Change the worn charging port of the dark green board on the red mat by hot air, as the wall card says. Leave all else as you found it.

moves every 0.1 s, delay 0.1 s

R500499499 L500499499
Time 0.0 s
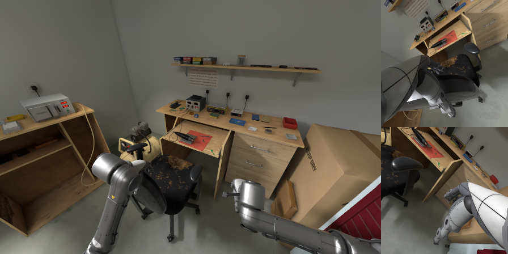C531 R554655341500600500522500597104t509490633i525612635m507613635r489613631e623609267 L445629344500600500477500403104t509510633i525388635m506387635r489387631e421646270 E513531

R500497499 L500497499
R500491499e500491501 L500491499e500491501
R500483499e499483500 L500483499e500483500
R500475499e500477501 L500475499e500477502
R499472499e500476502 L500472498e501476506
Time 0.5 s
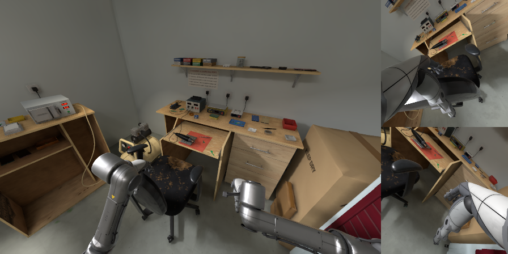C531 R554655341500600500522500597104t509490633i525612635m507613635r489613631e623610267 L445628344500600500477500403104t509510633i525388635m506387635r489387631e421647271 E513531

R500473499e500477502 L500473499e501477505
R500476499e500478501 L500476500e500478503
R500479499e499479500 L500479499e500479500
R500479500e499479501 L500479499e500479499
R500478499e499478501 L499478499e500478500
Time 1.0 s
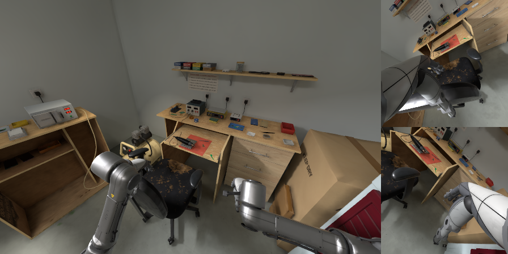C531 R554654341500600500522500597104t509490633i525612635m507613635r489613631e623609267 L445627344500600500477500403104t509510633i525388635m506387635r489387631e421647272 E513531

R500480499e499479500 L499480499e500479498
R500487499e499484499 L500487499e500483494
hold
hold
hold
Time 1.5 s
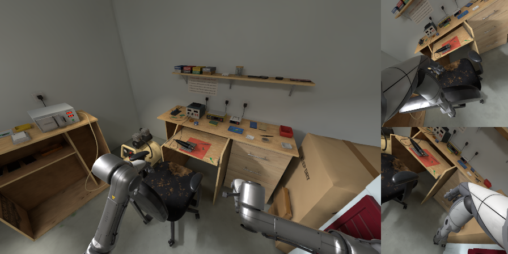C531 R554656341500600500522500597104t509490633i525612635m507613635r489613631e623609267 L445629344500600500477500403104t509510633i525388635m506387635r489387631e421646270 E513531

hold
hold
R499495499501500500500 L488488512504506499500
R498492500501501500500 L476478526507512497500e460483515
R498491501502501499500 L469474534509515496500e439473515
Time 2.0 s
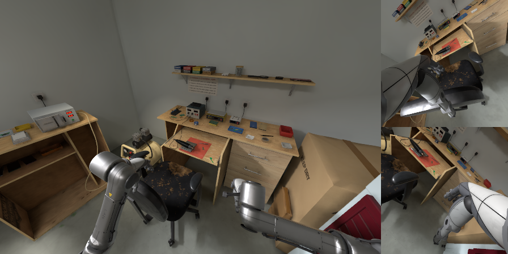C531 R554654341500600501523499597104t509490633i525612635m507613635r489613631e623609267 L442626347501600503472503404104t509510633i525388635m506387635r489387631e419646272 E513531

R497492501502501499500 L467474534509515496500e446473514
R498492500 L468473533509515495500
R499491499501501500500 L471472533510515495500
R500491500502501500500 L471473533510515496500
R500491500502502500500 L470473533510515496500
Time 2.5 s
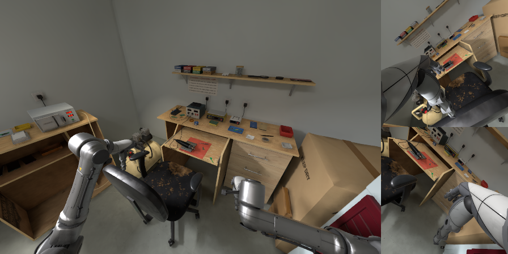C531 R553650341501600503524497597104t509490633i525612635m507613635r489613631e623608268 L427613366511598516448519417104t509510633i525388635m506387635r489387631e397633280 E513531

R499491500 L469473533509515496500e486477524
R498491500501501499500 L469473534509515496500e489475527
R499492500502501499500 L470474534509515496500e490473528
R499492500 L471474533509514496500e490470529
R499492499502501500500 L471473533510514496500e491466531
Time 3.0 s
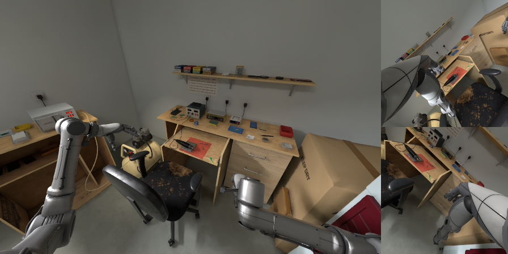C531 R553646342502600506527494596104t509490633i525612635m507613635r489613631e622608270 L412600384524594526429535439104t509510633i525388635m506387635r489387631e389621292 E513531

R499492499 L473475530509513497500e493465530
R500495499 L483483519506509498500
L494492506
hold
hold
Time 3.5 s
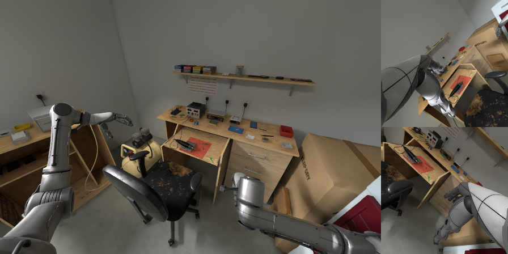C531 R552644342502600507527492596104t509490633i525612635m507613635r489613631e622608270 L403592395533589531422544455104t509510633i525388635m506387635r489387631e386607303 E513531

hold
hold
R501499499
R501498498 L502499498
hold
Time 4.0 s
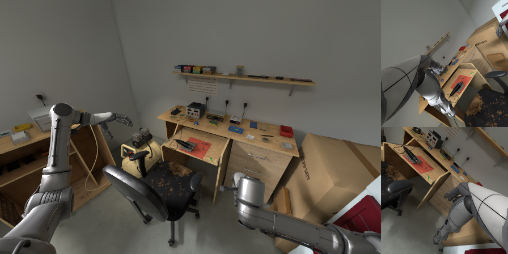C531 R552644342502600507527492596104t509490633i525612635m507613635r489613631e622607270 L403592395532589531423544454104t509510633i525388635m506387635r489387631e386607303 E513531

hold
hold
hold
B504499500
B510496501
B518493502
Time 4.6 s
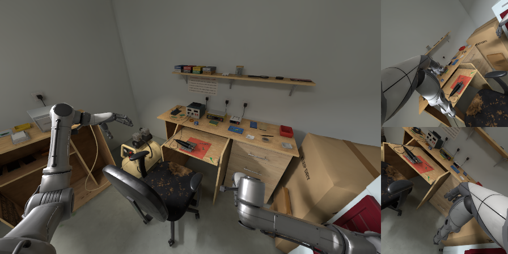C531 R552644342502600507527492596104t509490633i525612635m507613635r489613631e622607271 L403592395532589531423544454104t509510633i525388635m506387635r489387631e386608303 E513531

B525491502
B532488502
B538486503
B544484504
B549482504
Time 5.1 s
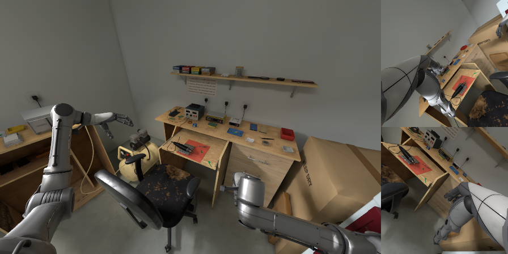C531 R553644343502600507527492596104t509490633i525612635m507613635r489613631e622607271 L403592395532589531423544454104t509510633i525388635m506387635r489387631e386608303 E513531

B552481504
B555480504
B557479504
B558479504
B558479504
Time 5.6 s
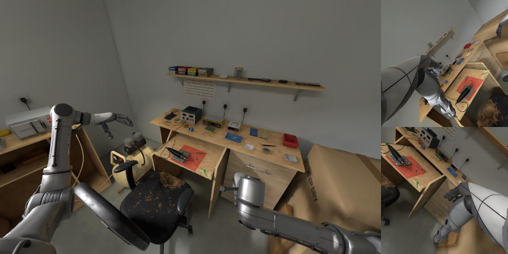C531 R552644342502600507527492596104t509490633i525612635m507613635r489613631e624607273 L403592395532589531423544454104t509510633i525388635m506387635r489387631e387608306 E513531

B556479504
B554480504
B551482504
B547483504
B542485504
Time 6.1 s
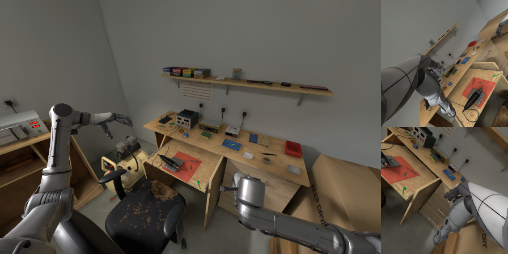C531 R552644342502600507527493596104t509490633i525612635m507613635r489613631e621607270 L403592394532590531423544454104t509510633i525388635m506387635r489387631e385608302 E513531

B536487503
B529489502
B521492501
B514495501
B507497501
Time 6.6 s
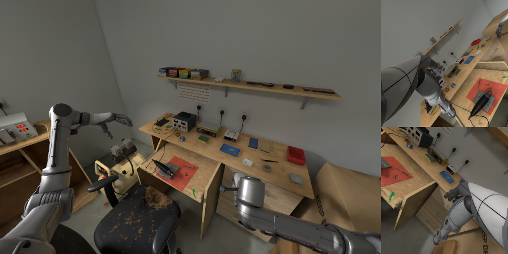C531 R552644341502600507527493596104t509490633i525612635m507613635r489613631e621607269 L403592394532590531423543454104t509510633i525388635m506387635r489387631e385608301 E513531

B505498500
B508498498
B515496495
B522494493
B529491492
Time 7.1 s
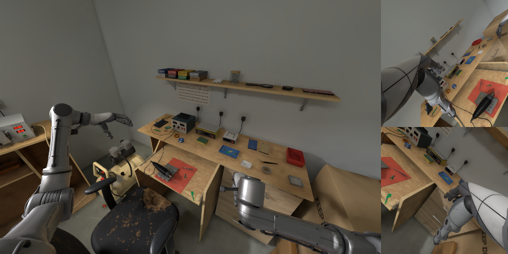C531 R553643343502600508527492596104t509490633i525612635m507613635r489613631e623608272 L403592395532589531423544454104t509510633i525388635m506387635r489387631e387608304 E513531

B536489491
B541488489
B546487487
B550485486
B553484486
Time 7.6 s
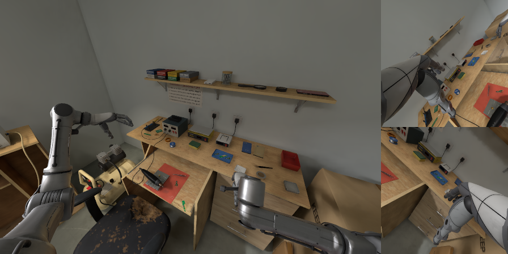C531 R553644342502600507527492596104t509490633i525612635m507613635r489613631e622607271 L403592395532589531423544454104t509510633i525388635m506387635r489387631e386608303 E513531

B555484485
B557483484
B558483484
B557483484
B555484484
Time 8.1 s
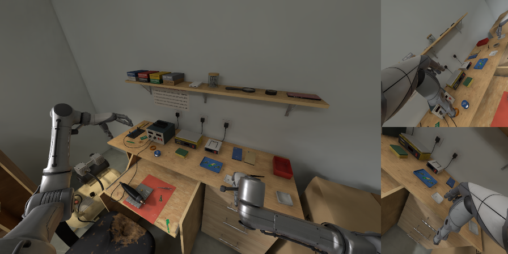C531 R553644342502600507527492596104t509490633i525612635m507613635r489613631e624607273 L403592395532589531423544454104t509510633i525388635m506387635r489387631e388608306 E513531

B553484485
B550485487
B546486488
B541488488
B535490490
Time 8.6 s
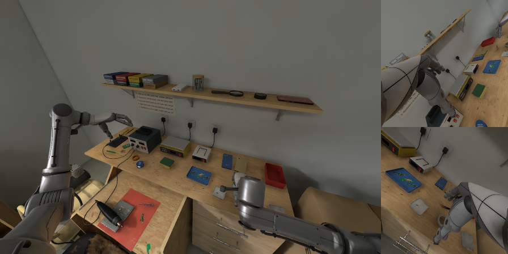C531 R552644342502600507527493596104t509490633i525612635m507613635r489613631e623607271 L403592394532590531423544454104t509510633i525388635m506387635r489387631e387608305 E513531

B529492492
B522494494
B515496496
B508497498
hold
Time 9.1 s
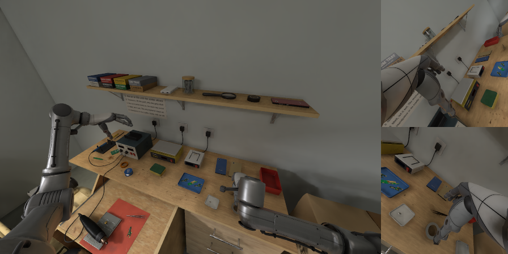C531 R552644341502600507527493596104t509490633i525612635m507613635r489613631e622607270 L403592394532590531423543454104t509510633i525388635m506387635r489387631e385608302 E513531

hold
hold
hold
hold
hold
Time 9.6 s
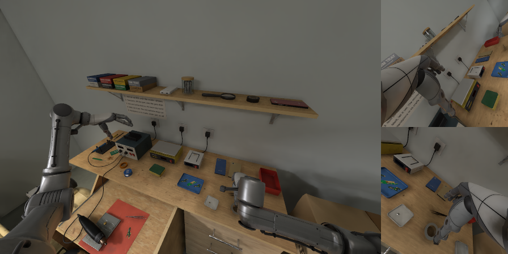C531 R552644342502600507527492596104t509490633i525612635m507613635r489613631e622607271 L403592395532589531423544454104t509510633i525388635m506387635r489387631e386608303 E513531

L501498498
hold
hold
hold
R501500499 L501500499
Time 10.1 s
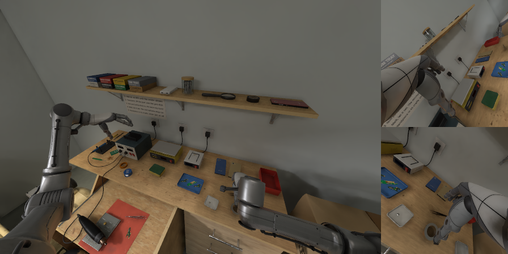C531 R552644342502600507527492596104t509490633i525612635m507613635r489613631e622607270 L403592394532589531423544454104t509510633i525388635m506387635r489387631e386608303 E513531

R501505499e499506501 L501504499e501505502
R501513499e499514501 L501512498e501513502
R500521499e499521501 L501520498e501520501
R500524499e499523500 L501523499e501522501
R501522499e500522500 L501522499e501522501
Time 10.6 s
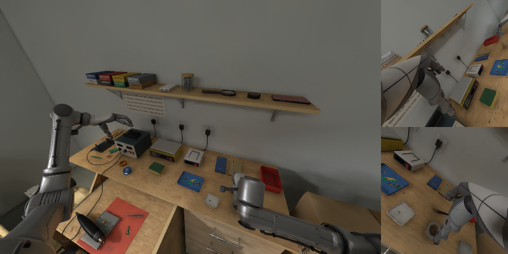C531 R552644342502600507527493596104t509490633i525612635m507613635r489613631e622608270 L403592394532590531423544454104t509510633i525388635m506387635r489387631e386608303 E513531

R501516498e500519502 L501516498e500519503
R501507498 L501507498
hold
hold
hold
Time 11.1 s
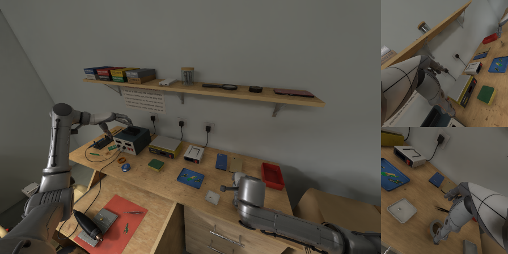C531 R552643342502600507527492596104t509490633i525612635m507613635r489613631e622607270 L403592394532589531423544454104t509510633i525388635m506387635r489387631e385608303 E513531

hold
E501501
E516513
E545535
E577560
E599577
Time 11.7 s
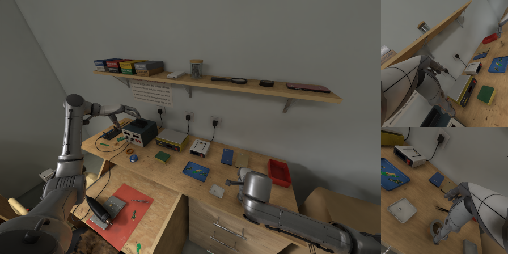C535 R563642337503600507536492593104t509490633i525612635m507613635r489613631e625606259 L419590403535590528419544462104t509510633i525388635m506387635r489387631e393606314 E519535

E601578
E582563
hold
hold
hold
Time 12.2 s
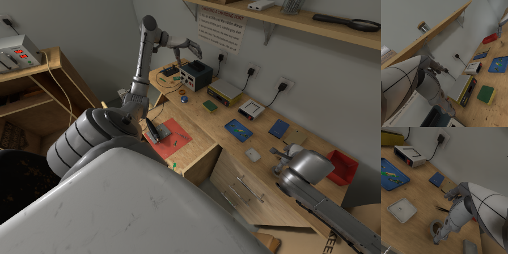C553 R602635307505600505570492571104t509490633i525612635m507613635r489613631e628599211 L496583425543590512410544497104t509510633i525388635m506387635r489387631e437599353 E542553

hold
hold
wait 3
Li498500500m499514500r500505501
Li495500500m498542489r499529498
Li493500500m500559463r499563474
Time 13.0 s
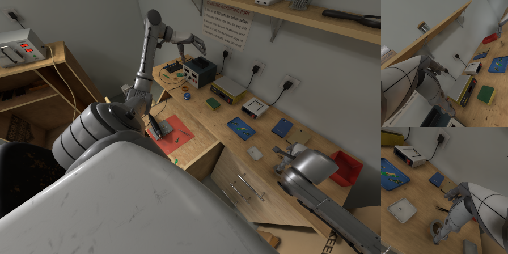C555 R604635304505600505572492569104t509490633i525612635m507613635r489613631e627598207 L501583425543590510410544500101t509510633i524388635m506397635r489391632e440599355 E544554

Li494500500m501545449r500560447
Lm502520460r505532450
Lr502507472
Lr500502491
Lr500500494
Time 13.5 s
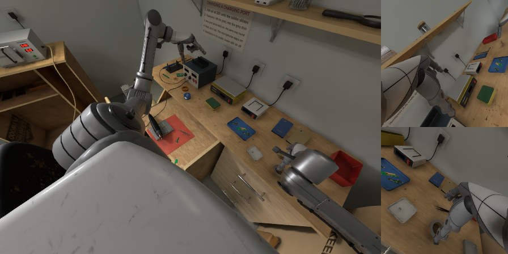C555 R604635304505600505572492569104t509490633i525612635m507613635r489613631e627598207 L501583425543589510410544500073t509510633i517388634m506453581r490457576e440599355 E544554

hold
hold
Rm500499500
Ri497500500m499484499r500491501
Ri494500500m498457486r499460495
Ri493500499m500442461r500435467
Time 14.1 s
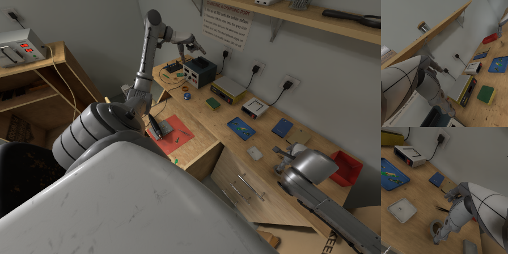C555 R604635304505600505572492569104t509490633i524612635m506608635r489611632e627598207 L501583425543590510410544500073t509510633i517388634m506453581r489457571e440599355 E544554

Ri495500499m501456450r500446446
Rm502481463r502476453
Rr501496477
Rm500500495r501500491
Rr500500495
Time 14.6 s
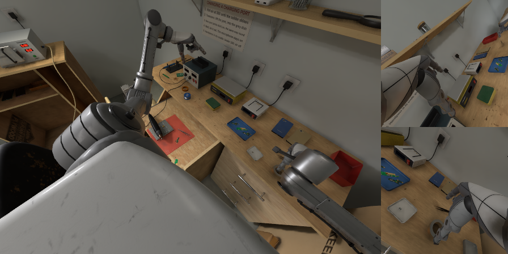C555 R604635304505600505572492569074t509490633i517612634m506547582r489543576e627599207 L501583425543590510410544500073t509510633i517388634m506453581r489457571e440599355 E544554

hold
hold
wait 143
Rt500503501i499495502 L497504505496494497500t501497501i500505501
Rt501506501i500490502 L494510512492488493500t501494501i500509501
Rt502509501i500487501 L492515516491485492500t502491501i500511501
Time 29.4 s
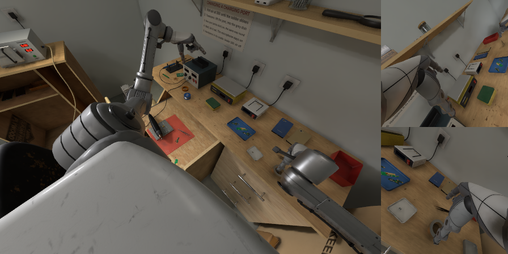C555 R604635304505600505572492569073t509490633i516611634m506548580r489543571e627599207 L501583426544589510411545496072t509510633i517390635m506453581r489457571e440599355 E544554

Rt502510500i500489500 L492515516491484492500t502490500i500510500
Rt502509499i500491499 L492514516491484492500t502491500i500510500
Rt502509500i500491500 L493514515491484492500t502491500i500510500
Rt502509500i500490500 L493514515491484492500t502491500i500510500
Rt502510500i500490500 L493514515491484492500t502490500i500511500
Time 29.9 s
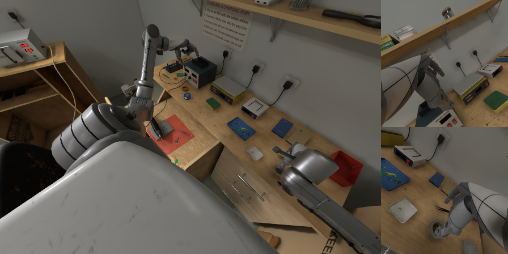C555 R604635304505600505572492569048t511506634i516592635m506548580r489543571e627598207 L498591435555583508424554465048t511495634i517407635m506453581r489457571e442606350 E544554

Rt502510500i500490500 L492514516491484492500t502490500i500511500
Rt502510500i500490500 L492515515491484492500t502491500i500505500
Rt502508500i500489500 L492515515491484492500t501492500i499504500
Rt501507500i500489500 L493515514491484492500t500499499i500506499m500500499
Rt501508500i500489500 L493514514491484492500t500486497i502520496m500500497r500499498e516510494
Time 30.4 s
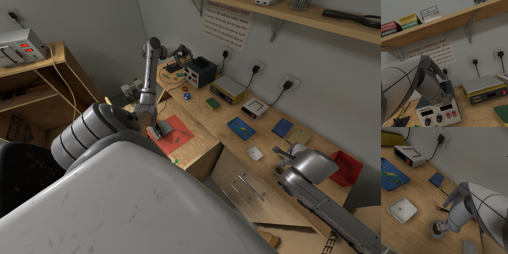C555 R604635304505600505572492569025t514521634i517576636m506547580r489543571e627598207 L494599444564576511446555436027t514480634i516420635m506453580r489457571e445612345 E544554

Rt502509501i500495500 L493515514491484492500t500501500i500501500m500499500r500499500
Rt502510501i500496500 L493515514491484492500t499502501i499495501m500500501
Rt500502499i501494498 L492515514490485492500t499504501i498490502m500500502r500500501
Rt501515495i503482494m500500498r500501498 L492516513490485492500
Rt501503500i500501500m500500501r500501500 L492516513490484492500t500499500i500498500
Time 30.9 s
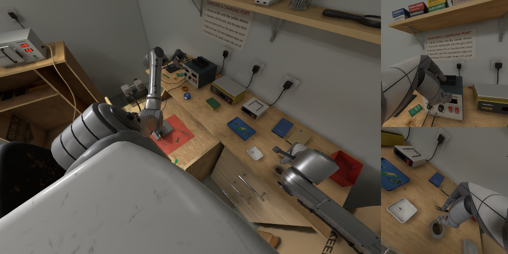C555 R604635304505600505572492569008t516532635i517566636m506547580r489543571e627598207 L490606452571569516471549418023t514478634i517424635m507453580r489456571e452617342 E544554

Rt500510498i500495499m500500499r500500499 L493516512490484492500
Rt502519493i503485493m500500497r500500497 L493516512491485492500
Rt499497501i499506501m500500501r500500501 L492517512491485492500
Ri495510503r500500502 L492517512490484492500
Rm500500502 L492517512490484492500
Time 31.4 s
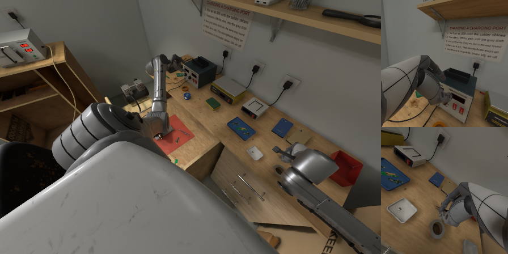C555 R604635304505600505572492569000t518544632i524555633m506547578r489544569e627598207 L486616460576560525504533406023t514477634i516422635m507453580r489456571e459619341 E544554

L492517512490485492500
L492518512489485492500
L492517512489485492500
L492517511490484492500
L492517511490484492500
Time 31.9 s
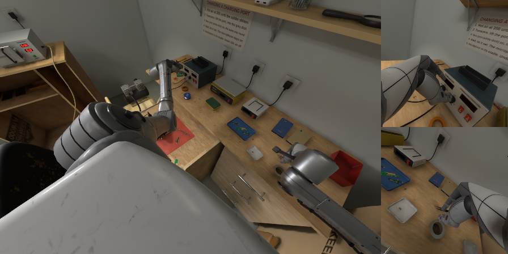C555 R604635304505600505572492569004t516536634i517565636m506547580r489544571e627598207 L481626467577554534533512406023t514477634i516422635m507453580r489456571e468617342 E544554

L492517511490485491500
L492517511490485491500
L493517511489485492500
L494516511490485493500
L496509507494490496500
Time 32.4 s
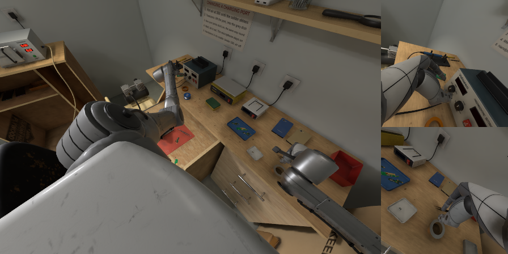C555 R604635304505600505572492569004t516536634i517565636m506547580r489544571e627598207 L477635474575548544556488418023t514477634i516422635m507453580r489456571e476612346 E544554

hold
hold
hold
L500498498500500500500
hold
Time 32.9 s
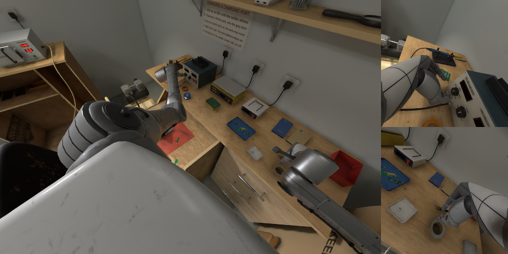C555 R604635304505600505572492569004t516536634i517565636m506547580r489544571e627598207 L475638476573548548562482424023t514477634i516422635m507453580r489456571e478610347 E544554

L503501500t501497500i500503500
L509504503t500495499i500504499
L513507505t502482496i502517496m500500497r500500498
L514507505t500499500i499501500m500499500r500501500
L514508505t500493499i501507499m500500499r500500499
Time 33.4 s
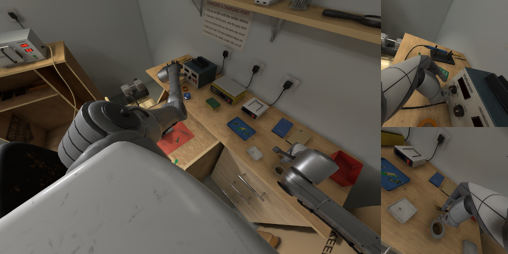C555 R604635304505600505572492569004t516536634i517565636m506547580r489544571e627598207 L479641478573548548562481424007t516466632i518432633m507453579r489456570e479608348 E544554

L515507505t499508502i499493502m500500502r500500501
L512506503
Lm500500501
L501499499
hold
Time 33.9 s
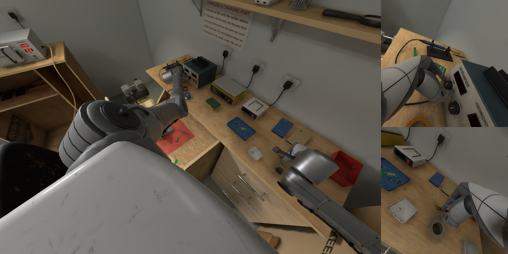C555 R604635304505600505572492569004t516536634i517565636m506547580r489544571e627598207 L484644480573548548562481424018t515473634i517426635m507453580r489456571e480605351 E544554

hold
hold
hold
L500497498
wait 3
Lt501496500i500503500
Lt501495500i500504500
Lt501495500i500505500
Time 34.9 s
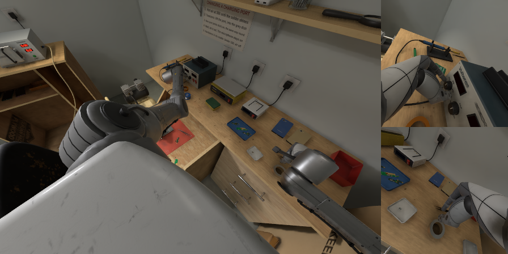C555 R604635304505600505572492569004t516536634i517565636m506547580r489544571e627598207 L484644481573548548562481424018t515473634i517425635m507453580r489456571e480605351 E544554

Lt501496500i500505500
Lt501497500i500505500
Lt500497500i499500500
Lt500497499i500505498
Lt500492498i501509497m500500497r500500497
Lt501488496i502513496
Lt501489497m500500496r500500497
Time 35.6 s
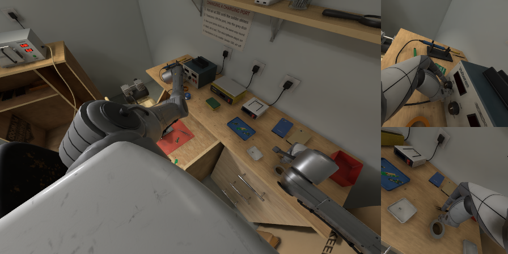C555 R604635304505600505572492569004t516536634i517565636m506547580r489544571e627598207 L484644480573548548562481424009t516467634i516431635m507453580r489456571e480605351 E544554

Lt501488497i502513497m500500497r500500497
Lt500488496i502513496m500500497r500500497
Lt500488496m500500497r500500497
Lt500487496m500500497r500499497
Lt500487496m500500497r500499497
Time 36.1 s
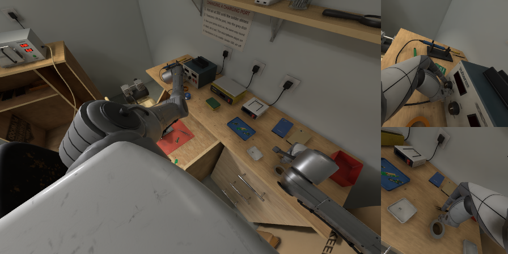C555 R604635304505600505572492569004t516536634i517565636m506547580r489544571e627598207 L484644480573548548562481424007t516466634i517433635m507453574r489456565e480605351 E544554

L501497498503500502500t500487496m500500497r500499497
L501497497508500506500t500487496m500500497
L501497497512500510500t500487496i502513496m500500497r500499498
L502497497514500511500t500488497m500499498
L502497497514500511500t500488497m500499498r500499499
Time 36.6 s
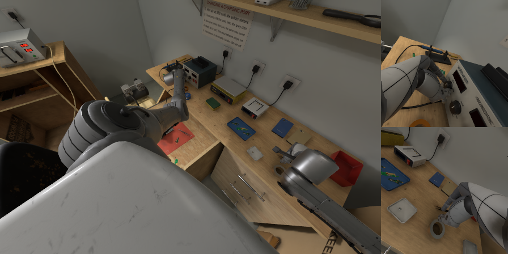C555 R604635304505600505572492569004t516536634i517565636m506547580r489544571e627598207 L484644480569549553563493423007t516466634i516433635m507453569r489455561e481608348 E544554

L502498497514500510500t500488497
L502498497515500510500t500488497
L502498496515500511500t500487496
L502498496514500511500t500487496
L502498497514501511500t500488496
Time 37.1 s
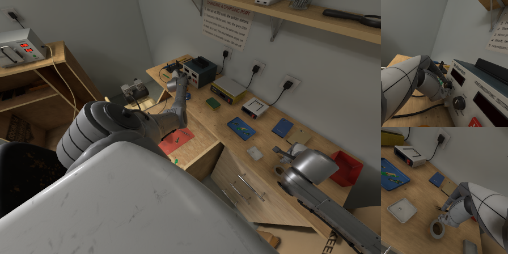C555 R604635304505600505572492569004t516536634i517565636m506547580r489544571e627598207 L485644480558547566561528426008t516466634i516432635m507452567r489454560e480614343 E544554

L502498497511501508500t500488497
L501497497506500504500t500488497
L501497498t499488496i502515495
Lt499488496
Lt499488496
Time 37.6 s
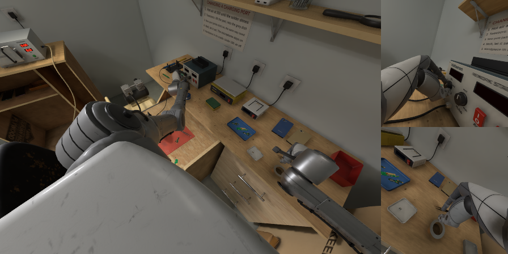C555 R604635304505600505572492569004t516536634i517565636m506547580r489544571e627598207 L485644480554544572557543430008t516466634i516432635m507452567r489454560e477616341 E544554

L500498498500500500500t499488497
Lt499488497
Lt499488497i502514496
Lt499488496
Lt499492498i501509498
Lt500499500i500502500
Lt500501500i500500499
Li500500499
Lt500501500i500499500
Lt500501500
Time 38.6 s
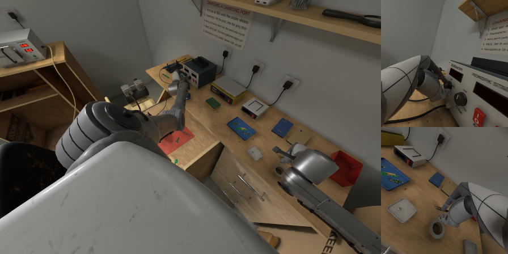C555 R604635304505600505572492569004t516536634i517565636m506547580r489544571e627598207 L485644480554544572557543430010t516468634i516430635m507452567r489454560e477615342 E544554

Lt499504500i500497500
Lt499506500i500494500m500500502r500502504
Lm500501507r500501506
Li500497500m500501509r500501506
Lm500501508r500501506
Lt500501500m500500502r500501505
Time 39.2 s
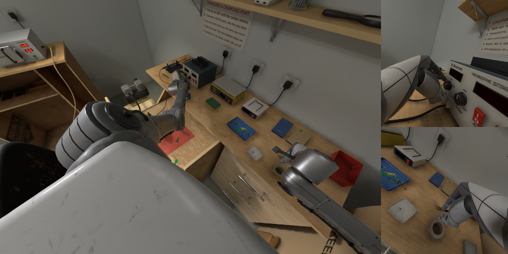C555 R604635304505600505572492569004t516536634i517565636m506547580r489544571e627598207 L485644480554544571557543430019t515473634i516424636m507453572r489455565e477615342 E544554

Lm499500502
Lm499500502r500500502
hold
Lm500500502
Li500501500
L498496494
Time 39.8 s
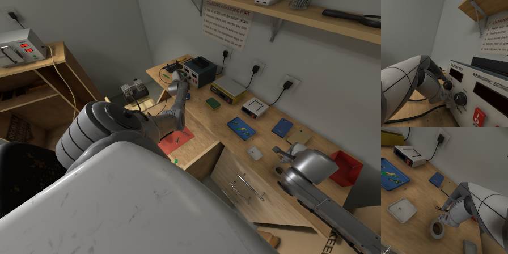C555 R604635304505600505572492569004t516536634i517565636m506547580r489544571e627598207 L485644480554545571557543430020t514474634i516423636m506453579r489456571e477615342 E544554

L493491485500501499500
L494488474499502497500
L504489464497503495500
L517494457495504493500
L527498454493505492500
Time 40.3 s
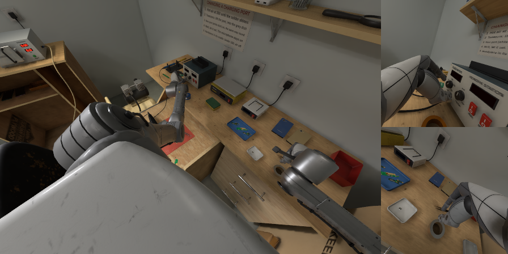C555 R604635304505600505572492569004t516536634i517565636m506547580r489544571e627598207 L485641469558544568557537427019t514474634i516424636m507453580r489456571e477624331 E544554

L527500460493505493500
L517500477496503496500
L506500492499502498500
hold
hold
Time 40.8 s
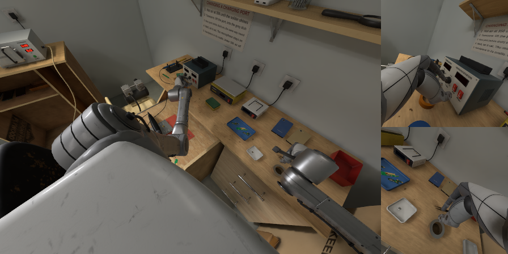C555 R604635304505600505572492569004t516536634i517565636m506547580r489544571e627598208 L493641456565544562556527422020t514474634i516424636m507453580r489456571e481631318 E544554

Lt500499500i500498500m500500501
Lt502490500i500484500m500499513r500501504
Lt507461494i500452492m498478544r499498526
Lt512437479i508435478m496425551r495461555
Lt513436468i509446472m499391517r492403539
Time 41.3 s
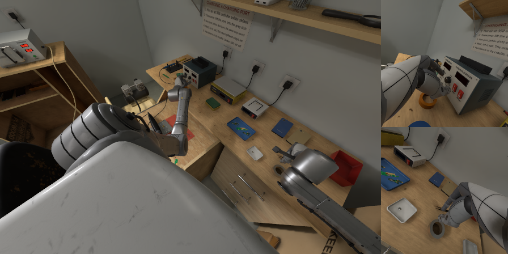C555 R604635304505600505572492569004t516536634i517565636m506547580r489544571e627598208 L493641456565544562556527421018t519449632i516388633m505443615r489457591e481631318 E544554

Lt510458471i510472479m501413487r494400507
Lt504484487i506490490r497437482
Lt500498498i503498498m500491493
Lt499506503i495518516m499515511r500501501
Lt497519500i490552531m499564519r502537517
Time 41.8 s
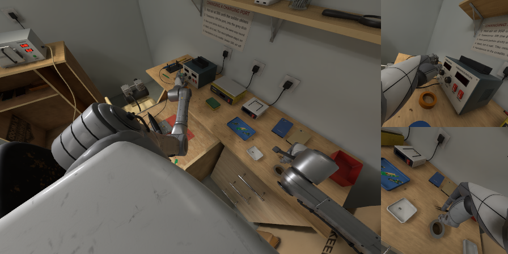C555 R604635304505600505572492569004t516536634i517565636m506547580r489544571e627598208 L493641456565544562556527421038t530399604i528348608m505341616r481351612e481631318 E544554

Lt495537491i492585526m501602489r505588503
Lt494546483i497576510m503587452r507593464
Lt496534484i501548498m502542449r506558447
Lt499515486i501522496r503517463
Lt500504497m500501492
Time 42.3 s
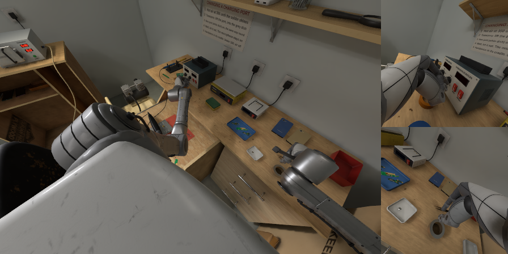C555 R604635304505600505572492569004t516536634i517565636m506547580r489544571e627598208 L494641456565544562556527421000t523449590i519443636m506453584r489456582e481631318 E544554

Lt500502498i500504499r500501493
L501499501r500500495
L504500504
L507500507
L508501507500499501500
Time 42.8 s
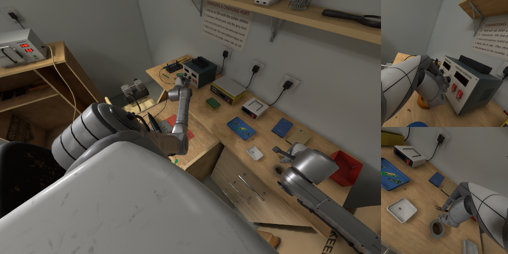C555 R604635304505600505572492569004t516536634i517565636m506547580r489544571e627598208 L495641457566544561556527421000t522452587i519449634m506453580r489457572e481631319 E544554

L507501506
hold
hold
hold
hold
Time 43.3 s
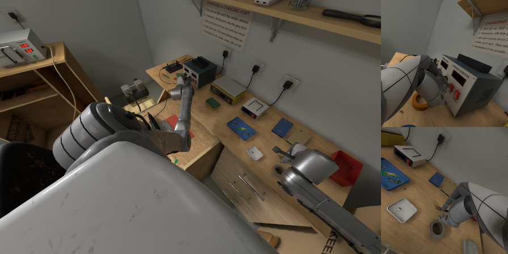C555 R604635304505600505572492569004t516536634i517565636m506547580r489544571e627598208 L497642460565545562556527422000t522452587i519449634m506453580r489457572e484628321 E544554

hold
hold
L499499500
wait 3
L501499499
L503499500
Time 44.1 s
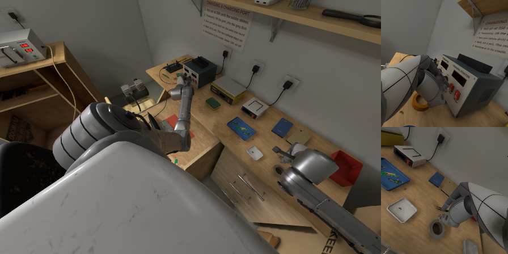C555 R604635304505600505572492569004t516536634i517565636m506547580r489544571e627598208 L497642460565545562556528422000t522452587i519449634m506453580r489457572e484628322 E544554

L504499501
L504499502
L504498502
L505498502
L505499501i499499500
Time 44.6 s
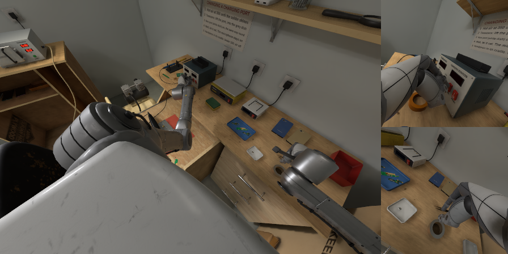C555 R604635304505600505572492569004t516536634i517565636m506547580r489544571e627598208 L499642461565544562556528422000t522452587i519449634m506453580r489457572e485627323 E544554

L504500501499501499500
L500499499500500500500i500499500
Li499500500
Li500499501
hold
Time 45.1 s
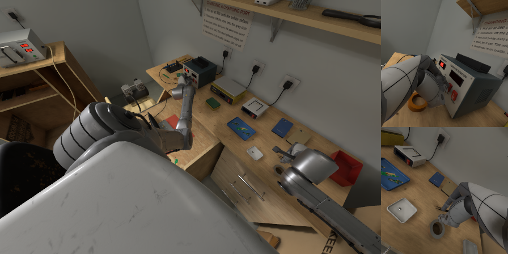C555 R604635304505600505572492569004t516536634i517565636m506547580r489544571e627598208 L499642461564545562556528422000t522452587i519449634m506453580r489457572e486627323 E544554

hold
Li499497501
L495499495
L486499488
L483499486i500499500
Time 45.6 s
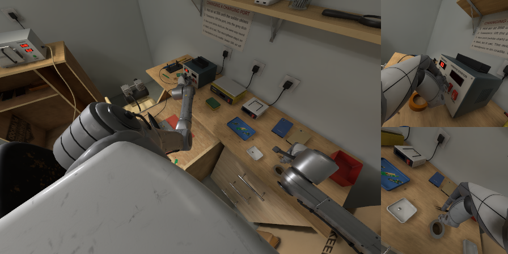C555 R604635304505600505572493569004t516536634i517565636m506547580r489544571e627598208 L497642460564545562556528422000t522452587i518447635m506453580r489457572e485627322 E544554

L490498491i500501500
hold
Li500501500
L500499500
hold
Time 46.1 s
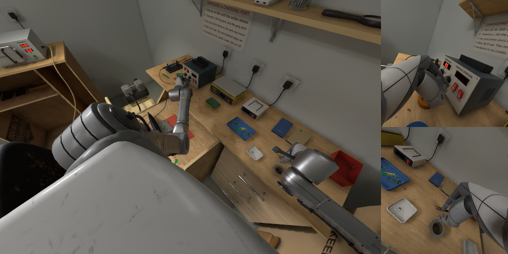C555 R604635304505600505572493569004t516536634i517565636m506547580r489544571e627598208 L494642457564545562556528422000t522452587i518448635m506453580r489457572e482630319 E544554

hold
L498498499
hold
hold
hold
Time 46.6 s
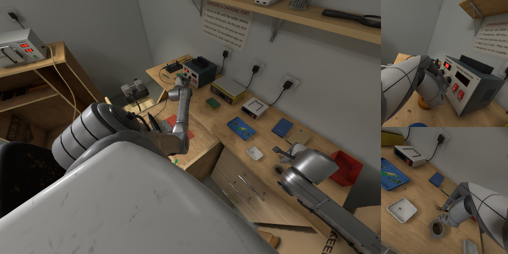C555 R604635304505600505572492569004t516536634i517565636m506547580r489544571e627598208 L494642457564545562556528422000t522452587i519448635m506453580r489457572e482630319 E544554

R502499498 L491487489
R506499495500501500500 L484476479500501500500
R518498486500504500500 L486468471500504500500
R531498478500507500500 L494466468501506500500
R539498474500509500500e509488468 L501466467501506500500
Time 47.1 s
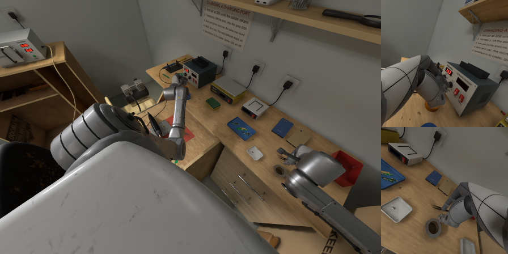C555 R607634302505600505574493567004t516536634i517565636m506547580r489544571e628598205 L489634450565545561555528421000t522452587i519448635m506453580r489457572e478634314 E544554

R542498472500509500500e509485468 L504468468501507500500
R542498473500509500500e508485468 L505468470501507500500
R542498472500509499500e506486469 L505468470501507500500
R542497473500509499500e505485471 L505468470501507500500
R541497473500509500500e504485472 L505469469501508500500e477505493
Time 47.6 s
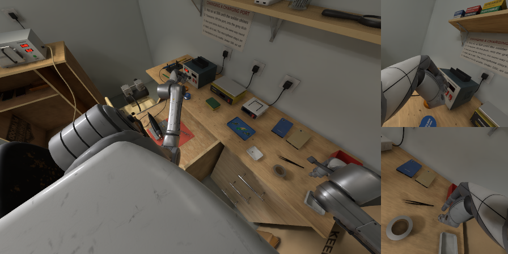C555 R631634288506600504584493553004t516536634i517565636m506547580r489544571e632591188 L492616433572544554545530416000t522452587i519448635m506453580r489457572e472638305 E544554

R541497473500509500500e503485474 L504468470501508500500e464504495
R538498474500509499500e502486477 L503471471501507500500e457502498
R524498483 L502481481500505500500e470500500
Le486500501
R501499500
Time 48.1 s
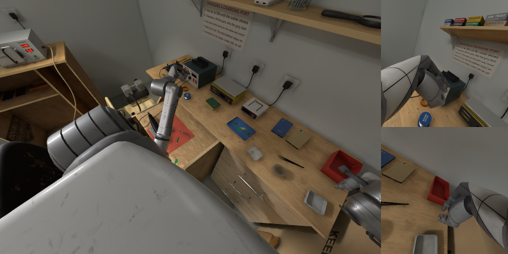C555 R648633277506600504590493542004t516536634i517565636m506547580r489544571e634583176 L494604421576545547537531412000t522452587i519448635m506453580r489457572e458640303 E544554

hold
hold
hold
R498499499
R498499499
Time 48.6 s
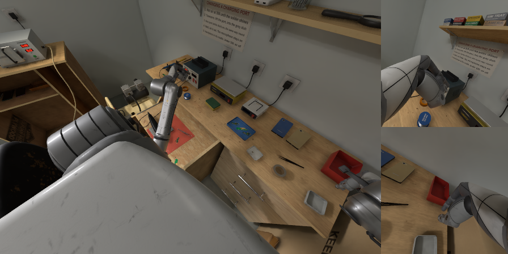C555 R648633277507600503590492542004t516536634i517565636m506547580r489544571e634583176 L494604421577545546536531412000t522452587i519448635m506453580r489457572e456640303 E544554

R498499500
hold
hold
R499499499
B500500503
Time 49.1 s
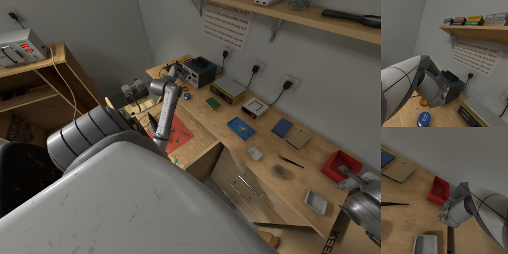C555 R648633277507600503590492543004t516536634i517565636m506547580r489544571e633583176 L494604421577545546536531412000t522452587i519448635m506453580r489457572e456640303 E544554

B500500510
B499501520
B498502532
B498502543
B498502552
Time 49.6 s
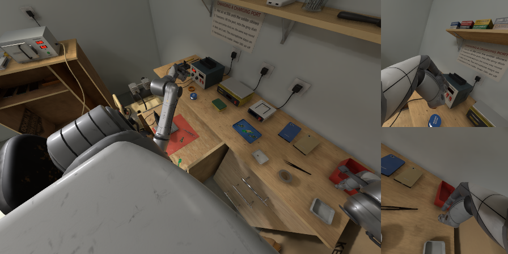C555 R647633277507600503590492543004t516536634i517565636m506547580r489544571e632583173 L494604421576545547536531412000t522452587i519448635m506453580r489457572e457640303 E544554

B498503560
B497504568
B497504574
B496503579
B496503582
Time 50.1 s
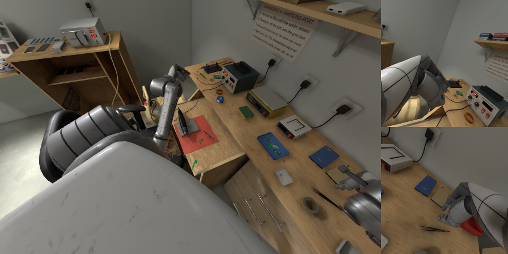C555 R648633277507600503590492543004t516536634i517565636m506547580r489544571e632583171 L494604421577545546536531412000t522452587i519448635m506453580r489457572e459640303 E544554

B496504583
B497504582
B497504581
B497504577
B497504573
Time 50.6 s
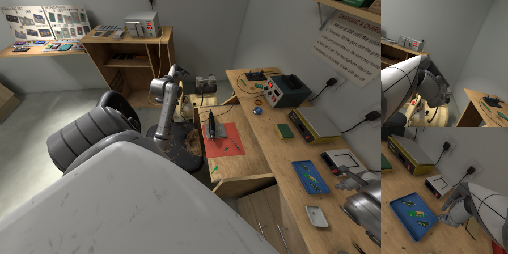C555 R648633277507600503590492543004t516536634i517565636m506547580r489544571e632583171 L494604421577545546536531412000t522452587i519448635m506453580r489457572e459640303 E544554

B497503566
B497502559
B498502549
B498502539
B499502528
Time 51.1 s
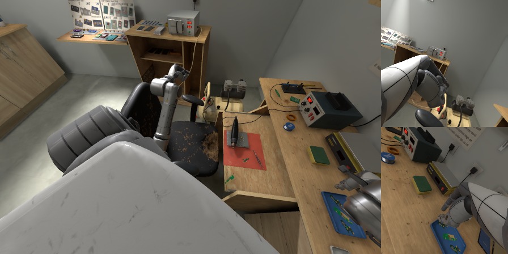C555 R648633277507600503590492542004t516536634i517565636m506547580r489544571e633583174 L494604421577544546536531412000t522452587i519448635m506453580r489457572e458640303 E544554

B499501517
hold
hold
hold
hold
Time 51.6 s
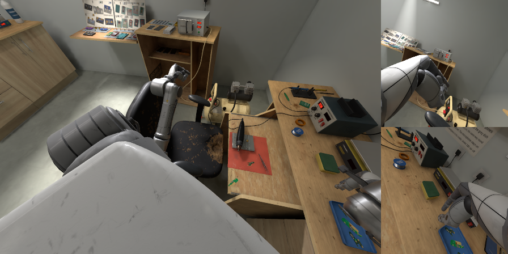C555 R648633277507600503590492542004t516536634i517565636m506547580r489544571e633583176 L494604421577545546536531412000t522452587i519448635m506453580r489457572e456640303 E544554

hold
R496495514502501503500 L510507483504507502500e475502488
R494492528503503505500 L523516465507514505500e459503475
R492490535504504506500 L527522455509517506500e458502469
R492490535504503507500 L528521455509517506500e463500473
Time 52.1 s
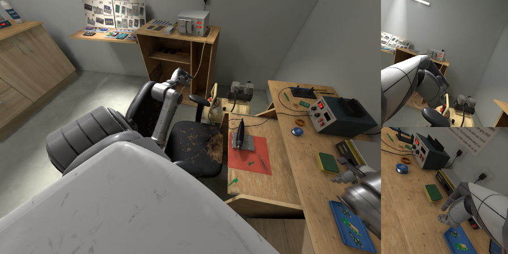C555 R646631285502600506592496540004t516536634i517565636m506547580r489544571e634585181 L500608412579546540524538410000t522452587i519448635m506453580r489457572e448641298 E544554

R493491534504503507500 L529521455509518506500e463497478
R494490534504503507500 L530520456509518506500e463494484
R493491534504503506500 L528520457508518506500e464491490
R492492532504503505500 L527520458508517506500e466490496
R492494530503503505500 L528520459508517505500e469490500
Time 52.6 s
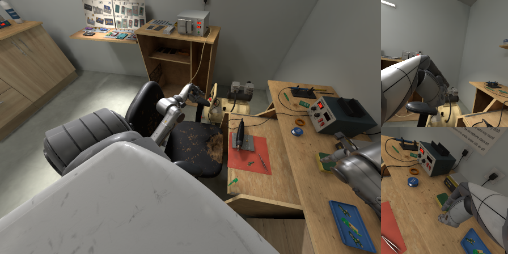C555 R642627303490599513594505535004t516536634i517565636m506547580r489544571e634587197 L516619389583551524492552415000t522452587i519448635m506453580r489457572e431639286 E544554

R492496527502503504500 L529519460509517505500
R491499526501503503500 L531519460510516505500
R489502524500503502500 L532520461510515506500
R488505522499503502500 L533520461511515506500
R488508521497503501500 L534520461511516506500
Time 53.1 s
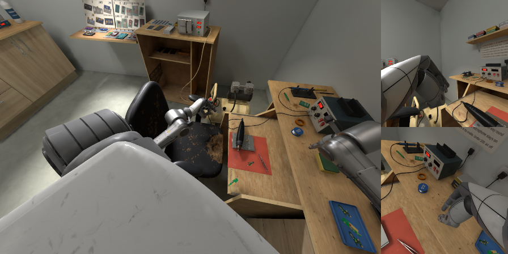C555 R637627317485598515595511530004t516536634i517565636m506547580r489544571e632590212 L532630369582557511465563431000t522452587i519448635m506453580r489457572e421635286 E544554

R487511520496503500500 L536521461512515506500
R485513518495502499500 L537522462513515506500
R484515516494502498500e490501529 L538522463514515506500
R484517514493502498500 L538521464513514505500
R487516511494502498500 L533518470511512504500
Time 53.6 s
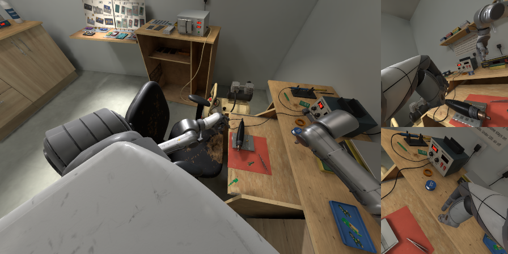C555 R630634326486599506596512524004t516536634i517565636m506547580r489544571e627591227 L551641350577564505444571458000t522452587i519448635m506453580r489457572e421634294 E544554

R490514506494501498500 L526513476509509503500
R491512504495501498500 L522511480508508503500
R490511504495501498500 L521511480508507503500
R490513504495501498500 L521511481508507503500
R490514504494501497500 L522511481508507503500
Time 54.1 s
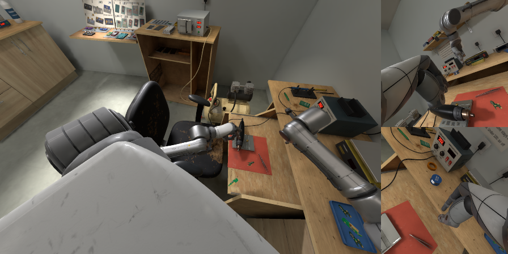C555 R625641330489599496597512521004t516536634i517565636m506547580r489544571e621593237 L564649338574568504435572478000t522452587i519448635m506453580r489457572e429635301 E544554

R490515504494501497500 L522511482508507503500
R489515504494501497500 L523512481509507503500
R486520504492501496500 L530515476512508503500
R483525505490501495500 L537519471514510504500
R481529506488501495500e471503531 L541521468515512505500
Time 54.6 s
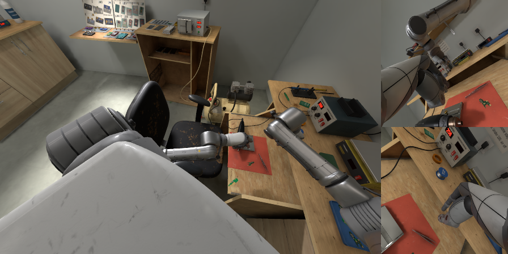C555 R619651332495599484598508518004t516536634i517565636m506547580r489544571e614595246 L578656328570571507429571500000t522452587i519448635m506453580r489457572e439637305 E544554

R480530507488501495500e468502532 L541521468515512505500
R481530506488501494500e464503532 L541521468515512505500
R480530506488501494500e457504533 L541522467516512505500
R481530505488501495500e450503533 L541521467516512505500
R482527505490501495500e447499533 L538520469515511504500
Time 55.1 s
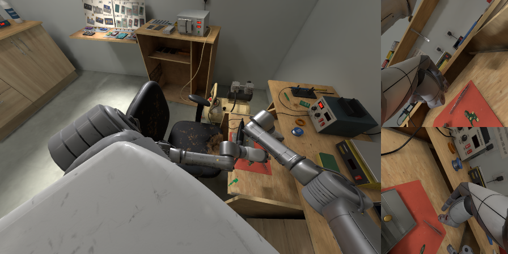C555 R610667334503592462599503514004t516536634i517565636m506547580r489544571e596597262 L599668312566574513427559534000t522452587i519448635m506453580r489457572e460637310 E544554

R488516503494500496500e463498522 L524512480509507503500
L509504492
hold
hold
L499499499
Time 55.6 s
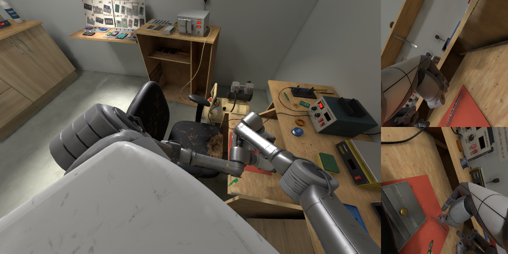C555 R606673335507589455599500514004t516536634i517565636m506547580r489544571e582597270 L608673305565575516428552546000t522452587i519448635m506453580r489457572e472636311 E544554

hold
R500501494 L499505499
R500505485 L498515499
R500508480500501501500 L498521498
R500508482500501501500 L498520498
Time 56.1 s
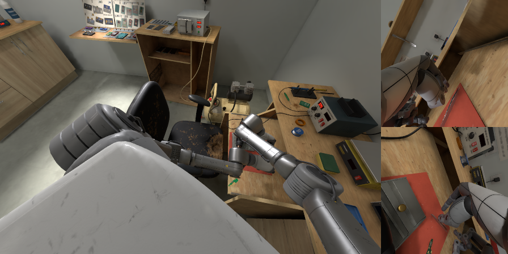C555 R606675332507589455599500514004t516536634i517565636m506547580r489544571e585598267 L607677305565575516428552546000t522452587i519448635m506453580r489457572e472636310 E544554

R500506488 L498515498
R499506493 L498511499
R500507497 L499507500501500500500
R500508499 L500504500
R499509499 L500502499
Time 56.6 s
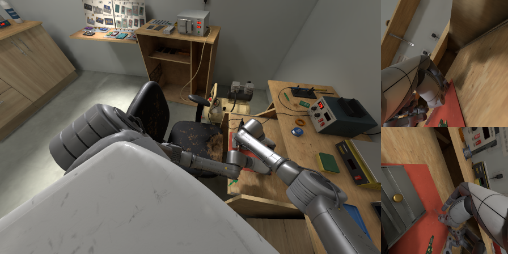C555 R606678328506589455599500513004t516536634i517565636m506547580r489544571e588602263 L607683305565575516428552546000t522452587i519448635m506453580r489457572e473637308 E544554

R499510499
R500509499
hold
hold
hold
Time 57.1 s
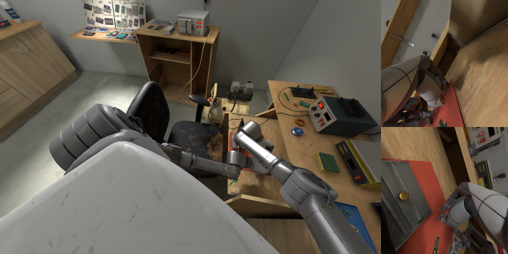C555 R606683328506589455599500513004t516536634i517565636m506547580r489544571e584603265 L607684305565574516428552546000t522452587i518447635m506453580r489457572e473637307 E544554

Li500502499
hold
R500500499
Li500499500
hold
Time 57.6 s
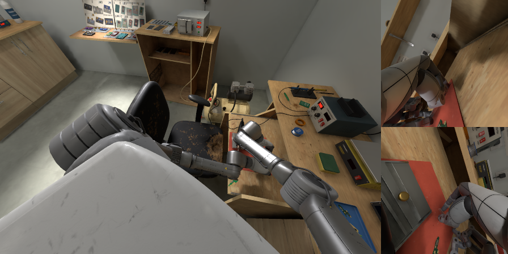C555 R607683328506589455599500513004t516536634i517565636m506547580r489544571e584603265 L607684305565574516429552546000t522453587i519451634m506453580r489457572e473637307 E544554

Li500498501
hold
Rt500501500i500497499
Rt501504501i501494500 Li499498501
Rt501504500 Li499498501
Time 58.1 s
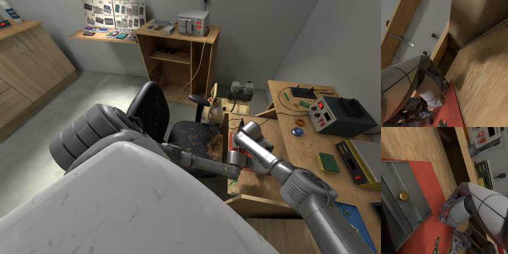C555 R607683328506589455599500513002t516537634i517563635m506547580r489544571e584603265 L607684305565574516428552546000t522453587i519449634m506453580r489457572e473637307 E544554

Rt501505500i501495500 L500501500500500500500
Rt501505500i501493499 Li499498501
Rt501504500
Rt500502499i500496499
Rt500503499i500496499m500500499r500500499
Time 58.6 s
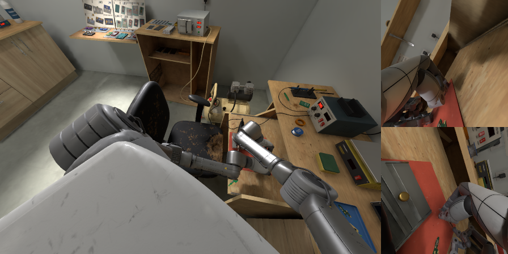C555 R607683328506589455599500513000t517542635i518558636m506547580r489544571e584603265 L607684305565574516429553546000t522453587i518447635m506453580r489457572e473637308 E544554

Rm500500498r500500497
Rt500503499m500500497
Rr500500498
L499500500i500500499
R500498498501500500500 L497492501
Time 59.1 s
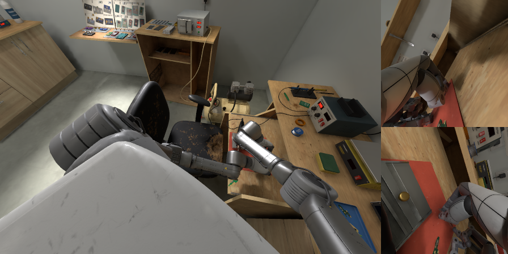C555 R607683328506589455599500513000t517542635i518557636m506547577r489544568e584603265 L607684305565574516429553546000t522453587i518448635m506453580r489457572e473637308 E544554

R500497497502500500500 L493484502500498501500
R500493496506500501500 L481480503500495500500
R500488495509500501500 L468482505500492500500i500498501
R501486494511500501500 L461484506500490500500
R501486494512500501500 L461485507500489500500
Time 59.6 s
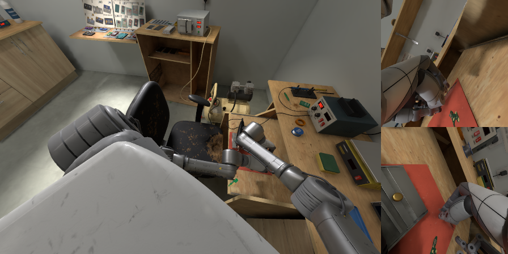C555 R606681327505592462599500513000t517542635i518557636m506547577r489544568e591604259 L599677307563575520425552542000t522453587i519450634m506453580r489457572e464639304 E544554

R501487494511500502500e523500479 L461486508501489500500
R500487495511500502500e521499480 L462486508501490500500
R497487498513499503500 L468488508499491503500
R494486500515497504500 L476490508497491507500
R493484503517495504500 L483492509496492509500
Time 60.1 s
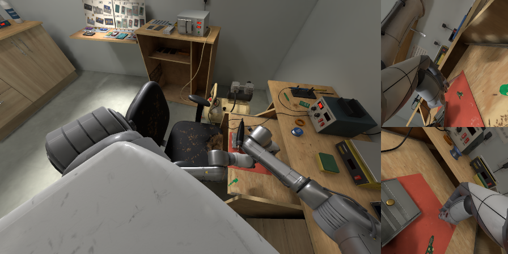C555 R606674327502599486599500515000t517542635i518557636m506547577r489544568e603605248 L579670312556577530417550526000t522453587i519449634m506453580r489457572e446642290 E544554

R492484504518494504500 L487494508495493510500
R492486503515495504500 L490495507495494510500e504501500
R493490502512496503500 L492496506496496508500e506501501
R494491502510496503500 L493496505497497507500e505501503
R494492502510496503500 L493497505497497506500e505500505
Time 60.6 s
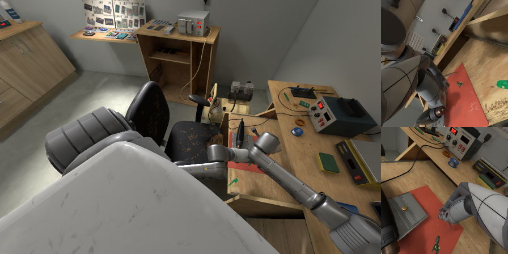C555 R602667330496599510597502523000t517542635i518557636m506547577r489544568e610607236 L573668316542586528409539514000t522453587i519449634m506453580r489457572e445642288 E544554

R495492502510497503500 L495496506497497506500e506500508
R495492501511497503500 L495496507497497507500e507499510
R496492501511496503500 L496496508497497507500e508499512
R496492500512496503500 L496496508497497507500
R495491500514495504500e507503478 L496496513496498508500
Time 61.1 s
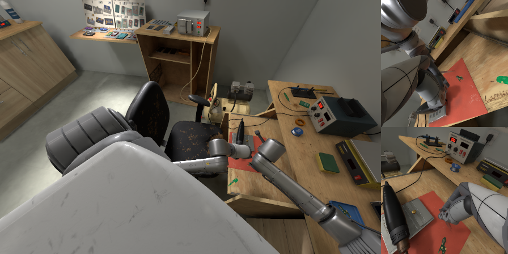C555 R599663332489595529595502531000t517542635i518557636m506547577r489544568e613609228 L570667320529593525404528507000t522453587i519449634m506453580r489457572e448642292 E544554

R496492499516495506500e507504472 L497495518494499509500
R498493498517494507500e505506469 L500494523493500509500
R500495495517495507500e502507467 L504494525494502509500
R502497492517495507500 L508494529494505508500
R504499490517495508500 L511495533493506508500
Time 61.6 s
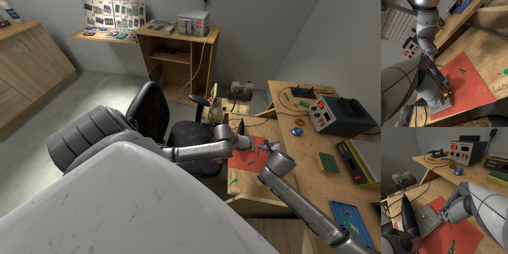C555 R598659332476582552592502540000t517542635i518557636m506547577r489544568e616611214 L569665330514598515401513506000t522453587i519449634m506453580r489457572e454639306 E544554

R506501489517495508500 L514494537492507507500
R507502488517494509500 L516493540492508507500
R507502488518494509500 L516493542492509507500
R507502488518494509500 L517493542491509507500
R506502487518494509500 L517494541491508507500e540467535
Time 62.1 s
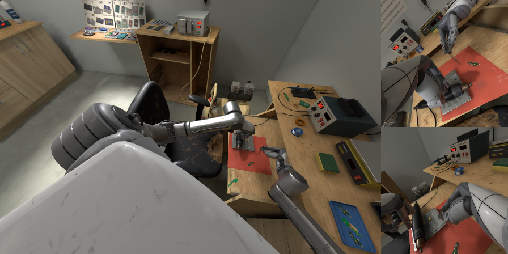C555 R600659328460561568587502548000t517542635i518557636m506547577r489544568e612618195 L576663348503600502402503517000t522453587i519449634m506453580r489457572e466626331 E544554

R506503488518495509500 L516493540492508507500e543467528
R505505490515496508500 L513494532494507506500
R503507493511497506500 L509495523496505504500
R500509497 L504497512498502502500
R499499501501500501500 L497501493501499499500
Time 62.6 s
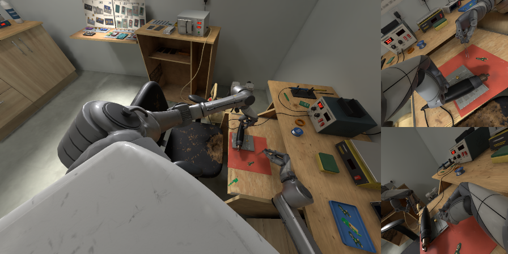C555 R602658324449539577583500556000t517542635i518557636m506547577r489544568e597629186 L583660366491599488405495531000t522453587i519449634m506453580r489457572e485611345 E544554

hold
R499500500500500500500
hold
hold
R500496500
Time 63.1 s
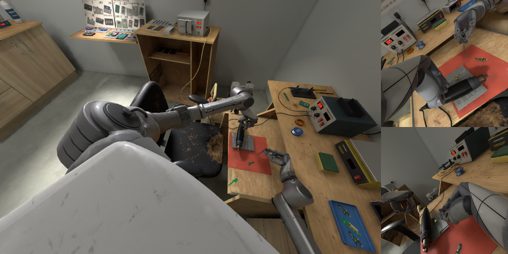C555 R602658324448538577583500556000t517542635i518557636m506547577r489544568e596629186 L582661364492599490404496529000t522453587i519449634m506453580r489457572e483612344 E544554

R500493500
R500490500
R499492499
hold
hold
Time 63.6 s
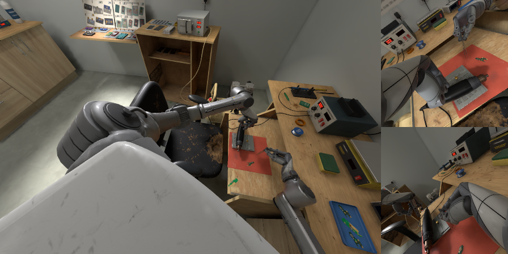C555 R602655324448538577583500556000t517542635i518557636m506547577r489544568e598627185 L582661363492599490404496529000t522453587i519449634m506453580r489457572e483612344 E544554

hold
hold
R499477499
R499454499
R500444499
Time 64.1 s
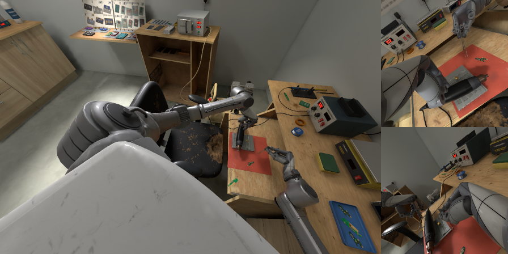C555 R602652324448538577583500556000t517542635i518557636m506547577r489544568e601626185 L582661363492599490404496529000t522453587i519449634m506453580r489457572e483612344 E544554

R501446499e540464502
R507453499501502500500e532469502 L500499500
R516462498502504501500e521478500 L500498501
R529478497503508501500 L500498502
R540490496504511501500 L500498503
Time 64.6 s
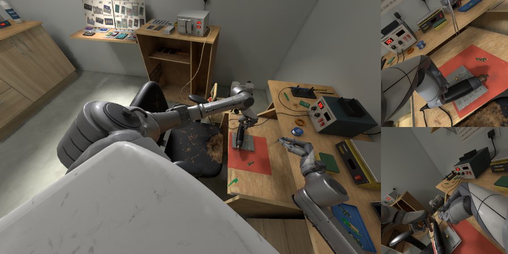C555 R607625324452537580585500552000t517542635i518557636m506547577r489544568e618610184 L582660364492599490404496529000t522453587i519449634m506453580r489457572e483612344 E544554

R547499495504513502500 L500498503499500501500
R551502495505514502500 L500498503
R553503496505515501500 L500498503
R550506496505515501500 L501498503500501500500
R539511496504512501500
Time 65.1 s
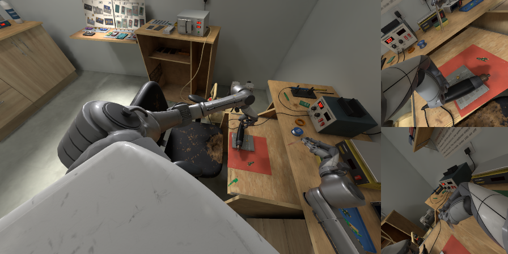C555 R633625322471529591595499531000t517542635i518557636m506547577r489544568e612616182 L582660366491599489405495529000t522453587i519449634m506453580r489457572e484611345 E544554

R526518497502509501500 L500499501
R512519499
R503516501501502500500 L499498500
R499513502
R498510502499501500500
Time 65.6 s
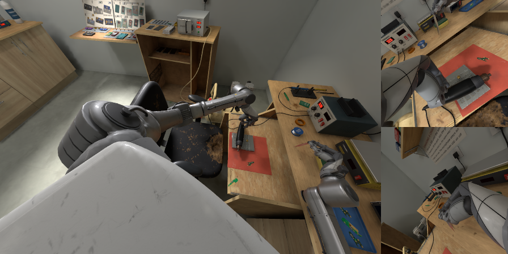C555 R643633322479526594598500521000t517542635i518557636m506547577r489544568e602625186 L583660366491599489405495530000t522453587i519449634m506453580r489457572e485610345 E544554

R498504502492501498500
R499499502485500497500
R500496501481500496500
R499496500479500496500
R498496501479500496500
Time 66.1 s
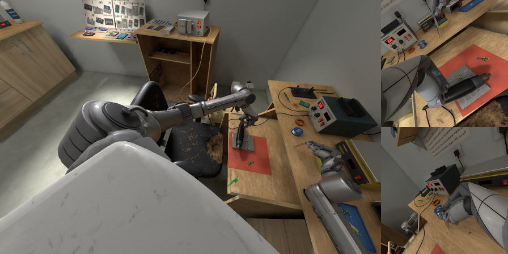C555 R643635323481542589598500521000t517542635i518557636m506547577r489544568e613616187 L583660366491599489405495530000t522453587i519449634m506453580r489457572e485610345 E544554

R498496501479500496500
R498496502479499496500
R499496502479499496500
R499496502479499496500
R498496502479500496500e517469530
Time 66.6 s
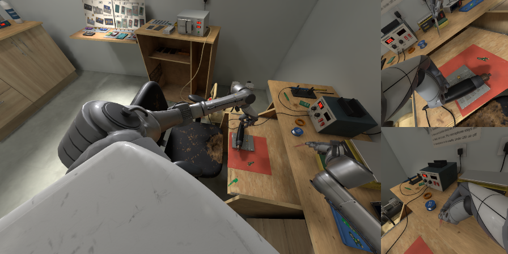C555 R643635323486571568598500520000t517542635i518557636m506547577r489544568e628597195 L583660366491599489405495530000t522453587i519449634m506453580r489457572e485610345 E544554

R498496503479500496500
R498496504479500496500
R497496504479500496500
R498496503479500496500
R498496504480499496500
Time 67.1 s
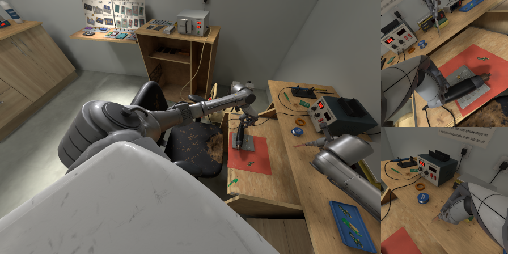C555 R643634323493593535598500520000t517541635i518557636m506547577r489544568e634584209 L583660366491599489405495530000t522453587i519449634m506453580r489457572e485610345 E544554

R498497504480499496500
R498497504480500495500
R498497504479500495500e493484540
R498498504480500496500e492480541
R498498504480500496500e490481541
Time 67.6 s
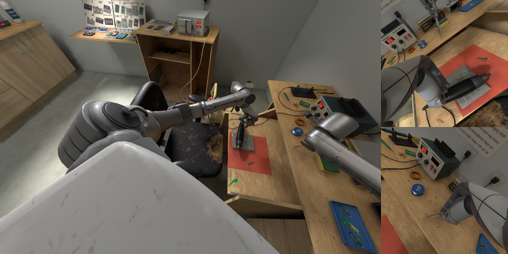C555 R643634323499600503598500521000t517541635i518557636m506547577r489544568e633576227 L583660366491599489405495530000t522453587i519449634m506453580r489457572e485610345 E544554

R498499503480500496500e486487541
R498499503480500496500
R498499503480500495500
R498499503482500496500
R498499502488500497500
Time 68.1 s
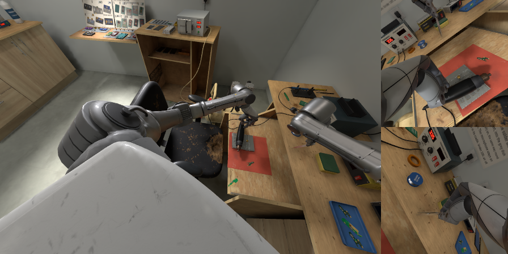C555 R643634323507593465598500521000t517541635i518557636m506547577r489544568e626569246 L583660366491599489405495530000t522453587i519449634m506453580r489457572e485610345 E544554

R499498500
R500492498
R500485498
R500482499
R500483499e502488501
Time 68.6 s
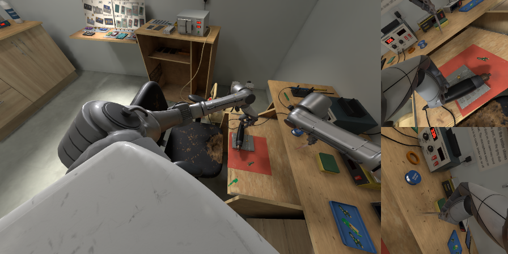C555 R643631323509590458598500521000t517541635i518557636m506547577r489544568e623567251 L583660366491599489405495530000t522453587i519449634m506453580r489457572e485610345 E544554

R499488499e501492501
hold
hold
R500499499
hold
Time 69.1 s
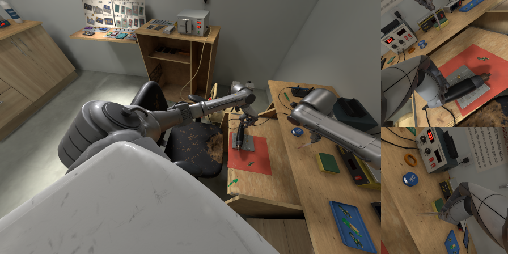C555 R643626323509590458598500521000t517541635i518557636m506547577r489544568e624564251 L583660366491599489405495530000t522453587i519449634m506453580r489457572e485610345 E544554

hold
hold
L500500499
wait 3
Lt500499502i499496501m500500501
Lt498501519i499482504m500499512r500501505
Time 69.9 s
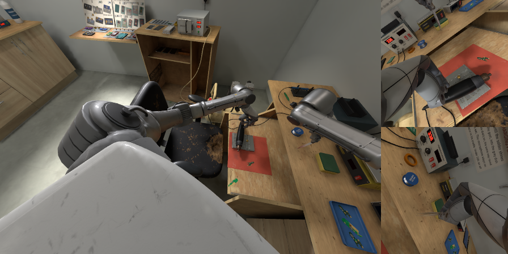C555 R643626323509590458598500521000t517541635i518557636m506547577r489544568e624564251 L583660366491599489405495530000t522452587i519449634m506453580r489457572e485610345 E544554

Lt493519541i499465505m499485537r499499525
Lt489543543i503453502m499461549r498471553
Lt489553524i505461498m501439537r498441551
Li503475496m501450516r500442529
Li504487497r501464505
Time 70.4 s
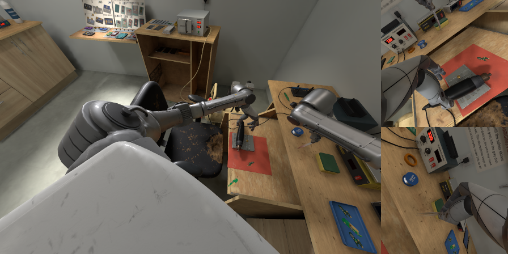C555 R643626323509590458598500521000t517541635i518557636m506547577r489544568e624564251 L583660366491599489405495530083t510499635i522397637m506403635r487415631e485610345 E544554

Lt499506498m500492499r501483499
Lm500498500r501490499
L499504499t501496500i501502500m500504500r500504499
L499512499t501491501i500506500m500508500r500511499
L499519499t502489501i500509500m500510500r500510500
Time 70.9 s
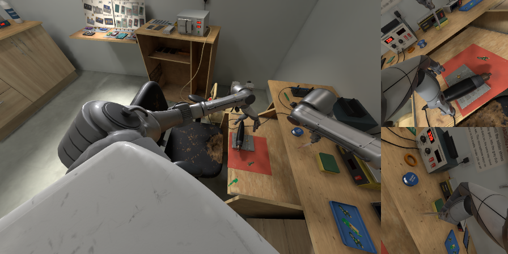C555 R643626323509590458598500521000t517541635i518557636m506547577r489544568e624564251 L583660366491599489405495530103t509508633i525389635m506389635r489391632e485610345 E544554

L499521499499501500500t502489500i500509500m500510500r500508500
L499521499t502489500i500510500m500511500r500509500
L499520499t501494500i500510500m500511500r500505500
L499521499t501494500i500510500m500505500r500505500
L499521499t501495500i500505500m500505500r500504500
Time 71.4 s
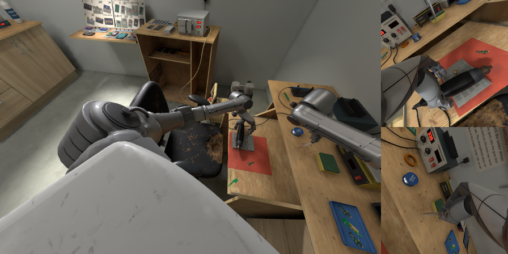C555 R643626323509590458598500521000t517541635i518557636m506547577r489544568e624564251 L582672366491599488405495531069t512491634i525405635m506406635r489407631e487612342 E544554

L499516499t500499500i500501500m500501500
L499507499t500494500i500503500m500503500
Lt500500501i500501500m501500500
Lt500495500i500503500m500502500
Lt500501500i500499500m500501500
Lt500497500i500503500m500503500r500504500
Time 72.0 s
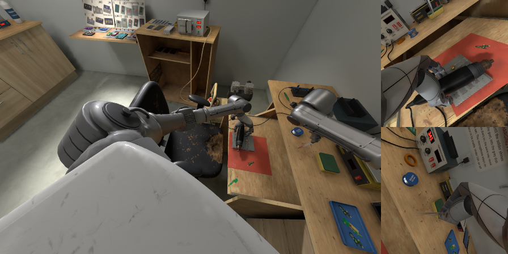C555 R643626323509590458598500521000t517541635i518557636m506547577r489544568e624564251 L582678366491599488405495531057t513485634i525412635m506411635r489411631e489613340 E544554

Lt501496500i500505500m500505500r500505500
Lm500505500r500505500
Lt501496500i500505500m500505500r500505500
Lt501496500i500505500m500505500r500505500
Li500505500m500505500r500505500
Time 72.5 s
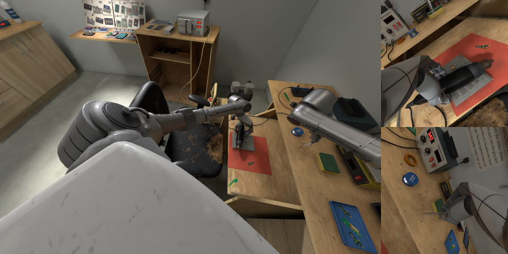C555 R643626323509590458598500521000t517541635i518557636m506547577r489544568e624564251 L582678366491599488405495531046t514480634i525419636m506418635r489418631e489613340 E544554

Lt501496500i500505500m500505500r500505500
Lt500499500i500501500m500501500r500506500
Lt501488498i499506499m500502499
Lt502477494i499511497m500505498r500503499
Lt503470492i499515496m500507498r500504499
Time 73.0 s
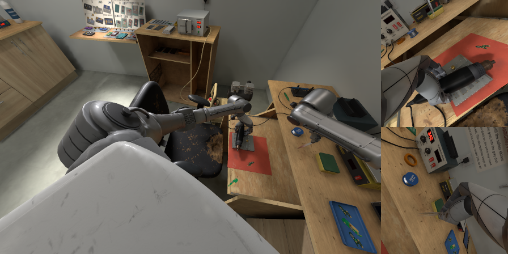C555 R643626323509590458598500521000t517541635i518557636m506547577r489544568e624564251 L582678366491599488405495531041t514479634i524422636m506421635r489423632e489613340 E544554

Lt502472492
Lt502471492i499517496m500509498
Lt502471492
Lt502471492
Lt502471492
Lt502471492
L499491499t502471492
L500477499t502471492
R498499499500499500500 L500471499501501500500t502471492
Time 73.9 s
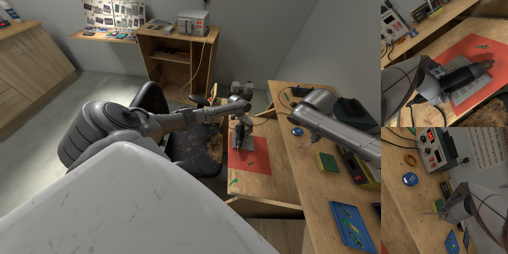C555 R643626323509590458598500521000t517541635i518557636m506547577r489544568e624564251 L582677366491599488405495531039t514477634i525422635m507422635r489423631e488613340 E544554

R497499499500497500500 L501475498t502471492
R496499498500495499500 L501481498501502498500t502471492
R494499498500493499500 L502483497501503496500t502471492
R491500498500489499500 L503485496501504493500t502471492
R488500498500486498500 L505485495501506491500t502471492
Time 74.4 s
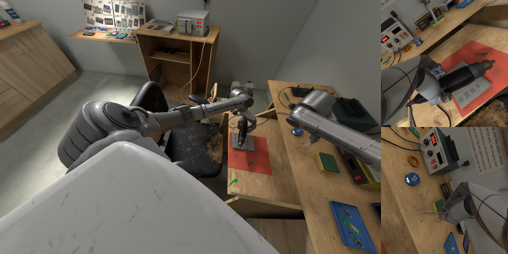C555 R641626323512590459596499527000t517541635i518557636m506547577r489544568e625564250 L583666366494599490406497534039t514477634i525422635m507422635r489423631e485611343 E544554

R487500497500485498500 L505487494502506491500t502471492
R489499497500486498500 L505490495502506492500t502471492
R490499498499487498500 L504493495502505493500t502471492
R491499499499488499500e503495497 L504493496501505493500t502471492
R491500498500488499500 L504494496501505492500t502471492
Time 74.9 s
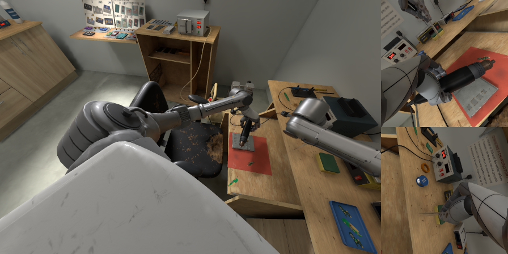C555 R636627323526589463586496550000t517541635i518557636m506547577r489544568e628564245 L587661364507600493410509543039t514477634i525422635m507422635r489423631e483613343 E544554

R490500498500488498500 L505493496502505492500t502471492
R489500497500488498500 L504494495502505492500t502471492
R490499497500487499500 L504494495502505492500t502471492
R490500497500487499500 L504495495501505493500t502471492r500505499
R490501497499488498500 L504495495501504493500t502471492
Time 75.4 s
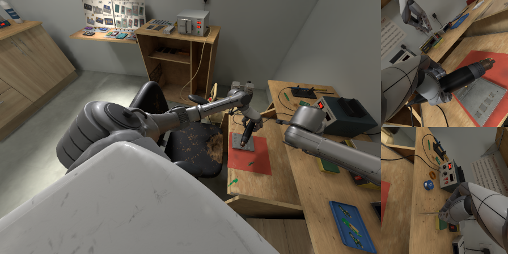C555 R632627323535588469575494566000t517541635i518557636m506547577r489544568e631562241 L589658362519598495416519551039t514477634i525422635m507422635r489423631e481614342 E544554

R490501498499488498500 L504495496502504492500t502471492
R490501498500488499500 L504496496502505492500t502471492
R489501497500489499500e503497495 L504495495502505493500t502471492
R490502497500489499500e503497495 L504495495502504493500t502471492
R490502497500489498500e502499496 L503495494502504493500t502471492
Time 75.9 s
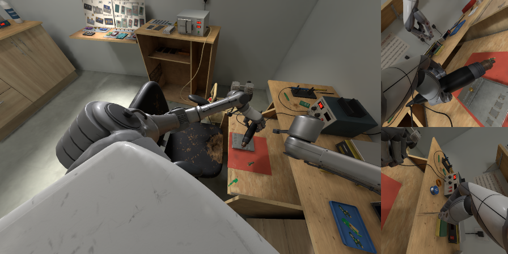C555 R628628322544587477558493581000t517541635i518557636m506547577r489544568e633561238 L592657361532595496424528558039t514477634i525423635m507422635r489423631e481615341 E544554

R489502497500489498500e502501495 L503495495502504493500t502471492
R487504497499487498500e502500495 L504495493502505491500t502471492
R483507496499484498500e503500493 L505495492503506488500t502471492
R480509495499481497500 L506494490504506486500t502471492
R478510494499481497500 L506493490504506486500t502471492
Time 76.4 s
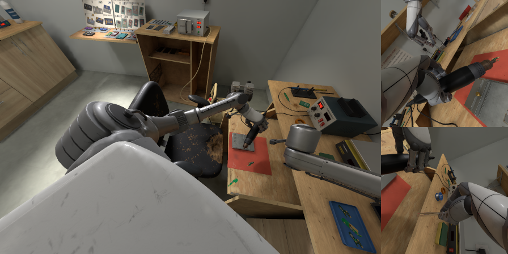C555 R622630322552585486538492592000t517541635i518557636m506547577r489544568e634561235 L595655358545589497433536565039t514477634i525423635m507422635r489423631e480617339 E544554

R478512494499482497500 L505494489504506486500t502471492
R478514494499483497500 L504495489505505486500t502471492
R477517494500483497500e500508496 L504495488505504486500t502471492
R476519493500483497500 L504496488505504486500t502471492
R474521493499483497500 L505495486505504484500t502471492
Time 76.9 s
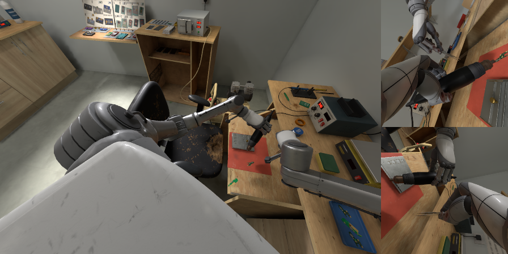C555 R610637320559581505503492600000t517541635i518557636m506547577r489544568e635564232 L600651353568574499452545575039t514477634i525423635m507422635r489423631e478622334 E544554

R472523493499482496500 L505496484506504483500t502471492
R470526492499481496500 L505496484506504482500t502471492
R469526491499480496500e495513502 L505495484506505482500t502471492i498516496
R475521493499484497500 L504496488505504486500t502471492
R487510497 L502498493502502493500t502471492
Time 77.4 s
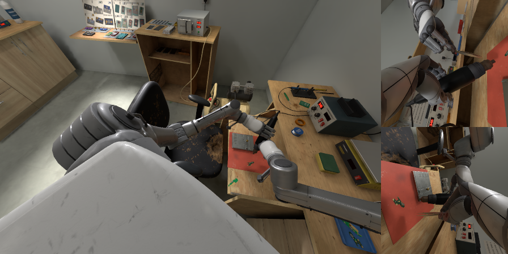C555 R596649317560576523470495595000t517541635i518557636m506547577r489544568e633571232 L603648346587550499473548583039t514477634i525423635m507422635r489423631e479627326 E544554

R497502499500498500500 Lt502471492
Lt502471492
Lt502471492
Lt502471492
Lt502471492
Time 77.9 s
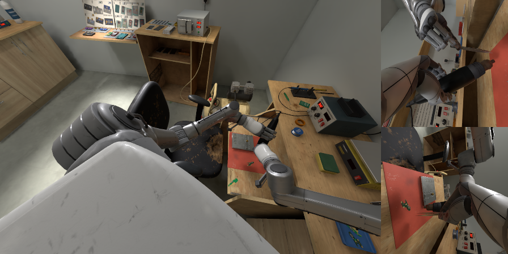C555 R593652316559576527463496593000t517541635i518557636m506547577r489544568e633572232 L604648344589545499477549584039t514477634i525423635m507422635r489423631e480628324 E544554

Lt502471492
R500499500 Lt502471492
Lt502471492
Lt502471492
Lt502471492
R499500499 L499498499501500499500t502471492
R499506499t501503499i500498499m500500499r500500499 Lt502471492
R499512499t501503499 L499499499500500500500t502471492
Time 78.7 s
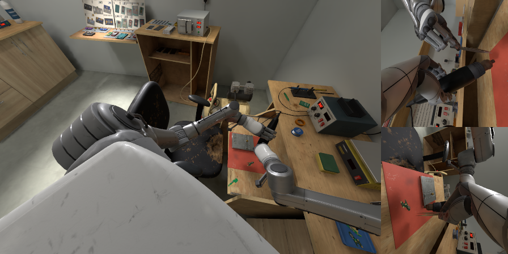C555 R593652317559576527463495593000t517541635i518557636m506547577r489544568e633572232 L604648344590544499477548585039t514477634i525423635m507422635r489423631e480628324 E544554

R499510499500500499500t501503499 Lt502471492
Rt501504499r500500501 Lt502471492
Rm500500501 Lt502471492
Ri500501500 Lt502471492
Lt502471492
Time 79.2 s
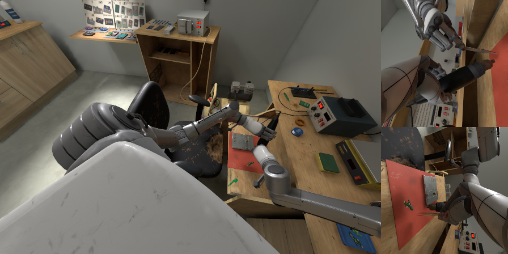C555 R593656316560575527463496593000t517540635i518555635m506547576r489544568e632575232 L604648344590545499477548585039t514477634i525423635m507422635r489423631e480628324 E544554

Lt502471492
R498499499 Lt501471492
R495500500 Lt501471492
R491502500 Lt501471492
R489504500500501500500 Lt501471492
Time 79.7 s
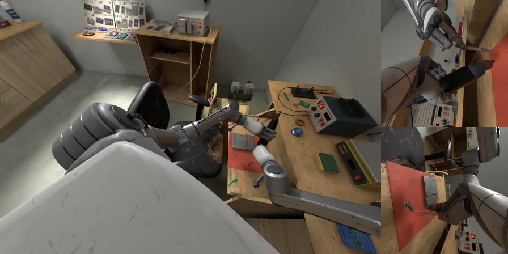C555 R592656317560575527463496593000t517540635i518555635m506547577r489544568e631576232 L604648344590545499477548585039t514477634i525423635m507422635r489423631e480628324 E544554

R488504500 Lt501471492
R488504500e495504509 Lt501471492
R489503500e495504508 Lt501471492
R493501500 Lt501471492
Lt501471492
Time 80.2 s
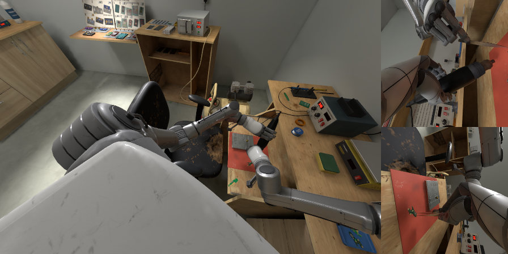C555 R586658317560575527464496593000t517540635i518555635m506547577r489544568e629579235 L604648344590545499477548585039t514477634i525423635m507422635r489423631e480628324 E544554

Lt501471492
Lt501471492
Lt501471492
Lt501471492
Lt501471492
R499500499 L499501498t501471492r501505498
R499500499501500499500 L498503496t501471492
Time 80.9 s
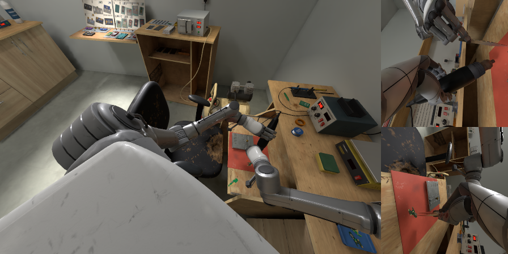C555 R586658317560575527464496593000t517540635i518555635m506547577r489544568e628579236 L604648344590544499477548585039t514477634i525423635m507422635r489423631e480628324 E544554

R498500499501500498500 L497505495499500500500t501471492
R498500499501500498500 L497505496t501471492r500504499
R499500499502500498500 L497505496499499500500t501471492
R499500498502500498500 L497504496499499500500t501471492
R499500498 L497504496499500500500t501471492
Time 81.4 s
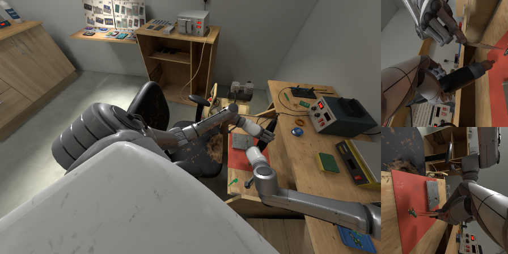C555 R586659317562573528464495593000t517540635i518555635m506547577r489544568e628581236 L603651342590544499476550584039t514477634i525423635m507422635r489423631e479629323 E544554

R499500499501500498500 L497504496t501471492
R499501499501500498500 L497505496499500500500t501471492
R499501499502499498500 L497505495t501471492
R498500499502499498500 L497505495499500500500t501471492
R498500498501500498500 L498504496t501471492
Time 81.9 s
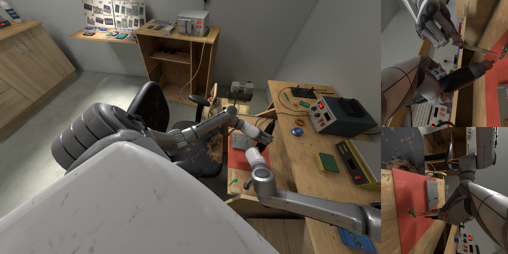C555 R585659317564570531463494593000t517540635i518555635m506547577r489544568e627583236 L602654340590544498476551583039t514477634i525423635m507422635r489423631e478630321 E544554

L499502497t501471492
Lt501471492
Lt501471492
Lt501471492
Lt501471492
Lt501471492
Lt501471492
R500499500 L498498500499499499500t501471492
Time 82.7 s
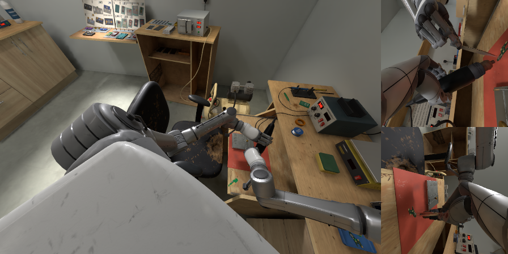C555 R585659316565569531463494593000t517540635i518555635m506547577r489544568e626584236 L602655339590544498476551583039t514477634i525423635m507422635r489423631e478631320 E544554

R500500500501499499500 L497498500498499499500t501471492
R499500500 Lt501471492
R499501499 Lt501471492
R499502499 Lt501471492
R500502499 Lt501471492
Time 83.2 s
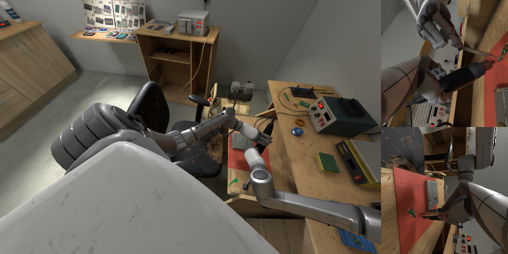C555 R585660317566568532462493592000t517540635i518555635m506547577r489544568e626584236 L601655340590544498476553581039t514477634i525423635m507422635r489423631e478631319 E544554

R499502500 Lt501471492
R500501500 Lt501471492
Lt501471492
Lt501471492
Lt501471492
R499499499 Lt501471492
Lt501471492
Lt501471492i499515497
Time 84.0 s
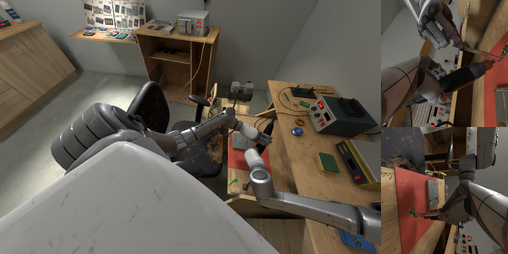C555 R585661317566568532462493592000t517540635i518555635m506547577r489544568e626585236 L601655340590544498476553581039t514477634i525423635m507422635r489423631e478631319 E544554

Lt501471492
Lt501471492
Lt501471491r500504499
Lt501471492
Lt501471492
Lt501471492i499516496
Lt501471492
Lt501471492
Lt501471491r500504499
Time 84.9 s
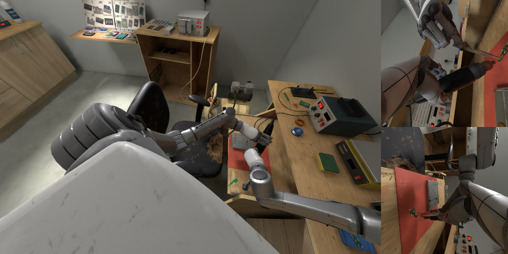C555 R585661317566568532462493592000t517540635i518555635m506547577r489544568e626585236 L601655340590544498476553581039t514477634i526423636m507422635r489423631e478631319 E544554

Lt501471491
Lt501471492
Lt501471492
Lt501471492
Lt501471492
Lt501471492
Lt501471492
Lt501471492
Lt501471492
Lt501471492
Lt501471492
Lt501471492
Lt501471492
Lt501471492
Lt501471492
Lt501471492r500503500
Lt502471492
Lt502471492r500504499
Lt502471492
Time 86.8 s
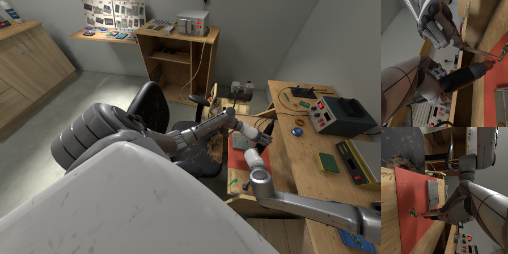C555 R585661317566568532462493592000t517540635i518555635m506547577r489544568e626585236 L601655340590544498476553581039t514477634i526423636m507422635r489422631e478631319 E544554

Lt502471492
Lt502471492
Lt502471492i498516496
Lt502471492
Lt502471492
Lt502471492
Lt502471492
Lt502471492
Lt502471492
Lt502471492
Lt502471492
Lt502471492
Lt502471492
Lt502471492
Lt502471492
Lt502471492
Lt502471492
Lt502471492
Lt502471492
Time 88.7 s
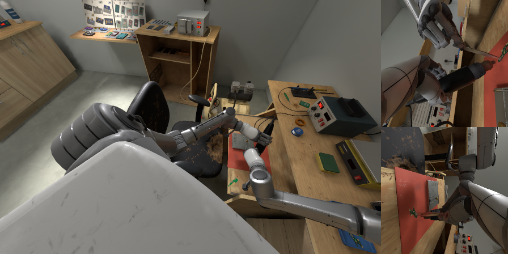C555 R585661317566568532462493592000t517540635i518555635m506547577r489544568e626585236 L601655340590544498476553581039t514477634i525423636m507422635r489423631e478631319 E544554

Lt502471492
Lt502471492
Lt502471492
Lt502471492
Lt502471492
Lt502471492
Lt502471492
Lt502471492
Lt502471492
Lt502471492
Lt502471492
Lt502471492
Lt502471492
Lt502471492
Lt503471492
Lt503471492
Lt503471492
Lt503471492
Lt503471492
Lt503471492
Lt503471492
Lt503471492
Lt503471492m499509497
Lt503471492
Lt503471492
Lt503471492
Lt503471492
Lt503471492r499503500
Lt503471492
Lt503471492
Lt503471492r500504499
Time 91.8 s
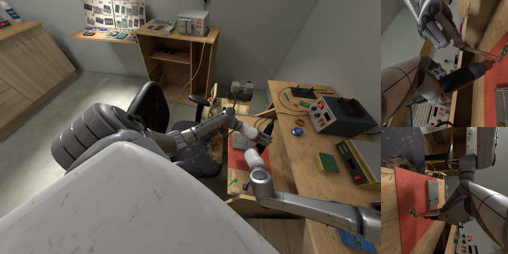C555 R585661317566568532462493592000t517540635i518555635m506547577r489544568e626585236 L601655340590544498476553581039t514477634i525422636m506422635r488423631e478631319 E544554

Lt503471492
Lt503471492
Lt503471492
Lt503471492
Lt503471492
Lt503471492
Lt502471492
Lt502471492
Lt502471492
Lt502471492
Lt502471492
Lt502471492
Lt502471492
Lt502471492
Lt502471492
Lt502471492
Lt502471492
Lt502471492
Lt502471492
Lt502471492
Lt502471492
Lt502471492
Lt502471492
Lt502471492
Lt502471492m500508498
Lt502471492
Lt502471492
Lt502471492m500508497
Lt502471492
Lt502471492
Lt502471492r501504499
Lt502471492
Lt502471492
Lt502471492
Lt502471492
Lt502471492
Lt502471492
Lt502471492
Lt502471492
Lt502471492
Lt502471492i498517495
Lt502471492
Lt502471492
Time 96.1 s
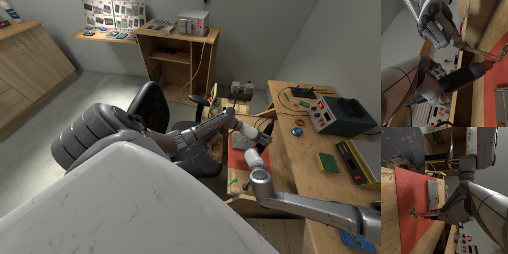C555 R585661317566568532462493592000t517540635i518555635m506547577r489544568e626585236 L601655340590544498476553581039t514477634i525423635m507422635r489423631e478631319 E544554

Lt502471492i498516496
Lt502471492
Lt502471492
Lt502471492m500508498
Lt502471492
Lt502471492
Lt502471492
Lt502471492
Lt502471492
Lt502471492
Lt502471492
Lt502471492
Lt502471492
Lt502471492
Lt502471492
Lt502471492
Lt502471492
Lt502471492r499503499
Lt502471492
Lt502471492
Lt502471492r500503500
Lt502471492
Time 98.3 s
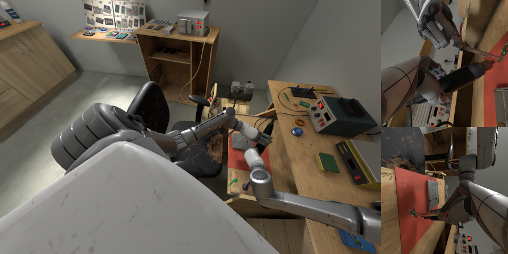C555 R585661317566568532462493592000t517540635i518555635m506547577r489544568e626585236 L601655340590544498476553581039t514477634i524423635m507422635r488423631e478631319 E544554

Lt502471492
Lt501471492r500504499
Lt501471492
Lt501471492
Lt501471492
Lt501471492
Lt501471492
Lt501471492
Lt501471492i499516496
Lt501471492
Lt501471492
Lt501471492m499508498
Lt501471492
Lt501471492
Lt501471492
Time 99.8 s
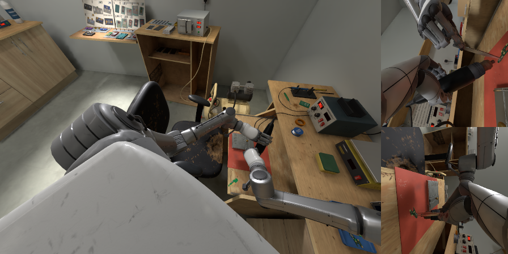C555 R585661317566568532462493592000t517540635i518555635m506547577r489544568e626585236 L601655340590544498476553581039t514477634i525423635m506422635r488423631e478631319 E544554

Lt501471492
Lt501471492
Lt501471492
Lt501471492
Lt501471492
Lt501471492
Lt501471492
Lt501471492
Lt501471492
Lt500471492
Lt500471492
Lt500471492
Lt500471492
Lt500471492
Rt502509497i500498499 Lt500471492
Rt502513496i501496498m500500497r500501497 Lt500471492
Ri501495498r500500497 Lt500471492r501504499
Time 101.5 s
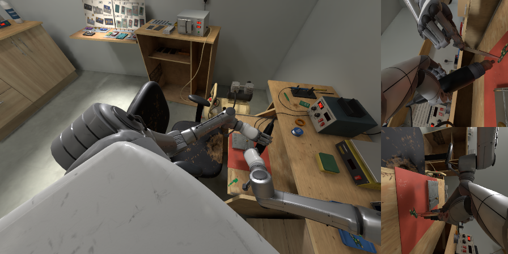C555 R585661317566568532462493592000t517541635i518555635m506547577r489544568e626585236 L601655340590544498476553581039t514477634i525423635m506422635r488423631e478631319 E544554

Rm500500497r500500497 Lt500471492
Rm500500497r500501497 Lt500471492
Rm500500497r500501497 Lt500471492
Lt500471492
Rm500500497r500501497 Lt500471492
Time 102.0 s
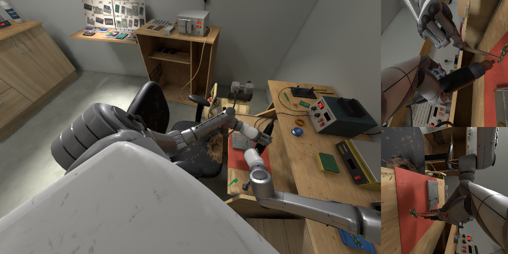C555 R585661317566568532462493592000t517541634i518555635m506547572r489545563e626585236 L601655340590544498476553581039t514477634i525423635m506422635r489423631e478631319 E544554

Lt500471492
R500497499 Lt500471492
R500495499m500501498 L500498500t500471492
R499493499e502493503 L500495501t500471492
R499493500 L501490503t500471492
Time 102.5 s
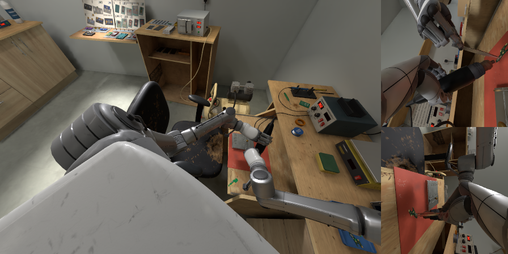C555 R585660317566568532462493592000t517541634i518555635m507548568r489546560e626584235 L601655340590544498476553581039t514477634i525423635m506422635r489423631e478631319 E544554

R499493500 L502485505t500471492
R499493499 L503480507500500501500t500471492
R499493499 L503477507t500471492
R500493499 L503476508t500471492
R500495499 L503482506t500471492
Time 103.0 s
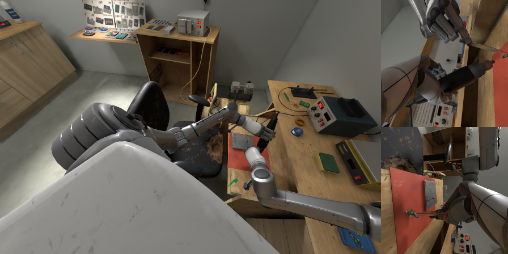C555 R585657317566569532462493592000t517541634i518555635m507548567r489546560e627582236 L603646343589545498476553581039t514477634i525423635m506422635r489423631e478629323 E544554

L502490503t500471492
Lt500471492
Lt500471492
Lt500471492m500508498
Lt500471492
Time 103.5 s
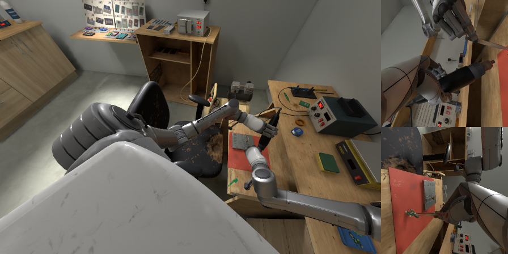C555 R585656317566568532462493592000t517541634i518555635m507548567r489546560e627581236 L604643345589545498476553581039t514477634i525423635m506422635r489423631e479628325 E544554

Lt499471492
Lt499471492
Lt499471492
L499500498t499471492
R501502500 L499504498t499471492r499504499
R502504501t503512496i500496498r500501500 L500508497t499471492
R502506501 L501510497t499471492
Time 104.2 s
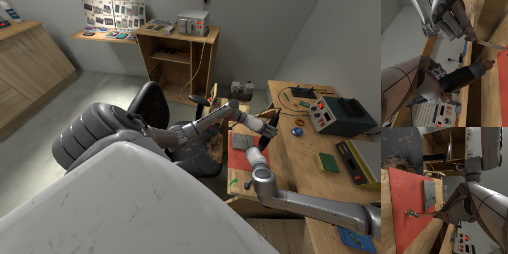C555 R585656317566568532462493592000t517541634i518555635m507548567r489546560e627582236 L604644344590544498476553581039t514477634i525423635m506422635r489423631e479628324 E544554

R502505500 L501510497t499471492
R501505499 L500508497t499471492
R500505499 L500507497t499471492
R500505500 L500507497500501500500t499471492
R500504500 L500506498t499471492
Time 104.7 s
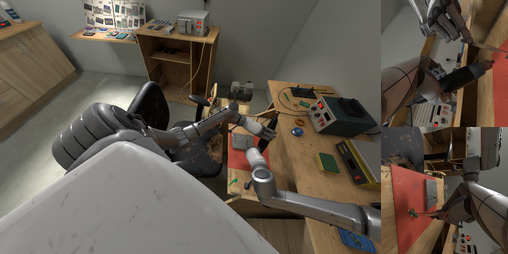C555 R586660317566568532462493592000t517541634i518555635m507548567r489547560e627583235 L604649343590544498476553581039t514477634i525423635m506422635r488423631e480629323 E544554

Rt504512496 Lt499471492
Rt504512496 L500500499t499471492
Rt504512496 Lt499471492
Rt504512496 Lt499471492
Rt504512496 Lt499471492
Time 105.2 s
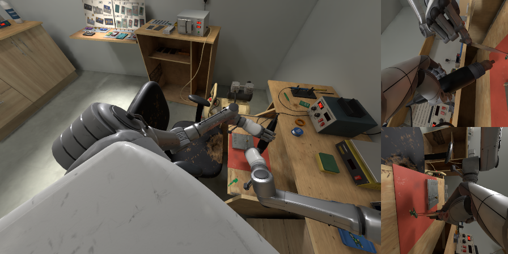C555 R587661317566568532462493592000t517541634i518555635m507548567r489547560e626584235 L605651343590544497477553581039t514477634i525423635m506422635r488423631e481629322 E544554

Rt504512496 L499499499t499471492r501503499
Rt504512496 Lt499471492
Rt504512496 L498501497501500500500t499471492
Rt504512496 L498504496t499471492
R500499499t504512496 L497505495t499471492
Rt504512496 L497505495501501501500t499471492
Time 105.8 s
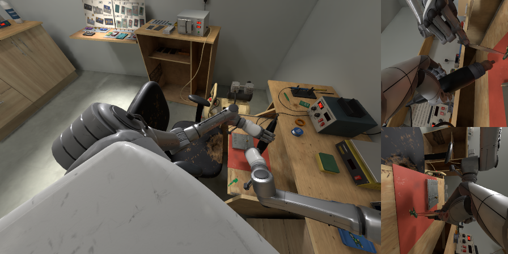C555 R587661317566568532462493592000t517541634i518555635m507548567r489547560e626584235 L604652342590544497476552582039t514477634i525423635m506422635r489423631e481629322 E544554

Rt504512496 L498505495t499471492
Rt504512496 L498504496t499471492
Rt504512496 Lt499471492
Rt504512496 L499500499t499471492
Rt504512496 Lt499471492
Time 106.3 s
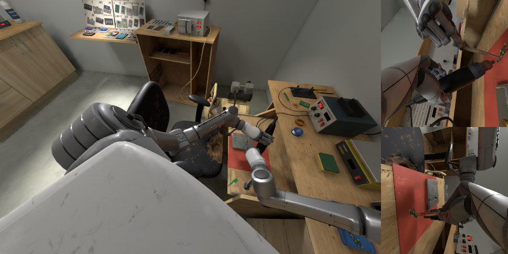C555 R587661317566568532462493592000t517541634i518555635m507548567r489547560e626584235 L603655340589545497477551583039t514477634i525423635m506422635r489423631e480630321 E544554

Rt504512496 Lt499471492
Rt504512496 Lt499471492
Rt504512496 Lt499471492
Rt504512496 Lt499471492
Rt504512496 Lt499471492
Rt504512496 L499498499499499500500t498471492
Rt504512496 Lt498471492
Rt504512496 L499499499500500500500t498471492
Rt504512496 Lt498471492
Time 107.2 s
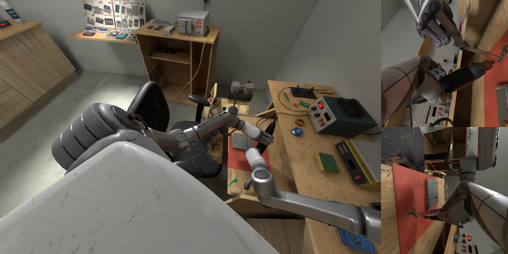C555 R587661317566568532462493592000t517541634i518555635m507548567r489547560e627584235 L604655340589545497476552582039t514477634i525423635m506422635r489423631e480630320 E544554

Rt504512496 Lt498471492
Rt504512496 Lt498471492
Rt504512496 Lt498471492
Rt504512496 Lt498471492
Rt504512496 Lt498471492
Rt504512496 Lt498471492
Rt504512496 Lt498471492
Rt504512496 Lt498471492
Rt504512496 Lt498471492
Rt504512496 Lt498471492
Rt504512496 Lt498471492
Rt504512496 Lt498471492r499503500
Rt504512496 Lt498471492
Rt504512496 Lt498471492m500508498
Rt504512496 Lt498471492r500504499
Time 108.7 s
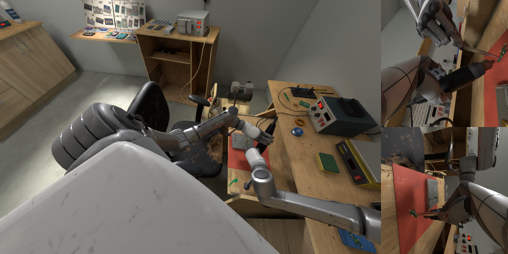C555 R587661317566568532462493592000t517541634i518555635m507548567r489547560e627584235 L604655340589545497476552582039t514477634i525423635m506422635r488423631e480630321 E544554

Rt504512496 Lt498471492
Rt504512496 Lt498471492
Rt504512496 Lt498471492
Rt504512496 Lt498471492
Rt504512496 Lt498471492
Rt504512496 Lt498471492
Rt504512496 Lt498471492
Rt504512496 Lt498471492
Rt504512496 Lt498471492
Rt504512496 Lt498471492
Rt504512496 Lt498471492
Rt504512496 Lt498471492
Rt504512496 Lt498471492
Rt504512496 Lt498471492
Rt504512496 Lt498471492
Rt504512496 Lt497471492
Rt504512496 Lt497471492
Rt504512496 Lt497471492
Rt504512496 Lt497471492
Rt504512496 Lt497471492
Rt504512496 Lt497471492
Rt504512496 Lt497471492r501504499
Rt504512496 Lt497471492
Rt504512496 Lt497471492
Rt504512496 Lt497471492
Rt504512496 Lt497471492
Rt504512496 Lt497471492
Rt504512496 Lt497471492
Rt504512496 Lt497471492
Rt504512496 Lt497471492
Rt504512496 Lt497471492
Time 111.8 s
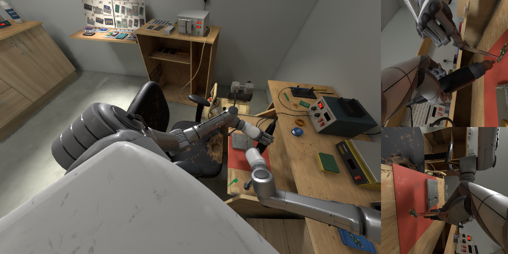C555 R587661317566568532462493592000t517541634i518555635m507548567r489547560e627584235 L604655340589545497476552582039t514477634i525423635m507422635r489423631e480630321 E544554

Rt504512496 Lt497471492
Rt504512496 Lt497471492
Rt504512496 Lt497471492
Rt504512496 Lt497471492
Rt504512496 Lt497471492
Rt504512496 Lt497471492
Rt504512496 Lt497471492
Rt504512496 Lt497471492
Rt504512496 Lt497471492
Rt504512496 Lt497471492
Rt504512496 Lt497471492
Rt504512496 Lt497471492
Rt504512496 Lt497471492
Rt504512496 Lt497471492
Rt504512496 Lt497471492
Rt504512496 Lt497471492
Rt504512496 Lt497471492
Rt504512496 Lt497471492
Rt504512496 Lt497471492
Rt504512496 Lt497471492
Rt504512496 Lt497471492
Rt504512496 Lt497471492
Rt504512496 Lt497471492
Rt504512496 Lt497471492i499516496
Rt504512496 Lt497471492
Rt504512496 Lt497471492
Rt504512496 Lt497471492
Rt504512496 Lt497471492
Rt504512496 Lt497471492
R499497499t504512496 Lt497471492
R499495499t504512496e502494503 Lt497471492
R499493500t504512496 L500495501t497471492
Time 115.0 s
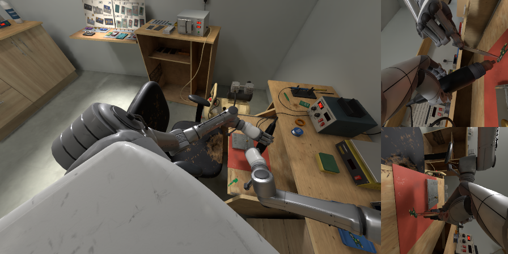C555 R587660317566569532462493592000t517542634i518555635m507548567r489547560e627584235 L604655340589545497476552582039t514478634i525423635m507422635r489423631e480630321 E544554

R500493500t504512496 L501490503t497471492
R500493499t504512496 L502484505t497471492
R499493499t504512496 L503479507t497471492
R499493499t504512496 L503476508499500499500t497471492
R500493500t504512496 L503475508t497471492e503492512
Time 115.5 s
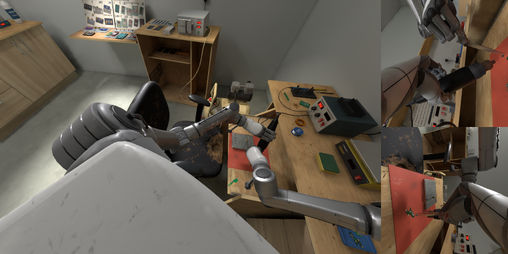C555 R586657317565569532462493592000t517542634i518555635m507548567r489547560e627581236 L605648343589545497476552582039t514478634i525423635m507422635r489423631e481629323 E544554

R500495500t504512496 L502482506t497471492r499504499
Rt504512496 Lt497471492
Rt504512496 L500498499t497471492
Rt504512496 Lt497471492
Rt504512496 Lt497471492
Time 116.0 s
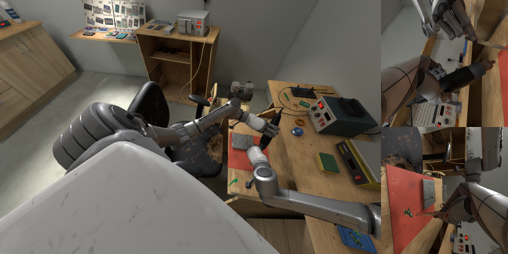C555 R587656318566568532462493592000t517542634i518555635m507548567r489547560e628580236 L606643345589545497477553582039t514478634i525423635m507422635r488423631e481626326 E544554

Rt504512496 Lt497471492
Rt504512496 Lt497471492
R499500498t504512496 Lt497471492
Rt504512496i501495498 Lt497471492
R499499499t504512496 Lt497471492
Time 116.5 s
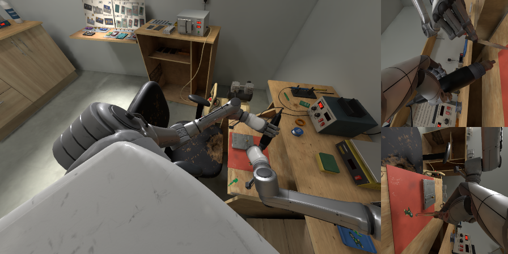C555 R587656317566569532462493592000t517542634i518555635m507548567r489547560e628580236 L606643345589545497477553582039t514478634i525423635m507422635r488423631e481626326 E544554

Rt504512496 Lt497471492
Rt504512496 Lt497471492
Rt504512496 Lt497471492
R499492499t504512496 L500493502t497471492
R500471499t504512496e507480502 L503475508500499500500t497471492r501504499
R501453496499499500500t504512496e513465500 L506459514t497471492
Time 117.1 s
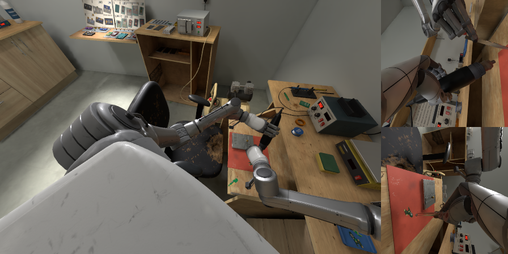C555 R586655317566568532462493592000t517542634i518555635m507548567r489547560e628580236 L606642346589545497477553582039t514478634i525423635m507422635r488423631e481626326 E544554

R502449489499497500500t504513496i501494498e517460492 L507457515501500500500t497471492
R505457478498493501500t504515495i501492497 L505467512501500500500t497471492
R510469464496489501500t504517494i501490496 L503480506t497471492
R514478452494485501500t505519493i502488495e524460444 L501491501t497471492
R515483445494482501500t505521492i503487494e521457433 L500496499t497471492
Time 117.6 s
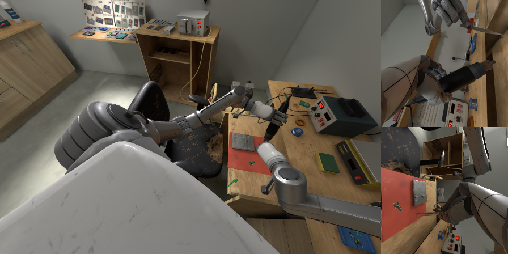C555 R588635311562570535456495589000t517542634i518555635m507548567r489547560e637562227 L609626352589545498476552582039t514478634i525423635m507422635r489423631e484621333 E544554

R515485444494482502500t505522491i503486494e515455427 Lt497471492
R516486443493482502500t505522491e507456423 Lt497471492
R516486445493482502500t505521491i501484492e498459423 Lt498471492
R515488447494482502500t504518493i500481491e491463425 Lt498471492
R513489449494483502500e485468431 Lt498471492
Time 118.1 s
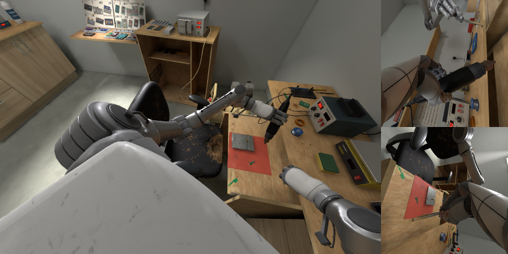C555 R596626282547575546428503569000t518545633i521558636m507548567r489547560e643541190 L609626352589545498476552582039t514478634i525423635m507422635r489423631e484621334 E544554

R513491448493483502500t505517493i498480491 Lt498471492
R512492448493482502500t505515493i493480490 Lt498471492
R512493446493482502500t501513495i495482492 Lt498471492
R513494445494482501500t501516494i502479491 Lt498471492
R512495443494481501500t500517494i504479491 Lt498471492
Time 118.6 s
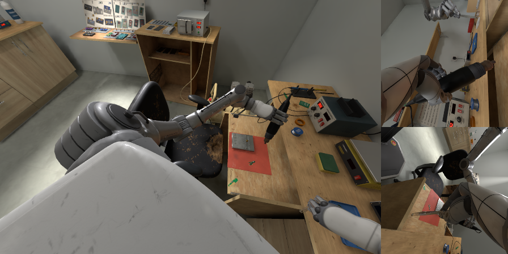C555 R602621256530581550410507543000t518545633i518557636m507548567r489547560e632528155 L609625352589545498476552582039t514477634i525423635m507422635r489423631e484621334 E544554

R511496446494482502500t500517493 Lt498471492
R508497456495485502500t499518493 Lt498471492
R506498465495488501500t498518493 Lt498471492
R505499469496489500500t498517493 Lt498471492
R505499470496489500500t497517493 Lt498471492
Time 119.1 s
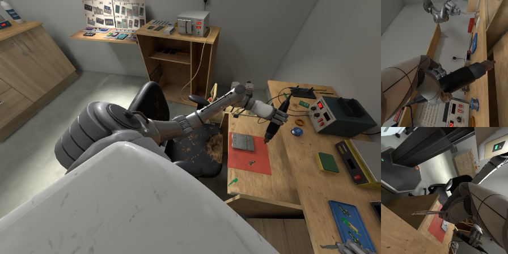C555 R607619232514585550402507516000t518544634i518557636m507548567r489547560e619521138 L609625353589545498476552582039t514477634i525423635m507422635r489423631e484621334 E544554

R505499469496490501500t496517493 Lt498471492
R505499468496490501500t495517493 Lt498471492
R504500468496489501500t495517493 Lt498471492
R504500469496489500500t494518493 Lt498471492
R504500468497489500500t494518493 Lt498471492
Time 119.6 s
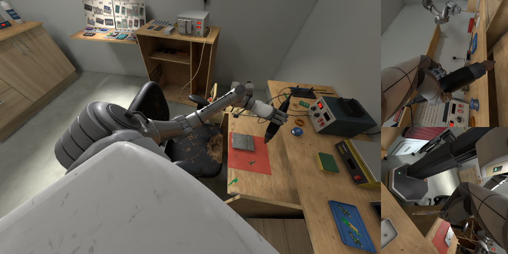C555 R610619216504588548400507497000t517544634i518557636m507548567r489547560e613519133 L609625353589545498476552582039t514477634i525423635m507422635r489423631e484621334 E544554

R504500467497489501500t494518493 Lt498471492
R503500467496489501500t494518492 Lt498471492i498516496
R504501464496488501500t494518492 Lt498471492
R506501455495484500500t494518493 Lt498471492
R507501447495481501500t493517493e492500493 Lt498471492
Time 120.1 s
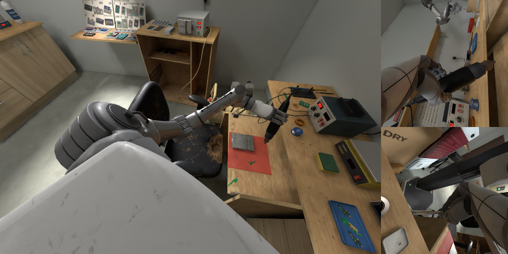C555 R611619201495589544402505479000t518544634i518557636m507548567r489547560e609516130 L609625353589545498476552582039t514477634i525423635m507422635r489423631e484621334 E544554

R506501443494480501500t493517493 Lt498471492
R506502443494480501500t494518493 Lt498471492
R506502443494480501500t494518492 Lt498471492
R507502443494480501500t494518492 Lt498471492
R506501442494480501500t494518493 Lt498471492
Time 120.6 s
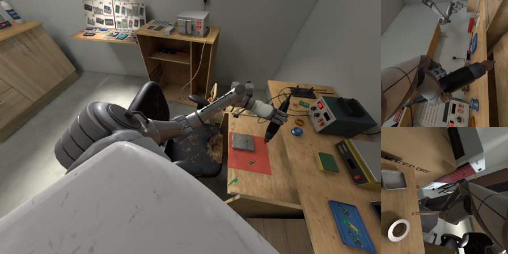C554 R615620174481592534414502448000t517544634i518556636m507548567r489547560e604515126 L609625353589545498476552582039t514477634i525423635m507422635r489423631e484621334 E544554

R506501442494480501500t494518493 Lt498471492
R506501442494479501500t494518493 Lt498471492
R505501449494482500500t494518493 Lt498471492
R502500470496489500500t494518493 Lt498471492
Rt494518492 Lt498471492r499503499
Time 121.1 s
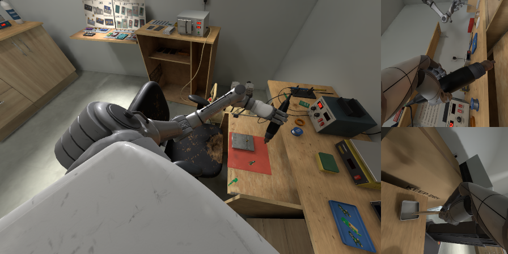C554 R618621142469594517440495420000t517544634i518556636m507548567r489547560e600512125 L609625353589545498476552582039t514477634i525423635m507422635r489423631e484621334 E544554

R499499498t494517493i503481492 Lt498471492
Rt495512496i502487495 Lt498471492
Rt496507498i501491497 Lt498471492
R499499499499500500500t497507498 Lt498471492
Rt496508497 L498498500t498471492
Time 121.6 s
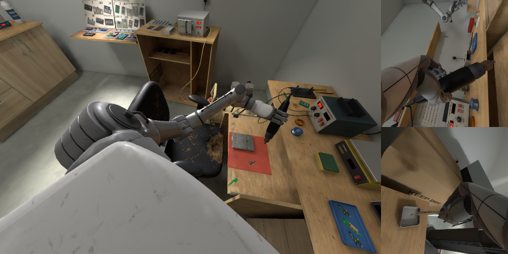C555 R619621139469594514443493418000t517543634i518556636m507548567r489547560e600512124 L609625353589545498476552582039t514477634i525423635m507422635r488423631e484621334 E544554

Rt497509497 Lt498471492
R498499500t497509497 Lt498471492
Rt497508497 L498499500t498471492
Rt497508497 Lt498471492
Rt497508497 Lt498471492
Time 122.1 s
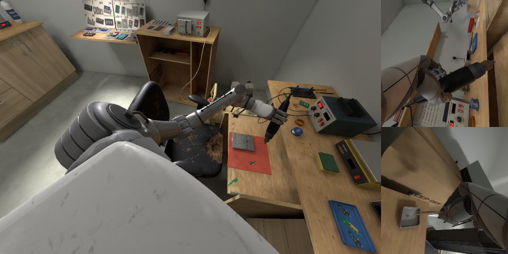C555 R619621139469594514443493418000t517543634i518556636m507548567r489547560e600512125 L609625353589545498476552582039t514477634i525423635m507422635r488423631e484621334 E544554

Rt497507498i501492497 Lt498471492
R493495514t498505499i501494498m500500501r500499501 Lt498471492
R485490533t498504499i501495498m500500502r500499502 Lt498471492
R479486545t498504499i501496499m500499504r500499503e502503500 Lt498471492
R478486547t498504499m500499504r500499503e505505501 Lt498471492r501503500
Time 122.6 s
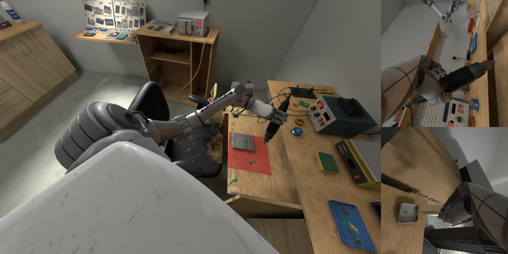C554 R616620145469594513443493418000t517542634i518556636m507548568r489546561e600512125 L609625353589545498476552582039t514477634i525423635m507422635r488423631e484621335 E544554

R484489534t498504498 Lt498471492
R492495515t498505498i500495498m500500502 Lt498471492
Rt498504499 Lt498471492m500508497r500504499
Rt498505499r500500501 Lt498471492
R499499500t498505499 Lt498471492
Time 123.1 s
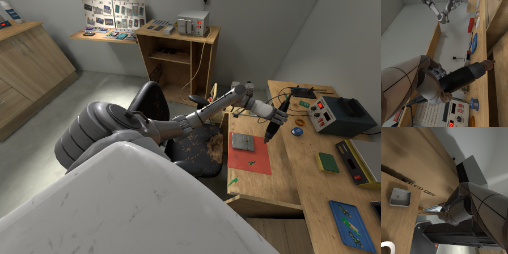C555 R610616159469594513443493418000t517541634i518556636m507548573r489545564e601513125 L609625353589545498476552582039t514477634i525423635m507422635r489423631e484621334 E544554

Rt499505499i501496499 Lt498471492
Rt499504499 Lt498471492
R498499502t499504499m500500501 Lt498471492
Rt498504498r500499501 Lt498471492
Rt498504498i500496498 Lt498471492
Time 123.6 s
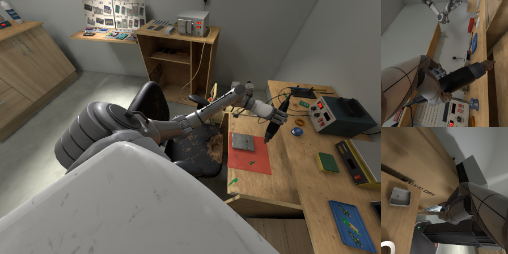C555 R610616159469594514443493418000t517542635i518557636m507548573r489545565e602513125 L609625353589545498476552582039t514478634i525423635m507422635r489423631e484621334 E544554

Rt498504499 Lt498471492
Rt499504499 Lt498471492
R499499504501498500500t499504499 L498498501t498471492
R501501518502490500500t499504499 L499497503t498471492
R502503531503483501500t499504499 L500496505500499500500t498471492
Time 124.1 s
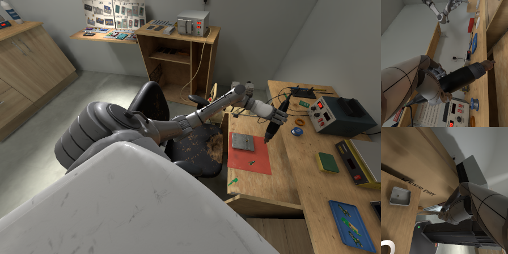C555 R610616159469594514443493418000t517542634i518557635m507548574r489544566e602513125 L609625353589545498476552582039t514478634i525423635m507422635r489423631e484621334 E544554

R503504538503481502500t499504499 L501496506t498471492
R502504538503481502500t499504499 L501496506t498471492
R502504538503480502500t499504499 L500495506500499500500t498471492
R501503537503480502500t499504499 L500495505t498471492
R501503537504480502500t499504499 L500495505t498471492
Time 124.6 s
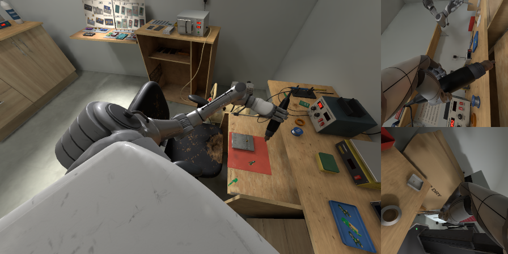C555 R611618177462592507473496404000t517542635i518557635m507548574r489544566e617520137 L610624356589545499475552581039t514478634i525423635m507422635r489423631e485619336 E544554

R502504538504481501500t499504499 L500495506500499499500t498471492
R502504538503481501500t499504499 L500495506t498471492
R501504538503480502500t499504499e526511540 L500496506t498471492
R501504537504480502500t499504498 L500495506500499500500t498471492
R501503535504481502500t499504498 L500496505t498471492
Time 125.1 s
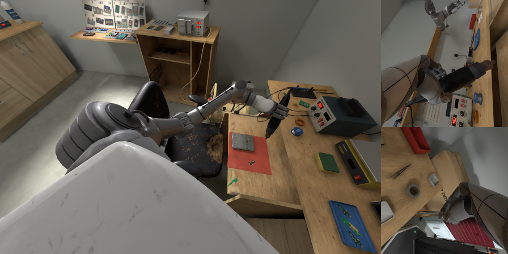C555 R613620195458591498505501400000t517542635i518557635m507548574r489544566e631526155 L610622358590545500474552581039t514478634i525423635m507422635r489423631e486618337 E544554

R501502529503485501500t499503499 L500495504t498471492
R500502525502488501500t499504499 L500496503t498471492
R500502522502489501500t499504499 L500496503t498471492
R500502521502489501500t499504499 L499497503500499500500t498471492
R500502522502488500500t499504499 L499497503t498471492
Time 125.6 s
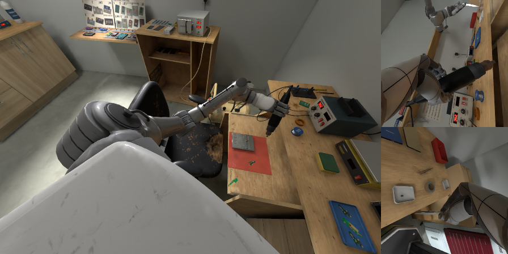C555 R613622210456589490533506406000t517542634i518557635m507548574r489544566e638530170 L611620361589545501473552581039t514478634i525423635m507422635r489423631e487616338 E544554

R500502523502488500500t499504499 L499497503t498471492
R500502523502488501500t499504499 L500496504t498471492
R500503523502488501500t499504499 L500497504t498471492
R499503522501489501500t499504499 L499497503500499500500t498471492
R499502522501489501500t499504499e504503528 L499496503t498471492m500507498
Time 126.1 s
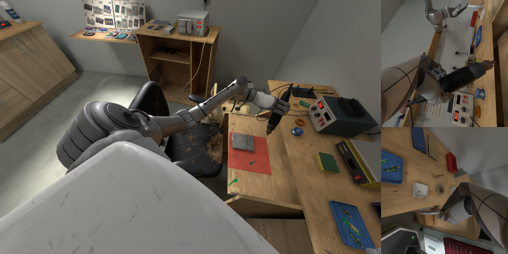C555 R614624221457589484553510415000t517542635i518557635m507548574r489544566e642533183 L612619363589545501472552581039t514478634i525423635m507422635r489423631e488615339 E544554

R500502522501489501500t499504499 L499496503t498471492
R500502521501489501500t499504499 L500496504t498471492
R499503521500489501500t499504498 L500497504t498471492
R499503521500489500500t499504498 L500496503t498471492
R499503520500490500500t499504499 L499496503500499500500t498471492
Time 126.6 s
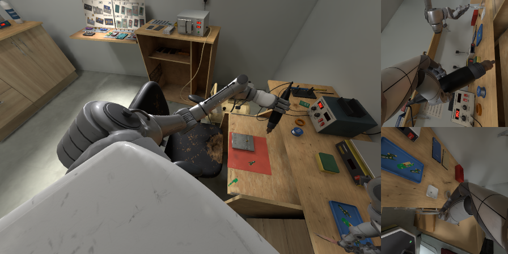C555 R615626234460588475570512429000t517542635i518557635m507548574r489544566e643535196 L612618365589545502472552580039t514477634i525423635m507422635r489423631e489614339 E544554

R499504522501489501500t499504499 L499496504t498471492
R499505529500485501500t499504499 L500495505t498471492
R499507536499482501500t499504499 L501494507500499500500t498471492
R498508539498482501500t499504499 L501495508t498471492
R498509537497482500500t499504499 L501495508500499500500t498471492
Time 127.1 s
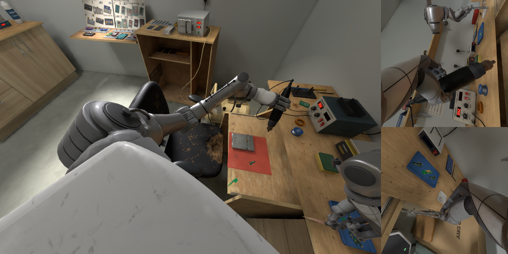C555 R615629247465587465584513448000t517542634i518557635m507548574r489544566e642538212 L613617368589545503471552580039t514477634i525423635m507422635r489423631e490613341 E544554

R498509535497483500500t499504499e489505545 L501494506t498471492
R497509534497484500500t499504499e486500546 L501494506501499500500t498471492
R497509533496484500500t499504499e483497547 L501494506501498500500t498471492
R497510531495485499500t499504499 L501495507t498471492
R497510531495486498500t499504498 L501493507t499471492
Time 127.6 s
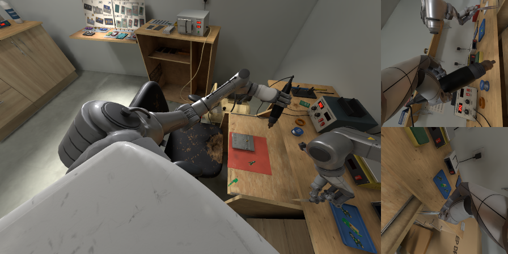C555 R615634265477583450596511475000t517542635i518557635m507548574r489544566e636540235 L614614371589545505469552580039t514477634i525423635m507422635r489423631e491610342 E544554

R496511529494487498500t499504498 L501494507500499500500t499471492
R495511528493487498500t499504499 L501494506t499471492
R495513527493487498500t499504499e472506542 L501495506500499500500t499471492
R495514528492487497500t499504499 L502494507500499499500t499471492
R495514530490487496500t499504499 L502493508500498499500t499471492
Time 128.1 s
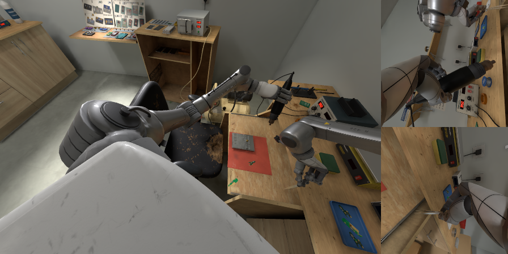C555 R614640280493576436600507497000t517542634i518557635m507548574r489544566e624544255 L615612375589545507468552579039t514477634i525423635m507422635r489423631e493607344 E544554

R493516532489486495500t499504499 L502492509t499471492
R493519533488485495500t499504499 L502493509t499471492e508485505
R493520533488485495500t499504499 L503492509500499500500t499471492
R493519533488484495500t499504499 L503492509500498501500t499471492
R494519533488484495500t499504499 L503493508t499471492
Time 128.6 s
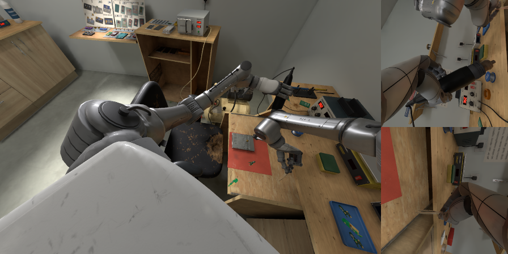C555 R612648297515560422598502521000t517542635i518557635m507548574r489544566e604555274 L617609381589544508467553578039t514477634i525423635m507422635r489423631e496604345 E544554

R494517528490486496500t499504499 L503492507501499500500t499471492
R496510515495491498500t499504499 Lt499471492
R499503503499496499500t499504498 L500498499500499500500t499471492
Rt499504498 L500498497t499471492
Rt499504499 Lt499471492
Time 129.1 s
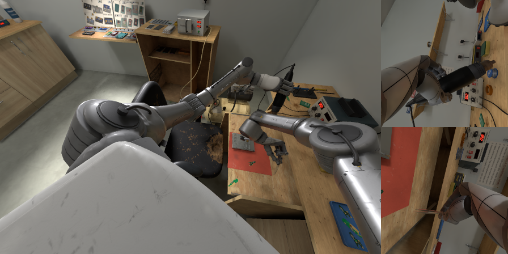C555 R611654308533547418592501538000t517542635i518557635m507548574r489544566e587566281 L618608384589545510465552578039t514477634i525423635m507422635r489423631e498601346 E544554

Rt499504499 Lt499471492
Rt499504499 Lt499471492
R500499497t499504499 Lt499471492
R500499496t499504499 L500499498t499471492
Rt499504499 Lt499471492
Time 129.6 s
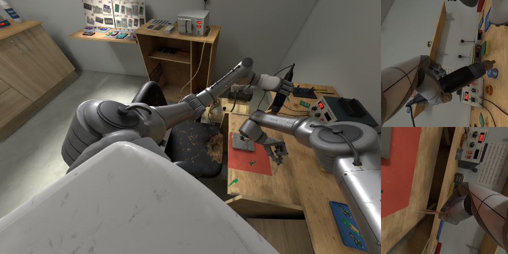C555 R611654308534547419592500538000t517542634i518557635m507548574r489544566e587566282 L618607384589545510464552577039t514477634i525423635m507422635r489423631e498601347 E544554

Rt499504499 Lt499471492
Rt499504499 L500498498t499471492
Rt499504499 Lt499471492m499507498
R500505499499500500500t499505498 Lt499471492
R499515501498500499500t499505498e486526499 Lt499471492
R497521504t499504499e482535497 Lt499471492
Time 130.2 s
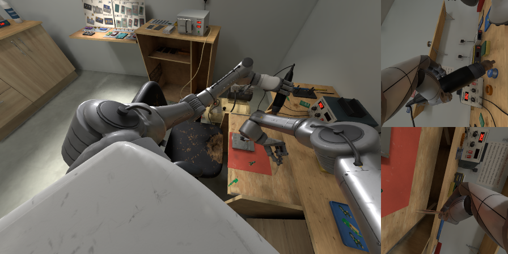C555 R611654308534547419592501538000t517542635i518557635m507548574r489544566e587567281 L618608384589545510464552577039t514477634i525423635m507422635r489423631e498601346 E544554

R496520506502500500500t498504499e486530495 Lt499471492
R496515508507499502500t498504499r500500499e496517495 Lt499471492
R496510510513499504500t499505499e508504495 Lt499471492
R495508510516499506500t498505499 Lt499471492
R495508511518500507500t499505498 Lt499471492
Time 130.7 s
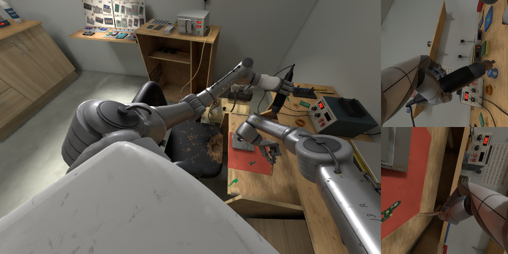C555 R609665312532553422592500538000t517542635i518557635m507548574r489544565e584577279 L619608384589545510464552577039t514477634i525423635m506422635r489423631e498601346 E544554

R495510511518500508500t498504498 Lt499471492
R495512510518500508500t498504498 Lt499471492
R496514508518500507500t498504499 Lt499471492
R497516506517500507500t498504499 Lt499471492
R497516505517500507500t498504499 Lt499471492
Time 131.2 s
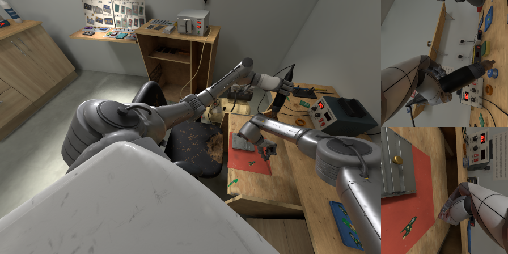C555 R606672319524578443592500539000t517542634i518557635m507548574r489544565e593574276 L618608384589545510465552577039t514477634i525423635m506422635r489423631e498601346 E544554

R498515503515500507500t498504499 Lt499471492
R499514501513500506500t498504499 Lt499471492
R499514500512500505500t498504499 Lt499471492
R500511499510500503500t498504498 Lt499471492
R500505499505500502500t498504498 Lt499471492
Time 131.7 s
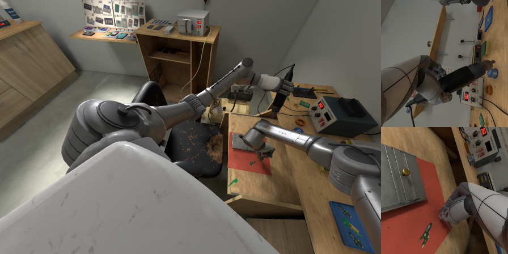C555 R605681322515592464592500539000t517542635i518557635m507548574r489544565e601575271 L618608384589545510465552577039t514477634i525423635m506422635r489423631e498601347 E544554

Rt498504499 Lt499471492
Rt498504499 Lt499471492
Rt498505499i501496499 Lt499471492
Rt499502499i500498499 Lt499471492
Rt500500499i500500499 Lt499471492
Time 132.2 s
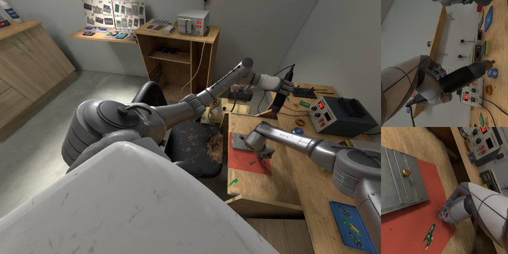C555 R604682323513594468592500539000t517542634i518557635m507548574r489544565e602576270 L618608384589545510464552577039t514477634i525423635m506422635r489423631e498601347 E544554

Rt500499500i500501500 Lt499471492
Rt500499500 Lt499471492
Rt500499500i500501500 Lt499471492
Rt500499500i500501500 Lt499471492
Rt499495500i499505500 Lt499471492
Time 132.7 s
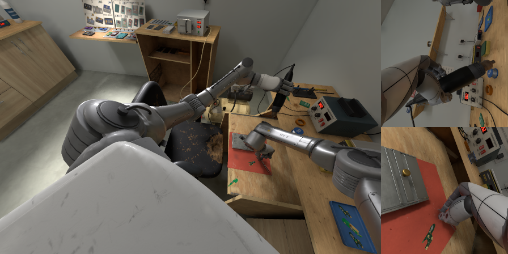C555 R604682322513594468592500539000t517540634i518558635m507548574r489544565e602576270 L618608384589545510464552577039t514477634i525423635m506422635r489423631e498601347 E544554

Rt499494500i499508500m500500502r500499503 Lt499471492
Ri499508500m500499504r500499505 Lt499471492
Rm500499504 Lt499471492
Rm500500502r500500503 Lt499471492
Rm500500502 Lt499471492
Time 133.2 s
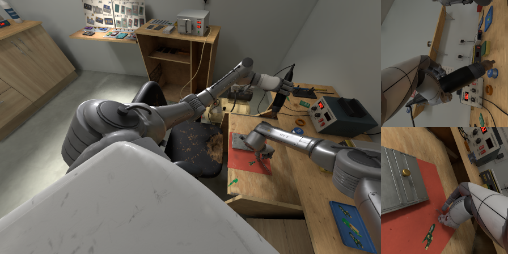C555 R604682322513594468592500539006t516534634i517566635m507547578r489543570e602576270 L618608384589545510464552577039t514477634i525423635m506422635r489423631e498601347 E544554

Lt499471492
Lt499471492
Lt499471492r500504499
Lt499471492
Lt499471492
R500492499 Lt499471492
R500481499 Lt499471492
R500472499 Lt499471492
R499469498 Lt499471492
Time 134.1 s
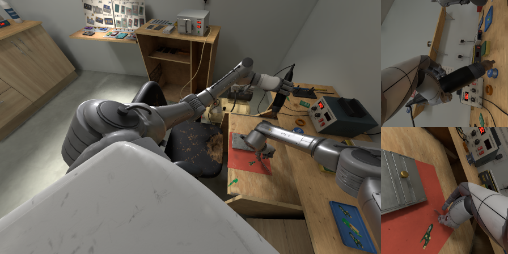C555 R605680322513594468592500539007t516534634i517567635m507547580r489543571e603573270 L618608384589545510464552577039t514477634i525423635m506422635r489423631e498601347 E544554

R500475498 Lt499471492
R500487499 Lt499471492
R500496499 Lt499471492
Lt499471492
Lt499471492
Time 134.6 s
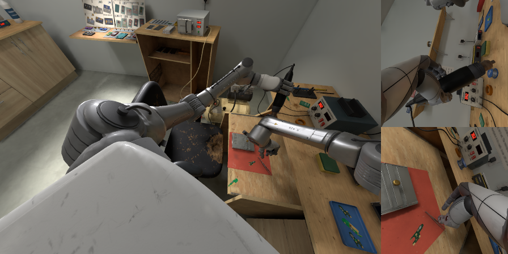C555 R605670323513594468592500539007t516534634i517567635m507547580r489543571e607566270 L618608384589545510465552577039t514477634i525423635m506422635r489423631e498601347 E544554

Rt500498501i500502501 Lt499471492
Rt498489502i499513503 Lt499471492
Rt496475502i499529502 Lt499471492
Rt494464499i499536499 Lt499471492
Rt495468497i500530496 Lt499471492
Lt499471492
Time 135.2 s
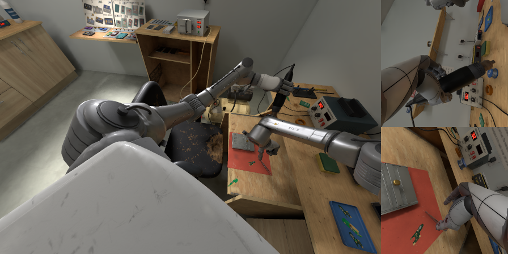C555 R604670322513594468592500539036t513516637i516590638m507547580r489543571e607566270 L618608384589545510464552577039t514477634i525423635m506422635r489423631e498601347 E544554

Lt499471492
Lt499471492
Lt499471492
R500497494501505500500t501505500i500497501 Lt499471492
R502492485501513500500t501508501i500493501 Lt498471492
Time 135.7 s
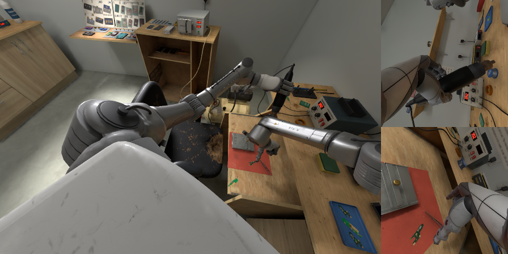C555 R604670322513594468592500539073t509490633i516612634m507547580r489543571e607566270 L618608384589545510464552577039t514477634i525423635m506422635r489423631e498601347 E544554

R503488478501518500500t501510500i500490501 Lt498471492m500507499
R504487476501520500500t501510500i500490500 Lt498471492
R504487475501521500500t502510498i500491500 Lt498471492
R503488475501521500500t502510495i500490496e511503489 Lt498471492m500507498
R503488475500521499500t502510492i500490493e511503488 Lt498471492
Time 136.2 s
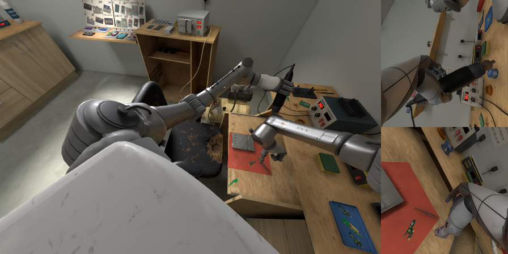C555 R605665314505595468599500514053t511504634i516599636m507547580r489543571e612564266 L618608384589545510465552577039t514477634i525423635m507422636r489423631e498601347 E544554

R503488475500520500500t502510490i500490490 Lt498471492
R503487476500520500500t502510493i500491492 Lt498471492
R504487475501521500500t502510497i501491496 Lt498471492
R504488475501521500500i501491498 Lt498471492
R503488475500521500500i501490500 Lt498471492
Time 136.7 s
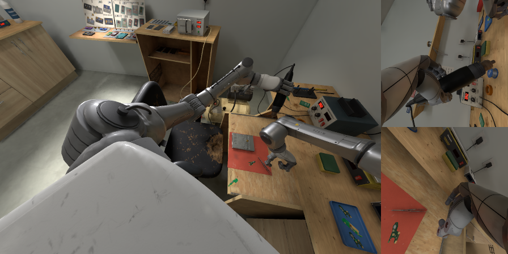C555 R607659302494595470597499477028t515521622i516582624m507547580r489543571e619563258 L618608384589545510465552577039t514477634i525423635m507422636r489423631e498601347 E544554

R503488475500521500500t500502500i501490500 Lt498471492
R503488476500520500500t501503500i501495500e511490488 Lt498471492
R503489476500520500500t501505500i501496500 Lt498471492
R503489477500520500500t501505500 Lt498471492
R503490476500520500500t501505500i500498500e511492485 Lt498471492
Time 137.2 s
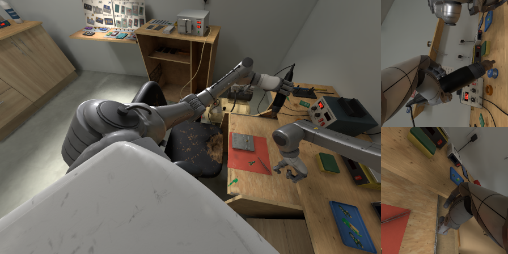C555 R608653289484596477581499441014t516528622i518569624m507547580r489543571e626560250 L618608384589545510465552577039t514477634i525423635m507422636r489423631e498601347 E544554

R503490476500520500500t500501499i500498499e511490484 Lt499471492
R503490477500521500500t500505498i500494497m500500499r500500499e511494482 Lt499471492
R503492476500521500500t500501500i500499500m500500501r500500501 Lt499471492
R503493477500520500500t500502500i500498500m500500501r500500501 Lt499471492
R502493477500520500500t500507499i501494498m500500498r500501498 Lt499471492
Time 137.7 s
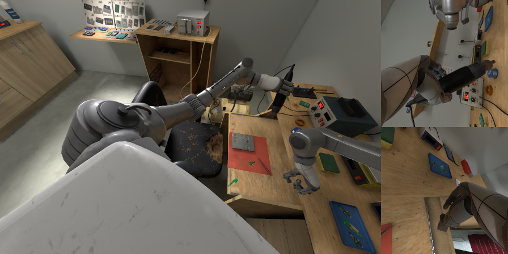C555 R610649278477596485554500416005t517534621i519564623m507547579r489543571e633557239 L618608384589545510465552577039t514477634i525423635m507422636r489423631e498601347 E544554

R502494477500521500500t500501500i500502500m500501500r500501500 Lt499471492
R502494477499521500500t500499501r500500501 Lt499471492
R502494478499520500500 Lt499471492
R502495478499520500500m500500501 Lt499471492
R502496478499520499500 Lt499471492
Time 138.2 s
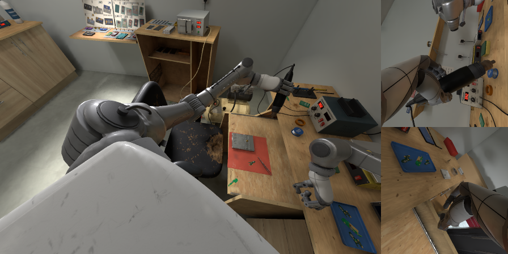C555 R611646267474596494520499402006t517535622i519567623m507547580r489544572e638557225 L618608384589545510464552577039t514477634i525423635m507422636r489423631e498601347 E544554

R502497478499520499500 Lt499471492
R502496478499521500500 Lt499471492
R502497479499521500500 Lt499471492
R501498481499518500500 Lt499471492
R500499485499514500500 Lt499471492
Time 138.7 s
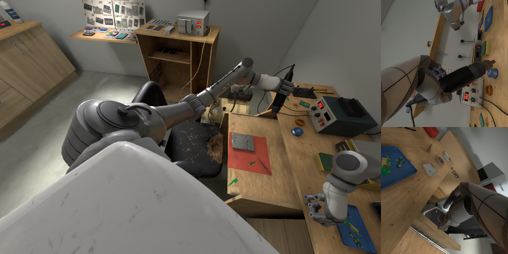C555 R612644256475597502483498401006t517535622i519567623m507547580r489544572e642557209 L618608384589545510464552577039t514477634i525423635m507422636r489423631e498601347 E544554

R500499488500511500500 Lt499471492
R500499489500510500500 Lt499471492
R500499490499510500500 Lt499471492
R501499490499511500500 Lt499471492
R500499489499511500500 Lt499471492
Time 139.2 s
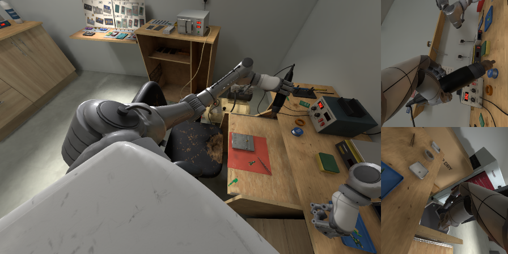C555 R613644250476597506462497408006t517535622i519567623m507547580r489544572e643556199 L618608385589545510464552577039t514477634i525423635m507422636r489423631e498601347 E544554

R500499489499510500500 Lt499471492
R500500488499512499500 Lt499471492
R501500484499516499500 Lt499471492
R501500481499519500500 Lt499471492
R502500480499521500500 Lt499471492
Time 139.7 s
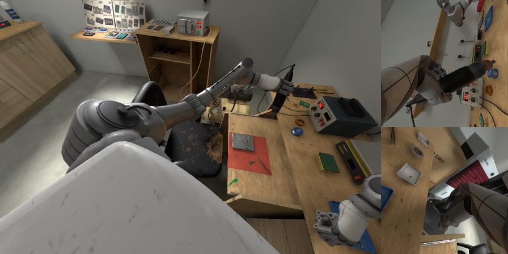C555 R614645244479597509442496419006t517535622i519567623m507547580r489544572e642555190 L618608384589545510464552577039t514477634i525423635m507422636r489423631e498601347 E544554

R501500480499521499500 Lt499471492
R501500480499520499500 Lt499471492
R501500482499519500500 Lt499471492
R500500483499517500500 Lt499471492
R500500485499516500500 Lt499471492
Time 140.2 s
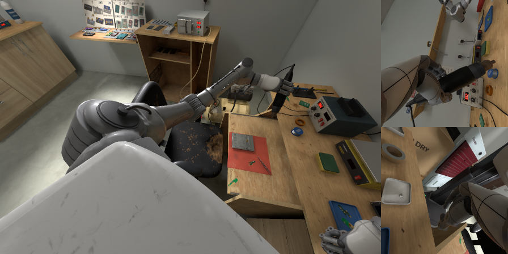C555 R616645235485598514417495445006t517535622i519567623m507547580r489544572e640553174 L618608385589545510464552578039t514477634i525423635m507422636r489423631e498601347 E544554

R501500486499515500500 Lt499471492
R501500487499514500500 Lt499471492
R500500488499512499500 Lt499471492
R499501489499510499500 Lt499471492
R499501490500510500500 Lt499471492
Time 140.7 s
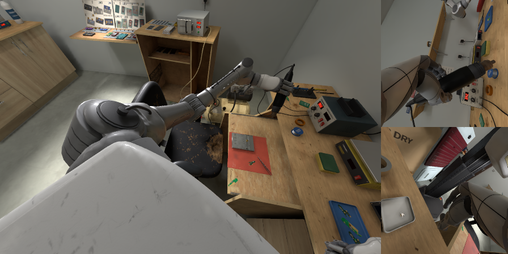C555 R617646228489598515405495468006t517535622i519567623m507547580r489544572e637550163 L618608385589545510464552578039t514477634i525423635m507422636r489423631e498601347 E544554

R499502492500509500500 Lt499471492
R500505492500508500500 Lt499471492
R499506495500505500500 Lt499471492
Lt499471492
R499500499 Lt499471492
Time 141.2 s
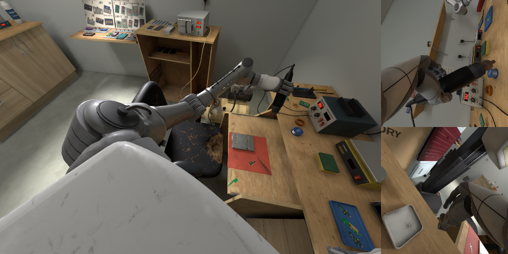C555 R617648224491598516402494482006t517535622i519567623m507547580r489544572e635549158 L618608385589545510464552578039t514477634i525423635m507422636r489423631e498601347 E544554

Lt499471492
Lt499471492
Lt499471492
Lt499471492
Lt499471492
R498499500 Lt499471492
R497499501 Lt499471492
Lt499471492
R498498501 Lt499471492
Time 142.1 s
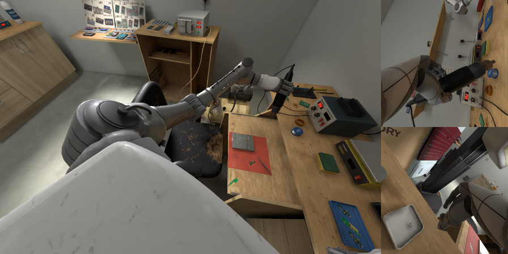C555 R617648223492598516402495483006t517535622i519567623m507547580r489544572e635549157 L618608385589545511464552577039t514477634i525423635m507422636r489423631e498601347 E544554

Lt499471492
R499499500 Lt499471492
R500500499499502500500t500501500i499499500 Lt499471492
R507502495497507500500t500502499i500498499r500500499 Lt499471492
R515504491495513500500t501509497i501492497m500500497r500500497 Lt499471492
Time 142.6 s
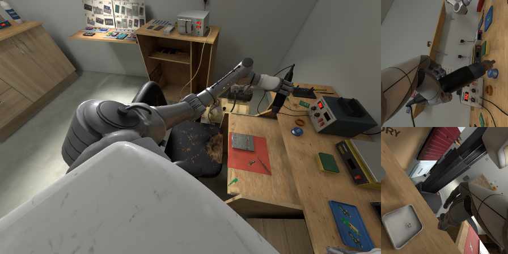C555 R617648224492598516402494484006t517535622i518567623m507547580r489544572e635549157 L618608385589545511464552577039t514477634i525423635m507422636r489423631e498601347 E544554

R519506489494517500500t500501500i500500501m500500499r501500500 Lt499471492
R520506488494518500500t500505499i501496499m500500499r500500499 Lt499471492
R519506488494517500500t499496502i499502502m500500502r500500501 Lt499471492
R519506489494517500500r500500501 Lt499471492m500508497
R516505491495514500500 Lt499471492
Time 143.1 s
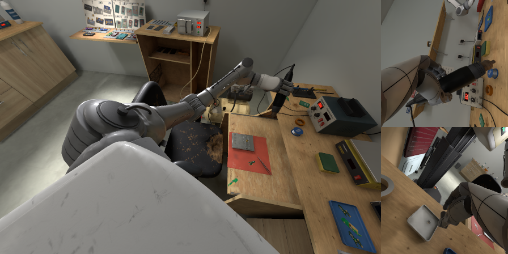C555 R626651219494599508401493509000t518540621i519563622m507547579r489544570e633549154 L618608385589545511464552578039t514477634i525423635m507422636r489423631e498601347 E544554

R512505492496511500500i500501500 Lt499471492
R507505495497507499500 Lt499471492
R504506497498504499500 Lt499471492
R501506499499502499500 Lt499471492
R499506500 Lt499471492
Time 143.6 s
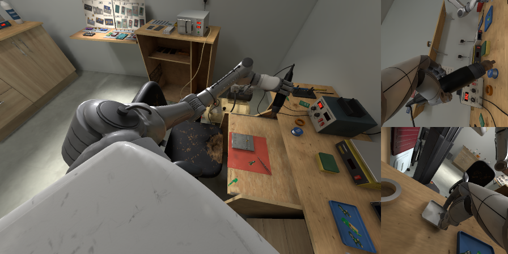C555 R633655214495600501405495530004t517536623i519565624m507547580r490543571e633550154 L618608385589545511464552577039t514478634i525423635m507422635r489423631e498601348 E544554

R499506500 Lt499471492
R499505500 Lt499471492
Lt499471492
R498500500 Lt499471492
Lt499471492
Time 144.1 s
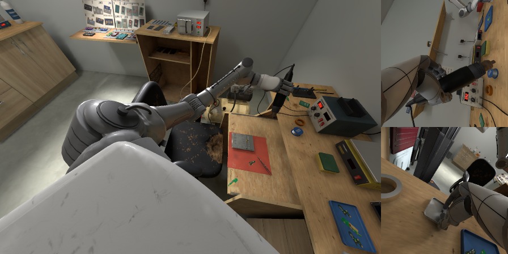C555 R634658214495600501405495531004t517536623i519565624m507547580r490543571e633552154 L618608385589545511464552577039t514478634i525423635m507422635r489423631e498601347 E544554

Lt499471492
Lt499471492
Lt499471492
Rt500502499i500499500 Lt499471492
Rt501505500i500495500 Lt499471492
Lt499471492
Rt501505500i501495500 Lt499471492
Rt501505500i501495500 Lt499471492
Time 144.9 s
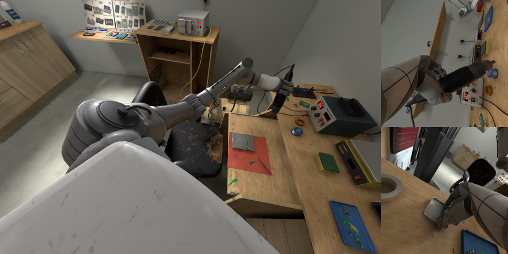C555 R633658214495600501405495530000t518539622i519562624m507547580r490543571e633552154 L618608385589545511464552577039t514478634i525423635m507422635r489423631e498601347 E544554

Rt501505500i501495500 Lt499471492
Rt500501499i500499499 Lt499471492m499507498
Rt500503498i500498498m500500497r500500498 Lt499471492
Rt500505498i500496498r500500497 Lt499471492
Rm500500496r500500497 Lt499471492
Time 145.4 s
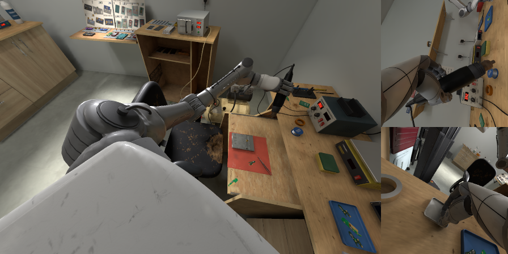C555 R634658214495600501405495530000t518543623i520559624m507547580r490543571e633552154 L618608385589545511464552577039t514477634i525423635m507422635r489423631e498601347 E544554

Rm500500497r500500497 Lt499471492
Lt499471492
Rm500500498r500501498 Lt499471492
Lt499471492
Lt499471492
R499499499 Lt499471492
R499496499 Lt499471492
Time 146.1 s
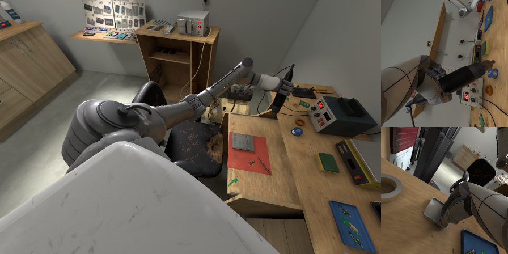C555 R634658214495600501405495530000t518543623i519559624m507547574r490544566e633552154 L618608385589545511464552577039t514477634i525423635m506422635r489423631e498601347 E544554

R499492500 Lt499471492
R499490500 Lt499471492
R499490500 Lt499471492
R498490500 Lt499471492
R498491500 Lt499471492
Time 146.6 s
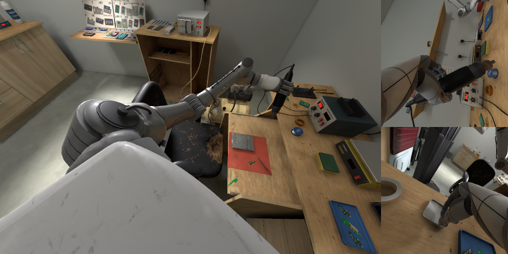C555 R634656214496600501405495530000t518543623i519559624m507547574r490545566e632550153 L618608385589545511464552577039t514477634i525423635m506422635r489423631e498601347 E544554

R499494500 Lt499471492
R499497500 Lt499471492
Lt499471492
Lt499471492
R499497500 Lt499471492
R498486500 Lt499471492
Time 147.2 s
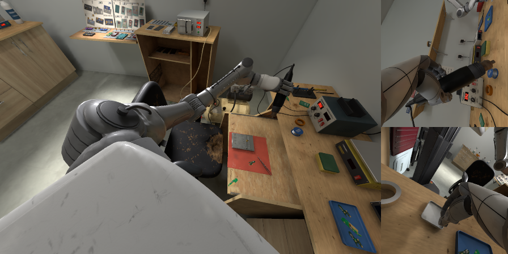C555 R634653214495600501405495530000t518543623i519559624m507547574r490545566e632548153 L618608385589545511464552577039t514477634i525423635m506422635r489423631e498601347 E544554

R498474501 Lt499471492
R495467506501501500500 L497499499500500501500t499471492
R492468513502503500500 L496500497500499503500t499471492
R491479529504509501500 L495502493500496509500t499471492
R490492543507514501500 L494505489500493514500t499471492m500507498
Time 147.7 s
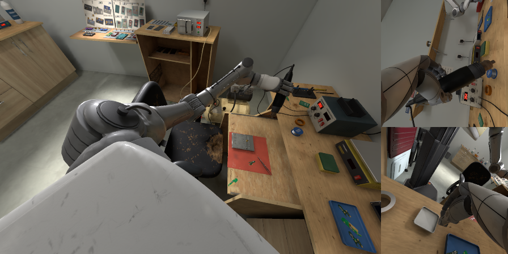C555 R632641217496600503405495532000t518543623i519559624m507547574r490545566e631541150 L618608384588547511463552577039t514477634i525423635m506422635r489423631e497601348 E544554

R490501550509516501500 L493506487500491517500t499471492
R490504552510517500500e507514511 L493506486500491517500t499471492
R490505552510517499500 L492506486500491517500t499471492
R490505552510517499500 L493506486500491517500t499471492
R490506552509518499500 L493506487500490516500t499471492
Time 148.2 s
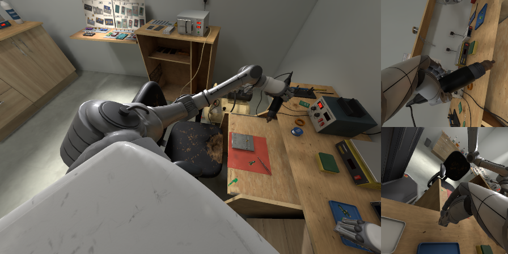C555 R628641242498599517417488555000t518543623i519559624m507547574r490545566e633546154 L615613378568570522439538570039t514477634i525423635m507422635r489423631e490603349 E544554

R490508551509518499500 L492506487500490515500t499471492
R490509551508517498500 L491507488501489513500t499471492
R489510551506517498500 L490506490502488511500t499471492
R488511552504518498500 L489506491503488509500t499471492
R488512552503518498500 L487506492503487507500t499471492
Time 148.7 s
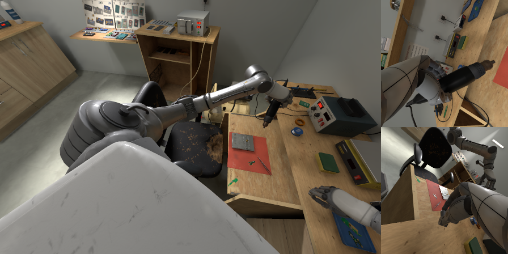C555 R624645269506596529437481576000t518543623i519559624m507547574r490545566e636558164 L610618373543584533420519557039t514477634i525423635m507422635r489423631e490605348 E544554

R488514551502517497500t500504499i501495498 L486506492504486505500t499471492
R488516550501517497500 L486505493505486503500t499471492
R488517550499518497500 L485505494507485502500t499471492
R488518550497518497500 L484505495508484500500t499471492
R488519549496517497500 L483505495508483498500t499471492
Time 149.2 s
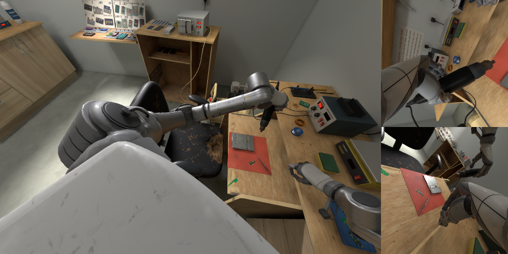C555 R619653295517595527463481591000t518543623i519559625m507547574r490545566e641563190 L603621370526583549407508536039t514477634i525423635m507422635r489423631e488612342 E544554

R488521549495517497500t500504498 L482504496509483497500t499471492
R488522550495518496500 L482504496510483497500t499471492
R488521549495518496500 L482505497510483497500t499471492
R488522547495517497500 L484508497509484497500t499471492
R490524542495515497500e471516559 L485512497509486497500t499471492
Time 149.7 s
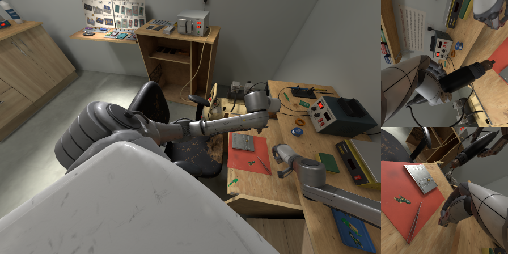C555 R614664320526596512493490599000t518543623i519559625m507547574r490545566e636567226 L594623369512574566401509507039t514477634i525423635m507422635r489423631e486623329 E544554

R493525528497510497500e475519541 L490519498506491498500t499471492
R496524513499505498500e482520521 L495523498503495500500t499471492
R498516502e490517508 L498516499t499471492
R499506500 L499506498501500500500t499471492
Lt499471492
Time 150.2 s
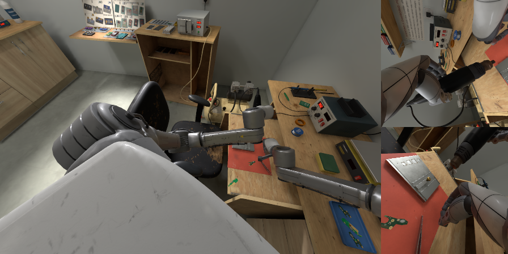C555 R611676332530595502508495600000t518543623i519559625m507547574r490545566e626575243 L590632368503568573401512493039t514477634i525423635m507422635r489423631e483629320 E544554

Lt499471492
Lt499471492
Lt499471492
R499499499t500504498 Lt499471492
Rt500504498 Lt499471492
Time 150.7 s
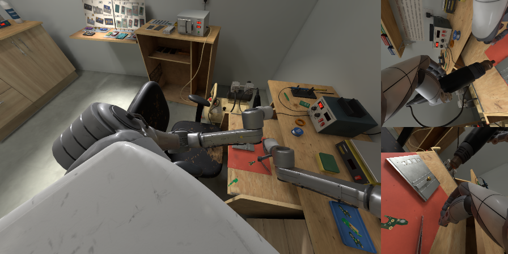C555 R611676332530595503508495600000t518543623i519559625m507547574r490545566e626575243 L590632368504567574401512494039t514477634i525423635m507422635r489423631e483629321 E544554

Rt500504498 Lt499471492
R500499498t500504498 Lt499471492
Rt500504499 Lt499471492
Rt500504499 Lt499471492
Rt500504499 Lt499471492
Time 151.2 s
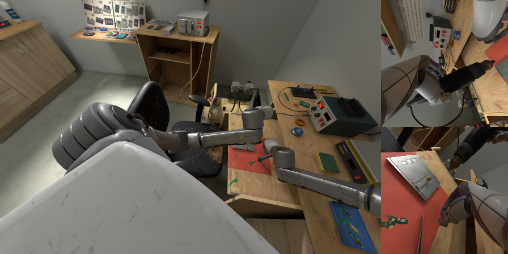C555 R611676332530595503508495600000t518543623i519559625m507547574r490545566e626576242 L590632368504567574401512494039t514477634i525423635m507422635r489423631e483629321 E544554

Rt500504498 Lt499471492
R496500497499498501500t500504498 Lt499471492
R490503492499493505500t500504498 Lt499471492
R485505488499490508500t500504499i501495497 Lt499471492
R484505486499489509500t500504499 Lt499471492
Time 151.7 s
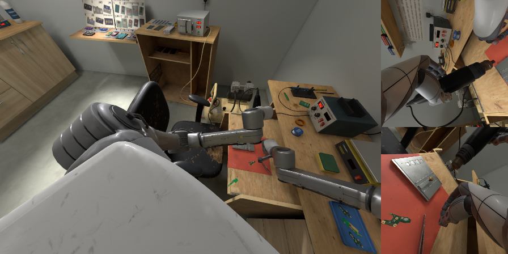C555 R609677331527596503504496600000t518543623i519559625m507547574r490545566e627575241 L590632368504567574401512494039t514477634i525423635m507422635r489423631e483629320 E544554

R484505487500489509500t500504499 Lt499471492
R485505487500488509500t500504498 Lt499471492
R484506486499488510500t500505498 Lt499471492
R484505487499489510500t500505498i501496498 Lt498471492
R485506488499490509500t500505498 Lt498471492
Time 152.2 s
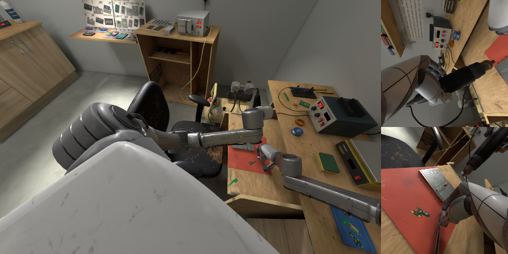C555 R601680324511599506484496599000t518542623i520558624m507547574r490545566e630578234 L590632368504567574401512494039t514477634i525423635m507422635r489423631e483629321 E544554

R488505490499491507500t499505498 Lt498471492
R492504493500494505500t499505498i500496498 Lt498471492
R494504496500496503500t500505498 Lt498471492
R497504497t499505498 Lt498471492
R499504499t500505498 Lt498471492
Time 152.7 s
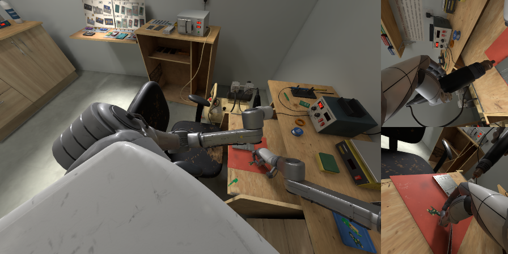C555 R595683320500600505471495596000t518543623i519558624m507547574r490545566e630581230 L590632368504567574401512494039t514477634i525423635m507422635r489423631e483629321 E544554

R499504499500500501500t500505498 Lt498471492
R498504500t500505498 Lt498471492
R499503500500500500500t500505498 Lt498471492
Rt500505498 Lt498471492
Rt500505498 Lt498471492
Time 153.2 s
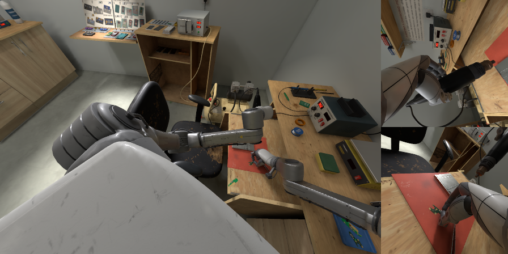C555 R595686320498600505471495595000t518543623i519558624m507547574r490545566e629583230 L590632368504567574401512494039t514477634i525423635m507422635r489423631e483629321 E544554

Rt500505498 Lt498471492
Rt500505498 Lt498471492
Rt500505498 Lt498471492
Rt500505498 Lt498471492
Rt500502499i501498499 Lt498471492
Rt500500501i500499500 Lt498471492
Rt500499500i500501500 Lt498471492
Lt498471492
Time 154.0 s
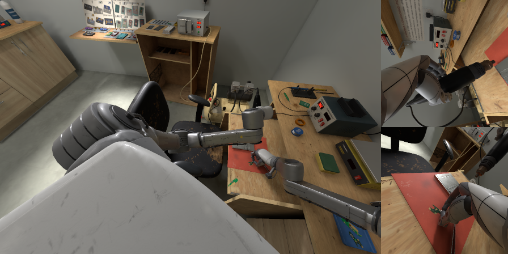C555 R595686320499600505471495595000t518542623i520558624m507547574r490545566e629583230 L590632369504567574401512494039t514477634i525423635m507422635r489423631e483629321 E544554

Rt500498500i500502500 Lt498471492
Rt500498500 Lt498471492
Rt499495500i499505500 Lt498471492
Rt499494500i499505500m500500502r500499503 Lt498471492
Rt499494499r500499504 Lt498471492
Rt500498500m500500502r500499504 Lt498471492
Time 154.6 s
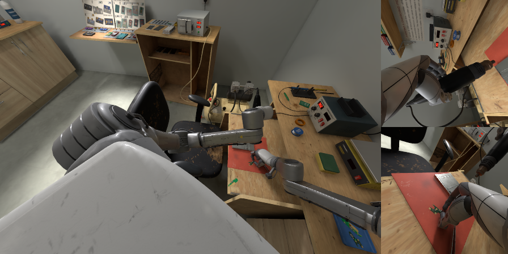C555 R595686320499600505471495595000t518539623i519562624m507547574r490544566e629583230 L590632368504567574401512494039t514477634i525423635m507422635r489423631e483629321 E544554

Rt500501500m499500502 Lt498471492
Rm499500502 Lt498471492
Rm500500502r500500501 Lt498471492
Rm500500502 Lt498471492
Rm500500502 Lt498471492
R499496499m500500502 Lt498471492
R499491499 Lt498471492
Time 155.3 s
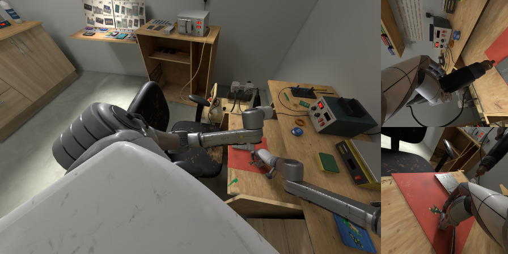C555 R595686320499600505471495595004t517536623i519565624m507547579r490543571e629583230 L590632368504567574401512494039t514477634i525423635m507422635r489423631e483629321 E544554

R502487502500502498500 Lt498471492
R508488506500506495500 Lt498471492
R513489510501510492500e500488512 Lt498471492
R516491513501512490500e497490516 Lt498471492
R518491516501514489500 Lt498471492
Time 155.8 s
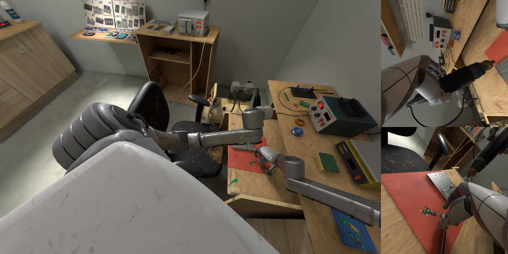C555 R599681323507600506480496598003t517536623i519565624m507547580r490543571e630578232 L590632368504567574401512494039t514477634i525423635m507422635r489423631e483629321 E544554

R519492516501515488500 Lt498471492
R519491516501515488500 Lt498471492
R519492516501515488500 Lt498471492
R515493513501511490500 Lt498471492r499504499
R507496506501506494500e494499512 Lt498471492
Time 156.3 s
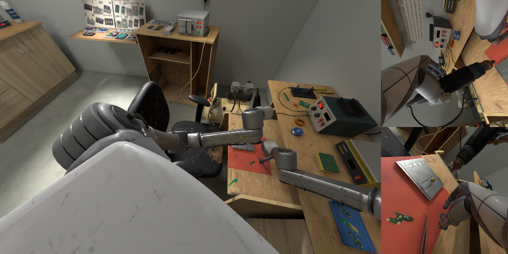C555 R610677331527596503505496600003t517536623i519565624m507547580r490543571e627576241 L590632368504567574401512494039t514477634i525423635m507422635r489423631e483629321 E544554

R501498501e497499506 Lt498471492
Lt498471492r500504499
Lt498471492
Lt498471492
Lt498471492
R501500495500501500500 L499503493500501499500t498471492
R503501488500502500500 L497511482500502497500t498471492
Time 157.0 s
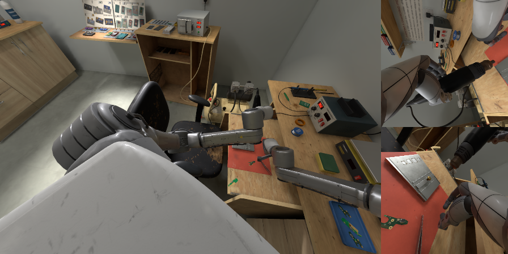C555 R611676332530595503508495600003t517536623i519565624m507547580r490543571e626575243 L590632368504567574401512494039t514477634i525423635m507422635r488423631e483629321 E544554

R505501483500504500500 L496518474501503496500t498471492
R507502481500504500500 L495520471501503496500t498471492
R506502481500504500500 L496520471500504496500t498471492e484510486
R507502481500504500500 L496520471500504495500t498471492e482506495
R506502482500505500500 L495520472500504495500t498471492e482506494
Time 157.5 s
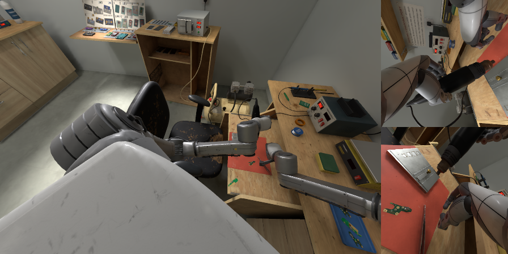C555 R614677325530595501514495599003t517536623i519565624m507547580r490543571e629576237 L589640357512567574402518499039t514477634i525423635m507422635r488423631e476635313 E544554

R506502482499505500500 L495520473500503495500t498471492e485507487
R505502485 L496519476500503496500t498471492e489507484
R503501490500502500500 L498516482t498471492
R502500494 L500514487500501499500t498471492
L501513491t498471492e500501498
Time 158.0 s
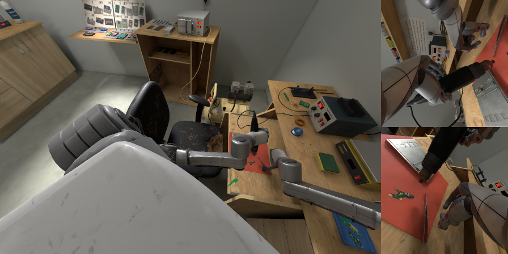C555 R617679317530595499520495598003t517536623i519565624m507547580r490543571e631577232 L588650344520565573403525504039t514477634i525423635m507422635r488423631e468638306 E544554

L501509494t498471492e500499504
L499504497500501500500t498471492
L499500499t498471492
Lt497471492
Lt497471492
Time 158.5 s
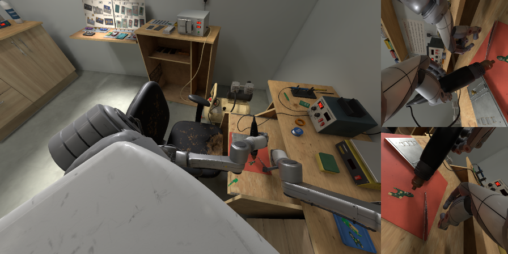C555 R618679316530595498521495598003t517536623i519565624m507547580r490543571e631577231 L588655341521565573403526505039t514477634i525423635m507422635r488423631e467638306 E544554

Lt497471492
Lt497471492
Lt497471492
Lt497471492r501504499
L499498500t497471492
Lt497471492
Lt497471492
L499499500t497471492
Lt497471492
Lt497471492
L498499498501499499500t497471492
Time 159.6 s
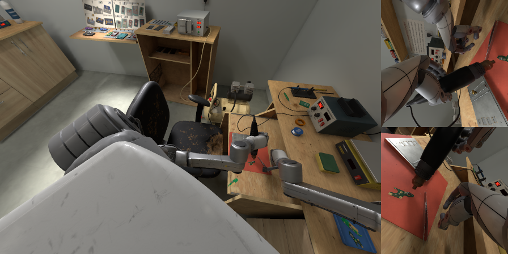C555 R618679316530595498521495598003t517536623i519565624m507547580r490543571e631577231 L588654342521565573403526505039t514477634i525423635m507422635r489423631e468638306 E544554

L498499497t497471492
L498499497t497471492
Lt497471492
Lt497471492
Lt497471492
Lt497471492
Lt497471492
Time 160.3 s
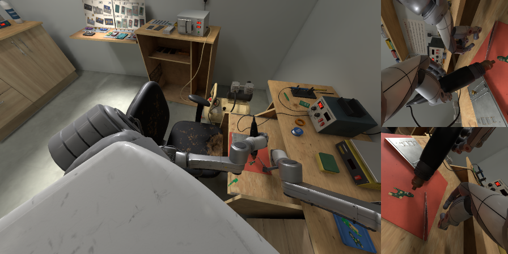C555 R618679316530595498521495598003t517536623i519565624m507547580r490543571e631577231 L588655341521564574404526504039t514477634i525423635m507422635r489423631e467639305 E544554

Lt497471492
Lt497471492
Lt497471492
Lt497471492
Lt497471492
Lt497471492
Lt497471492
Lt497471492
Lt497471492
Lt497471492
Lt497471492
Lt497471492
Lt497471492
Lt497471492
Lt497471492
Lt497471492
Lt497471492
Lt497471492
Lt497471492
Lt497471492
Lt497471492
Lt497471492
Lt497471492
Lt497471492
Lt497471492
Lt497471492
Lt497471492
Lt497471492
Lt497471492
Lt497471492
Lt497471492
Lt497471492
Lt497471492
Lt497471492
Lt497471492
Lt497471492
Lt497471492
Lt497471492
Lt497471492
Lt497471492
Lt497471492
Lt497471492
Lt497471492
Lt497471492
Lt497471492r499504499
Lt497471492
Lt497471492
Lt497471492r500504499
Lt497471492
Lt497471492
Lt497471492
Lt497471492
Lt497471492
Lt497471492
Lt497471492
Lt497471492
Lt497471492
Lt497471492
Lt497471492
Lt497471492
Lt496471492
Lt496471492
Lt496471492
Lt496471492
Lt496471492
Lt496471492
Lt496471492
Lt496471492
Lt496471492
Lt496471492
Lt496471492
Lt496471492r501504499
Lt496471492
Lt496471492
Lt496471492
Lt496471492
Lt496471492
Lt496471492m500506499
Lt496471492
Lt496471492
Lt496471492m500507498
Lt496471492
Lt496471492
Lt496471492
Lt496471492
Lt496471492
Lt496471492
Lt496471492
Lt496471492
Lt496471492
Lt496471492
Lt496471492
Lt496471492
Lt496471492
Lt496471492
Lt496471492
Lt496471492
Lt496471492
Lt496471492
Lt496471492
Lt496471492
Lt496471492
Lt496471492
Lt496471492
Lt496471492
Lt496471492
Lt497471492
Lt497471492
Lt497471492
Lt497471492
Lt497471492
Lt497471492
Lt497471492
Lt497471492
Lt497471492
Lt497471492
Lt497471492
Lt497471492
Lt497471492
Lt497471492
Lt497471492
Lt497471492
Lt497471492i499516496
Lt497471492
Lt497471492
Lt497471492r499504499
Lt497471492
Lt497471492
Lt497471492
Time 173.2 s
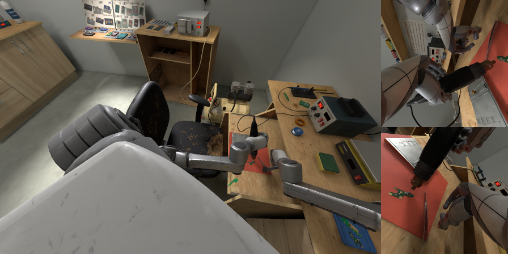C555 R618679316530595498521495598003t517536623i519565624m507547580r490543571e631577231 L588655341521564574404526504039t514477634i526423635m507422635r489423631e467639305 E544554

Lt497471492
Lt497471492
Lt497471492
Lt497471492
Lt497471492
Lt497471492
Lt497471492
Lt497471492
Lt497471492
Lt497471492r501504499
Lt497471492
Lt497471492
Lt497471492
Lt497471492
Lt497471492
Lt497471492
Lt498471492
Lt498471492
Lt498471492i498516496
Lt498471492
Lt498471492
Lt498471492
Lt498471492
Lt498471492
Lt498471492
Lt498471492
Lt498471492
Lt498471492
Lt498471492
Lt498471492
Lt498471492
Lt498471492
Lt498471492
Lt498471492
Lt499471492
Lt499471492
Lt499471492
Lt499471492
Lt499471492
Lt499471492
Lt499471492
Lt499471492
Lt499471492
Lt499471492m499508498
Lt499471492
Lt499471492
Lt499471492
Lt499471492
Lt499471492r499503500
Lt499471492
Lt499471492r500504499
Lt499471492
Lt499471492
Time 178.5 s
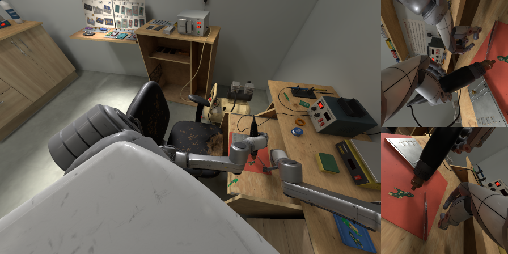C555 R618679316530595498521495598003t517536623i519565624m507547580r490543571e631577231 L588655341521564574404526504039t514477634i525423635m506422635r489423631e467639305 E544554

Lt499471492
Lt499471492
Lt499471492
Lt499471492
Lt499471492
Lt499471492
Lt499471492
Lt499471492
Lt499471492
Lt499471492
Lt499471492
Lt499471492
Lt499471492
Lt499471492
Lt499471492
Lt499471492
Lt499471492
Lt499471492
Lt499471492
Lt499471492
Lt499471492
Lt499471492
Lt499471492
Lt499471492
Lt499471492
Lt499471492
Lt499471492
L498493502t499471492
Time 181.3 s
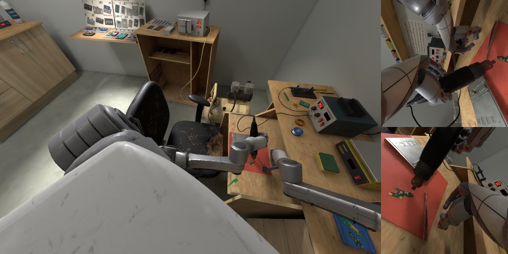C555 R618679316530595498521495598003t517536623i519565624m507547580r490543571e631577231 L588655341521564574404526504039t514477634i525423635m506422635r489423631e467639305 E544554

L497483506501500500500t499471492
L496473510t499471492
L495466513t499471492
L495466513t499471492
L496468511501499499500t499471492
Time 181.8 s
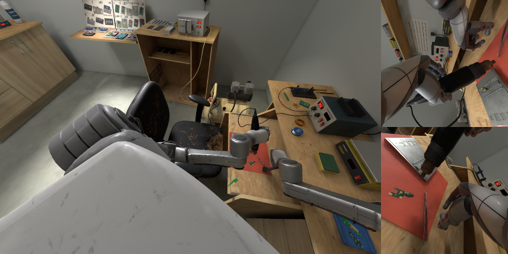C555 R618679316530595498521495598003t517536623i519565624m507547580r490543571e631577231 L586643346521564574404526505039t514477634i525423635m506422635r489423631e467637310 E544554

L497475508t499471492
Lt499471492
L499496500500500500500t499471492
L499499499t499471492
Lt499471492
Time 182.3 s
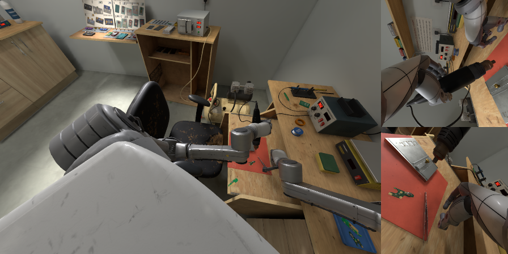C555 R618679316530595498521495598003t517536623i519565624m507547580r490543571e631577231 L586636348521563575404527504039t514477634i525423635m506422635r489423631e468635314 E544554

Lt499471492
Lt499471492
Lt499471492
Lt500471492
Lt500471492
Lt500471492
Lt500471492
Lt500471492
Lt500471492
Lt500471492
Lt500471492
Lt500471492i498517496
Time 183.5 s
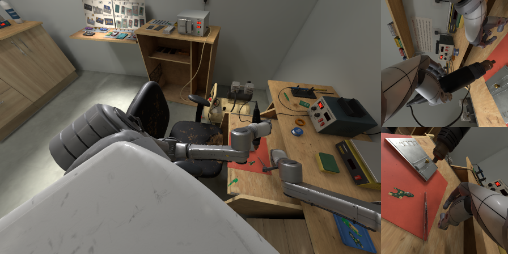C555 R618679316530595498521495598003t517536623i519565624m507547580r490543571e631577231 L586636348521563575404527504039t514477634i525423635m506422635r489423631e468635314 E544554

Lt500471492
Lt500471492
Lt500471492
Lt500471492m500508497
Lt500471492
Lt500471492
Lt500471492
Lt500471492
Lt500471492
Lt500471492
Lt500471492
Lt500471492r500503500
Lt500471492
Lt500471492
Lt500471492r500504499
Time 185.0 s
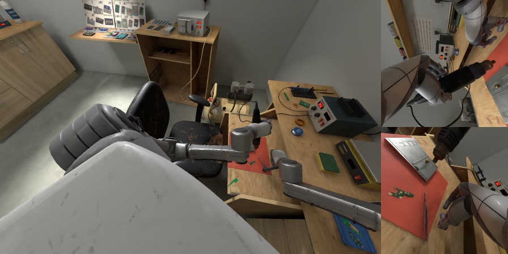C555 R618679316530595498521495598003t517536623i519565624m507547580r490543571e631577231 L586636348521563575404527504039t514477634i525423636m507422635r489423631e468635314 E544554

Lt500471492
Lt500471492
Lt500471492
Lt500471492
Lt500471492
Lt500471492
Lt500471492
Lt500471492
Lt500471492
R492489495 L499495499t500471492
R482474488e507482499 L499490500t500471492
R477464484e509475498 L502486501499501500500t500471492
R479462484 L507484502498502500500t500471492
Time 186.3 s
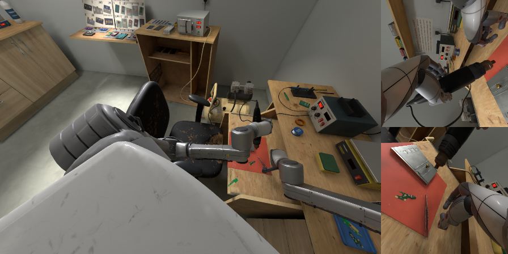C555 R613672313530595499521495598003t517536623i519565624m507547580r490543571e633573230 L586633348521563574404527504039t514478634i525423636m507422635r489423631e469635314 E544554

R485464488 L517482506496503499500t500471492
R492467492 L527480510494505499500t500471492e525484523
R497469496 L534478512493506498500t500471492m500507498e530479527
R499470498 L538476514492507498500t500471492e532476528
R500470498 L540476515491508498500t500471492
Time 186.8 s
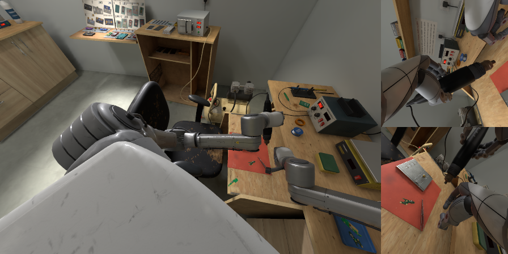C555 R608655309530595499521495598003t517536623i519565624m507547580r490543571e637562228 L598625353528569567405529509039t514478634i525423636m507422635r489423631e479629323 E544554

R500469498e503476500 L541475515491509498500t500471492
R501470498e503475499 L541475515491509497500t500471492
R501470499e502475500 L541475515491508497500t500471492
R501477499e501483500 L531481511493506498500t500471492
R499488499 L514489505t500471492
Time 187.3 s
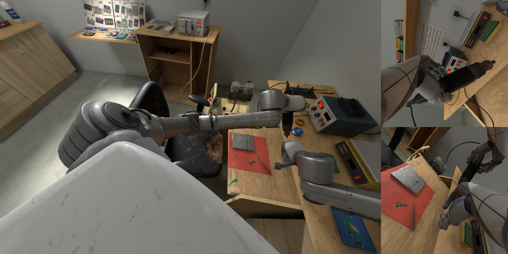C555 R609641308530595499521495598003t517536623i519565624m507547580r490543571e639549226 L618614360537577552407534517039t514478634i525423636m507422635r489423631e495614336 E544554

Lt500471492
L498499499t500471492
R499499500 Lt500471492
Lt500471492
Lt500471492
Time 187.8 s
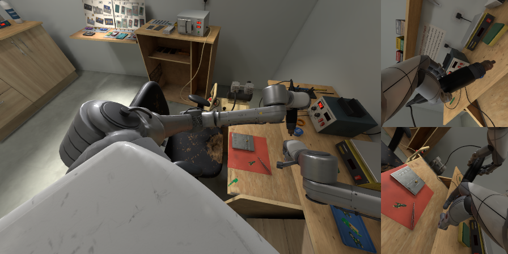C555 R609639308530595498521495598003t517536623i519565624m507547580r490543571e639547226 L622612361539578549408535518039t514478634i525423636m507422635r489423631e498611338 E544554

R500499501 L499500499t500471492
Lt500471492i498517495
R499499500 Lt500471492
Lt500471492
Lt500471492
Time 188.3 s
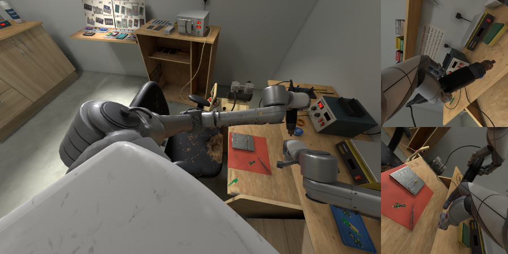C555 R609639308530595498521495598003t517536623i519565624m507547580r490543571e639547226 L622613361539578549408535518039t514478634i525423635m507422635r489423631e498611337 E544554

Lt500471492
Lt500471492
L498498500t500471492
L498498501t500471492
L497499501t500471492 B500500498
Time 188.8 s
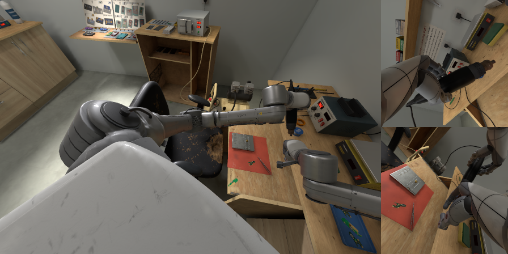C555 R609639308530595498521495598003t517536623i519565624m507547580r490543571e639547226 L622612361539578549408535518039t514478634i525423635m507422635r489423631e498611337 E544554

L496499502t500471492 B500500497
L495499503t500471492 B500500497
L495498503500499500500t500471492 B500500496
L494498504t500471492 B500500495
L493498505500499500500t500471492 B500500494
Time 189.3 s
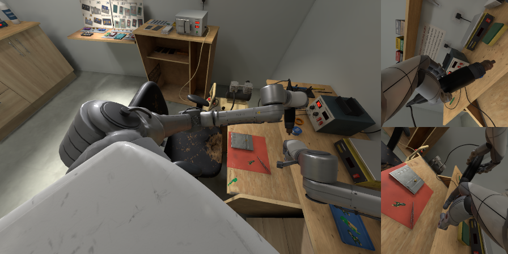C555 R609639308530595498521495598003t517536623i519565624m507547580r490543571e639547226 L621613362539578549408535518039t514478634i525423635m507422635r489423631e496611338 E544554

L492499506500498500500t500471492 B500500493
L491499506t500471492 B500500492
L490499506500498500500t500471492i498516496 B501499492
L489499508500498500500t500471492 B501499491
L489499508500498500500t500471492 B500500490
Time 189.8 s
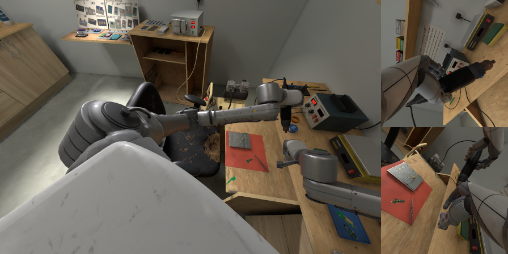C555 R609639308530595498521495598003t517536623i519565624m507547580r490543571e639547226 L617613366538578550408535515039t514478634i525423635m507422635r489423631e494612339 E544554

L488498509500498500500t500471492 B500500489
L486498509500498500500t500471492 B500500488
L486499510500497500500t500471492 B500500488
L486500511500497500500t500471492 B500500487
L484498511500497500500t500471492 B501499486
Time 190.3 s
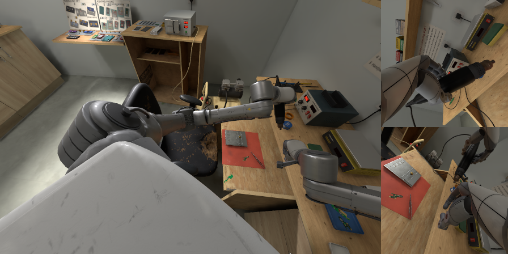C555 R609639308530595498521495598003t517536623i519565624m507547580r490543571e639547226 L610613371536578551407535511039t514478634i524423635m507422635r489423631e489613340 E544554

L484498511500497500500t500471492 B501499485
L483499511500497500500t500471492 B500500485
L482499512500497500500t500471492 B500500484
L480498513500497500500t500471492 B500499483
L480498513500496500500t500471492 B501499482
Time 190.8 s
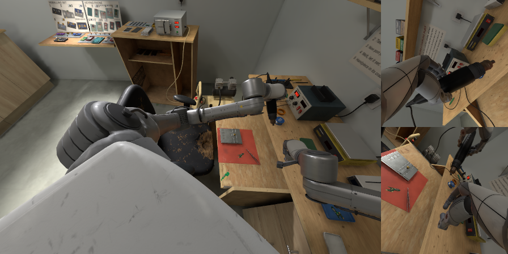C555 R609639308530595498521495598003t517536623i519565624m507547580r490543571e639547226 L603613377533578553407535507039t514478634i524423635m507422635r489423631e483614342 E544554

L479499513500496500500t500471492 B500500482
L479499513500496500500t500471492 B500500482
L477499513500496500500t500471492 B500499481
L476499513501496500500t500471492 B501499480
L476499513501496500500t500471492 B501500479
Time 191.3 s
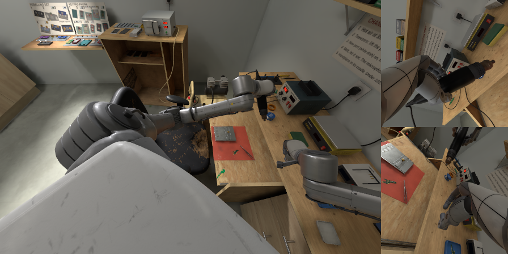C555 R609639308530595498521495598003t517536623i519565624m507547580r490543571e639547225 L592613384530578555407536500039t514478634i524423635m507422635r489423631e475615343 E544554

L476499513500496500500t500471492 B501500479
L474499513499496500500t500471492 B500499478
L473499513500495501500t500471492 B500499478
L473498513500495501500t500471492 B500500478
L472498513500495500500t500471492 B501500477
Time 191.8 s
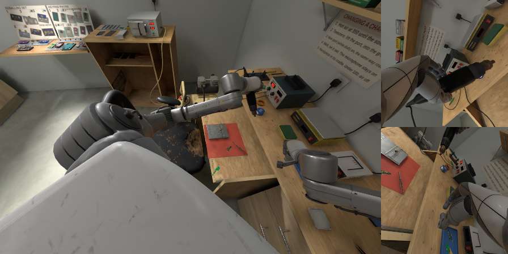C555 R609639308530595498521495598003t517536623i519565624m507547580r490543571e639547227 L578613392525578557407535492039t514478634i524423635m507422635r489423631e464616343 E544554

L471499513500495500500t499471492 B501499476
L471499512501495500500t499471492i499516496 B501499476
L471499512501495500500t499471492 B500499476
L469499511500495500500t499471492 B500499476
L468498511500495500500t499471492 B501499475
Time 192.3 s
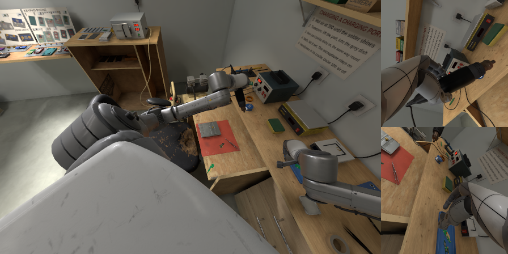C555 R609639308530595498521495598003t517536623i519565624m507547580r490543571e639547225 L564613398521578559408536485039t514478634i525423635m507422635r489423631e454616343 E544554

L468499511500495500500t499471492 B501500475
L468499511500495501500t499471492r500504499 B501500475
L467499510500495501500t499471492 B500499474
L466498509500495500500t499471492 B500499473
L467498508500494500500t499471492 B500499474
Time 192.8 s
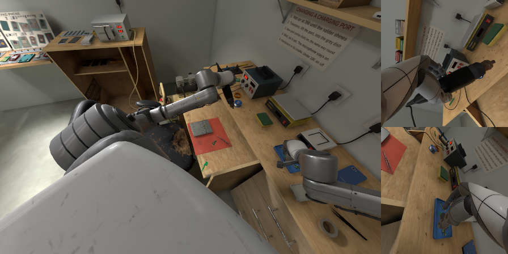C555 R609639308530595498521495598003t517536623i519565624m507547580r490543571e640547227 L546613405515578560409535477039t514478634i525423635m507422635r489423631e441616340 E544554

L466498508500494500500t499471492 B501500474
L466499508500495500500t499471492 B501499474
L466500507500495500500t499471492 B501499473
L465499506500494501500t499471492 B501499473
L465498505501494501500t499471492 B500500473
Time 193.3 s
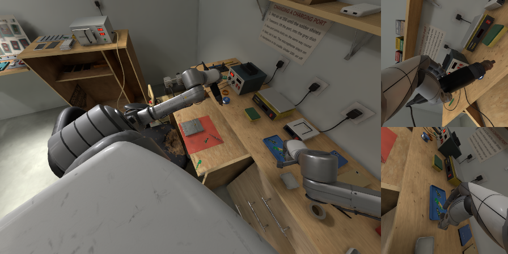C555 R609639308530595498521495598003t517536623i519565624m507547580r490543571e640547227 L528613409509578561412536468039t514478634i525423635m507422635r489423631e428615336 E544554

L464498505501494500500t499471492 B500500473
L464499504500495500500t499471492 B500499473
L465499503500495500500t499471492 B501499474
L466499503500494501500t499471492 B501499474
L465499503500494501500t499471492 B501499474
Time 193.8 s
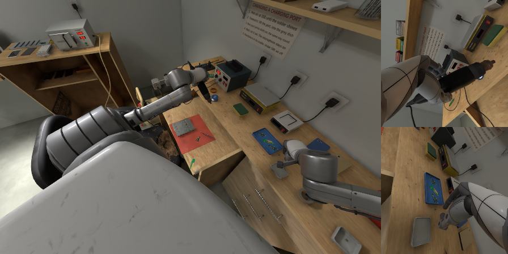C555 R609639308530595498521495598003t517536623i519565624m507547580r490543571e640547227 L509613412504578562416536460039t514478634i525423635m507422635r489423631e416614331 E544554

L465498502500495500500t499471492 B501499473
L465498500500495500500t499471492 B500500473
L465499499500494500500t499471492 B500500474
L465499499500494501500t499471492 B500499474
L466498499500495501500t499471492 B501499474
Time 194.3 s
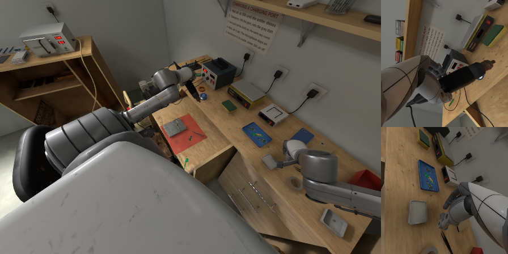C555 R609639308530595498521495598003t517536623i519565624m507547580r490543571e640547227 L491613413498578562420536452039t514478634i525423635m507422635r489423631e405612323 E544554

L467498498501495501500t499471492 B501499474
L467499497500495500500t499471492e482495484 B501499475
L467499497500495500500t499471492e483494484 B500499476
L467498496500495500500t499471492e484494484 B500500476
L468499496500495500500t499471492e486496484 B501500476
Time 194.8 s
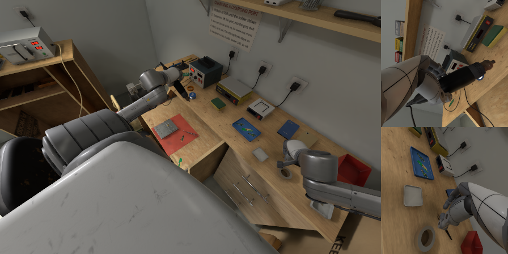C555 R609639308530595498521495598003t517536623i519565624m507547580r490543571e640547227 L473613412492578562424535445039t514478634i525423635m507422635r489423631e395609314 E544554

L469499496500495501500t499471492e487496485 B501500476
L470499496500495501500t499471492e488496484 B501499477
L471498494501495500500t499471492e488497482 B500499477
L471498493501495500500t499471492 B500499477
L471498493500495501500t499471492 B500500478
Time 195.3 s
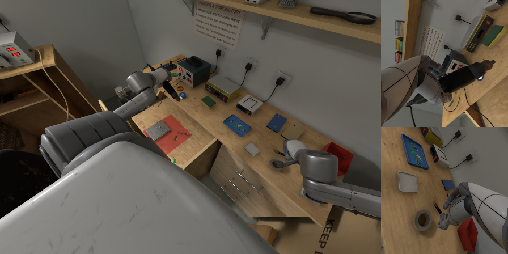C555 R609639308530595498521495598003t517536623i519565624m507547580r490543571e640547227 L457613410487578561429536439039t514478634i525423635m507422635r489423631e387606304 E544554

L472498494500496501500t499471492 B501500479
L473499494500496500500t499471492 B501499479
L474499493500496500500t499471492 B501499479
L475498492500495500500t499471492 B500499480
L475498492500496500500t499471492 B500500481
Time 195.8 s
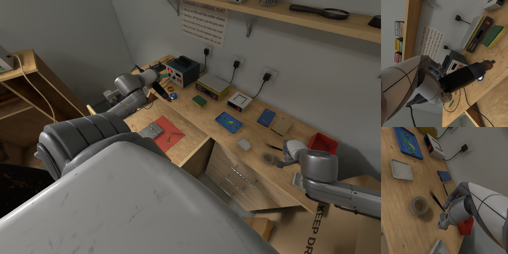C555 R610639309530595498521495598003t517536623i519565624m507547580r490543571e640547227 L443613408482578560434535434039t514478634i525423635m507422635r489423631e382604295 E544554

L475499492500496501500t499471492 B500500482
L476499492500496501500t499471492 B501500482
L478499493500496500500t499471492 B501499483
L480498492500497500500t499471492 B500499483
L481498492501497500500t499471492m499507498 B500500484
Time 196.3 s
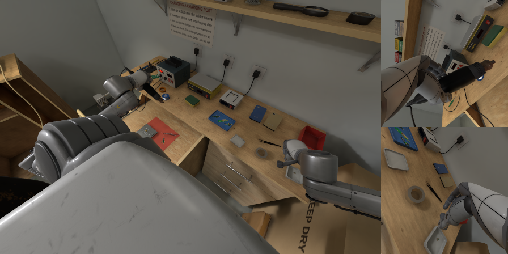C555 R610639309530595498521495598003t517536623i519565624m507547580r490543571e640547227 L431613404478579558439535429039t514478634i525423635m507422635r489423631e379602287 E544554

L481498492501497501500t499471492 B500500485
L481499493500497500500t499471492 B500500486
L482499493500497500500t499471492 B500499486
L484499492500497500500t499471492 B501499487
L485498492500497501500t499471492 B501500488
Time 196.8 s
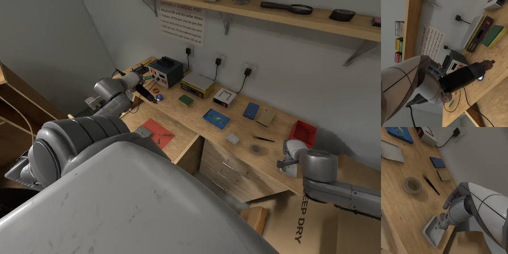C555 R610639309530595498521495598003t517536623i519565624m507547580r490543571e640547227 L421613401475578557442535427039t514478634i525423635m506422635r489423631e377600279 E544554

L487498493t499471492 B500500488
L487499494500498500500t499471492 B500500489
L487499494500498500500t499471492 B500500490
L489498494500498500500t499471492 B500500491
L490499495500498500500t499471492 B500499492
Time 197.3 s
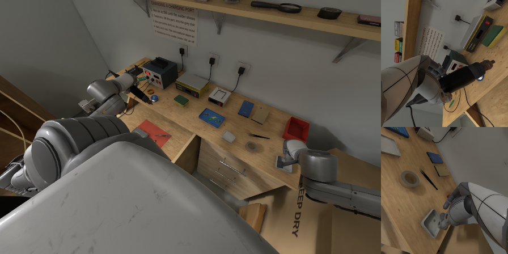C555 R610639309530595498521495598003t517536623i519565624m507547580r490543571e640547226 L414613398473578556445535424039t514478634i525423635m506422635r489423631e376599274 E544554

L491498494t499471492 B500499493
L492498494500498500500t499471492 B500500493
L494498495t499471492 B500500494
L494499497t499471492 B501500495
L495499497t499471492 B500500496
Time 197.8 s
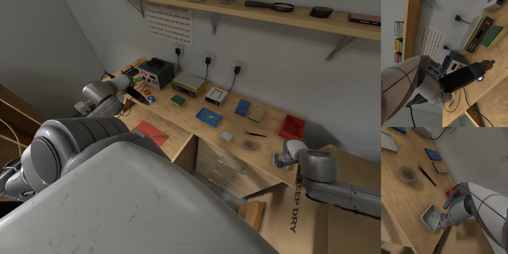C555 R610639309530595498521495598003t517536623i519565624m507547580r490543571e640547226 L410613396471578555447535423039t514478634i525423635m506422635r489423631e375598271 E544554

L496498497t499471492 B500500497
L498498497501499500500t499471492 B500500498
R500499498 L498498497t499471492
Lt499471492
Lt499471492
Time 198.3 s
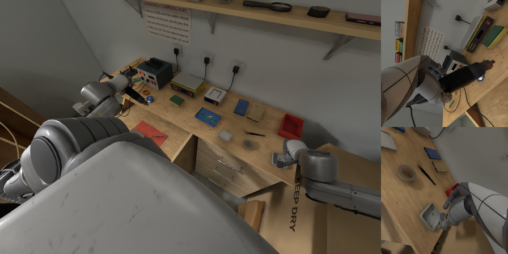C555 R610639309530595498521495598003t517536623i519565624m507547580r490543571e640547226 L408612396471578555448536423039t514478634i525423635m506422635r489423631e376598270 E544554

Lt499471492
Lt499471492
Lt499471492
Lt498471492
Lt498471492
Lt498471492
Lt498471492
Lt498471492
Lt498471492
L505495509499502499500t498471492
L514490529496505497500t498471492
L521486545494507495500t498471492
L524484551494508494500t498471492
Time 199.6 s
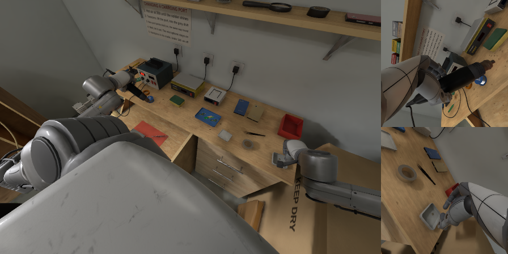C555 R610639309530595498521495598003t517536623i519565624m507547580r490543571e640547226 L412611404475581554445534424039t514478634i525423635m506422635r489423631e374595277 E544554

L521485545495507495500t498471492
L517486535496506496500t498471492
L513488527497505496500t498471492
L512490525497505496500t498471492
L513491532497505496500t498471492
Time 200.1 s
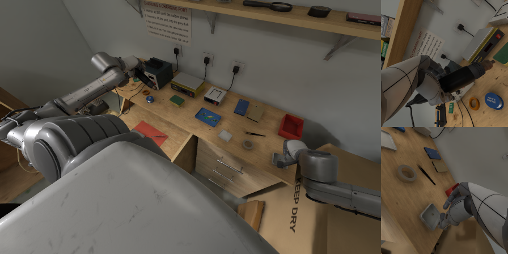C555 R610639308530595498521495598003t517536623i519565624m507547580r490543571e640547226 L421605424488587548440532427039t514478634i525423635m506422635r489423631e372580302 E544554

L515491544497506495500t498471492
L516491551498506494500t498471492
L514492553499505494500t498471492
L509494550500503494500t498471492
L504495549502502494500t498471492e529487542
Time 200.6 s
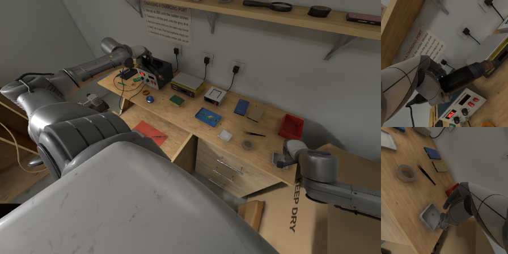C555 R610639308530595498521495598003t517536623i519565624m507547580r490543571e640547225 L429603445500590544436534431039t514478634i525423635m506422635r489423631e378565325 E544554

L500498549504501495500t498471492e534504541
L497502551505500495500t498471492
L496505551505499495500t498471492
L497505550505499494500t498471492
L499505542505499495500t498471492
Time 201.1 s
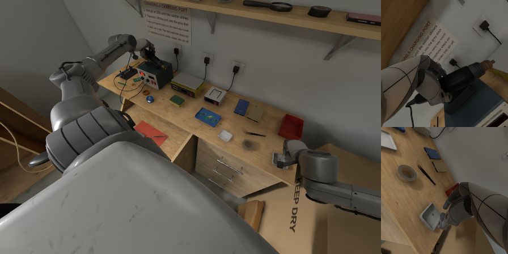C555 R610639308530595498521495598003t517536623i519565624m507547580r490543571e640547225 L428604475510586549439545434039t514478634i525423635m506422635r489423631e396567345 E544554

L503503522t498471492
L503500505t498471492
Lt497471492
Lt497471492
Lt497471492
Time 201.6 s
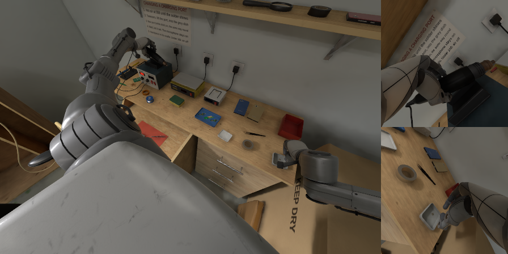C555 R610639308530595498521495598003t517536623i519565624m507547580r490543571e640547225 L428605484513584553441549435039t514478634i525423635m506422635r489423631e411570356 E544554

Lt497471492
Lt497471492
Lt497471492
L501497496t497471492
L501496495t497471492m500507499
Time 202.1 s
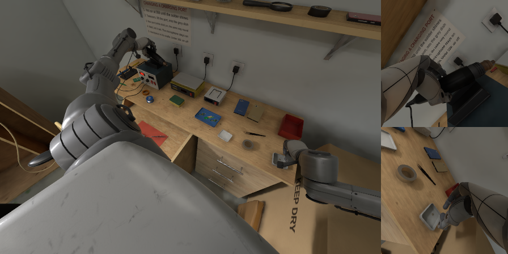C555 R610639308530595498521495598003t517536623i519565624m507547580r490543571e640547225 L428605484512584553442549435039t514478634i525423635m506422635r489423631e412571356 E544554

Lt497471492
Lt497471492
Lt497471492m500507498
Lt497471492
L500500497t497471492
L500509498t497471492
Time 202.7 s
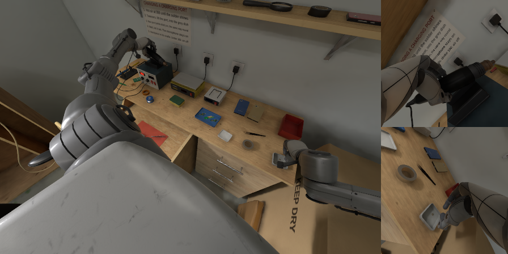C555 R610639308530595498521495598003t517536623i519565624m507547580r490543571e640547225 L429605484513584553442549435039t514478634i525423635m506422636r489423631e411571355 E544554

L500516498t497471492
L501516498t497471492
L500511498501499500500t497471492
L500508497t497471492
L500505497t497471492
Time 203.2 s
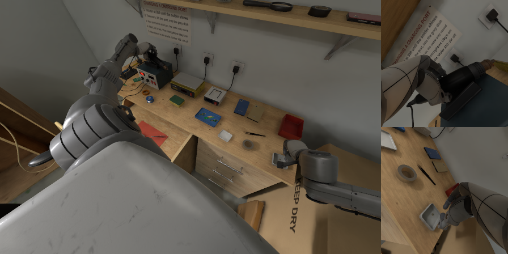C555 R610639308530595498521495598003t517536623i519565624m507547580r490543571e640547225 L428612484512584553442549435039t514478634i525423635m506422636r489423631e413574355 E544554

L500502498t497471492
Lt497471492
Lt497472492
Lt497472492
L500498498t497472492
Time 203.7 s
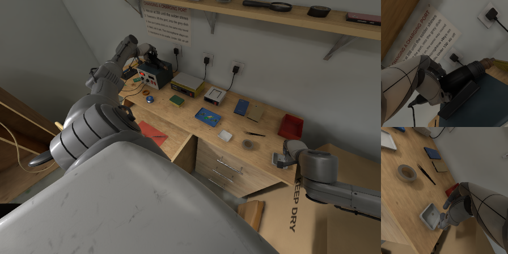C555 R610639308530595498521495598003t517536623i519565624m507547580r490543571e640547225 L428613484512584553442550435039t514477634i525423635m506422636r489423631e414575356 E544554

Lt497472492
Lt497472492
Lt497472492
Lt497472492
Lt496472492
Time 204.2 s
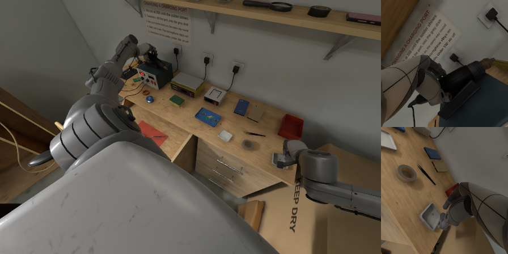C555 R610639308530595498521495598003t517536623i519565624m507547580r490543571e640547225 L428613484512584553442550435039t514477634i525423635m506422636r489423631e414575356 E544554

Lt496472492
Lt496472492
Lt497476494i499514497m500506498
Lt498490498i500506499m500503499r500501500
Lt500501500i500499500m500499500r500499500
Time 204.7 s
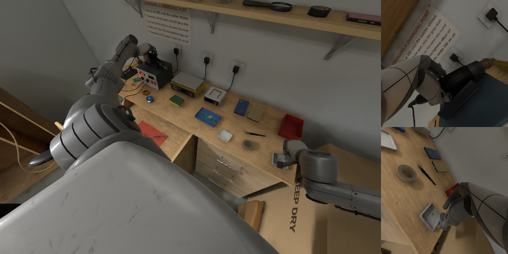C555 R610639308530595498521495598003t517536623i519565624m507547580r490543571e640547225 L428613484512584553442550435039t514478634i525423635m507422636r489423631e414575356 E544554

hold
Lt500501500
Lt500501500i499500500m500499500r500499500
Lt499503500i500498500m500498500r500498500
Lt499507500i500494500m500494500r500493500
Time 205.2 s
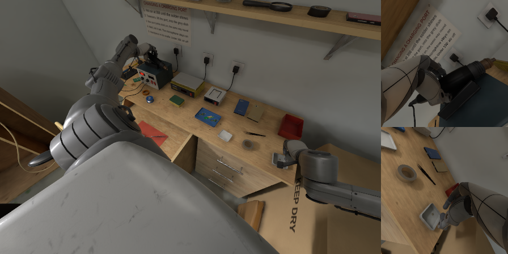C555 R610639308530595498521495598003t517536623i519565624m507547580r490543571e640547225 L428613484512584553442549435042t514478634i525420636m507420636r489421631e414575356 E544554

Lt498509500i500493500r500493500
Lt498510500i500496500
L500499497t498510500i500499500
Lt498511500
Lt498511500
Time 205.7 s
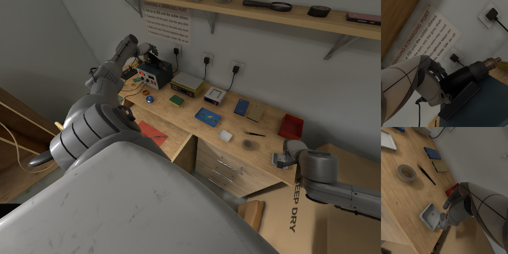C555 R609639308530595498521495598003t517536623i519565624m507547580r490543571e640547225 L428613484512584553442550435050t514480634i525414636m507414636r489414631e413575356 E544554

Lt498512500m500500499
hold
Lt498513501
Lt498514501
L499499496
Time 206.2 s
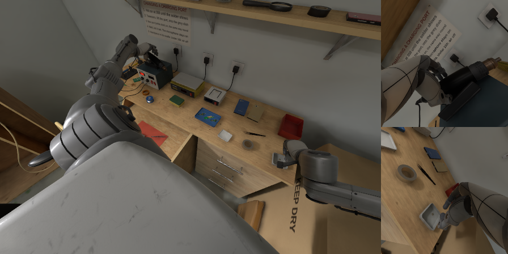C555 R609639308530595498521495598003t517536623i519565624m507547580r490543571e640547225 L429613484512584553442550436051t513481634i525414636m507414635r489413631e413575356 E544554

L497492492t498514500
L494482486t498514500
L491474480500499498500t498515499
L489472474500499497500t499509499
L487483472500499493500t501494500
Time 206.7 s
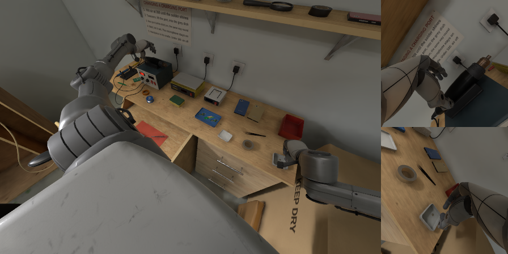C555 R609639308530595498521495598003t517536623i519565624m507547580r490543571e640547225 L426606479513584553443550435065t511495634i525414636m507414635r489413631e405573350 E544554

L485497471501498490500t502490500
L484513470502497487500t501491500
L484522469502497486500t501495500
L487525471502496486500e487530471
L491525475502496488500
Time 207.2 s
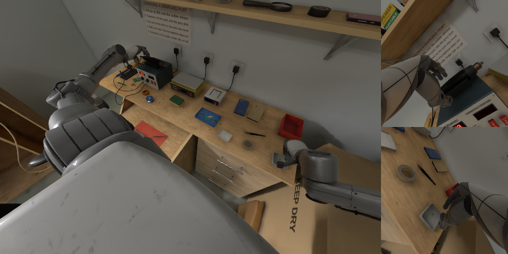C555 R610639308530595498521495598003t517536623i519565624m507547580r490543571e640547225 L419609465526578556457562434054t513485634i525414636m507414635r489413631e390578335 E544554

L494525478502496489500
L495525479502496489500
L496525480502496489500
L496525481501497490500
L496526482501497491500
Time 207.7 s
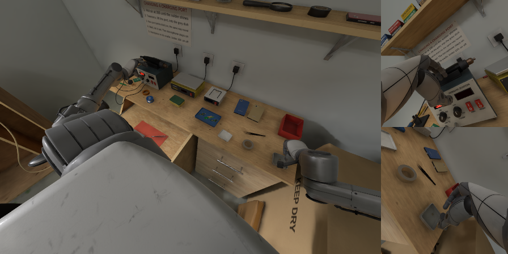C555 R610639308530595498521495598003t517536623i519565624m507547580r490543571e640547225 L417622455536570561475571434054t513484634i525414636m507414635r489413631e389594322 E544554

L497526482502496490500
L497532477502495487500
L496539473503494485500e530545474
L497531478502495489500e525533482
L499513490501498495500e513514493
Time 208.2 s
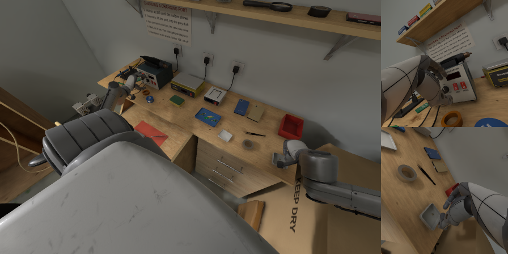C555 R610639308530595498521495598003t517536623i519565624m507547580r490543571e640547225 L415639444544559567497576435054t513484634i525414636m507414635r489413631e398614310 E544554

hold
hold
hold
hold
hold
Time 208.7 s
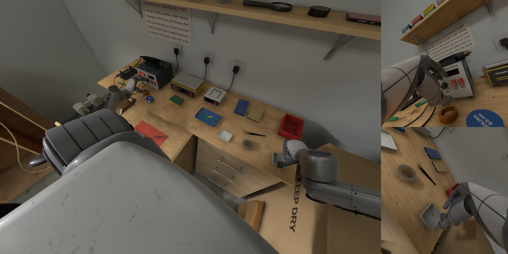C555 R610639308530595498521495598003t517536623i519565624m507547580r490543571e640547225 L415640443545558568499576435054t513484634i525414636m507414635r489413631e402618308 E544554

L500498500
hold
hold
hold
Lt500499500i500498500
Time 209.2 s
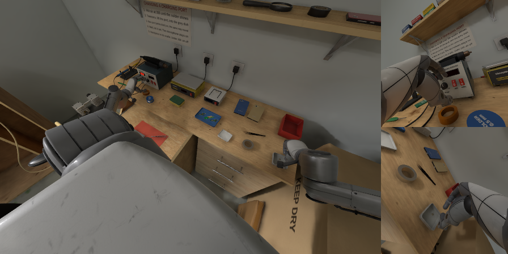C555 R610639308530595498521495598003t517536623i519565624m507547580r490543571e640547225 L415640443545558568499576435054t513484634i525414636m507414635r489413631e402617309 E544554

L500499498t503483501i501488500m500491502r500497500
Lt508453495i502464493m500470503r499482500
Lt514429478i503448481m499446493r496460495
Lt514433468i502453475m498437476r494444481
Lt510455469i502470477m498460479r494454476
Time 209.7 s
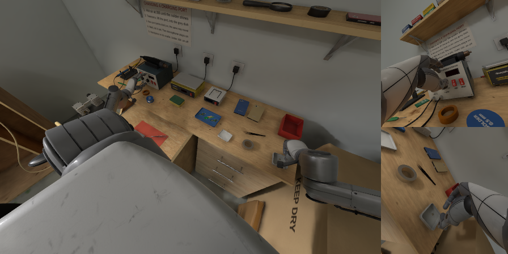C555 R610639308530595498521495598003t517536623i519565624m507547580r490543571e640547225 L415640443545558568499576435042t523426624i528367624m506369634r486381630e402618308 E544554

Lt505480483i501486487m499484488r497479486
Lt501496497i500496497
Lt499504502i494518517m499516511r500506505
Lt497519501i489552531m499563519r501539519
Lt495537493i491582526m501600489r505588504
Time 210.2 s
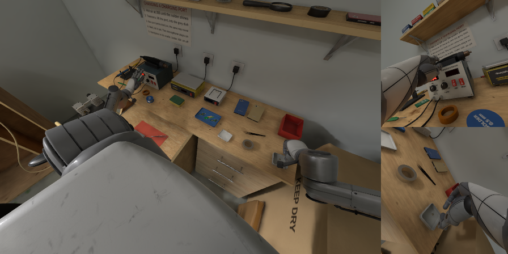C555 R610639308530595498521495598003t517536623i519565624m507547580r490543571e640547226 L415640443545558568499576435033t530398603i527351612m505345620r482351613e402618308 E544554

Lt494547486i497579509m503586452r507593464
Lt496533484i500545499m501542449r505559442
Lt499515487
Lt500505496i500505499m501501492
Lt500504498i500505499r500500496
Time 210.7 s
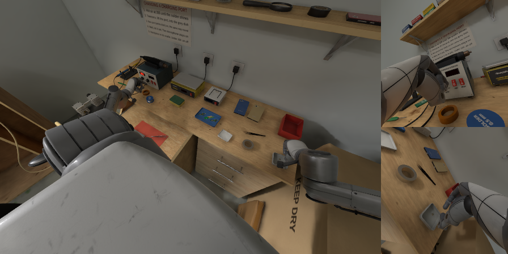C555 R610639308530595498521495598003t517536623i519565624m507547580r490543571e640547226 L415640443545558568499576435000t523448589i518442636m506452583r489457575e402618308 E544554

Li501506498
hold
hold
Li500501500
Li500502500
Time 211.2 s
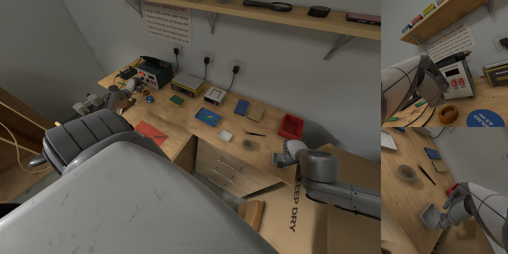C555 R610639308530595498521495598003t517536623i519565624m507547580r490543571e640547226 L415640443545558568499576435000t523452587i519449634m507453580r489457571e402618308 E544554

Li499500500
Li500499500
hold
hold
hold
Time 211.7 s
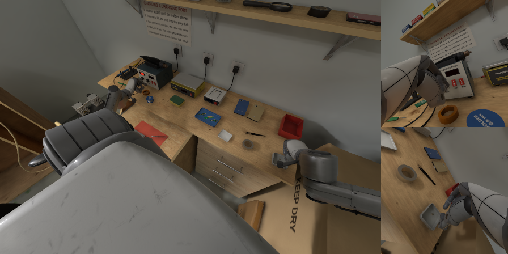C555 R610639308530595498521495598003t517536623i519565624m507547580r490543571e640547226 L415640443545558568499576435000t523452587i519448634m507453580r489457571e402618308 E544554

hold
hold
hold
hold
hold
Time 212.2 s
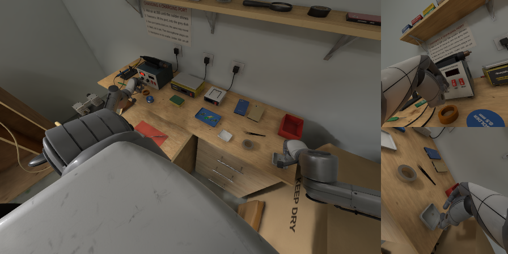C555 R610639308530595498521495598003t517536623i519565624m507547580r490543571e640547226 L415640443545558568499576435000t523452587i519448634m507453580r489457571e402618308 E544554

hold
hold
hold
hold
hold
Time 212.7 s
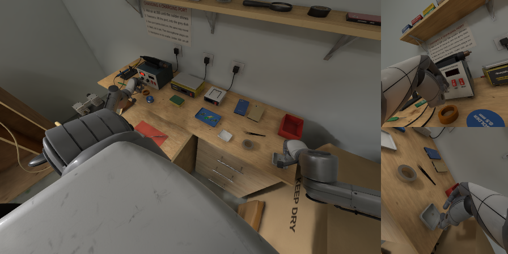C555 R610639308530595498521495598003t517536623i519565624m507547580r490543571e640547226 L415640443545558568499576435000t523452587i519448634m507453580r489457571e402618308 E544554

hold
hold
hold
hold
hold
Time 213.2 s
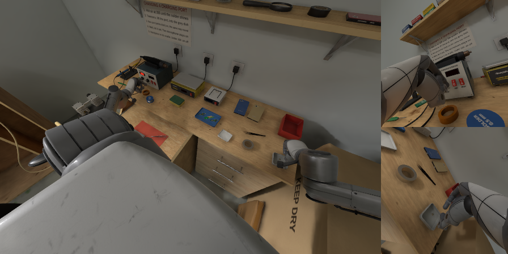C555 R610639308530595498521495598003t517536623i519565624m507547580r490543571e640547226 L415640443545558568499576435000t523452587i519448634m507453580r489457571e402618308 E544554

hold
hold
hold
hold
hold
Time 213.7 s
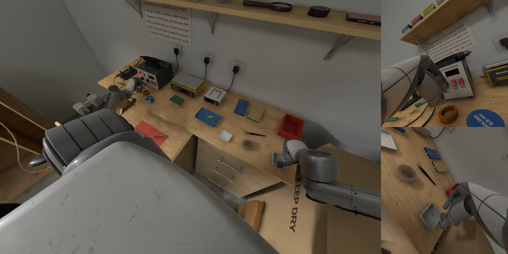C555 R610639308530595498521495598003t517536623i519565624m507547580r490543571e640547226 L415640443545558568499576435000t523452587i519448634m507453580r489457571e402618308 E544554

hold
hold
hold
hold
hold
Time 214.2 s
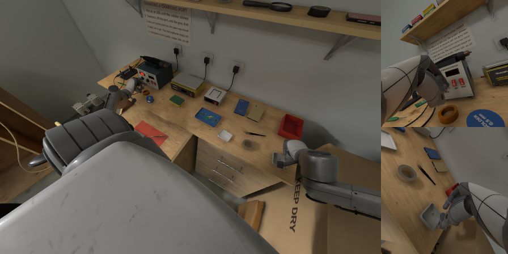C555 R610639308530595498521495598003t517536623i519565624m507547580r490543571e640547226 L415640443545558568499576435000t523452587i519448634m507453580r489457571e402618308 E544554

hold
hold
hold
hold
hold
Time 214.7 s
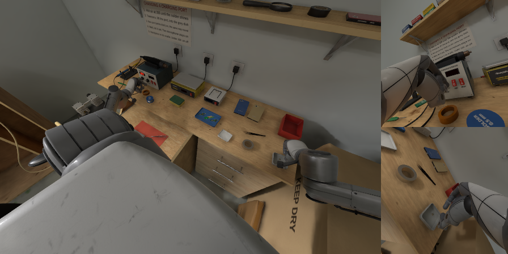C555 R610639308530595498521495598003t517536623i519565624m507547580r490543571e640547226 L415640443545558568499576435000t523452587i519448634m507453580r489457571e402618308 E544554

hold
hold
hold
hold
hold
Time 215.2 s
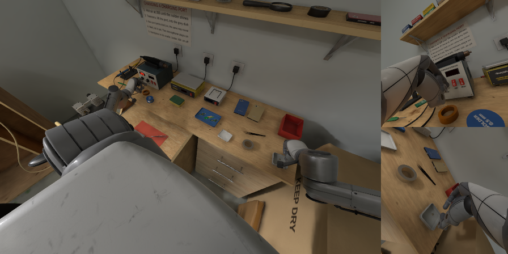C555 R610639308530595498521495598003t517536623i519565624m507547580r490543571e640547226 L415640443545558568499576435000t523452587i519448634m507453580r489457571e402618308 E544554

hold
hold
hold
hold
hold
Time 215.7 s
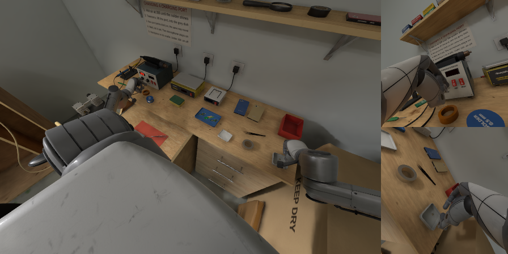C555 R610639308530595498521495598003t517536623i519565624m507547580r490543571e640547226 L415640443545558568499576435000t523452587i519448634m507453580r489457571e402618308 E544554

hold
hold
hold
hold
hold
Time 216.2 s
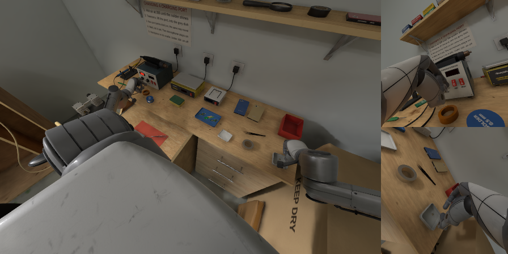C555 R610639308530595498521495598003t517536623i519565624m507547580r490543571e640547226 L415640443545558568499576435000t523452587i519448634m507453580r489457571e402618308 E544554

hold
hold
hold
hold
hold
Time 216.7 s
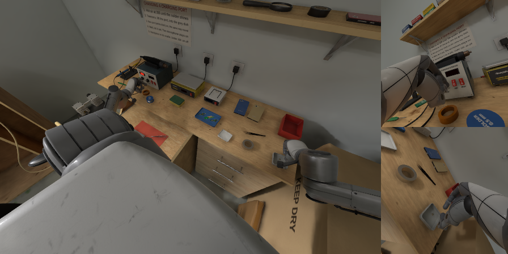C555 R610639308530595498521495598003t517536623i519565624m507547580r490543571e640547226 L415640443545558568499576435000t523452587i519448634m507453580r489457571e402618308 E544554

hold
hold
hold
hold
hold
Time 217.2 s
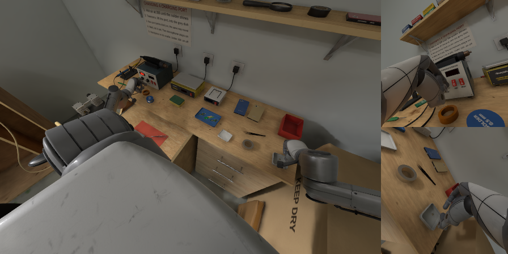C555 R610639308530595498521495598003t517536623i519565624m507547580r490543571e640547226 L415640443545558568499576435000t523452587i519448634m507453580r489457571e402618308 E544554

hold
hold
hold
hold
hold
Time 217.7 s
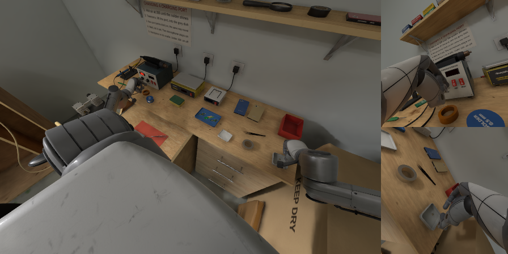C555 R610639308530595498521495598003t517536623i519565624m507547580r490543571e640547226 L415640443545558568499576435000t523452587i519448634m507453580r489457571e402618308 E544554

hold
hold
hold
hold
hold
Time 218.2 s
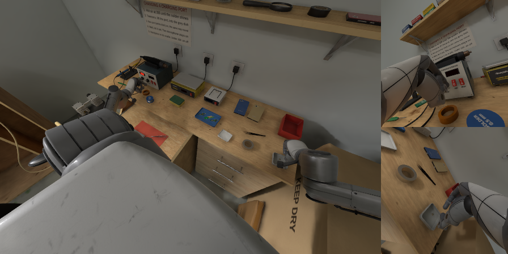C555 R610639308530595498521495598003t517536623i519565624m507547580r490543571e640547226 L415640443545558568499576435000t523452587i519448634m507453580r489457571e402618308 E544554

hold
hold
hold
hold
hold
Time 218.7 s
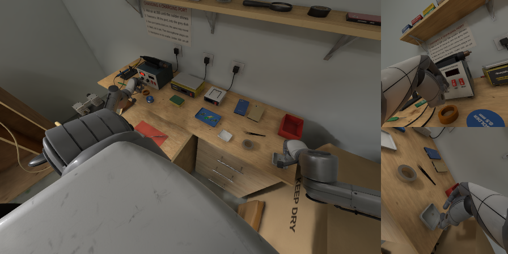C555 R610639308530595498521495598003t517536623i519565624m507547580r490543571e640547226 L415640443545558568499576435000t523452587i519448634m507453580r489457571e402618308 E544554

hold
hold
hold
hold
hold
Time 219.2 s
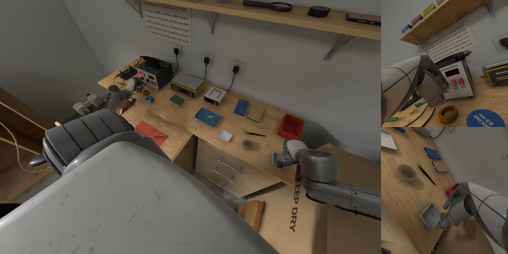C555 R610639308530595498521495598003t517536623i519565624m507547580r490543571e640547226 L415640443545558568499576435000t523452587i519448634m507453580r489457571e402618308 E544554

hold
hold
hold
hold
hold
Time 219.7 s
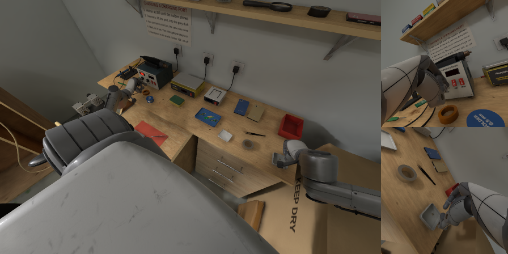C555 R610639308530595498521495598003t517536623i519565624m507547580r490543571e640547226 L415640443545558568499576435000t523452587i519448634m507453580r489457571e402618308 E544554

hold
hold
hold
hold
hold
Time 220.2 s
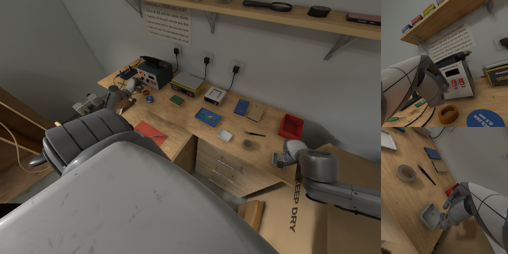C555 R610639308530595498521495598003t517536623i519565624m507547580r490543571e640547226 L415640443545558568499576435000t523452587i519448634m507453580r489457571e402618308 E544554

hold
hold
hold
hold
hold
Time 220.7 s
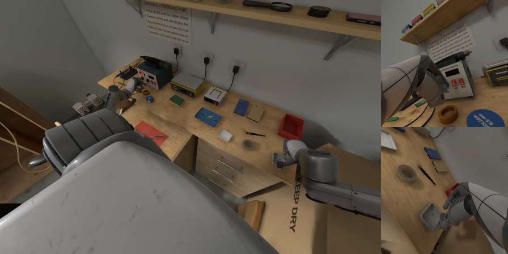C555 R610639308530595498521495598003t517536623i519565624m507547580r490543571e640547226 L415640443545558568499576435000t523452587i519448634m507453580r489457571e402618308 E544554

hold
hold
hold
hold
hold
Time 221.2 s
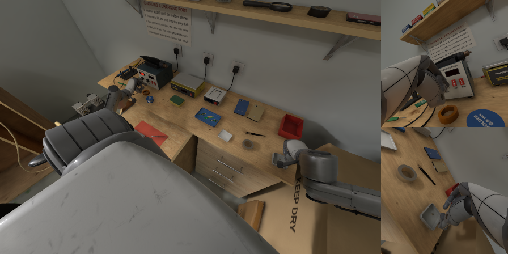C555 R610639308530595498521495598003t517536623i519565624m507547580r490543571e640547226 L415640443545558568499576435000t523452587i519448634m507453580r489457571e402618308 E544554

hold
hold
hold
hold
hold
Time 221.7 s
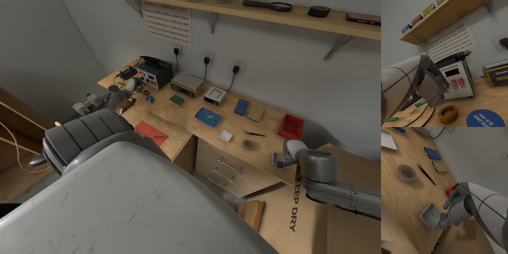C555 R610639308530595498521495598003t517536623i519565624m507547580r490543571e640547226 L415640443545558568499576435000t523452587i519448634m507453580r489457571e402618308 E544554

hold
hold
hold
hold
hold
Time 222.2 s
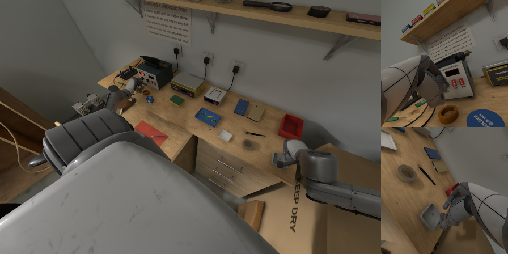C555 R610639308530595498521495598003t517536623i519565624m507547580r490543571e640547226 L415640443545558568499576435000t523452587i519448634m507453580r489457571e402618308 E544554

hold
hold
hold
hold
hold
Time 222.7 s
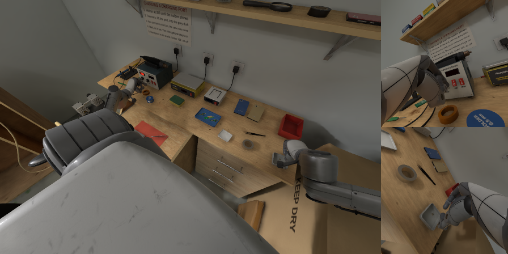C555 R610639308530595498521495598003t517536623i519565624m507547580r490543571e640547226 L415640443545558568499576435000t523452587i519448634m507453580r489457571e402618308 E544554

hold
hold
hold
hold
hold
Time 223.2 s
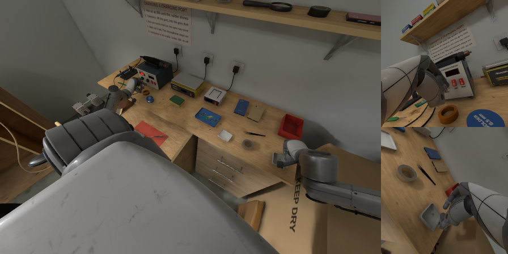C555 R610639308530595498521495598003t517536623i519565624m507547580r490543571e640547226 L415640443545558568499576435000t523452587i519448634m507453580r489457571e402618308 E544554

hold
hold
hold
hold
hold
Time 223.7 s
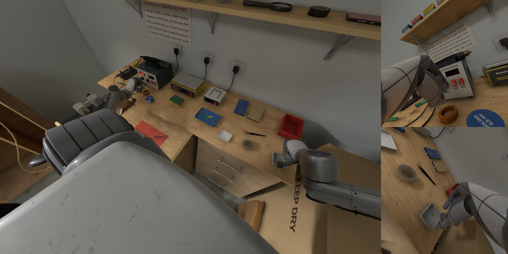C555 R610639308530595498521495598003t517536623i519565624m507547580r490543571e640547226 L415640443545558568499576435000t523452587i519448634m507453580r489457571e402618308 E544554

hold
hold
hold
hold
hold
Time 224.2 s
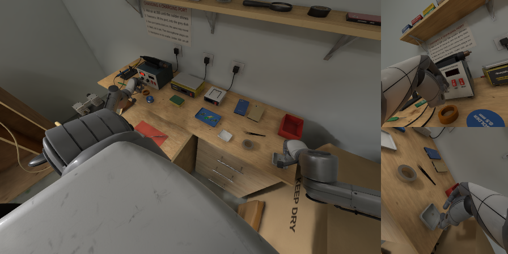C555 R610639308530595498521495598003t517536623i519565624m507547580r490543571e640547226 L415640443545558568499576435000t523452587i519448634m507453580r489457571e402618308 E544554

hold
hold
hold
hold
hold
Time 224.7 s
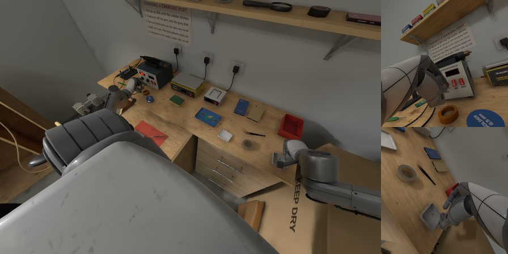C555 R610639308530595498521495598003t517536623i519565624m507547580r490543571e640547226 L415640443545558568499576435000t523452587i519448634m507453580r489457571e402618308 E544554

hold
hold
hold
hold
hold
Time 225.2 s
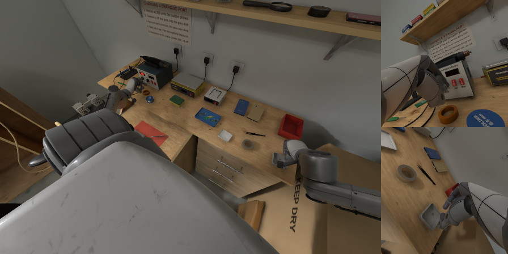C555 R610639308530595498521495598003t517536623i519565624m507547580r490543571e640547226 L415640443545558568499576435000t523452587i519448634m507453580r489457571e402618308 E544554

hold
hold
hold
hold
hold
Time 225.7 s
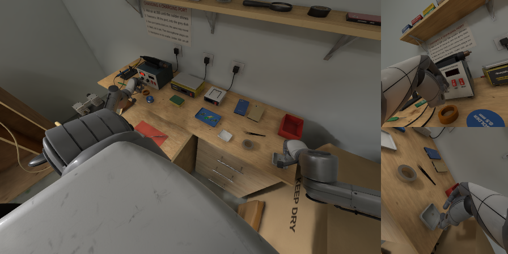C555 R610639308530595498521495598003t517536623i519565624m507547580r490543571e640547226 L415640443545558568499576435000t523452587i519448634m507453580r489457571e402618308 E544554

hold
hold
hold
hold
hold
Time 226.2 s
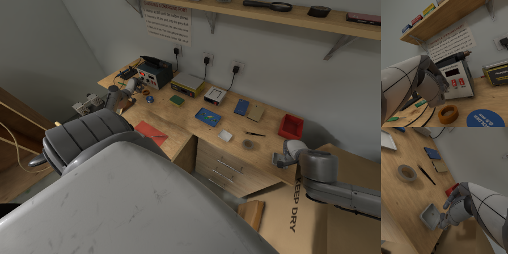C555 R610639308530595498521495598003t517536623i519565624m507547580r490543571e640547226 L415640443545558568499576435000t523452587i519448634m507453580r489457571e402618308 E544554

hold
hold
hold
hold
hold
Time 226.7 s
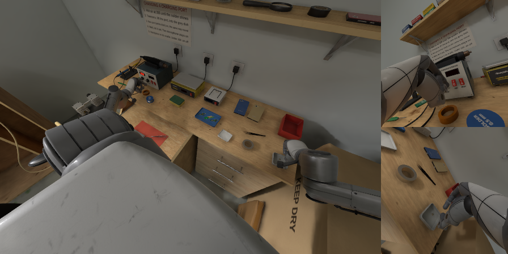C555 R610639308530595498521495598003t517536623i519565624m507547580r490543571e640547226 L415640443545558568499576435000t523452587i519448634m507453580r489457571e402618308 E544554

hold
hold
hold
hold
hold
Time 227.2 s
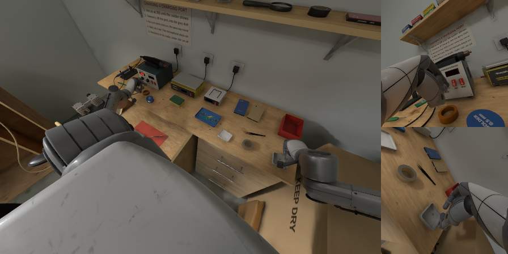C555 R610639308530595498521495598003t517536623i519565624m507547580r490543571e640547226 L415640443545558568499576435000t523452587i519448634m507453580r489457571e402618308 E544554

hold
hold
hold
hold
hold
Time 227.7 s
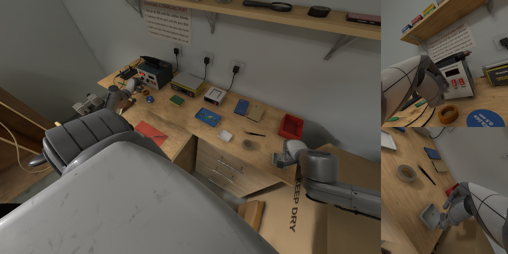C555 R610639308530595498521495598003t517536623i519565624m507547580r490543571e640547226 L415640443545558568499576435000t523452587i519448634m507453580r489457571e402618308 E544554

hold
hold
hold
hold
hold
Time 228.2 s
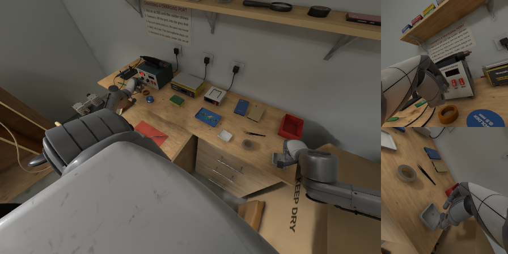C555 R610639308530595498521495598003t517536623i519565624m507547580r490543571e640547226 L415640443545558568499576435000t523452587i519448634m507453580r489457571e402618308 E544554

hold
hold
hold
hold
hold
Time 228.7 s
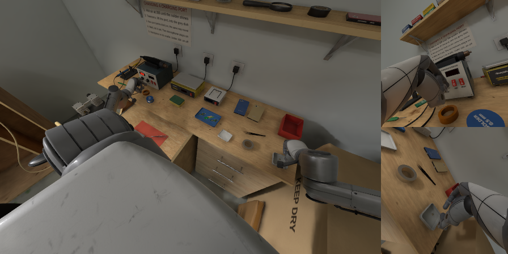C555 R610639308530595498521495598003t517536623i519565624m507547580r490543571e640547226 L415640443545558568499576435000t523452587i519448634m507453580r489457571e402618308 E544554

hold
hold
hold
hold
hold
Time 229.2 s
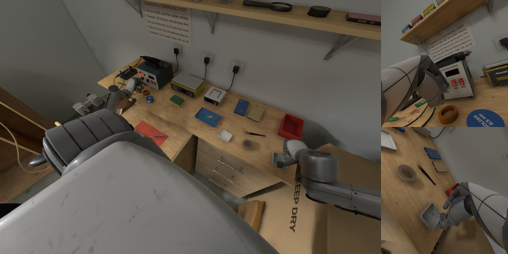C555 R610639308530595498521495598003t517536623i519565624m507547580r490543571e640547226 L415640443545558568499576435000t523452587i519448634m507453580r489457571e402618308 E544554

hold
hold
hold
hold
hold
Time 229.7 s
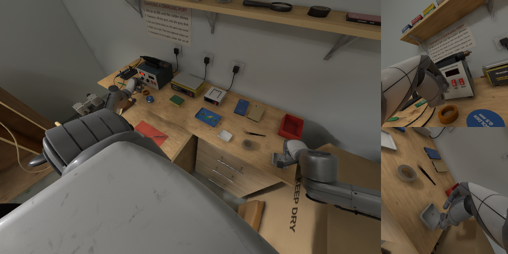C555 R610639308530595498521495598003t517536623i519565624m507547580r490543571e640547226 L415640443545558568499576435000t523452587i519448634m507453580r489457571e402618308 E544554

hold
hold
hold
hold
hold
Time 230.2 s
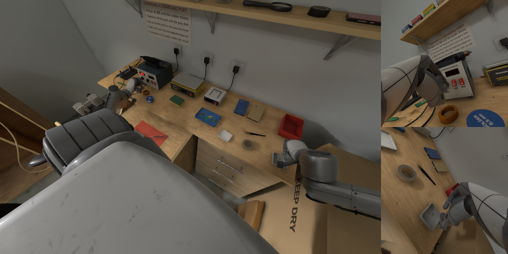C555 R610639308530595498521495598003t517536623i519565624m507547580r490543571e640547226 L415640443545558568499576435000t523452587i519448634m507453580r489457571e402618308 E544554

hold
hold
hold
hold
hold
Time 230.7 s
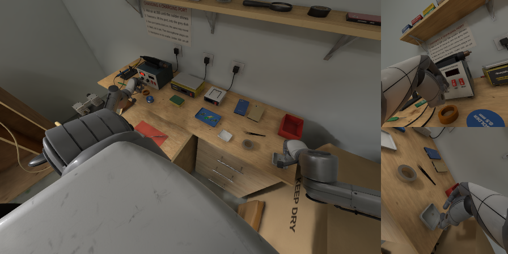C555 R610639308530595498521495598003t517536623i519565624m507547580r490543571e640547226 L415640443545558568499576435000t523452587i519448634m507453580r489457571e402618308 E544554

hold
hold
hold
hold
hold
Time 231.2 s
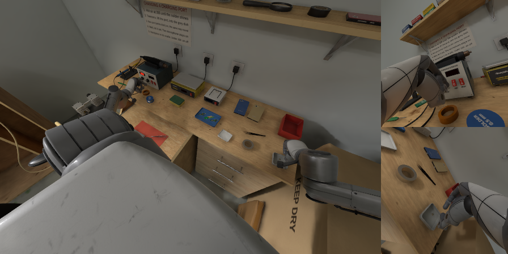C555 R610639308530595498521495598003t517536623i519565624m507547580r490543571e640547226 L415640443545558568499576435000t523452587i519448634m507453580r489457571e402618308 E544554

hold
hold
hold
hold
hold
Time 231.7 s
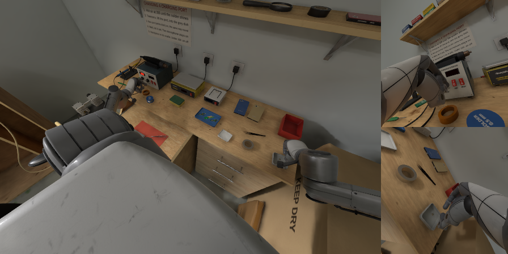C555 R610639308530595498521495598003t517536623i519565624m507547580r490543571e640547226 L415640443545558568499576435000t523452587i519448634m507453580r489457571e402618308 E544554

hold
hold
hold
hold
hold
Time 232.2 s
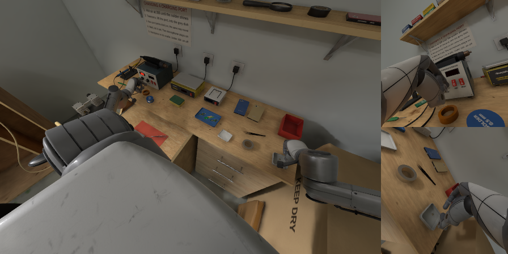C555 R610639308530595498521495598003t517536623i519565624m507547580r490543571e640547226 L415640443545558568499576435000t523452587i519448634m507453580r489457571e402618308 E544554

hold
hold
hold
hold
hold
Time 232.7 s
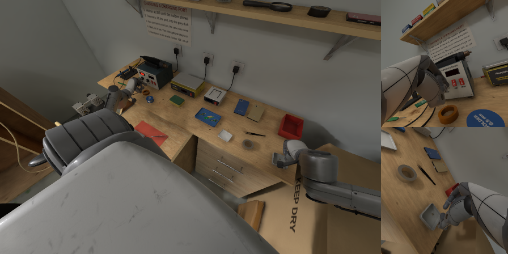C555 R610639308530595498521495598003t517536623i519565624m507547580r490543571e640547226 L415640443545558568499576435000t523452587i519448634m507453580r489457571e402618308 E544554

hold
hold
hold
hold
hold
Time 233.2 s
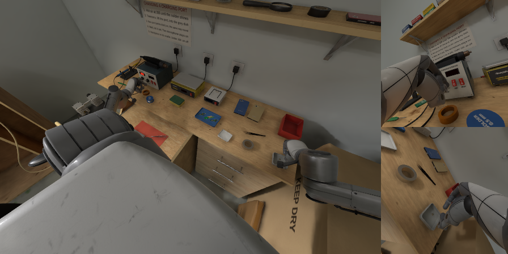C555 R610639308530595498521495598003t517536623i519565624m507547580r490543571e640547226 L415640443545558568499576435000t523452587i519448634m507453580r489457571e402618308 E544554

hold
hold
hold
hold
hold
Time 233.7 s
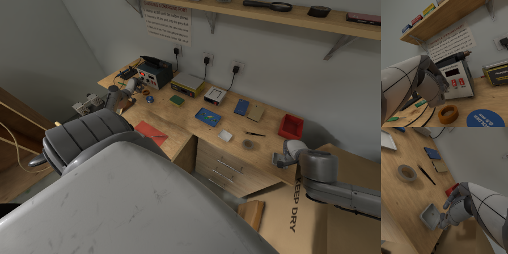C555 R610639308530595498521495598003t517536623i519565624m507547580r490543571e640547226 L415640443545558568499576435000t523452587i519448634m507453580r489457571e402618308 E544554

hold
hold
hold
hold
hold
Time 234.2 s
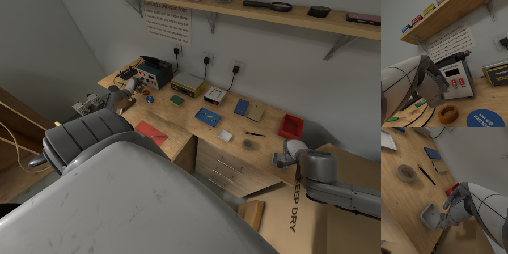C555 R610639308530595498521495598003t517536623i519565624m507547580r490543571e640547226 L415640443545558568499576435000t523452587i519448634m507453580r489457571e402618308 E544554

hold
hold
hold
hold
hold
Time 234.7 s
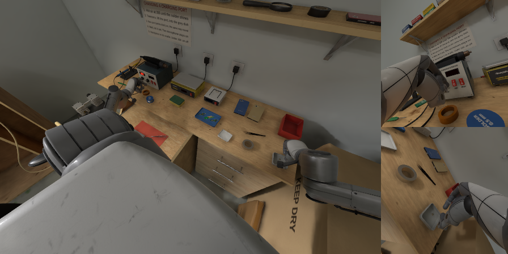C555 R610639308530595498521495598003t517536623i519565624m507547580r490543571e640547226 L415640443545558568499576435000t523452587i519448634m507453580r489457571e402618308 E544554

hold
hold
hold
hold
hold
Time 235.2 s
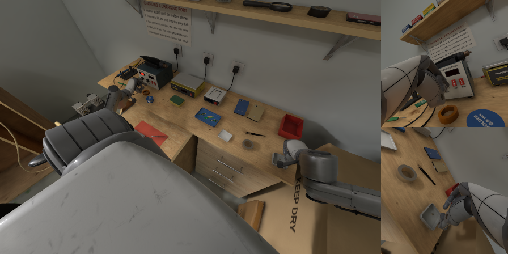C555 R610639308530595498521495598003t517536623i519565624m507547580r490543571e640547226 L415640443545558568499576435000t523452587i519448634m507453580r489457571e402618308 E544554

hold
hold
hold
hold
hold
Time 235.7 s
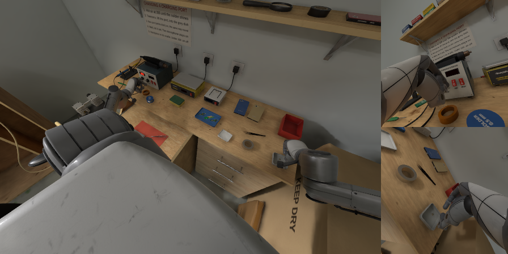C555 R610639308530595498521495598003t517536623i519565624m507547580r490543571e640547226 L415640443545558568499576435000t523452587i519448634m507453580r489457571e402618308 E544554

hold
hold
hold
hold
hold
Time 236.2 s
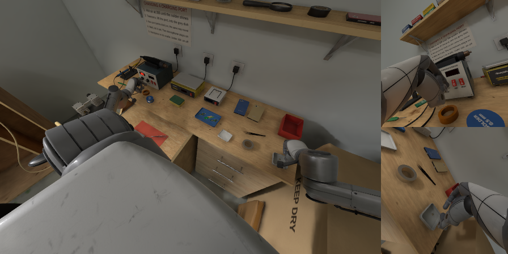C555 R610639308530595498521495598003t517536623i519565624m507547580r490543571e640547226 L415640443545558568499576435000t523452587i519448634m507453580r489457571e402618308 E544554

hold
hold
hold
hold
hold
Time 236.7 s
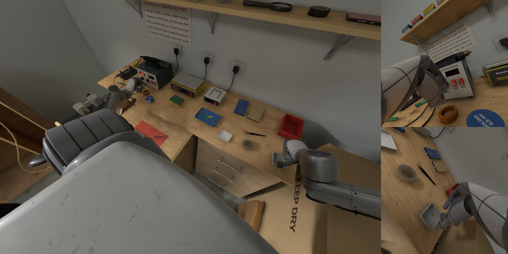C555 R610639308530595498521495598003t517536623i519565624m507547580r490543571e640547226 L415640443545558568499576435000t523452587i519448634m507453580r489457571e402618308 E544554

hold
hold
hold
hold
hold
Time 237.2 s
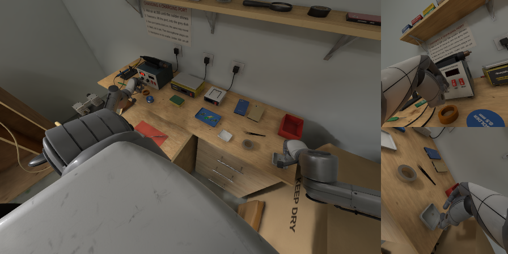C555 R610639308530595498521495598003t517536623i519565624m507547580r490543571e640547226 L415640443545558568499576435000t523452587i519448634m507453580r489457571e402618308 E544554

hold
hold
hold
hold
hold
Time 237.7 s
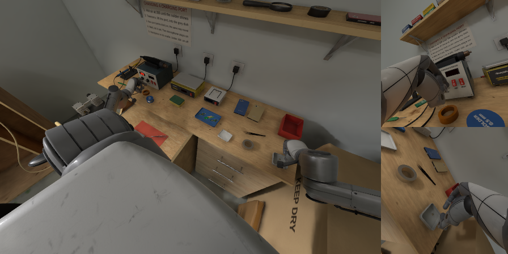C555 R610639308530595498521495598003t517536623i519565624m507547580r490543571e640547226 L415640443545558568499576435000t523452587i519448634m507453580r489457571e402618308 E544554

hold
hold
hold
hold
hold
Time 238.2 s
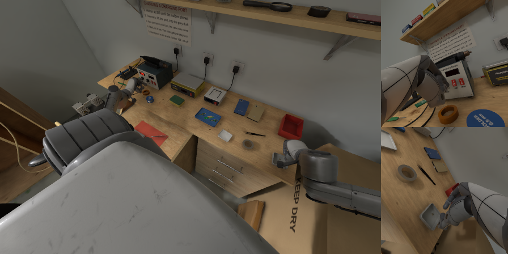C555 R610639308530595498521495598003t517536623i519565624m507547580r490543571e640547226 L415640443545558568499576435000t523452587i519448634m507453580r489457571e402618308 E544554

hold
hold
hold
hold
hold
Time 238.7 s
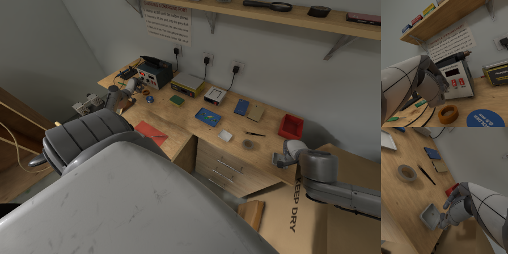C555 R610639308530595498521495598003t517536623i519565624m507547580r490543571e640547226 L415640443545558568499576435000t523452587i519448634m507453580r489457571e402618308 E544554

hold
hold
hold
hold
hold
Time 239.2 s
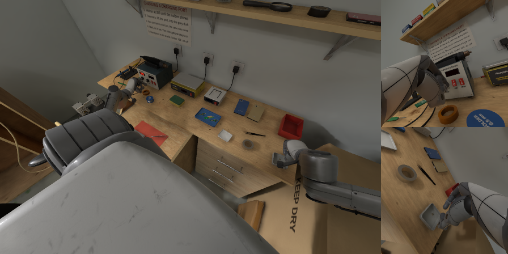C555 R610639308530595498521495598003t517536623i519565624m507547580r490543571e640547226 L415640443545558568499576435000t523452587i519448634m507453580r489457571e402618308 E544554

hold
hold
hold
hold
hold
hold
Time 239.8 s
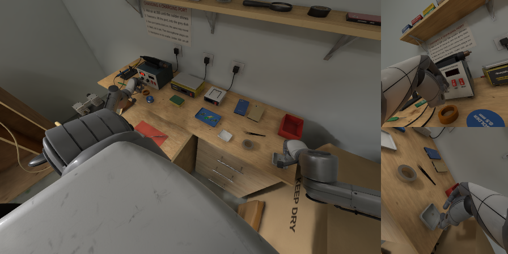C555 R610639308530595498521495598003t517536623i519565624m507547580r490543571e640547226 L415640443545558568499576435000t523452587i519448634m507453580r489457571e402618308 E544554

hold
hold
hold
hold
hold
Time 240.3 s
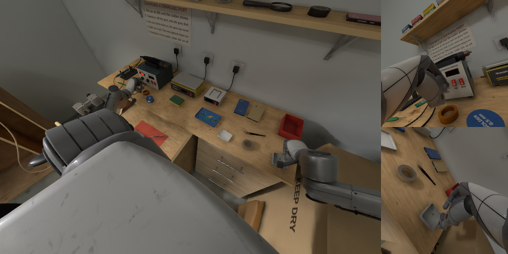C555 R610639308530595498521495598003t517536623i519565624m507547580r490543571e640547226 L415640443545558568499576435000t523452587i519448634m507453580r489457571e402618308 E544554

hold
hold
hold
hold
hold
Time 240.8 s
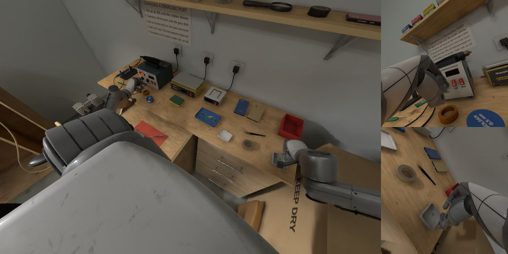C555 R610639308530595498521495598003t517536623i519565624m507547580r490543571e640547226 L415640443545558568499576435000t523452587i519448634m507453580r489457571e402618308 E544554

hold
hold
hold
hold
hold
hold
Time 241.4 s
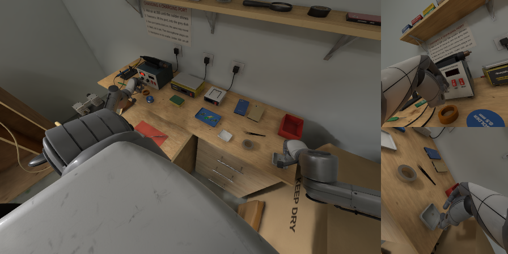C555 R610639308530595498521495598003t517536623i519565624m507547580r490543571e640547226 L415640443545558568499576435000t523452587i519448634m507453580r489457571e402618308 E544554

hold
hold
hold
hold
hold
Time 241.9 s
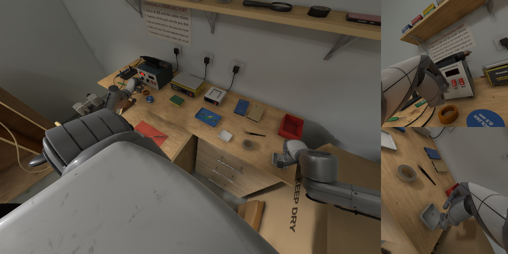C555 R610639308530595498521495598003t517536623i519565624m507547580r490543571e640547226 L415640443545558568499576435000t523452587i519448634m507453580r489457571e402618308 E544554

hold
hold
hold
hold
hold
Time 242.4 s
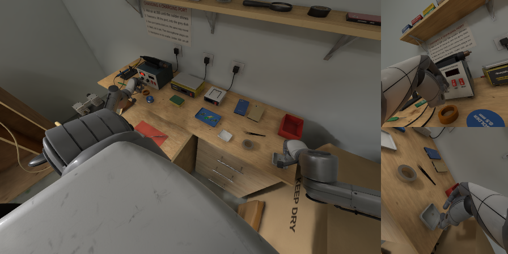C555 R610639308530595498521495598003t517536623i519565624m507547580r490543571e640547226 L415640443545558568499576435000t523452587i519448634m507453580r489457571e402618308 E544554

hold
hold
hold
hold
hold
hold
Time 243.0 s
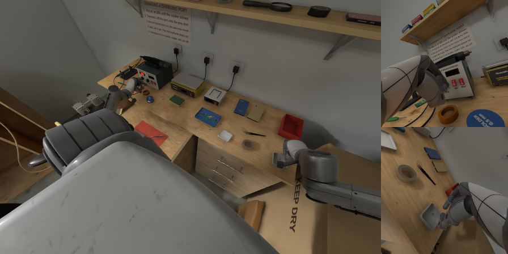C555 R610639308530595498521495598003t517536623i519565624m507547580r490543571e640547226 L415640443545558568499576435000t523452587i519448634m507453580r489457571e402618308 E544554

hold
hold
hold
hold
hold
hold
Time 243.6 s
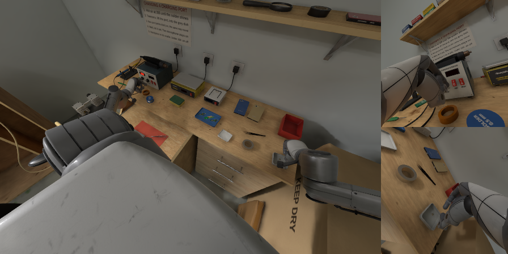C555 R610639308530595498521495598003t517536623i519565624m507547580r490543571e640547226 L415640443545558568499576435000t523452587i519448634m507453580r489457571e402618308 E544554

hold
hold
hold
hold
hold
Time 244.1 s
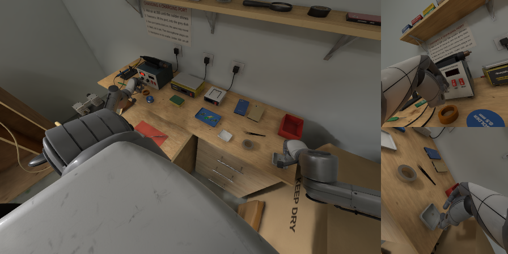C555 R610639308530595498521495598003t517536623i519565624m507547580r490543571e640547226 L415640443545558568499576435000t523452587i519448634m507453580r489457571e402618308 E544554

hold
hold
hold
hold
hold
hold
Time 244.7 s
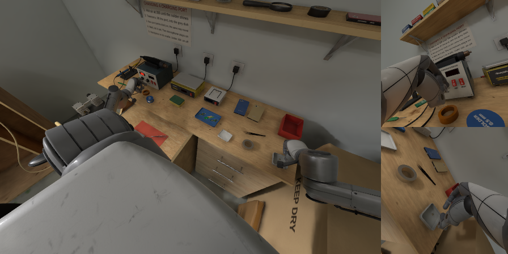C555 R610639308530595498521495598003t517536623i519565624m507547580r490543571e640547226 L415640443545558568499576435000t523452587i519448634m507453580r489457571e402618308 E544554

hold
hold
hold
hold
hold
hold
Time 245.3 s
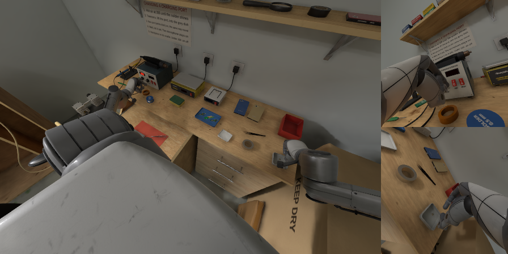C555 R610639308530595498521495598003t517536623i519565624m507547580r490543571e640547226 L415640443545558568499576435000t523452587i519448634m507453580r489457571e402618308 E544554

hold
hold
hold
hold
hold
hold
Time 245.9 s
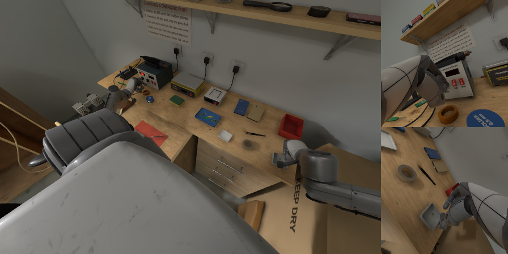C555 R610639308530595498521495598003t517536623i519565624m507547580r490543571e640547226 L415640443545558568499576435000t523452587i519448634m507453580r489457571e402618308 E544554

hold
hold
hold
hold
hold
hold
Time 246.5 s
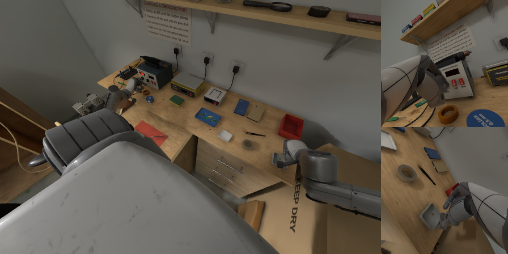C555 R610639308530595498521495598003t517536623i519565624m507547580r490543571e640547226 L415640443545558568499576435000t523452587i519448634m507453580r489457571e402618308 E544554

hold
hold
hold
hold
hold
hold
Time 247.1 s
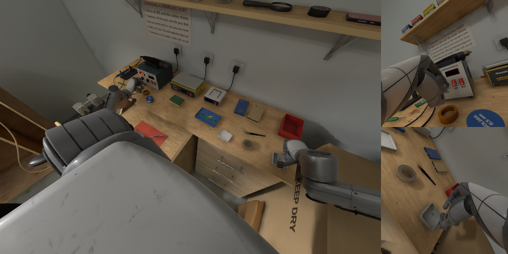C555 R610639308530595498521495598003t517536623i519565624m507547580r490543571e640547226 L415640443545558568499576435000t523452587i519448634m507453580r489457571e402618308 E544554

hold
hold
hold
hold
hold
hold
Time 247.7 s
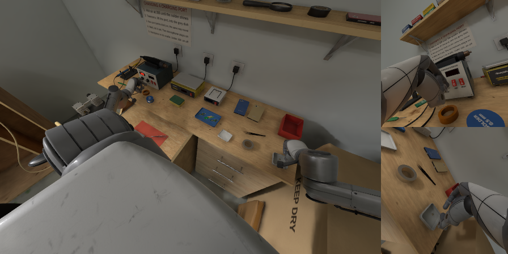C555 R610639308530595498521495598003t517536623i519565624m507547580r490543571e640547226 L415640443545558568499576435000t523452587i519448634m507453580r489457571e402618308 E544554

hold
hold
hold
hold
hold
hold
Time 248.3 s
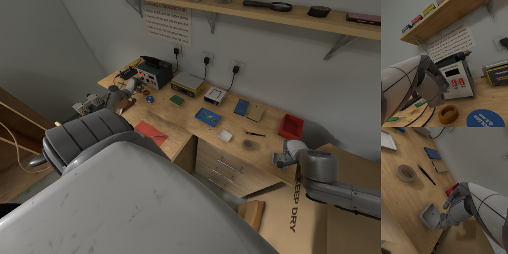C555 R610639308530595498521495598003t517536623i519565624m507547580r490543571e640547226 L415640443545558568499576435000t523452587i519448634m507453580r489457571e402618308 E544554

hold
hold
hold
hold
hold
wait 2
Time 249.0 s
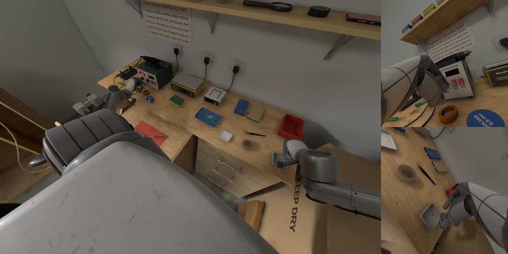C555 R610639308530595498521495598003t517536623i519565624m507547580r490543571e640547226 L415640443545558568499576435000t523452587i519448634m507453580r489457571e402618308 E544554

hold
hold
hold
hold
hold
hold
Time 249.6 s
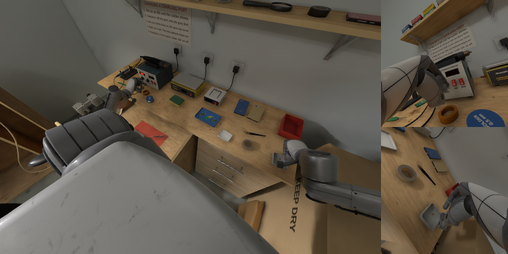C555 R610639308530595498521495598003t517536623i519565624m507547580r490543571e640547226 L415640443545558568499576435000t523452587i519448634m507453580r489457571e402618308 E544554

hold
hold
hold
hold
hold
hold
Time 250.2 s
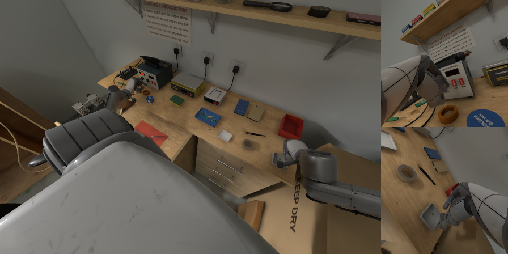C555 R610639308530595498521495598003t517536623i519565624m507547580r490543571e640547226 L415640443545558568499576435000t523452587i519448634m507453580r489457571e402618308 E544554

hold
hold
hold
hold
hold
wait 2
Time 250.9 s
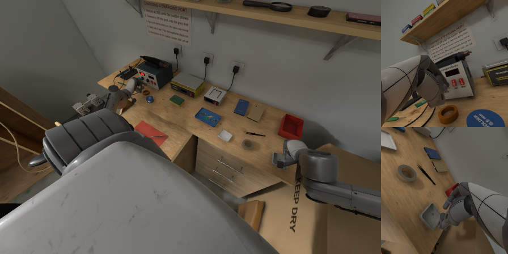C555 R610639308530595498521495598003t517536623i519565624m507547580r490543571e640547226 L415640443545558568499576435000t523452587i519448634m507453580r489457571e402618308 E544554

hold
hold
hold
hold
hold
hold
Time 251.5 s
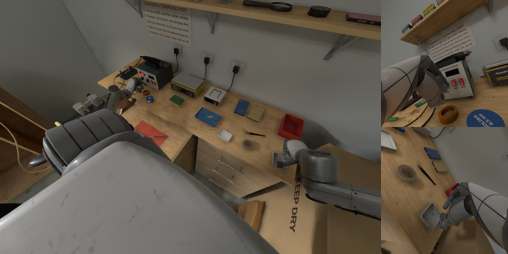C555 R610639308530595498521495598003t517536623i519565624m507547580r490543571e640547226 L415640443545558568499576435000t523452587i519448634m507453580r489457571e402618308 E544554

hold
hold
hold
hold
hold
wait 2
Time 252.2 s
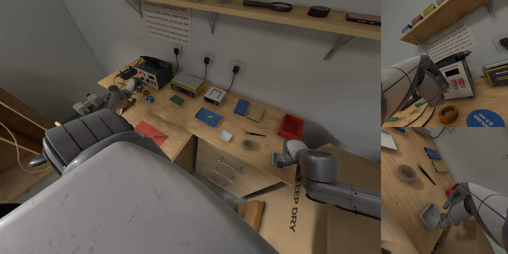C555 R610639308530595498521495598003t517536623i519565624m507547580r490543571e640547226 L415640443545558568499576435000t523452587i519448634m507453580r489457571e402618308 E544554

hold
hold
hold
hold
hold
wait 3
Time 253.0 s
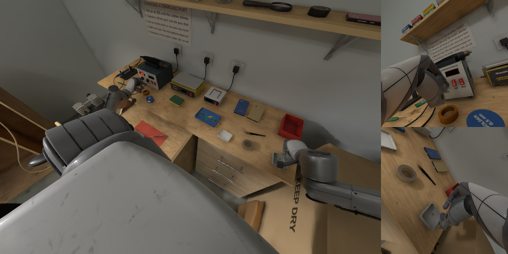C555 R610639308530595498521495598003t517536623i519565624m507547580r490543571e640547226 L415640443545558568499576435000t523452587i519448634m507453580r489457571e402618308 E544554

hold
hold
hold
hold
hold
hold
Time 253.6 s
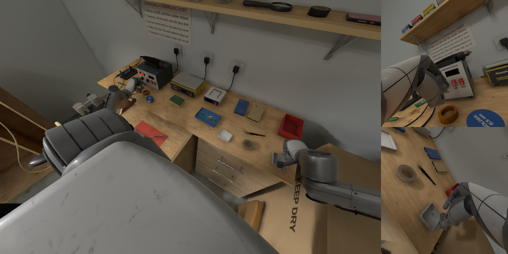C555 R610639308530595498521495598003t517536623i519565624m507547580r490543571e640547226 L415640443545558568499576435000t523452587i519448634m507453580r489457571e402618308 E544554

hold
hold
hold
hold
hold
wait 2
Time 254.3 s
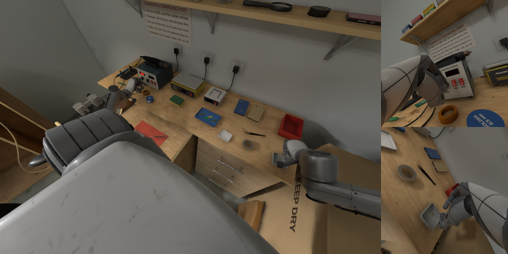C555 R610639308530595498521495598003t517536623i519565624m507547580r490543571e640547226 L415640443545558568499576435000t523452587i519448634m507453580r489457571e402618308 E544554

hold
hold
hold
hold
hold
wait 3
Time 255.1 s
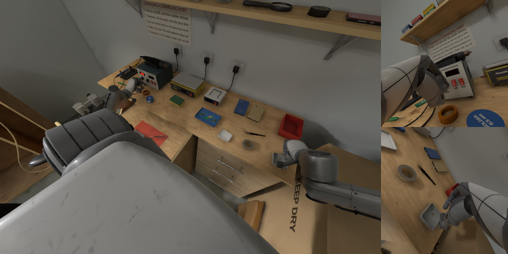C555 R610639308530595498521495598003t517536623i519565624m507547580r490543571e640547226 L415640443545558568499576435000t523452587i519448634m507453580r489457571e402618308 E544554

hold
hold
hold
hold
hold
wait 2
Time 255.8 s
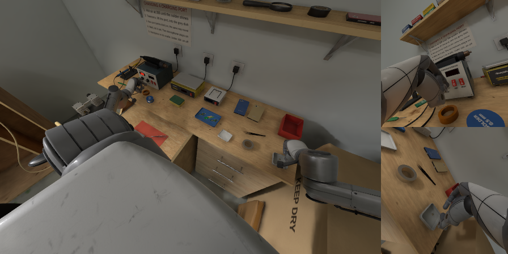C555 R610639308530595498521495598003t517536623i519565624m507547580r490543571e640547226 L415640443545558568499576435000t523452587i519448634m507453580r489457571e402618308 E544554

hold
hold
hold
hold
hold
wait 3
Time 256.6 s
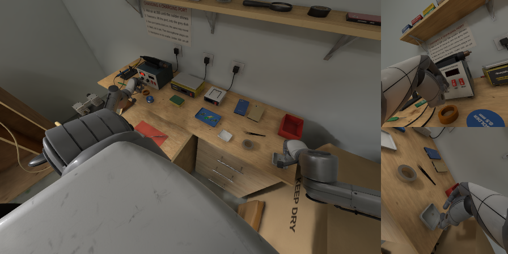C555 R610639308530595498521495598003t517536623i519565624m507547580r490543571e640547226 L415640443545558568499576435000t523452587i519448634m507453580r489457571e402618308 E544554

hold
hold
hold
hold
hold
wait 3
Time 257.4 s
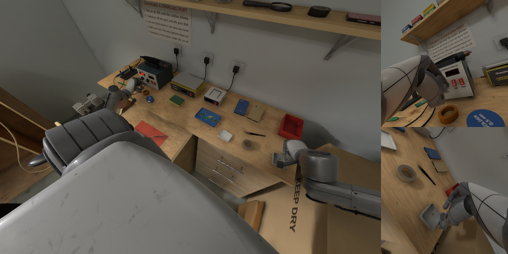C555 R610639308530595498521495598003t517536623i519565624m507547580r490543571e640547226 L415640443545558568499576435000t523452587i519448634m507453580r489457571e402618308 E544554

hold
hold
hold
hold
hold
hold
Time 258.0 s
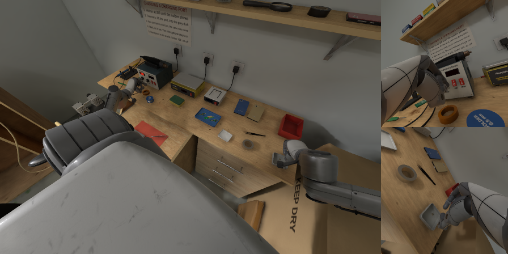C555 R610639308530595498521495598003t517536623i519565624m507547580r490543571e640547226 L415640443545558568499576435000t523452587i519448634m507453580r489457571e402618308 E544554

hold
hold
hold
hold
hold
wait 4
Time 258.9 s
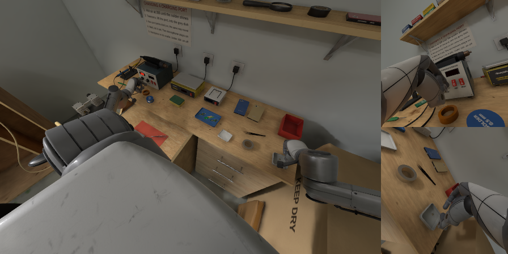C555 R610639308530595498521495598003t517536623i519565624m507547580r490543571e640547226 L415640443545558568499576435000t523452587i519448634m507453580r489457571e402618308 E544554

hold
hold
hold
hold
hold
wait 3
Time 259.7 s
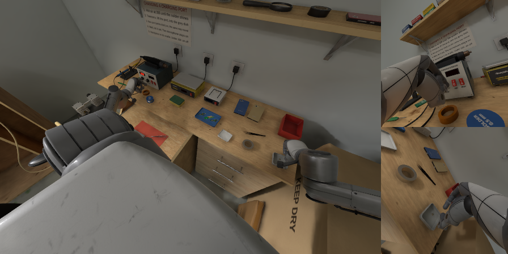C555 R610639308530595498521495598003t517536623i519565624m507547580r490543571e640547226 L415640443545558568499576435000t523452587i519448634m507453580r489457571e402618308 E544554

hold
hold
hold
hold
hold
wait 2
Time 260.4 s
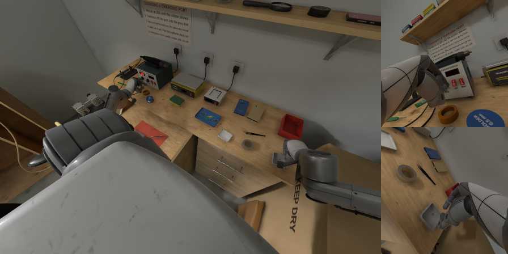C555 R610639308530595498521495598003t517536623i519565624m507547580r490543571e640547226 L415640443545558568499576435000t523452587i519448634m507453580r489457571e402618308 E544554

hold
hold
hold
hold
hold
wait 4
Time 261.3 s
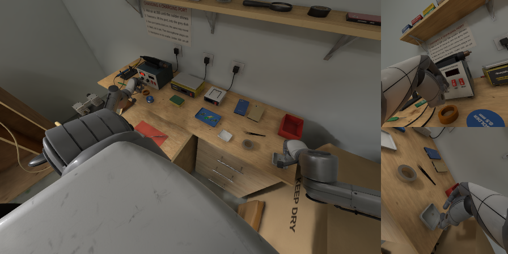C555 R610639308530595498521495598003t517536623i519565624m507547580r490543571e640547226 L415640443545558568499576435000t523452587i519448634m507453580r489457571e402618308 E544554

hold
hold
hold
hold
hold
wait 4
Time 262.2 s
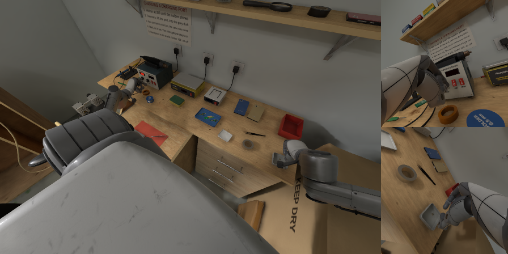C555 R610639308530595498521495598003t517536623i519565624m507547580r490543571e640547226 L415640443545558568499576435000t523452587i519448634m507453580r489457571e402618308 E544554

hold
hold
hold
hold
hold
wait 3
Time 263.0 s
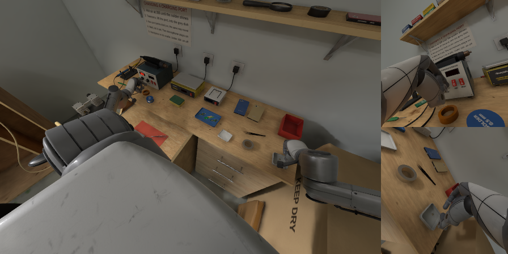C555 R610639308530595498521495598003t517536623i519565624m507547580r490543571e640547226 L415640443545558568499576435000t523452587i519448634m507453580r489457571e402618308 E544554

hold
hold
hold
hold
hold
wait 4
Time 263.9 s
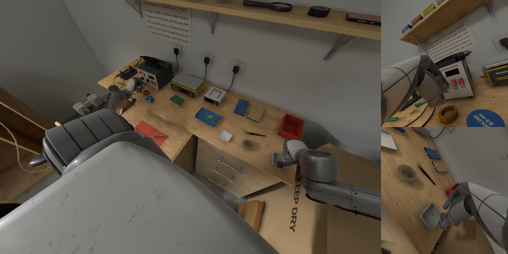C555 R610639308530595498521495598003t517536623i519565624m507547580r490543571e640547226 L415640443545558568499576435000t523452587i519448634m507453580r489457571e402618308 E544554

hold
hold
hold
hold
hold
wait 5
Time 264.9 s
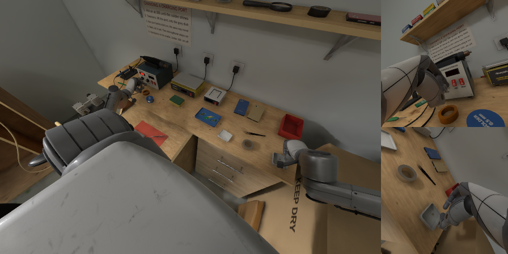C555 R610639308530595498521495598003t517536623i519565624m507547580r490543571e640547226 L415640443545558568499576435000t523452587i519448634m507453580r489457571e402618308 E544554

hold
hold
hold
hold
hold
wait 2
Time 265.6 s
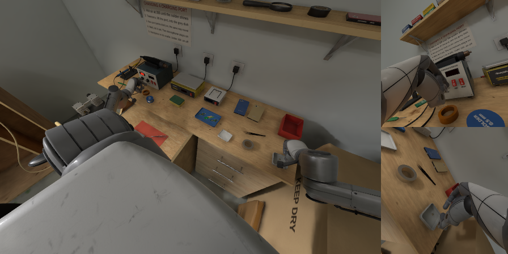C555 R610639308530595498521495598003t517536623i519565624m507547580r490543571e640547226 L415640443545558568499576435000t523452587i519448634m507453580r489457571e402618308 E544554

hold
hold
hold
hold
hold
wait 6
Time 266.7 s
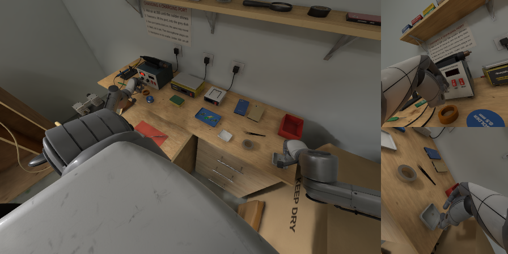C555 R610639308530595498521495598003t517536623i519565624m507547580r490543571e640547226 L415640443545558568499576435000t523452587i519448634m507453580r489457571e402618308 E544554

hold
hold
hold
hold
hold
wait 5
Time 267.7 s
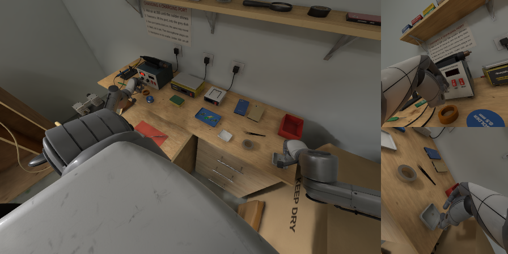C555 R610639308530595498521495598003t517536623i519565624m507547580r490543571e640547226 L415640443545558568499576435000t523452587i519448634m507453580r489457571e402618308 E544554

hold
hold
hold
hold
hold
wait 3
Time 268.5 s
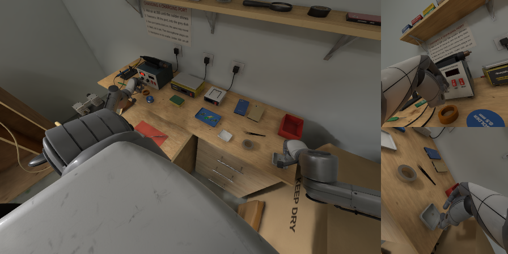C555 R610639308530595498521495598003t517536623i519565624m507547580r490543571e640547226 L415640443545558568499576435000t523452587i519448634m507453580r489457571e402618308 E544554

hold
hold
hold
hold
hold
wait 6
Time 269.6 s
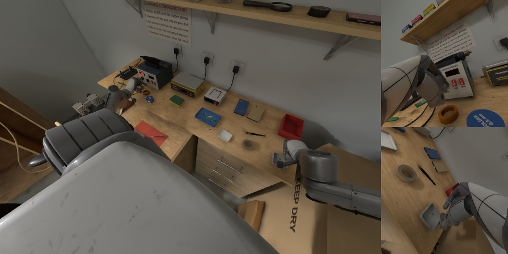C555 R610639308530595498521495598003t517536623i519565624m507547580r490543571e640547226 L415640443545558568499576435000t523452587i519448634m507453580r489457571e402618308 E544554

hold
hold
hold
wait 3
L503501504
L507505509
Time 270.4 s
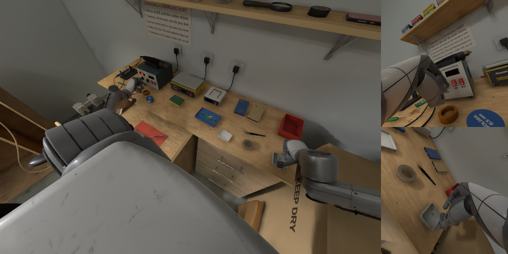C555 R610639308530595498521495598003t517536623i519565624m507547580r490543571e640547226 L415640443545558568499576435000t523452587i519448634m507453580r489457571e402618308 E544554

L509507512
L509507512
L508506511
L507505510
L505503506
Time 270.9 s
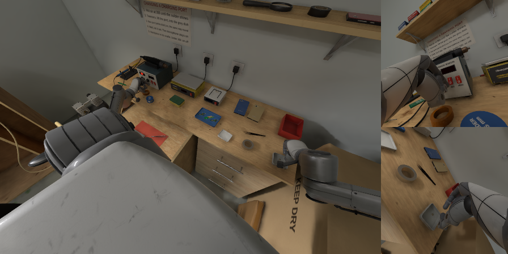C555 R610639308530595498521495598003t517536623i519565624m507547580r490543571e640547225 L419644449545558568499576435000t523452587i519448634m507453580r489457571e408619315 E544554

hold
hold
hold
L500498499
L501498501
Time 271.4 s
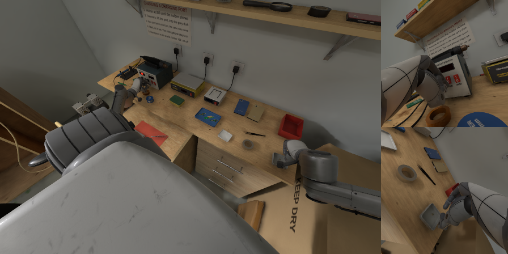C555 R610639308530595498521495598003t517536623i519565624m507547580r490543571e640547225 L420646451545558568499576435000t523452587i519448634m507453580r489457571e410619318 E544554

L503498503
L503498503
L503498503
L503498503
L503498502i499496502
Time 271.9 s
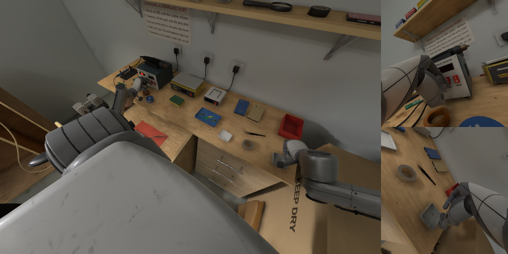C555 R610639308530595498521495598003t517536623i519565624m507547580r490543571e640547225 L421645453545558568499576435000t523452587i519449634m507453580r489457571e411618319 E544554

L502498501i499496502
L500498498
L498498496i500498501
L497498495501500500500
L497499494i500499500
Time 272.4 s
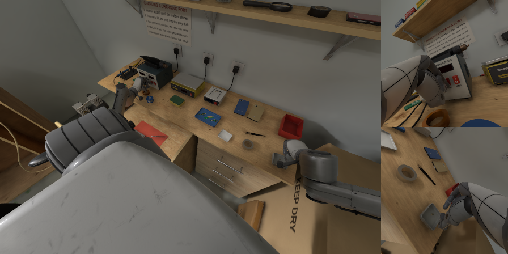C555 R610639308530595498521495598003t517536623i519565624m507547580r490543571e640547225 L421645453545558568499576435000t523452587i519449634m507453580r489457571e411618320 E544554

L497499493
L497498493
L497498493i500501500
L497498494i500501500
L497499494i500501500
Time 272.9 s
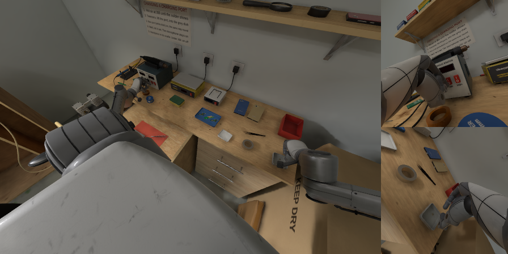C555 R610639308530595498521495598003t517536623i519565624m507547580r490543571e640547225 L420645451545558568499577436000t523452587i519448635m507453580r489457571e410619317 E544554

L497499494
L497499494
hold
L500498498
hold
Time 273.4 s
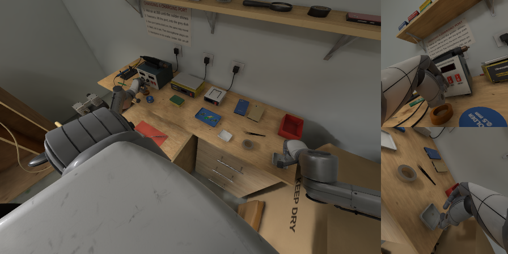C555 R610639308530595498521495598003t517536623i519565624m507547580r490543571e640547225 L418645449545558568498577436000t523452587i519448634m507453580r489457571e409620315 E544554

hold
R492489494t500497499i500502499 L492487486e482495485
R484479490t499494499i499506499 L484475472500500501500e465490468
R479474487t499491500i499509500 L481469461
R478478487t498490500i498510500 L484468457500500500500
R478483488t498489500i498510500 L488470456
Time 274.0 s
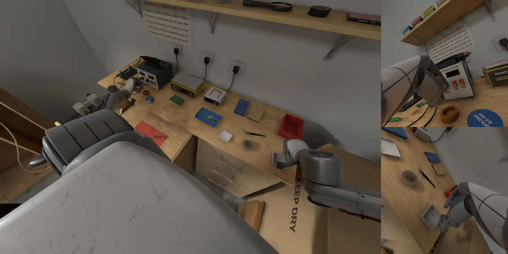C555 R605633306530595499521495598010t517532622i518569623m507547580r490543571e640544225 L414639441544559568498576436000t523452587i519448634m507453580r489457571e397616303 E544554

R478486488t498489502i499510502e498492508 L490471456
R478486488t497489506i499511506 L491472456
R480487488t498490507i500509507 L491473458
R487491492t498493505i500506505 L494482473
Rt499497502 L498492489
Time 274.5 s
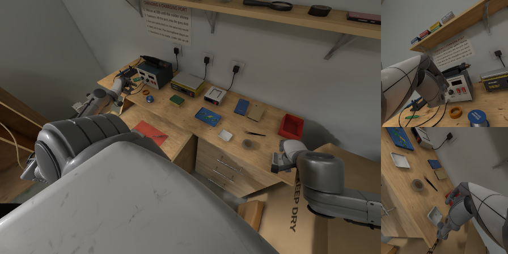C555 R594624300530595499521495598036t513515627i516587628m507547580r490543571e639540228 L409625420544559568498576435000t523452587i519448634m507453580r489457571e379603281 E544554

hold
hold
hold
hold
R500499497 L500498497
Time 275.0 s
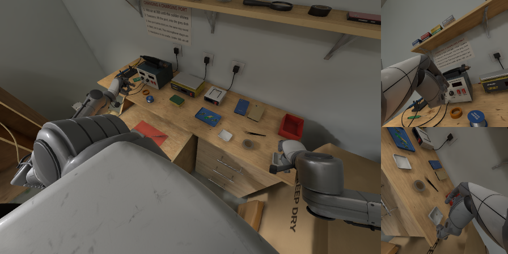C555 R592623299530595498521495598042t512511630i516591632m507547580r490543571e639540229 L408622415544559568498576435000t523452587i519448634m507453580r489457571e379603278 E544554

R500499496 L500498497
hold
hold
L499499499
hold
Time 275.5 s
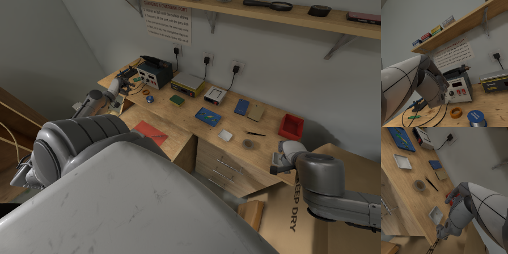C555 R592623299530595498521495598043t512510630i516591632m507547580r490543571e639540229 L408621415544558568498576435000t523452587i519448634m507453580r489457571e379603278 E544554

hold
hold
hold
hold
hold
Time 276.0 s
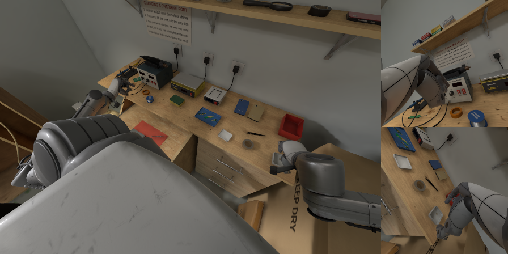C555 R592623299530595498521495598043t512510630i516591632m507547580r490543571e639540228 L407622415544558568498576435000t523452587i519448634m507453580r489457571e379603278 E544554

hold
hold
hold
hold
hold
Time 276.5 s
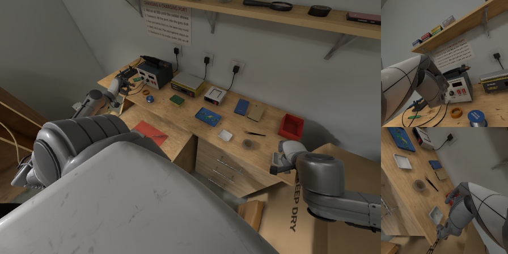C555 R592623299530595498521495598043t512510630i516591632m507547580r490543571e639540228 L407622415544558568498576435000t523452587i519448634m507453580r489457571e379603278 E544554

done
